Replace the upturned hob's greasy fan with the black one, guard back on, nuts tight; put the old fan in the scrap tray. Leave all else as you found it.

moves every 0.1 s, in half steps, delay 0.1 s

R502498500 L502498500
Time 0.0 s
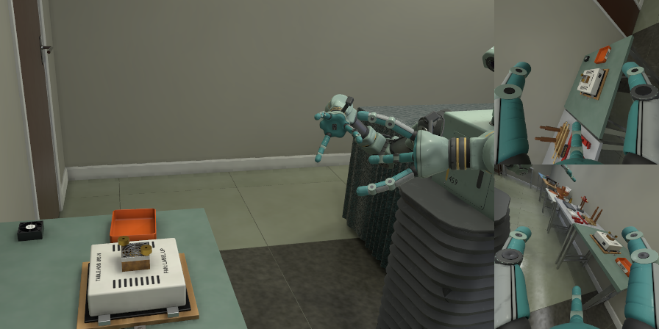C523 R565628616476514404404508525142t500418647i571541647m429541647e632664687 L559591484409520537542541581142t500582647i571459647m429459647e645624421

R502492500 L502492500
R502480500e498482500 L502480500e498484500
R502462500e498464500 L504462499e498466500
R502444500e498448500 L504444499e498450500
R504432499e494438503 L504430499e496438501
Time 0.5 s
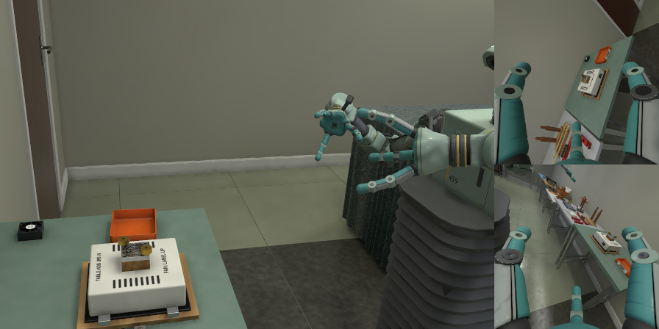C523 R565626616476514404404509525142t500418647i571541647m429541647e631662688 L559588484409520537542541581142t500582647i571459647m429459647e645622421

R504432499e494438503 L504434501e496440501
R502436500e496440503 L502436500e496442501
R502440500e498442500 L502442500e498446500
R502442500e500444500 L502442500e500446500
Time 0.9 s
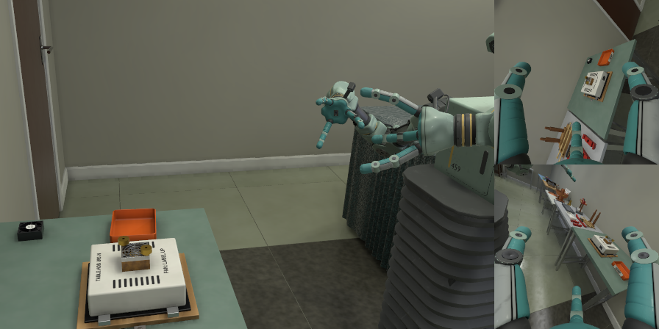C523 R565615616476514404404509525142t500418647i571541647m429541647e631652688 L559578484409520537542541581142t500582647i571459647m429459647e644612421

R502442500e500444500 L502444500e500446500
R502450500e502448498 L502450500e502450500
R502464500e506458497 L504464499e504462499
hold
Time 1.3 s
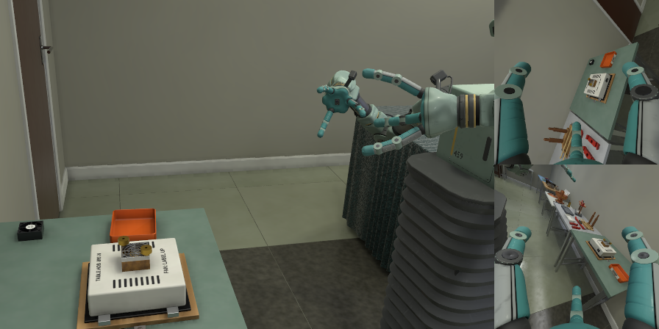C523 R565606616476514404404509525142t500418647i571541647m429541647e631643688 L559569484409520537542541581142t500582647i571459647m429459647e644603421

hold
hold
hold
hold
B504498502
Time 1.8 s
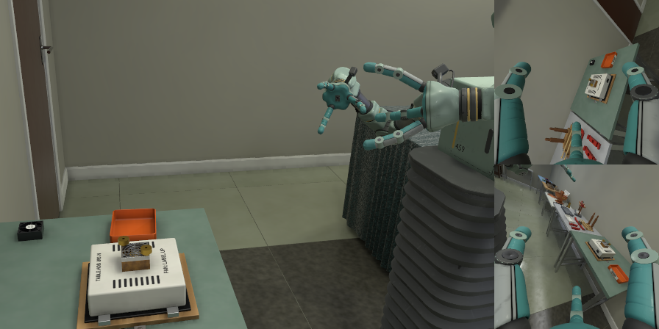C523 R565605616476514404404509525142t500418647i571541647m429541647e632640687 L559567484409520537542541581142t500582647i571459647m429459647e645601421

L502496500 B510494505
B517489510
R494500503 B524484514
B531480518
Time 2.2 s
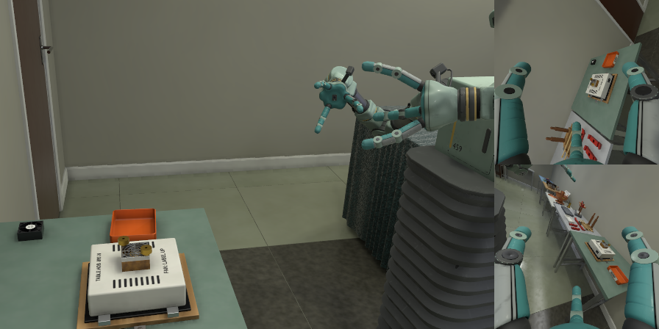C523 R561604615477514404403508524142t500418647i571541647m429541647e626640688 L557567483409520535540541582142t500582647i571459647m429459647e643601422

B538476521
B543473524
B548470526
B552467529
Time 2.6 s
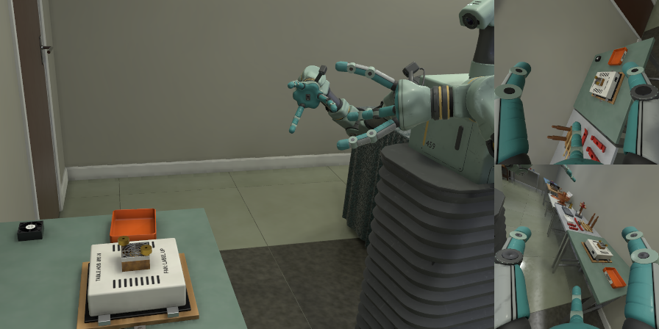C523 R540604614483514402402508518142t500418647i571541647m429541647e601640690 L543567482407520530536541584142t500582647i571459647m429459647e634601425

B556465531
B559464533
B561463534
B562462535
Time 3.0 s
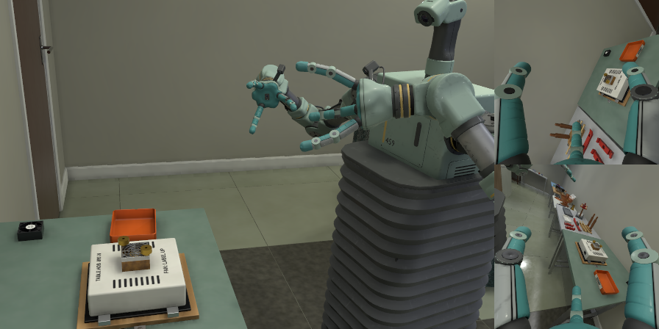C523 R513604610491514401401509511142t500418647i571541647m429541647e563640691 L527567479405520522529541586142t500582647i571459647m429459647e620601430

B563461535
B562462534
B560463533
B557465532
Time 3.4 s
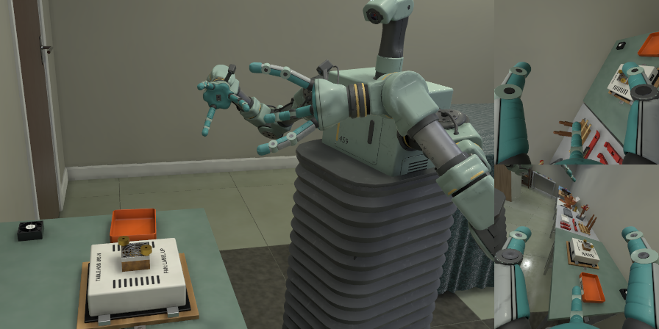C523 R479604602501514401400509500142t500418647i571541647m429541647e521640687 L506567473403520513520541589142t500582647i571459647m429459647e604601433

B554466531
B550469528
B546472525
B540475522
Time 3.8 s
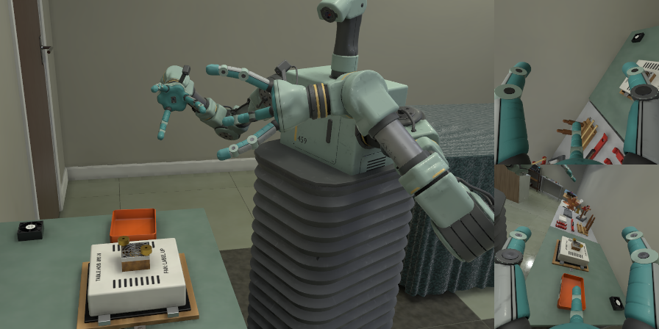C523 R446605590511514402401509490142t500418647i571541647m429541647e484640680 L486567464402520503511541590142t500582647i571459647m429459647e590601434

B534478520
B527482516
B521487512
B513492507
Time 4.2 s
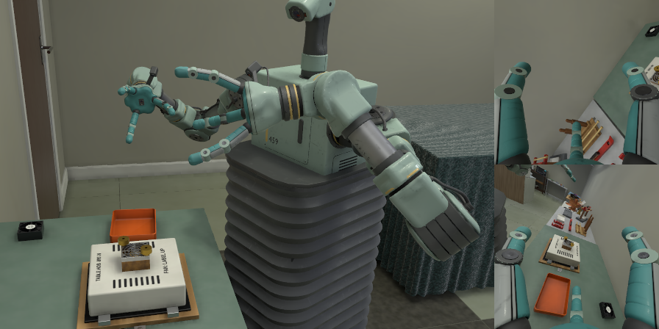C523 R427605582517514402402509484142t500418647i571541647m429541647e460640674 L475567458402520497506541591142t500582647i571459647m429459647e580601435

B506496503
B499501499
R500498498 L500500498 B496504497
B493508495
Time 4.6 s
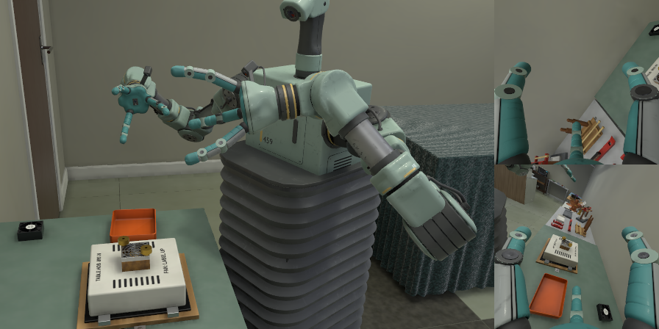C523 R426604580518514403402508483142t500418647i571541647m429541647e456641672 L475567457402520496504541591142t500582647i571459647m429459647e579600435

hold
hold
hold
hold
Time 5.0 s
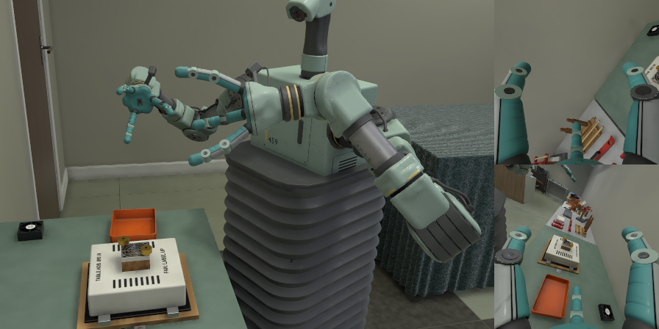C523 R428604580517514402402508484142t500418647i571541647m429541647e460640673 L476567457402520497505541591142t500582647i571459647m429459647e580601434

hold
L505496503
hold
hold
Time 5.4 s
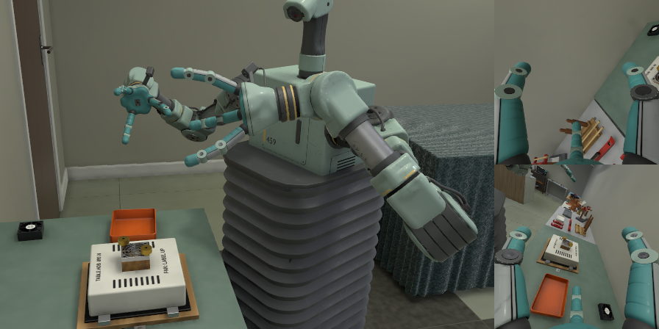C523 R427604580517514402402509484142t500418647i571541647m429541647e459640673 L474567457402520497506541591142t500582647i571459647m429459647e579601434

hold
hold
hold
hold
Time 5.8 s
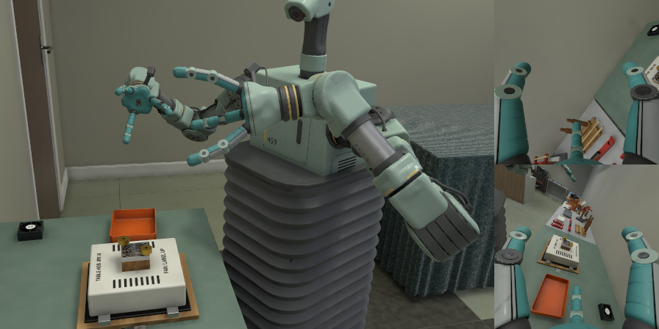C523 R427604580517514402402509484142t500418647i571541647m429541647e459640673 L475567457402520497505541591142t500582647i571459647m429459647e580601434

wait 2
R502498500t500501500i499500500m501500500 L502500500t500499500i499500500m501501500
R499506492501498494500t500509500i492496500m508496500 L498510500497500494500t500491500i492505500m508505500
R495516481500496488500t500512500i490494500m510494500 L492524499492500489500t500488500i490506500m510506500
R490530463502494477500t500511500i491494500m509494500 L484548499486502478500t500489500i490506500m510505500
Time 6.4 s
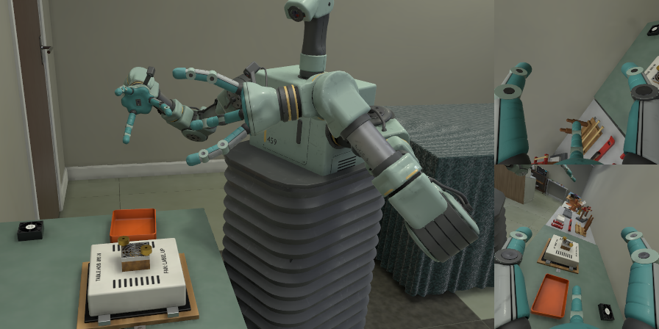C523 R427605580517514402402509484141t500421647i568539647m432539647e459640672 L475568457402521497506541591141t500579647i568461647m432461647e579601434

R487542443503490469500t500507499i491495499m509495499 L479568497481504471500t500492500i491505500m509505500
R490550423508486460500t500506500i491495500m509495500 L477584496478504463500t500494500i490506500m510505500
R493552408510482458500t500505500i491495500m509495500 L479592495475506459500t500495500i490505500m509506500
R503548394514478459500t500506500i490494500m510494500 L483594497475506457500t500495500i490505500m509506500
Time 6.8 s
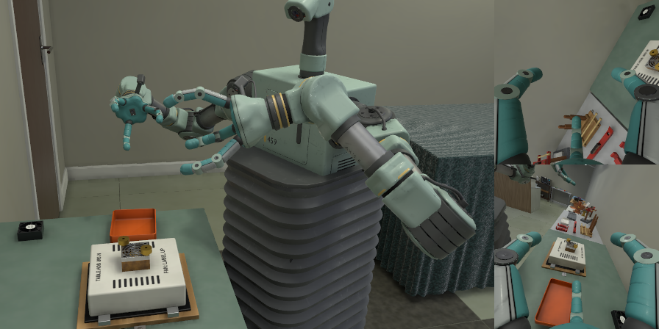C523 R425611572524512404405524479113t500434647i555532647m445532647e455640670 L472578457406534496513548587112t500566647i555468647m445468647e577599434

R512546387518476463500t500507500i490494500m510494500 L489594498475508457500t500493500i490506500m510506500
R521540379523474466500t500508500i490494500m510494500 L495594497475510457500t500492500i490506500m510505500
R529534376528472469500t500508500i490494500m510494500 L499590494475510455500t500492500i490506500m510505500
R538526372530472475500t500508500i490494500m510494500 L505590493475512455500t500492500i490506500m510506500
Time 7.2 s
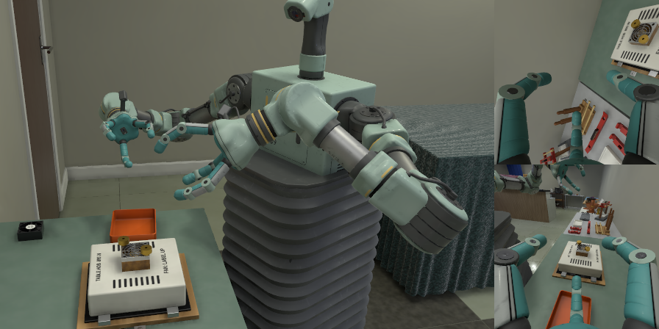C523 R426618557537513408415544471092t500441647i545526647m455526647e443638660 L469591456414551493526554580092t500559647i544474647m455474647e574596433

R547520373533472479500t500508500i490494500m510494500 L509586494475512455500t500492500i489506500m510506500
R553516376538472484500t500509500i489494500m511494500 L515584494475514457500t500491500i489506500m511506500
R558512381541472489500t500512500i490494500m510494500 L519580493477514457500t500489500i491506500m510506500
R559510389544474495500t500512500i495497500m505497500e440478350 L525576492477514457500t500488500i495503500m505503500
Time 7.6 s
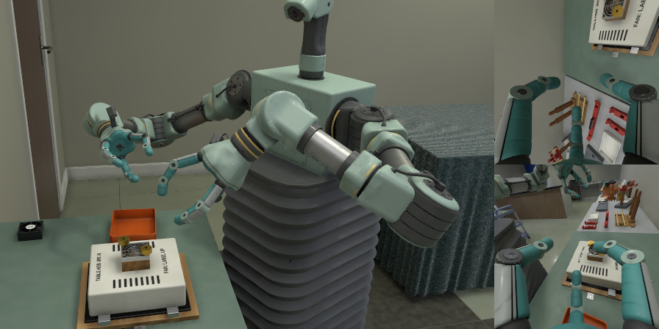C523 R433623535555522419429562468063t500453647i531518647m469518647e429637641 L470609455431571490547556569063t500547647i530482647m469482647e570593433

R559508398545476501500t500512500i496498500m504498500 L529576491479514455500t500487500i497502500m504502500
R556508408546480507500t500503499i498499499m502499499 L533572489479514455500t500497499i497501499m503502499
R554508417544482511500t500510497i485492494m515491494 L535568488481514454500t500490497i486508494m515509494
R549510427545486515500t500504500i499500500m501500500 L539562488481514456500t500496500i499500500m501500500
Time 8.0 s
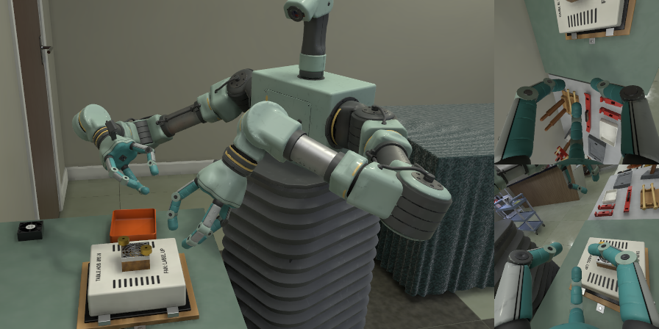C523 R442626518566538435434571474044t500467647i525514647m475514647e420633618 L475622453448584485565550558044t500533647i525486647m475486647e566590433

R543512437546488519500m497502501 L539554488483514458500t500491498i492505497m508505497
R534512446544492523500t500501500i501500500m499501500 L535544488486512466500t500499501i506497502m493496502
R527514453545496525500t500501501i503501501m497502501 L527530492490510473500
R518514461543500528500 L519518495
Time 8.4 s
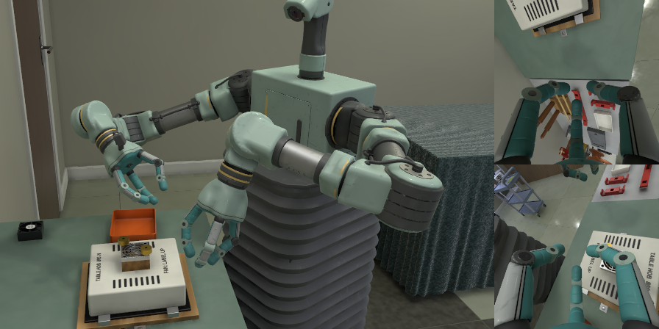C523 R449629508566558453429569486037t500471646i522513646m478513646e416623600 L481631451467592480579538548029t500526645i518490644m482490644e563587433

R511516466541502530500 L510506498i503498501
R502518473538504533500
R495518479536506535500m499500500
R485518484534510535500
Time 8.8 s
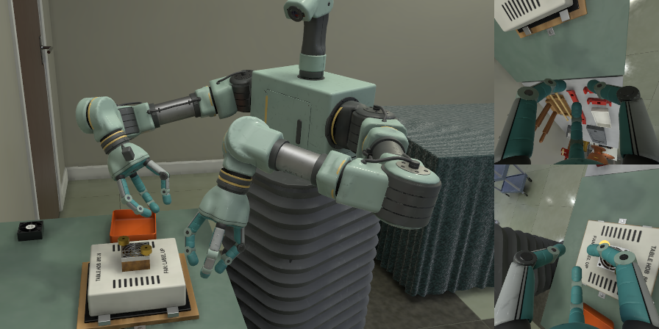C523 R451632502556577468419559501039t500472647i524513647m476514647e414612586 L483634450473594478583534545039t500528646i524486646m476486646e562586434

R478518487534512537500
R470516491532514537500
R465514493528514538500
R459514496527516540500
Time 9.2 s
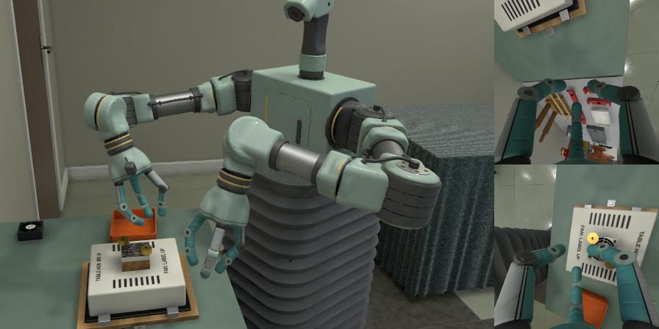C523 R447636499538591482410540516040t500472647i524514647m476514647e415601578 L483634450473594478583534545039t500528646i524486646m476486646e562586434

R453512499525518541500
R452508504522518539500
R452504506518518536500e512462472
R458500505515516530500e512472474
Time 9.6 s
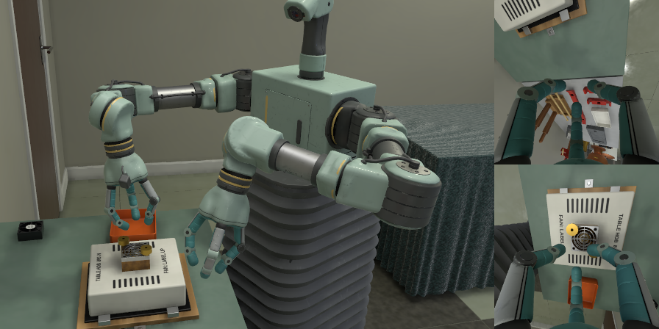C523 R440639499516598493406517529040t500472647i524514647m476514647e417592572 L483634449473594478583534545039t500528646i524486646m476486646e562586434

R466498505512512524500
R478498503506508515500
hold
hold
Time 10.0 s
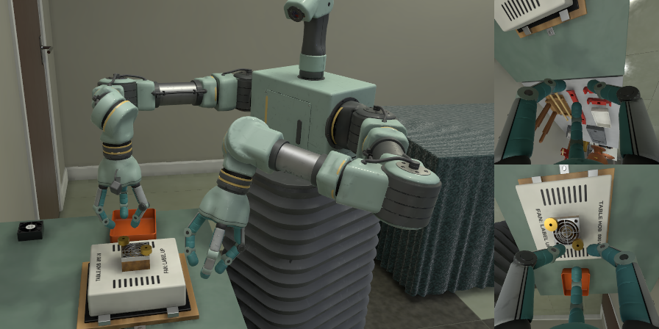C523 R433639500501600500407501536040t500472647i524514647m476514647e418588569 L483634449473594478583534545039t500528646i524486646m476486646e562586434

R501498504500500502500
hold
hold
hold
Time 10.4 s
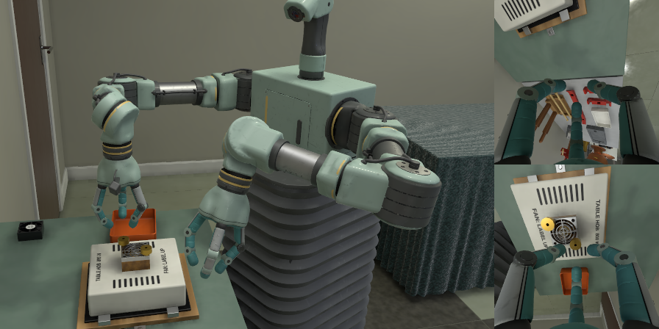C523 R433639500500600500407500537040t500472647i524514647m476514647e418587568 L483634450473594478583534545039t500528646i524486646m476486646e562586434

hold
R503496506 L501496506
hold
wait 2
L501496504
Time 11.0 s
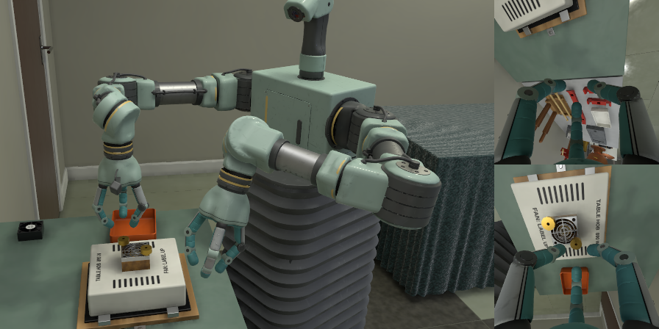C523 R433639500500600500407500537040t500472647i524514647m476514647e418587569 L483634450473594478583534545039t500528646i524486646m476486646e562586434

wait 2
R500510502
R500526502
R503546504
R503558504
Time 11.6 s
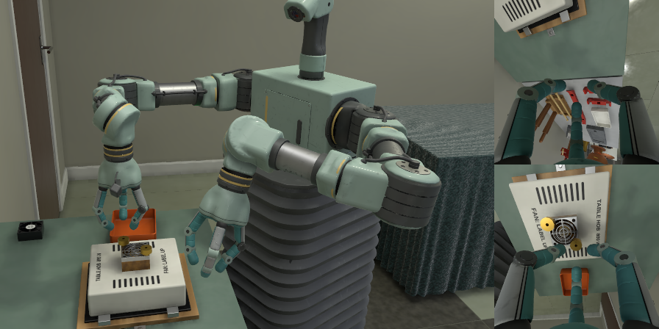C523 R433641500500600500407500537040t500472647i524514647m476514647e418588569 L483634450473594478583534545039t500528646i524486646m476486646e562586434

R503558504500500498500
R501550504
R500530502
hold
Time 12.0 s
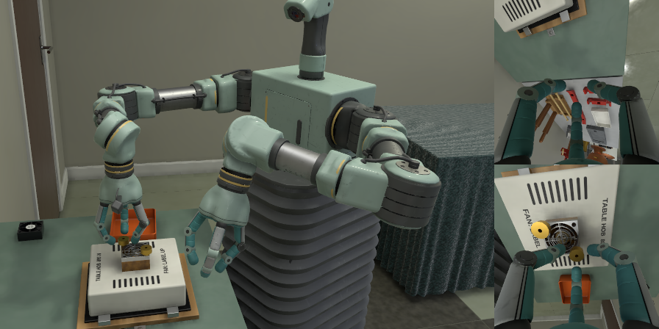C523 R433650500501600500407500537040t500472647i524514647m476514647e418594569 L483634450473594478583534545039t500528646i524486646m476486646e562586434

hold
Rt500505500i496498500m504498500
Rt500513500i489494500m510494500
Rt500513500i489494500m510494500
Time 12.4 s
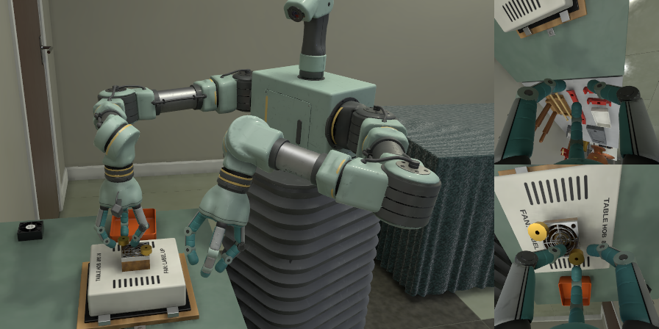C523 R433651500501600500407500537035t500475647i522513647m478513647e418595569 L483634450473594478583534545039t500528646i524486646m476486646e562586434

Rt500507500i495497500m509495500
Rt500501499
Rt500507497i492495496m506497497
Rt500515493i483490490m514492491
Rt500518492i480488488m517490489
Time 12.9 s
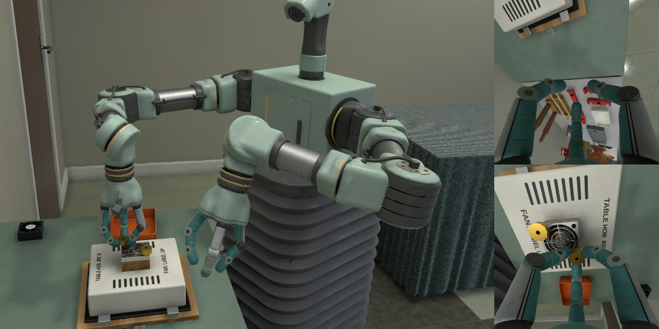C523 R433651500501600500407501537020t500482648i516509648m485509648e418595569 L483634450473594478583534545039t500528646i524486646m476486646e562586434

hold
Rt500517491i480488488m518491489
Rt500517491i479487487m519490488
hold
Rt500519490i477485485m521489487
Rt500521489i475484483m523488485
hold
R498498502500488500500
R499498504500466502500
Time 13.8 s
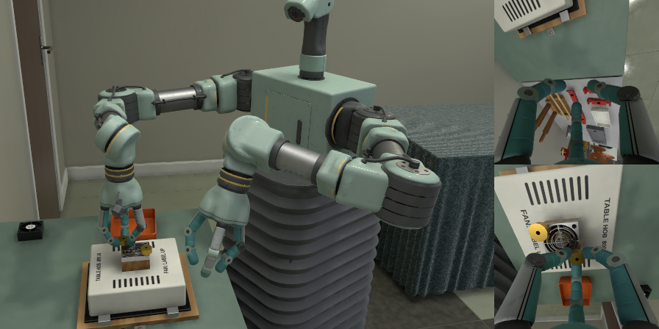C523 R433652500501600500407501537017t500484647i515509647m486508646e418595569 L483634450473594478583534545039t500528646i524486646m476486646e562586434

R499496504500438502500
R499496504500412500500
R499496504500394500500e500480500
R499496504500384500500
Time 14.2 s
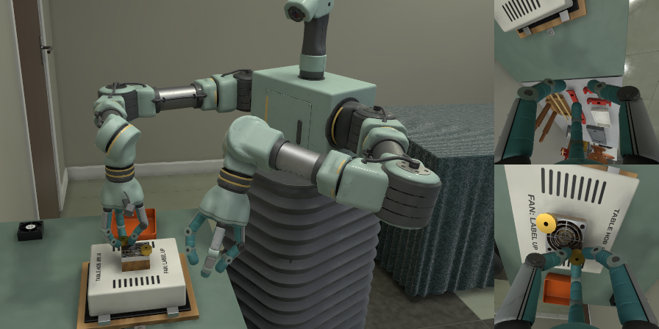C523 R433652500500600500400500504017t500484647i515509647m485507646e418593569 L483634450473594478583534545039t500528646i524486646m476486646e562586434

R499496504498380500500
R499496504500380500500
R499496504500380500500
R499496504500380500500i476483484m524490485e503482493
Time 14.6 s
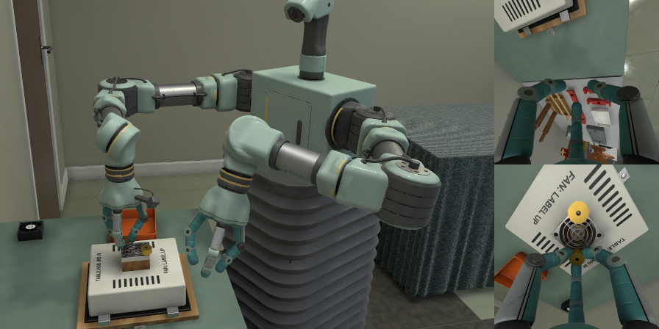C523 R433652500500600500418500443017t500484647i515509647m486507646e418589569 L483634450473594478583534545039t500528646i524486646m476486646e562586434

R499496504500400500500
R499496504500434500500
hold
hold
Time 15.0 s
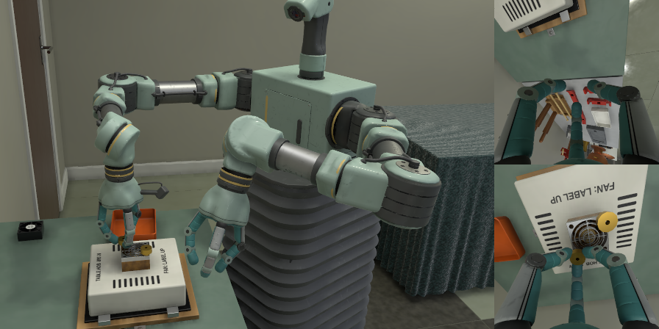C523 R433652500500600500456500410017t500484647i516509647m487509646e418587569 L483634450473594478583534545039t500528646i524486646m476486646e562586434

hold
hold
R498498502500506500500t500515493i480487488m517491490
R498498502500518500500t500505498i493495497m506497497
R498498502500556500500t500499500i501500500m499500500
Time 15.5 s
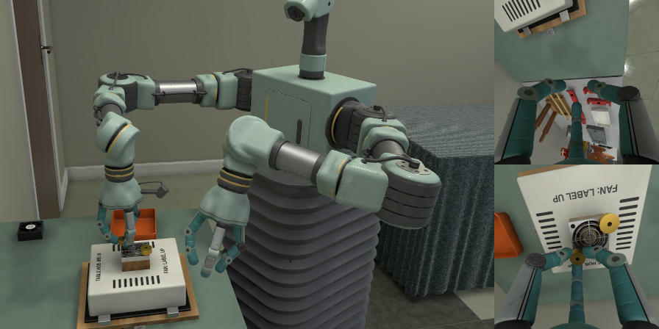C523 R433652500500600500458500409017t500484647i516509647m487509646e418586569 L483634450473594478583534545039t500528646i524486646m476486646e562586434

R501498504498596502500t500498500i501501500m498501500
R501498504498626502500t500498500i502502500m497501500
R500498502500640500500t500497499i502503499m496502500
R500498502500646500500t500494499i503504499m495502500e501536496 Le496500501
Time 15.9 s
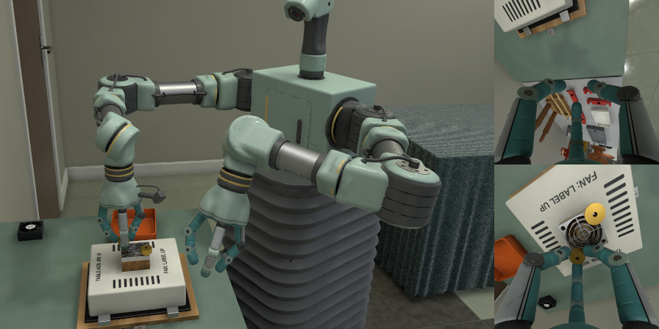C523 R433651500500600500425500434023t500480648i519510648m485510646e418588569 L483634450473594478583534545039t500528646i524486646m476486646e562586434

R502498502500648500500t500495499i502502499 Le492508501
R503498504500648500500t500498499
R503498504498648500500
R503498504498648500500t500501500m499500500
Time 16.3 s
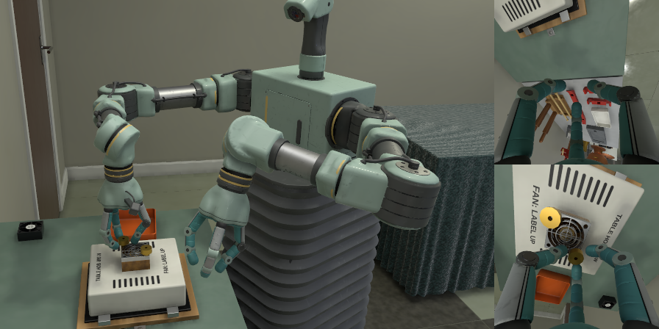C523 R433652500500600500400500507032t500475646i521513647m480512646e418593569 L483634450473594478583534545039t500528646i524486646m476486646e562586434

R500498502500648500500i499500500e505540495
R500496502500648500500
R500498502500646500500
R502498502500646500500
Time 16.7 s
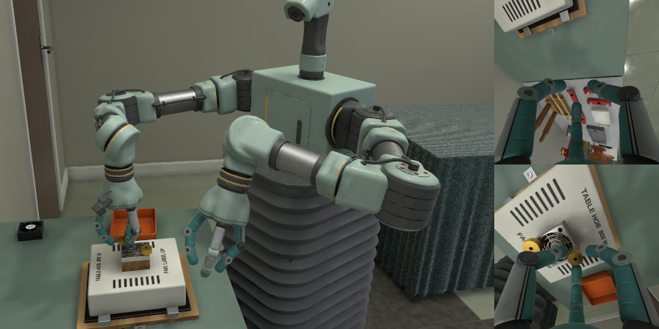C523 R433651500500600500436500577032t500476646i521513647m480512646e418599569 L483634450473594478583534545039t500528646i524486646m476486646e562587434

R502498502500646500500
R503498504500648500500e504514497
R501496504500648502500e502506500
R501496504500648502500e501496496
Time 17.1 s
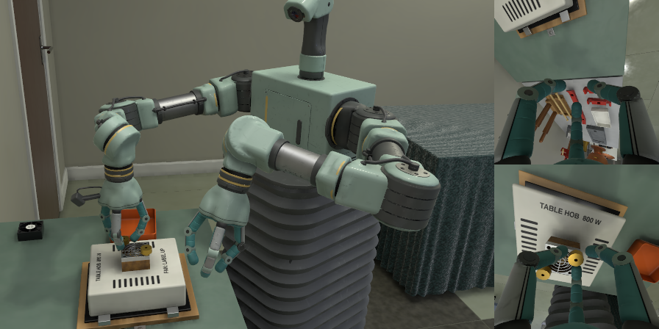C523 R433652500500600500511500599032t500476646i521512647m479512646e419603568 L483634450473594478583534545039t500528646i524486646m476486646e562587434

R500496502500648500500e502502498
R500498502498648500500e500498500
R500498502498648500500e500498500
R500498502500648500500
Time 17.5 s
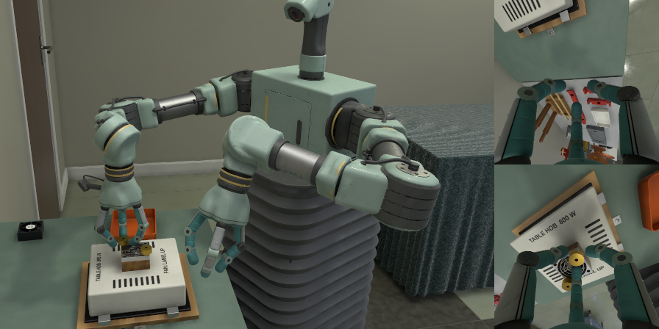C523 R433651500500600500579500561032t500476646i521512647m479512646e419603568 L483634450473594478583534545039t500528646i524486646m476486646e562587434

R500498502500648500500e503506495
R502498502500648500500e503500493
R500498502500648500500
R501496504500648500500e502502498
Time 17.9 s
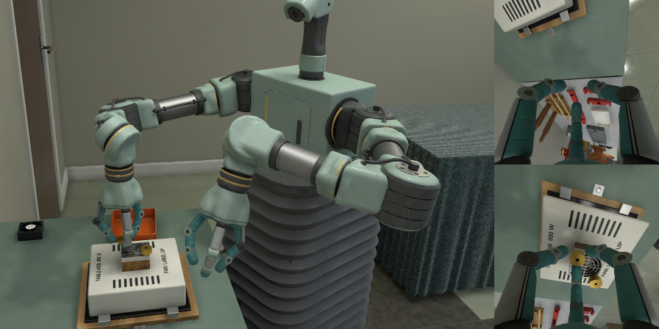C523 R433652500500600500599500485032t500476646i521512647m479512646e419604568 L483634450473594478583534545039t500528646i524486646m476486646e562587434

R501498504498648500500e501500496
R501498504498648500500
R500496502498642500500t500504500i497497500m503498500e501498496
R500498502500618500500t500511500i491494500m509495500
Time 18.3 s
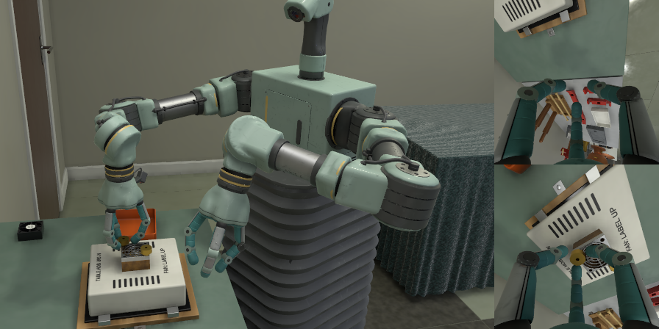C523 R433651500499600500557500418032t500476646i521512647m479512646e419604568 L483634450473594478583534545039t500528646i524486646m476486646e562587434

R500496502500584500500t500503499i496497498m504498499
R502498502500528500500t500502500i499500500m502499500
R500498502500476500500t500503499i496498498m502499499
R500496502500424500500t500508498i491495497m507496497
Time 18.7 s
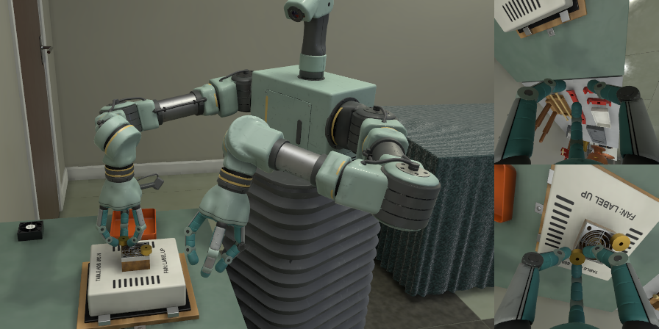C523 R433651500499600500509500400022t500481646i518509647m484509646e419604568 L483634450473594478583534545039t500528646i524486646m476486646e562587434

R501496504500388500500t500511496i486493494m512493494
R500496502500368500500t500508496i489493495m510495495
R500496502500358500500
R500496502500354500500t500507497
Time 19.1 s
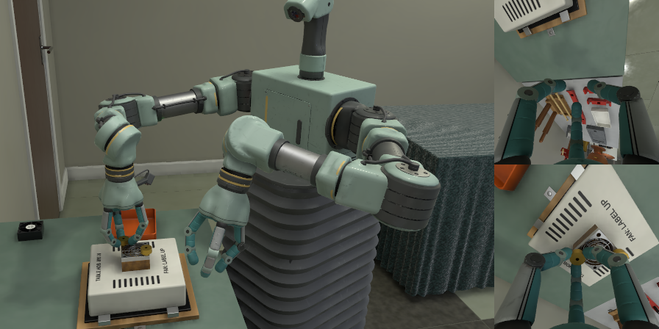C523 R433651500499600500555500417019t500484646i515510647m485508646e419600568 L483634450473594478583534545039t500528646i524486646m476486646e562587434

R501496504500354500500i491492495
R501496504500354500500t500509496i489491494m512496494
R501496504500354500500t500507497i491492495m511497496
R501496504500352500500t500508496i489491494m512496494
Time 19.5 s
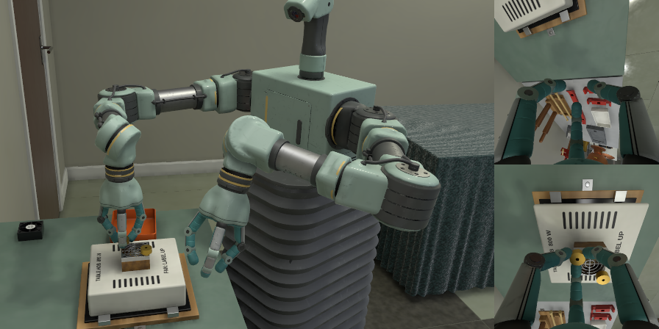C523 R433651500499600500598501481019t500483646i516510647m485508646e418594569 L483634450473594478583534545039t500528646i524486646m476486646e562587434

R501496504500352500500t500509496i488490494m513495494e501478496
R499496504500352500500t500511495i487490492m515494492
R499496504500354500500
R499496504500354500500
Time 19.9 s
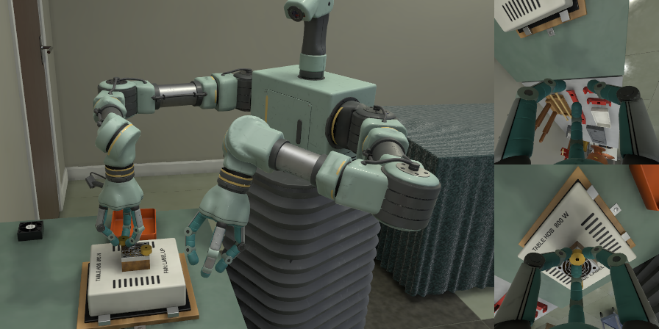C523 R433651499500600500582500557018t500484646i515509647m485508646e418590569 L483634450473594478583534545039t500528646i524486646m476486646e562587434

R499496504500354500500t500510495i488489493m515494493
R499496504500352502500
R499496504500352502500
R497496505500352502500
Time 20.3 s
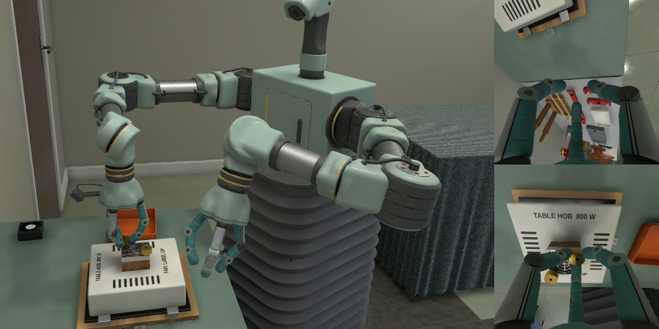C523 R433651500500600500516500599018t500483646i515509646m485508646e418585569 L483634450473594478583534545039t500528646i524486646m476486646e562587434

R496496503500354500500
R496496503500354500500
R496496503500354500500
R496496503500352500500
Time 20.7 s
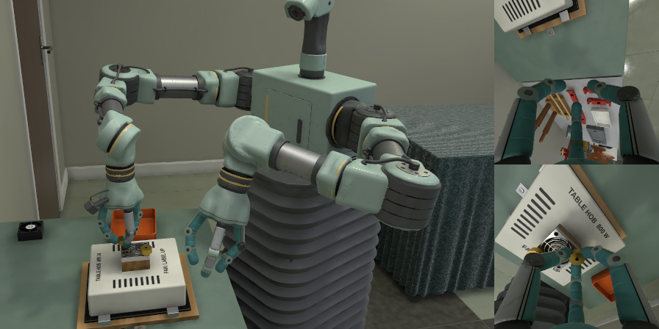C523 R433651500500600500440500580018t500483646i516508646m485507646e419581568 L483634450473594478583534545039t500528646i524486646m476486646e562587434

R496496503500352500500
R496496501500352500500
R498496500498354500500
R498496500498354500500i487491493m515496493
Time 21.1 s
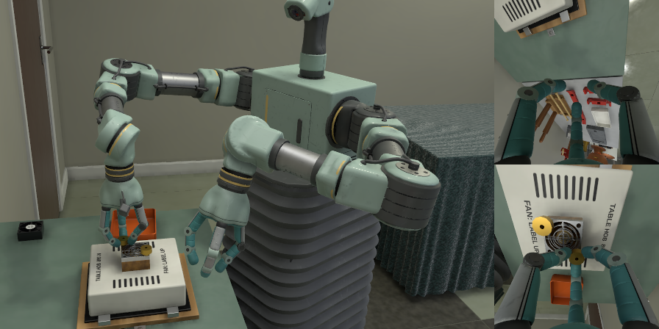C523 R433651500500600500401500512018t500483646i516508646m486507646e420577568 L483634450473594478583534545039t500528646i524486646m476486646e562587434

R500496500498352500500
R500496500500352502500e505494495
R500496500500360502500
R500496502500396502500
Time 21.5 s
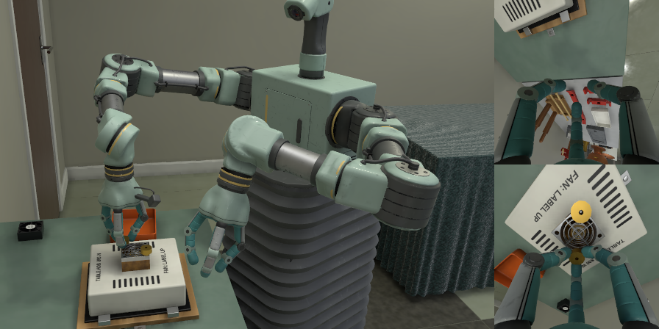C523 R433651500500600500422500437018t500483646i516508647m486507646e420574567 L483634450473594478583534545039t500528646i524486646m476486646e562587434

R500496502500440500500
hold
Rt500510495i488493494m511496494
Rt500509497i490494496m509497496
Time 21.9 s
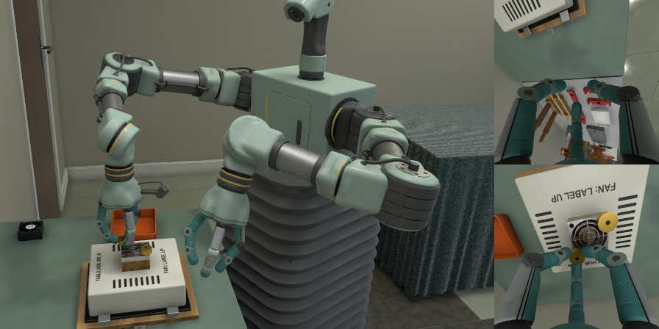C523 R433651500500600500457500410018t500483646i517508647m486508646e421574567 L483634450473594478583534545039t500528646i524486646m476486646e562587434

hold
R502498502500504500500t500504498i495497498m505499498
R502498502500508500500t500500499i500500499m501500500
R502498502500534500500t500499500i501500500m499501500
R502498502500576500500t500498500i502501500m498501500
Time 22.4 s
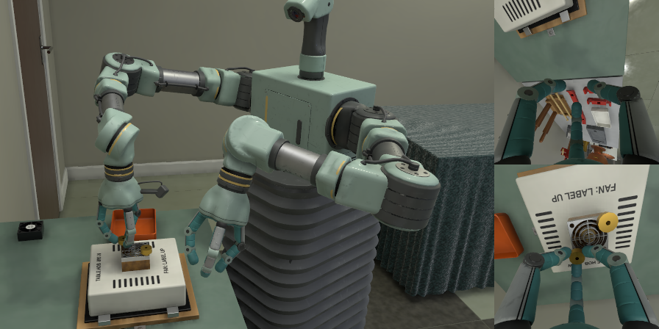C523 R433651500500600500456500410020t500482647i517508647m486508646e421574567 L483634450473594478583534545039t500528646i524486646m476486646e562587434

R502498502500612500500t500497500i503502500m497502500
R500498502500634500500t500496499i503503499m496502499
R500498502498642500500m496502500
R501496504498646500500t500498500i501502500
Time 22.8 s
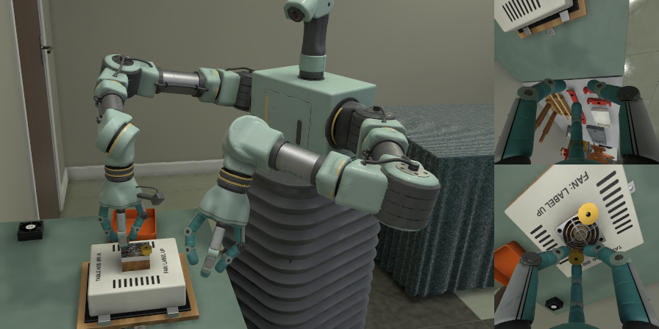C523 R433651500500600500419500441027t500478647i520510647m483510646e420575567 L483634450473594478583534545039t500528646i524486646m476486646e562587434

R501498504500648500500
R501498504500648500500i500501500
R501498504500648500500
R500498502500648500500
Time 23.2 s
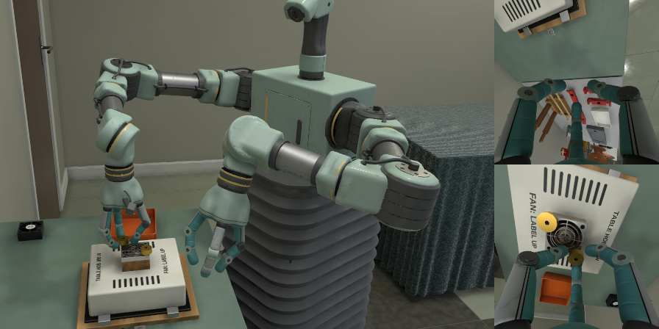C523 R433651500500600500401500517031t500476647i521512647m480511646e420578568 L483634450473594478583534545039t500528646i524486646m476486646e562587434

R500496502498648500500
R501498504500648500500m499501500
R501498504500648500500e496532501
R503498504500648500500
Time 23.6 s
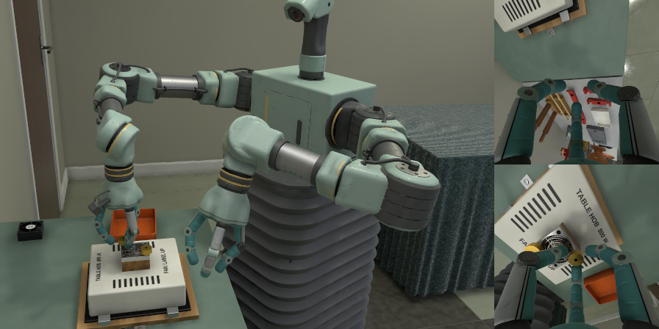C523 R433651500500600500436500577031t500476647i521512647m480511646e419580568 L483634450473594478583534545039t500528646i524486646m476486646e562587434

R502498502500648500500
R502498502500646500500
R500498502500646500500
R500496502500646500500
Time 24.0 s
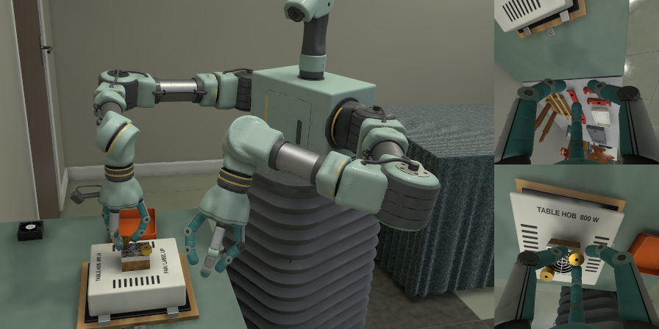C523 R433651500500600500521500598032t500476647i521512647m479512646e418585569 L483634450473594478583534545039t500528646i524486646m476486646e562587434

R501496504500648500500
R503498504500648500500
R503498504500648500500
R502498502500648500500
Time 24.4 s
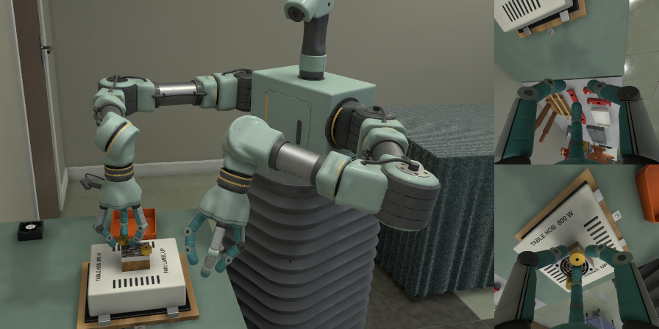C523 R433651500500600500585500553032t500476647i521512647m479512646e418589569 L483634450473594478583534545039t500528646i524486646m476486646e562587434

R500498502500648502500e503540495
R500498502500648502500
R500498502500646500500
R501498504500646500500
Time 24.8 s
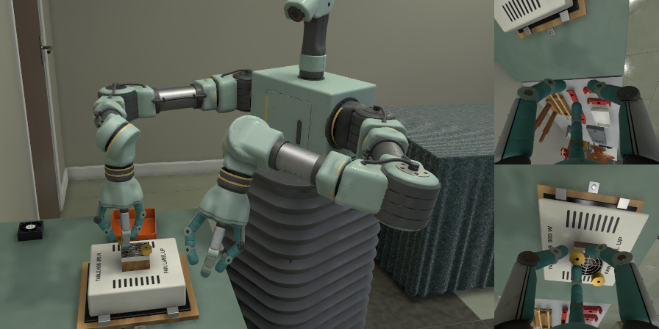C523 R433651500500600500597500475032t500476647i521512647m479512646e418594569 L483634450473594478583534545039t500528646i524486646m476486646e562587434

R501498504500646500500
R503498504500648500500
R502498502500632500500t500508500i493496500m507496500
R502498502500604500500t500502499i498499499m502499499
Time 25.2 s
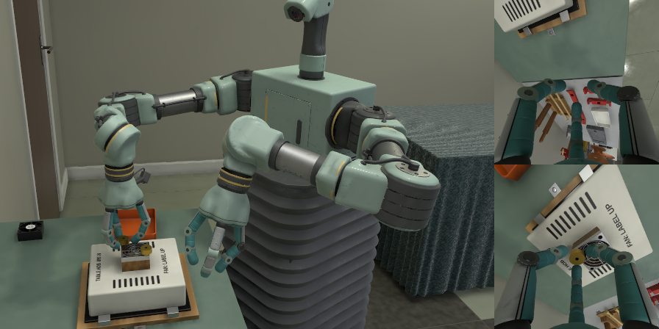C523 R433651500500600500550500413032t500476647i521512647m479512646e419600568 L483634450473594478583534545039t500528646i524486646m476486646e562587434

R500498502500556500500t500505498i493496497m507496497
R500496502500502500500t500501500i496498500m504498500
R500496502498448500500t500499501i498499501m502499501
R501496504498404500500t500501500i499500500m500499500
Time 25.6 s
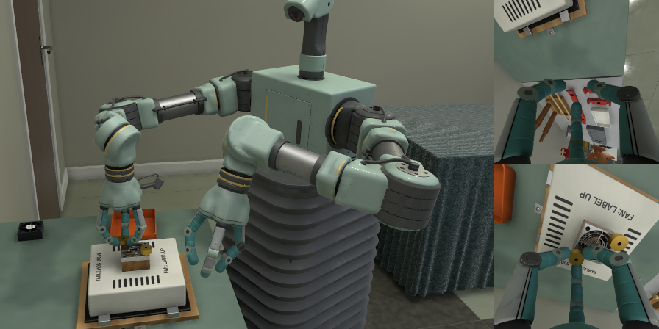C523 R433651499500600500511500401022t500480646i516509646m484509645e419603568 L483634450473594478583534545039t500528646i524486646m476486646e562587434

R501498504500376500500t500506497i494497496m505497496
R501498504500362500500t500507497i493496496m507496496
R501498504500356500500i494495496
R501496504500354500500m507498497
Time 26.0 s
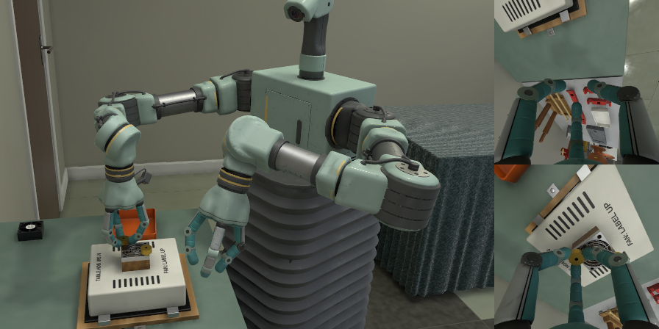C523 R433651499500600500563500423020t500482646i515510645m484508645e419598568 L483634450473594478583534545039t500528646i524486646m476486646e562587434

R501496504500354500500i494494496m508498497
R500496502500354500500e501474496
R500496502500354500500
R500496502500352500500t500506498i492494496m509497496
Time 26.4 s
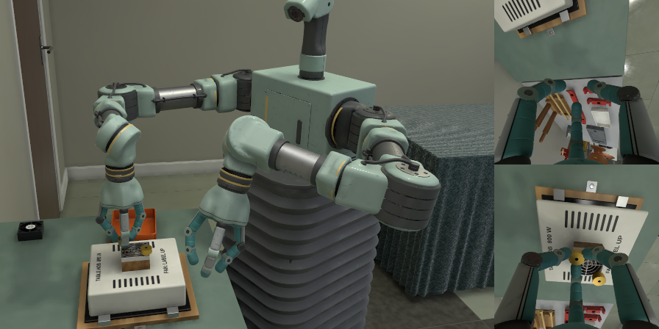C523 R433651499500600500600500491020t500482645i515510645m484508645e418593569 L483634450473594478583534545039t500528646i524486646m476486646e562587434

R500496502500352500500t500507497i490493495m510496495
R498496502500352500500m511496495
R499496504500352500500i490492494
R499496504500354500500
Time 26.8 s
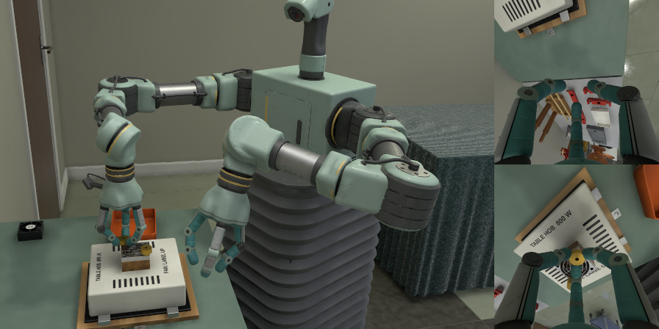C523 R433651499500600500575500566019t500483645i515510645m485508645e418588568 L483634450473594478583534545039t500528646i524486646m476486646e562587434

R498496502500354500500
R498496502500354500500
R498496502500352500500
R498496502498352498500
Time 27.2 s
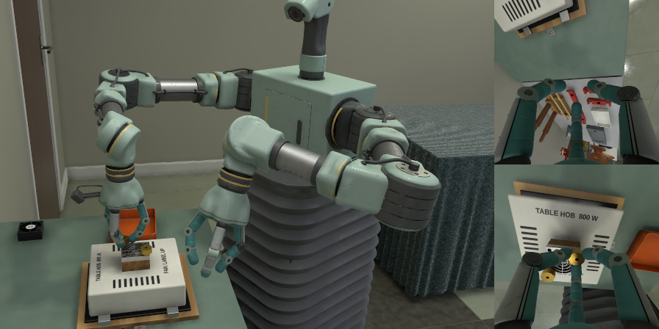C523 R433651500500600501506499600019t500483645i515510645m485508645e419583568 L483634450473594478583534545039t500528646i524486646m476486646e562587434

R498496502500352498500
R498496502500352500500
R500496502500352500500
R500496500498354500500
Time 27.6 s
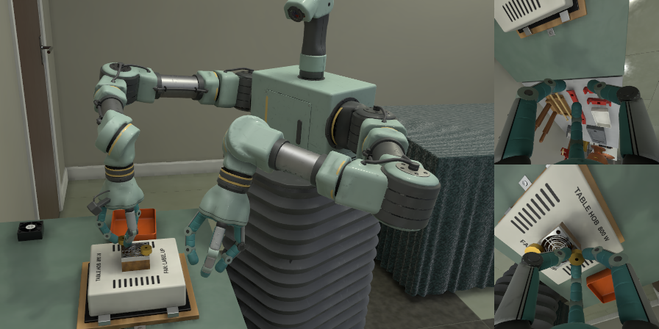C523 R433651500500600500432500573019t500482645i514510645m484508645e419579568 L483634450473594478583534545039t500528646i524486646m476486646e562587434

R500496500498354500500
R500496500498354500500
R500496502500352500500i491493495m512497494e505492493
R502496500500352500500
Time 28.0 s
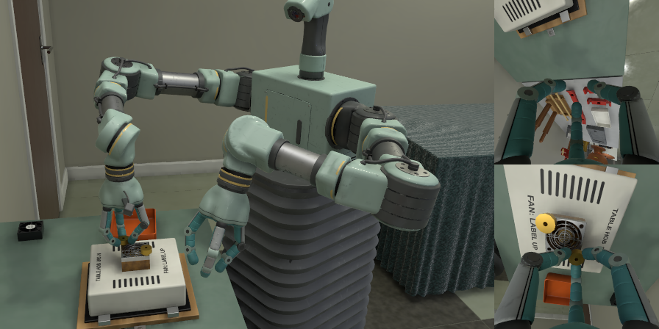C523 R433651500500600500400500502019t500482645i514509645m484508645e420576568 L483634450473594478583534545039t500528646i524486646m476486646e562587434

R502496500500352500500
R502496502500352500500
R502496502500376500500
R502496502500418500500
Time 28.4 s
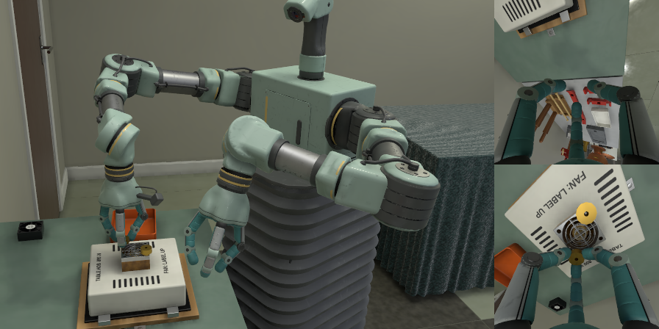C523 R433651500500600500429500429019t500482645i515509645m485508645e421574567 L483634450473594478583534545039t500528646i524486646m476486646e562587434

Rt500505498i492495496m509498496
Rt500503498i494496497m507499497
Rt500504498m508499497
hold
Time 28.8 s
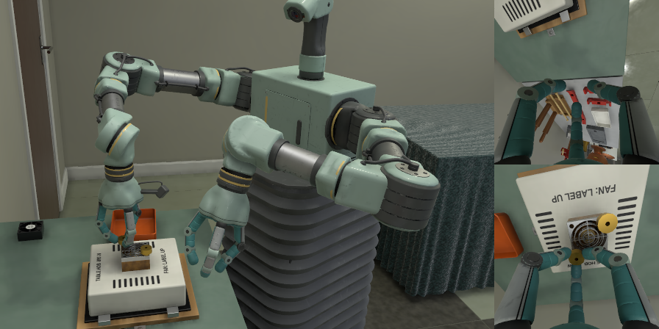C523 R433651500500600500458500409019t500482645i515510645m485508645e421573567 L483634450473594478583534545039t500528646i524486646m476486646e562587434

Rt500503499i496497498m506499498
R502496502500506500500t500501499i498499499m502500499
R502496502500518500500t500499500i501500500m499500500
R502496502500556500500t500498500i502501500m498501500
R500496502498596500500t500498500
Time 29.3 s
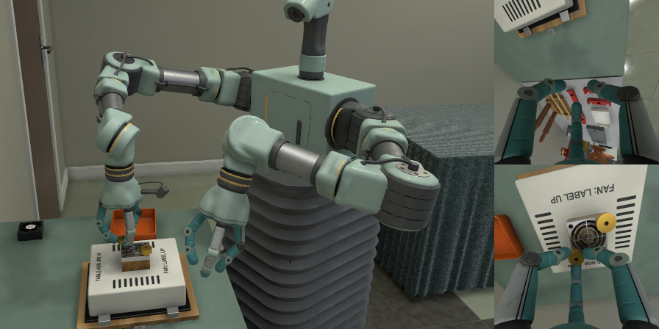C523 R433651500500600500454500411022t500480645i516510645m483509645e421573567 L483634450473594478583534545039t500528646i524486646m476486646e562587434

R501498504498626500500
R501498504500640500500
R501498504500644500500t500499500i502501500m499501500
R500498502500646500500
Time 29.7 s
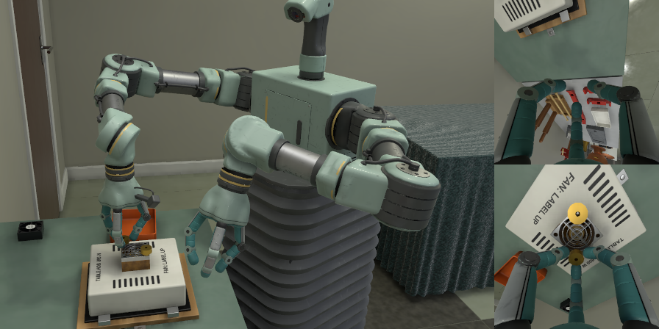C523 R433651499500600500409500458025t500479645i517511645m482510645e421575567 L483634450473594478583534545039t500528646i524486646m476486646e562587434

R501498504500648500500
R501498504500648500500t500499501i501500501m499501501e494526503
R501498504500648500500t500499501i502500501m498501501
R501498504500648500500t500499501m498502501
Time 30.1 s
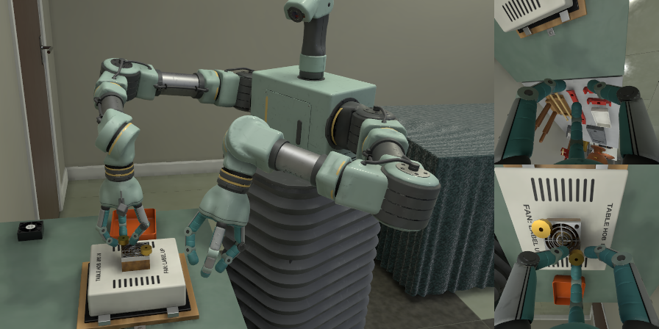C523 R433651500500600500407500536028t500477646i519512646m481510646e420577568 L483634450473594478583534545039t500528646i524486646m476486646e562587434

R500496502500648500500
R501498504498648500500
R500498502498648500500
R503498504500648500500
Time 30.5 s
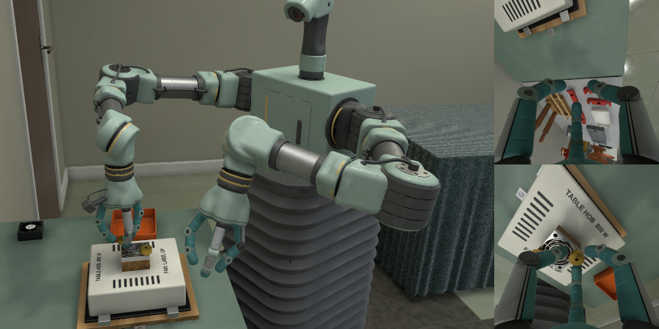C523 R433651500500600500461500592031t500477647i520511646m479512646e419581568 L483634450473594478583534545039t500528646i524486646m476486646e562587434

R501498504500648500500
R500496502500648500500
R500498502500648500500e498534500
R502498502500648500500
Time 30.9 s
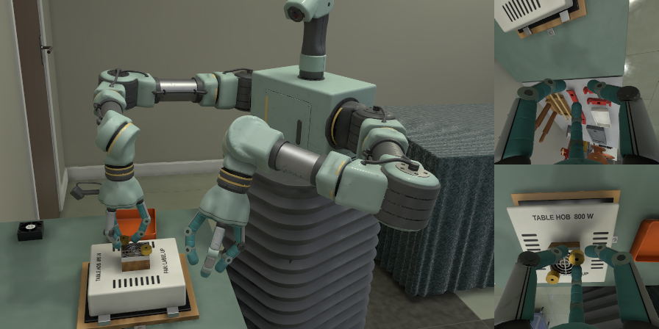C523 R433651500500600500540500592031t500477647i520511646m479512646e418584569 L483634450473594478583534545039t500528646i524486646m476486646e562587434

R503498504500648500500
R501498504500646500500
R501496504500646500500
R500498502500648500500
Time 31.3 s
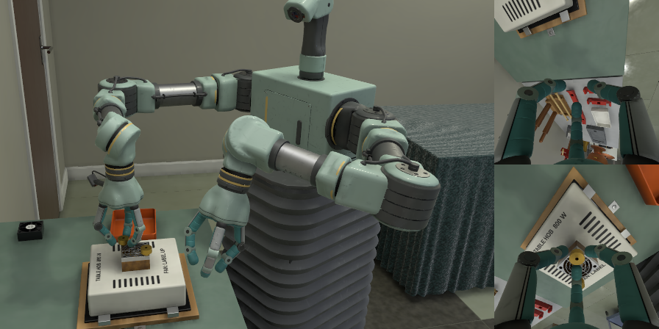C523 R433651500500600500594500535031t500477647i520511646m479512646e418589569 L483634450473594478583534545039t500528646i524486646m476486646e562587434

R500496502500648500500
R500498502500648500500
R500498502500648500500e505540493
R503498504500648500500
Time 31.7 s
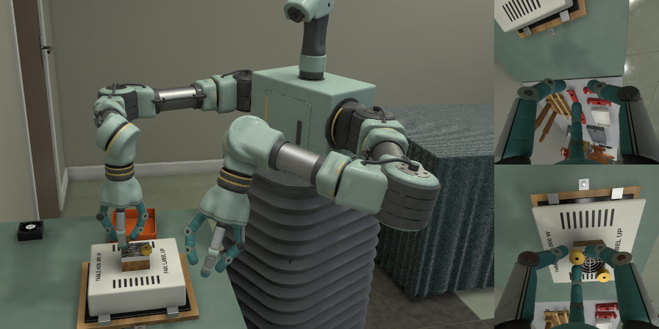C523 R433651499500600500590500456031t500477647i520511646m479512646e418594569 L483634450473594478583534545039t500528646i524486646m476486646e562587434

R503498504500648500500
R503498504500642500500t500504500i497499500m503498500
R500498502500618500500t500510500i491495500m509495500
R500496502498584500500t500504499i496498499m504498499
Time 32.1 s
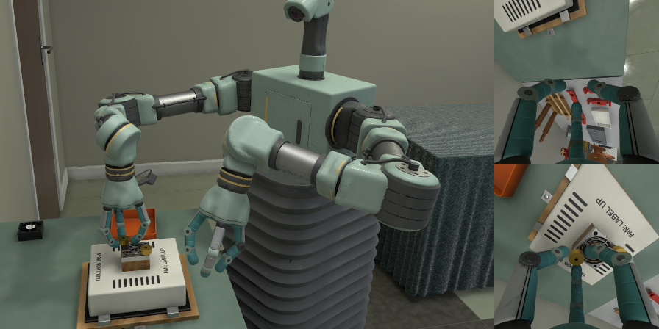C523 R433651500500600500532500405027t500479647i519511646m481511647e419600568 L483634450473594478583534545039t500528646i524486646m476486646e562587434

R500498502498528500500t500506497i492495496m508495496
R502498502500476500500t500510494i489494493m511493493
R500496502500424500500t500507496i493497496m506496496
R500496502500388500500t500506497i494497497
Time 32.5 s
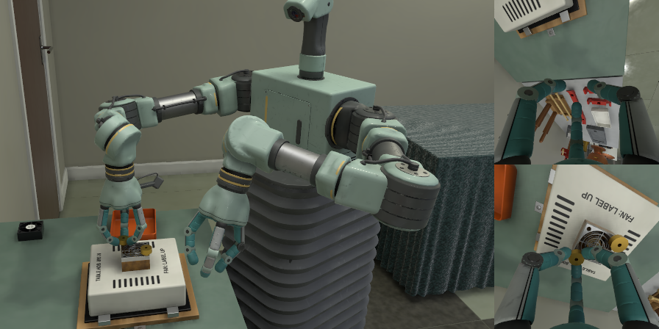C523 R433651500500600500517500402019t500482646i515509645m484508645e419602568 L483634450473594478583534545039t500528646i524486646m476486646e562587434

R500494502500366500500i495496497m507498497
R500496502500358500500i495495497
R500496502500354500500
R502496502498354500500i494494497
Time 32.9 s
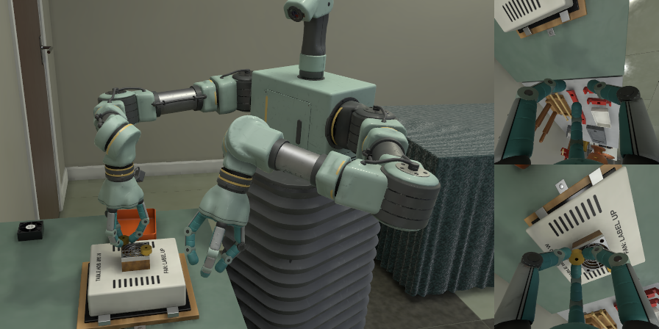C523 R433651500500600500577500436020t500482646i515509645m484508645e418597568 L483634450473594478583534545039t500528646i524486646m476486646e562587434

R503496504498352500500e498474502
R501494504500352500500i492494496m508497497
R501496504500352500500t500507497i491493495m509497496
R500496502500354500500t500509496i490492494m511496495
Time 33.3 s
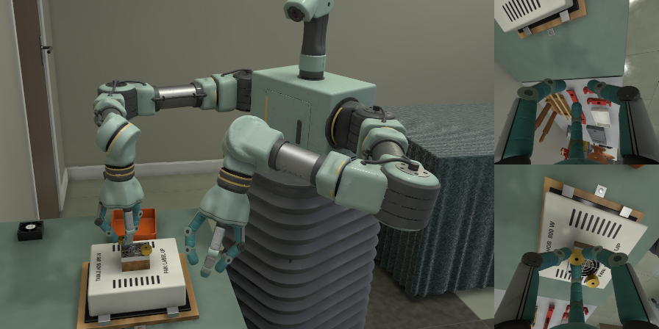C523 R433651500500600500599500512019t500482646i515509645m485508645e418592569 L483634450473594478583534545039t500528646i524486646m476486646e562587434

R500496502500354500500
R500496502500354500500m510496495
R501496504500352500500t500508497
R501494504498352500500
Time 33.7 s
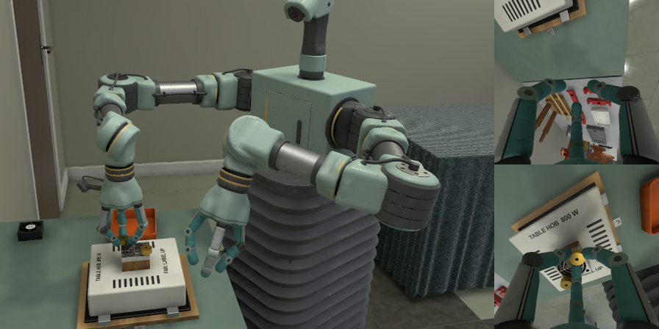C523 R433651500500600500561500579019t500483645i515509645m485508645e418587569 L483634450473594478583534545039t500528646i524486646m476486646e562587434

R501494504498352500500
R500496502498354500500
R500496502500354500500
R500496502500354500500
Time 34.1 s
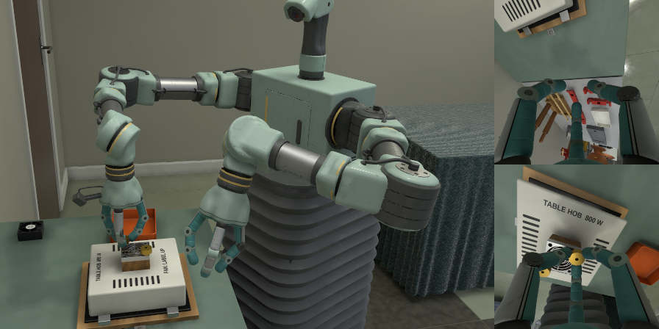C523 R433651500500600500495500600019t500483646i515509645m485508645e419582569 L483634450473594478583534545039t500528646i524486646m476486646e562587434

R500496502500352500500
R500496502500352500500
R500496502498352500500
R500496502498352500500
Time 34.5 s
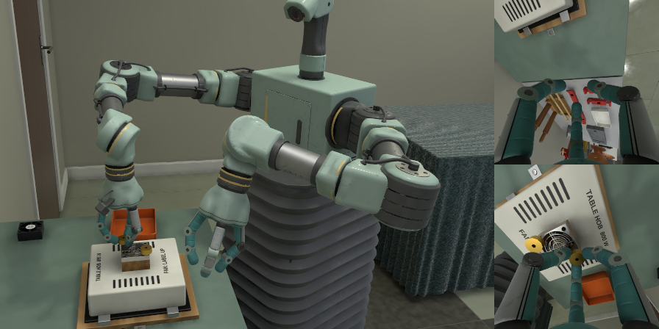C523 R433651500500600500419500558019t500483646i515509645m485508645e420578568 L483634450473594478583534545039t500528646i524486646m476486646e562587434

R500494502498352500500e503492495
R500496502500354502500
R500496502500354502500
R500496502500352500500
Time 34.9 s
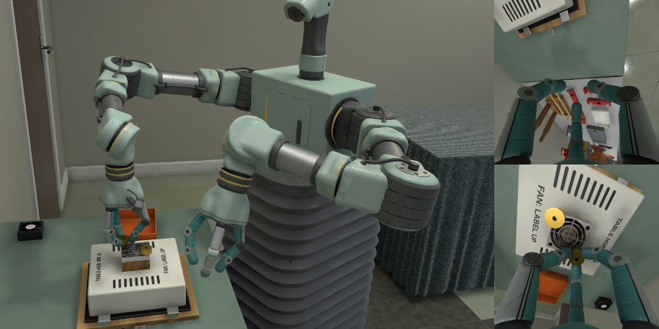C523 R433651500500600500402500482019t500483646i515509645m485508645e420576568 L483634450473594478583534545039t500528646i524486646m476486646e562587434

R500496502500352500500
R502496502500360500500t500508496i491491494m511497495
R502496502500398500500
R502496502500440500500
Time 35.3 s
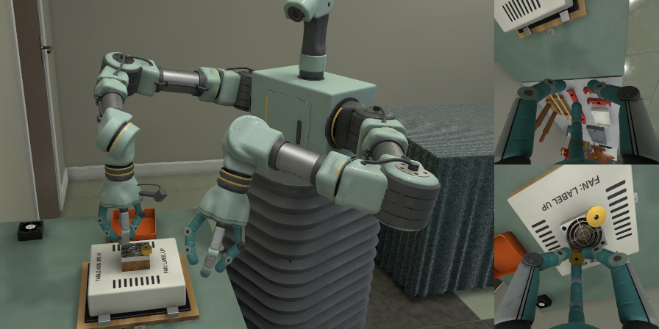C523 R433651500500600500443500418019t500482646i515509645m485508645e421574567 L483634450473594478583534545039t500528646i524486646m476486646e562587434

Rt500506497i492493495m509498496
Rt500505498i494493496m507499497
Rt500507497i492493495m509498496
Rt500508497i491492495m510497496
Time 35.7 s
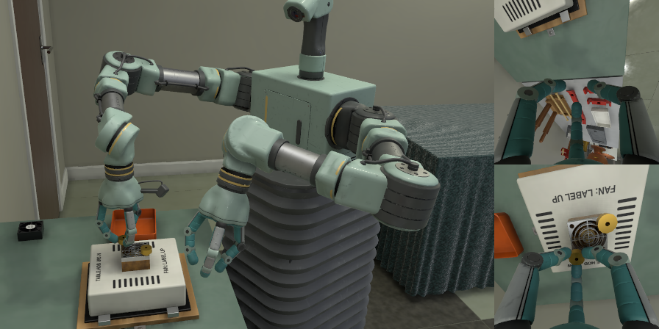C523 R433651500500600500458500409019t500482646i515508645m485509645e421573567 L483634450473594478583534545039t500528646i524486646m476486646e562587434

R502496502500504500500t500504498i495496497m505499498
R502496502500508500500t500499500i500500501m500500501
R502496502500534500500t500498500i501501500m499501500
R502496502500576500500t500498500i502501500m498502500
R500498502500612500500t500498499i502501499m498501499
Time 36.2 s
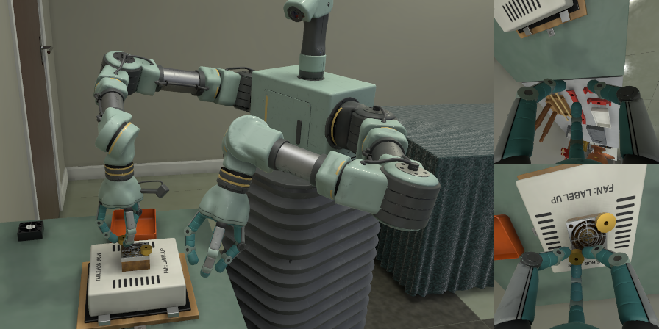C523 R433651500500600500454500411022t500480646i516509646m483509646e421573567 L483634450473594478583534545039t500528646i524486646m476486646e562587434

R501498504500636500500t500499500
R501498504500644500500t500499500m499500500
R501498504500646500500i501501501
R501498504498646500500t500499500m499501500
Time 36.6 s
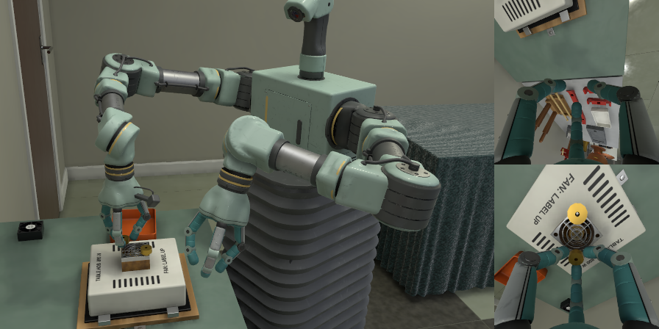C523 R433651499500600500409500458026t500478646i518510645m482510645e421575567 L483634450473594478583534545039t500528646i524486646m476486646e562587434

R501498504500648500500i502501501m499501501
R501498504500648500500t500498501m498501501e496526499
R501498504500648500500
R501498504500648500500i501501500m499501500
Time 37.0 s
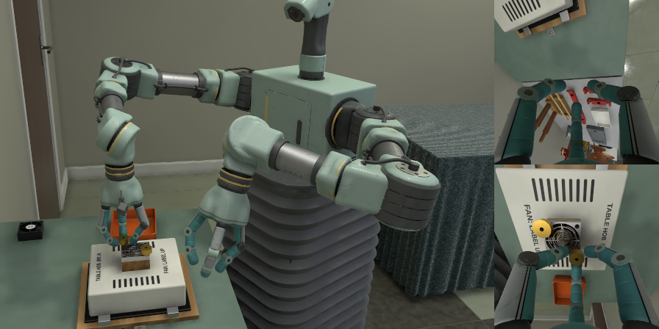C523 R433651499500600500407500536029t500477646i519511646m480511646e420577568 L483634450473594478583534545039t500528646i524486646m476486646e562587434

R501496504500648500500
R500498502500648500500
R500498502500648500500
R500498502500648500500
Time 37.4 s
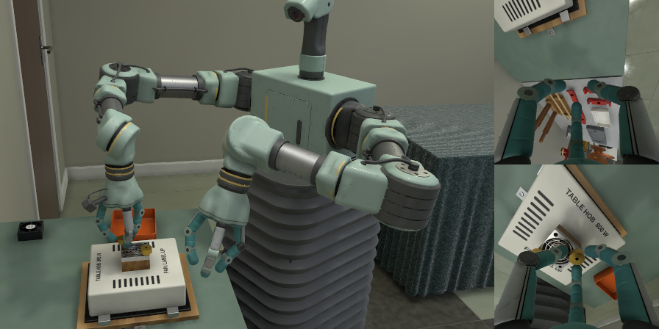C523 R433651500500600500462500592031t500476647i520512646m479512646e419581568 L483634450473594478583534545039t500528646i524486646m476486646e562587434

R501498504500648500500
R501498504500648500500e498534498
R501496504500646500500
R502498502500646500500
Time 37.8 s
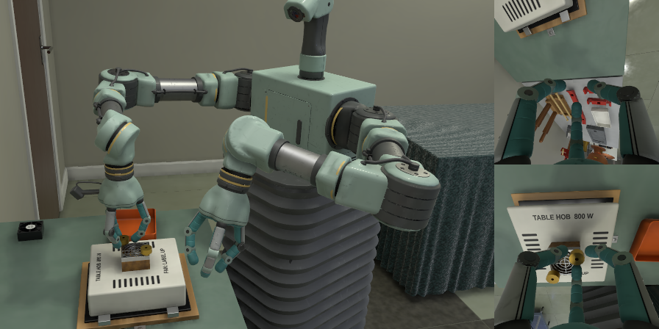C523 R433651500500600500540500592032t500476647i520512646m479512646e418584569 L483634450473594478583534545039t500528646i524486646m476486646e562587434

R502496502500646500500
R502498502500648500500
R501498504500648500500
R501498504500648500500
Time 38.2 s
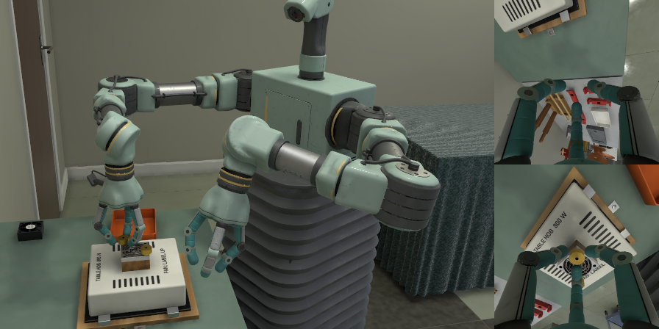C523 R433651500500600500590500544032t500476647i520512646m479512646e418589569 L483634450473594478583534545039t500528646i524486646m476486646e562587434

R501498504500648500500
R500498502500648500500
R500498502500648500500e505540493
R500498502500648500500
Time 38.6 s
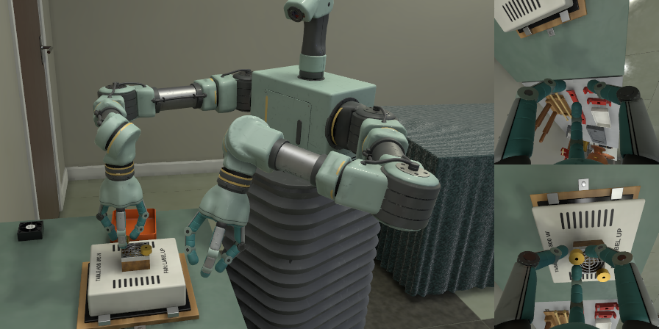C523 R433651500500600500590500456032t500476647i520512646m479512646e418594569 L483634450473594478583534545039t500528646i524486646m476486646e562587434

R500498502500646500500
R503498504500632500500t500509500i494496500m507496500
R503498504500604500500t500502500i499499500m502499500
R501496504500556500500t500506498i494496498m507496498
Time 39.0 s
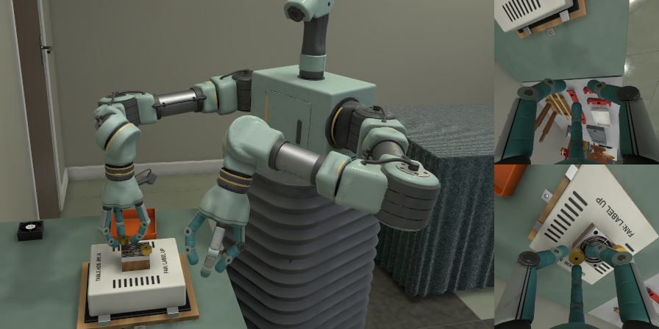C523 R433651500500600500532500405028t500478647i519511646m481511646e419600568 L483634450473594478583534545039t500528646i524486646m476486646e562587434

R500498502500502500500t500509496i490494495m510494495
R500496502500448500500t500512495i486492493m513492493
R500496502500404500500i488494495
R500496502498376500500
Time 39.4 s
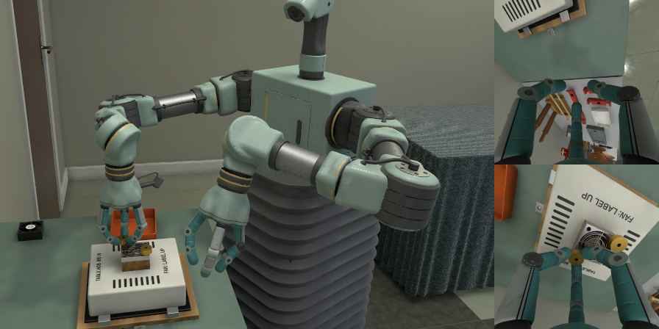C523 R433651500500600500513500401019t500482646i515508645m485509646e419601568 L483634450473594478583534545039t500528646i524486646m476486646e562587434

R500496502498362500500
R500496502500356500500
R500496502500354500500m512494494
R500496502500352500500
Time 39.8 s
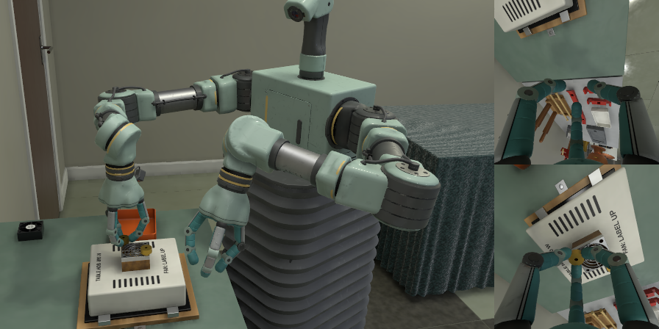C523 R433651500500600500577500436019t500482646i515508645m485508645e418595569 L483634450473594478583534545039t500528646i524486646m476486646e562587434

R500496502500352500500
R500496502500352500500
R502496502500352500500e503480493
R502496502498354500500
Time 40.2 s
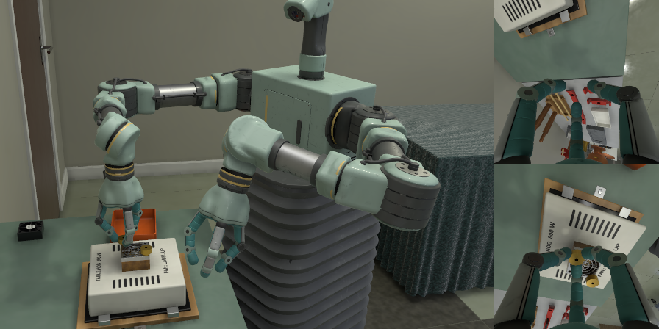C523 R433651500500600500599500511019t500483646i515508645m485509645e418590569 L483634450473594478583534545039t500528646i524486646m476486646e562587434

R502496502498354500500
R502496502500354500500
R502496502500352500500
R502496502500352500500
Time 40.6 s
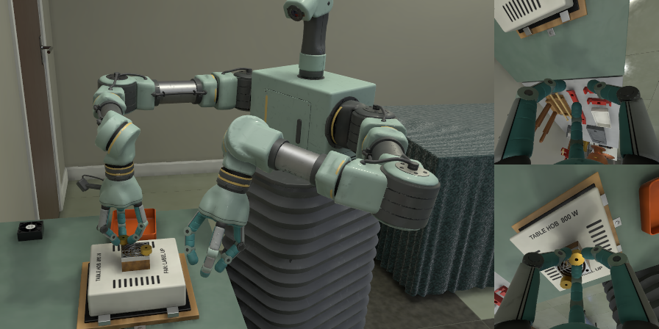C523 R433651500500600500561500579019t500483646i515508646m485509645e418586569 L483634450473594478583534545039t500528646i524486646m476486646e562587434

R502496502500352500500
R502496502500352500500
R503496504500352500500
R503496504500354500500
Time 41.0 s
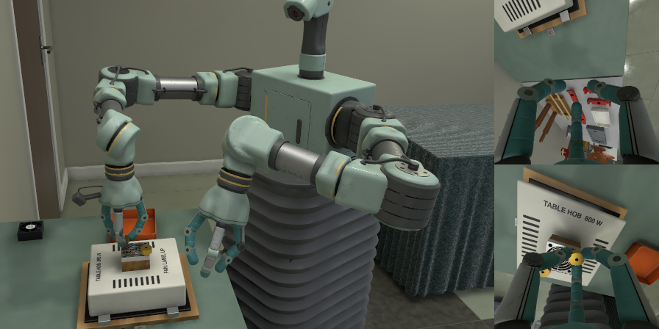C523 R433651500500600500485500599019t500483646i515509646m485509645e419581568 L483634450473594478583534545039t500528646i524486646m476486646e562587434

R503496504500354500500
R503496504500354500500t500509496i489493494m512493494
R501496504500352500500
R501496504500352500500
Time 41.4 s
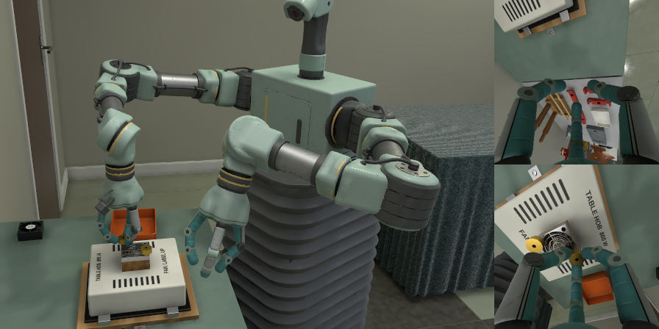C523 R433651499500600500419500558019t500483646i515509646m485509646e420578568 L483634450473594478583534545039t500528646i524486646m476486646e562587434

R501496504500352500500
R501496504500352500500
R500496502500352500500
R500496502500354500500
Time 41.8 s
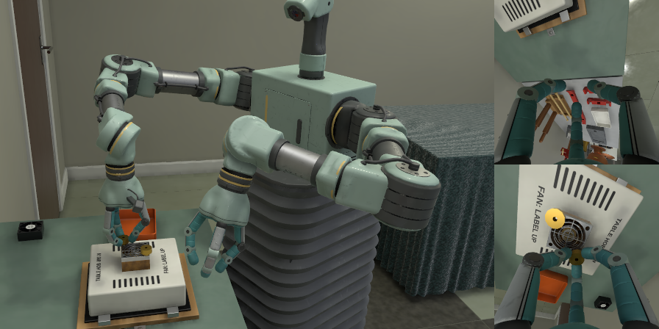C523 R433651500500600500402500482019t500483646i515508646m485509646e420575567 L483634450473594478583534545039t500528646i524486646m476486646e562587434

R500496502500354500500
R501496504500378500500
R500496502500418500500
hold
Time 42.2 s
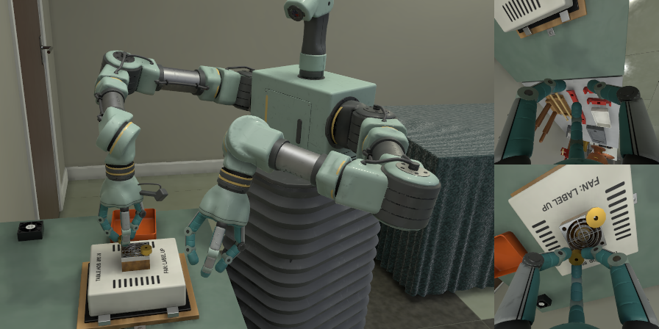C523 R433651500500600500443500418019t500483646i515508645m484509646e421572567 L483634450473594478583534545039t500528646i524486646m476486646e562587434

hold
hold
hold
R500496502500506500500t500507497i491496496m509495496
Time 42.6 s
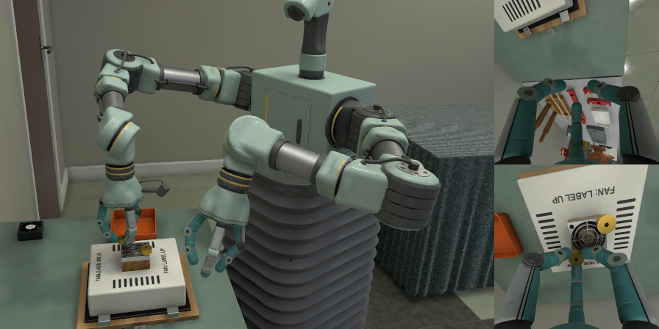C523 R433651500500600500458500409019t500483646i515508645m485509646e421572567 L483634450473594478583534545039t500528646i524486646m476486646e562587434

R500496502500518500500t500502499i497499499m503498499
R501498504500552500500t500499500i501500500m499500500
R499498504500588500500t500498500i502501500m498501500e496518501
R499498504500616500500t500497500i502502500m497502500
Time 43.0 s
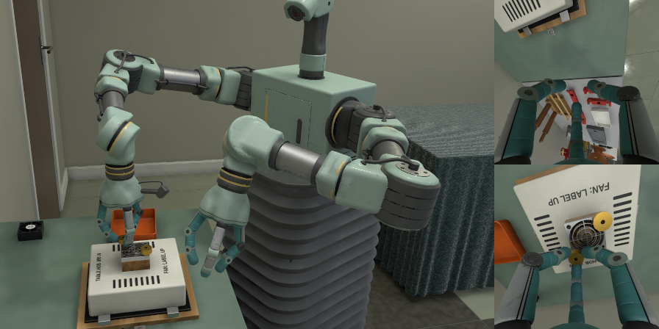C523 R433650499500600500445500416022t500481646i516508646m483510646e421572567 L483634450473594478583534545039t500528646i524486646m476486646e562587434

R501498504500628500500i502502500
R501498504500632500500t500498500i502502500
R501498504500634500500t500498500i502502500m499501500
R501498504500634500500m499501500
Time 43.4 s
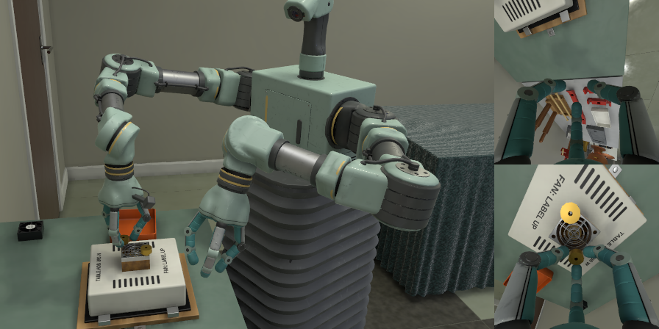C523 R433650500500600500405500470028t500478646i519510646m481511646e420575567 L483634450473594478583534545039t500528646i524486646m476486646e562587434

R500498502500634500500i502501500m499501500
R500498502500634500500t500499500
R501498504500636500500
R501498504500636502500m499500500
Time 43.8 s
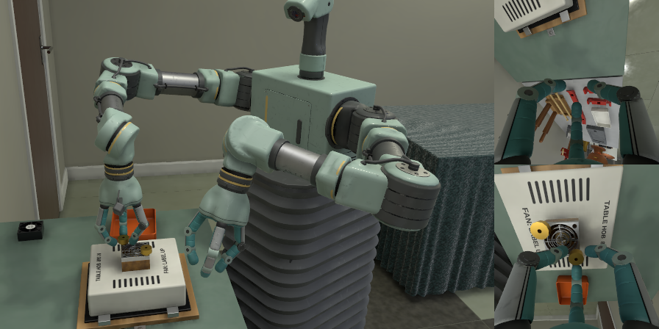C523 R433650500500600500409500541031t500476646i520511646m480512646e420577568 L483634450473594478583534545039t500528646i524486646m476486646e562587434

R501498504500632502500t500504500i498499500m503498500
R501498504498610500500t500511500i491495500m509495500
R501498504498578500500t500508500i493496501m507496500
R501498504500526500500t500502498i497498498m503498498
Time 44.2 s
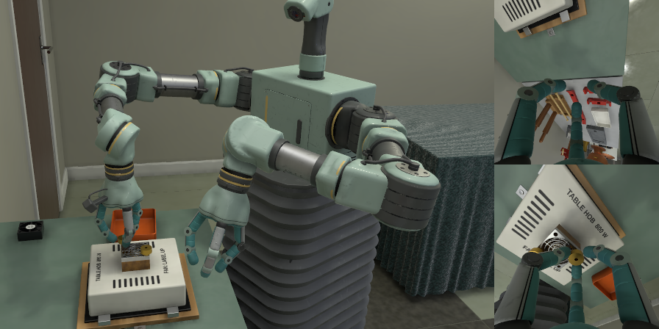C523 R433651500500600500455500589021t500481647i516509646m484510647e419579568 L483634450473594478583534545039t500528646i524486646m476486646e562587434

R499498504500476500500t500505496i494497496m507495495
R498498502500428500500t500508495i491496494m509494494
R500496502500396500500t500506497i494498497m506496496
R500496502500378500500t500506497i495497497m507497496e505492493
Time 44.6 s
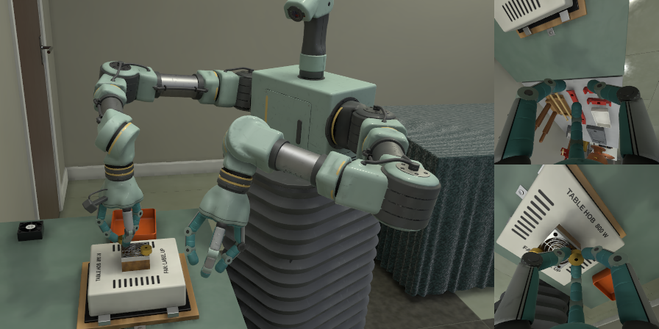C523 R433651500500600500444500583020t500482646i515509645m484508646e419579568 L483634450473594478583534545039t500528646i524486646m476486646e562587434

R500496502500370500500t500507497i494495497m509496496
R501496504500368500500
R501496504500366500500
R501496504500366500500
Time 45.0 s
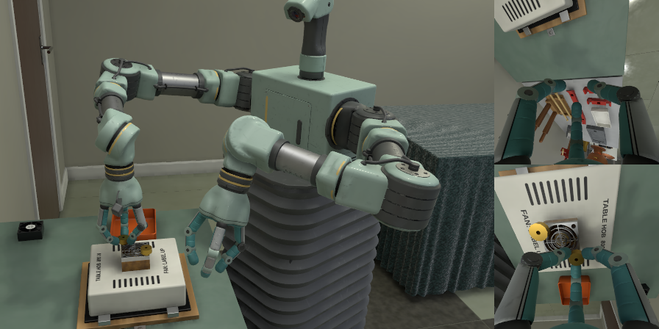C523 R433651500500600500404500528020t500482646i515509645m484508645e420577568 L483634450473594478583534545039t500528646i524486646m476486646e562587434

R500496502500366500500
R500496502500366500500t500506497i495496497m507498496
R500496502500366500500t500505498i496496497m507498497
R500496502500366500500t500506498i495496497
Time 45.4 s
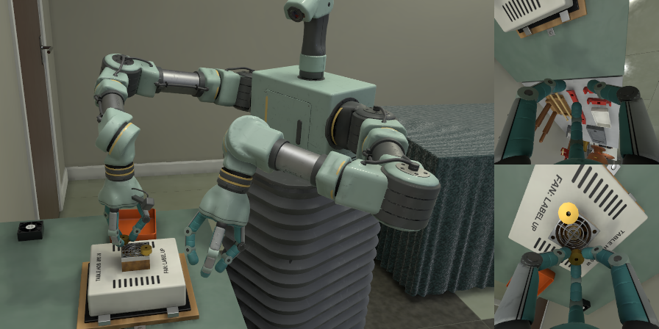C523 R433651500500600500410500456020t500482645i516509645m485508645e421575567 L483634450473594478583534545039t500528646i524486646m476486646e562587434

R500496502500374500500t500507497i493495496m508496496
R501492504500408500500t500508497i491494496m509495496
R501486504500446500500t500509496i491494495m509495495
hold
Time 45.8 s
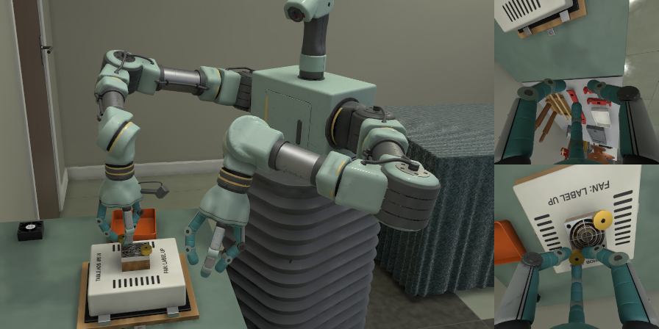C523 R433650500499600500453500412019t500482646i516508645m485509645e421572567 L483634450473594478583534545039t500528646i524486646m476486646e562587434

R501490504t500505498i495496498m505497498
hold
Ri494496497
hold
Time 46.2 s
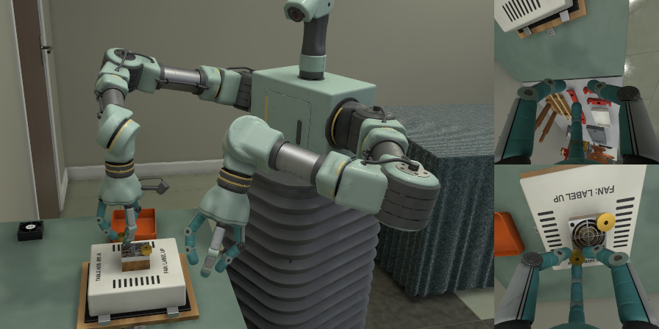C523 R433649500499600500458500409020t500482646i516508645m485509645e421571567 L483634450473594478583534545039t500528646i524486646m476486646e562587434

hold
R507492509500504498500
R519488519500508498500
R540488536500514498500
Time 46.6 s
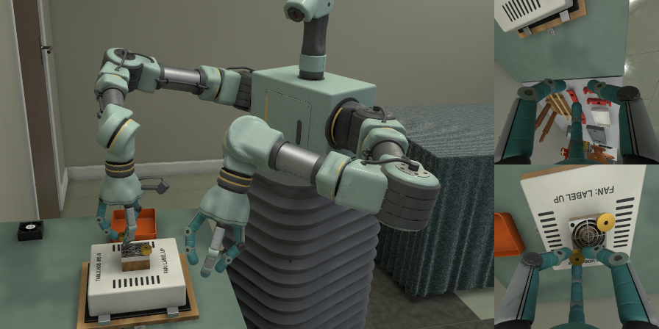C523 R433649500500600500457500410020t500482646i516508645m485509645e421571567 L483634450473594478583534545039t500528646i524486646m476486646e562587434

R561490555500522500500
R580494570500528500500
R587500577500532500500
R582522572500530500500
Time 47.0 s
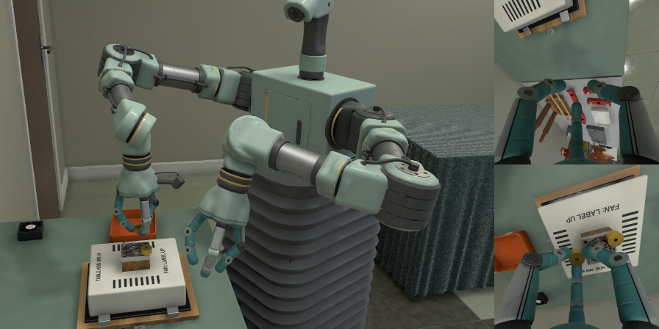C523 R443648508500600500447500415020t500482646i516508645m485509645e420569571 L483634450473594478583534545039t500528646i524486646m476486646e562587434

R566546560500524500500
R543562540500516498500
R522562521
R509552509m505496497
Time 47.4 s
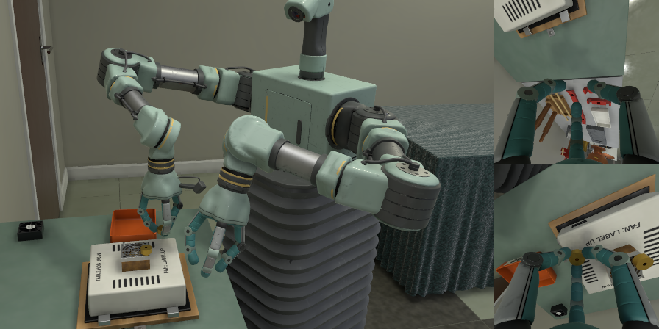C523 R453655517500600500437500423020t500482646i516508645m485509645e418572574 L483634450473594478583534545039t500528646i524486646m476486646e562587434

R503538504500502500500t500504498i496497498m504497498
Rt500501499i498499499m501499499
Rt500499500i501500500m499501500
Rt500498500i502501500m498501500
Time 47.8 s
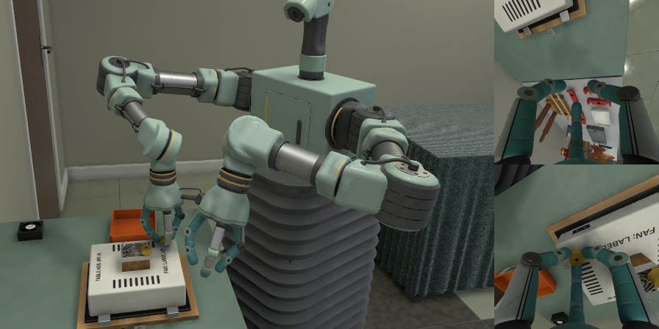C523 R453661517500600500436500423021t500481646i516508645m484509645e417577573 L483634450473594478583534545039t500528646i524486646m476486646e562587434

R501502504t500497500i503502500m497502500
Rt500496500i504502500m497502500
Rt500494501i505503501m494503501
Rt500495501i504503501m495503501
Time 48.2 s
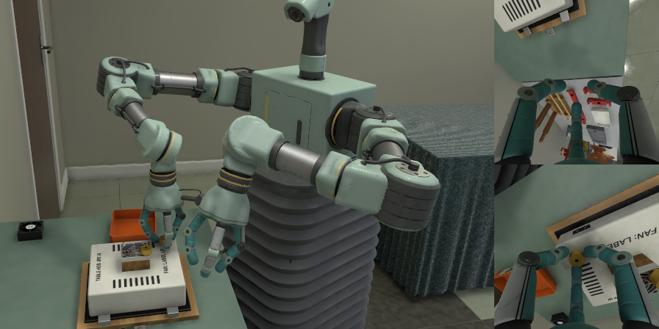C523 R453661517500600500436500423029t500477646i520510645m481511645e417578573 L483634450473594478583534545039t500528646i524486646m476486646e562587434

Rt500496501i503503501m496502501
hold
Rt500497500
Rm499501500
hold
Rt500501500m499501500
Rt500501500i501501500
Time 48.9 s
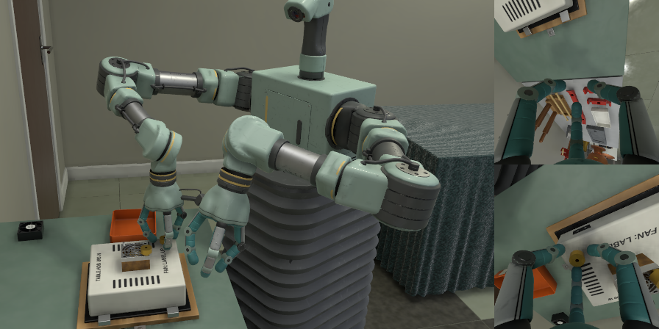C523 R453661517500600500436500423039t500472646i524514646m476514646e417578573 L483634450473594478583534545039t500528646i524486646m476486646e562587434

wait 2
R502482502
R500462502
R497428505498502502500
R488406512499506504500t500495500i504502500m495502500 L499498504
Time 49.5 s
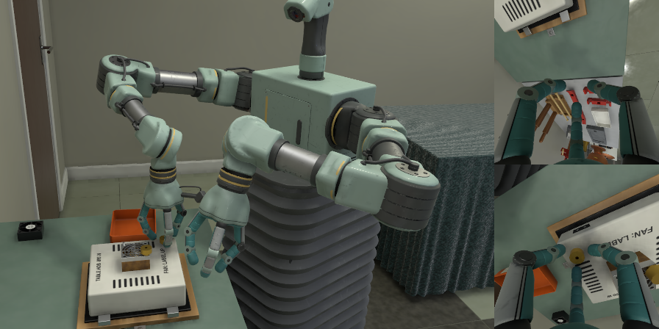C523 R453658517500600500436500424040t500472646i524514646m476514646e418576573 L483634450473594478583534545039t500528646i524486646m476486646e562587434

R463406532495516509500t500487500i511506500m488507500 L490498514499502496500
R436422555492526511500t500481500i517510500m483510500 L478500528501506494500e457488507
R414444570488536514500e477472611 L459504549504510489500e429478513
R403458578484540517500e477486621 L440508570506514485500
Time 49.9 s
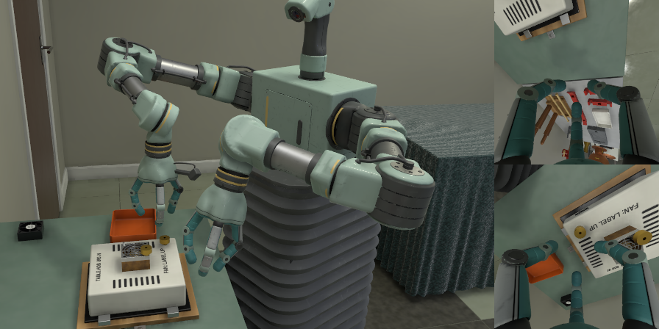C523 R447645522495600497429495430070t500456647i537521647m463521646e417567581 L481634452475594479584532543039t500528646i524486646m476486646e560586434

R399466581484542517500 L425512587509516480500
R400470583482542517500 L416514594511520478500
R399470581482542515500 L412514599513520478500
R401472580482542515500 L413516603513522478500
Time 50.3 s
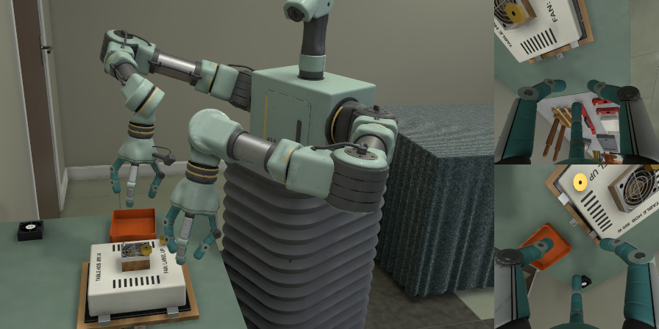C523 R430639534485598490416483449080t500452646i542524646m458524646e414565601 L470636465483598486591521537039t500528646i524486646m476486646e543583438

R405472578480540515500 L411516603513522480500
R410474573482536513500 L413516603513522480500e372512575
R426476558483530511500 L416524598513522482500
R446482543487522508500 L425532589514520484500
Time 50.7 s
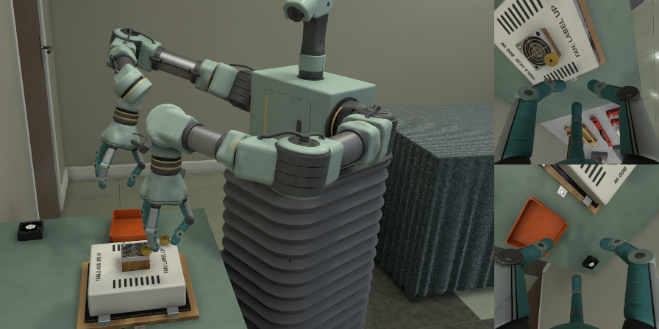C523 R415635546476596484409472470080t500452646i542524646m458524646e414566621 L456639481494600494596507527039t500528646i524486646m476486646e522582448

R470488525493514505500 L447546561510514488500
L473554533
L492554511
L500544502
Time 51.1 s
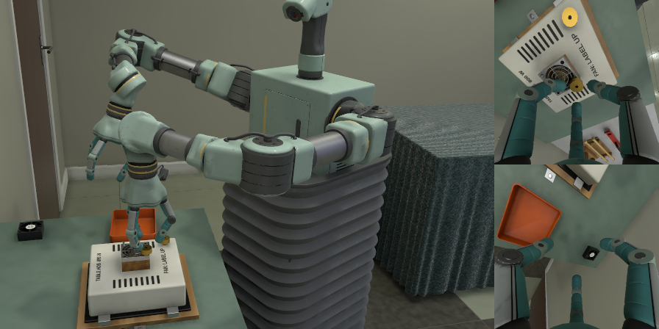C523 R409634550472594482408468479080t500452646i542524646m458524646e415568629 L447647491501600499598499519039t500528646i524486646m476486646e509587457

L502528500
L502512502
hold
hold
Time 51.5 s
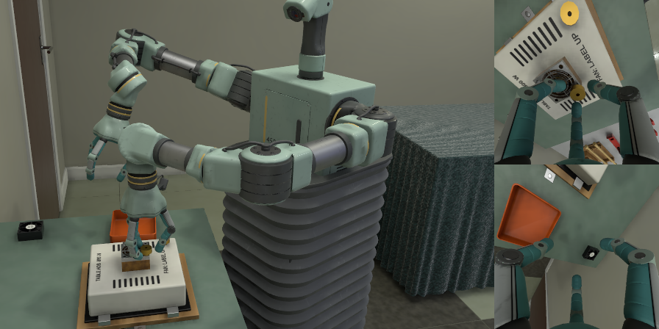C523 R409634550472594482408468479080t500452646i542524646m458524646e415568630 L447652491501600499598500519039t500528646i524486646m476486646e508590458

L504498499
hold
hold
hold
R504496497 L506496497
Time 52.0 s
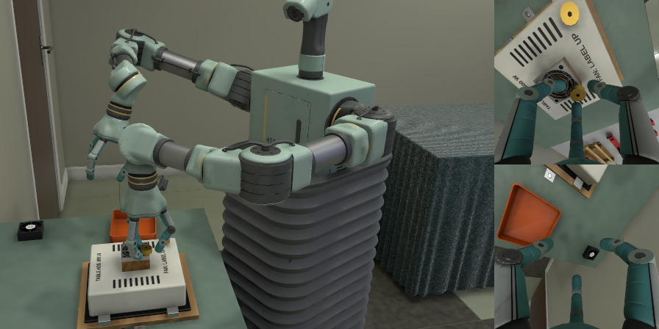C523 R409634550472594482408468479080t500452646i542524646m458524646e415568630 L447652491501600499598500519039t500528646i524486646m476486646e508591458

hold
hold
hold
L504498499
hold
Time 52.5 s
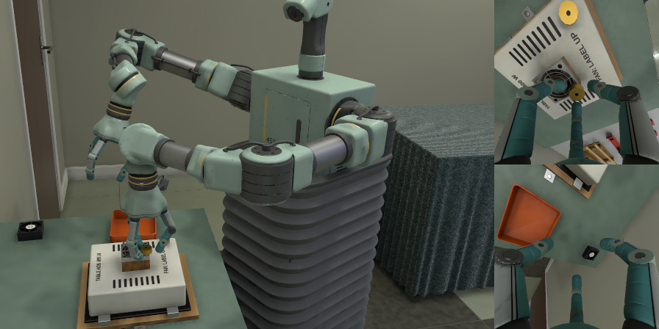C523 R409634550472594482408468479080t500452646i542524646m458524646e415568629 L447652491501600499598500519039t500528646i524486646m476486646e509590457

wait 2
L504496499502500502500t500496500i497502500m503502500
Lt500488500i490506500m509505500
Lt500488500i490506500m510505500
Li491505500m510506500
Lt500501500i499500500m504502500
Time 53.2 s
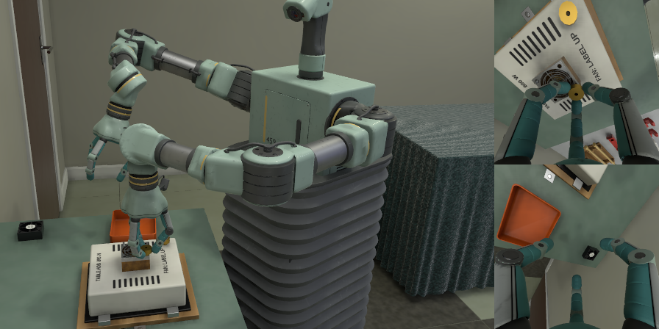C523 R409634550472594482408468479080t500452646i542524646m458524646e415568629 L447652491500600500598500519022t500518647i517490647m484490646e509591457

Lt500497499i497502499m500501500
Lt500490496i488507494m509505495
Lt500482492i480512488m518510489
Lt500478488i474515482m523513484
Li475515483m522512485
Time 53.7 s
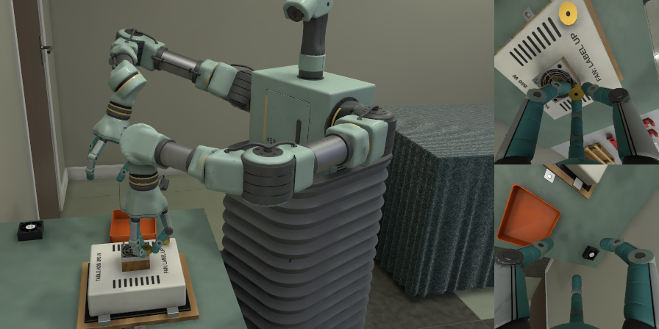C523 R409634550472594482408468479080t500452646i542524646m458524646e415568629 L447652491500600500598500519019t500518647i516491647m486492646e509591457

Lt500480489
hold
hold
L502496502500476500500
L502496502500450500500
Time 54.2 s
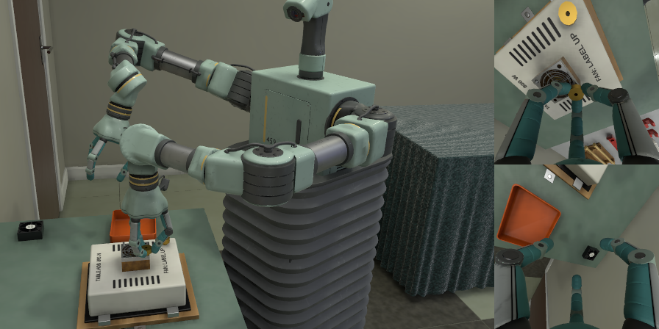C523 R409634550472594482408468479080t500452646i542524646m458524646e415568629 L447652491500600500598500520017t500517647i515491647m486493646e509591457

Re499502494 L502496502500414500500e496526503
L502496502500386500500
L502496502498368500500
L502496502498358500500i476516484m523510486e495534507
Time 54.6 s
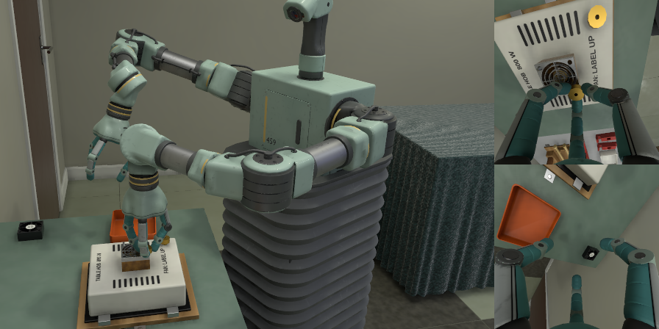C523 R409634550472594482408468479080t500452646i542524646m458524646e415568629 L448652491500600501579499561017t500516647i515491647m486493646e509594457

L502496502498356500500
L500496502500354502500
L500496500500354502500e497544509
L500496500500354502500e497530507
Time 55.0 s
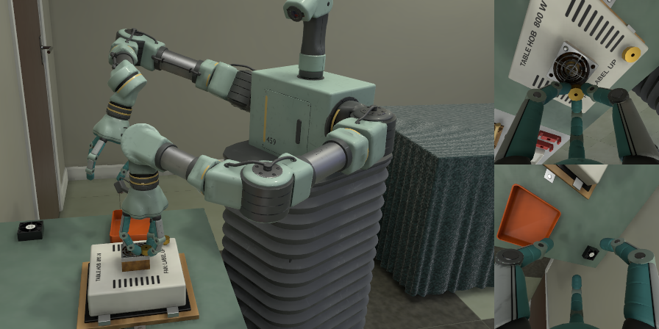C523 R409633550472594482408468479080t500452646i542524646m458524646e415568629 L448652491500600500513500599017t500516646i515491647m486492646e509599458

L500496500500354500500
L500496500500354500500e497508505
L500496500500354500500e495502505
L500496498500354500500e496496503
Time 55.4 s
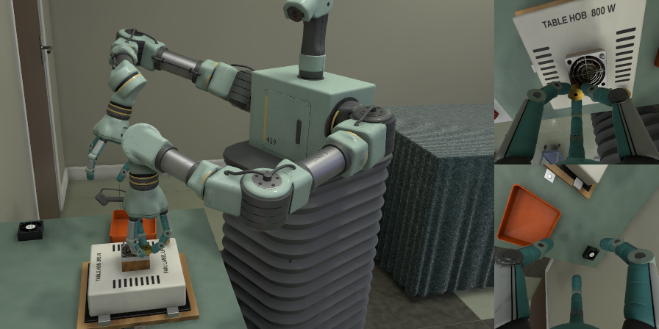C523 R409634550472594482408468479080t500452646i542524646m458524646e415568629 L447652491500600500438500579017t500516646i515491647m486492646e509603458

L500496498500354500500
L502496498500354500500e496498503
L502496498498354500500e500494500
L502496498498354500500
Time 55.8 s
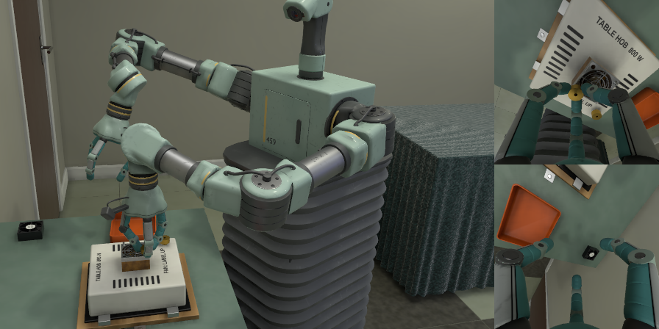C523 R409634550472594482408468479080t500452646i542524646m458524646e415568629 L447652492500600500401500511017t500516646i515491647m486492646e509603459

L502496498500354500500t500481490i476517483e498502502
R504496499 L502496498500354502500e496500503
L504496497500354502500e498496500
L504496497500354500500
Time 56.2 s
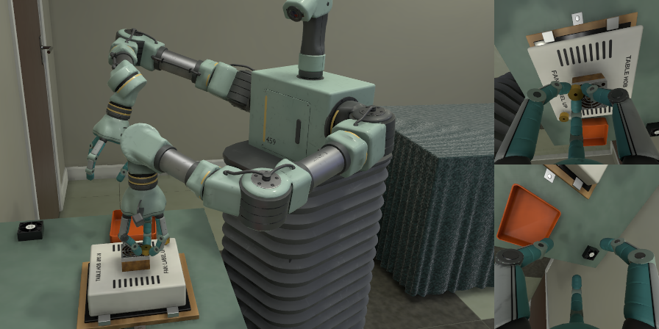C523 R409634550472594482408468479080t500452646i542524646m458524646e415568629 L447652491500600500423500437017t500516646i515491647m486492646e509603459

L504496497500354500500e496498503
L504496497500354500500e496498503
L504496499500354500500e500496500
L504496499500354502500
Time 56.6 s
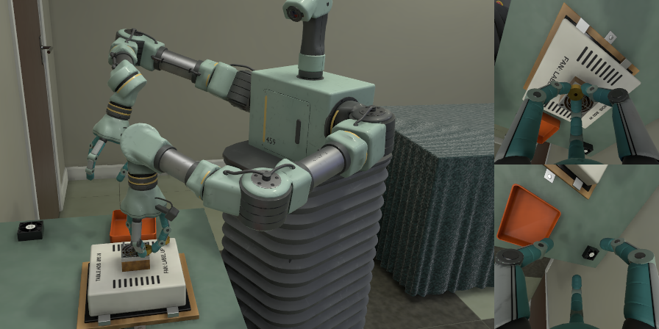C523 R409633550472594482408468479080t500452646i542524646m458524646e415567629 L447652491500600500491500400017t500516646i516491647m487492646e509603458

L504496499500354502500e496500503
L504496499500354500500e498502502
L504496499500354500500e498502502
L504496501500362500500
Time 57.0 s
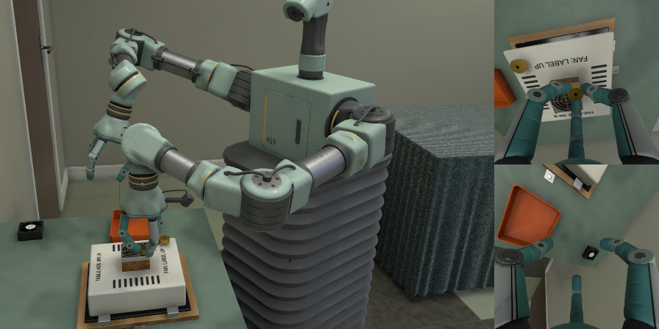C523 R409633550472594482408468479080t500452646i542524646m458524646e415567629 L447651491500600500565500424017t500516646i516491647m487492646e509603458

L504496501500398500500
L504496501500440500500
hold
hold
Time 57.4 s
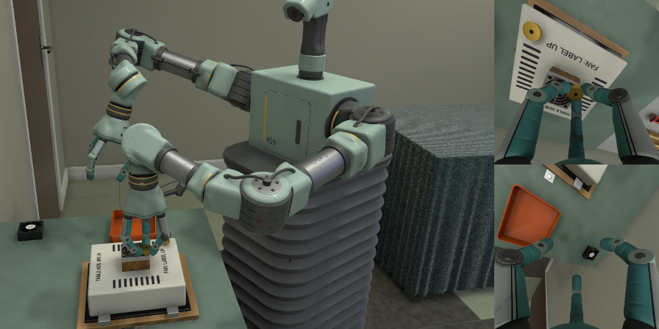C523 R409633550472594482408468479080t500452646i542524646m458524646e415568629 L447651491500600500595500468017t500516646i516491647m487492646e509605459

hold
hold
L502496502500506502500t500490496i487509493m512506494
L502496502500518502500t500501500i499500500m501500500
L502496502500556500500t500501500i501499500m499499500
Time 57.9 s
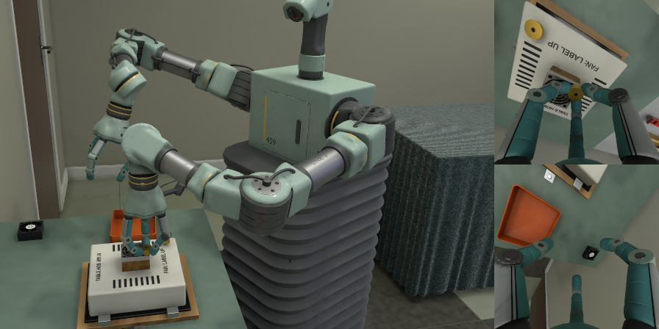C523 R409633550472594482408468479080t500452646i542524646m458524646e415568629 L447651491500600500595500469018t500517647i516491647m487492646e509605459

L504498501500596500500t500502500i502499500m498498500
L504498499500626500500t500503499i503499499m498498499
L504498499500640500500t500505499i505498499m497497499
L504498499500644500500i503498500m496497500
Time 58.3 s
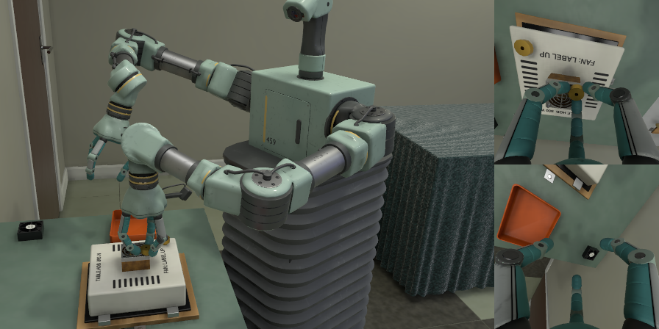C523 R409633550472594482408468479080t500452646i542524646m458524646e415568629 L447651491500600500575500434024t500520647i518490647m483490646e509602458

L504498499500646500500t500502500m497498501
L504496499500648500500
L502496500500648500500
L502496500500648500500
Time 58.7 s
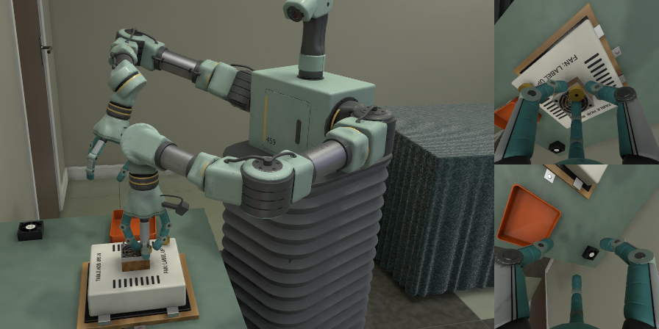C523 R409633550472594482408468479080t500452646i542524646m458524646e415568629 L447651491500600500505500400032t500524646i521488647m480488647e509596457

L502496500500646500500
L504498501500646500500
L504498499500648500500
L504498499500648500500e500476502
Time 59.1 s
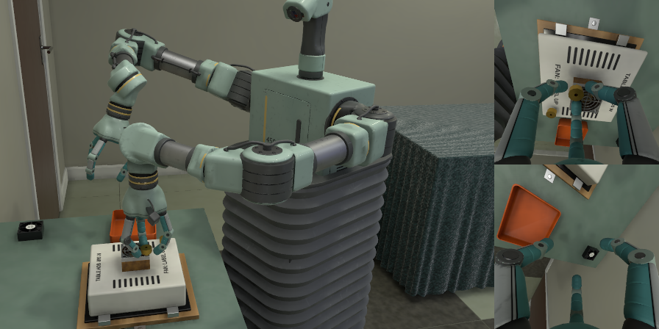C523 R409633550472594482408468479080t500452646i542524646m458524646e415568629 L447651491500600500439500421032t500524646i521488647m480488647e509589457

L502496500500648502500
L502496500500648502500
L504496501500648500500
L504498501500648500500
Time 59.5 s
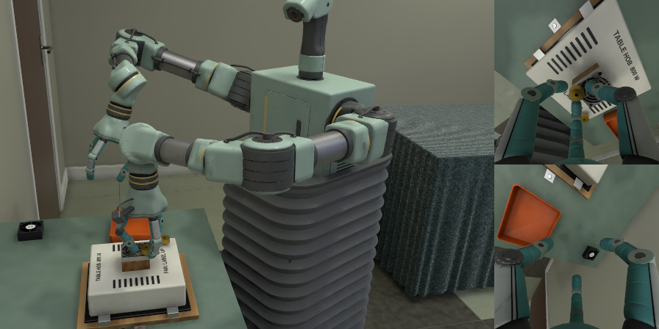C523 R409634550472594482408468479080t500452646i542524646m458524646e415568629 L447651491500600500400500499032t500524646i521488647m480488647e509585457

L502498502498646500500
L502498500500646500500
L502496500500648500500
L504496499500648500500
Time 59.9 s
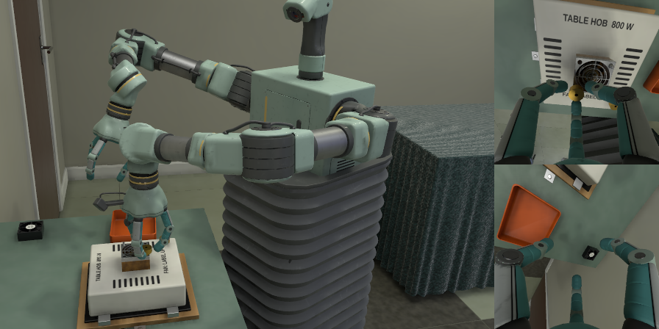C523 R409633550472594482408468479080t500452646i542524646m458524646e415568629 L447651491500600500430500571032t500524646i521488647m480488647e509581458

L504496499500648500500
L504496501500648500500
L504498501500648500500
L502498500500648500500e497492505
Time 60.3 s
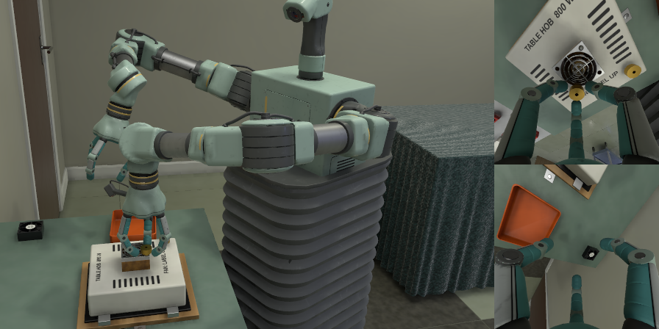C523 R409633550472594482408468479080t500452646i542524646m458524646e415568629 L447651491500600500503500600032t500524646i521488647m480488647e509577459

L502498500500648500500
L502498500500646500500
L504498499500642500500t500496500i496503500m504503500
L504498499500618500500t500489500i490506500m509506500
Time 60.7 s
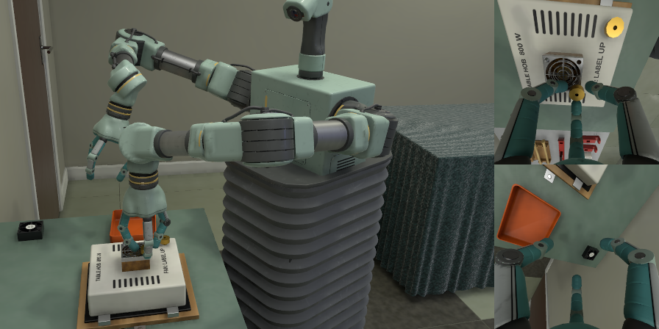C523 R409633550472594482408468479080t500452646i542524646m458524646e415567629 L447651491500600500574500567032t500524646i521488647m480488647e508575460

L504496499500584500500t500497499i495503498m505503498
L502496502500528502500t500501500i497502499m503502499
L502496502500476502500t500496498i495504497m506502497
L504496501500424500500t500491497i489507495m511506495
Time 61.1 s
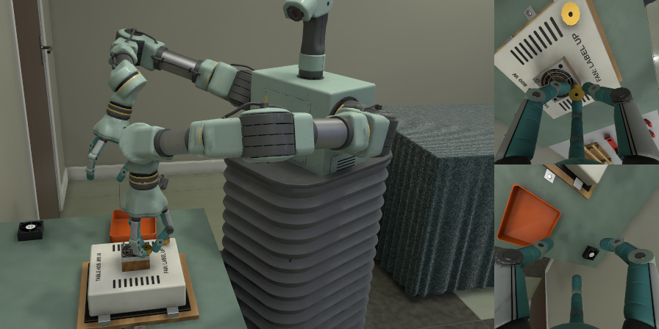C523 R409633550472594482408468479080t500452646i542524646m458524646e415567629 L447651491500600500598500522022t500519646i516490647m483491647e508573460

L504496501500388500500t500487495i485508492m516508492
L504496501500368500500m515509492
L502496502500358502500i485508492
L502496500500354502500
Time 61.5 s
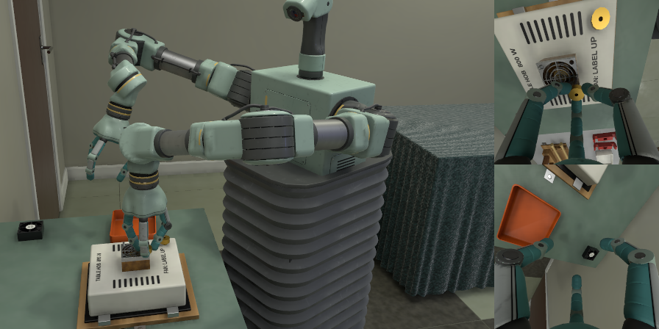C523 R409633550472594482408468479080t500452646i542524646m458524646e415567629 L447651491500600500576500565019t500517646i515491646m485491646e508574460

L502496500502352502500e501524494
L502496500502352500500
L502496500502352500500
L502496500500354500500
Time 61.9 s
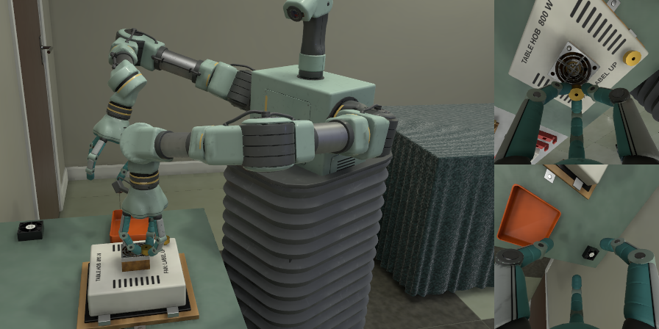C523 R409633550472594482408468479080t500452646i542524646m458524646e415568629 L447651491500600500507500600018t500517646i515491646m485492646e509577459

L502496500500354500500e499528496
L502496500500354500500
L502496500500352500500
L502496500500352502500
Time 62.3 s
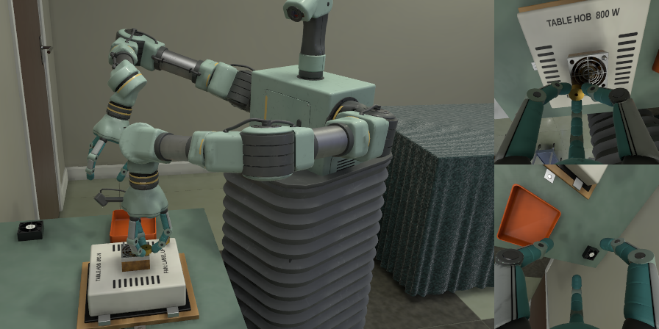C523 R409633550472594482408468479080t500452646i542524646m458524646e415568629 L447651491500600500433500575018t500517646i515491646m485491646e509581458

L502496500500352502500
L504496499500352502500
L504496499500352500500
L504496499502352500500
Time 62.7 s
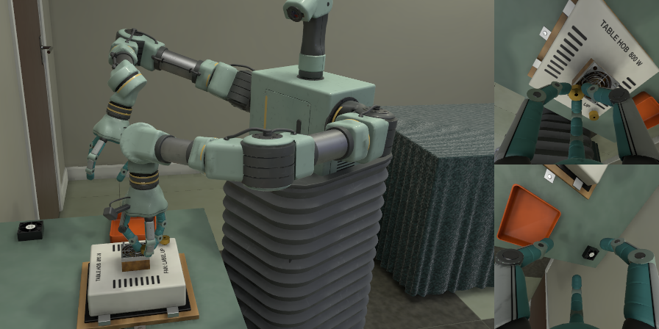C523 R409633550472594482408468479080t500452646i542524646m458524646e415568629 L447651491499600500400499504018t500517646i515491646m485491646e509585457

L502496500502352500500i484507492
L504496499502354500500e496536501
L504496501500354500500
L504496501500354500500
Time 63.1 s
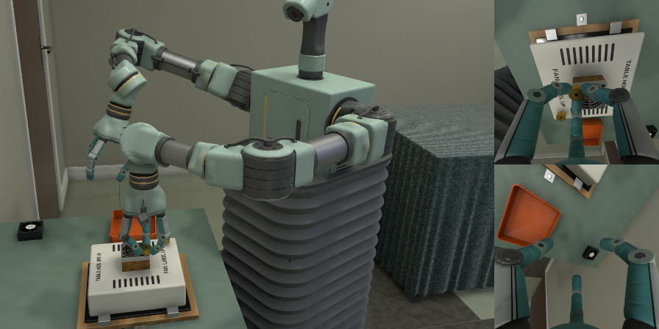C523 R409633550472594482408468479080t500452646i542524646m458524646e415568629 L447651491499600500428500431018t500517646i515491646m485491646e509589457

L504496501500352500500
L504496501500352500500
L504496501502352500500
L502496502502352500500
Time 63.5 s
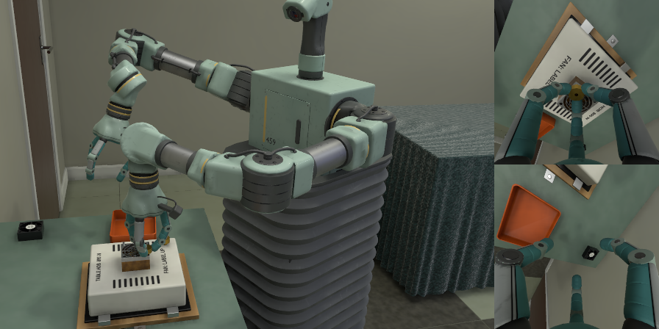C523 R409633550472594482408468479080t500452646i542524646m458524646e415568629 L447651491500600500500500400018t500517646i515491646m485492646e509594457

L502496502502354500500e495544509
L502496502500354500500
L502496502500360500500
L502496502500396500500m515507492
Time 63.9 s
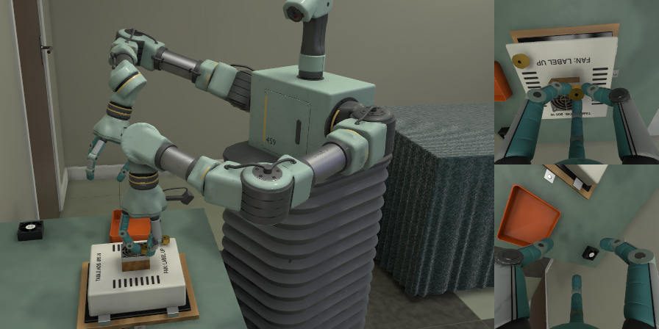C523 R409633550472594482408468479080t500452646i542524646m458524646e415568629 L447651491500600500572500430018t500517646i514491646m485492646e509601458

hold
hold
hold
hold
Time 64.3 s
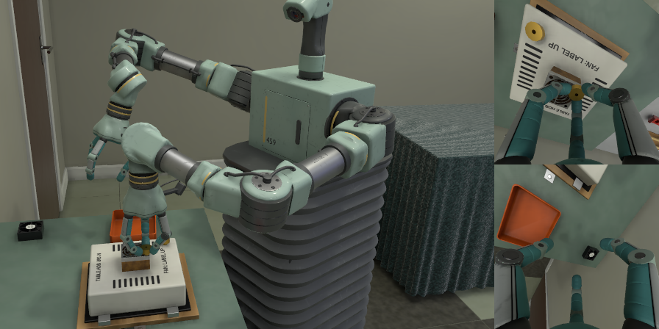C523 R409633550472594482408468479080t500452646i542524646m458524646e415568629 L447651491500600500595500468018t500517646i514491646m485492646e509604459

hold
L502496502500506502500t500495498i492504497m508504497
L502496502500518502500t500499500i499500500m501500500
L504496501500556502500t500501500i501499500m499499500
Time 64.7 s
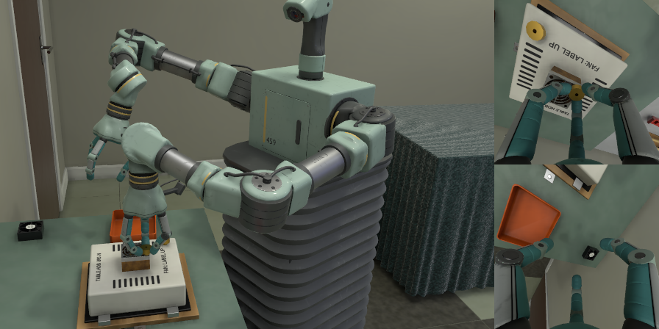C523 R409633550472594482408468479080t500452646i542524646m458524646e415568629 L447651491500600500595500468019t500518647i515491647m484491647e509604459

L504498499498596500500t500502499i502499499m498499499
L504498499498626500500t500503499i503498499m498498499
L504498499498640500500t500504500i505498500m497498500
L504498499500644500500m497498500
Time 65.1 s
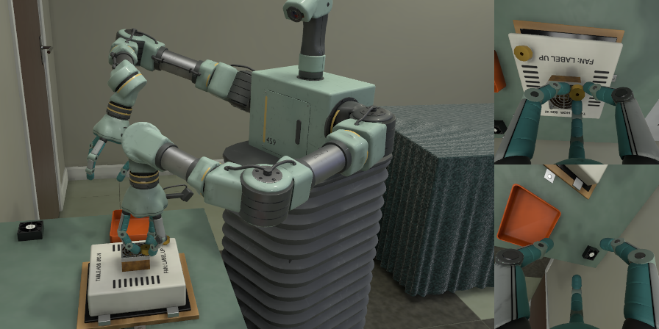C523 R409633550472594482408468479080t500452646i542524646m458524646e415568629 L447651491499600500568500427026t500521646i517489646m482490646e509601458

L502498498500646500500
L502498500500648500500t500501500
L502496500498648500500
L504496499498648500500e498474500
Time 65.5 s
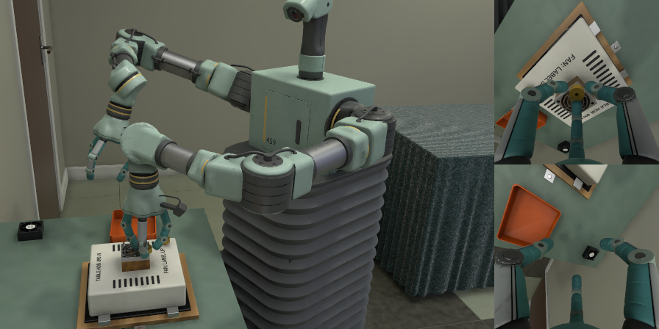C523 R409633550472594482408468479080t500452646i542524646m458524646e415568629 L447651491500600500495500400031t500523647i520488647m479489646e509594457

L504498499498648500500
L504498499500648500500
L504498499500648500500
L504496499500646500500
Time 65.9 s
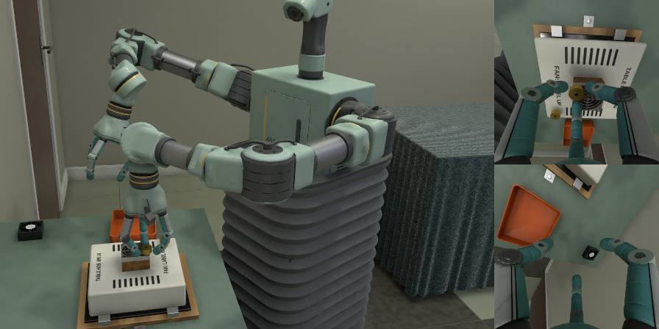C523 R409633550472594482408468479080t500452646i542524646m458524646e415567629 L447651491500600500424500435031t500524646i520488647m479488646e509590457

L502496500500646500500
L504498501498646500500
L504498501498648500500
L504498501498648500500
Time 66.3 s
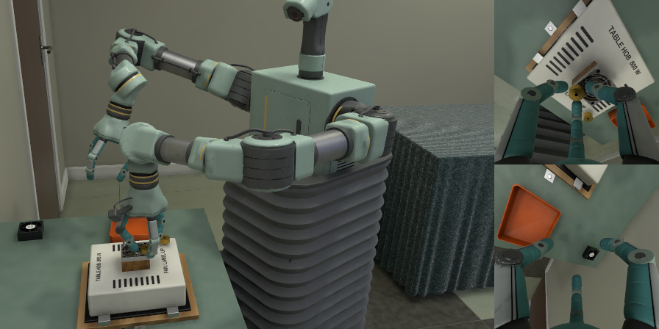C523 R409633550472594482408468479080t500452646i542524646m458524646e415567629 L447651491500600500400500509032t500524646i520488647m479488646e509585457

L502496500500648500500
L502496500500648500500
L502496500500648500500
L504498499500648500500
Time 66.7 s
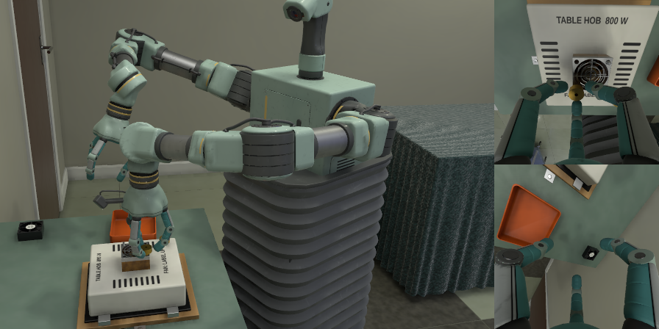C523 R409633550472594482408468479080t500452646i542524646m458524646e415567629 L447651491500600500438500578032t500524646i520488647m479488646e509580458

L504498499500648500500
L504498499500646500500e499490504
L504498499498646500500
L502496500498646500500
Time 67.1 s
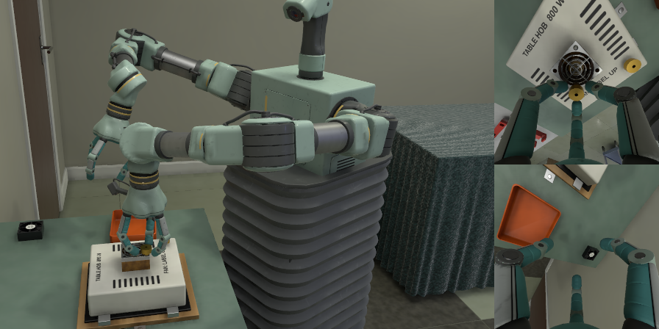C523 R409633550472594482408468479080t500452646i542524646m458524646e415567629 L447651491500600500513500599032t500524646i520488647m479488646e509577459

L502496500498648500500
L502496502500648500500
L502498500500644500500t500496500i497502500m503501500
L504498499500618500500t500489500i491506500m510505500
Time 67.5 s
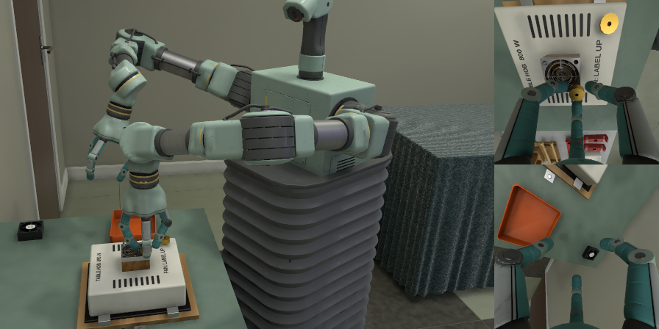C523 R409633550472594482408468479080t500452646i542524646m458524646e415568629 L447651491499600500580501559031t500524646i520488647m479488646e509574460

L504498499500584500500t500497499i496503499m504502499
L504498499500528500500t500500499i498501500m502501500
L504498499500476500500t500496498i496503498m504502498
L504498499500424500500t500491498i490506496m510505496
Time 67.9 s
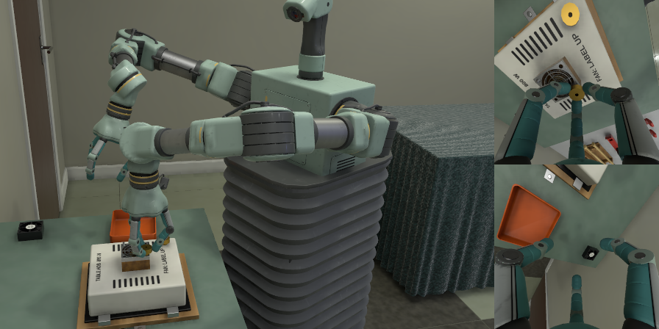C523 R409633550472594482408468479080t500452646i542524646m458524646e415568629 L447651491499600500598501522022t500519646i516490647m483491647e508573460

L504496499500388500500t500490497i489507495m510506495
L504496499500368500500m509507495
L502496502500358500500i489506494e497524496
L502498500500354502500
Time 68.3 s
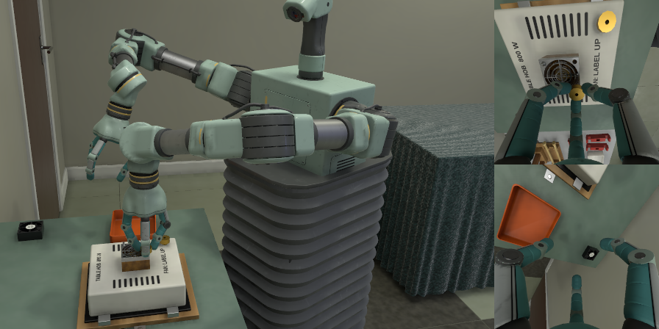C523 R409633550472594482408468479080t500452646i542524646m458524646e415568629 L447651491500600500570500572019t500517646i515491647m485490646e508574460

L502498500500352502500t500491496i488506494m510508495
L504496499500352502500t500490495i487507493m511509493
L504496501502352502500t500488495i486508493m513509493
L504496501502352500500
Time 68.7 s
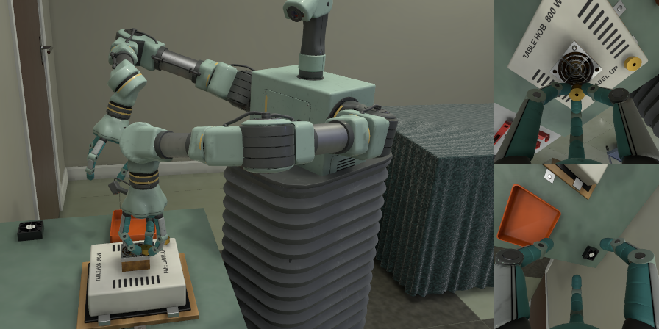C523 R409633550472594482408468479080t500452646i542524646m458524646e415567629 L447651491499600500497500600019t500517646i514491646m485491646e509577459

L504496501502354500500
L504496499500354500500
L502498500500354500500
L502498500500352500500
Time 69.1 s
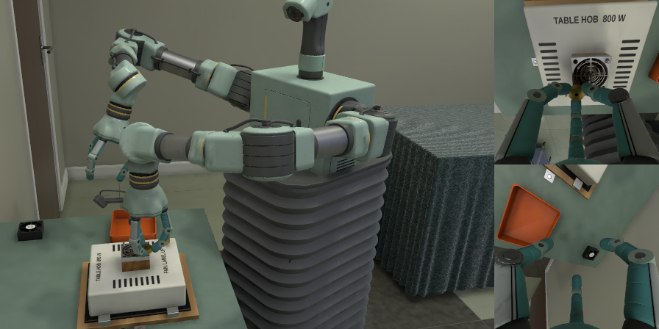C523 R409634550472594482408468479080t500452646i542524646m458524646e415568629 L447651491500600500426500568018t500517647i514491647m485490646e509580458

L502498500500352500500
L504496499500352500500e498532498
L504498499500352502500
L504498501500352502500
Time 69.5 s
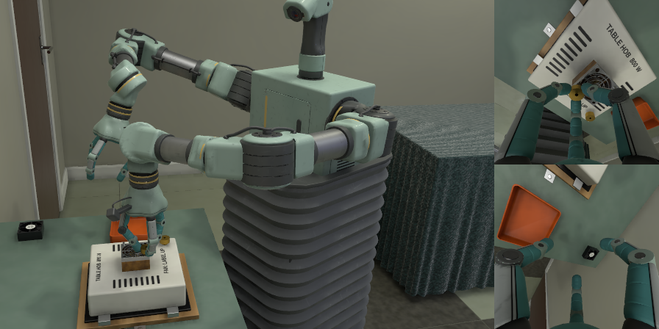C523 R409633550472594482408468479080t500452646i542524646m458524646e415567629 L447651491500600500400500494018t500517647i514490647m485490646e509584458

L504496501500352502500m512510493
L502496502502354500500
L502498500502354500500
L502498500502354500500
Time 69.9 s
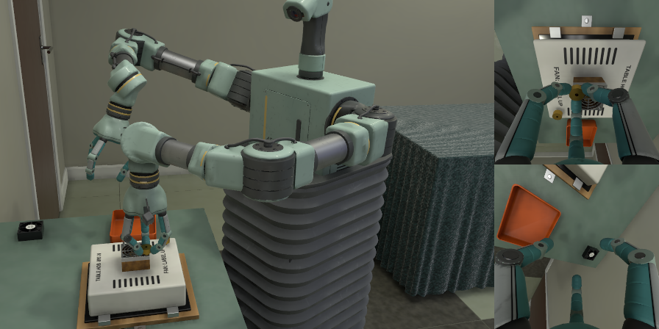C523 R409633550472594482408468479080t500452646i542524646m458524646e415567629 L447651491499600500435500424018t500517647i514491647m485491646e509589457

L502498500500352500500
L502498500500352500500
L502496500500352500500e499542504
L502498500500352502500
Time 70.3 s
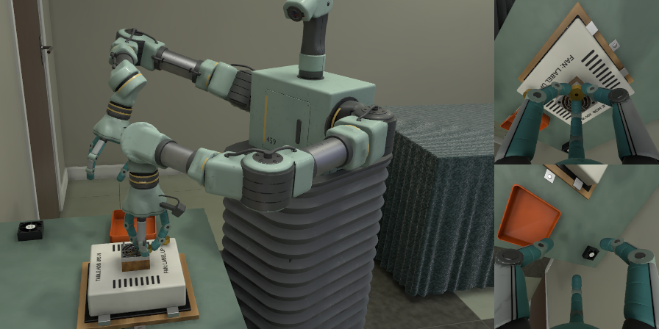C523 R409633550472594482408468479080t500452646i542524646m458524646e415567629 L447651491500600500510500400018t500517647i514491647m485491646e509593457

L502498500500352502500
L502498500500354502500
L504498499502360500500
L504496499502398500500
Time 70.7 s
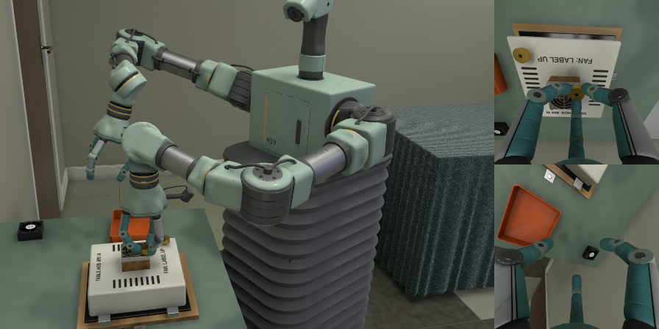C523 R409633550472594482408468479080t500452646i542524646m458524646e415568629 L447651491499600500578500438018t500517647i514491647m485491646e509600458

L504498499500440500500
hold
hold
hold
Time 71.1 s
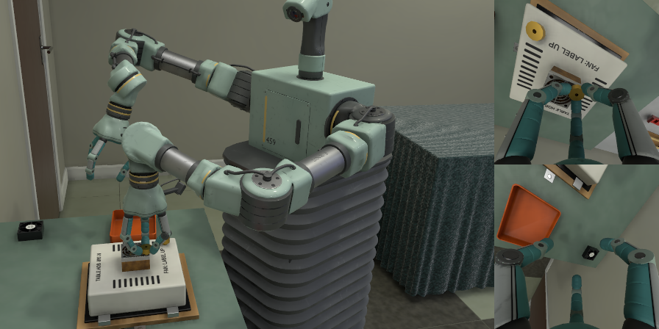C523 R409633550472594482408468479080t500452646i542524646m458524646e415568629 L447651491500600500595500469018t500517647i514491647m485491646e509603458

Lt500488494i487508493m511510494
L502498500500504500500t500494497i493504497m506505497
L502498500500510500500t500500501i500501500m501500500
L502498500500536500500t500502500i501499500m499499500
L502498500500576500500t500503500i502499500m498499500
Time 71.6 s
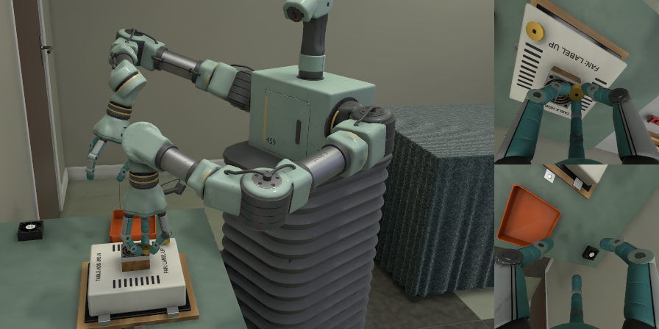C523 R409633550472594482408468479080t500452646i542524646m458524646e415568629 L447651491500600500595500468020t500518647i515490647m485490647e509603458

L504498499500612500500t500503499i503498499m497498499
L504496499500634500500t500505500i505498500m496498500
L504496499500642500500i504499500
L504496499500646500500t500502500
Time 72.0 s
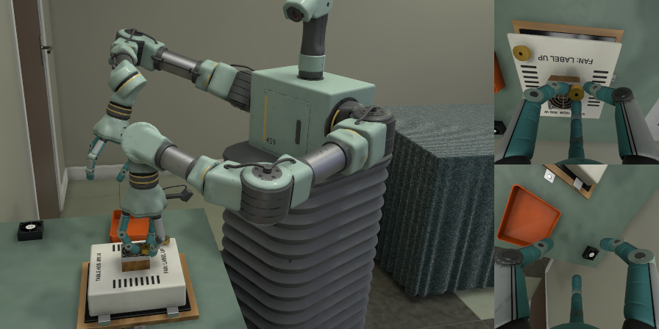C523 R409633550472594482408468479080t500452646i542524646m458524646e415568629 L447651491500600500568500427028t500522647i518488647m482489646e509599458

L504498499500646500500
L502498500500648500500
L502498500500648500500e498476500
L502496502500648500500
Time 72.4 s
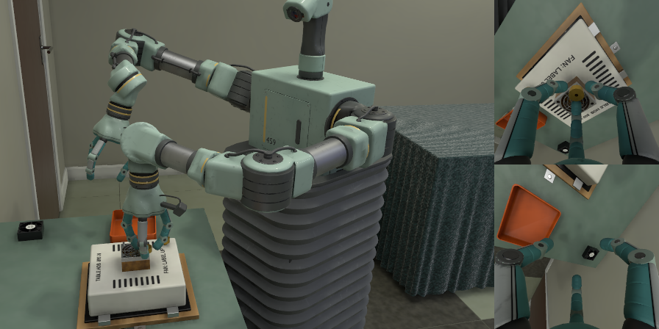C523 R409633550472594482408468479080t500452646i542524646m458524646e415568629 L447651491500600500505500400032t500524647i521487647m480488647e509593457

L504496501500646500500
L504498499500646500500
L504498499500648500500
L504496499500648500500
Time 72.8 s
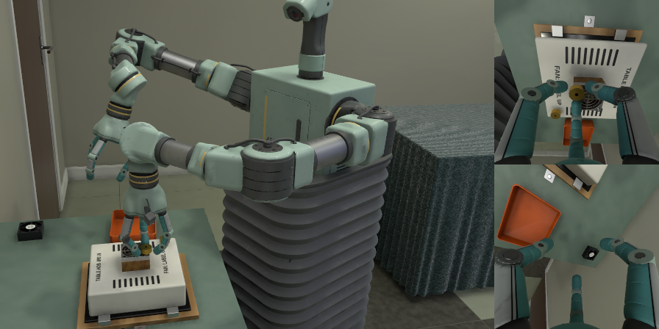C523 R409633550472594482408468479080t500452646i542524646m458524646e415567629 L447651491500600500424500434032t500524647i521487647m480488647e509588457

L504496499500648500500
L504496499500648500500
L502498500500648502500
L502498500500646502500
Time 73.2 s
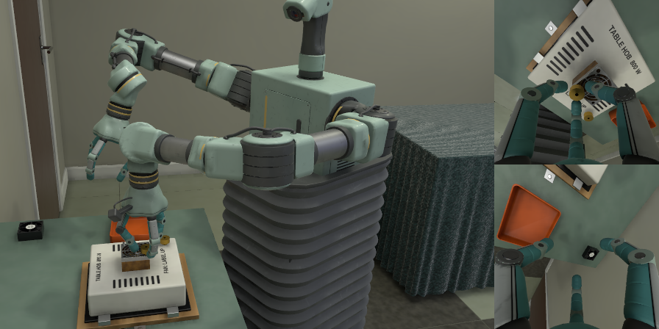C523 R409633550472594482408468479080t500452646i542524646m458524646e415567629 L447651491500600500400500509032t500524647i521487647m480488647e509583458

L502498500500646500500
L504496501500648500500
L504498501500648500500
L504496499500648500500
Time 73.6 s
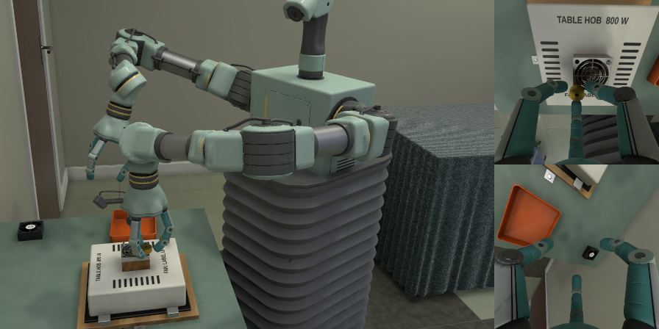C523 R409633550472594482408468479080t500452646i542524646m458524646e415567629 L447651491500600500438500578032t500524647i521487647m480488647e509579458

L502498500500648500500
L502498500500648500500e499492504
L502498500500648502500
L504498499500648502500
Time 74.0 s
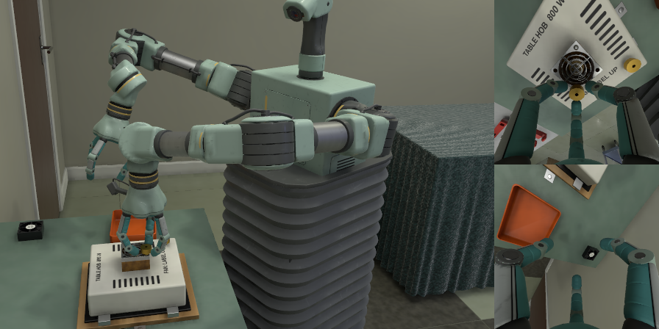C523 R409633550472594482408468479080t500452646i542524646m458524646e415567629 L447651491500600500513500599032t500524647i521487647m480488647e509576459

L504498499500646500500
L504496499500646500500
L502496502500632500500t500491500i492505500m507504500
L502496500500604500500t500498499i497502499m502502499
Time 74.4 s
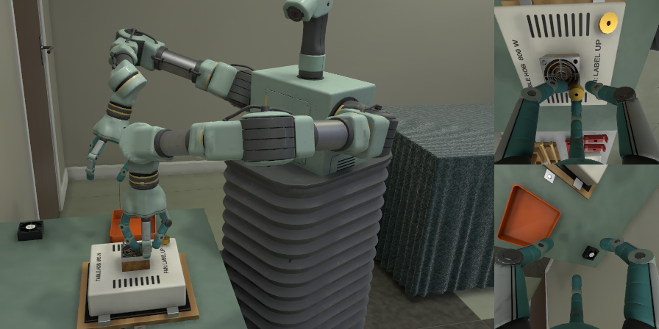C523 R409633550472594482408468479080t500452646i542524646m458524646e415567629 L447651491500600500574500567032t500524647i521487647m480488647e509574460

L504498501500556500500t500494498i492505497m508505497
L504498499500502500500t500499500i499501500m504503500
L504498499500450500500t500501500i500501500m499500500
L504498499500404500500t500497499i495504498m504502498
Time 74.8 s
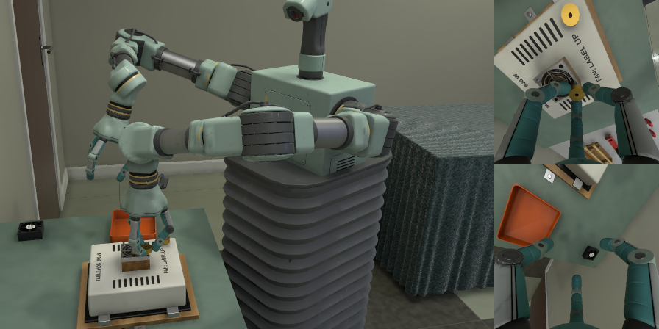C523 R409633550472594482408468479080t500452646i542524646m458524646e415567629 L447651491500600500598500522021t500519646i516490646m484491646e508573460

L504498499500376500500t500493497i490506495m508505495
L504498499500360500500t500495498i492504496m506504497
L504496499500356500500t500495498i491503496m506505497
L504496499500354500500i491504496m507506497
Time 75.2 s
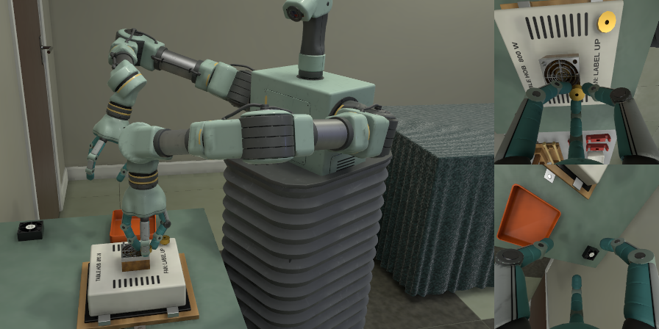C523 R409633550472594482408468479080t500452646i542524646m458524646e415567629 L447651491500600500570500572020t500518646i516492646m485490646e508574460

L504496499500354500500t500494497i490504495m508507496e501526494
L504496501500352500500t500493497i488505494m509507495
L504498501500352500500t500491496i487506493m510508494
L504496501500352500500
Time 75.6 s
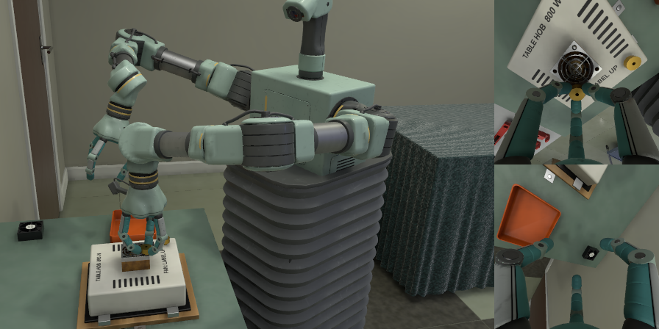C523 R409633550472594482408468479080t500452646i542524646m458524646e415568629 L447651491500600500497500600019t500518646i515492646m486491646e509577459

L504496501500352500500i488506494
L502496502500352500500
L502496502500354500500
L502496500500354500500
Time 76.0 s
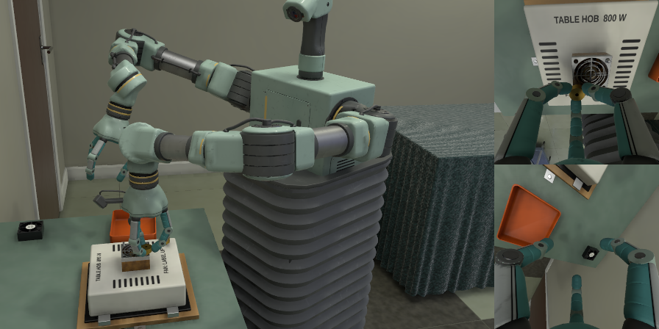C523 R409633550472594482408468479080t500452646i542524646m458524646e415568629 L448651491500600500426500567019t500518646i515492646m486491646e509580458

L502496500500354500500
L502496500500352500500
L502496500500352500500e498536498
L502496500500352500500
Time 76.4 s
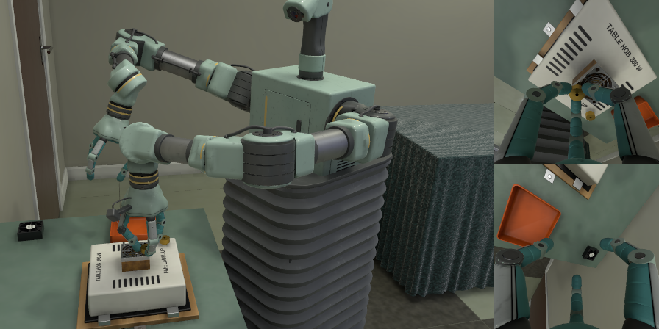C523 R409633550472594482408468479080t500452646i542524646m458524646e415568629 L448651491500600500400500494019t500518646i515492646m486491646e509584457

L502496500500352500500
L502496500500352500500
L502496500500352500500
L502496500500352500500
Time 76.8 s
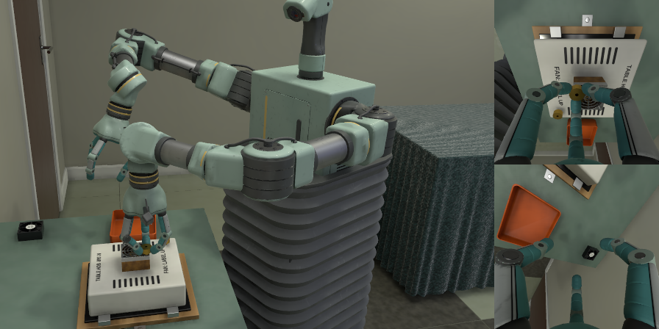C523 R409633550472594482408468479080t500452646i542524646m458524646e415568629 L447651491500600500435500424019t500518646i515492646m486490646e509589457

L504496499500354500500
L504496499500354500500
L504496499500354500500
L504496499500352500500t500494497i490505495m507508495
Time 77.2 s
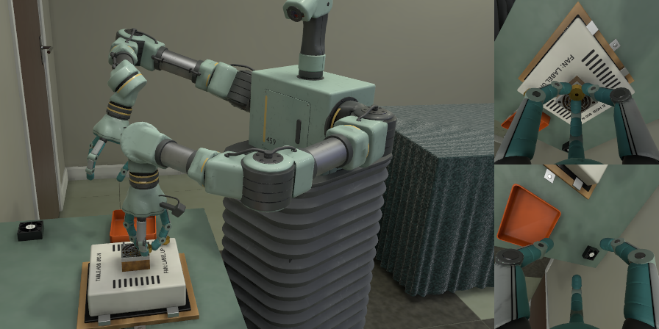C523 R409633550472594482408468479080t500452646i542524646m458524646e415568629 L447651491500600500510500400019t500518646i515492646m486490646e509594457

L504496499500352500500t500492496i489506494m509509494
L504496499500352500500i488506494
L504496499502376500500m510509494
L504496499502420500500
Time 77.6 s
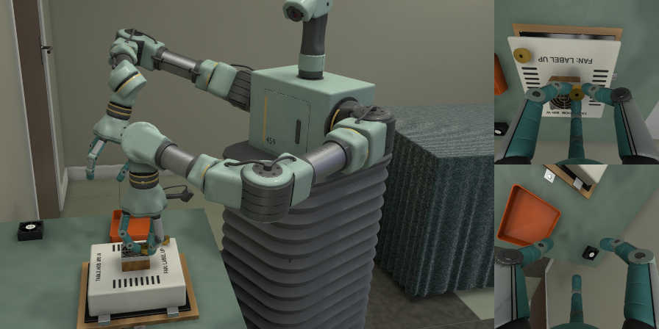C523 R409633550472594482408468479080t500452646i542524646m458524646e415567629 L447651491500600500578500438019t500517645i515492646m485491646e509599457

L504496499500460500500t500493497i490506495m509508495
Lt500494498i491505496m507508496
Lt500493497i490506495m509509495
Lt500492496i488507494m510509494
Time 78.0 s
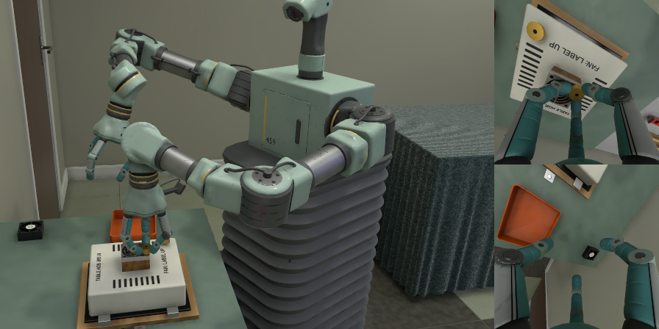C523 R409633550472594482408468479080t500452646i542524646m458524646e415567629 L447651491500600500595500469019t500518646i515491646m485491646e509602458

hold
L504498499500502500500t500494497i491505495m508507495
L504496499500508500500t500498500i497502499m503502499
L504496499500520500500t500501500i501500500m499500500
L504496499500556500500t500502500i502499500m498499500e500496500
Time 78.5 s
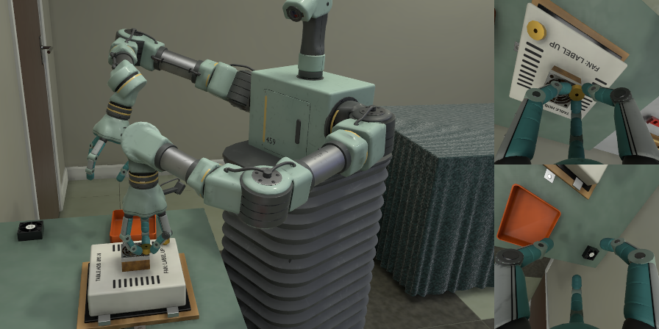C523 R409633550472594482408468479080t500452646i542524646m458524646e415567629 L447651491500600500595500469020t500518646i516491646m485490646e509602458

L504498499500594500500t500503500i503499500m497499500
L504498499500622500500t500503500
L504498499500636500500i502499500m498499500
L502498500500640500500t500502500i502498500m498499500
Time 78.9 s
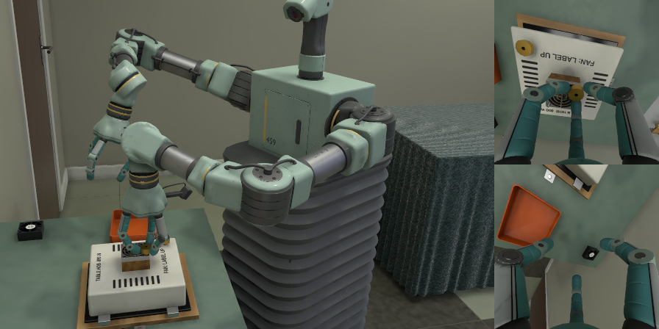C523 R409633550472594482408468479080t500452646i542524646m458524646e415568629 L448651491500600500575500434026t500521646i519490646m482489646e509600458

L502498500500642500500m498499500
L502496500500644502500
L504496499500644500500
L504496499500644500500
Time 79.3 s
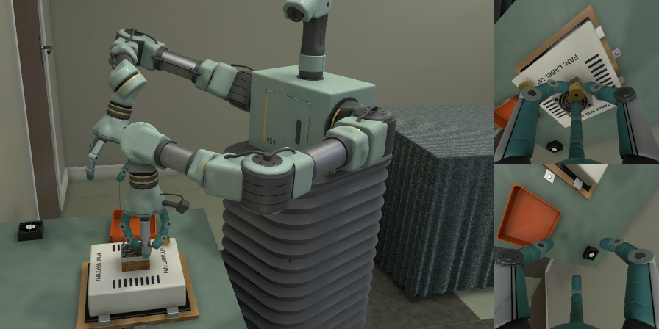C523 R409633550472594482408468479080t500452646i542524646m458524646e415568629 L447651491500600500508500400030t500523646i520488646m480488646e509594457

L504498501500644500500t500501500
L504498501500642500500
L504498499500642502500
L504498499500642502500m499500500
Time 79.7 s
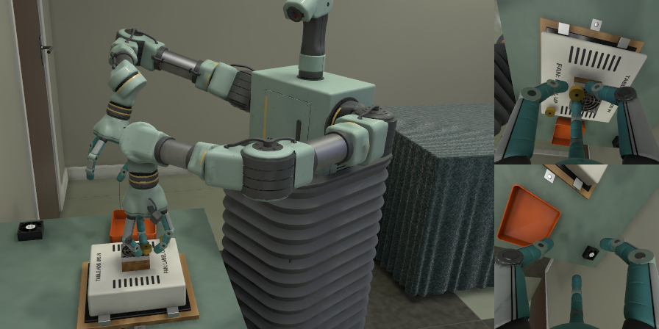C523 R409633550472594482408468479080t500452646i542524646m458524646e415568629 L447651491500600500443500418031t500524646i521488646m480488646e509588457

L504496499500644500500
L504496499500644500500
L502496500500644500500
L502498500500644500500e499484504
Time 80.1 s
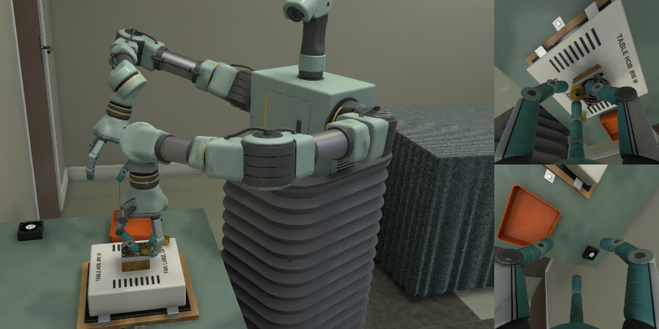C523 R409633550472594482408468479080t500452646i542524646m458524646e415568629 L448651491500600500400500492032t500524646i521488646m479488646e509583457

L502498500500638500500t500497500i497502500m503502500
L504498499500616500500t500490500i491505500m509506500
L504498499500582500500t500492501i493504500m507504501
L504496501500528502500t500498499i496502498m504502498
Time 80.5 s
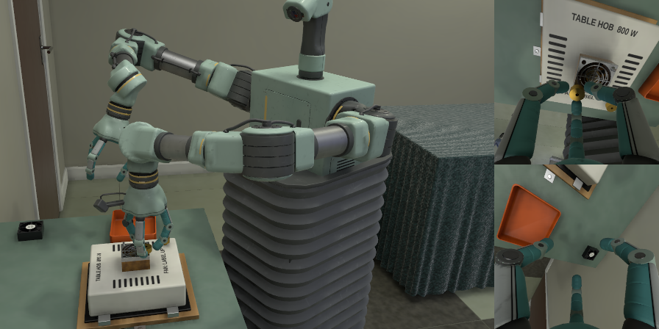C523 R409633550472594482408468479080t500452646i542524646m458524646e415567629 L447651491500600500421500562025t500520646i518490647m482490646e509580458

L504498499500476500500t500495496i493504495m507504495
L504498499500426500500t500493495i491506493m510505493
L504496499500390500500i491506495m508504495
L502494500500370500500i491504496
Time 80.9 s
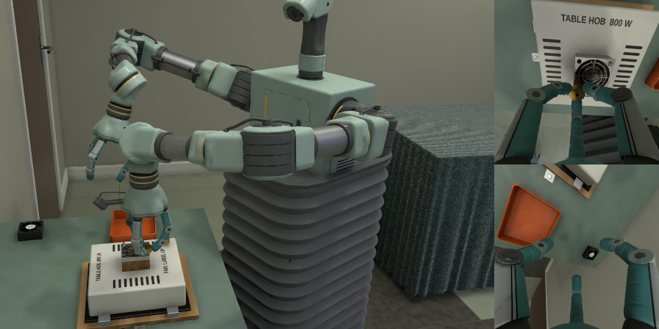C523 R409634550472594482408468479080t500452646i542524646m458524646e415568629 L448651491500600500422500563020t500519646i515492645m485492645e509580458

L504494499500362500500m508505496
L504494499500358500500t500493497
L504494499500358500500i490504495e498532498
L504496499500358500500t500492497i490505495m509507495
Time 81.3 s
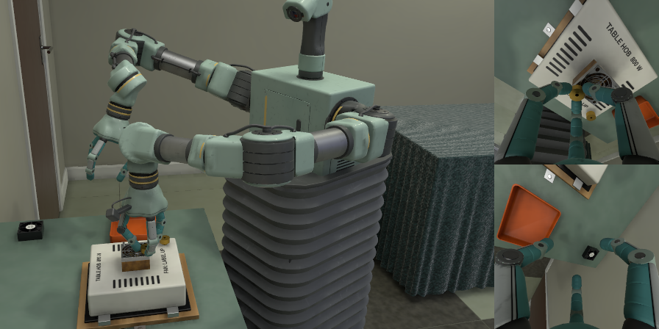C523 R409633550472594482408468479080t500452646i542524646m458524646e415567629 L448651491500600500400500495020t500519645i515492645m485491645e509583457

L502496500500358500500
L502496500500356500500
L502496500500356500500
L502496500500356500500
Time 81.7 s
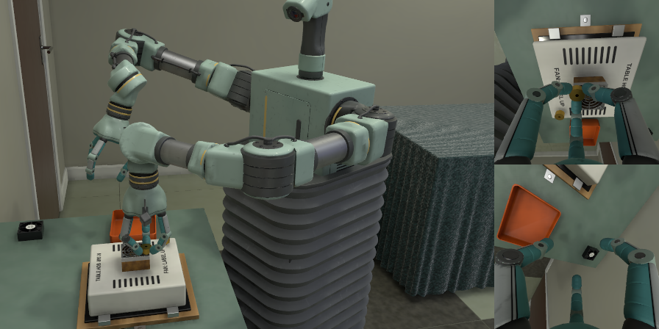C523 R409633550472594482408468479080t500452646i542524646m458524646e415567629 L448651491500600500432500427019t500518645i515492645m485491645e509588457

L504496499500358500500
L504496499500358500500
L504496499500358500500
L502496500500358500500i489504494m509509494
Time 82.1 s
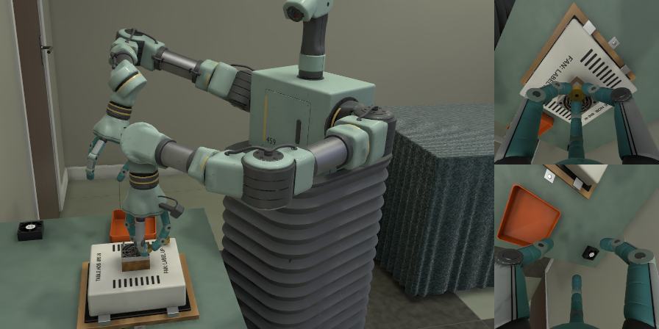C523 R409633550472594482408468479080t500452646i542524646m458524646e415568629 L448651491500600500493500400019t500518645i515492645m485490645e510593457

L502496500500358500500e497542507
L502496500500358500500
L504498499500364500500
L504492499500400500500t500493496i491504495
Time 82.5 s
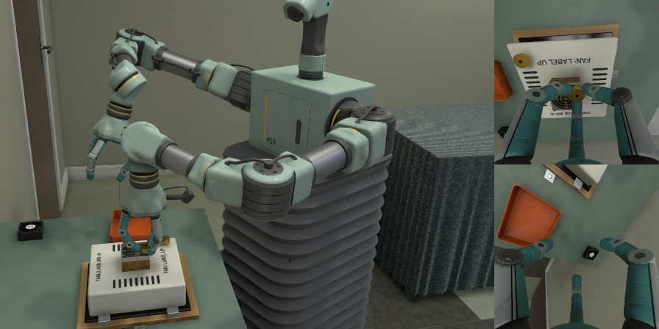C523 R409633550472594482408468479080t500452646i542524646m458524646e415568629 L447651491500600500572500431019t500518646i514492645m484491645e509599457

L504486499500442500500
hold
hold
Li492504497
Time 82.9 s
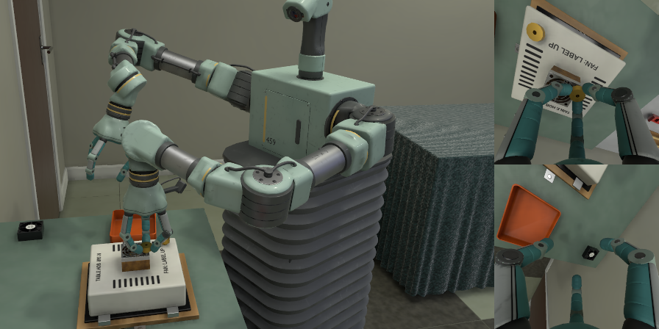C523 R409633550472594482408468479080t500452646i542524646m458524646e415568629 L448650491500600500595500468019t500519645i514492644m484492645e509601458

hold
hold
hold
L509488494500504500500
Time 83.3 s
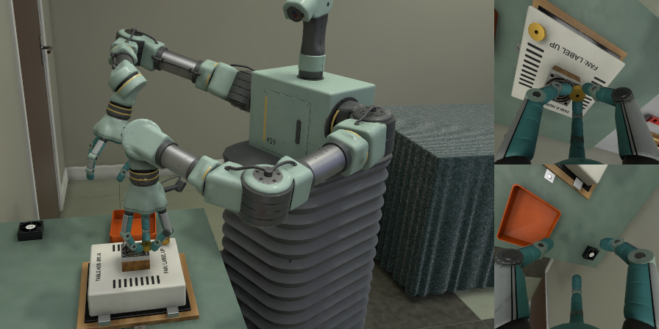C523 R409633550472594482408468479080t500452646i542524646m458524646e415568629 L448649491500600500595500469019t500519645i514492645m484492645e509601458

L520480489500508500500
L541480475500520500500
L561490464500530500500
L574510456500538500500
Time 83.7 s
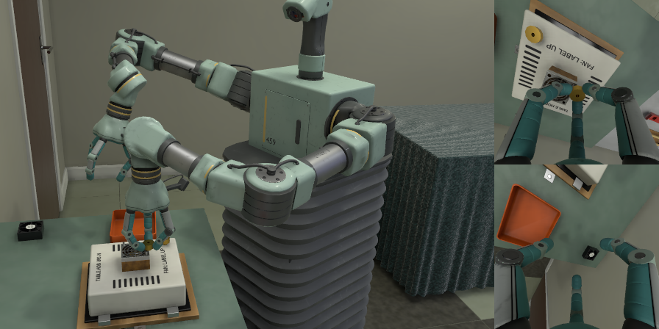C523 R409633550472594482408468479080t500452646i542524646m458524646e415568629 L450647490500600500594500465019t500519645i514492645m484492645e511599456

L576532456500538500500
L557554467500528498500m511506494
L534566483
L513560494
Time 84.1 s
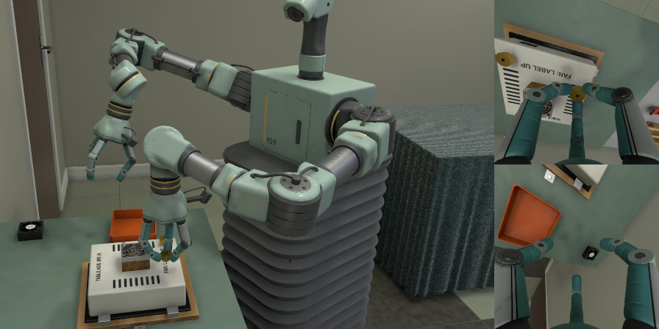C523 R409633550472594482408468479080t500452646i542524646m458524646e415568629 L459650484500600500586500449019t500519645i514492645m484492645e521601448

L504544499500502500500t500494498i494503497m508505496
L502524500t500498499i498501499m503502499
L504510499t500501500i500499500m499500500
Lt500502500i501499500m498499500
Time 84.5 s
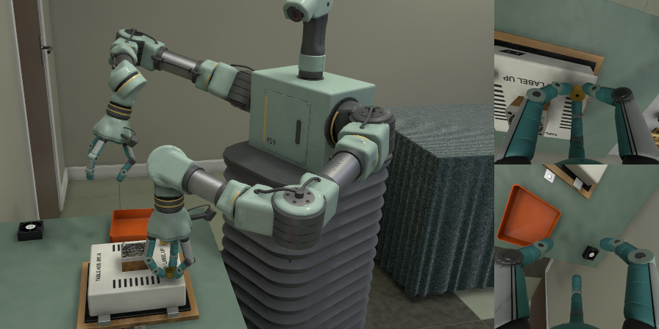C523 R409634550472594482408468479080t500452646i542524646m458524646e415568629 L462660482500600500583500445020t500519645i515492645m484491645e523606448

Lt500503500i503498500m497499500
Lt500504500i504498500m497498500
Lt500505500i507496500m495497500
Lt500504501i506496501m496497501
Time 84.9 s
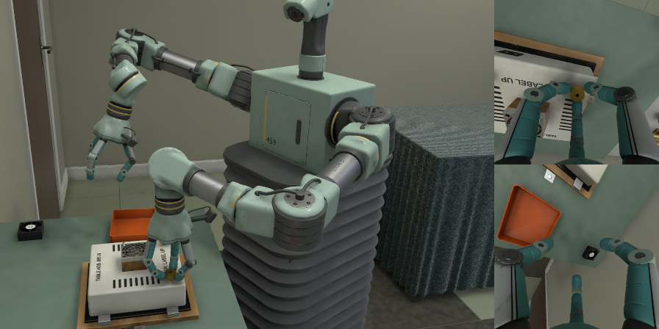C523 R409633550472594482408468479080t500452646i542524646m458524646e415568629 L462660482500600500584500445027t500523645i517490646m481490646e523607448

Lt500503501i505497501m497497501
Lt500502501m498498501
hold
hold
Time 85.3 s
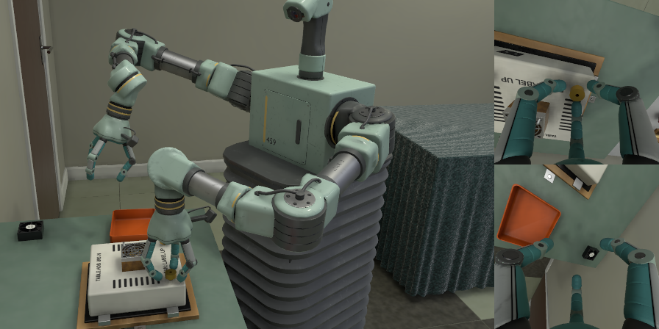C523 R409633550472594482408468479080t500452646i542524646m458524646e415568629 L462660482500600500584500445038t500527646i524486646m477486647e523607448

L502480500t500501500
L502460502
L497432505500506502500
L489416510500514502500
L480422513500522502500
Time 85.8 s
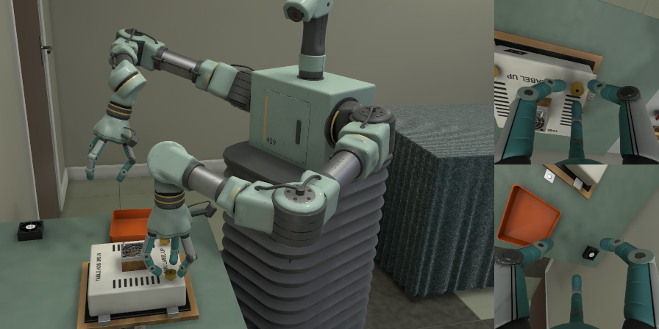C523 R409633550472594482408468479080t500452646i542524646m458524646e415568629 L462656482500600500583500445039t500528647i524486646m476486647e523604448

L475442518500528500500t500504500i504498500m496498500
L473466521500530500500t500512500i511494500m489494500
L473482519500530500500t500519500i517490500m483490500
L473490519500528500500m486492500
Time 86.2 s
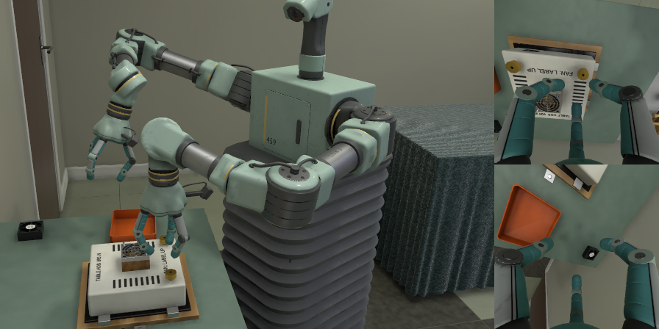C523 R409633550472594482408468479080t500452646i542524646m458524646e415568629 L458646485500600500575500434049t500533647i528484647m472484647e518596450

L474494516500528500500
L476494516500528500500t500503500
L476492516500528500500
L476494516500528502500
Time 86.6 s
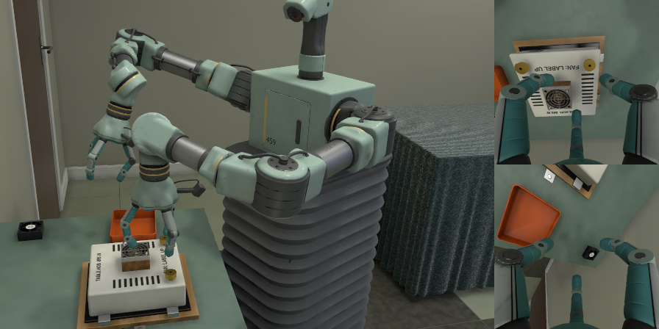C523 R409633550472594482408468479080t500452646i542524646m458524646e415568629 L453645487500600500564500423079t500548647i541476646m459476647e514593453

L476494516500526502500
L477494518500526502500
L477494518500526500500
L475494518500528500500
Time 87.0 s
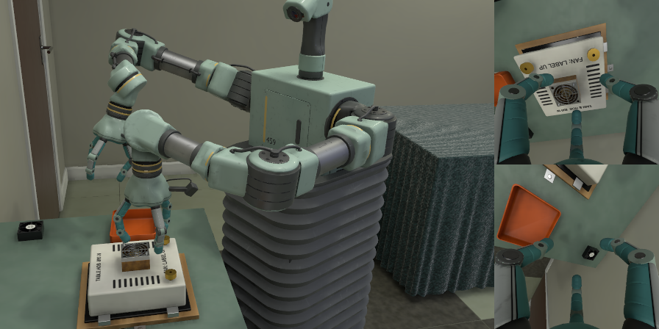C523 R409633550472594482408468479080t500452646i542524646m458524646e415568629 L449644490500600500552500414080t500548647i541476646m459476647e511592456

L474494516500528500500
L474496516500526500500
L476500516500526500500
L478512516500526500500
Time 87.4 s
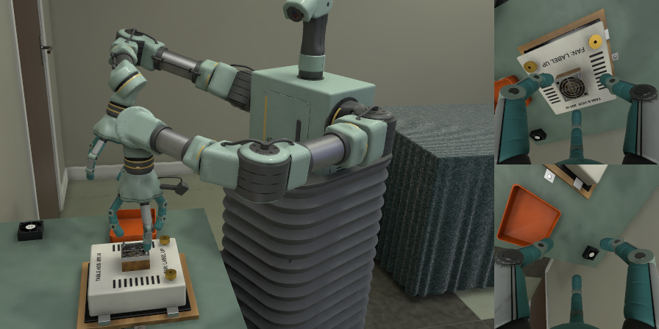C523 R409633550472594482408468479080t500452646i542524646m458524646e415568629 L444643493500600500538500408080t500548647i541476646m459476647e507590460

L478524516500524502500
L485542510500518502500
L493556507
L500556502
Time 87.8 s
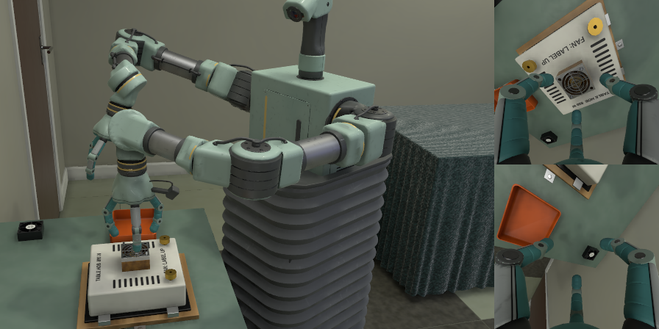C523 R409633550472594482408468479080t500452646i542524646m458524646e415568629 L441647495500600500526500403080t500548647i541476646m459476647e503591463

L502548502
L504530499
hold
hold
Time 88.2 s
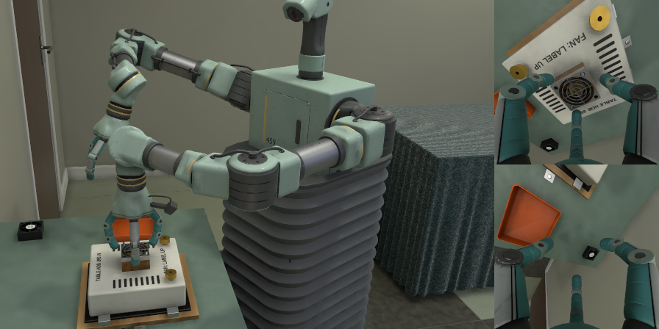C523 R409633550472594482408468479080t500452646i542524646m458524646e415568629 L440655496500600500524500403080t500548647i541476646m459476647e503596463

hold
hold
Lt500496500i496502500m504502500
Lt500488500i490506500m510506500
Lt500488500i490506500m510506500
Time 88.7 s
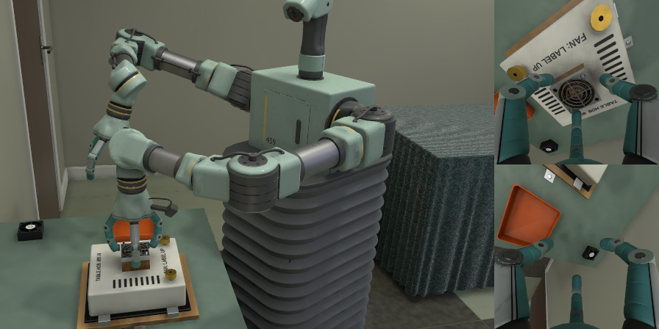C523 R409633550472594482408468479080t500452646i542524646m458524646e415568629 L440656495500600500524500403078t500547647i541476646m459476647e503597463

Lt500488500i490506500m511506500
Lt500500499i497501499m504502498
Lt500495498i489505497m511506496
Lt500489496i481510494m519510494
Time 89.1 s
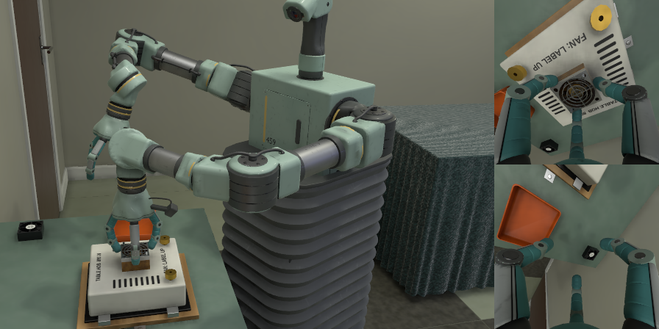C523 R409633550472594482408468479080t500452646i542524646m458524646e415568629 L440656495500600500524500403064t500537647i536480647m464480648e503597463

Lt500487496i479511493m521511493
Lm521510494
hold
Li480509494
Lm521509494
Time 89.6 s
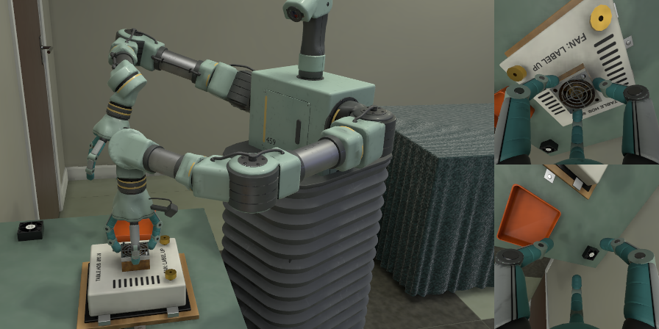C523 R409633550472594482408468479080t500452646i542524646m458524646e415568629 L440656495500600500524500403061t500536646i535482646m465481646e503597463

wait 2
L502480502
L504462499498500500500i479508494
L515436490496500503500
R504498497 L530422473495500505500
R512498486502500498500 L554428447491500507500
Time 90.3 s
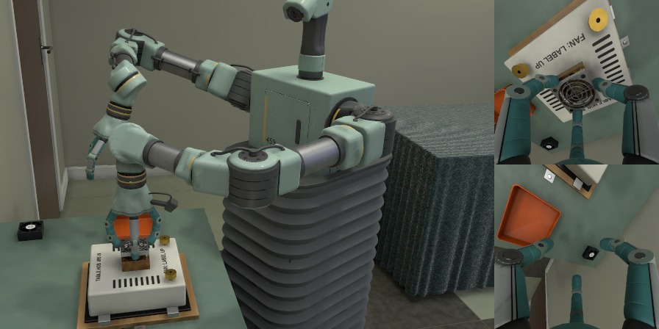C523 R409633550472594482408468479080t500452646i542524646m458524646e415568629 L440652495499600500524500403061t500535645i535481646m465481646e503594463

R521500468503500495500 L577446425490500512500
R535504442505500491500 L593462408488500514500e602484417
R548508418508500489500 L599470399486500516500e614490417
R561512397510500486500 L601472399484500517500i478508494m522508494e620492424
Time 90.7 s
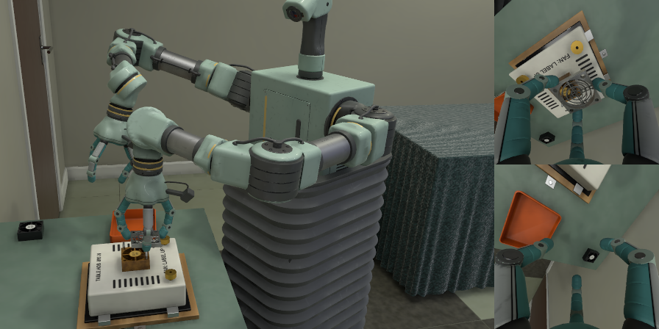C523 R411634546474595483407470478080t500452646i542524646m458524646e415567624 L450642485494600494524496403061t500535645i535481646m465482646e515588453

R567512384512500484500 L602472401484500517500
R570514380511502482500 L602472401484500517500
R572514377511502480500 L602472401486500516500
R572514377511500480500 L598474405486500516500
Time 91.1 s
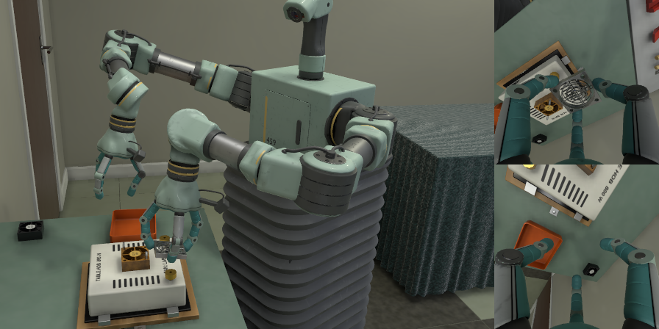C523 R421636529482598489405480477080t500452646i542524646m458524646e414565602 L465638469484598486525490404061t500535645i535481646m465481646e535586441

R572514377511500482500 L589474413486500514500
R572514377509500482500 L574480430488500512500
R568520382509500482500 L556484447491500507500
R556548404508500485500 L533490468495500505500
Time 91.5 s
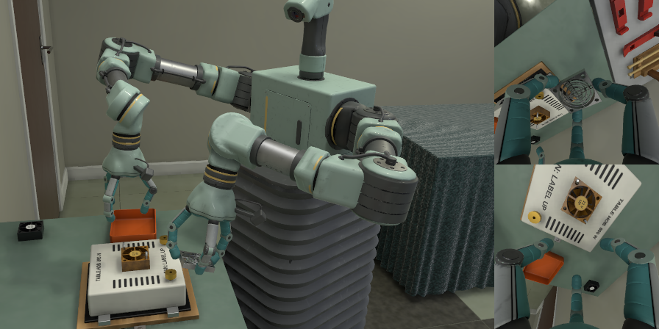C523 R432639509492600496403491477080t500452646i542524646m458524646e418567578 L479634454476595479526486404061t500535645i535481646m465481646e556585434

R540576431506500489500 L516492485i478507494m522507494
R522590462
R510584486
R504566497
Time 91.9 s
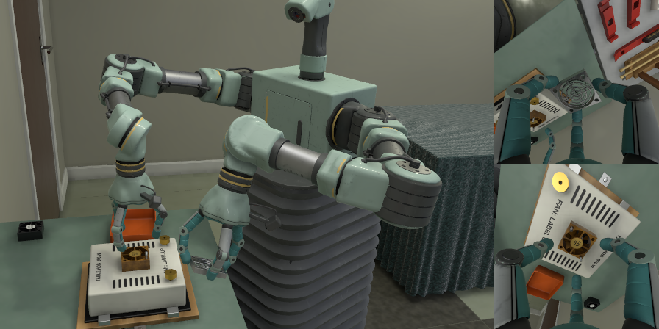C523 R440649496499600501403500476080t500452646i542524646m458524646e423575563 L483633449474594477526484405061t500535645i535481646m465481646e562586434

R503548504
R502528502
hold
hold
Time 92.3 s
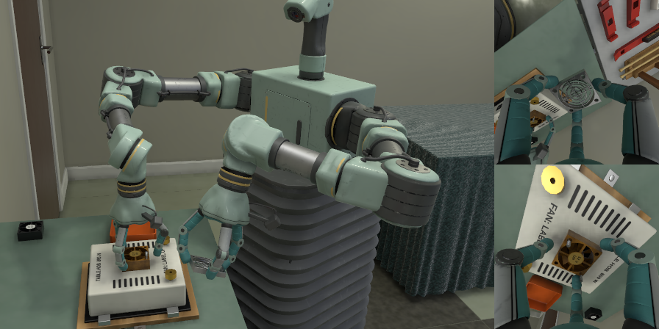C523 R440658495500600501403500476080t500452646i542524646m458524646e423581561 L483633449474594477526484405061t500535645i535481646m465481646e562585434

R501500504
Lt500491498i477507493m523507493
hold
hold
hold
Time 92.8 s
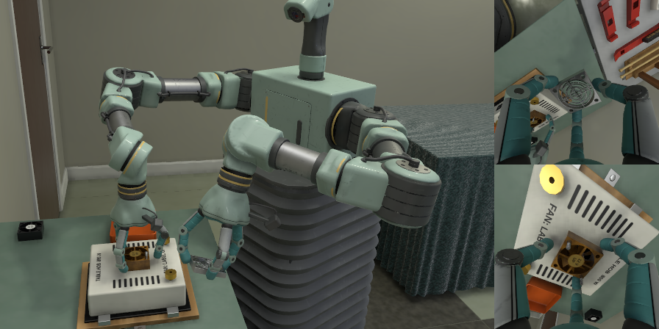C523 R440659495499600500403500476080t500452646i542524646m458524646e423582561 L483633449474594477526484405061t500535646i535481646m465481646e562585434

R499498506 L499496506
R497498507
L497496507
L499496506
hold
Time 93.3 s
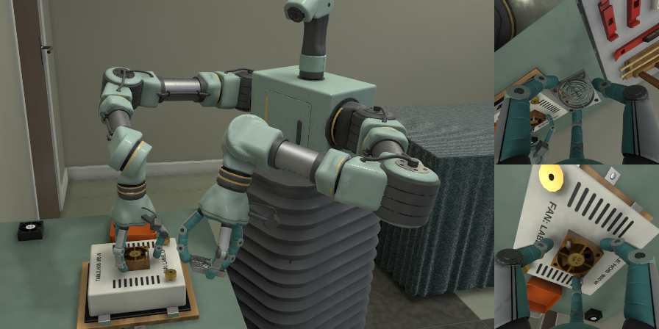C523 R440659496500600500403500476080t500452646i542524646m458524646e423582561 L483633450474594477526484405061t500535646i535480646m465481646e562585434

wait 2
R502496502
R504496501498500498500t500504500i496498500m504498500
Rt500512500i490494500m510494500
Rt500512500i490494500m510494500
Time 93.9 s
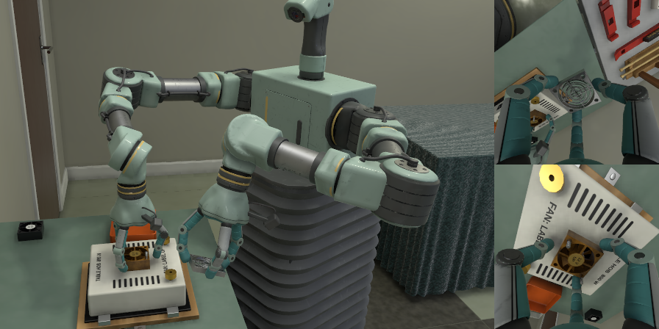C523 R440659495500600500403500476076t500454647i540523646m460523646e423582561 L483633450474594477526484405061t500535646i535480646m465481646e562585434

Rt500512500i490494500m510494500
Rt500501499i496498499m504498499
Rt500506498i488493497m512493497
R501498504t500512496i480489494m520489494
Rt500513496i479489493m521489493 Lt500492498i477506493m523506493
Ri480490494m520490494
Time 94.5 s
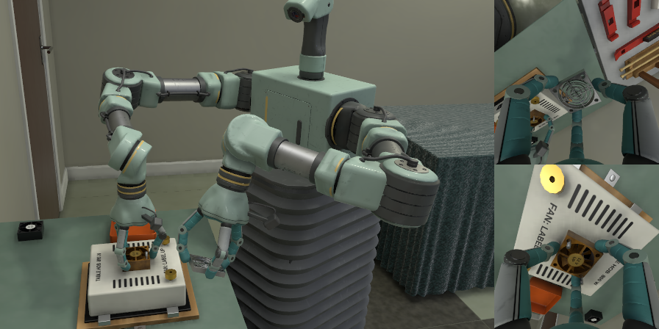C523 R440659495500600500403500476062t500463646i535519646m465519646e422582562 L483633450474594477526484405061t500535646i535480646m465481646e562585434

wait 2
R503478504
R503458504
R502432502
R499416508
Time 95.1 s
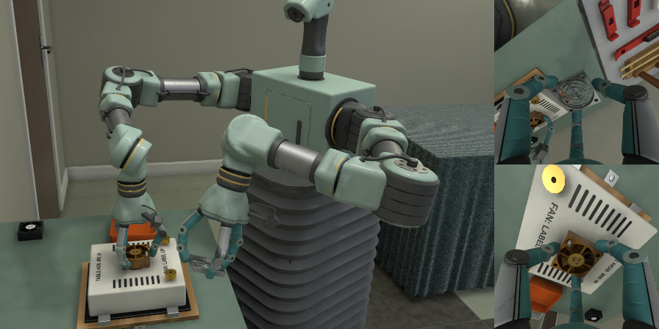C523 R440657495500600500403500476062t500464646i535519646m465519646e422580562 L483633450474594477526484405061t500535646i535480646m465480646e562585434

R492422538 Lt500493498
R481440572
R469468610502502500500i479491494m520491494
R462492632502504500500
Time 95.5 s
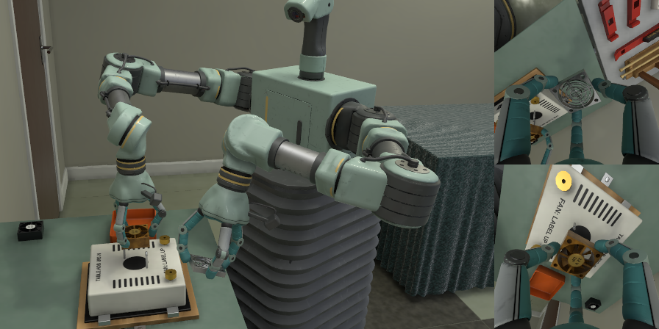C523 R439645499500600500403500476062t500464646i535519646m465519646e421573567 L483633450474594477526484405061t500535646i535480646m465480646e562585434

R460506644
R461514648500504500500
R461514648500504500500
R461518648500504500500i479491494m521492494 Lm523506493
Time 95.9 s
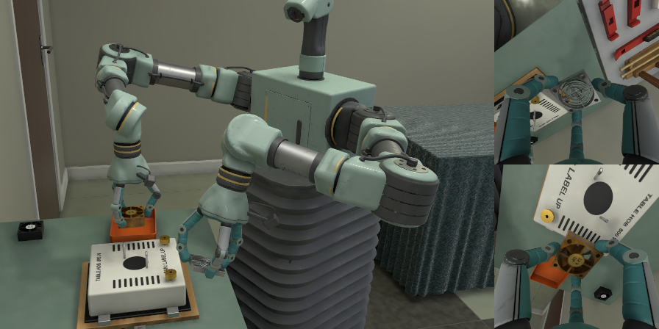C523 R433645520500600500402500478062t500464646i535519646m465519646e414571587 L483633450474594477526484405061t500535646i535480646m465480646e562585434

R462528646500504500500
R464542641500504500500
R466560629502504500500 Li476506493
R471574612502504500500
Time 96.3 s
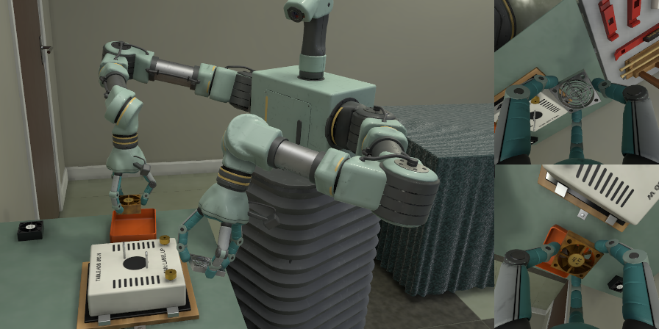C523 R426650543500600499402500480062t500464646i535519646m465519646e411574611 L483633450474594477526484405061t500535646i535480646m465480646e562585434

R479572586502504500500
R487560561
R493536535
hold
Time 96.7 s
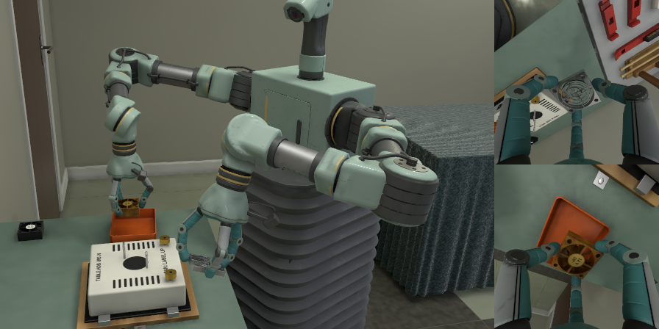C523 R422661559500600500402500482062t500464646i535519646m465519646e412581625 L483633450474594477526484405061t500535646i535480646m465480646e562585434

Rt500511497i479492493 Lt500494499m524505494
hold
hold
Ri479492494m522493494 Lm524506493
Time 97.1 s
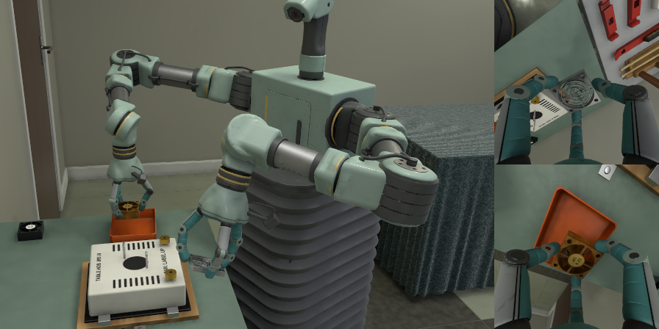C523 R422663561500600500402500483062t500464646i535520646m465519646e412582627 L483633450474594477526484405061t500535646i535480646m465480646e562585434

Li476506493
R502498500
R502498498
hold
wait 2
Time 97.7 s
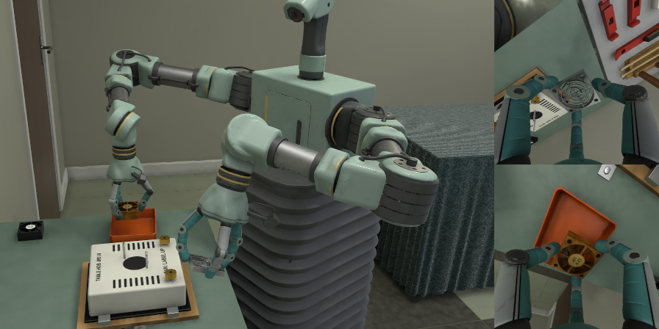C523 R422664560500600500402500483062t500464646i535520646m465520646e412582627 L483633450474594477526484405061t500535646i535480646m465480646e562585434

R502496502
hold
R502498502i478493493m522493493 Li476505493
R504514501
R504534501 Lm524505493
R504554499
R504564499
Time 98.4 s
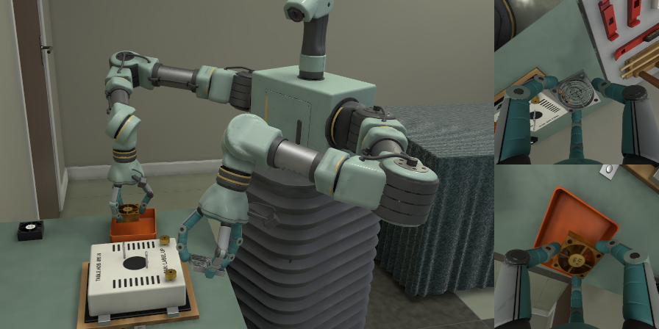C523 R422667560500600500402500483062t500464646i535520646m465520646e412584626 L483633450474594477526484405061t500534646i535479646m465480646e562585434

R504558499
R504546501t500507498i483494496m517494496
R504526501t500502499i494498499m506498499
Rt500499500i501500500m499500500
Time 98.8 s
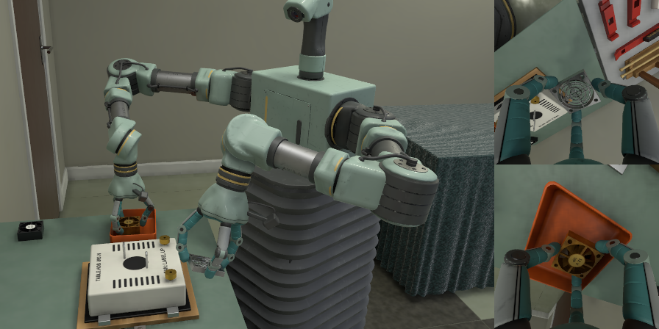C523 R422676560500600500402500483062t500464646i536520646m465520646e411589624 L483633450474594477526484405061t500534646i535479646m465480646e562585434

R502502502t500498500i502501500m498501500
Rt500497500i502502500m498502500
Rt500497500i502502500m498502500
Lt500495499
Rt500497500
Rt500496500i499500500
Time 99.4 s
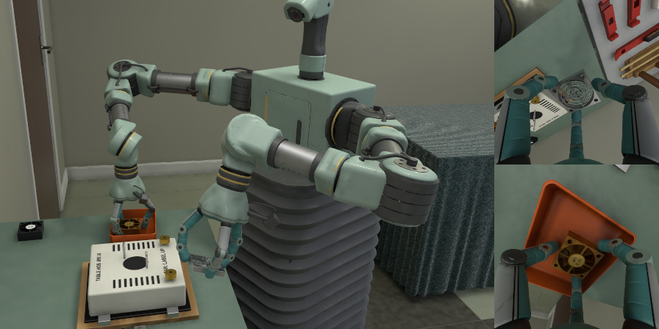C523 R422677560500600500402500483070t500460646i539522646m462522646e411590624 L483633450474594477526484405061t500534646i535479646m465480646e562585434

Rt500497501i499500500
Rt500498501
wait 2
R502480500
R500458500498502500500
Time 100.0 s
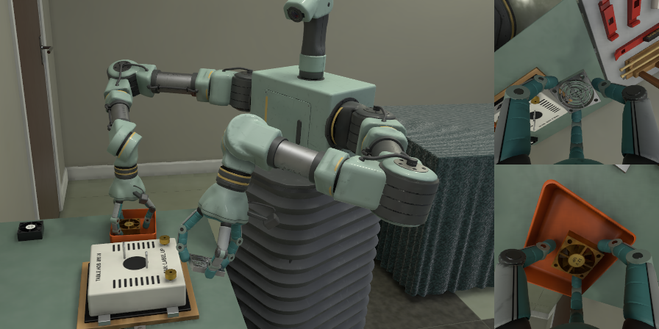C523 R422677560500600500402500483073t500456647i538523646m461522646e411590624 L483633450474594477526484405061t500535646i535479646m465480646e562585434

R494424499498508500500
R482404501500514500500t500496500i503501500m497502500
R463412498500526500500
R445438497500538500500
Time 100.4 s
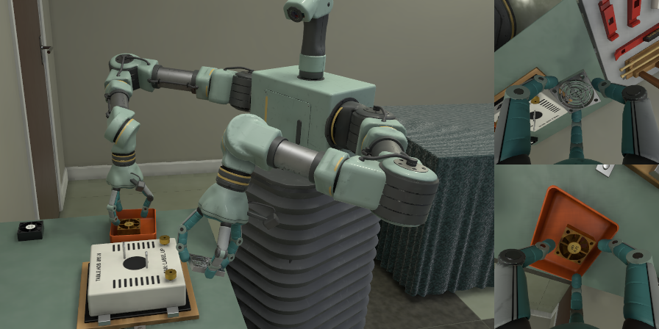C523 R421666560500600499401500487076t500454647i539523646m460523646e412585626 L483633450474594477526484405061t500535646i535479646m465480646e562585434

R432466495500546500500
R424484494500550500500
R422492494500552500500
R424496494500552500500
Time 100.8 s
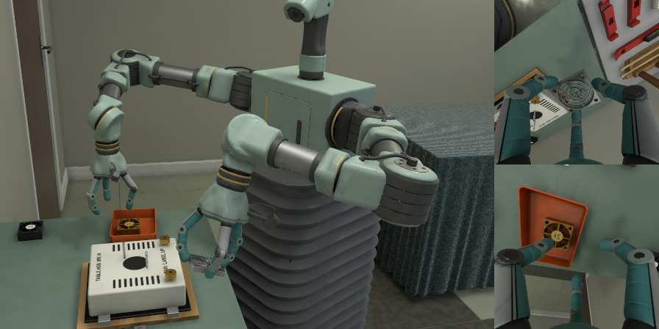C523 R410660559500600499401500511079t500452647i541524646m459524646e412582628 L483633450474594477526484405061t500535646i535479646m465480646e562585434

R424496494500552500500
R424498492500552502500
R424498492500552502500
R424498492500552502500
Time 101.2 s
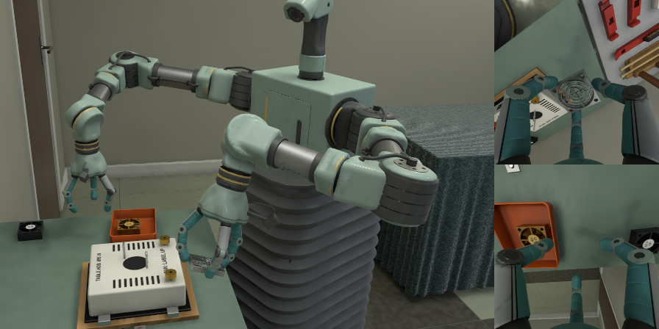C523 R397660558500600500408500539079t500452647i541524646m459524646e412583626 L483633450474594477526484405061t500535646i535479646m465480646e562585434

R424496494500550500500
R424496494500550500500
R424496494500550500500
R424498494500552502500
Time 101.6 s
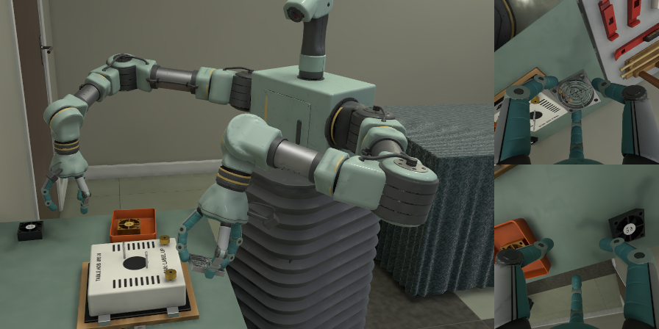C523 R385660557501600500423501563079t500452647i541524646m459524646e411584621 L483633450474594477526484405061t500535646i535479646m465480646e562585434

R424496494500552502500
R424496492500552502500
R424496492500552502500
R424498494500552502500
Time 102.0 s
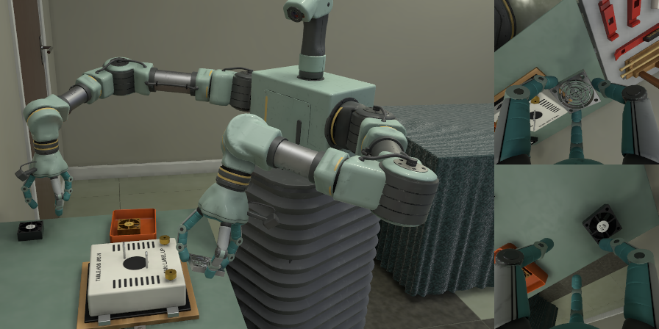C523 R372660555500600500444500583079t500452647i541524646m459524646e410586615 L483633450474594477526484405061t500535646i535479646m465480646e562585434

R428504493498548500500
R434512494498544500500
R451528496500534500500
R469538499500522502500
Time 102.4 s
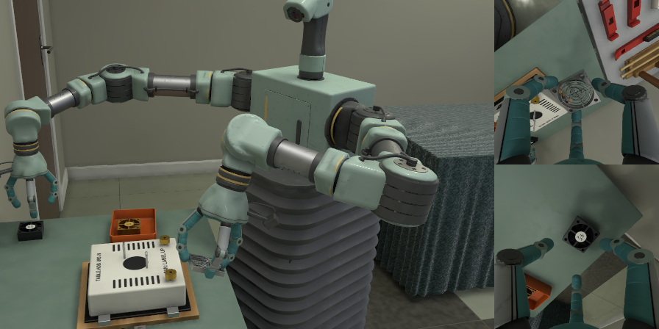C523 R360662554501600499467501595079t500452647i541524646m459524646e410589605 L483633450474594477526484405061t500535646i535479646m465480646e562585434

R488532500
hold
hold
hold
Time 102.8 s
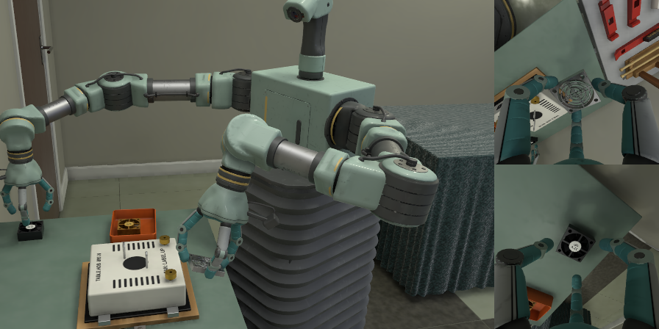C523 R357667554500600500474500597079t500452647i541524646m459524646e410593600 L483633450474594477526484405061t500535646i535479646m465480646e562585434

hold
R502498502
R502500502
R504508501
R506520499
R506538499
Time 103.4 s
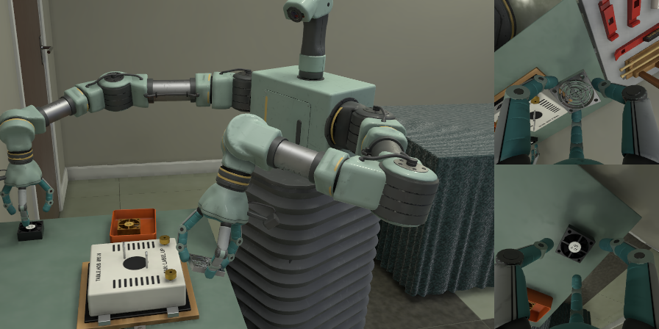C523 R357667554500600500474500597079t500452647i541524646m459524646e410593600 L483633450474594477526484405061t500535646i535479646m465480646e562585434

R506550497500498500500
R506550497
R506542499
R504526501
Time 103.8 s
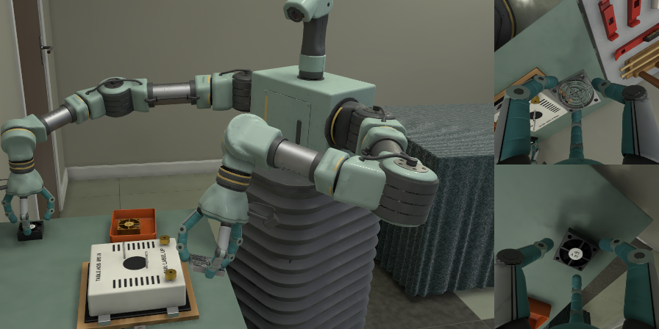C523 R358674553500600500473500596079t500452647i541524646m459524646e410597598 L483633450474594477526484405061t500535646i535479646m465480646e562585434

hold
hold
Rt500504500i496498500m503498500
Rt500512500i490494500m510494500
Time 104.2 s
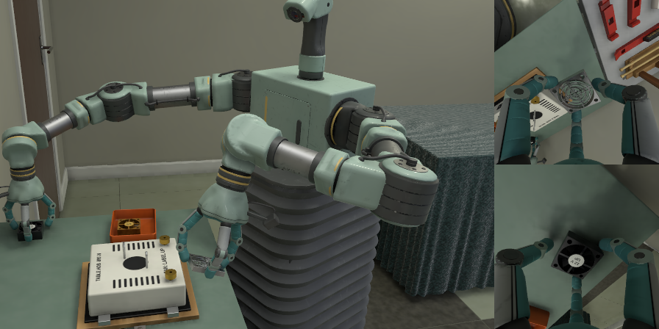C523 R358678553500600500473500596079t500452647i541524646m459524646e410600598 L483633450474594477526484405061t500535646i535479646m465480646e562585434

Rt500512500i490494500m510494500
Rt500512500i490494500m510494500
Rt500501499i495499499m505498499
Rt500506497i487494496m513494496
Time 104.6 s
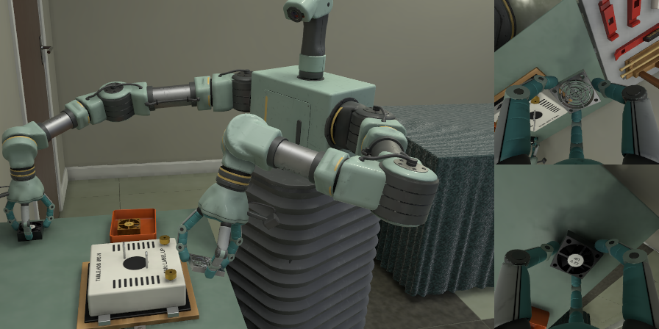C523 R358678553500600500473500596064t500463647i536520647m464520647e410600598 L483633450474594477526484405061t500535646i535479646m465480646e562585434

Rt500513495i480490493m520489493
Rt500514496i479490493m521490493
hold
Ri480491494
Rt500512497
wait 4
R504494501
hold
Rm521492494
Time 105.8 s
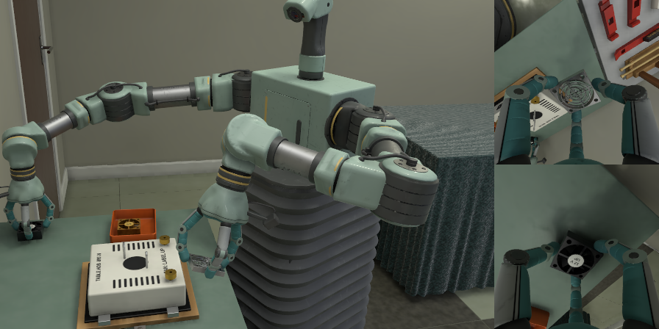C523 R358678553500600500473500596062t500463646i535519646m464519646e410600598 L483633450474594477526484405061t500535646i535479646m465480646e562585434

hold
R504496501
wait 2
R504480501500494500500
R506462501500488500500i479492494
R517436493500476500500
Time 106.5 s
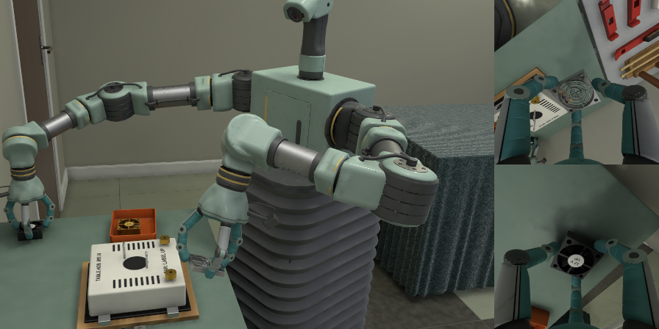C523 R358677553500600500473500596062t500464646i535519646m465519646e410599598 L483633450474594477526484405061t500535646i535479646m465480646e562585434

R530418483500466500500
R548406470500458500500
R562402460500454500500
R574404454500452500500
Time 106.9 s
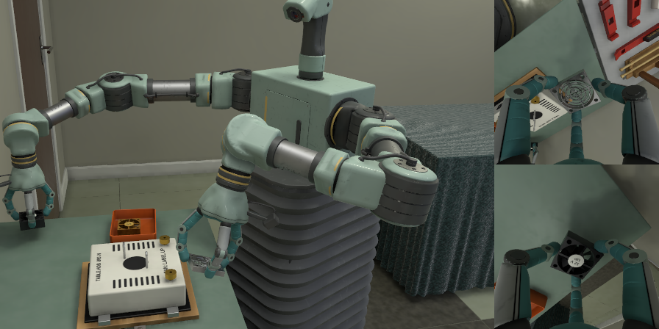C523 R361667551500600500458500591061t500464646i535519646m465519646e410592601 L483633450474594477526484405061t500535646i535479646m465480646e562585434

R581408447500452500500
R586420444500450500500
R590432441502450500500
R596448438502450498500
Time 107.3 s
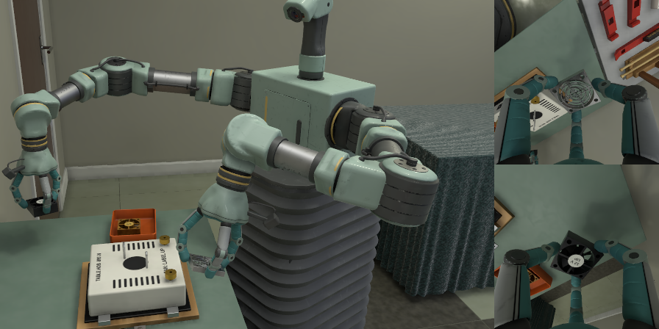C523 R373652543499600500435500576061t500464646i535519646m465519646e410582603 L483633450474594477526484405061t500535646i535479646m465480646e562585434

R599460434500450498500i478492494m522492494
R604474431500452498500
R608484428500452500500
R610492426500452500500
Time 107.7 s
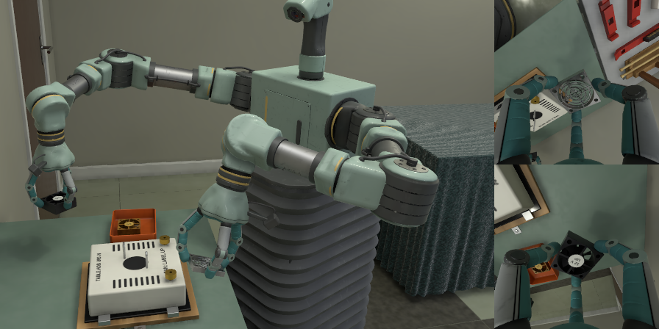C523 R386646534500600500419500559061t500464646i535519646m465520646e411577599 L483633450474594477526484405061t500535646i535479646m465480646e562585434

R612494426500450500500
R612494426500450500500
R612494426500450500500
R610494426500450498500
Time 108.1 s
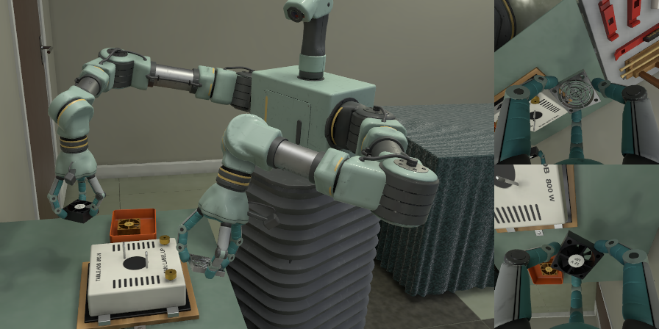C523 R405645520500600500405500532061t500464646i535519646m465520646e413575590 L483633450474594477526484405061t500535646i535479646m465480646e562585434

R610494426498450498500t500511497i477493493m522492493
R610494426498452498500
R610494426498452500500
R604494431500454500500
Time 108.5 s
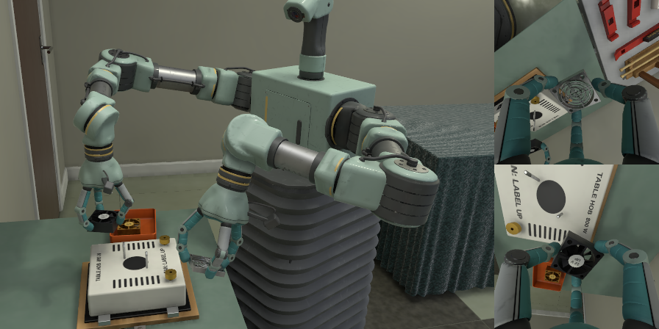C523 R422644508500600500400500505062t500464646i535520646m465520646e416574578 L483633450474594477526484405061t500535646i535479646m465480646e562585434

R597496438500458500500
R574506454500468498500
R548516470500478498500
R522518486
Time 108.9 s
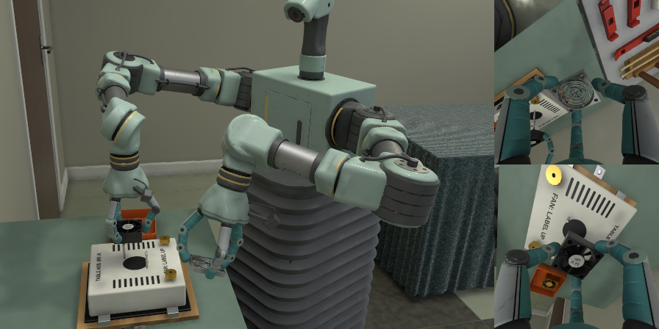C523 R438644497500600500402500481062t500464646i535520646m464520646e422573565 L483633450474594477526484405061t500535646i535479646m465480646e562585434

hold
Rm523493493
hold
hold
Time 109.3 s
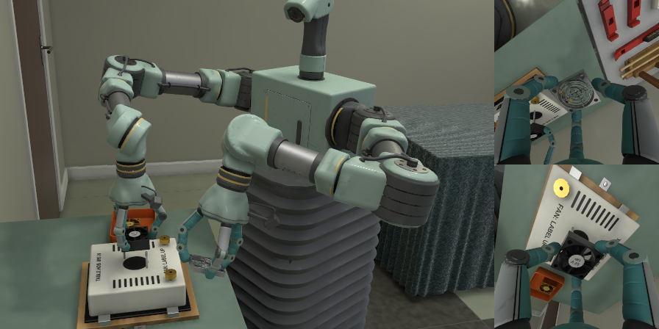C523 R441647495501600500403501476062t500464646i535520646m465520646e423574563 L483633450474594477526484405061t500535646i535479646m465480646e562585434

hold
hold
R499498504
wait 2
R499498506498500502500
R499500506t500509498m522493494
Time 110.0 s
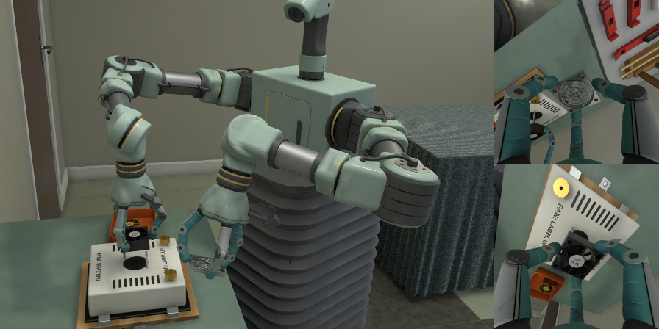C523 R440647495501600500403501476062t500464646i535520646m465521646e423575563 L483633450474594477526484405061t500535646i535479646m465480646e562585434

R499502506497500505500
R499504504
R499508504
R499510504
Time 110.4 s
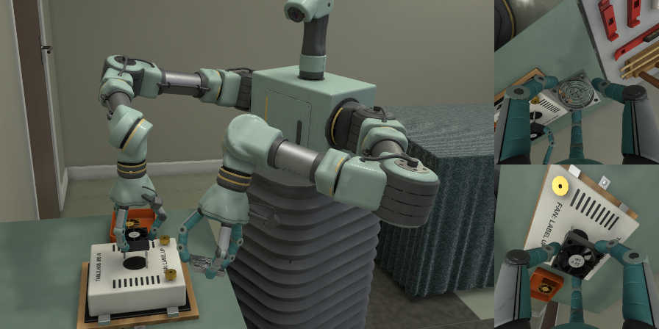C523 R440648496499600499403499476062t500464646i535520646m465521646e423575563 L483633450474594477526484405061t500535646i535479646m465480646e562585434

R501512504
R501512504
R501512504i478493493m523493493
R501496504
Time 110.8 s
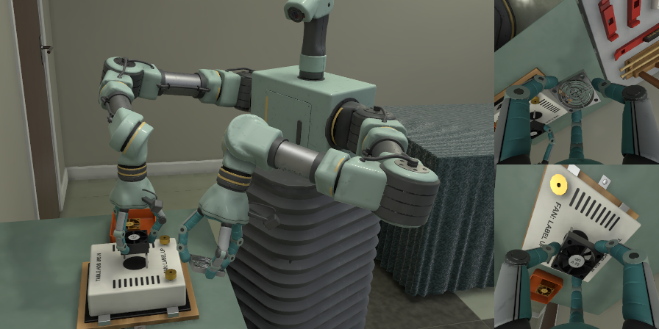C523 R440649496499600499403498476062t500464646i535520646m465521646e423576563 L483633450474594477526484405061t500535646i535479646m465480646e562585434

hold
hold
hold
hold
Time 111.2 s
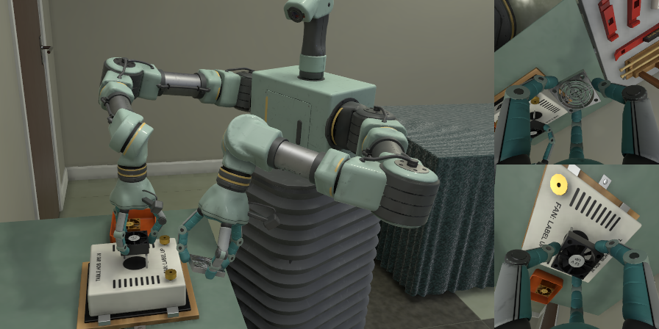C523 R440649496499600499403498476062t500464646i535520646m465521646e423576563 L483633450474594477526484405061t500535646i535479646m465480646e562585434

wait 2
R500496502
R502494502
R502496502i476493493
R502498502
R502502502
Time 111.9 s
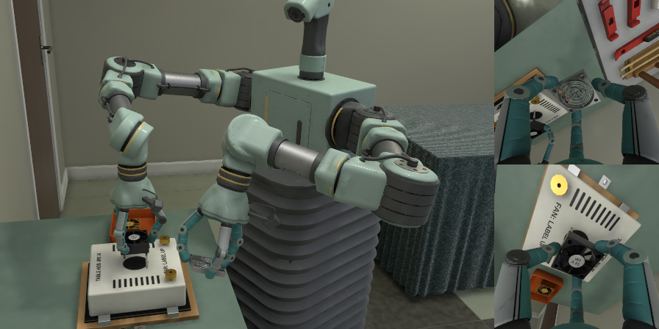C523 R440649495499600499403498476062t500465646i535520646m465521646e423575563 L483633450474594477526484405061t500535646i535479646m465480646e562585434

R500504502
R500504502
R501506504
R501508504
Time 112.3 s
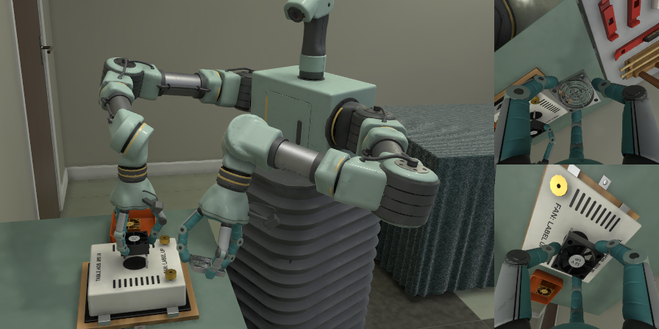C523 R440650495499600499403498476062t500465646i535520646m465521646e423576563 L483633450474594477526484405061t500535646i535479646m465480646e562585434

R501510504
R501512504
R501512504
R501512504
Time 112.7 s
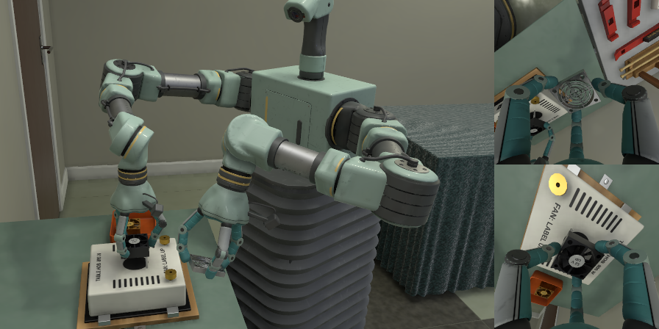C523 R440652495499600499403498476062t500465646i535520646m465521646e423577563 L483633450474594477526484405061t500535646i535479646m465480646e562585434

R501496504
hold
Rt500507498i477493493m523493494
R500496502
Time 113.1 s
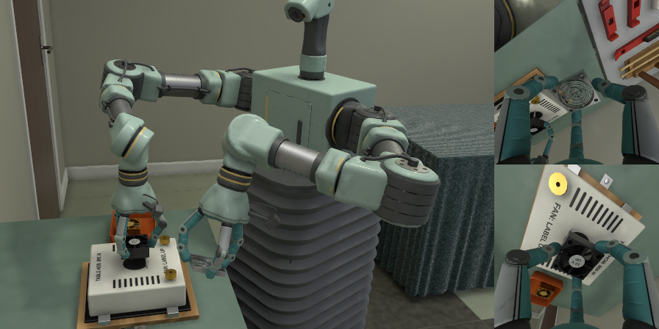C523 R440652495498600499403498476062t500465646i535520646m465521646e423577563 L483633450474594477526484405061t500535646i535479646m465480646e562585434

hold
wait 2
R503494504 Lm524504493
hold
R503496504
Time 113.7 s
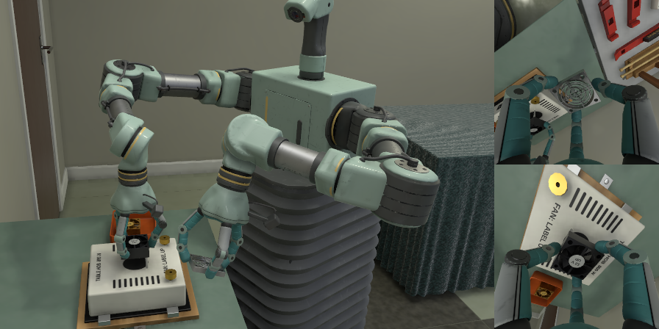C523 R440652495499600499403498476062t500465646i535520646m465521646e423577563 L483633450474594477526484405061t500534646i535479646m465480646e562585434

R503500504 Li476506493m524505493
R502502502
R502504502
R500506502m523494494
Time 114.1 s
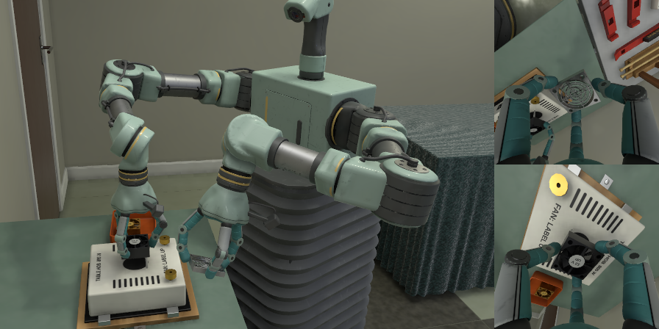C523 R441652495499600499403498476062t500465646i535520646m465521646e423577563 L483633450474594477526484405061t500534646i535479646m465479646e562585434

R501508504
R501508504
R501510504t500507499
R501510504
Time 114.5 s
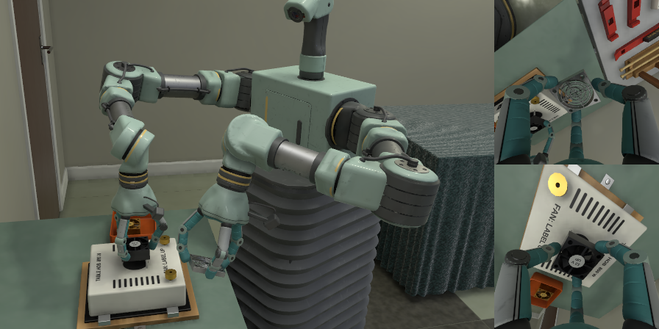C523 R441653495499600499403498476062t500465646i535520646m465521646e423578562 L483633450474594477526484405061t500534646i535479646m465479646e562585434

R501512504
R501512504t500507498
R500512502
R500512502
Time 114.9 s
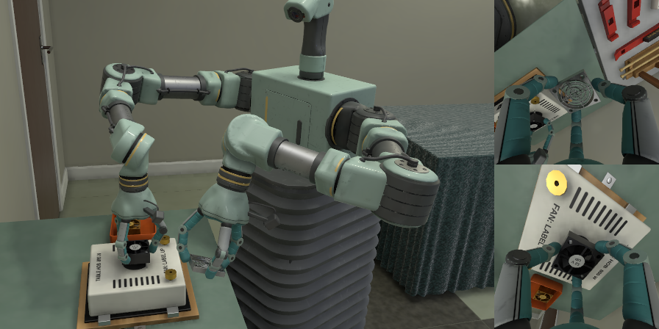C523 R441655495499600499403498476062t500465646i535520646m465521646e422579562 L483633450474594477526484405061t500534646i535479646m465479646e562585434

R500512502
R501512504
R501512504i476494493
R501512504
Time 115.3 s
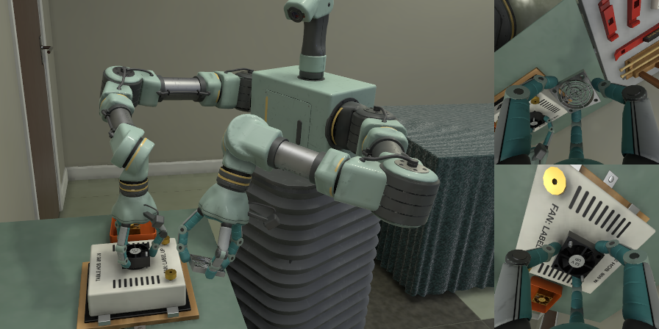C523 R441658495499600499403498476062t500465646i535520646m465521646e422581562 L483633450474594477526484405061t500534646i535479646m465479646e562585434

R500510502
R500506502
hold
Rt500506499
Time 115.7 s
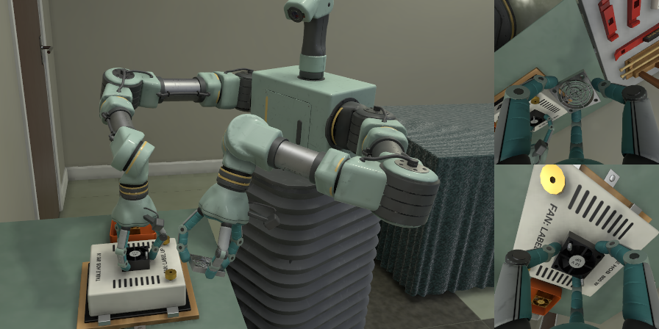C523 R441659495498600499403498476062t500465646i534521646m464521646e422582562 L483633450474594477526484405061t500534646i535479646m465479646e562585434

R501498504
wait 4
Rm524494494
Rt500504499i486495496m514495497
Rt500501500i497499500m503499500
Rt500499500i501501500m499501500
Rt500497500i502501500m498501500
Rt500496500i502502500m497502500
Rt500492500i504503500m496503500
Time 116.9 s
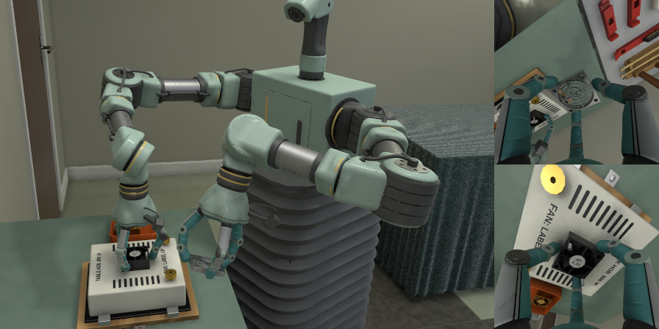C523 R441659495499600499403498476066t500463646i537522646m462522646e422582562 L483633450474594477526484405061t500534646i535479646m465479646e562585434

Rt500493500i504502500m496502500
Rt500495500i502500500m499500500
Ri500499500m501499500
hold
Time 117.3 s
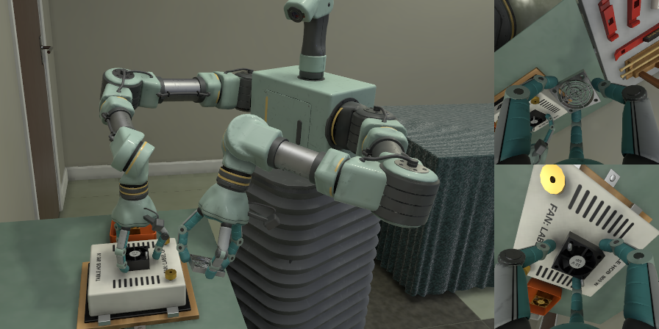C523 R441660495499600499403498476077t500455646i540524646m459524646e422582562 L483633450474594477526484405061t500534646i535479646m465479646e562585434

Rt500499500m501499500
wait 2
R501480504
R501458504
R497424509500500498500
R491402520500498500500t500504500i496498500m504498500 L499496506
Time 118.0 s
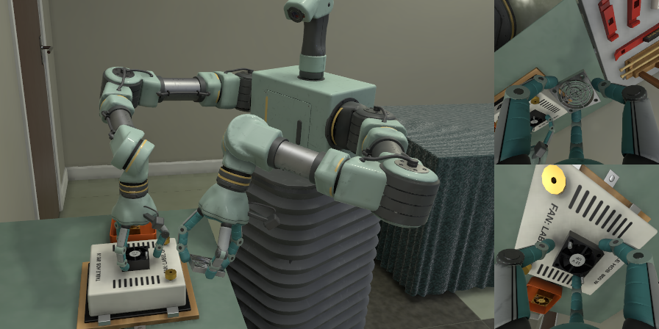C523 R441658495499600499403498476076t500454646i540523646m460523647e422581562 L483633450474594477526484405061t500534646i535479646m465479646e562585434

R474406553499494504500t500512500i490494500m510494500 L490500514502500498500
R455428586494490511500i490494500m510494500 L478502528503500495500
R439452615492486515500t500512500i490494500m510494500 L457508549507500493500
R431466628491484518500t500501500i498499500m502499500 L438514569508500489500
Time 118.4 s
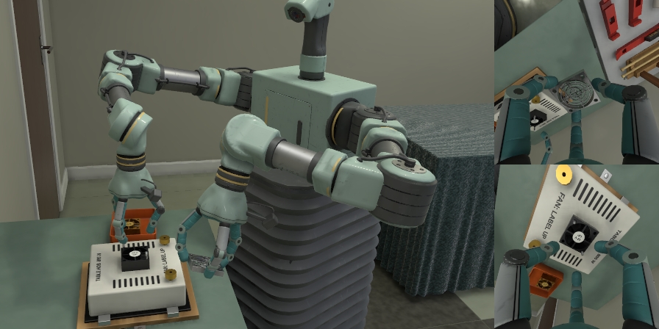C523 R437644501497600498404496474058t500464646i532519647m467519647e420571570 L482634451475594478526485405061t500534646i535479646m465479646e559585434

R430472633491484520500t500506499i492495498m509495498 L422518583510500486500
R430474631489484520500t500502500i498499500m502499500 L413522593512500484500
R430474631491486522500t500506499i493496498m507496498 L410522597514500484500
R432474630491486522500t500501501i499499501m501499501 L408524600516500485500
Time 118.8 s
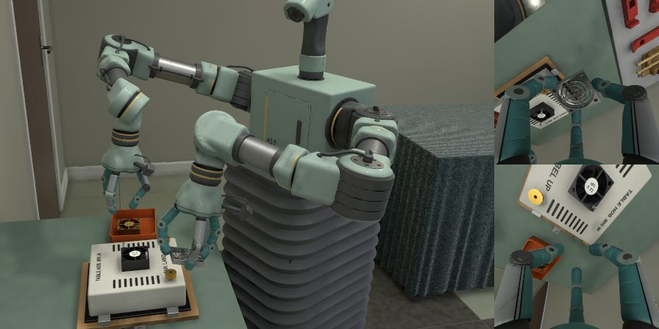C523 R426639521487599491407485466043t500470646i525515646m475515646e414566592 L471637463481597483525488404061t500534646i535479646m465479646e543586438

R435474628493486521500t500503499i496497499m505497499 L408522600516500485500
R438476619493486519500t500509497i489494496m511493496 L408522600516500485500
R451480597495488517500t500500501i501501501m499501501 L408522600514500484500
R463486573496492513500m495503502 L410524597514500484500
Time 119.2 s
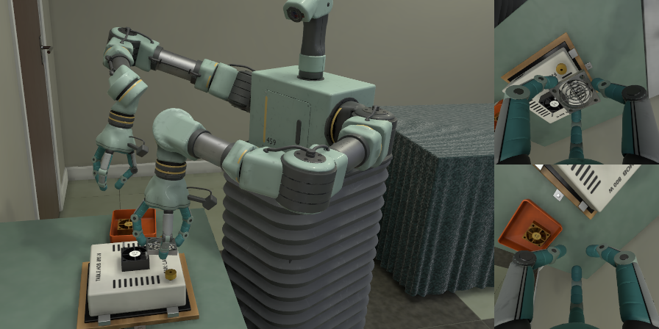C523 R414635541477596485413472460031t500475645i520511645m481511645e414565617 L456641478490599491524494403061t500534646i535479646m465479646e522588447

R479490544t500495502 L420528586512500486500
L436532569511500490500
L461534545
L481532523
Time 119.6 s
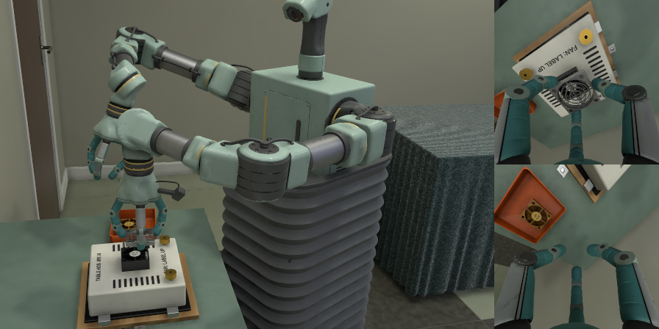C523 R409634550472594482416467458039t500472647i524514647m476514646e416566629 L443645493499600498524498403061t500534646i535479646m465479646e506590460

L495520509502500500500
hold
L502502502
hold
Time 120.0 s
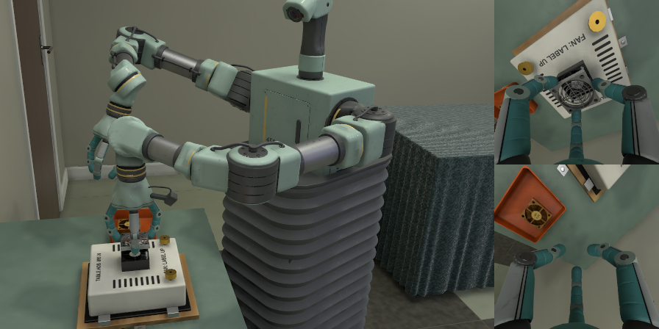C523 R409634550472594483416467458040t500472647i524514647m476514647e416566630 L440650496500600500524500403061t500534646i535479646m465479646e503593463

hold
hold
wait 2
R506496497 L506496497
L505496495
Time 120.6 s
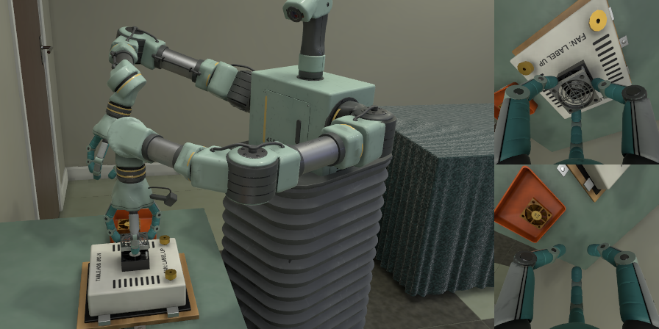C523 R409634550472594483416467458040t500472647i524514647m476514647e416566630 L440650496500600500524500403061t500534646i535479646m465479646e503593464

hold
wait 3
L504498499
L504502499
L506506499
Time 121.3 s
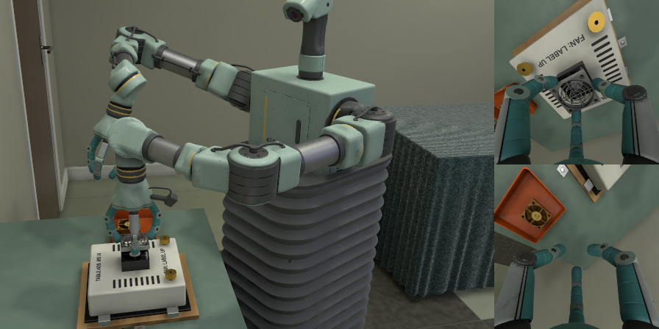C523 R409634550472594483416467458040t500472647i524514647m476514647e416566629 L440650495500600500524500403061t500534646i535479646m465479646e503593463

L506510499
L504512499
L504512499
L502512500
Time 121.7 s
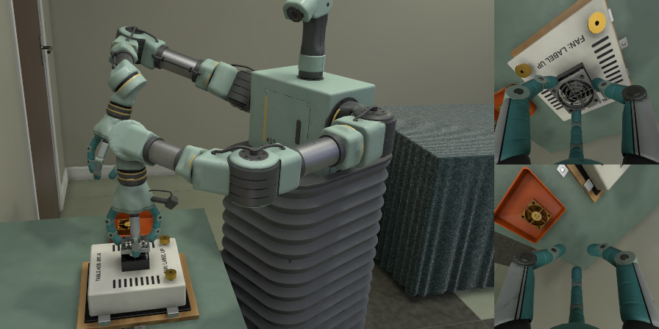C523 R409634550472594483416467458040t500472647i524514647m476514647e416566629 L441652495500600500524500403061t500534646i535479646m465479646e503595463

L502512500
L502512500
L502512500
L504512499
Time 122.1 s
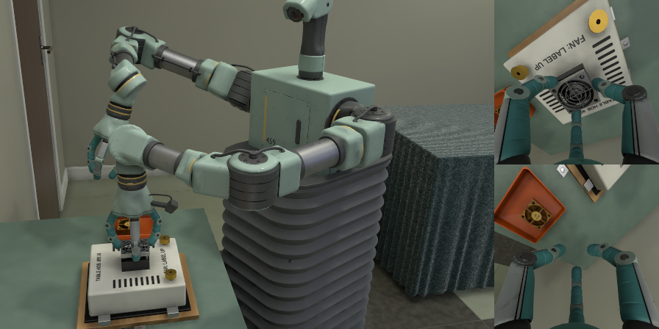C523 R409634550472594483416467458040t500472647i524514647m476514647e416566629 L440654495500600500524500403061t500534646i535479646m465479646e503596463

L504512499
L504512501
hold
hold
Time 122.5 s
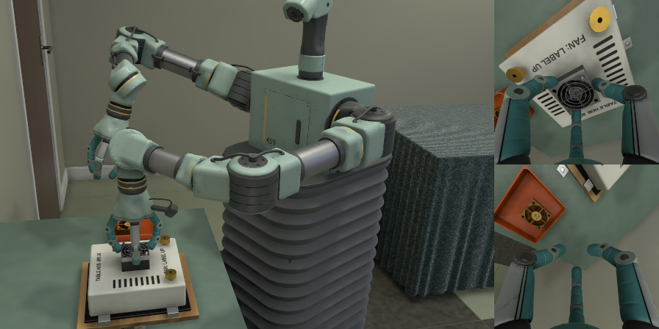C523 R409634550472594483416467458040t500472647i524514647m476514647e416566629 L440656495500600500524500403061t500534646i535479646m465479646e503598463

L504496499
hold
hold
hold
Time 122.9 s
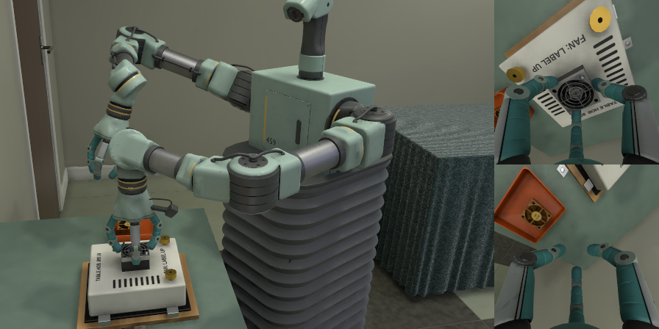C523 R409634550472594483416467458040t500472647i524514647m476514647e416566629 L440656495500600500524500403061t500534646i535479646m465479646e503598463

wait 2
L502498502t500497499i487504497m513504497
Lt500499500i499500500m501500500
Lt500501500i501499500m499499500
Lt500503500i502499500m498498500
L504498499t500504500i502498500m498498500
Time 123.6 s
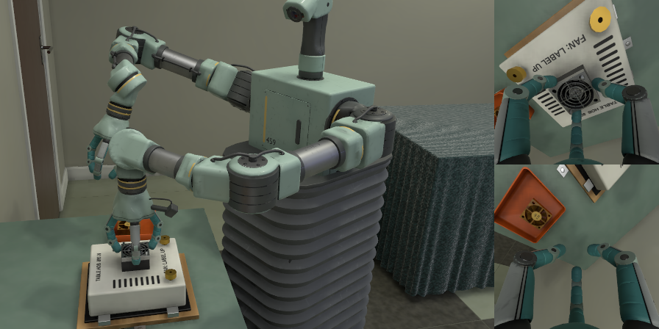C523 R409634550472594483416467458040t500472647i524514647m476514647e416566629 L440656495500600500524500403063t500535646i536479646m464479646e503597463

Lt500509500i505497500m495497500
hold
Lt500506500i501499500m498500500
Li499501500m501501500
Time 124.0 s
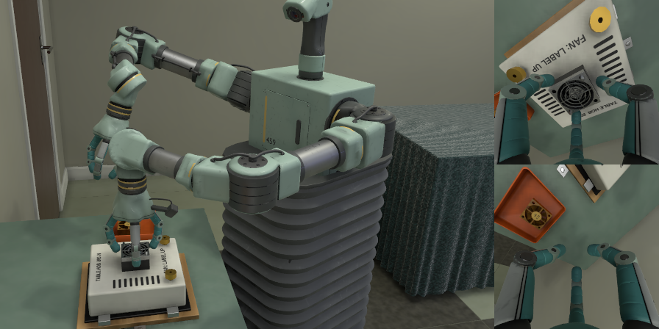C523 R409634550472594483416467458040t500472647i524514647m476514647e416566629 L441656495500600500524500403076t500543646i541476646m459476646e503598463

hold
hold
hold
L502482500
L504466499500498500500
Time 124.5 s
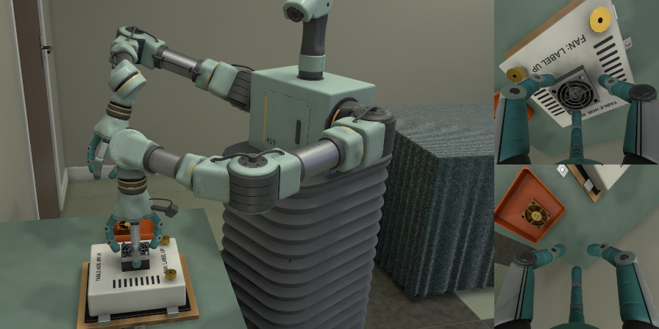C523 R409634550472594483416467458040t500472647i524514647m476514647e416566629 L441656495500600500524500403076t500546646i540477646m460477647e503598463

L508438497500494500500
L517422493500488500500t500496500i496502500m504502500
L528430485500478500500t500488500i490506500m510506500
L541452477500468500500i490506500m510506500
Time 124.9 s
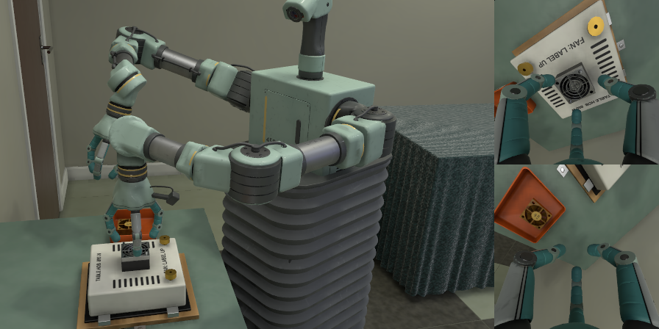C523 R409634550472594483416467458040t500472647i524514647m476514647e416566629 L441649495500600500526500404074t500545646i539477646m461477647e504593462

L550474472500460500500t500489500i490506500m510506500
L552488468500456500500t500499500i498501500m502501500
L554496467500454500500t500494499i492505498m509505498
L554500469500454500500t500496500i496502500m504502500
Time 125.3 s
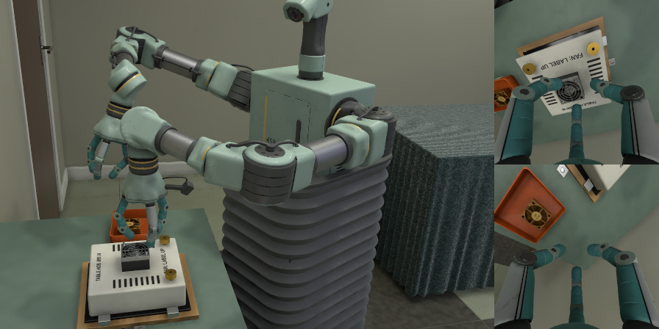C523 R409634550472594483416467458040t500472647i524514647m476514647e416566629 L449643490500600500547500412050t500533646i529483646m471483647e509590457

L554500469500454500500
L554500469500454500500t500498499i497502499m504502499
L552506469500458500500t500491498i489507496m512507496
L546514472500462500500t500498500i497502499m503502499
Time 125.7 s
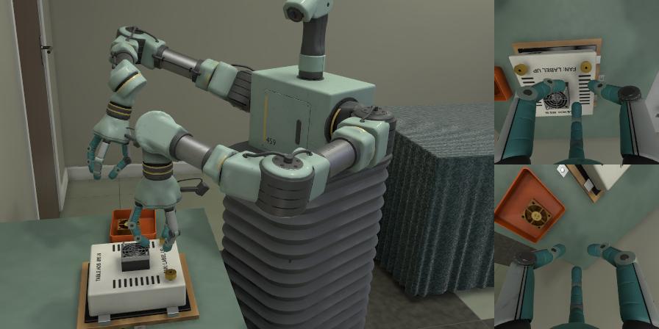C523 R409634550472594483416467458040t500472647i524514647m476514647e416566629 L456643486500600500566500425040t500528646i524486646m476486646e516592451

L535526480500472500500t500494498i492504497m508504497
L522532488500482500500t500505502i506496503m493496503
L513528494
L506516497500496500500t500505502
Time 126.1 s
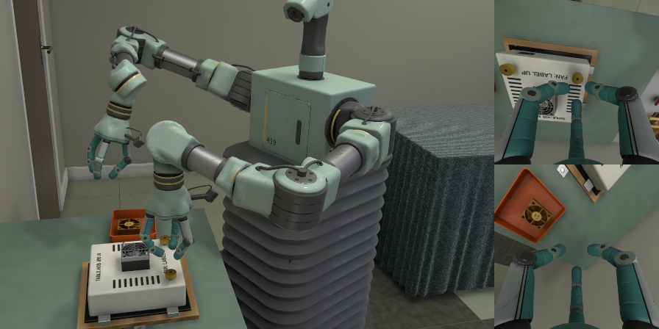C523 R409634550472594483416467458040t500472647i524514647m476514647e416566629 L462648482500600500578500438031t500525646i520488645m481489645e522596447

L504504499
hold
hold
L504510499
L504522499
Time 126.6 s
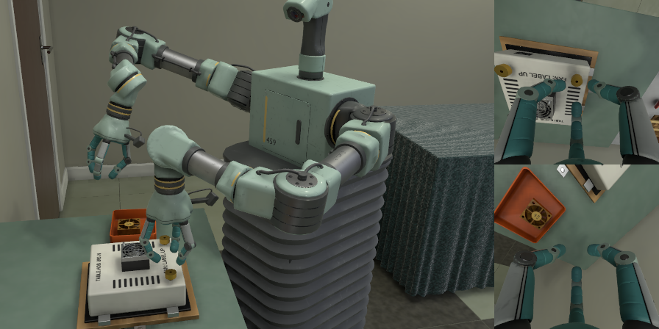C523 R409634550472594483416467458040t500472647i524514647m476514647e416566629 L462649482500600500579500439040t500528647i524486647m476486647e523598447

L504540499502500500500
L502550500
L502552500
L502544502
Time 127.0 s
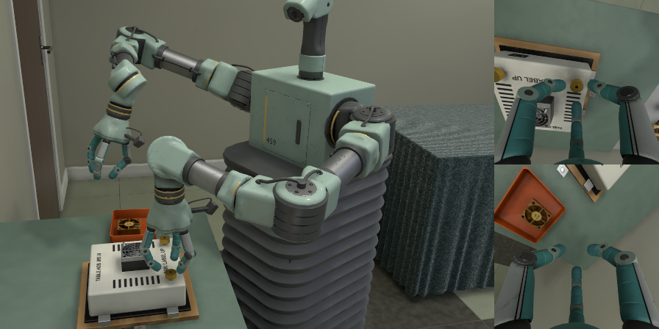C523 R409634550472594483416467458040t500472647i524514647m476514647e416566629 L462655482500600500579500439040t500528647i524486647m476486647e523602447

L504526501
hold
L504502499
Lt500495500i496502500m504503500
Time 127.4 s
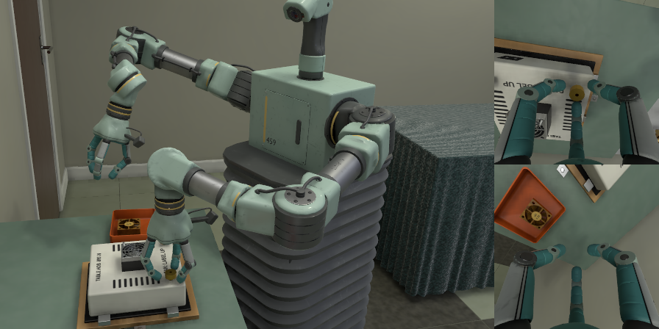C523 R409634550472594483416467458040t500472647i524514647m476514647e416566629 L462660482500600501579500439040t500528647i524486647m476486647e523606448

Lt500488500i489506500m511507500
L502498500t500488500i489506500m511507500
Lt500498499i497502499m503502499
Lt500496497i495504496m506503496
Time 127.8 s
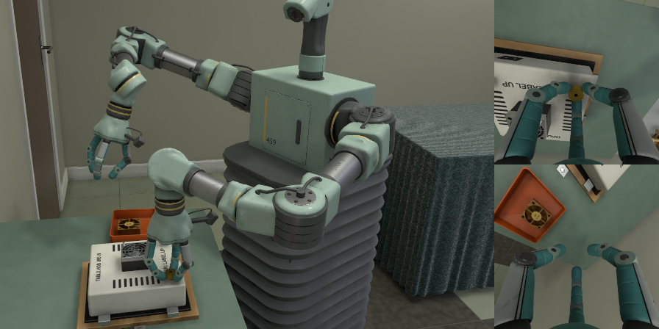C523 R409634550472594483416467458040t500472647i524514647m476514647e416566629 L462660482500600500579500439021t500518647i516490647m484491648e524606448

Lt500492496i491506494m510506494
Li491505496m510505495
hold
Li491504496
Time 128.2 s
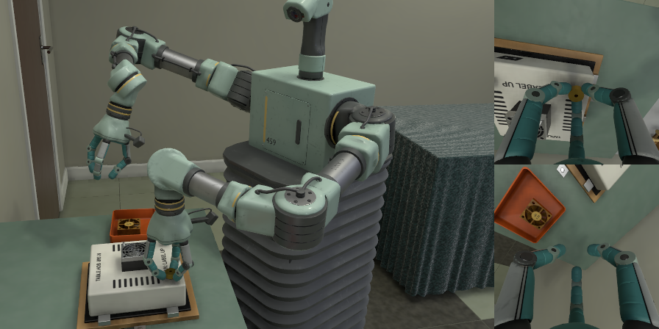C523 R409634550472594483416467458040t500472647i524514647m476514647e416566629 L462660482500600500579500439019t500517646i516491646m485491646e523606448

Lm509506495
Li490505495m510506495
Lt500493497
Lm510506495
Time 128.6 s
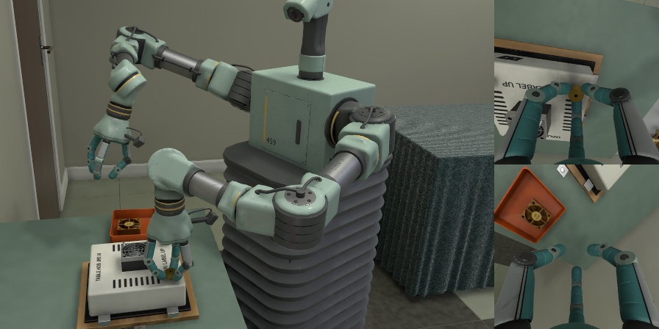C523 R409634550472594483416467458040t500472647i524514647m476514647e416566629 L462660482500600501579500439019t500517646i515491646m485491646e523606448

L502490500500498500500t500492497i490506495m511507495
L502478500500494500500i489506495
L502454502500486500500t500492496m511507494
L502430502498480500500t500491496m512507494
L489420510498472502500
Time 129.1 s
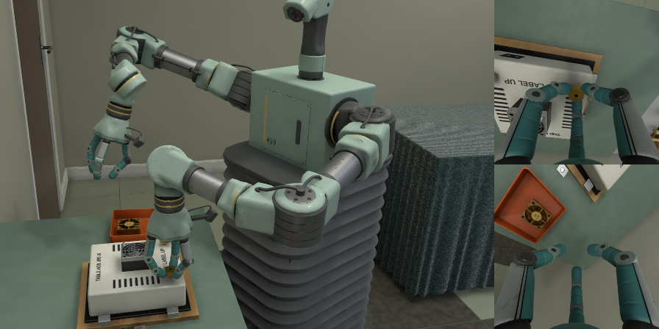C523 R409634550472594483416467458040t500472647i524514647m476514647e416566629 L462658482500600501581500441019t500517646i515491646m484492646e523604448

L467428523498466500500i488506494
L443448539500462500500i488507494m513507493
L427470550500464500500
L433492547500470500500
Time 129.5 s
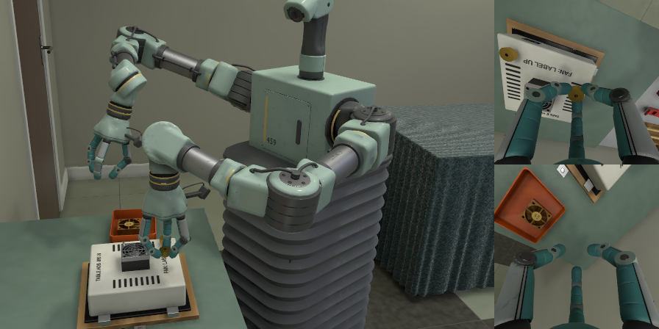C523 R409633550472594483416467458040t500472647i524514647m476514647e416566629 L458647484500600500589500455019t500517646i515491646m484492646e518598450

L451510534500478500500
L473516521
hold
L498506502500498502500
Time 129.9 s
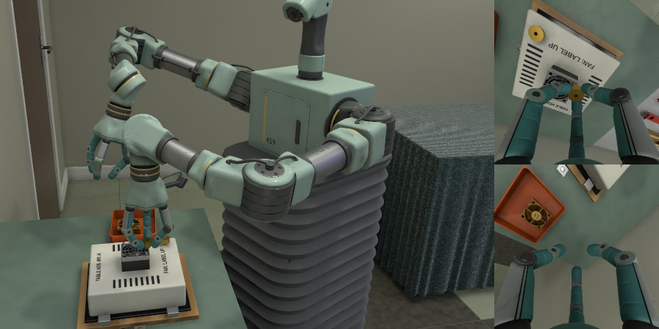C523 R409634550472594483416467458040t500472647i524514647m476514647e416566629 L448647491501600500595499468019t500517646i515491646m485492646e509598457

hold
hold
hold
hold
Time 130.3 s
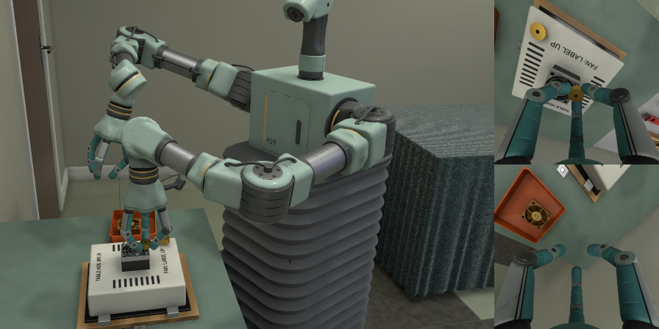C523 R409634550472594483416467458040t500472647i524514647m476514647e416566629 L447648491500600500595500469019t500517646i515491646m485492646e509599458

hold
L504498499
L504502499
L504506499
L504508499
L504508499
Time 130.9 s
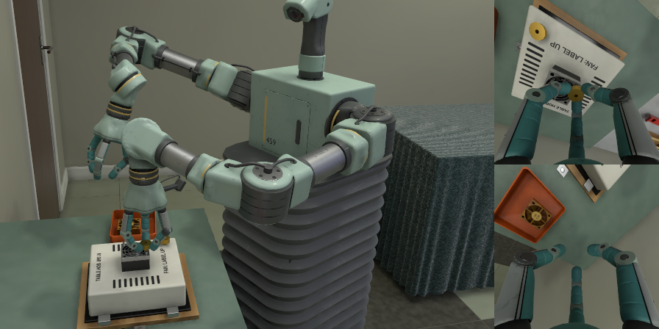C523 R409634550472594483416467458040t500472647i524514647m476514647e416566629 L448649491500600500595500469019t500517646i515491646m485492646e509599458

L502506502
L502506502
L502508502
L504508499
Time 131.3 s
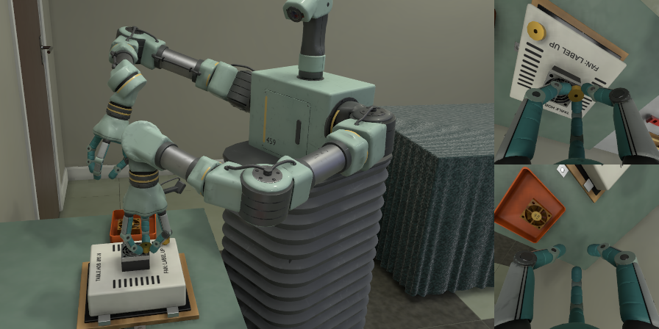C523 R409634550472594483416467458040t500472647i524514647m476514647e416566629 L447650491500600500595500469019t500517646i515491646m485492646e509601458

L504508499
L502506500
L502498500
hold
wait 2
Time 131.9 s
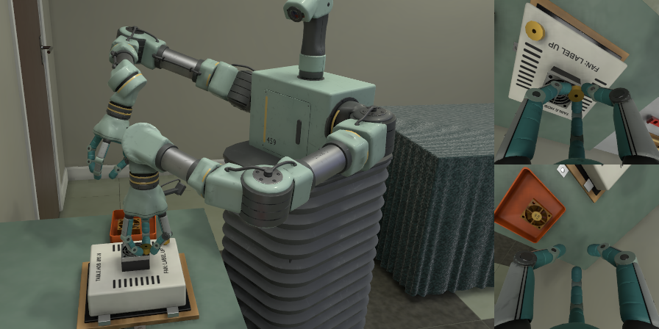C523 R409634550472594483416467458040t500472647i524514647m476514647e416566629 L448651491500600500595500469019t500517646i515492646m485492646e509601458

Lt500490495i488505494m512507494
hold
L502498500500504500500
L502498500500510500500
L502500500500522500500
L502500500500534500500
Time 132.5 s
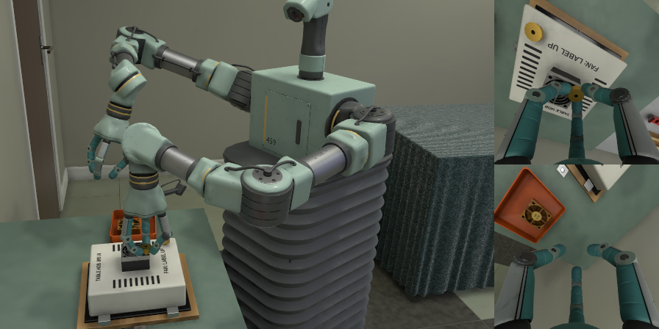C523 R409634550472594483416467458040t500472647i524514647m476514647e416566629 L448651491500600500594500466019t500517646i515491646m484492646e509601458

L502500500500556500500
L502500500500588500500
L502500500500618500500i490508495m514504494
L502500500500636500500
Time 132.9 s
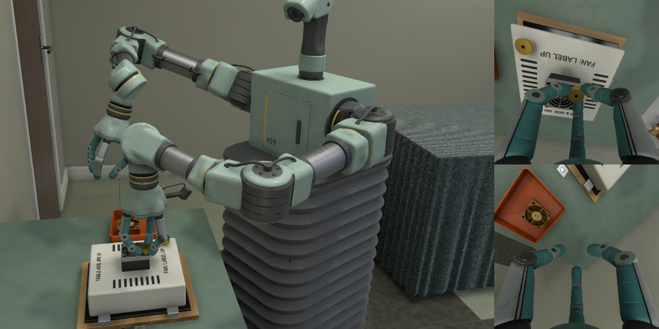C523 R409634550472594483416467458040t500472647i524514647m476514647e416566629 L448651491500600500578500437018t500517646i514490646m484494646e509599458

L504500499500644500500
L504500499500646500500
L504500499500646500500
L504500499502648500500i489509494m514504494
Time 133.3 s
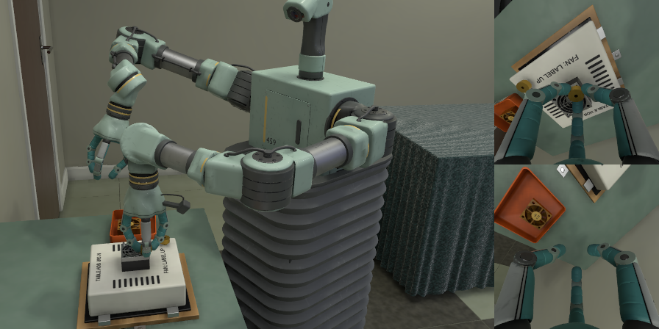C523 R409634550472594483416467458040t500472647i524514647m476514647e416566629 L447651491500600500512500401018t500517646i515490646m484493646e509593457

L504500499500648500500
L504500499500648500500
L504500499500646500500
L504500499500646500500
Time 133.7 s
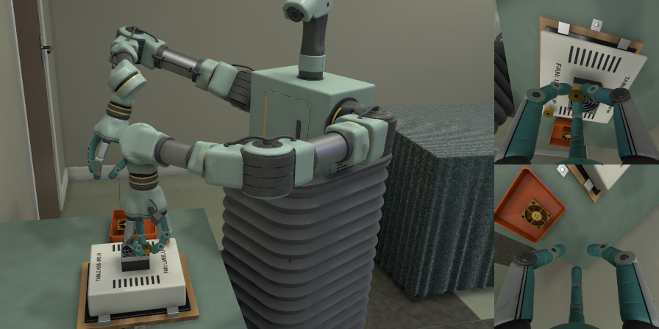C523 R409634550472594483416467458040t500472647i524514647m476514647e416566629 L447651491500600500437500423018t500517645i515490646m484493646e509588457

L504500499500646500500e497484505
L504500499500648500500
L504500499500648500500i490510494m514503494
L504500499500648500500
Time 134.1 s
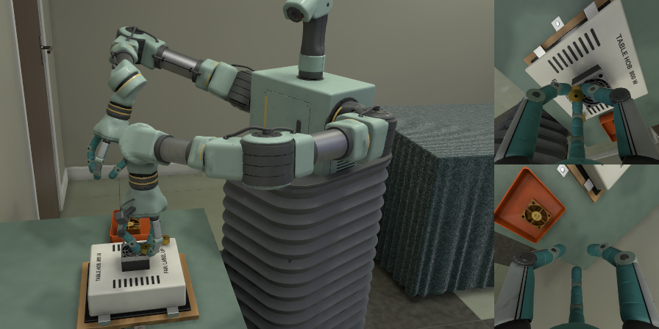C523 R409634550472594483416467458040t500472647i524514647m476514647e416566629 L447651491500600500400500492018t500517645i515490646m484493646e509584458

L504500499500646500500
L504500499500646500500
L504500499500646500500
L504500499500648500500
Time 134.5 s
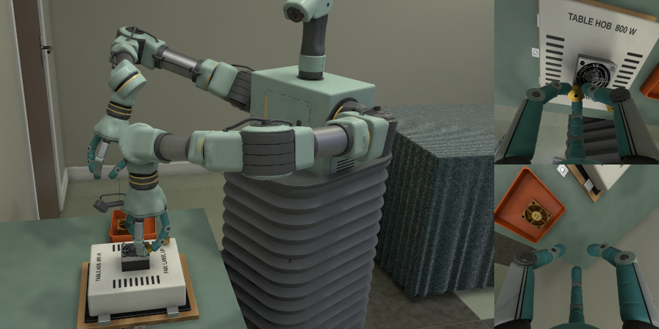C523 R409634550472594482416467458040t500472647i524514647m476514647e416566629 L447651491500600500425500566018t500517646i515491646m485492646e509580458

L502500500500648500500
L502500500500648500500
L502500500500648500500
L502500500500648502500
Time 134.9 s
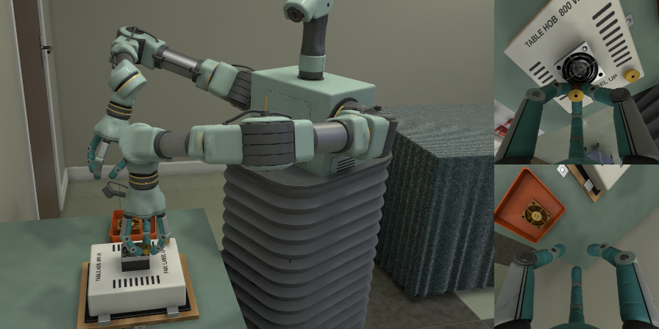C523 R409633550472594483416467458040t500472647i524514647m476514647e416566629 L447651491500600500495500600018t500517646i515491646m485492646e508577459

L502500500500648502500
L502500500500648500500
L502500500500646500500
L502500500500646500500
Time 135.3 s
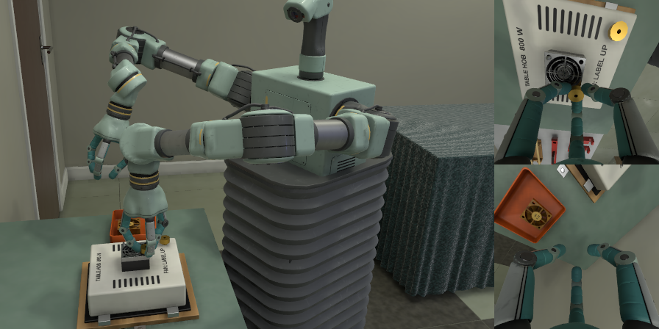C523 R409634550472594483416467458040t500472647i524514647m476514647e416566629 L448651491500600500569500573018t500517646i515491646m485492646e508574460

L502500500500628500500
L502500500500586500500
hold
hold
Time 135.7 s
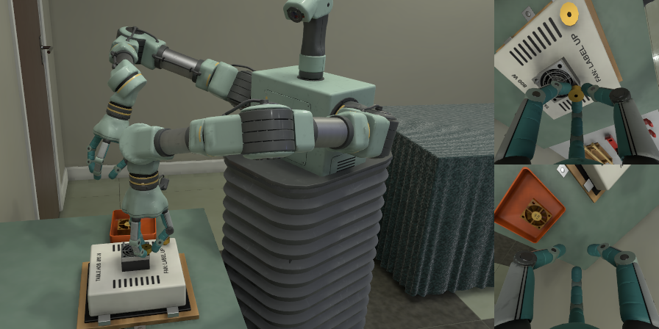C523 R409634550472594483416467458040t500472647i524514647m476514647e416566629 L448652491500600500598500521018t500517646i515491646m485492646e508572461

hold
hold
L502498500
hold
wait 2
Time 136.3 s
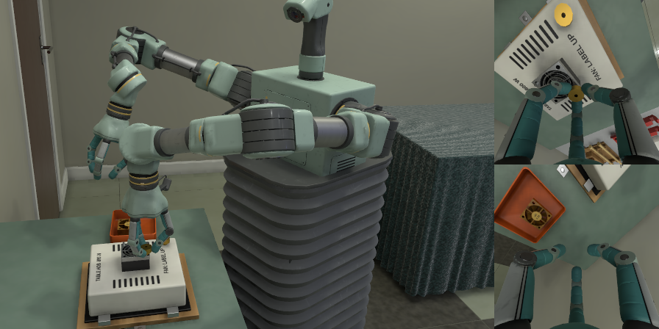C523 R409634550472594483416467458040t500472647i524514647m476514647e416566629 L448651491500600500599500514018t500517646i516492646m485492646e508572461

L502498502500494500500t500491496i489507494m512503495
L502500502500482500500t500496499i495503498m505501498
L502500502500446500500t500501500i501500500m499500500
L502500502500406500500t500502500i501499500m498499500
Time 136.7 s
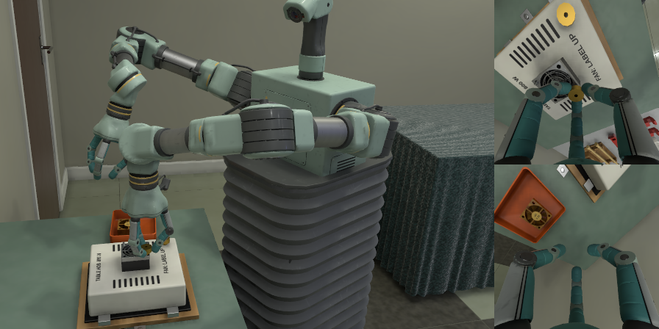C523 R409634550472594483416467458040t500472647i524514647m476514647e416566629 L448651491500600500598500519020t500518646i516491646m485492646e508572461

L502500502500374500500t500503500i502498500m498499500
L502498500500358500500t500503500i503498500m497499500
L504496499500354502500
L504496499500352500500
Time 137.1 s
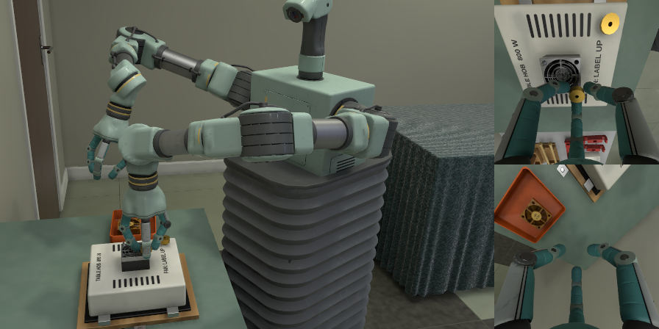C523 R409634550472594483416467458040t500472647i524514647m476514647e416566629 L447652491500600500566500575026t500521646i519490646m482490646e508573461

L504498499500352500500t500501500i501499500m499499500
L504498501500352500500t500501500m499499500
L504496499500352500500t500502500m499499500
L504496499500354500500m499499500
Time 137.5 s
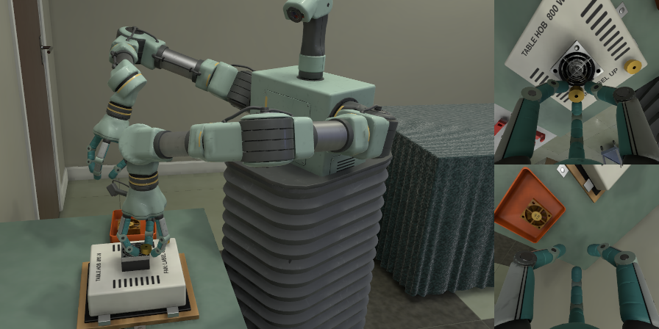C523 R409634550472594483416467458040t500472647i524514647m476514647e416566629 L447652491500600500492500600029t500523646i520489646m480489646e508575460

L504496499500354500500
L502498502500352500500i500499500
L502498502500352500500e497528496
L502498502500352500500
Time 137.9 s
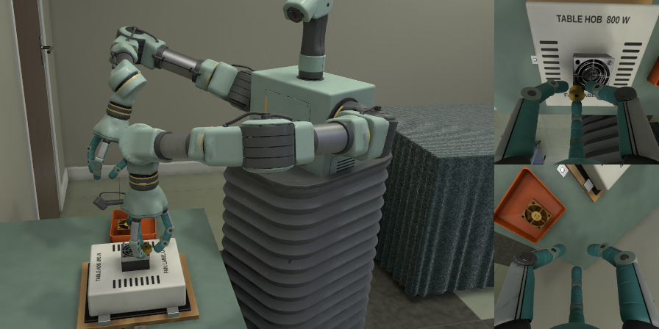C523 R409634550472594483416467458040t500472647i524514647m476514647e416566629 L447652491500600500430500571031t500524646i520489646m479488646e509577459

L502496500500352500500
L504498499500352500500
L504496499500352500500
L504498501500352500500
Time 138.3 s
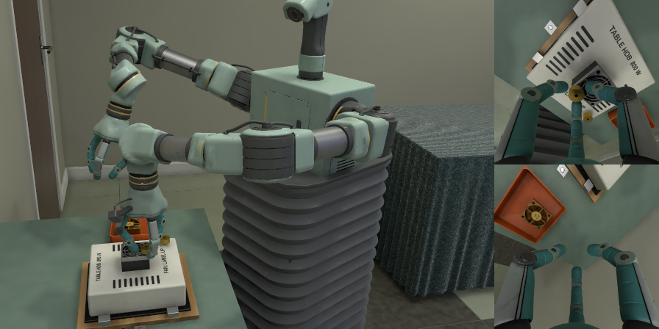C523 R409634550472594483416467458040t500472647i524514647m476514647e416566629 L447651491500600501401500488031t500524646i520488646m479488646e509581458

L504496499500352500500
L502496500500354500500
L502498500500354500500
L502498500500352500500
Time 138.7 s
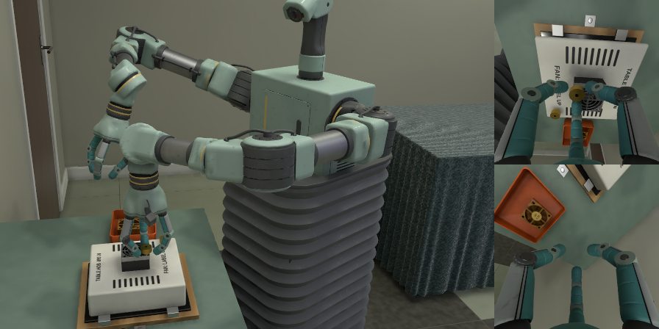C523 R409634550472594483416467458040t500472647i524514647m476514647e416566629 L447651491500600500440500420031t500524646i520488646m479488646e509585457

L504498499500352500500e496538501
L504498499500352500500
L504496501500352500500
L504496501500352500500
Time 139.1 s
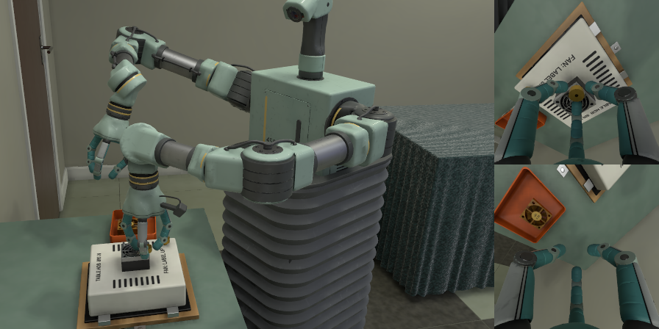C523 R409634550472594483416467458040t500472647i524514647m476514647e416566629 L447651491500600500516500401031t500524646i520488646m479488646e509590457

L502496502500352500500
L502498500500358500500t500497500i497502500m503502500
L502498500500382500500t500489500i491505500m509505500
L504498499500416500500t500498500i496502499m504502499
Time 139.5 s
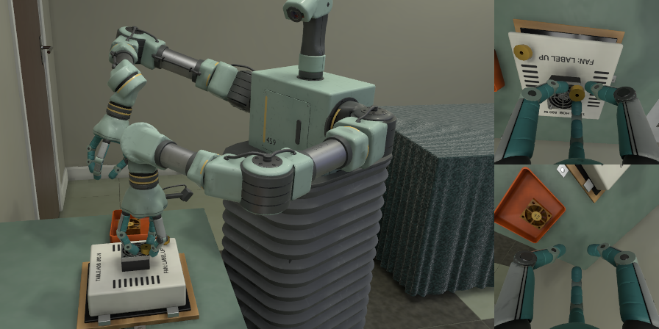C523 R409634550472594483416467458040t500472647i524514647m476514647e416566629 L447651491500600500581500442028t500522646i519489646m481489647e509595457

L504496499500472500500t500501500i499501500m502501500
L502498500500524500500t500497498i496502498m503503498
L502496500500576500500t500492497i491505496m509506496
L504498499500612500500t500490497i489506495m511507495
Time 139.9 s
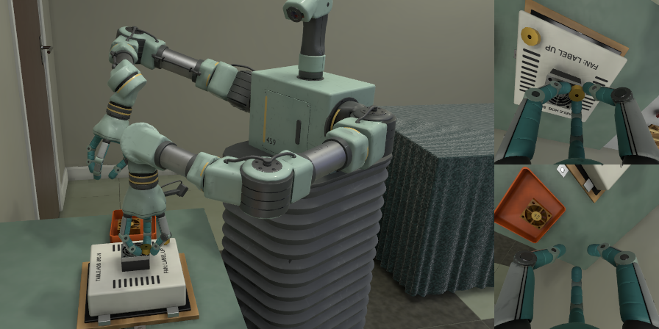C523 R409634550472594483416467458040t500472647i524514647m476514647e416566629 L447651491500600500589500455021t500519646i516491646m484491646e509597457

L504496499500634502500t500492497m510505495
L502496500500642502500i491505496
L502496500500646500500m510505495
L502496500500646500500
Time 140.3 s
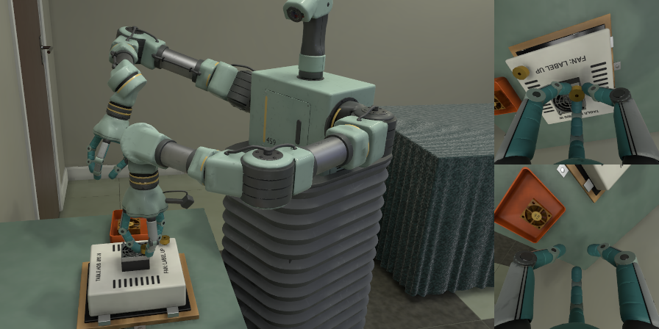C523 R409634550472594483416467458040t500472647i524514647m476514647e416566629 L447651491500600500539500408019t500518646i515491646m485492646e509592457

L502498502500648500500
L502498502500648500500
L502498502500648500500
L502496502500646500500
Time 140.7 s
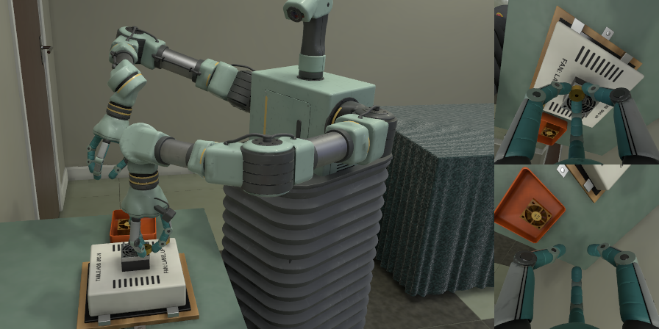C523 R409634550472594483416467458040t500472647i524514647m476514647e416566629 L447651491500600500460500408019t500518646i515491646m485491646e509587457

L502496502500646500500t500492497i489506495m511505495
L502496502500646500500t500490496i488507494m512506494
L502498502500648500500i487508493m514507493
L502496502500648500500
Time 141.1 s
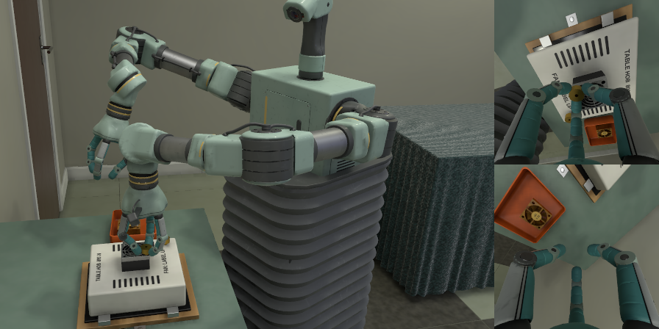C523 R409634550472594483416467458040t500472647i524514647m476514647e416566629 L447651491500600500407500464019t500517646i515491646m485491646e509582458

L504498501500648500500i486508493e499488504
L504496501500648500500m513508493
L504496501500648500500
L504496501500648500500
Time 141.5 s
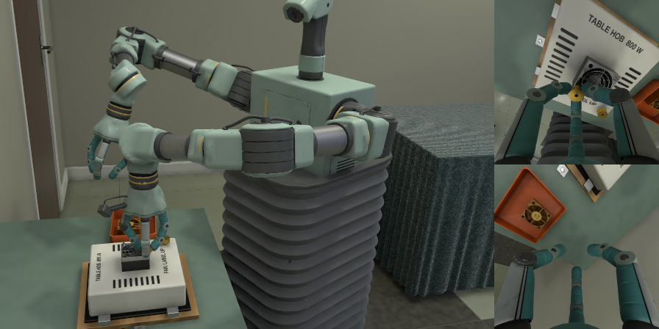C523 R409634550472594483416467458040t500472647i524514647m476514647e416566629 L447651491500600500406500533019t500517646i515492646m486491646e509579459

L504498501500646500500
L504498501500646500500
L504498499500646500500
L504496499500648500500
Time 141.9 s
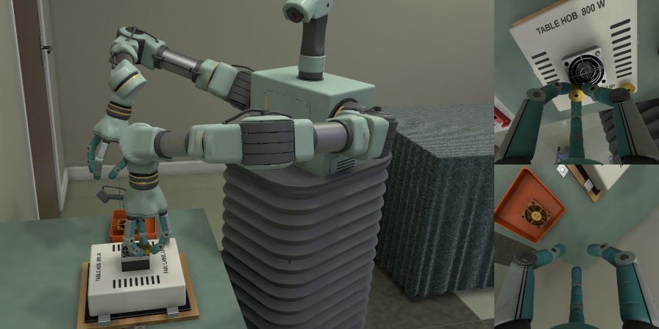C523 R409634550472594483416467458040t500472647i524514647m476514647e416566629 L447651491500600500468500595019t500517646i515491646m485491646e508576460

L504496499500648500500
L502496500500648500500
L502496500500648500500
L502498500500648500500
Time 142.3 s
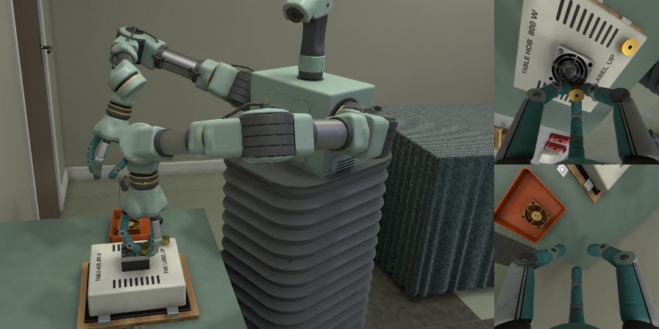C523 R409634550472594483416467458040t500472647i524514647m476514647e416566629 L447651491500600500546500589018t500517646i515491646m485491646e508574460

L504498499500648500500
L504496499500640500500
L504496499500602500500
L504496499500558500500
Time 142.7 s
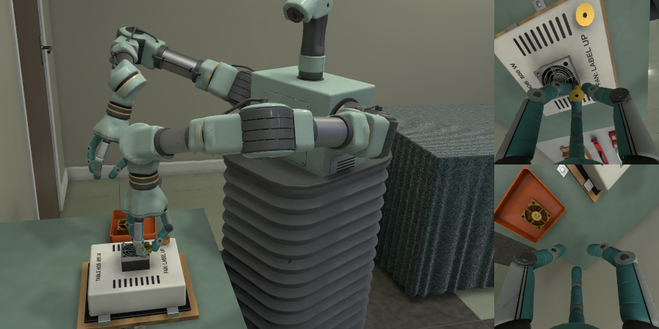C523 R409634550472594483416467458040t500472647i524514647m476514647e416566629 L447651491500600500595500530019t500517646i515492646m485491646e508572461

L502498500500524500500t500493497i491504495m510505495
hold
hold
hold
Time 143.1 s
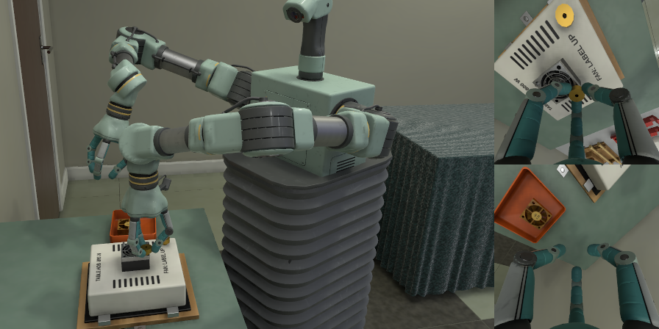C523 R409634550472594483416467458040t500472647i524514647m476514647e416566629 L447651491500600500599500514019t500518646i515491646m485491646e508571461

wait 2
L502496500500494500500t500494498i493504497m508503497
L504496499500482500500t500498499i498501499m503501499
L504496499500446500500t500501500i501500500m499500500
L504496499500406502500t500502500i502499500m498499500
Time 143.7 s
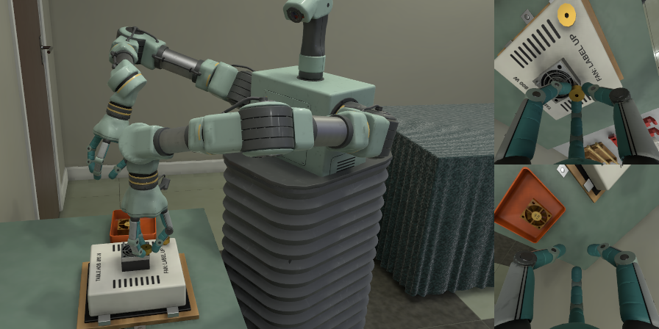C523 R409634550472594483416467458040t500472647i524514647m476514647e416566629 L447651491500600500598500519020t500518647i516491646m485491647e508571461

L504498499500374500500t500503500i502498500m497499500
L504498501500360500500t500504500i502497500m496498500
L504498501500354500500e497520496
L502496500500352500500i502499500
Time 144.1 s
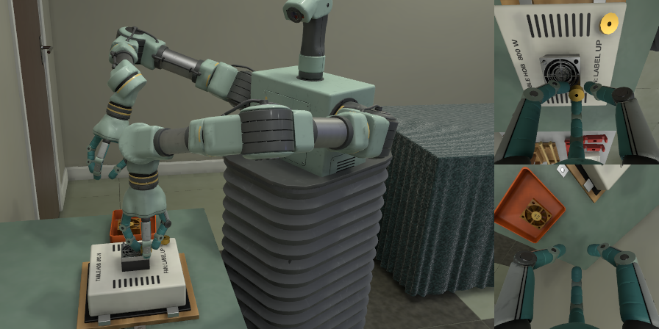C523 R409634550472594483416467458040t500472647i524514647m476514647e416566629 L447651491500600500567500575028t500522647i518489646m481489647e508572461

L504496499500352500500
L504498499500352500500
L504498499500352502500
L502498500500352502500
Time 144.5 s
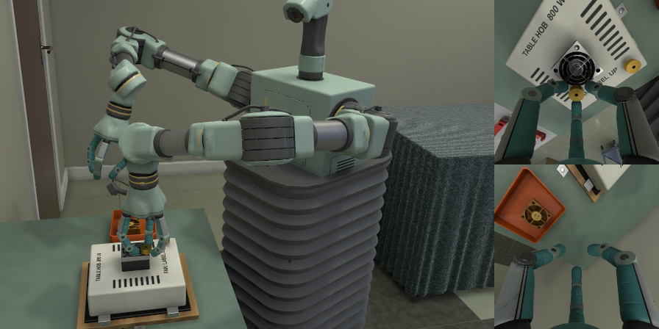C523 R409634550472594483416467458040t500472647i524514647m476514647e416566629 L447651491500600500492500600031t500523647i520488647m480488647e508575460

L502496500500352500500
L504496501500352500500
L504498499500354500500
L504498499500354500500
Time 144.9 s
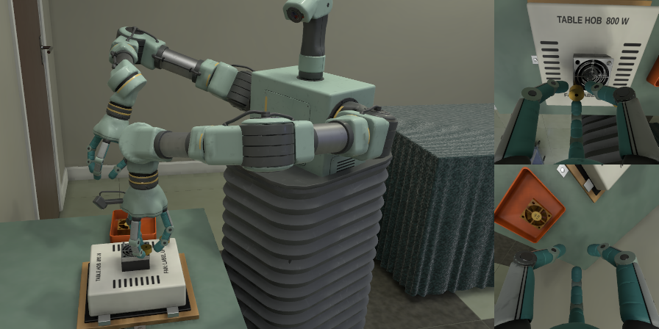C523 R409634550472594483416467458040t500472647i524514647m476514647e416566629 L447651491500600500423500563031t500523647i520488647m480488647e509577459

L502498500500352500500e499526496
L502498502500352500500
L502498502500352500500
L504496499500352500500
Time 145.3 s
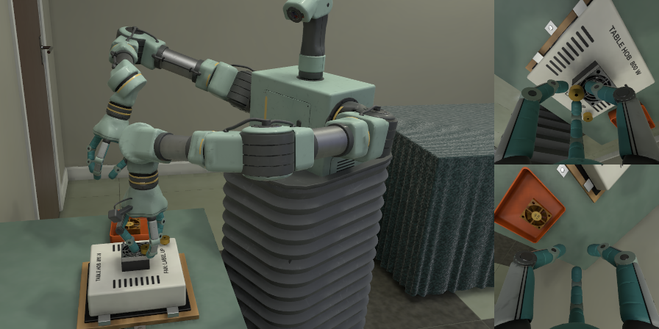C523 R409634550472594483416467458040t500472647i524514647m476514647e416566629 L447651491500600500401500488031t500523647i520488647m480488647e509580458

L504496499500352500500
L504496499500352500500
L504498499500352500500e498534498
L504498499500352502500
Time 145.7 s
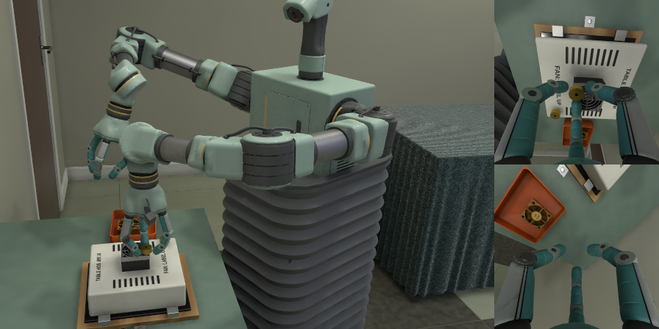C523 R409634550472594483416467458040t500472647i524514647m476514647e416566629 L447651491500600500440500420031t500523647i520488647m480488647e509584458

L504498499500352500500
L504498499500352500500
L502496502500354500500
L502498502500354500500
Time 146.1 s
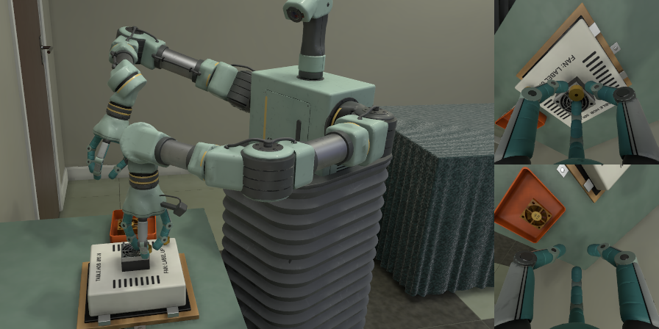C523 R409634550472594483416467458040t500472647i524514647m476514647e416566629 L447651491500600500516500401031t500523647i520488647m480488647e509589457

L502496500500354500500
L504498499500356502500t500496500i497502500m504503500
L504496499500380502500t500490500i491505500m505503500
L504498499500416500500t500495500i496502500m505503500
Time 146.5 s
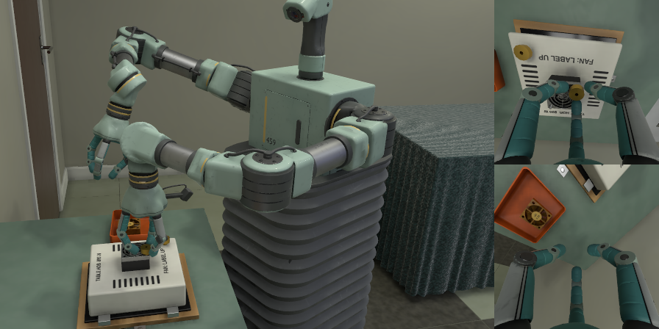C523 R409634550472594483416467458040t500472647i524514647m476514647e416566629 L447651491500600500581500442027t500521647i519489647m481489647e509593457

L502498500500472500500t500497500i498501500m505503500
L502498500500524500500t500497498i495502497m503503498
L502498500500576500500t500492496i489505495m507505495
L504498499500612500500t500490496i488506494m509506494
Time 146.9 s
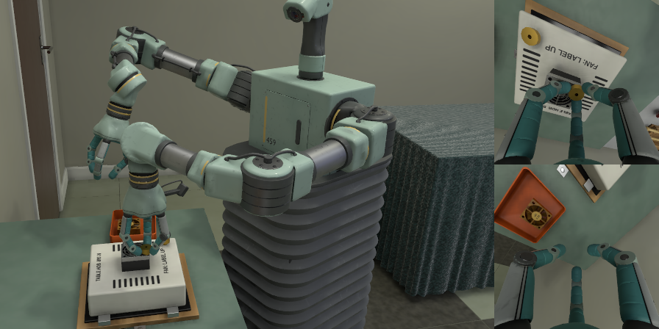C523 R409634550472594483416467458040t500472647i524514647m476514647e416566629 L447651491500600500589500455020t500518647i516491647m484491647e509595457

L502496500500634500500t500491496m510505495
L502496500500642500500t500491496i489508494m511505495
L502496500500646500500t500490496i488509494m513506494
L502496500500646500500t500492496i490507495m510505495
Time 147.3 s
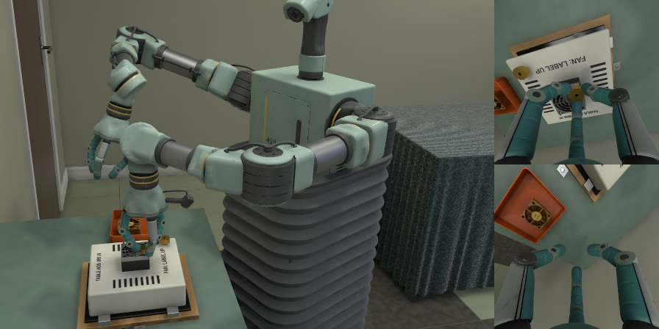C523 R409634550472594483416467458040t500472647i524514647m476514647e416566629 L448651491500600500539500408019t500517647i515491646m484491646e509591457

L502496500500648502500
L502496500500648502500t500491496i490507494m510505495e498482502
L502496500500648502500
L502496502498646500500t500490496i488508494m512506495
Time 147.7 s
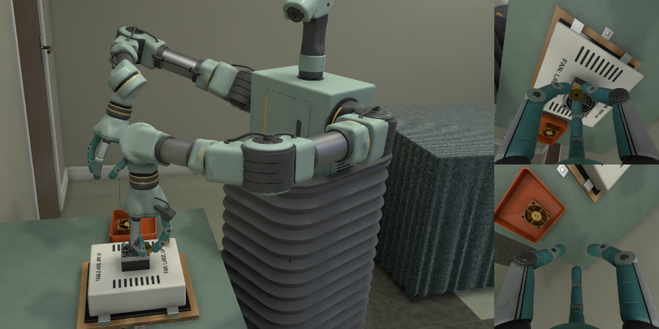C523 R409634550472594483416467458040t500472647i524514647m476514647e416566629 L447651491500600500470500405019t500517646i515491647m484491646e509586457

L502496502498646500500t500489495i487509493m513507493
L504496501498646500500i486510493m514507493
L504496501500648500500t500490496i488509494m512506494
L504496501500648500500t500489495i487509493m513506493
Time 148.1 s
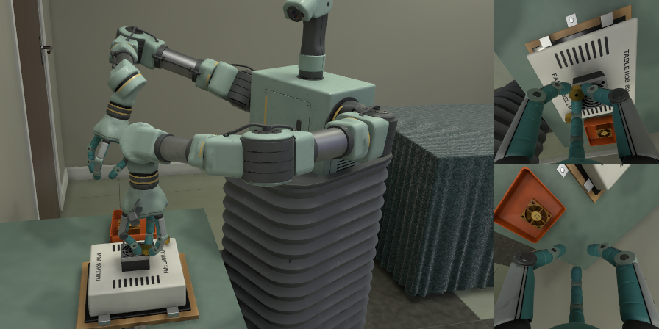C523 R409634550472594483416467458040t500472647i524514647m476514647e416566629 L447651491500600499407499464019t500517646i515491647m484491646e509582458

L504496501500648500500i486509492m514507493
L504496501500648500500
L504496501500648500500
L504496501500646500500
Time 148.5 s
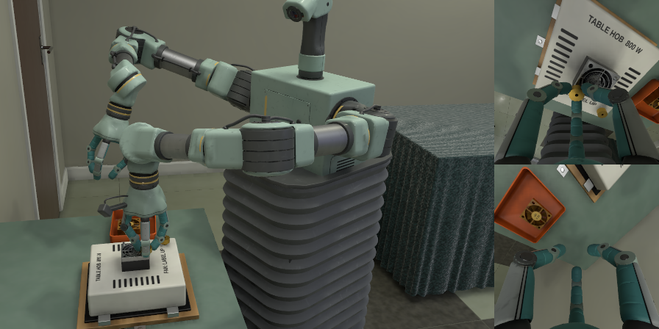C523 R409634550472594483416467458040t500472647i524514647m476514647e416566629 L447651491500600500410500543019t500517647i515492647m485491646e509578458

L504496499500646500500
L504496499500646500500
L504496499498648500500
L504496499498648500500
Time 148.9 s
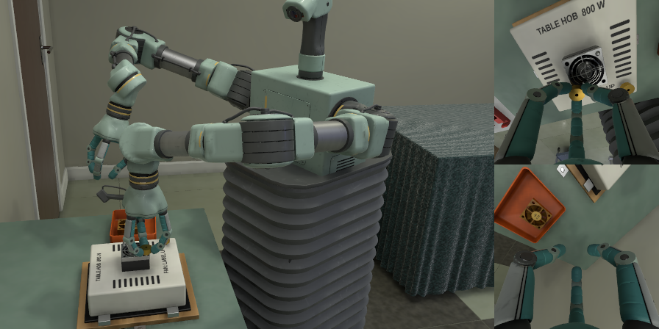C523 R409634550472594483416467458040t500472647i524514647m476514647e416566629 L447651491500600500468500595019t500517647i515492647m485491646e509575459

L504496499498648500500
L504496499500648500500
L504496499500648500500
L504496499500646498500
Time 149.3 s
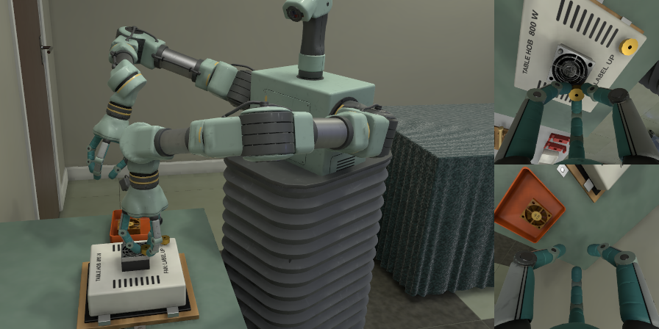C523 R409634550472594483416467458040t500472647i524514647m476514647e416566629 L447651491499600500546500589019t500517647i515492647m485491646e508573460

L504496499498646500500
L504496499498640500500
L504496499500604500500t500492496i490507495m509504496
L504496499500560500500t500491496m510505495
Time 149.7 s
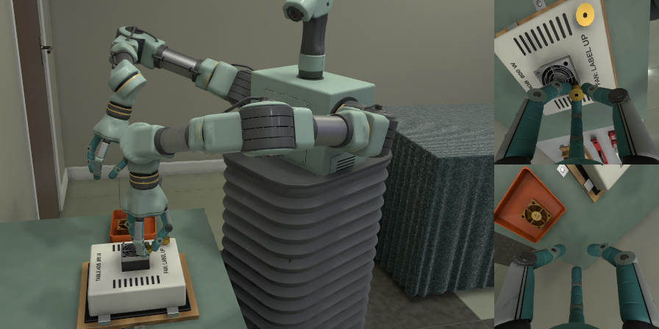C523 R409634550472594483416467458040t500472647i524514647m476514647e416566629 L447651491499600500595501531019t500517647i515492647m485491646e508571461

Lt500490495i488508493m511506494
Lt500492497i490507495m509505496
hold
Lt500491496i489508494m510505495
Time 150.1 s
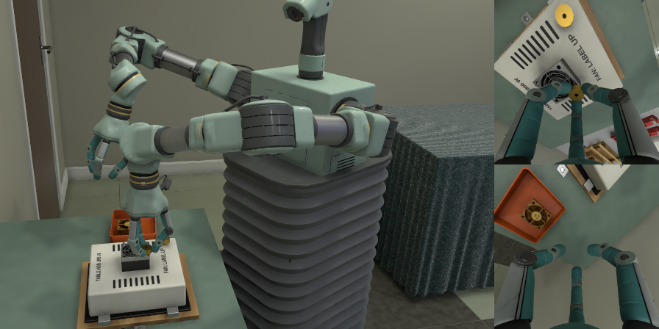C523 R409634550472594483416467458040t500472647i524514647m476514647e416566629 L447651491500600500599500514019t500517647i515491647m484491647e508570461

L502498500500496500500t500495498i495504497m505503498
L502498498500492500500t500500499i499500500m501500500
L502498500500466500500t500501500i501499500m499499500
L504498499500426500500t500502500i502499500m498499500
L504498499500388500500t500503500i503498500m496498500
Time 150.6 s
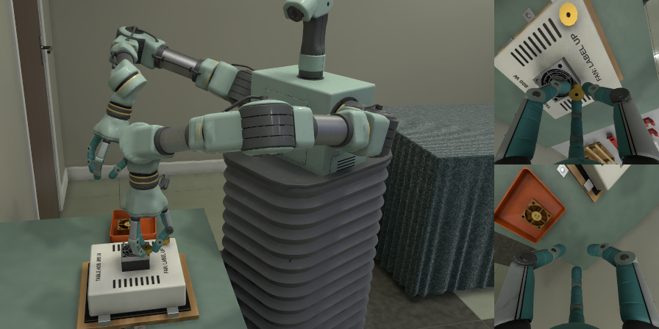C523 R409634550472594483416467458040t500472647i524514647m476514647e416566629 L447651491500600500597500523022t500519647i517491647m484490647e508571461

L504498499500364500500t500505500i504497500m495498500e499520496
L504496499500356500500m497498500
L504498499500354500500
L502496500500352502500
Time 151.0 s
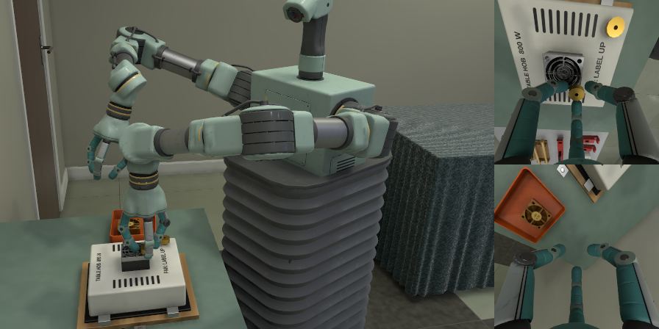C523 R409634550472594483416467458040t500472647i524514647m476514647e416566629 L447651491500600500559500581032t500524647i521488647m479488647e508572461

L502498500500352502500
L504498499500352502500
L504498501500352500500
L504496499500352500500
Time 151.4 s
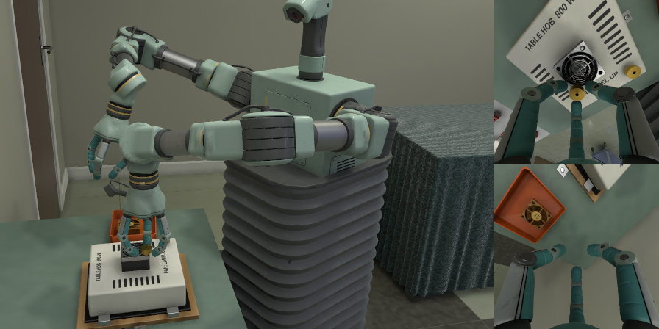C523 R409634550472594483416467458040t500472647i524514647m476514647e416566629 L447651491500600500482500598033t500524647i521488647m479488647e509575460

L502496500500352500500
L502496500500352500500
L502498500500354502500
L504498501500352502500
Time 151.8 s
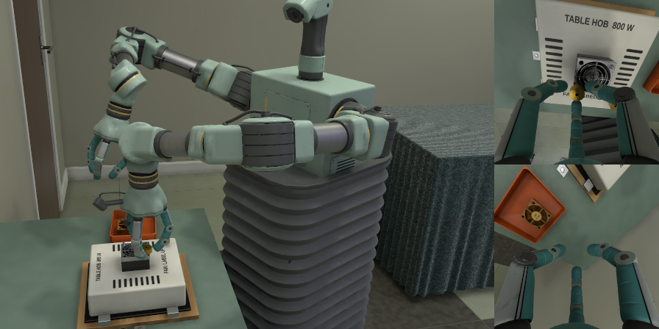C523 R409634550472594483416467458040t500472647i524514647m476514647e416566629 L447651491500600500417500555033t500524647i521488647m479488647e509577459

L504498501500352502500
L504498501500352500500e497532496
L504498499500352500500
L502498500500352500500
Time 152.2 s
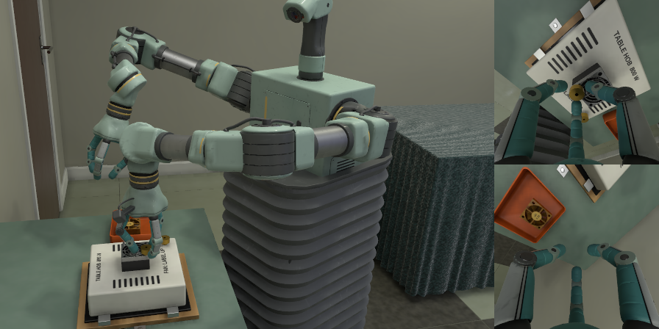C523 R409634550472594483416467458040t500472647i524514647m476514647e416566629 L447651491500600500402500478033t500524647i521488647m479488647e509580458

L502498500500352500500
L502498500500354500500
L504498499500354500500
L504498499500352502500
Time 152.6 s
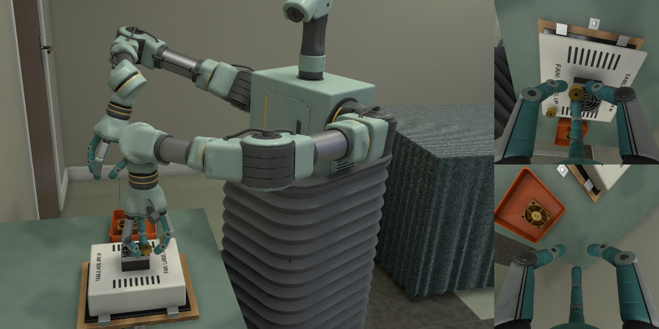C523 R409634550472594483416467458040t500472647i524514647m476514647e416566629 L447651491500600500448500415033t500524647i521488647m479488647e509584458

L504496499500352502500
L504498499500352500500
L504496499500352500500
L502498500500352500500
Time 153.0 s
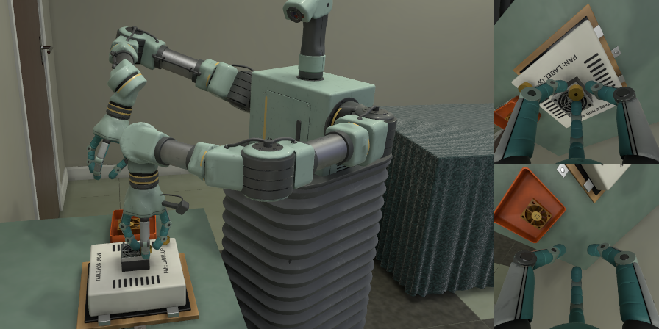C523 R409634550472594483416467458040t500472647i524514647m476514647e416566629 L447651491500600500526500403033t500524647i521488647m479488647e509589457

L502498502500352500500
L502498502500368500500t500494500i494503500m508505500
L502498500500396500500m510506500
L504498499500444500500t500494499i494504499m505503499
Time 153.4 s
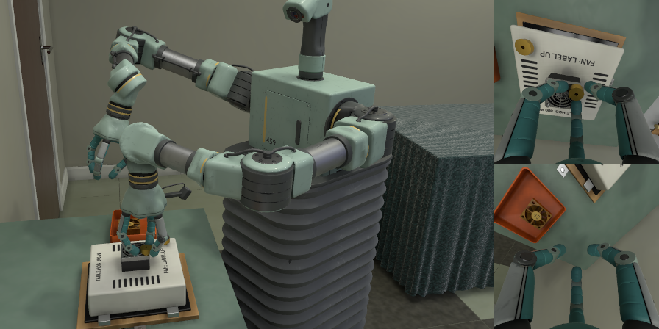C523 R409634550472594483416467458040t500472647i524514647m476514647e416566629 L447651491500600500586500449026t500521647i519489648m483490647e509593457

L504498499500498500500t500494499i494504499m501501499
L504498499500552502500t500496498i495503497m505504497
L504498499500596502500t500493497i491505495m511508495
L504498499500624500500t500492496i490507494m513509493
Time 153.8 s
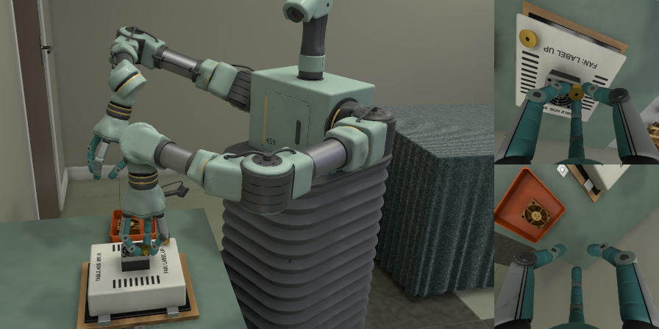C523 R409634550472594483416467458040t500472647i524514647m476514647e416566629 L447651491500600500586500449020t500518647i515490647m485491647e509594457

L504496499500638500500m513508493
L504496499500644500500t500491496i489509494m514508493
L504496499500646500500t500490495i488510493m515509492
L504496499500648500500t500491496i489509494m514508493
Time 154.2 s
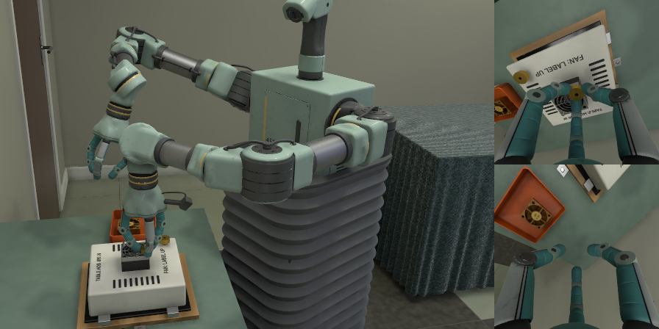C523 R409634550472594483416467458040t500472647i524514647m476514647e416566629 L447651491500600500529500404019t500517646i515490647m485491647e509590457

L504496499500648500500t500490496i488509493m515509492
L504496497500648500500t500490495i488510492m516510491
L504496497500646500500i488510493
L504496497500646500500m516509492
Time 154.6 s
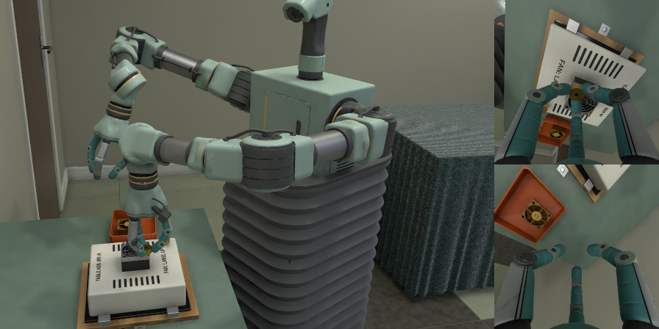C523 R409634550472594483416467458040t500472647i524514647m476514647e416566629 L447651491500600500451500413018t500517646i514490646m485491647e509585458

L504496497500646500500
L504496497500648500500
L502496498500648500500
L502496498500648502500
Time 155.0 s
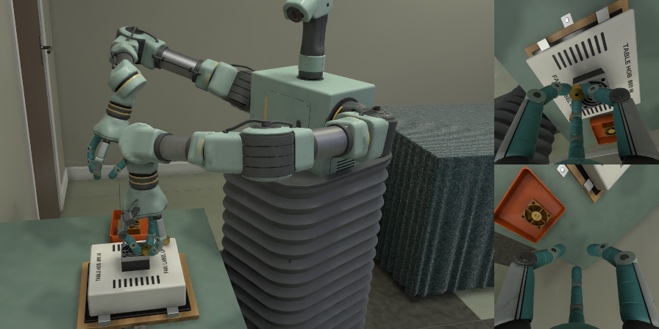C523 R409634550472594483416467458040t500472647i524514647m476514647e416566629 L447651491501600500407501464018t500517646i514490646m485492647e509581458

L502496498500648502500e497490505
L502496498500648502500
L502496498500646500500
L502496498498646500500
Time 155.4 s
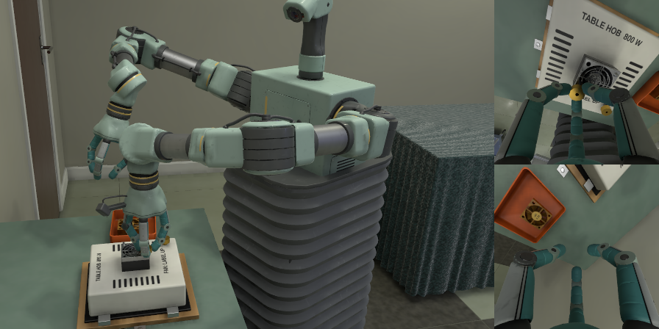C523 R409634550472594483416467458040t500472647i524514647m476514647e416566629 L448651491500600500414500552018t500518646i514491646m486492647e509578459

L502496500498646500500
L502496500500648502500
L502496500500648500500
L502496500500648500500
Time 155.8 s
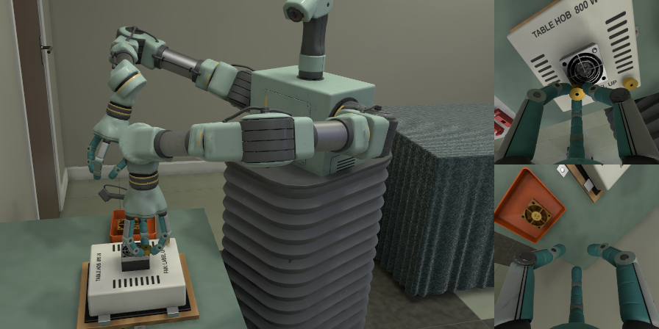C523 R409634550472594483416467458040t500472647i524514647m476514647e416566629 L448651491500600500477500597018t500518646i514491646m486492647e508575460

L502496500500648500500
L502496500500648500500
L502496500500648500500
L502496502500648500500
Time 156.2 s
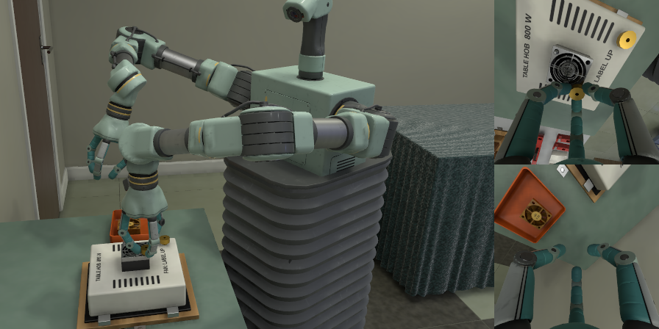C523 R409634550472594483416467458040t500472647i524514647m476514647e416566629 L447651491500600500554500584018t500518646i515491646m486492647e508573461

L504496501500646500500
L504496501500624500500t499491496i493507496m511506494
L504496501500580500500t499490496i491508495m512507493
Lt499491496i492507495m511507494
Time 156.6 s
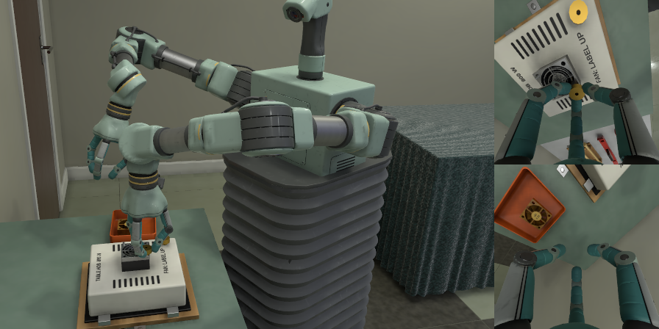C523 R409634550472594483416467458040t500472647i524514647m476514647e416566629 L447651491500600499597500525019t500518646i515491647m486492647e508571461

hold
hold
L504496501500502500500
hold
Li490508495m512508493
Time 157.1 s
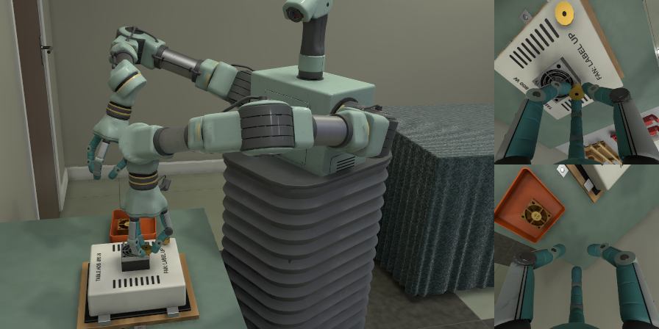C523 R409634550472594483416467458040t500472647i524514647m476514647e416566629 L447651491500600499599500514019t500518646i515491647m486491647e508571462

Lt500492497i492506496m510507495
L504496501500494500500t500497499i497502499m503502499
L504496501500482500500t500501500i501500500m499500500
L504498499500444500500t500502500i502499500m498499500
L504498499502406500500t500503500i503499500m498499500
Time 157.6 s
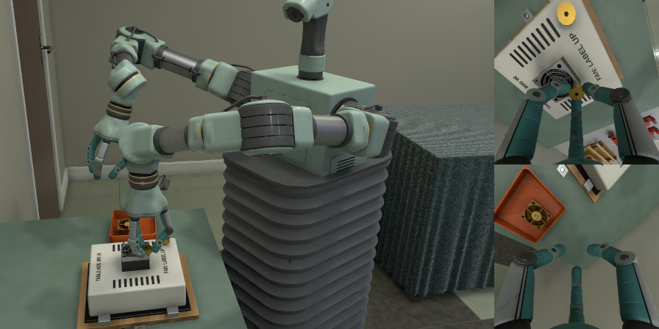C523 R409634550472594483416467458040t500472647i524514647m476514647e416566629 L447651491500600499598500519022t500519647i516490647m485490648e508571462

L504498499502374502500t500504499i504498499m497499499
L504498499500360502500t500504500i503498500m495498499
L504498499500354500500t500502500
L502498500500352500500
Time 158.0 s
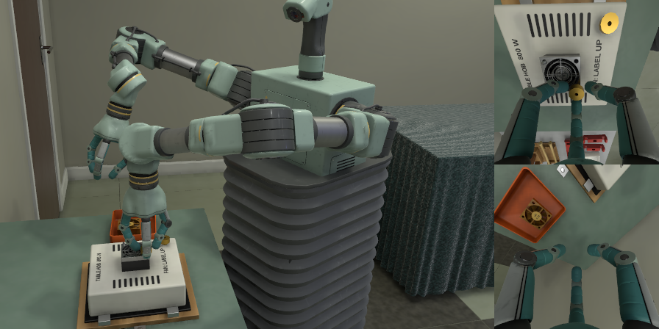C523 R409634550472594483416467458040t500472647i524514647m476514647e416566629 L447651491500600500566500575030t500523646i520488647m481489647e508572461

L502498500500352500500m499500500e497522496
L502496500500352500500
L504498499500352500500
L504498499500352500500
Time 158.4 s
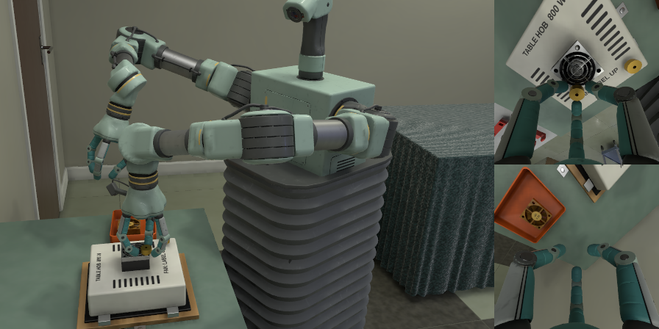C523 R409634550472594483416467458040t500472647i524514647m476514647e416566629 L447651491500600500492500600032t500524646i520488647m479488647e508574460

L504498499500352500500
L504498501500352500500
L504496501500352500500
L504498501498354500500
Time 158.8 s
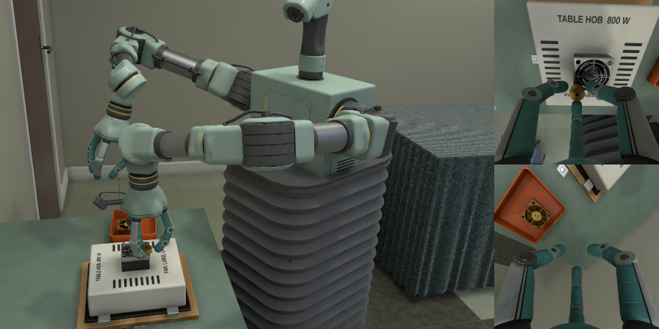C523 R409634550472594483416467458040t500472647i524514647m476514647e416566629 L447651491500600500422500563032t500524646i520488647m479488647e509577459

L504496499500354500500
L502498500500354500500
L502498500500352500500
L502498500500352500500e499530496
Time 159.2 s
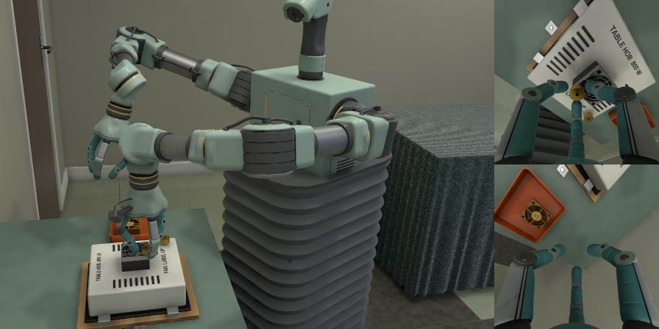C523 R409634550472594483416467458040t500472647i524514647m476514647e416566629 L447651491500600500401500489032t500524646i520488647m479488647e509579458

L504498501500352500500
L504498501500352500500
L504498499500352500500
L504498499500352500500
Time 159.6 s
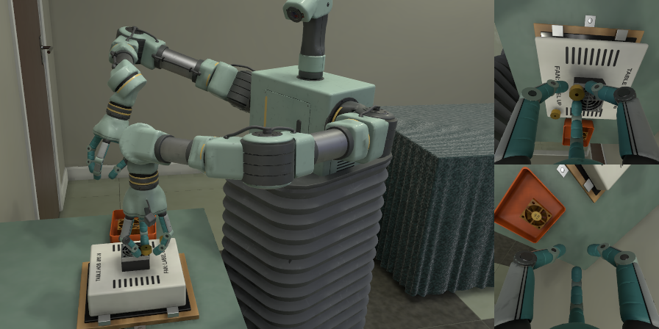C523 R409634550472594483416467458040t500472647i524514647m476514647e416566629 L447651491500600500440500420032t500524646i520488647m479488647e509583457

L502496500500352500500
L504496501500352500500
L504498501500352500500
L504498499500352500500
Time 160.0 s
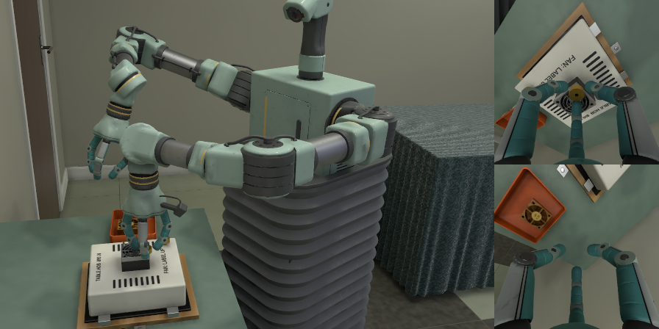C523 R409634550472594483416467458040t500472647i524514647m476514647e416566629 L447651491500600500516500401032t500524646i520488647m479488647e509587457

L502498500500352500500
L502498500500358500500t500496500i496503500m504502500
L502498502500382500500t500489500i495503500m510505500
L504498501500416500500t500493500i495503500m507504500
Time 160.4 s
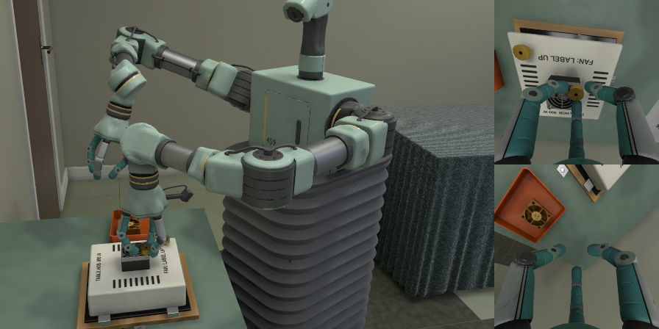C523 R409634550472594483416467458040t500472647i524514647m476514647e416566629 L448651491500600500581500442027t500521647i519489647m481489647e509592457

L504498501500472500500t500495500i495503500m505503500
L504498501500524500500t500494497i493504496m507505496
L504498501500578500500t500484492i480511488m520512487e496492503
L504498501500614500500t500475485i470517477m531518476
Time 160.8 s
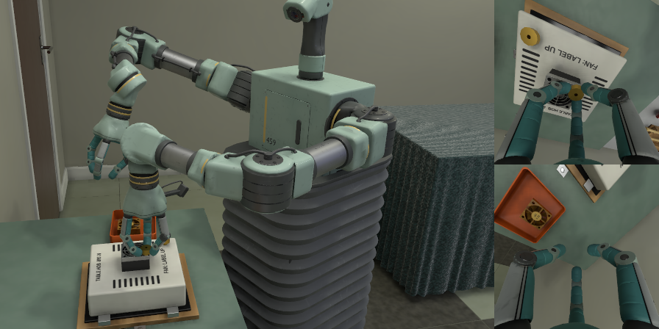C523 R409634550472594483416467458040t500472647i524514647m476514647e416566629 L448651491500600500589500455019t500517647i515490647m484491648e509594457

L504496501500636500500t500479488i475516482m528514481
L504496501500644500500t500479488i475517482m529513481
L504496501500648500500t500477486i473519479m532514477
L504496501500650500500t500474484i470521475m535516474
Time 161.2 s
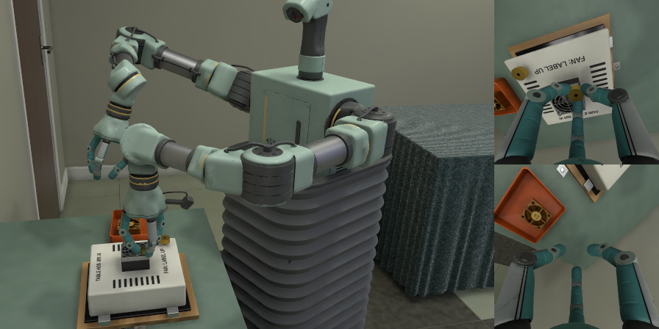C523 R409634550472594483416467458040t500472647i524514647m476514647e416566629 L447652491500600500538500407017t500515646i514490646m484493647e509591457

L504496501502650500500m535515474
L504496501502650500500
L504494501500650500500
L506494501500650500500
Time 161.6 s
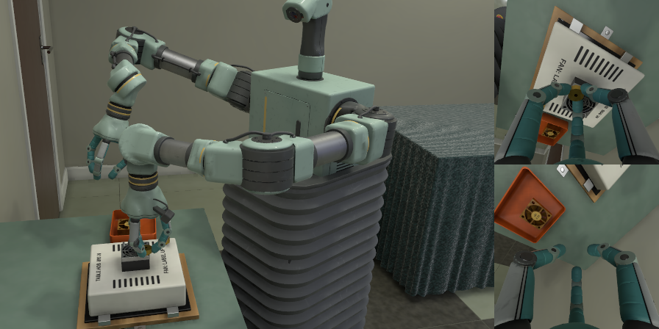C523 R409634550472594483416467458040t500472647i524514647m476514647e416566629 L447652491500600500458500409017t500515646i514490646m485493646e509586457

L506494501500650502500
L506496501500648500500
L506494501500648500500i470521475m535514474
L506494501500650500500
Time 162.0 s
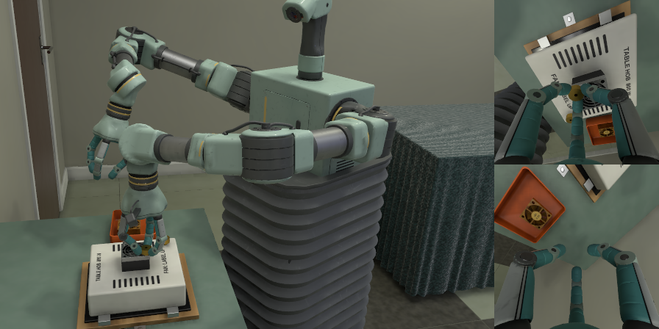C523 R409634550472594483416467458040t500472647i524514647m476514647e416566629 L447652491500600500405500468017t500515646i514491646m485493646e509581458

L506494499500650500500
L506494499500642500500
L506496497500604502500
L506494497500560502500
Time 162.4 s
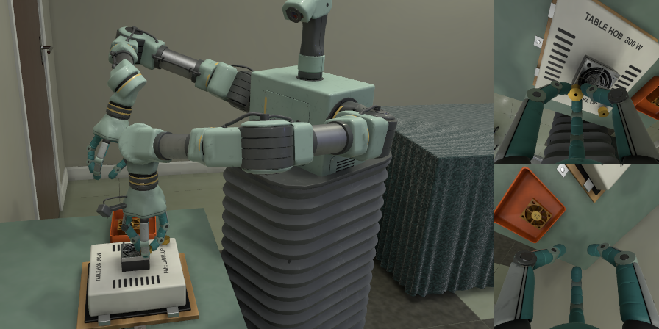C523 R409634550472594483416467458040t500472647i524514647m476514647e416566629 L447652492500600500411500545017t500515646i515491646m486493646e509578459

hold
L504494497500508500500
Lm534514475
hold
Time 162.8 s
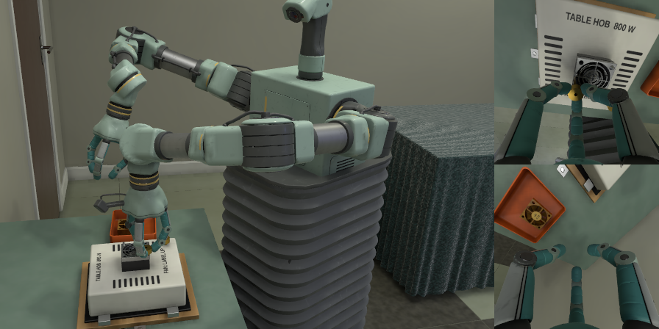C523 R409634550472594483416467458040t500472647i524514647m476514647e416566629 L447652492500600501420499560017t500515646i515491646m486493646e509577459

hold
L504494497500514500500
L504494497500542500500
L504494497498568500500
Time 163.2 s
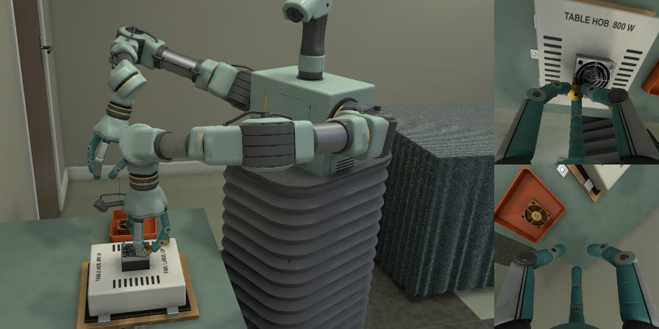C523 R409634550472594483416467458040t500472647i524514647m476514647e416566629 L447652492500600501422500563017t500515646i516492646m486492646e509577459

L504494497498586500500
L504494497498592500500
L504494497500594500500
L504494497500596502500
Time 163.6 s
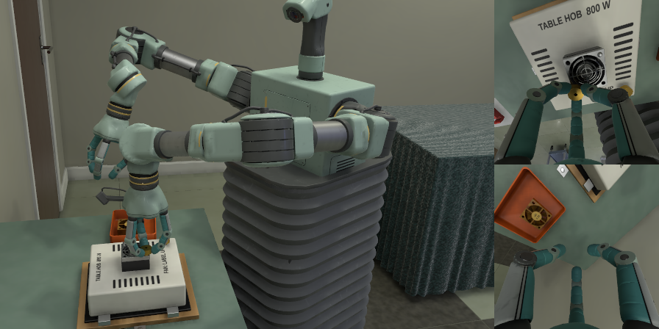C523 R409634550472594483416467458040t500472647i524514647m476514647e416566629 L448652492500600500458500591017t500515646i516491646m486492646e508575460

L504494497500596502500
L504494497500596502500
L502494498500596500500
L502494498500596500500
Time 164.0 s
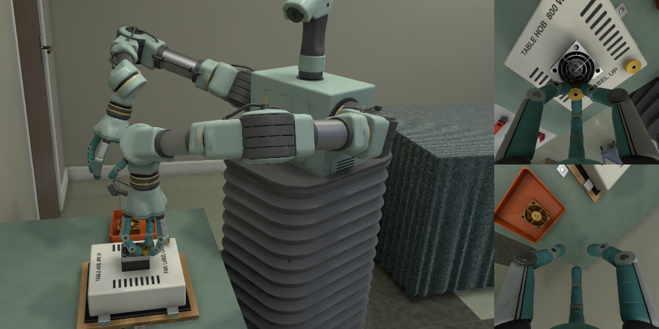C523 R409634550472594483416467458040t500472647i524514647m476514647e416566629 L448652491500600500508500600017t500515646i515491646m486492646e509574460

L502494498498596500500
L502494500498586500500i470522475m535512475
L502494500498568500500
L504498499500492500500
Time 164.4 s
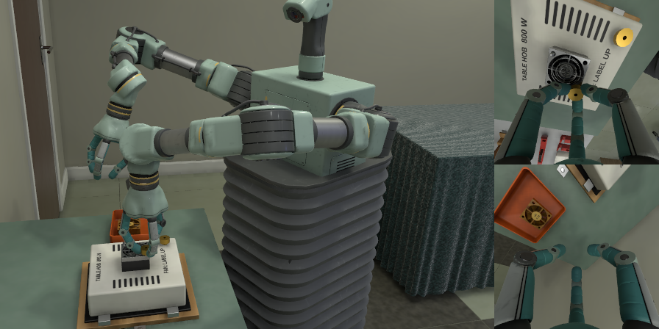C523 R409634550472594483416467458040t500472647i524514647m476514647e416566629 L448652491500600500555500584017t500515646i515490646m485493646e508572461

hold
hold
hold
hold
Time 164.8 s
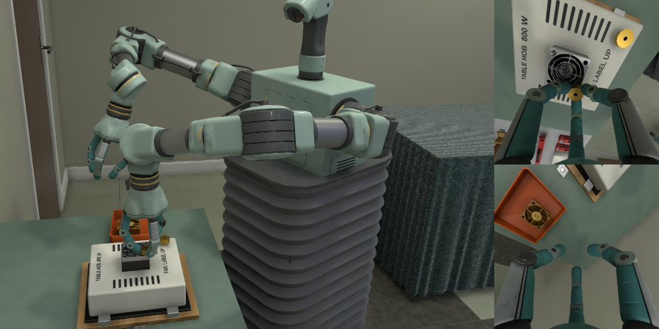C523 R409634550472594483416467458040t500472647i524514647m476514647e416566629 L448652491500600500548500588017t500515646i516492646m487492646e508572461

Lt500479488i474518481m527513482
Lt500492496i489508494m512504494
Lt500501500i500499500m499500500
Lt500502500i501499500m499499500
Lt500503500i502499500m498498500
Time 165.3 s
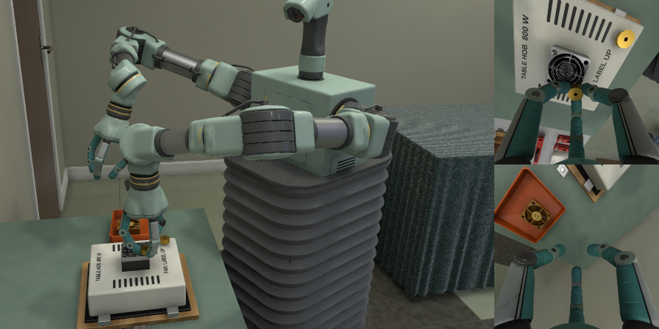C523 R409634550472594483416467458040t500472647i524514647m476514647e416566629 L448652491500600500547500588019t500517646i517491647m486491647e508572461

Lt500503500i503499500m498498500
Lt500509500i507496500m492495500
Lt500507500i505497500
Lt500505500i503498500
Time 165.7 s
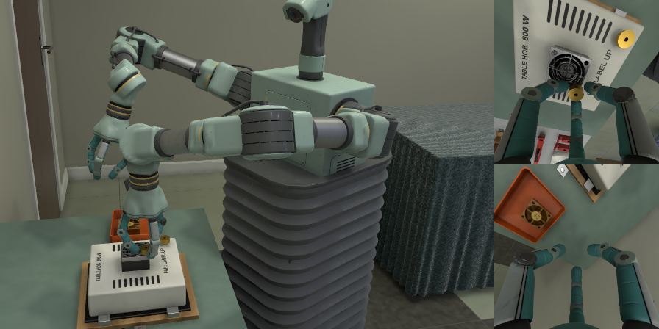C523 R409634550472594483416467458040t500472647i524514647m476514647e416566629 L448652491500600500547500588032t500524646i522488647m480488647e508572461

Lm498499500
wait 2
L502480500
R506498499 L506462497500500502500t500504500i503497500m496498500
R515500492502498498500 L520440483499496504500t500506500i505496500m495497500
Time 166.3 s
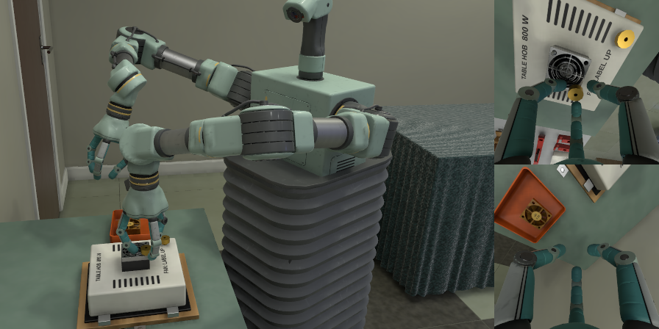C523 R409634550472594483416467458040t500472647i524514647m476514647e416566629 L448652491501600500547500588038t500527646i524487647m477486647e508572461

R531502479505494495500 L538430462495490509500
R554506459509490493500 L562438433490484514500
R576510443513486490500 L579454412487480518500m499500500
R594516428514482488500 L593468398485476521500
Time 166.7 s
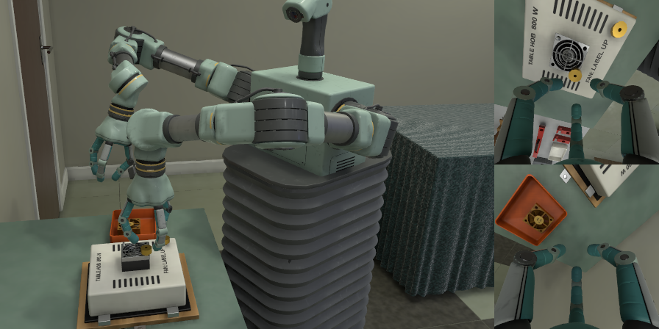C523 R412634548474595484416470455040t500472647i524514647m476514647e415565625 L452642487497600498544504590049t500533647i528483647m472483647e515565457

R605518423516480483500 L597474396485474523500
R608520418515478481500 L599476395487474522500
R610520418517478481500 L597478398487474522500
R612520417515476481500 L594478400487474522500
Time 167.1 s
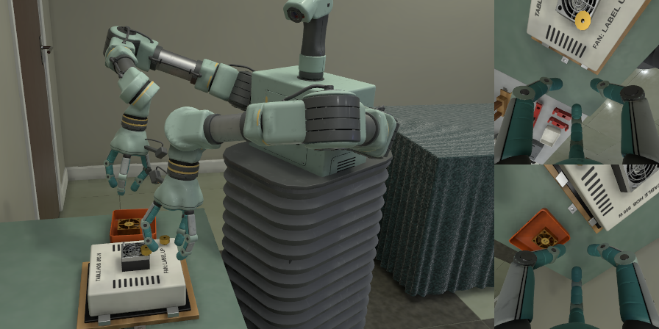C523 R426637538482598489419479446040t500472647i524514647m476514647e414563606 L464638472487599490532514594050t500533647i529483647m472484647e535561446

R612520417515476481500 L588480405489476522500
R605528425513478482500 L573482422491482518500
R591536433509482482500 L556486443494486513500
R564544455506488487500 L533492466
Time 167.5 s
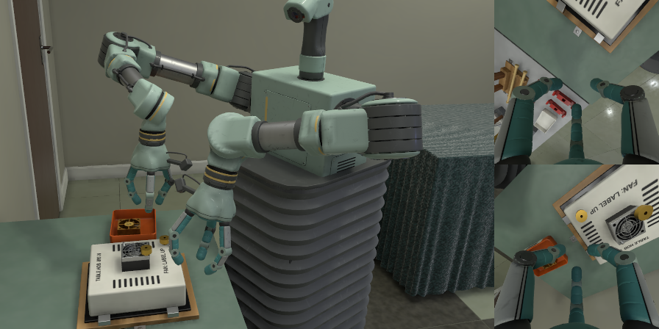C523 R445641523494600497426494433040t500472647i524514647m476514647e417565585 L479635454476595480515524596050t500533647i529483647m472484647e557562439

R535544476503492491500
R515532494
R504518499
hold
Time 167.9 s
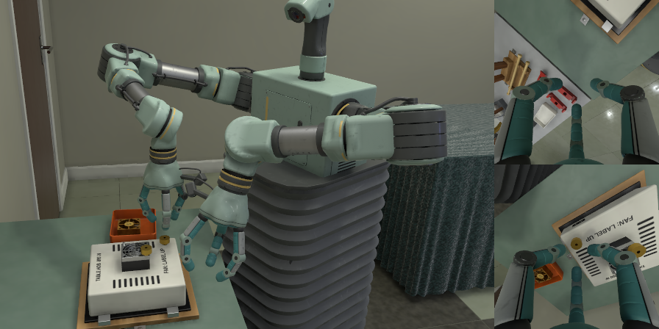C523 R453647517500600500429500429040t500472647i524514647m476514647e418570575 L484634449474594478511525596050t500533647i529483647m472484647e563563438

R500500502
L502496502
hold
hold
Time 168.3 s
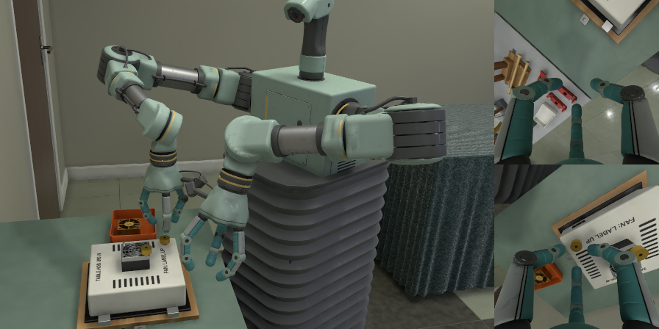C523 R454649517500600500430500429040t500472647i524514647m476514647e418571575 L484634449474594478511526596050t500533647i529483647m472484647e563563438

hold
R499498506 L497496507
R497498507
hold
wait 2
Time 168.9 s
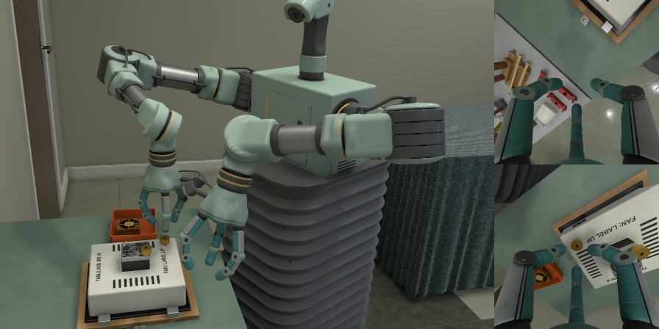C523 R453649517500600500430500429040t500472647i524514647m476514647e418571575 L483634450474594478511526596050t500533647i529483647m472484647e563562438

R500508502
R502522502
R502540502
R502552502
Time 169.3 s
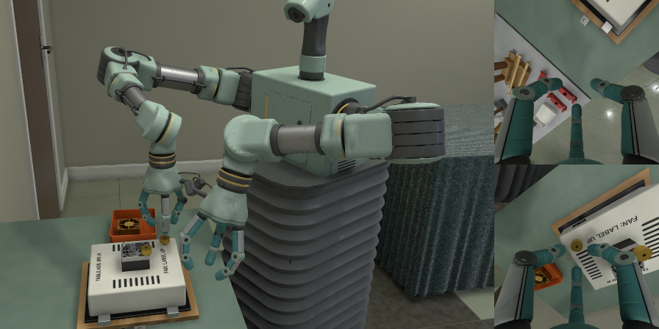C523 R453650517500600500430500429040t500472647i524514647m476514647e418572575 L483634450474594478511526596050t500533647i529483647m472484647e563562438

R501552504
R501542504
R501526504
hold
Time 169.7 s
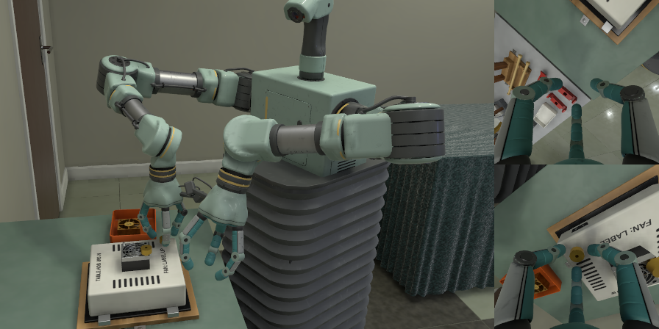C523 R453659517500600500430500429040t500472647i524514647m476514647e417577574 L483634450474594478511526596050t500533647i529483647m472484647e563562438

hold
Rt500505500i496498500m503498500
Rt500512500i489494500m510494500
Rt500512500i489494500m510494500
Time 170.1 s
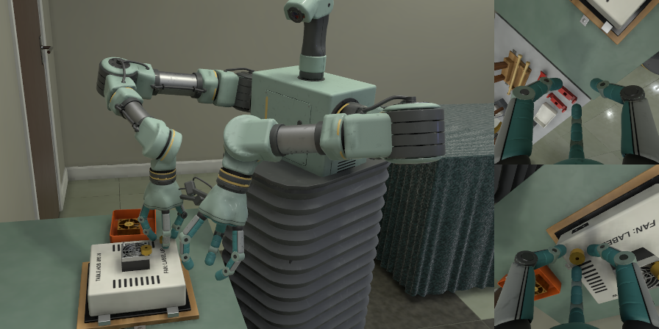C523 R453660517500600500430500429035t500475647i522513647m477513647e417578573 L483634450474594478511526596050t500533647i529483647m472484647e563562438

Rt500506500i494496500m510494500
Rm501499499
Rt500505497i493496496m505497496
Rt500510495i487493493m510495494
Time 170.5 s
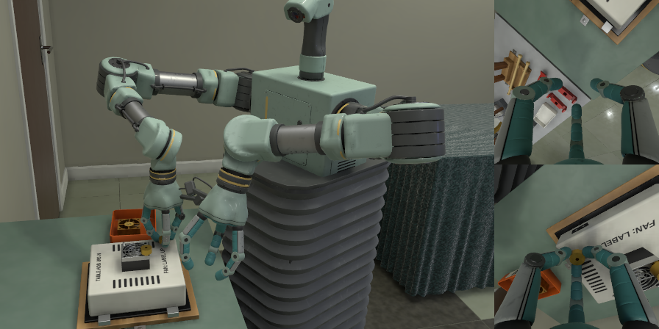C523 R453660517500600500430500429021t500482647i516509648m484509647e417578573 L483634450474594478511526596050t500533647i529483647m472484647e563562438

Rt500512494i485491491m514492492
Rm514493493
hold
hold
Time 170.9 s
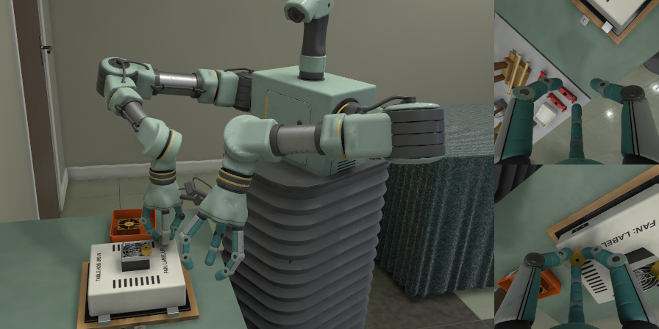C523 R453660517500600500430500429018t500484646i515509647m484508646e417578573 L483634450474594478511526596050t500533647i529483647m472484647e563562438

R500480502500496502500
R500460500500492502500
R495428497500482502500
R486410488500474500500
R458420464500466500500
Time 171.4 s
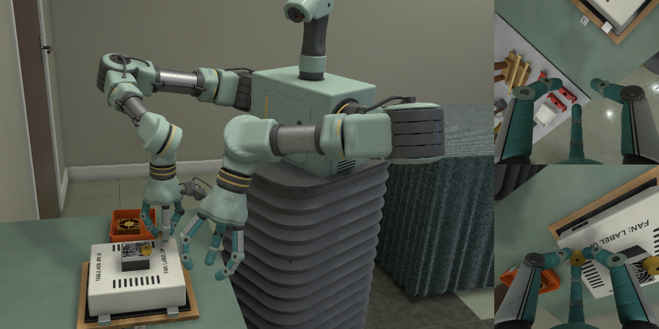C523 R453656517499600500432500426018t500484646i515509647m484508646e418574574 L483634450474594478511526596050t500533647i529483647m472484647e563562438

R429448438500464500500
R409476421500464500500
R406492418500468500500
R423506435500474500500
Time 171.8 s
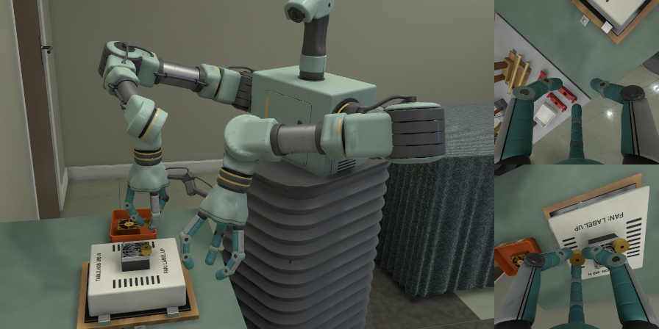C523 R444646509499600500447500415018t500484646i515509647m484508646e420568572 L483634450474594478511526596050t500533647i529483647m472484647e563562438

R449514458500482500500
R473514480
hold
Ri486490492m514495494
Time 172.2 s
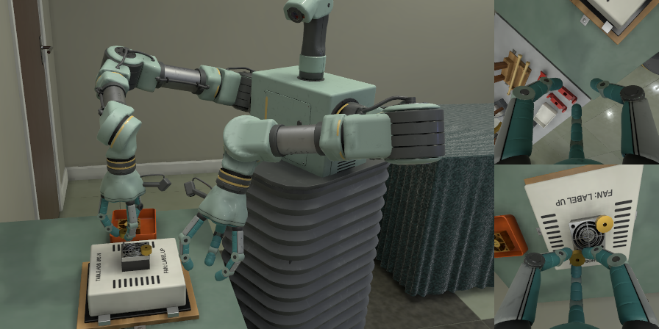C523 R434648500500600501457501410018t500484646i515509647m484508646e422570567 L483634450474594478511525596050t500533647i529483647m472484647e563562438

hold
hold
R500498502498500500500
R501500504
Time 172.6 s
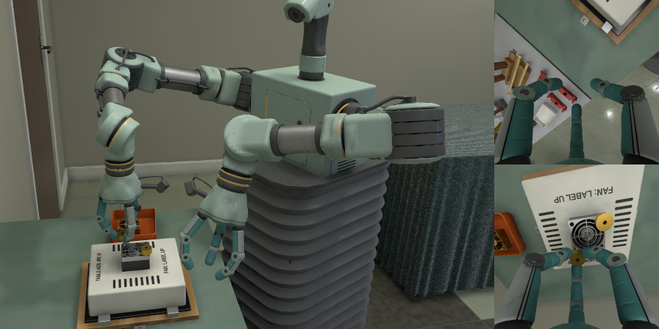C523 R433648500500600501458500409018t500484646i515509647m485509646e422571567 L483634450474594478511526596050t500533647i529483647m472484647e563562438

R499504504
R499506504498500500500
R501508504
R501508504
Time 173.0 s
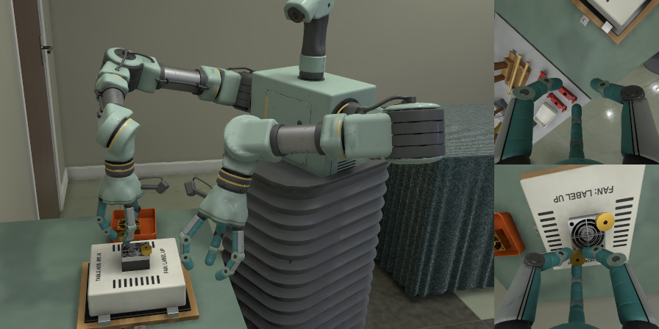C523 R433649500500600500458500409018t500484646i515509647m485509646e421571567 L483634450474594478511526596050t500533647i529483647m472484647e563562438

R501508504
R501508504
R501510504
R500498502
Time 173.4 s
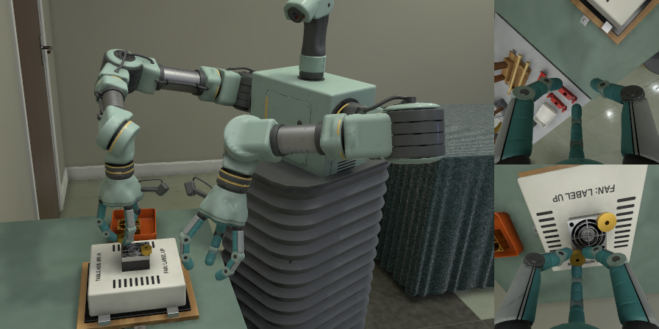C523 R433650500499600499458499409018t500484646i515509647m485509646e421572567 L483634450474594478511526596050t500533647i529483647m472484647e563562438

hold
Rt500510496i485492492m513493494
hold
hold
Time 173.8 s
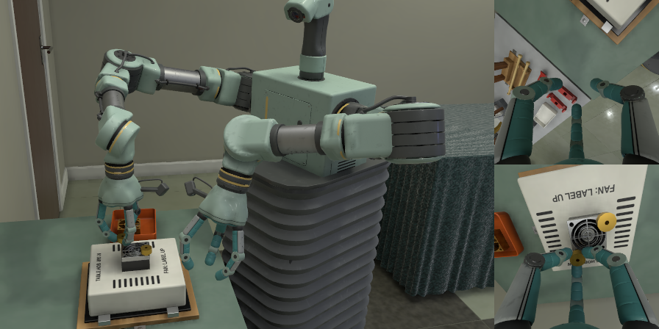C523 R433650500500600499458499409018t500484646i515509647m485509646e421572567 L483634450474594478511526596050t500533647i529483647m472484647e563562438

R503498504
hold
R503498506
R505500505
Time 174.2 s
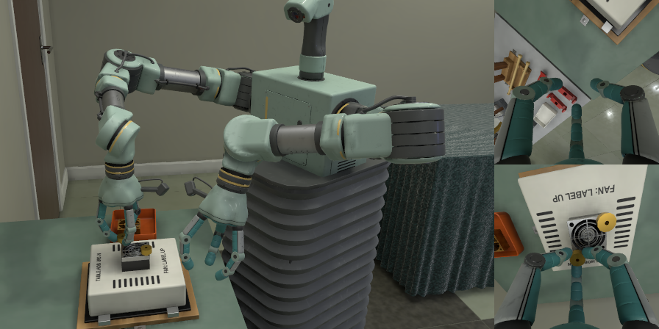C523 R433650500499600499458499409018t500484646i515509647m485509646e421572567 L483634450474594478511526596050t500533647i529483647m472484647e563562438

R505502505502500498500
R505504505
R503506504
R501506504500500500500
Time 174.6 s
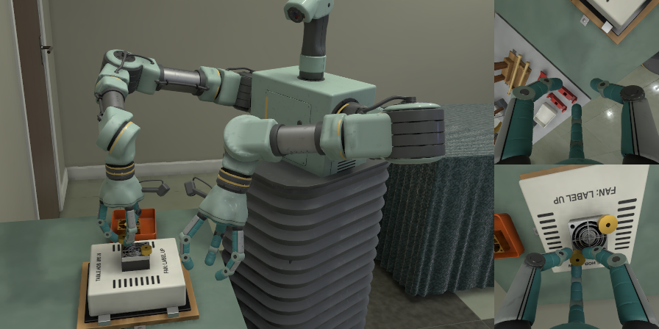C523 R433651500500600500458500409018t500484646i515509647m484509647e421572567 L483634450474594478511526596050t500533647i529483647m472484647e563562438

R503504504
R501498504
hold
Ri486490492m515494493
hold
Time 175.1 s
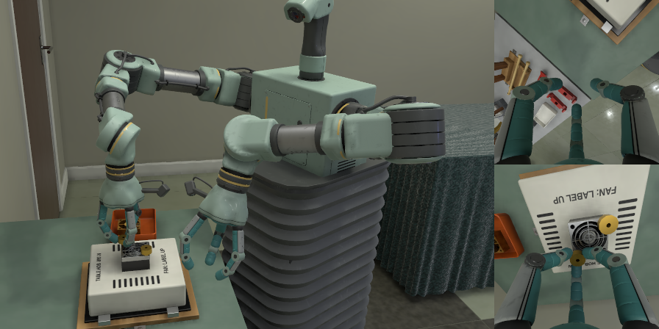C523 R433651500500600500458500409018t500484646i515510647m484509647e421572567 L483634450474594478511526596050t500533647i529483647m472484647e563562438

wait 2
R503498504500502500500
R503498504500508500500
R503500504500516500500
R503500504500528500500
R503502504500544500500
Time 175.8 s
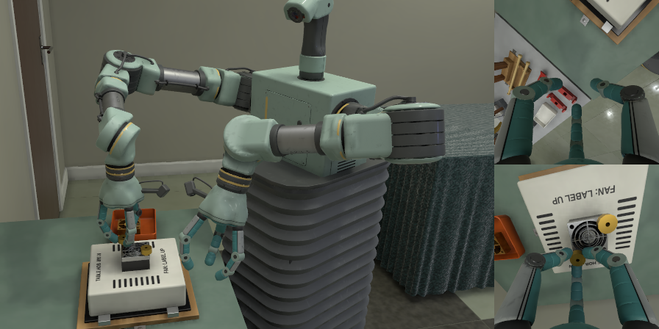C523 R433651500500600500455500411018t500484646i515509647m485509647e421572567 L483634450474594478511526596050t500533647i529483647m472484647e563562438

R502502502500576500500
R502502502500606500500
R502500502500630500500i484493492m513491493
R502500502500642500500
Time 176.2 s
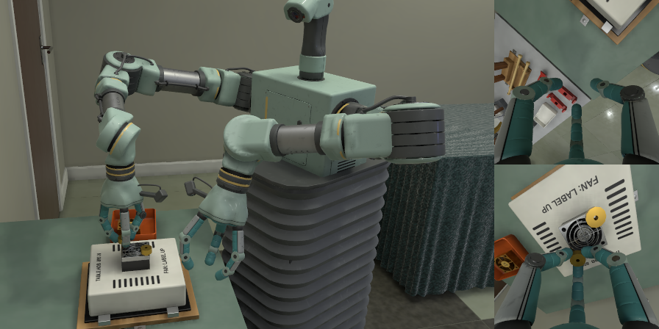C523 R434651500500600500427500431018t500485646i516507646m486512647e421573567 L483634450474594478511526596050t500533647i529483647m472484647e563562438

R502500502500648500500i483496492m511488492
R500500502500648500500
R500500502500648500500
R500500502500648500500
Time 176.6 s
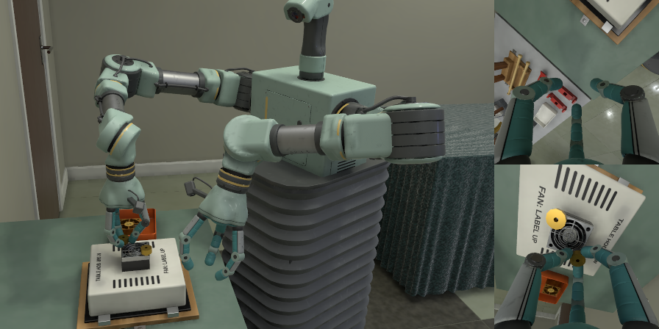C523 R434651500500600500400500502018t500485646i516507646m486511646e420575567 L483634450474594478511525596050t500533647i529483647m472484647e563562438

R500500502500648500500i483497492m511488493
R501500504500648500500
R501500504500648500500
R501500504500650500500
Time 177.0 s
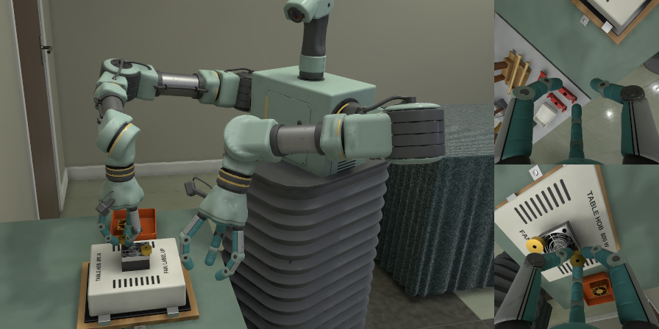C523 R433651499500600500432500573018t500485646i515508646m485511646e420578568 L483634450474594478511526596050t500533647i529483647m472484647e563562438

R501500504500650500500e496534499
R501500504500648500500i483498492m511488493
R501500504500648500500
R501500504500648500500
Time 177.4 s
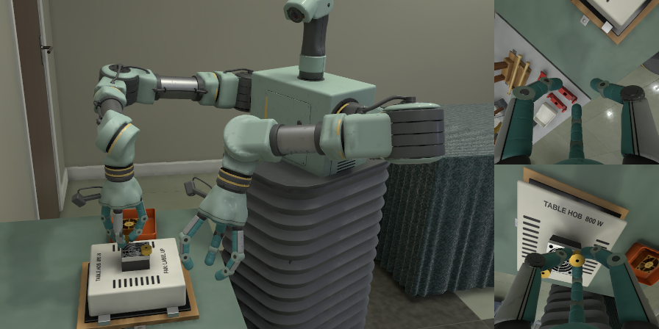C523 R433651499500600500505500600018t500484646i515508646m485510646e419582568 L483634450474594478511526596050t500533647i529483647m472484647e563562438

R503500504500648500500
R503500504500648500500
R503500504500648500500
R503500504500648500500
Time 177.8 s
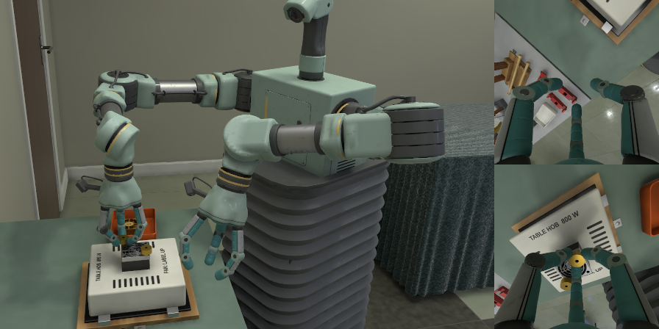C523 R433651500500600500575500566018t500484646i514509646m483509646e418586569 L483634450474594478511526596050t500533647i529483647m472484647e563562438

R503500504500648500500
R502500502500648500500i485497494m513490493
R502500502500648500500
R502500502500648500500
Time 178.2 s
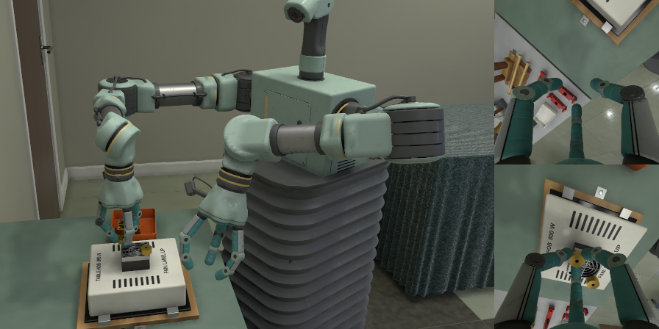C523 R433651500500600500600500492018t500484646i513509646m483509646e418590569 L483634450474594478511526596050t500533647i529483647m472484647e563562438

R502500502500648500500
R502500502500648500500
R500500502500650500500
R500500502500642500500
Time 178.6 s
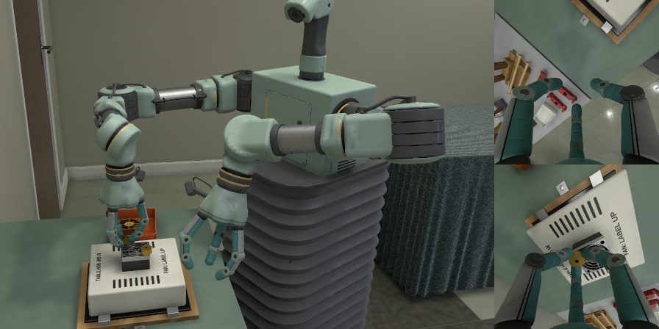C523 R433651500500600500563500423018t500484646i513509646m483509646e418595569 L483634450474594478511526596050t500533647i529483647m472484647e563562438

R500500502500604500500
R498500502500560500500
Ri486495493m514491492
hold
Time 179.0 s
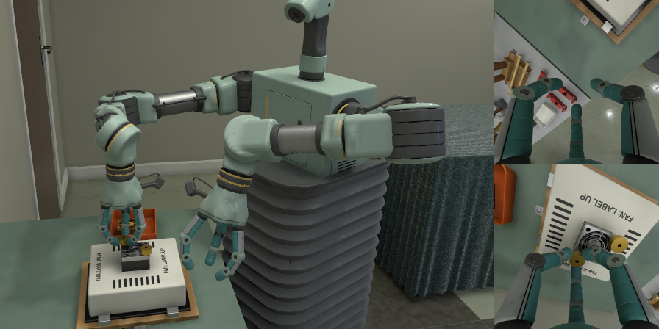C523 R434651500500600500506500400018t500484646i513510646m483509646e418599569 L483634450474594478511526596050t500533647i529483647m472484647e563562438

R498500502498504502500
hold
hold
R498500502500500500500
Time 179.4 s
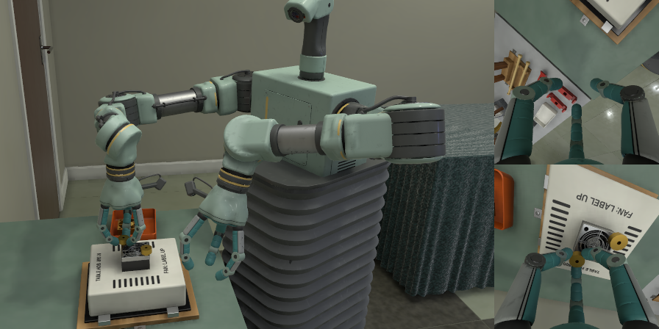C523 R434651500500600500502500400018t500484646i513509646m483509646e418599569 L483634450474594478511526596050t500533647i529483647m472484647e563562438

R498500502500496500500t500505498i493498497m507495497
R498500502500492500500t500499500i499500500m501500500
R496500503500466500500t500498500i501501500m499501500
R496500503500424500500t500497500i502501500m498501500
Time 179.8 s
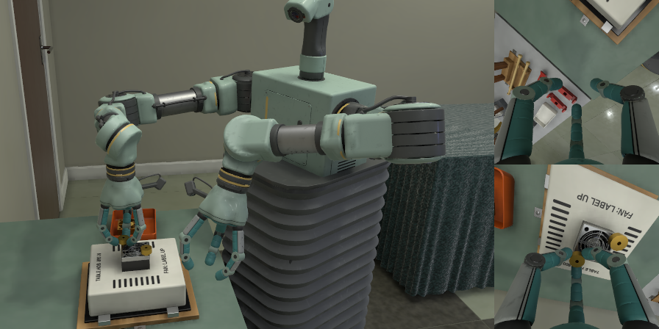C523 R434651500500600500505500400020t500483647i514510647m482510647e418599569 L483634450474594478511526596050t500533647i529483647m472484647e563562438

R498500502500388500500t500497500i503502500m497502500
R498496502498366500500t500495500i505502500m496502500e499474496
R500496502498356500500i505502500m498502500
R501496504500354500500t500497500i503501500m500501500
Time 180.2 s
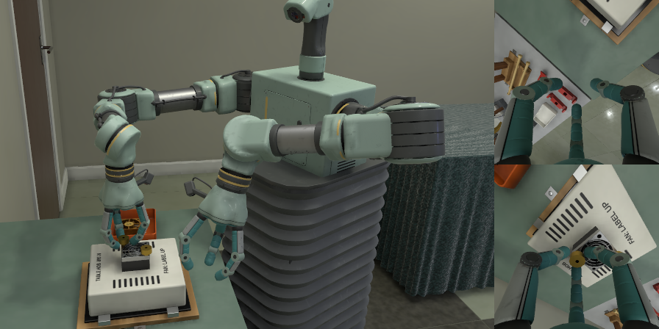C523 R433652500500600500559500419029t500478647i518512647m479512647e418596569 L483634450474594478511526596050t500533647i529483647m472484647e563562438

R500496502500352500500i501500500m501500500
R500496502500354500500
R500496502500352500500
R500498502500352500500
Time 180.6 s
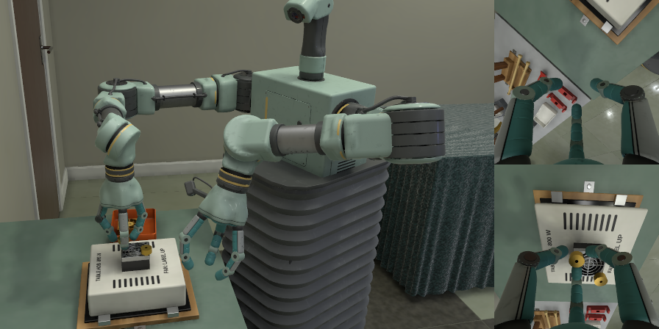C523 R433652500500600500597500476032t500476647i520513647m479512647e418591569 L483634450474594478511526596050t500533647i529483647m472484647e563562438

R500498502500352500500
R500498502500354500500
R500496502500354500500
R500496502500352500500
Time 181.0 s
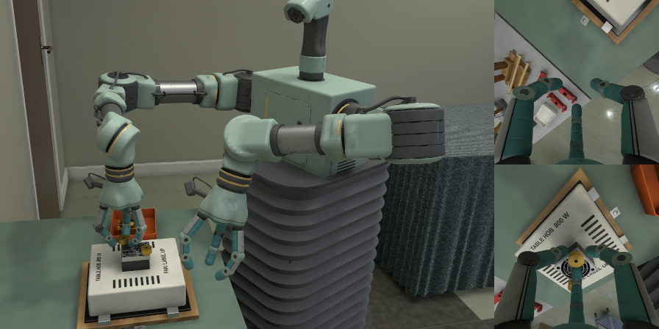C523 R433652500500600500579500562032t500476647i520513647m479512647e418586569 L483634450474594478511526596050t500533647i529483647m472484647e563562438

R500496502500352500500
R501496504500352500500
R501496504500352500500
R501498504500352498500
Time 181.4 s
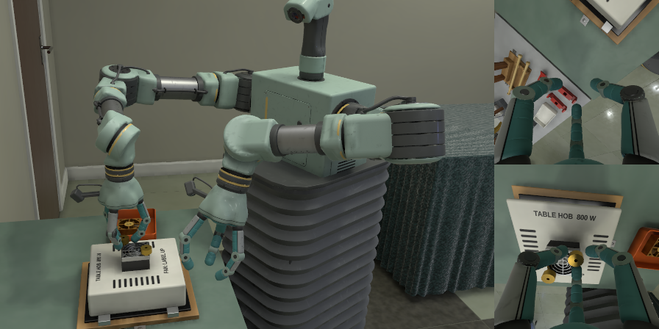C523 R433651500499600500510500599032t500476647i520513647m479512647e419581568 L483634450474594478511526596050t500533647i529483647m472484647e563562438

R500498502500352498500
R500498502500354498500
R500496502500354500500
R500496502498354500500
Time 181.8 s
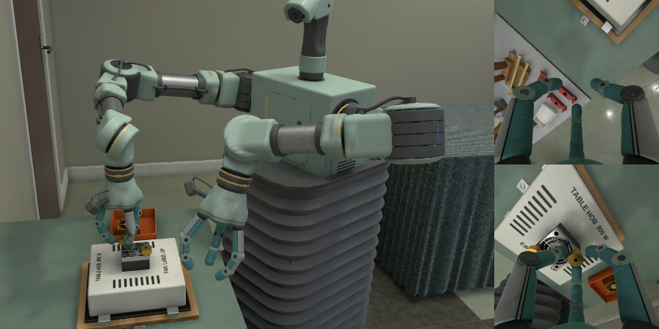C523 R433651500500600500435500576032t500476647i520513647m479512647e420578568 L483634450474594478511526596050t500533647i529483647m472484647e563562438

R500496502500352500500
R500498502500352500500
R500498502500352500500
R500498502500352500500
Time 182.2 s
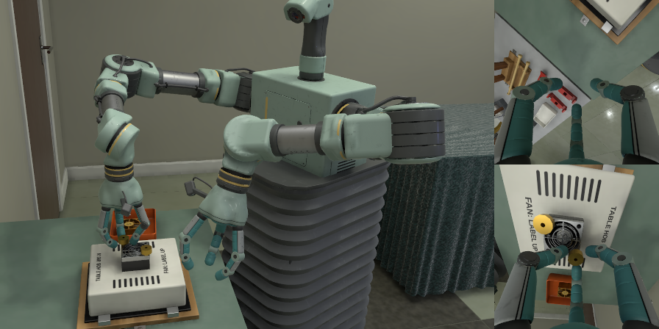C523 R433651500500600500400500506032t500476647i520513647m479512647e421575567 L483634450474594478511526596050t500533647i529483647m472484647e563562438

R501498504500352500500
R501496504500352500500
R500496502500368500500t500509500i493495500m507496500
R500496502500396500500t500502499i498498499m502499499
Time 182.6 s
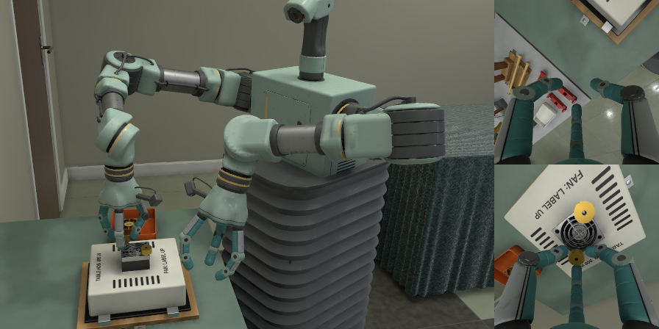C523 R433651500500600500426500432031t500477647i520512647m479512647e421573567 L483634450474594478511526596050t500533647i529483647m472484647e563562438

R500498502500444500500t500505498i493495497m507496497
R500498502500498500500t500508496i489494494m510494495
R501498504500552500500t500509497i489493495m511494496
R501498504500596500500t500507498i492495497m507496498
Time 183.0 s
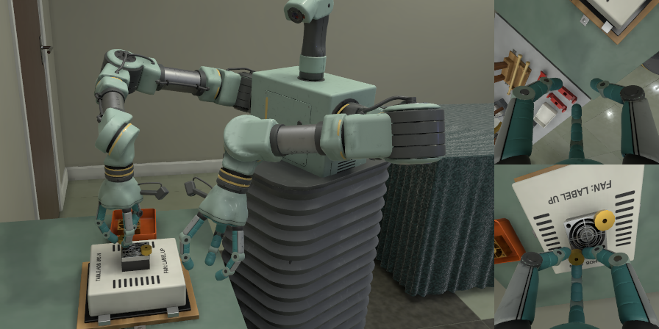C523 R433651500500600500448500414019t500482646i515509645m486509645e422572567 L483634450474594478511526596050t500533647i529483647m472484647e563562438

R501498504500624500500e494522501
R500498502498638500500i491496496m506496497
R500498502498644500500
R500498502498646500500
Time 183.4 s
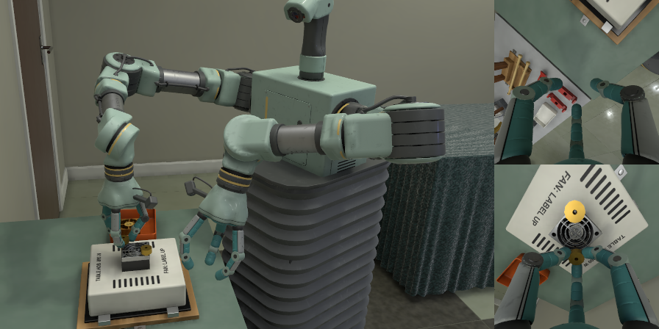C523 R433651500500600500407500463019t500482646i515509646m486509646e421574567 L483634450474594478511526596050t500533647i529483647m472484647e563562438

R500498502500648500500t500508496i490494495m508495495
R500498502500648500500t500510495i489494494m510494494
R498498502500648500500i488493494
R498498500498648500500i489493494
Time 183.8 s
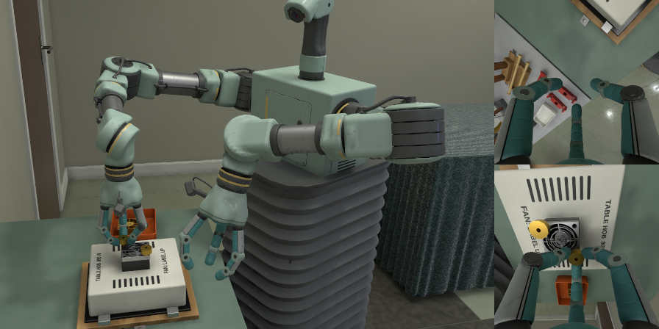C523 R433651500500600500409500541019t500482646i515509646m485508645e420576568 L483634450474594478511526596050t500533647i529483647m472484647e563562438

R498498502498648500500
R498498500500648500500
R498498502500648500500
R498498500500648500500
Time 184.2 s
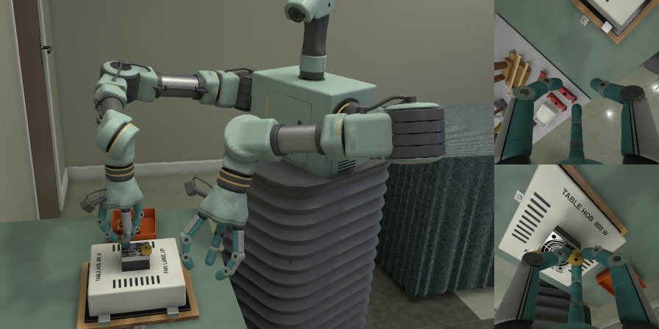C523 R433651500500600500466500594019t500482646i514509645m485509645e419579568 L483634450474594478511526596050t500533647i529483647m472484647e563562438

R498498502500646502500
R496498503500646502500
R496498503500648502500t500509496m512493494
R496498503500648500500
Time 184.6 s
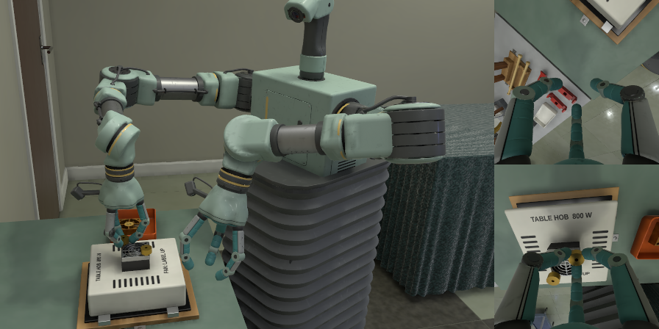C523 R433651500500600500544500590019t500482645i514509645m485509645e419582568 L483634450474594478511526596050t500533647i529483647m472484647e563562438

R496498503500648500500
R496498503500648500500e498532500
R497498505500648502500
R497498505500648502500
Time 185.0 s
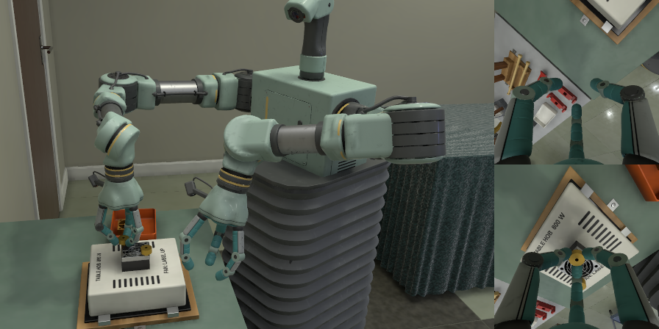C523 R433651500500600500595500531019t500483645i515510646m485509645e418586569 L483634450474594478511526596050t500533647i529483647m472484647e563562438

R497498505500648502500
R499498504500648500500
R499498504500648500500
R499498504500648500500
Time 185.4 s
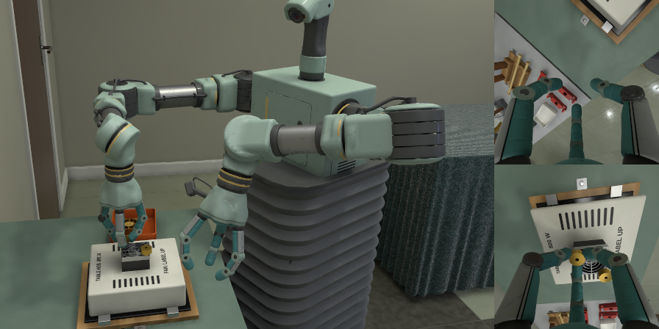C523 R433651499500600500588500453019t500483645i515510646m486509645e418591569 L483634450474594478511525596050t500533647i529483647m472484647e563562438

R499498504500648500500
R499498504500646500500e504542497
R499498504500622500500
R501498504500580500500
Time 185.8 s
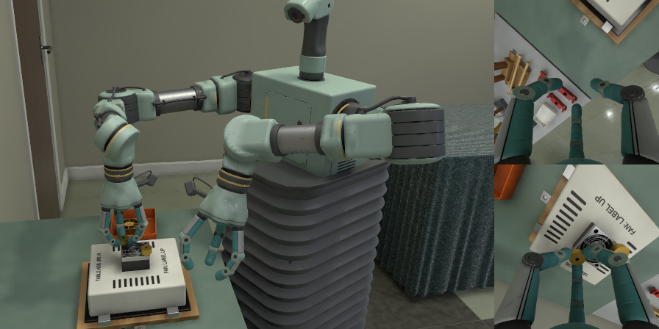C523 R433651500500600500527500404019t500483645i516509646m486509645e418596569 L483634450474594478511526596050t500533647i529483647m472484647e563562438

Rt500506498i489493495m508493496
Rt500505498i491494496m506494497
Rm505495497
Rt500506497m506494496
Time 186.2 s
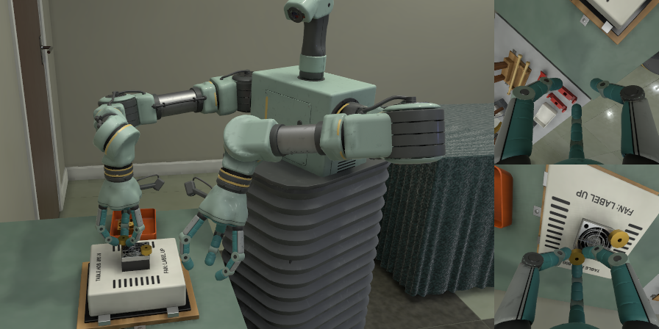C523 R433651500500600500502500400019t500482646i516509646m486509645e418599569 L483634450474594478511526596050t500533647i529483647m472484647e563562438

Rt500504498i493496497m504496497
R501498504500494500500t500501499i498499499m502499499
R501498504500482500500t500499500i501500500m499500500
R501496504500446500500t500498500i502501500m498501500
R501498504500406500500t500497500i503501500m497501500
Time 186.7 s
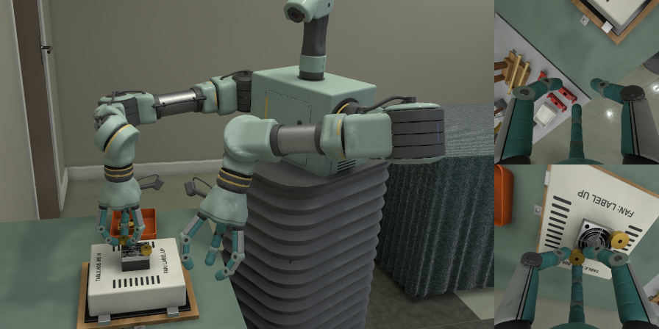C523 R433651500500600500507500400022t500481646i517510646m485510645e418599569 L483634450474594478511526596050t500533647i529483647m472484647e563562438

R501496504500374500500t500497500m498501500
R501496504500360500500i502501500
R501496504500356500500m499501500
R500496502500354500500t500499501m498501501
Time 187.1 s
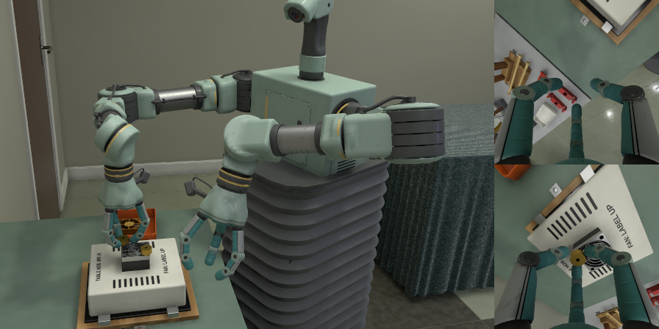C523 R433651500500600500566500425027t500478646i520511646m483511645e418595569 L483634450474594478511526596050t500533647i529483647m472484647e563562438

R502498502500352500500m498501501
R502496502498352500500m498501501
R502496502500352500500t500499500
R501496504500352500500
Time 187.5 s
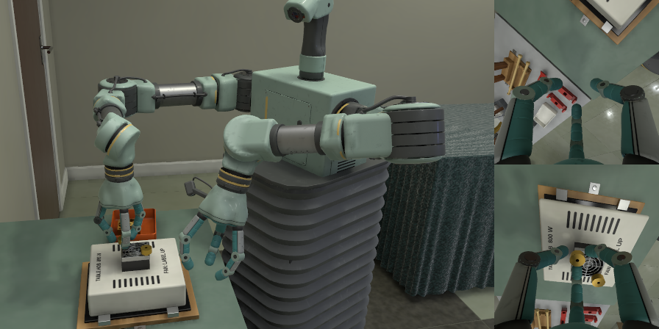C523 R433651500500600500600500496030t500477647i520511646m481512646e418589569 L483634450474594478511526596050t500533647i529483647m472484647e563562438

R501498504500354500500m499500500
R501498504500354500500
R500498502500354500500
R500496502500352500500
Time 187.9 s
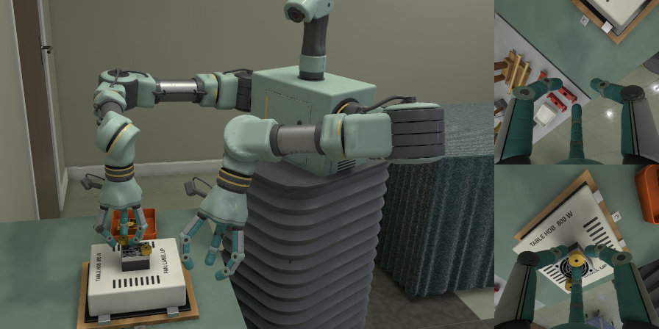C523 R433651500499600500572500569031t500476647i520511646m480512646e418584569 L483634450474594478511526596050t500533647i529483647m472484647e563562438

R500496502500352500500
R500496502500352500500
R503498504500352500500
R503498504500352500500i500501500
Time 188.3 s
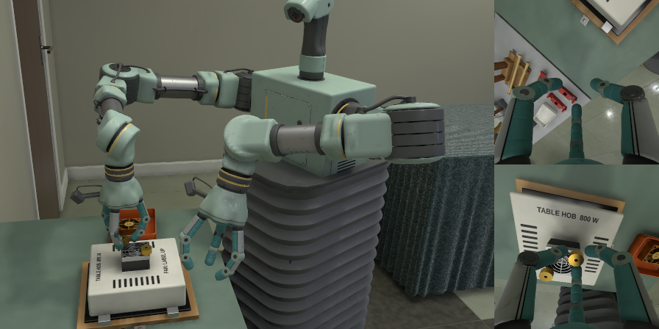C523 R433651500499600500500500600031t500476647i520511646m480512646e419580568 L483634450474594478511526596050t500533647i529483647m472484647e563562438

R503496504500352500500
R501496504500352500500
R500496502500354500500
R501498504502354500500
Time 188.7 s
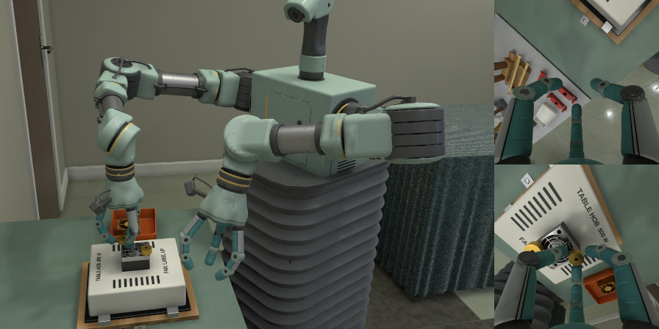C523 R433651500499600500428500569031t500476647i520512646m480512646e420577568 L483634450474594478511526596050t500533647i529483647m472484647e563562438

R500498502502352500500
R500498502500352500500
R500496502500352498500
R501498504500352500500
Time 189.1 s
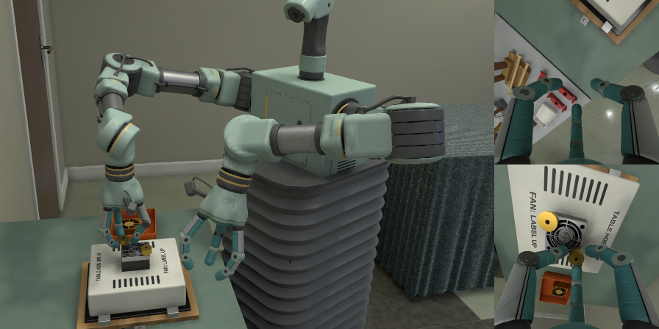C523 R433651500500600500400500506031t500476647i520512646m480512646e421574567 L483634450474594478511526596050t500533647i529483647m472484647e563562438

R501496504500352500500
R501496504500358500500t500504500i497498500m503498500
R501496504500382500500t500511500i491494500m509495500
R503498504500416500500t500503499i496497499m504498499
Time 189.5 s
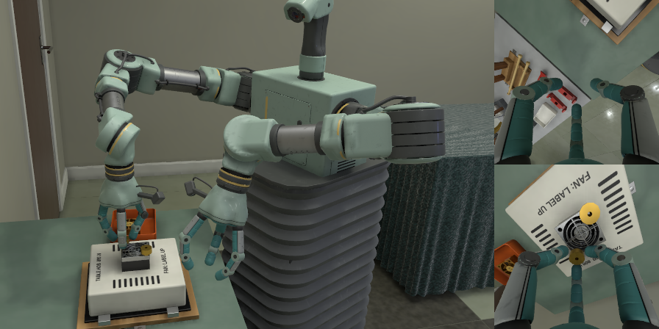C523 R433651500500600500432500426028t500478647i519511647m481511646e421572567 L483634450474594478511526596050t500533647i529483647m472484647e563562438

R502498502500472500500t500502500i500499500m502499500
R500498502500524500500t500504498i496497498m504498498
R501498504500576500500t500509497i490493496m509495496e498514498
R501498504500612500500t500511496i487492494m512493494
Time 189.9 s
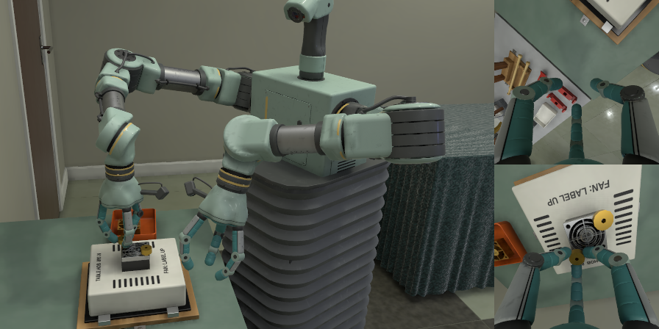C523 R433651500500600500444500417021t500482647i516510647m484510646e422571567 L483634450474594478511526596050t500533647i529483647m472484647e563562438

R501498504500634500500t500508497i489494495m509493495
R500498502500642500500i489495495
R500498502500646500500
R500498502498646500500
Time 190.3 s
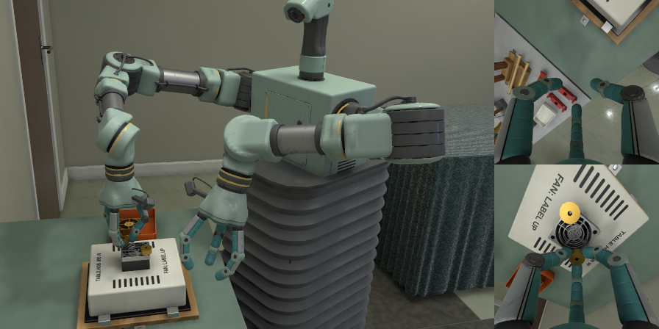C523 R433651500500600500407500463019t500483647i516509647m485509646e421573567 L483634450474594478511526596050t500533647i529483647m472484647e563562438

R500498502498648500500
R500498502500646502500t500509496
R500498502500648500500t500510496i488494494m511493495
R501498504500648500500t500509496i489494495m509494495e496526499
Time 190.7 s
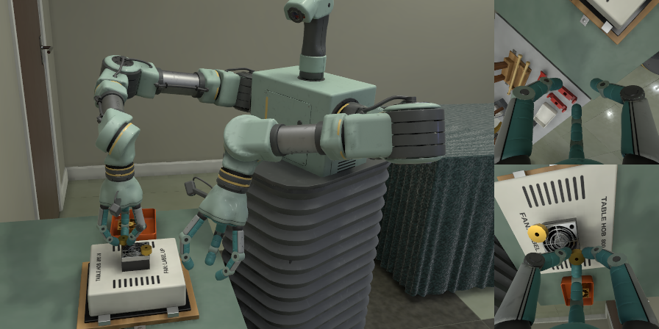C523 R433651500500600500413500550019t500483647i515509647m485509646e420576568 L483634450474594478511526596050t500533647i529483647m472484647e563562438

R499498504500648500500t500508496i490495495
R501498504500648500500t500509496i489494495m511493495
R499498504500648502500t500511495i488493494m512492494
R501498504500648502500t500512495i487492493m513492493
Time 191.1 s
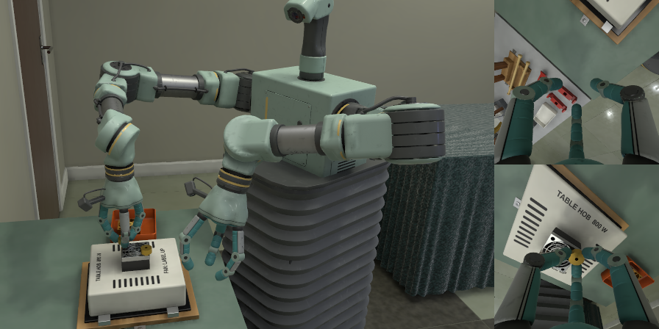C523 R433651500500600500476500597019t500483647i515509647m485509646e419579568 L483634450474594478511525596050t500533647i529483647m472484647e563562438

R501498504500646502500
R499498504500646500500
R499498504498646500500
R499498504498648500500
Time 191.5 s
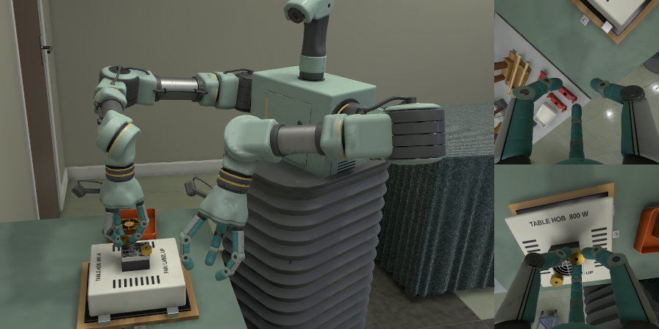C523 R433651500500600500553500585018t500483647i515509646m485509646e419582568 L483634450474594478511525596050t500533647i529483647m472484647e563562438

R501498504500648500500
R501498504500648500500e499532496
R501498504500648500500
R501498504500648500500
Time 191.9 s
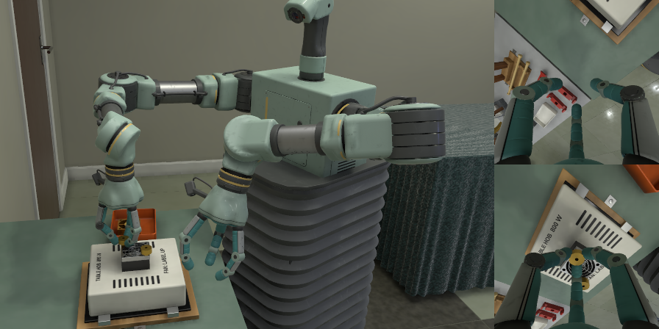C523 R433651500500600500598500521018t500483647i515510646m485509646e418586569 L483634450474594478511526596050t500533647i529483647m472484647e563562438

R501498504500648500500
R501498504500648500500
R501498504500646500500
R501498504500646500500
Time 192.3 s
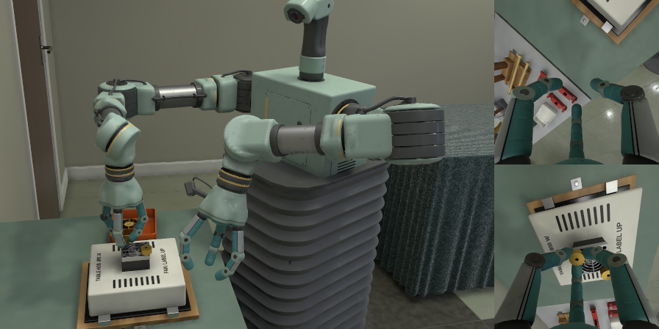C523 R433651500500600500583500444018t500484647i515510646m485509646e418591569 L483634450474594478511526596050t500533647i529483647m472484647e563562438

R501498504500646500500m512490493
R501498504500640500500e504540497
R501498504500604500500
hold
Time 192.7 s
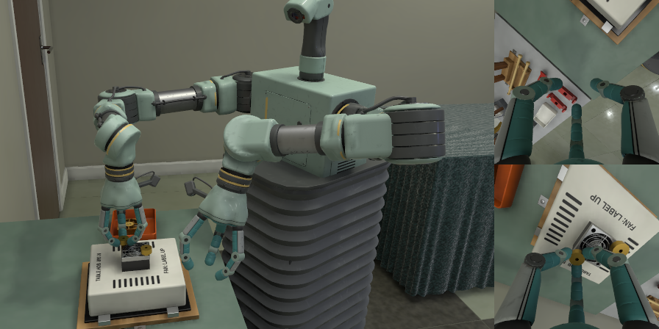C523 R433651500500600500519500402018t500484647i515510647m485509646e418596569 L483634450474594478511526596050t500533647i529483647m472484647e563562438

Rt500508496i491494495m508493495
Ri490494495m509493495
Ri490494495
hold
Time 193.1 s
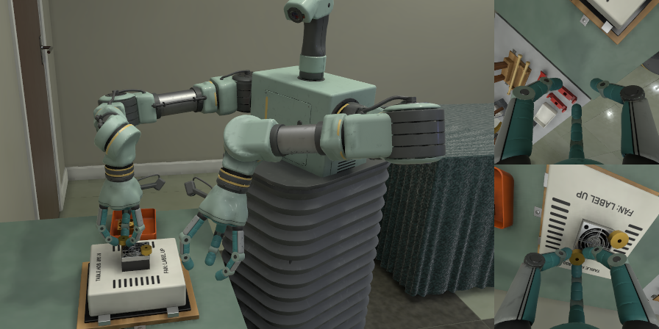C523 R433651500500600500502500400019t500483646i515510647m485509646e418598569 L483634450474594478511526596050t500533647i529483647m472484647e563562438

R501498504500498500500t500504498i495497498m504496498
R501498504500492500500t500500501i499500500m501500500
R501498504500466500500t500499500i501501500m499501500
R501498504500424500500t500497500i502501500m498501500
R500498502500388500500t500496499i504501499m497502499
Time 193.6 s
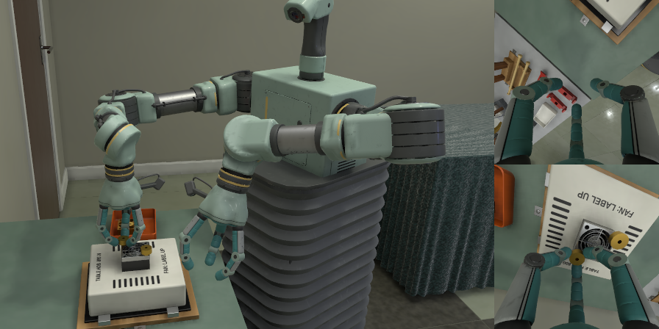C523 R433651500500600500507500400022t500482647i516511647m484510647e418598569 L483634450474594478511526596050t500533647i529483647m472484647e563562438

R500498502500366500500t500495500i505501500m496502500
R500496502500356500500i503501500
R500496502498354500500
R503496504500352498500t500499500
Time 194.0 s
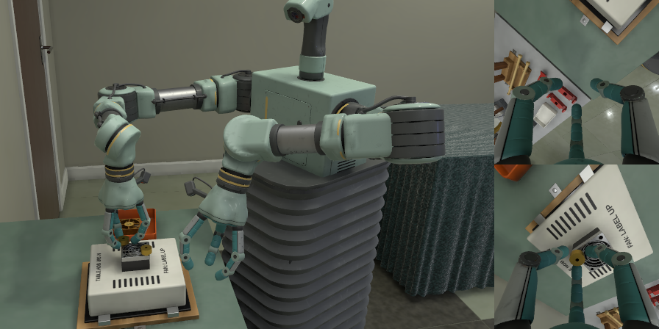C523 R433651500500600501566501425031t500477647i520512647m480512646e418593569 L483634450474594478511526596050t500533647i529483647m472484647e563562438

R503498504500352498500
R500498502500352500500
R500498502500352500500
R500496502500354500500
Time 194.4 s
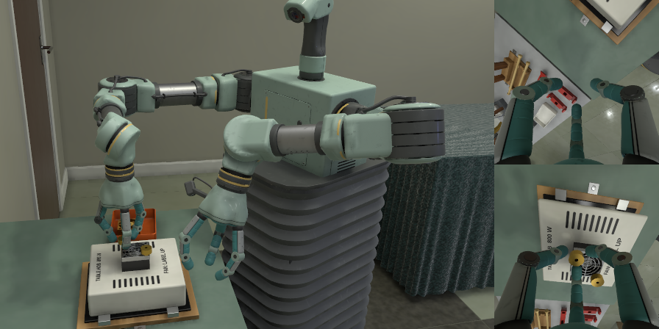C523 R433651500500600500600500496032t500476647i520512647m479512647e418588569 L483634450474594478511526596050t500533647i529483647m472484647e563562438

R500496502500354500500
R500496502500354500500
R501498504500352500500
R503498504500352500500
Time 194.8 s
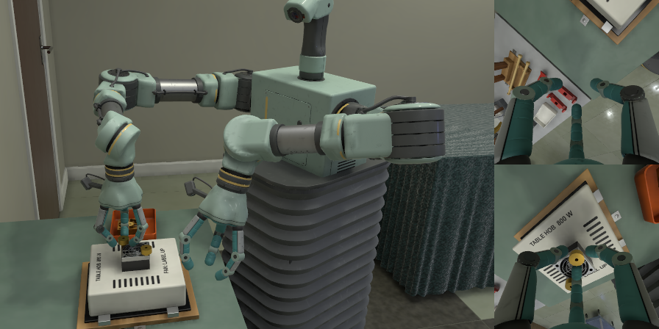C523 R433651500500600500573500569032t500476647i520512647m479512647e419583568 L483634450474594478511526596050t500533647i529483647m472484647e563562438

R503498504500352500500
R500498502500352498500
R500496502500352498500
R500496502500352500500
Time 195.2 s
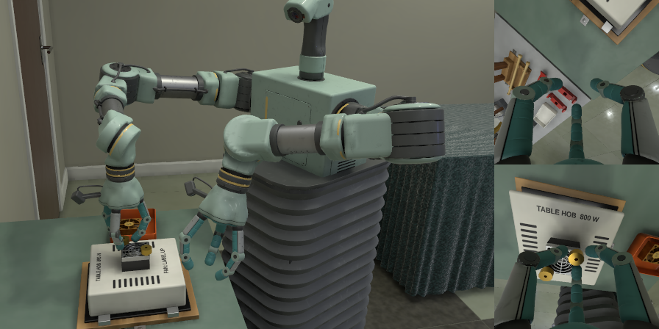C523 R433651500499600500510500599032t500476647i520512647m479512647e419580568 L483634450474594478511526596050t500533647i529483647m472484647e563562438

R501498504498352500500
R501496504500352500500
R501498504500354500500
R500498502500354500500
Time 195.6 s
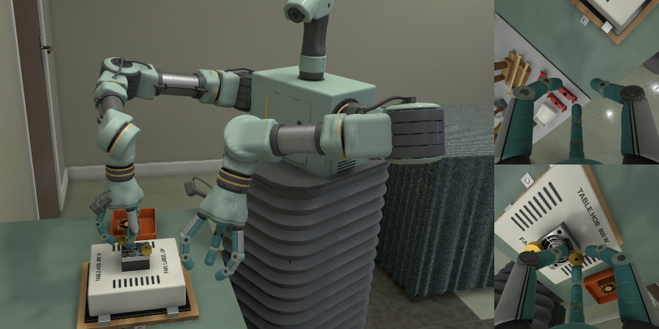C523 R433651500500600500428500569032t500476647i520512647m479512647e420576568 L483634450474594478511526596050t500533647i529483647m472484647e563562438

R500498502500352500500
R502496502500352500500
R500496502500352500500
R501498504500352500500
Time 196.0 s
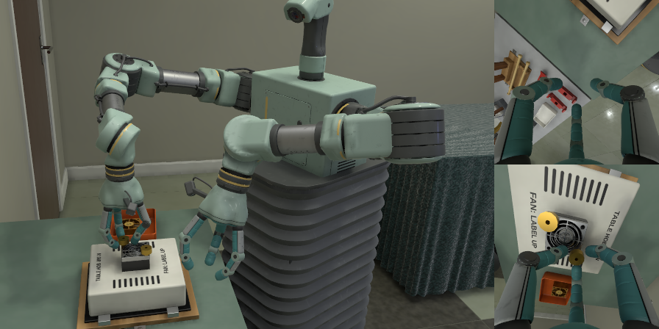C523 R433651500500600500400500496032t500476647i520512647m479512647e421574567 L483634450474594478511526596050t500533647i529483647m472484647e563562438

R501498504500352500500
R501498504500368500500t500509500i493495500m507496500
R500498502500396500500t500502499i497498499m502498499
R500498502500444500500t500506498i492495497m508495497
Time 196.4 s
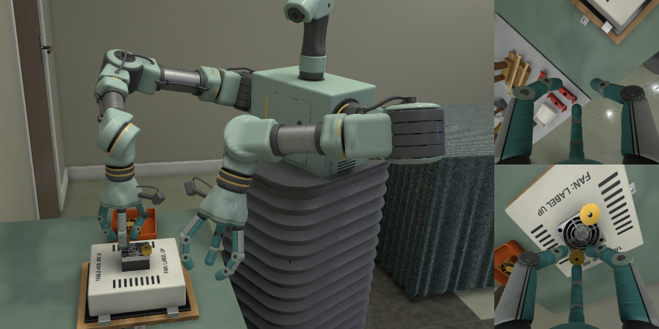C523 R433651500500600500432500426029t500478647i519512647m480511647e421572567 L483634450474594478511526596050t500533647i529483647m472484647e563562438

R500498502500498500500t500505500i499499500m504498500
R501496504500552500500t500499501i501500501m500500501
R501496504500596500500t500502499i496497498m503499499
R501498504500624500500t500506496i489494494m508495495
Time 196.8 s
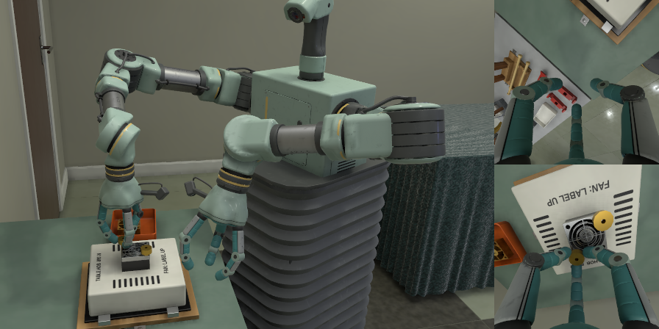C523 R433651500500600500444500417022t500482647i517510647m484510647e422572567 L483634450474594478511526596050t500533647i529483647m472484647e563562438

R500498502500638500500t500504497i492496496m506496496e494524501
R501498504500644500500t500505498i493496497m506495497
R503496504498646500500t500505498i492496497m506494497
R503496504498648500500
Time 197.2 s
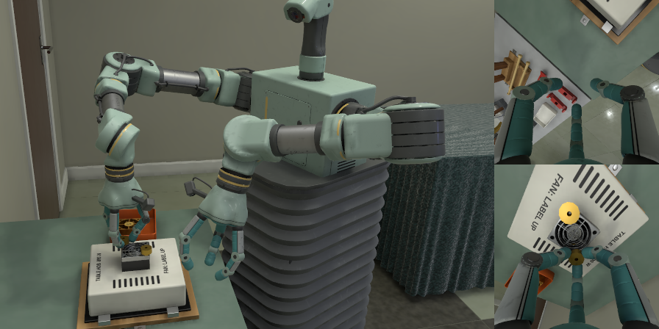C523 R433651500500600500407500463020t500482646i516509646m486510646e421574567 L483634450474594478511525596050t500533647i529483647m472484647e563562438

R502498502498648500500t500507497i491496496m507494496
R502498502500648500500t500508497i490495495m508493495
R500498502500648500500t500509496i489494494m510492494
R500496502500648500500
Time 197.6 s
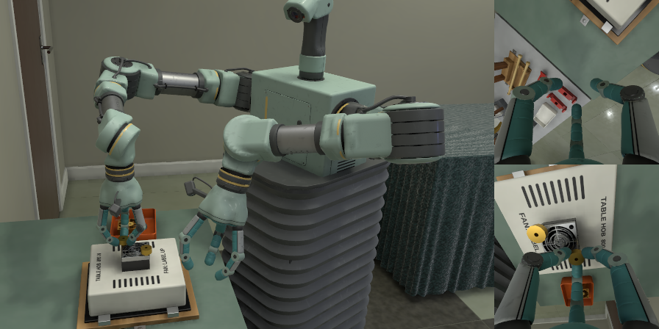C523 R433651500500600500414500550019t500482646i515509646m485509646e420577568 L483634450474594478511526596050t500533647i529483647m472484647e563562438

R500496502500648500500t500508496
R500496502500646500500
R500496502498646500500
R500498502498648500500
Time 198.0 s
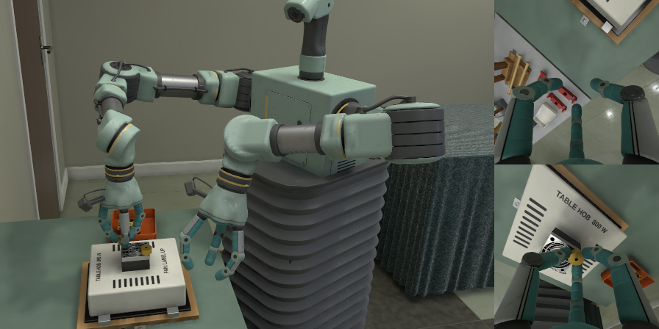C523 R433651500500600500476500597019t500482646i515509646m486509646e419579568 L483634450474594478511526596050t500533647i529483647m472484647e563562438

R500496502498648500500
R500496502500648500500
R500496502500648500500
R500496502500648500500
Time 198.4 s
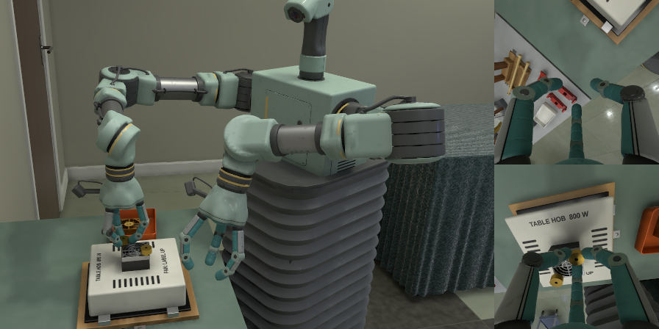C523 R433651500500600499544501590019t500482645i515509646m485509646e419583569 L483634450474594478511526596050t500533647i529483647m472484647e563562438

R500498502500648500500
R501498504500646500500
R501496504500646500500
R501496504500646500500
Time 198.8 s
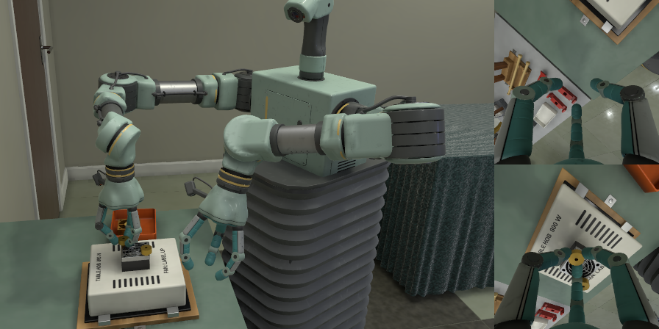C523 R433651500500600500598500520019t500482645i515509646m486509646e418586569 L483634450474594478511526596050t500533647i529483647m472484647e563562438

R501496504500648500500t500506497i492494496m507492495
R501498504500648500500t500505498i493495497m506493496
R501498504500648500500e502538498
R499498504500648500500t500507497i492494495m508493495
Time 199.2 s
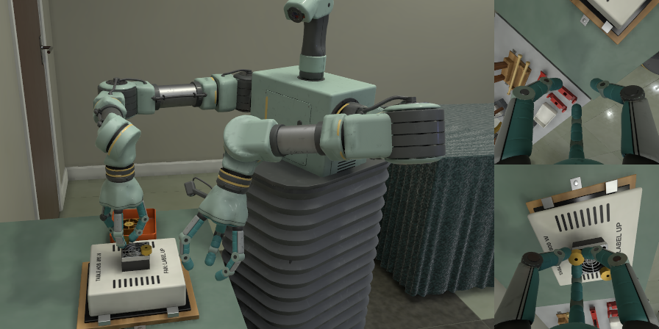C523 R433651500500600500583500444019t500482646i515509646m485509646e418591569 L483634450474594478511525596050t500533647i529483647m472484647e563562438

R501498504500648500500t500508496i490494494m509492494
R501496504500624500500i490493494m510491494
R501496504500580500500
hold
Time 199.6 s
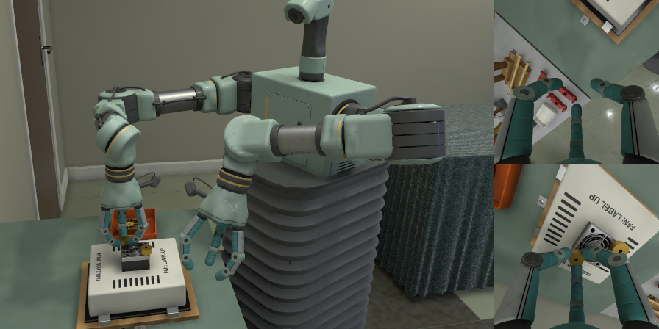C523 R433652500500600500519500402019t500482645i515509645m485509645e418596569 L483634450474594478511526596050t500533647i529483647m472484647e563563438

hold
hold
hold
Rt500506497i492495496m507494496
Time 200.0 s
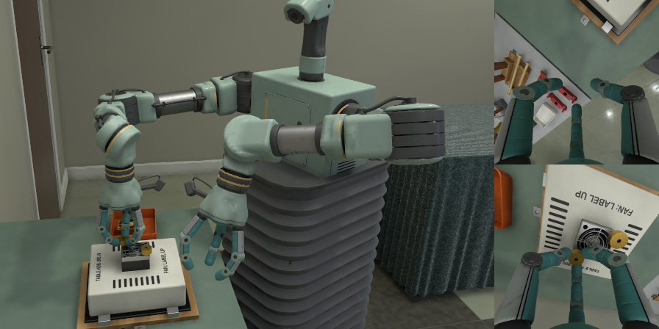C523 R433652499500600500502500400019t500482645i515508645m485509645e418598569 L483634450474594478511526596050t500533647i529483647m472484647e563562438

R501496506500494500500t500502499i497498499m502498499
R501496506500482500500t500499500i501500500m499500500
R501496506500444500500t500498500i502501500m498501500
R501498504500404500500t500497500i502501500m498501500
R501498504500372500500t500498500
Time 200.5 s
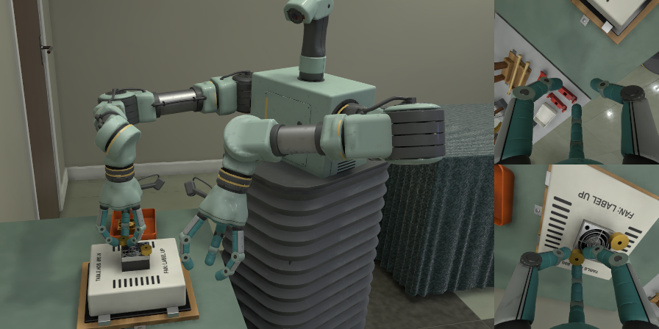C523 R433651500500600500511500401023t500481645i517510646m484510646e418597569 L483634450474594478511526596050t500533647i529483647m472484647e563562438

R500498502500358500500
R500496502500354500500i501500500m499500500
R500496502500354500500
R502496502500354500500
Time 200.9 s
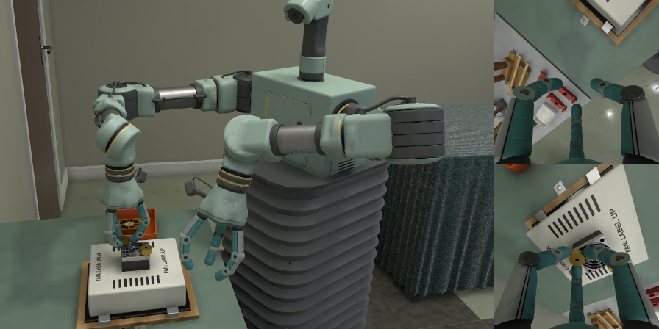C523 R433651500500600500574500432026t500479645i518510646m482511646e418592569 L483634450474594478511526596050t500533647i529483647m472484647e563563438

R503498504500352500500t500499500i502501500m499501500
R503498504500352500500t500498501m498501501
R501498504500352500500t500498501
R500498502500352500500
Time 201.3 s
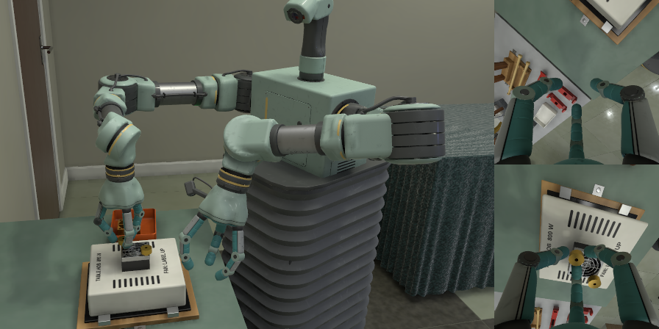C523 R433651500500600500600500506028t500478646i519511646m481511646e418587569 L483634450474594478511526596050t500533647i529483647m472484647e563563438

R500496502500352500500
R500496502500352500500t500499500
R501496504500354500500
R501498504500354500500
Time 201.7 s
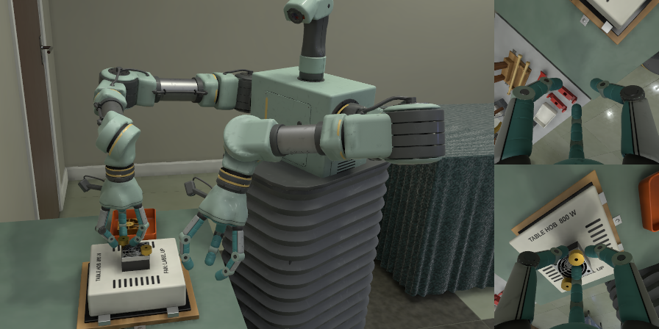C523 R433651500500600500565500576030t500477646i520511646m480511647e419582568 L483634450474594478511526596050t500533647i529483647m472484647e563563438

R501498504500352500500
R500498502500352500500m499501500
R500496502500352500500
R500496502500352500500m499500500
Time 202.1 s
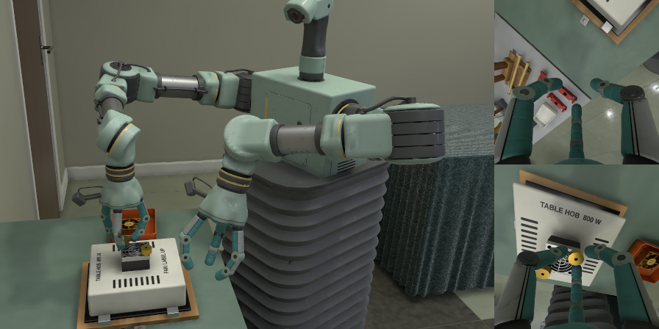C523 R433651500500600500490500599031t500476646i520511646m480512647e420579568 L483634450474594478511526596050t500533647i529483647m472484647e563563438

R501496504500352500500
R501498504500352500500
R501498504500352500500
R501498504500352500500
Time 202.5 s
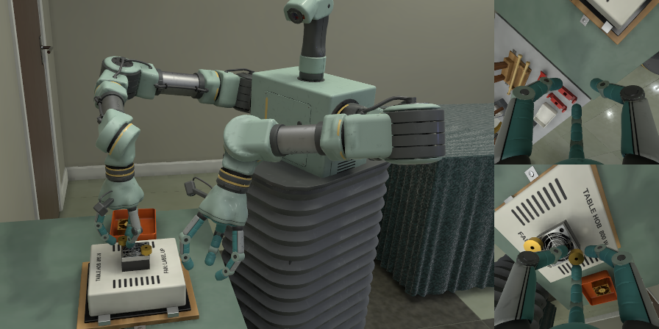C523 R433651500500600500421500562031t500476646i520511646m479512647e420576568 L483634450474594478511526596050t500533647i529483647m472484647e563563438

R503498504500354500500
R500498502500352500500
R500496502500352500500
R500496502500352500500
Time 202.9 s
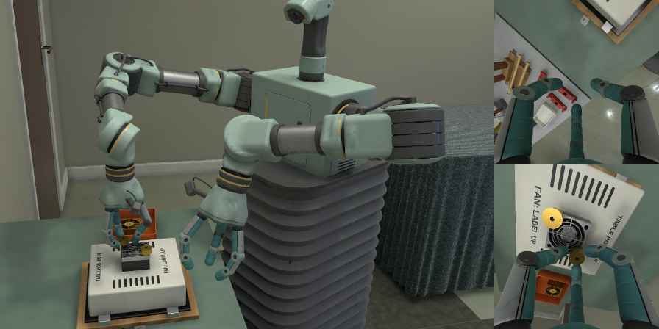C523 R433651500500600500401500486031t500476646i520511646m479512647e421574567 L483634450474594478511526596050t500533647i529483647m472484647e563563438

R501498504500358500500t500504500i497499500m504498500
R501498504500382500500t500511500i491495500m510495500
R501498504500416500500t500506498i492496497m509495496
R501498504500472500500t500514493i481489489m519489488
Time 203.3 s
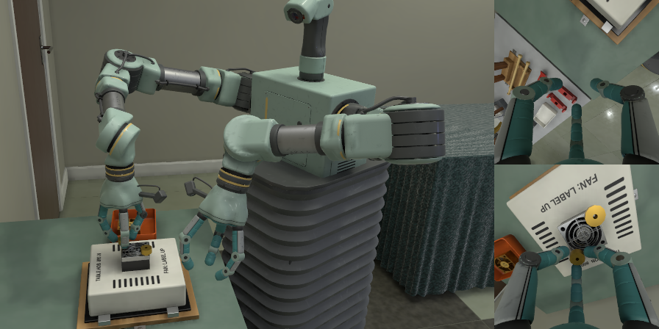C523 R433651500500600500433500426027t500478646i519511646m481511647e422572567 L483634450474594478511526596050t500533647i529483647m472484647e563563438

R501498504500524500500t500520487i473483480m527485480
R501496504500576500500t500517490i478485484m522488485
R501494504500614500500t500515492i480486487m520488487
R501494504500636500500m518487488
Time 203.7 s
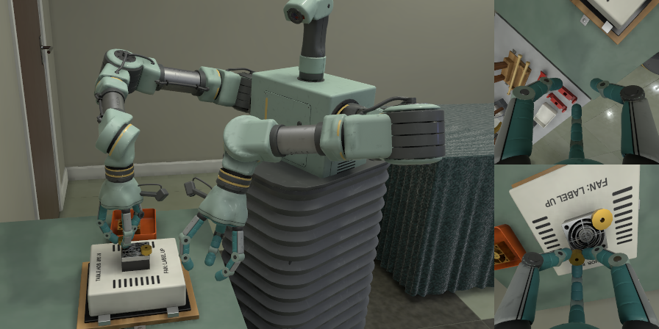C523 R433652500500600500440500420017t500483645i515509645m487509645e422572567 L483634449474594478511525596050t500533647i529483647m472484647e563563438

R503494504500646500500t500516491i478486485m520486486e494520501
R503494504500648500500t500515492i479488486m518487487
R503494504500650500500t500516491i477487485m519487486
R501494504500650500500t500519489i475485482m522485483
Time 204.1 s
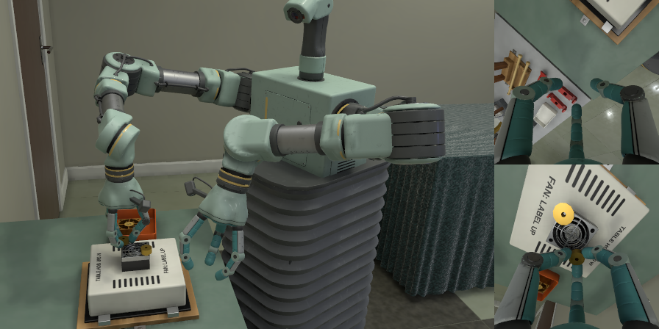C523 R433652500500600500401500484018t500483645i515509645m487509645e421574567 L483634450474594478511526596050t500533647i529483647m472484647e563562438

R501494504500650500500t500521488i472484479m525483481
R500494502498650500500t500523487i471483478m526483480
R500494502500650500500
R500494502500650500500t500520488i474485481m523484483
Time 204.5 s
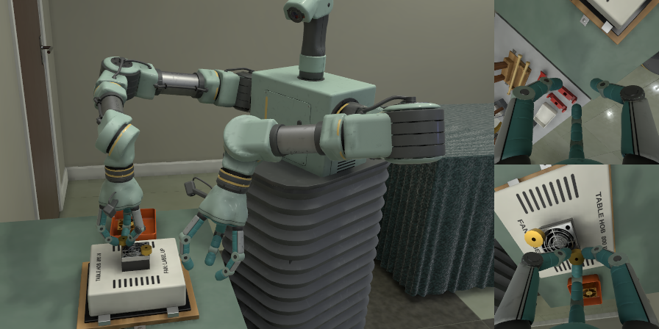C523 R433652500500600500420500561017t500483645i515508645m487508645e420577568 L483634450474594478511525596050t500533647i529483647m472484647e563562438

R500494502500650500500t500521487i473484479m524483481
R500494502500650500500t500520488i474484481m523484483
R501494504500650500500t500515492i480488487m517487488
R499494504500650500500t500518491i477486485m520485486
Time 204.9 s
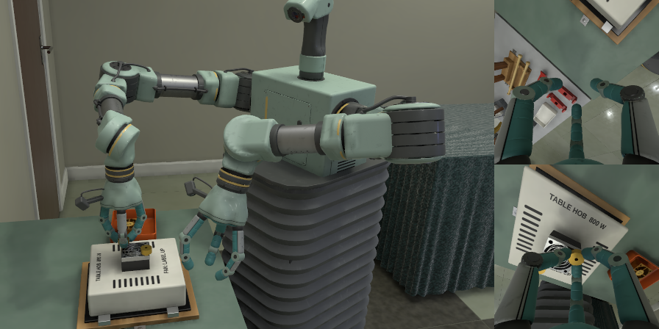C523 R433652500500600500490500599017t500483645i515509645m487508645e419580568 L483634450474594478511526596050t500533647i529483647m472484647e563562438

R499494504500642500500t500521488i475484481m523484482
R499494504500604500500t500518490i478486485m521486485
R499494504500560500500t500521488i476484482m524485482
Rt500523486i473483479m527483479
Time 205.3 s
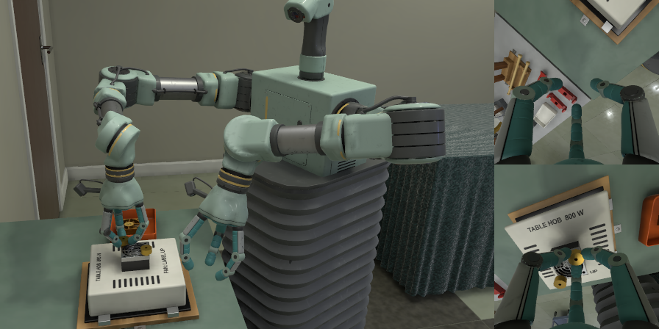C523 R433652500501600500556500583017t500482645i514509645m486507645e419583569 L483634450474594478511525596050t500533647i529483647m472484647e563562438

hold
R499494504
hold
R499494504500516502500
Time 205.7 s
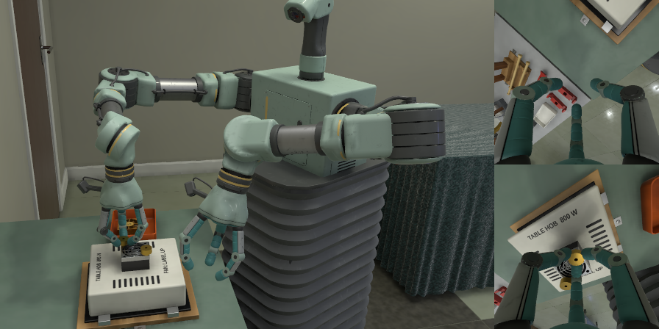C523 R433652500501600500569500572017t500483645i514509645m486508645e418583569 L483634449474594478511525596050t500533647i529483647m472484647e563562438

R499494504500544502500
R499494504500570500500
R499494504500586500500
R499494504500592500500
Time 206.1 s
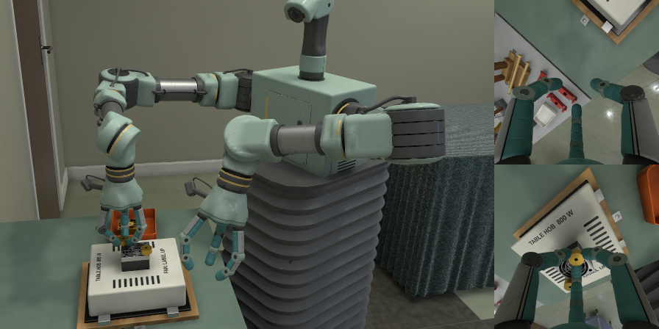C523 R433652500500600500581500559017t500483645i514509645m486508645e418584569 L483634450474594478511525596050t500533647i529483647m472484647e563562438

R499494504500594500500
R499494504500596500500i473482479m526481480e500522498
R499494504500596500500
R499494506500596500500
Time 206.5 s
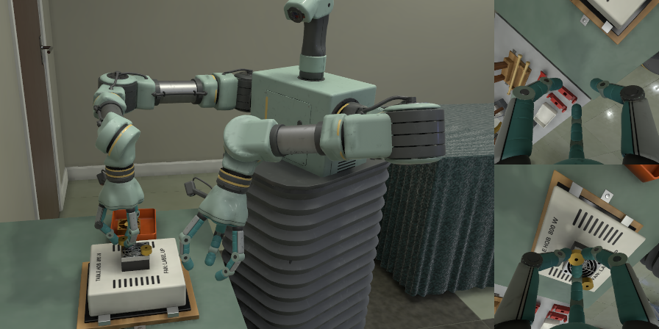C523 R433652500500600500599500512017t500483645i514509645m486508645e418586569 L483634450474594478511525596050t500533647i529483647m472484647e563562438

R499494506500596500500
R499494506500596502500
R499494506502596500500
R499494506502596500500m524479479
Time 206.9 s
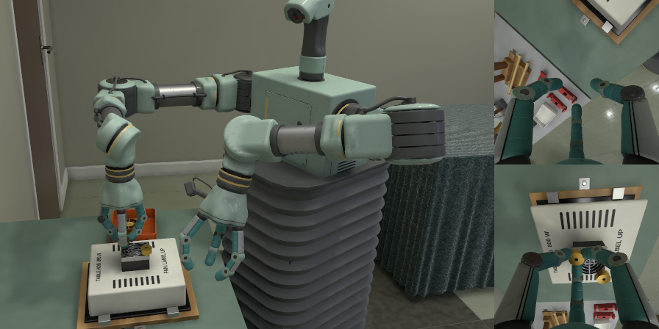C523 R433652500500600499592500461017t500483645i515508645m487509645e418590569 L483634449474594478511525596050t500533647i529483647m472484647e563562438

R499494506500596500500
R501494506500598500500
R501494508500598500500i470485478m522477479
R501494508500598500500
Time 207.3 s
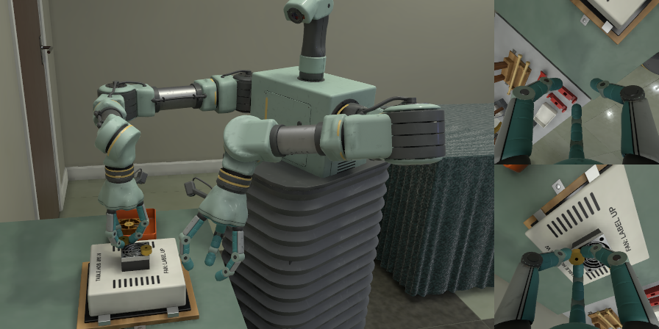C523 R433652499500600500566500425017t500483645i516506645m488510645e418593569 L483634449474594478511525596050t500533647i529483647m472484647e563562438

R501494508500596500500i469487478m521475480
R503494506500580500500
R503494508500554500500i468489478m520474480
hold
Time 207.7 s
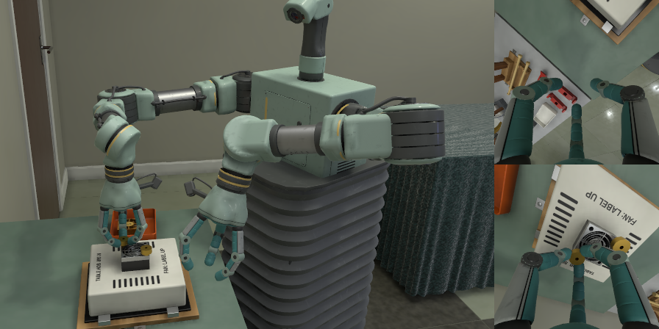C523 R433652500499600500514500401017t500483644i518504645m488509645e418596569 L483634449474594478511525596050t500533647i529483647m472484647e563562438

Rt501521488i465491477m522483482
hold
hold
R503496504500500500500
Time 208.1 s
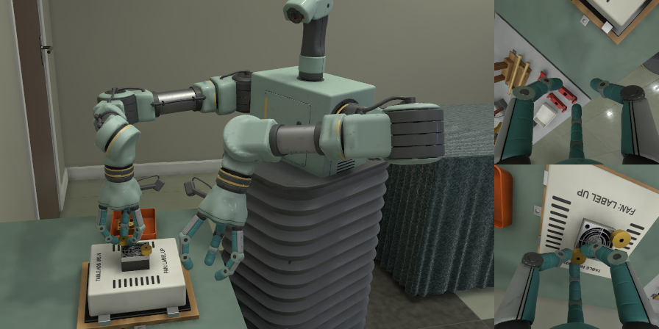C523 R432652500499600499502499400017t500484644i519505645m486504644e418597569 L483634450474594478511526596050t500533647i529483647m472484647e563562438

Rt501520488i464491476m523484481
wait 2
Rt501520488i464492476m524485482
Rt501516491i472490482m519488487
Rt500505498i489498496m507496497
Rt500499500i501500500m499500500
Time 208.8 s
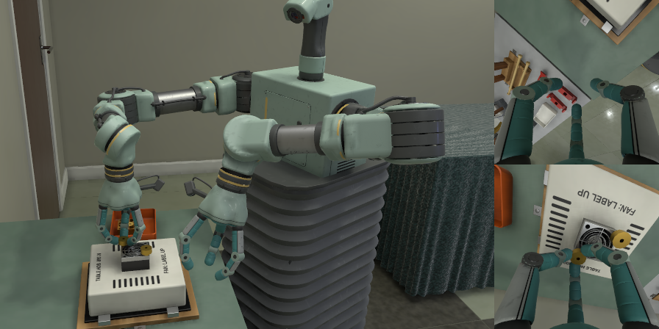C523 R432652500499600499503499400017t500484644i519505645m486504644e418597569 L483634450474594478511526596050t500533647i529483647m472484647e563562438

Rt500498500i501501500m498500500
R502498502t500497500i502502500m497501500
Rt500496500i503502500m497501500
Rt500493501i503505500m493505500
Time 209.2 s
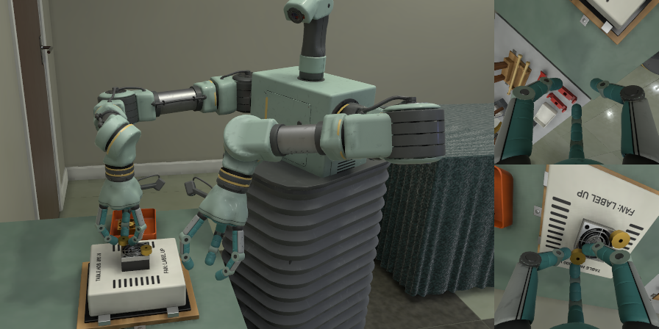C523 R433651500499600499502499400024t500481645i521506646m483506645e418596569 L483634450474594478511526596050t500533647i529483647m472484647e563562438

Ri502505501m494506501
Rt500496501i501505500
Rt500498501i500503500m498503501
Ri500502500
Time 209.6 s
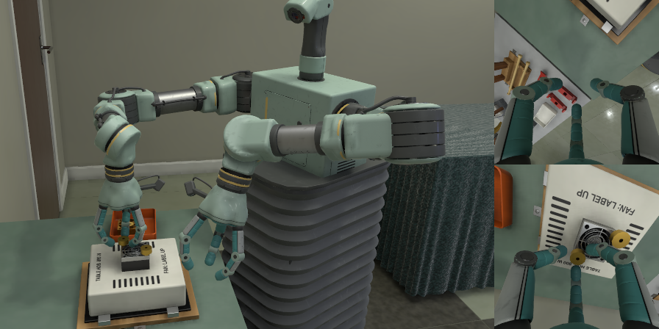C523 R433652500499600500502500400036t500474646i523512646m477512646e418597569 L483634450474594478511526596050t500533647i529483647m472484647e563562438

hold
Rt500499500m500501500
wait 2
R501480504 L492498513502496500500t500499500i498501500m502501500
R499462508t500495500i504503500m496503500 L482500525506490499500t500492498i490506497m511506497
R490440526498496502500t500487500i512507500m488507500 L464504542512480496500t500497500i497502500m503502500
R478432552495490507500t500480500i518510500m482510500 L451506558515470496500t500493498i492505497m508505497
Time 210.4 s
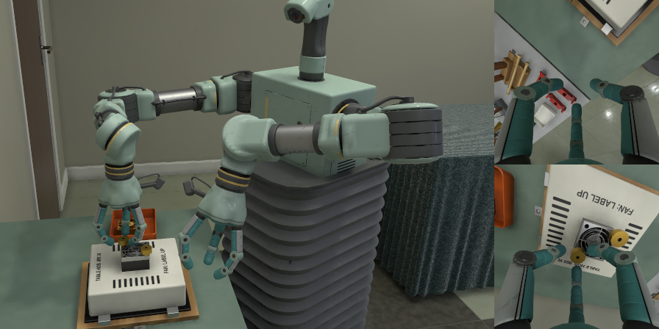C523 R433651500499600500502500400038t500473646i523513646m477513646e418595569 L483634450474594478510525596048t500532646i528484647m473484647e561562439

R463440585492484513500t500485500i514508500m486508500 L441510572519464493500t500485494i481511491m519511491
R451454611491478518500 L432510582519460493500t500498500i497502499m503502499
R445468628489476522500 L430512584521458493500t500506503i508496504m492495504
R444474634491474522500 L429510586519456493500
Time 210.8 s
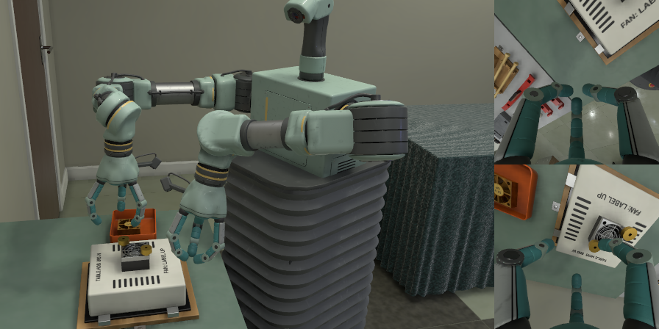C523 R428641510493600496509496400077t500453646i540523646m460523647e414589581 L474636460481597484493515599015t500519643i512493641m488493641e547563441

R445476636492474524500 L428512584519456491500
R444476632492474524500 L428512584518456489500
R445478628494476523500 L430512584518456489500i501499500
R448480622494478523500 L430512584517456489500m499500500
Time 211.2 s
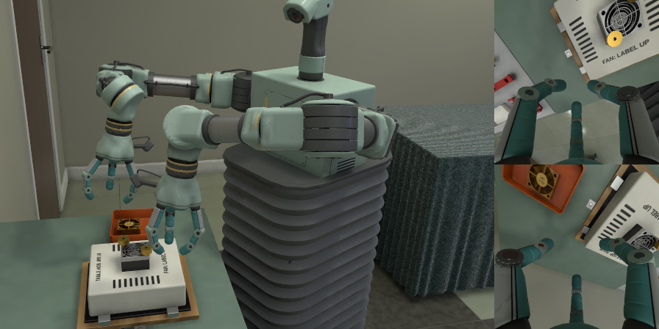C523 R418637531482598488524493403079t500452646i541524646m459524646e410586605 L462638474489599490470506595039t500528647i524487647m477486647e530565447

R459482600495482519500 L430516582515456490500
R471486575496486515500 L435524577514458488500
R485490543 L452540556511468490500
L473556533
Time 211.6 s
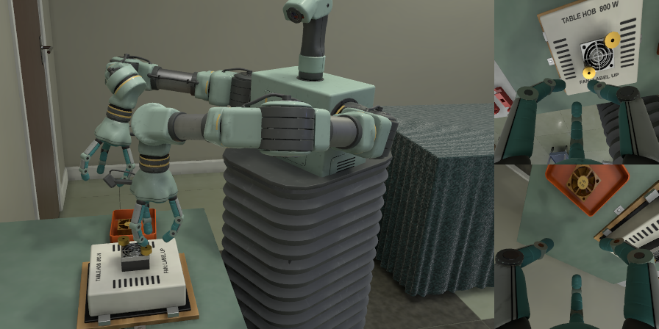C523 R410634548473595482535493407079t500452646i541524646m459524646e412586627 L451641487497600497448501585040t500528647i524486647m476486647e514569456

L490558514
L501550504
L502530502
hold
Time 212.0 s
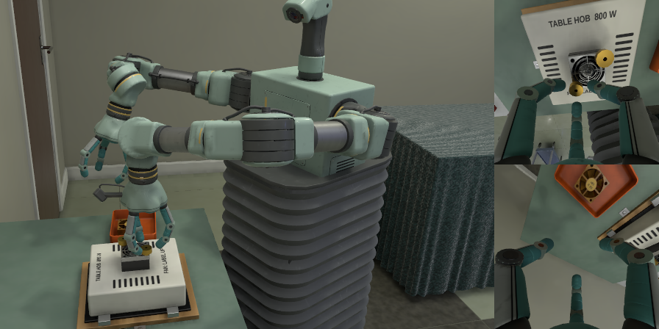C523 R409634550472594482537493407079t500452646i541524646m459524646e412586629 L447649491501600500441500581040t500528647i524486647m476486647e509576460

hold
hold
hold
hold
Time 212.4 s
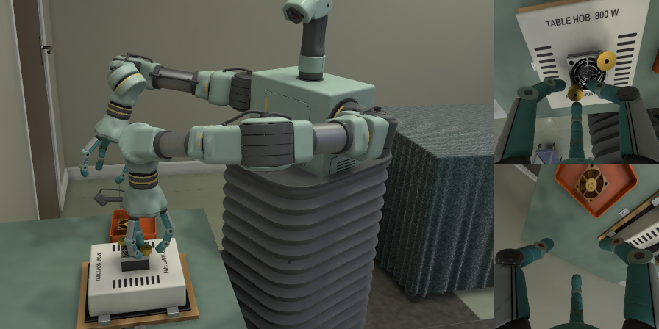C523 R409634551472594482537493407079t500452646i541524646m459524646e413586630 L447651492500600500441500581040t500528647i524486647m476486647e508577460

hold
hold
R506496499 L506498497
hold
R506496497
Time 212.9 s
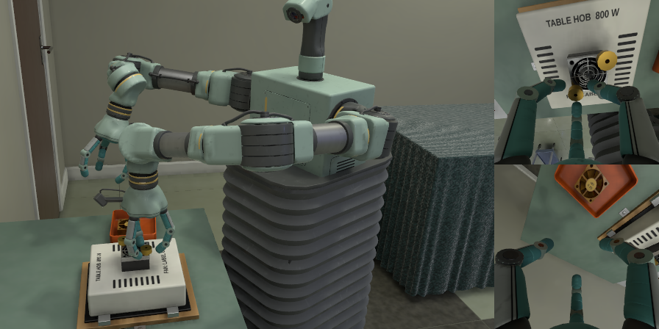C523 R409634550472594482537493407079t500452646i541524646m459524646e413586630 L447651491500600500441500581040t500528647i524486647m476486647e508577460

hold
hold
hold
Lt500497500i497502500m504502500
Lt500488500i490506500m511506500
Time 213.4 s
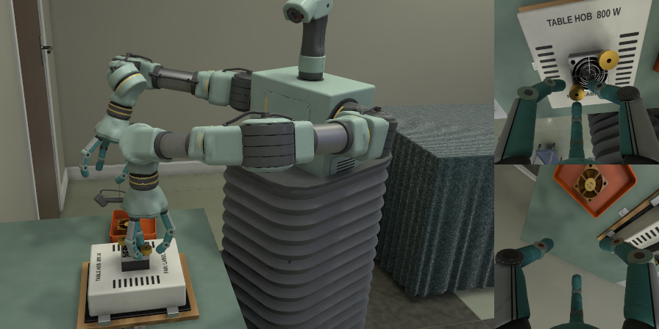C523 R409634550472594482537493407079t500452646i541524646m459524646e412586629 L447652491500600500441500581040t500528647i524486647m476486647e509577459

Lt500488500i489506500m511506500
Lt500494499i494503499m505503499
Lt500495497i492504496m508505495
Lt500485492i481511488m520511487
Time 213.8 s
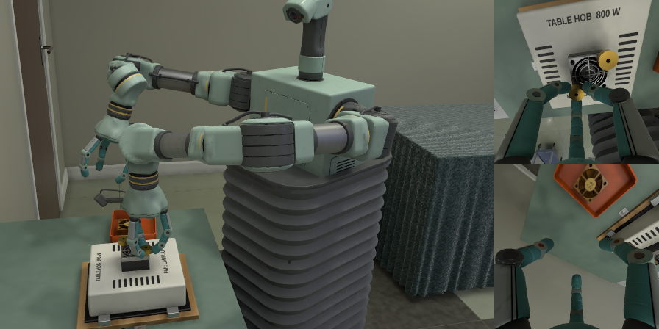C523 R409634550472594482537493407079t500452646i541524646m459524646e412586629 L447652491500600500441500581021t500519647i516491647m484491647e509577459

Lt500476485i472517478m529517477
Lt500475485i471517477m530517477
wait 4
L504492499
hold
hold
L504492499500508500500
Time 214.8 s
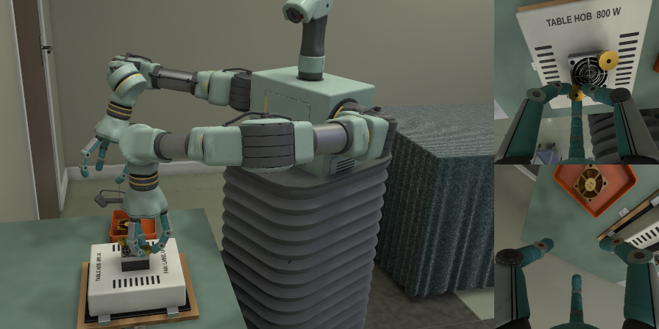C523 R409634550472594482537493407079t500452646i541524646m459524646e412586629 L447652491500600500441500581017t500517645i515492645m486492645e509577459

L504492499500526500500
L504492499500548500500
L504492499500570500500
L504492499500584502500
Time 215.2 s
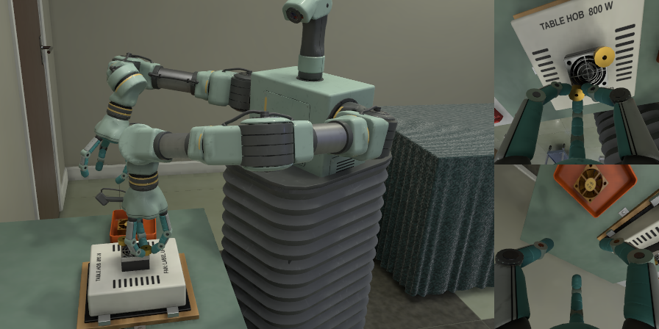C523 R409634550472594482537493407079t500452646i541524646m459524646e412586629 L447652491500600500454500589017t500517645i514491645m485494645e509577459

L504492499500592502500
L504492499500594500500t500477486i474521478m532510478
L504492499500594500500i476523478m533508478
L504492499500596500500i478526479m533505479
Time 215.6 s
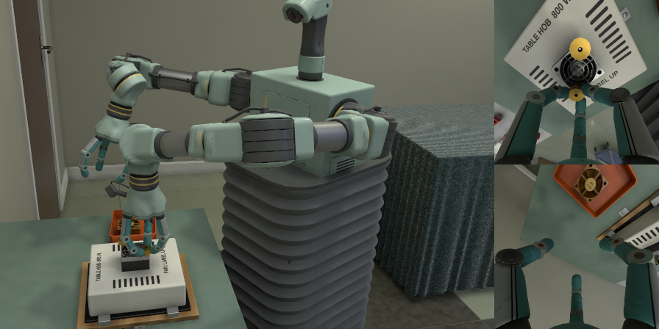C523 R409634550472594482537493407079t500452646i541524646m459524646e412586629 L447652491500600500502500600017t500516645i510486645m484499645e509575460

L504492497500596500500i480528479m534504479
L504492497500588500500i480529478m535503478
L504498499500478500500i480530478m535502479
hold
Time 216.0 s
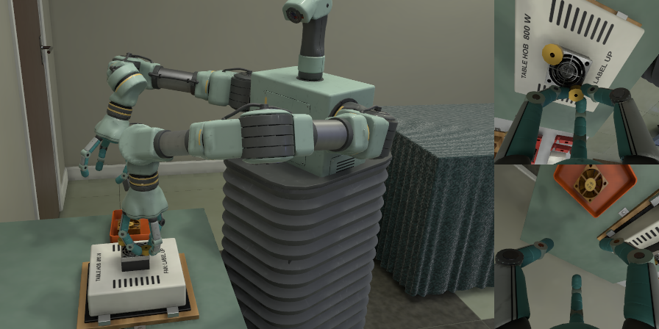C523 R409634550472594482537493407079t500452646i541524646m459524646e412586629 L448652491500600500548499588017t500516645i510486645m484500645e508574460

Lt499477486i481531477m535500479
hold
hold
Lt500486493i482517487m521505488
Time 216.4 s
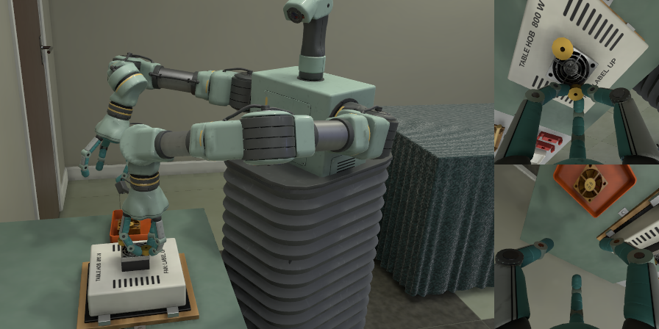C523 R409634550472594482537493407079t500452646i541524646m459524646e412586629 L448652491500600500524500597016t500516645i514489645m486496645e509574460

Lt500498499i496503499m504501499
Lt500501500i500499500m499500500
Lt500502500i502499500m498498500
L502498502500502500500t500503499i503499499m498498499
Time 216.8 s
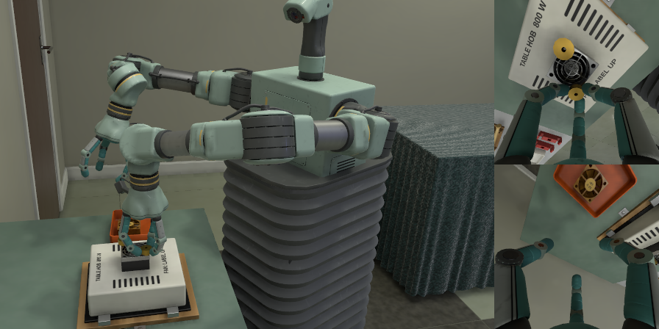C523 R409634550472594482537493407079t500452646i541524646m459524646e412586629 L448652491500600500524500597020t500518645i514487646m483496646e509574460

Lt500506500i506498500m495495500
Lt500507501i506499501m494492501
Li506500501m495492501
Lt500503501
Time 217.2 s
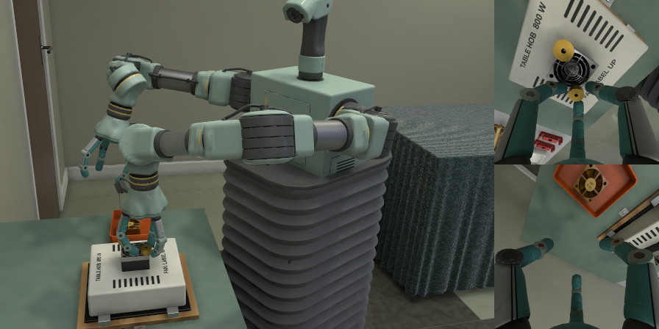C523 R409634550472594482537493407079t500452646i541524646m459524646e412586629 L447652491500600500524500597033t500525646i520486646m478490646e508574460

hold
Lm500499500
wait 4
L504500499
hold
hold
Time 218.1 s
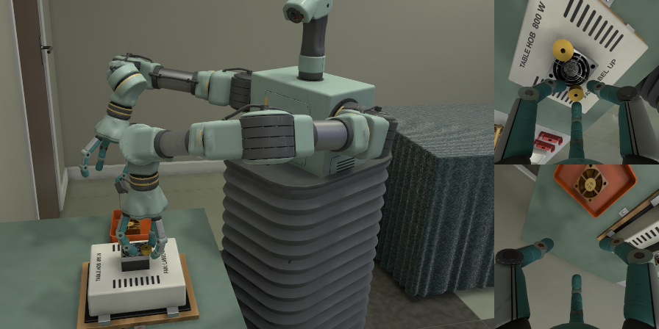C523 R409634550472594482537493407079t500452646i541524646m459524646e412586629 L448652491500600500525500597038t500526646i523486646m476486646e508574460

L502500502
hold
hold
hold
L504480499
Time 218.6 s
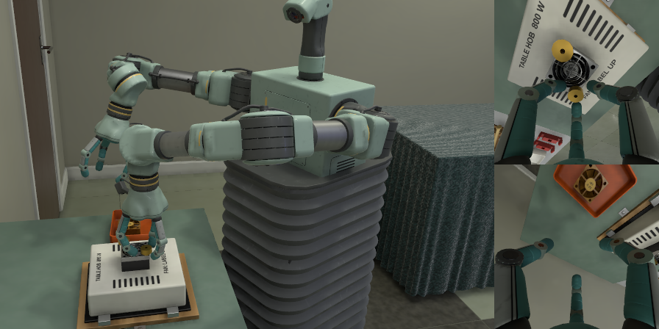C523 R409634550472594482537493407079t500452646i541524646m459524646e412586629 L448652491500600500525500597038t500526646i523486646m476486646e508575460

L506462497t500505500i505498500m496498500
L520438483497496505500t500514500i512494500m489494500
L537426464493490509500t500520500i518490500m483490500
L561434436490484514500
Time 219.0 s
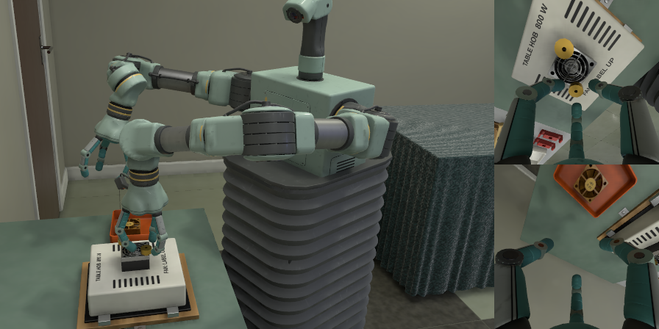C523 R409634550472594482537493407079t500452646i541524646m459524646e412586629 L448648491500600500524500597048t500533646i528484647m472484646e509572460

L581450412487480518500
L593468398487476520500i503498500
L598474393485474523500
L598476393487474522500
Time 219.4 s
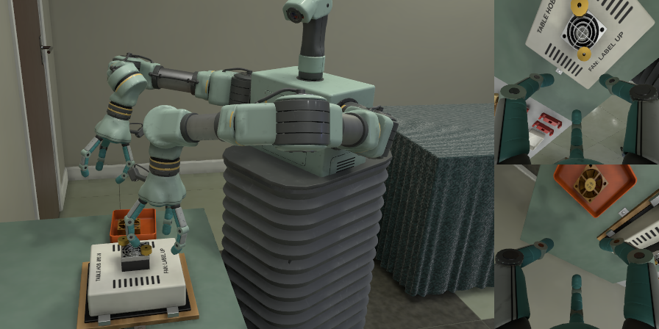C523 R409634550472594482537493407079t500452646i541524646m459524646e412586629 L458639479491599493514508599079t500547646i541476646m459476646e524564451

L599478395487474522500
L595478398487474522500
L590480405489476522500
L575482421491480518500
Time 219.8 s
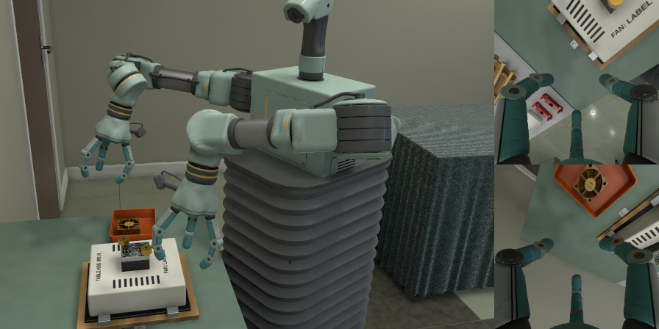C523 R409634550472594482537493407079t500452646i541524646m459524646e412586629 L473636461480597484498516599079t500548646i541476647m459476646e547563441

L557486440494486513500
L535492464495492509500
hold
hold
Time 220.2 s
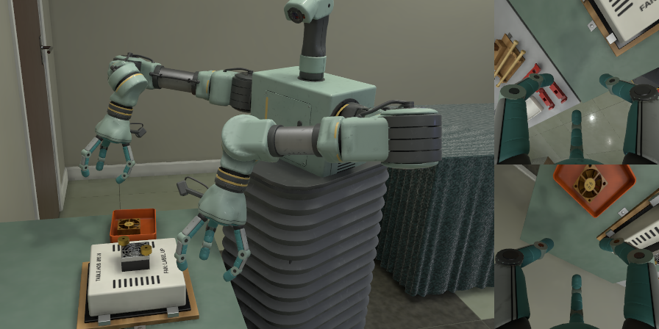C523 R409633550472594482537493407079t500452646i541524646m459524646e412586629 L483634450474594478488519597079t500548646i541476647m459476646e563564438

hold
hold
L502496502
hold
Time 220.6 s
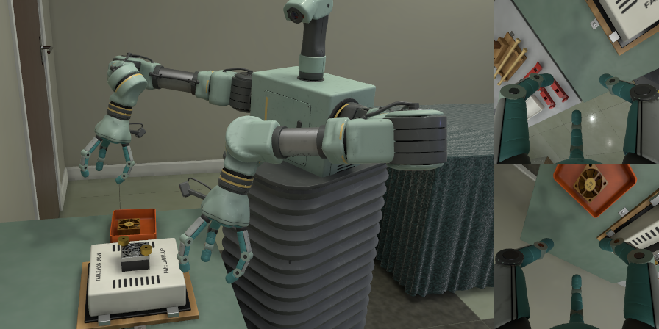C523 R409634550472594482537493407079t500452646i541524646m459524646e412586629 L483634449473594478487519597079t500548646i541476647m459476646e564565437

hold
L500496502
hold
hold
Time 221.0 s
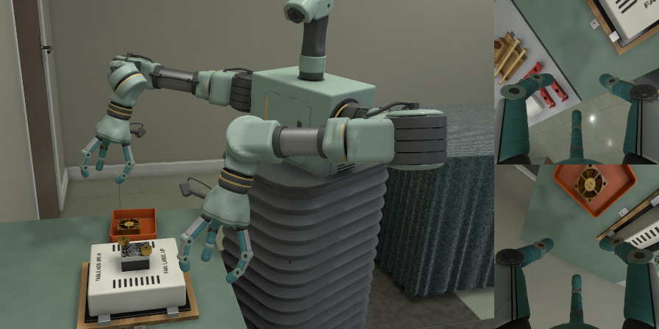C523 R409634550472594482537493407079t500452646i541524646m459524646e412586629 L484634449473594478487520597079t500548646i541476647m459476646e564565438

hold
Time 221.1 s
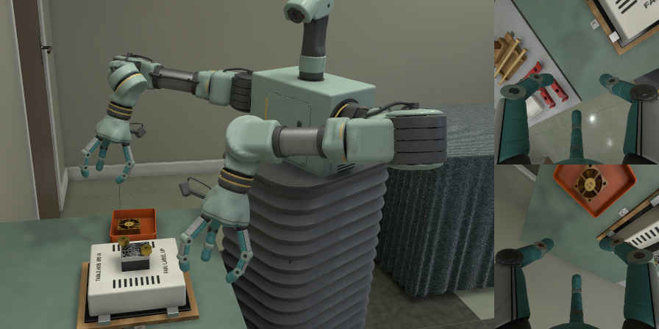C523 R409634550472594482537493407079t500452646i541524646m459524646e412586629 L483634449473594478487520597079t500548646i541476647m459476646e564565438

hold
hold
hold
hold
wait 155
done
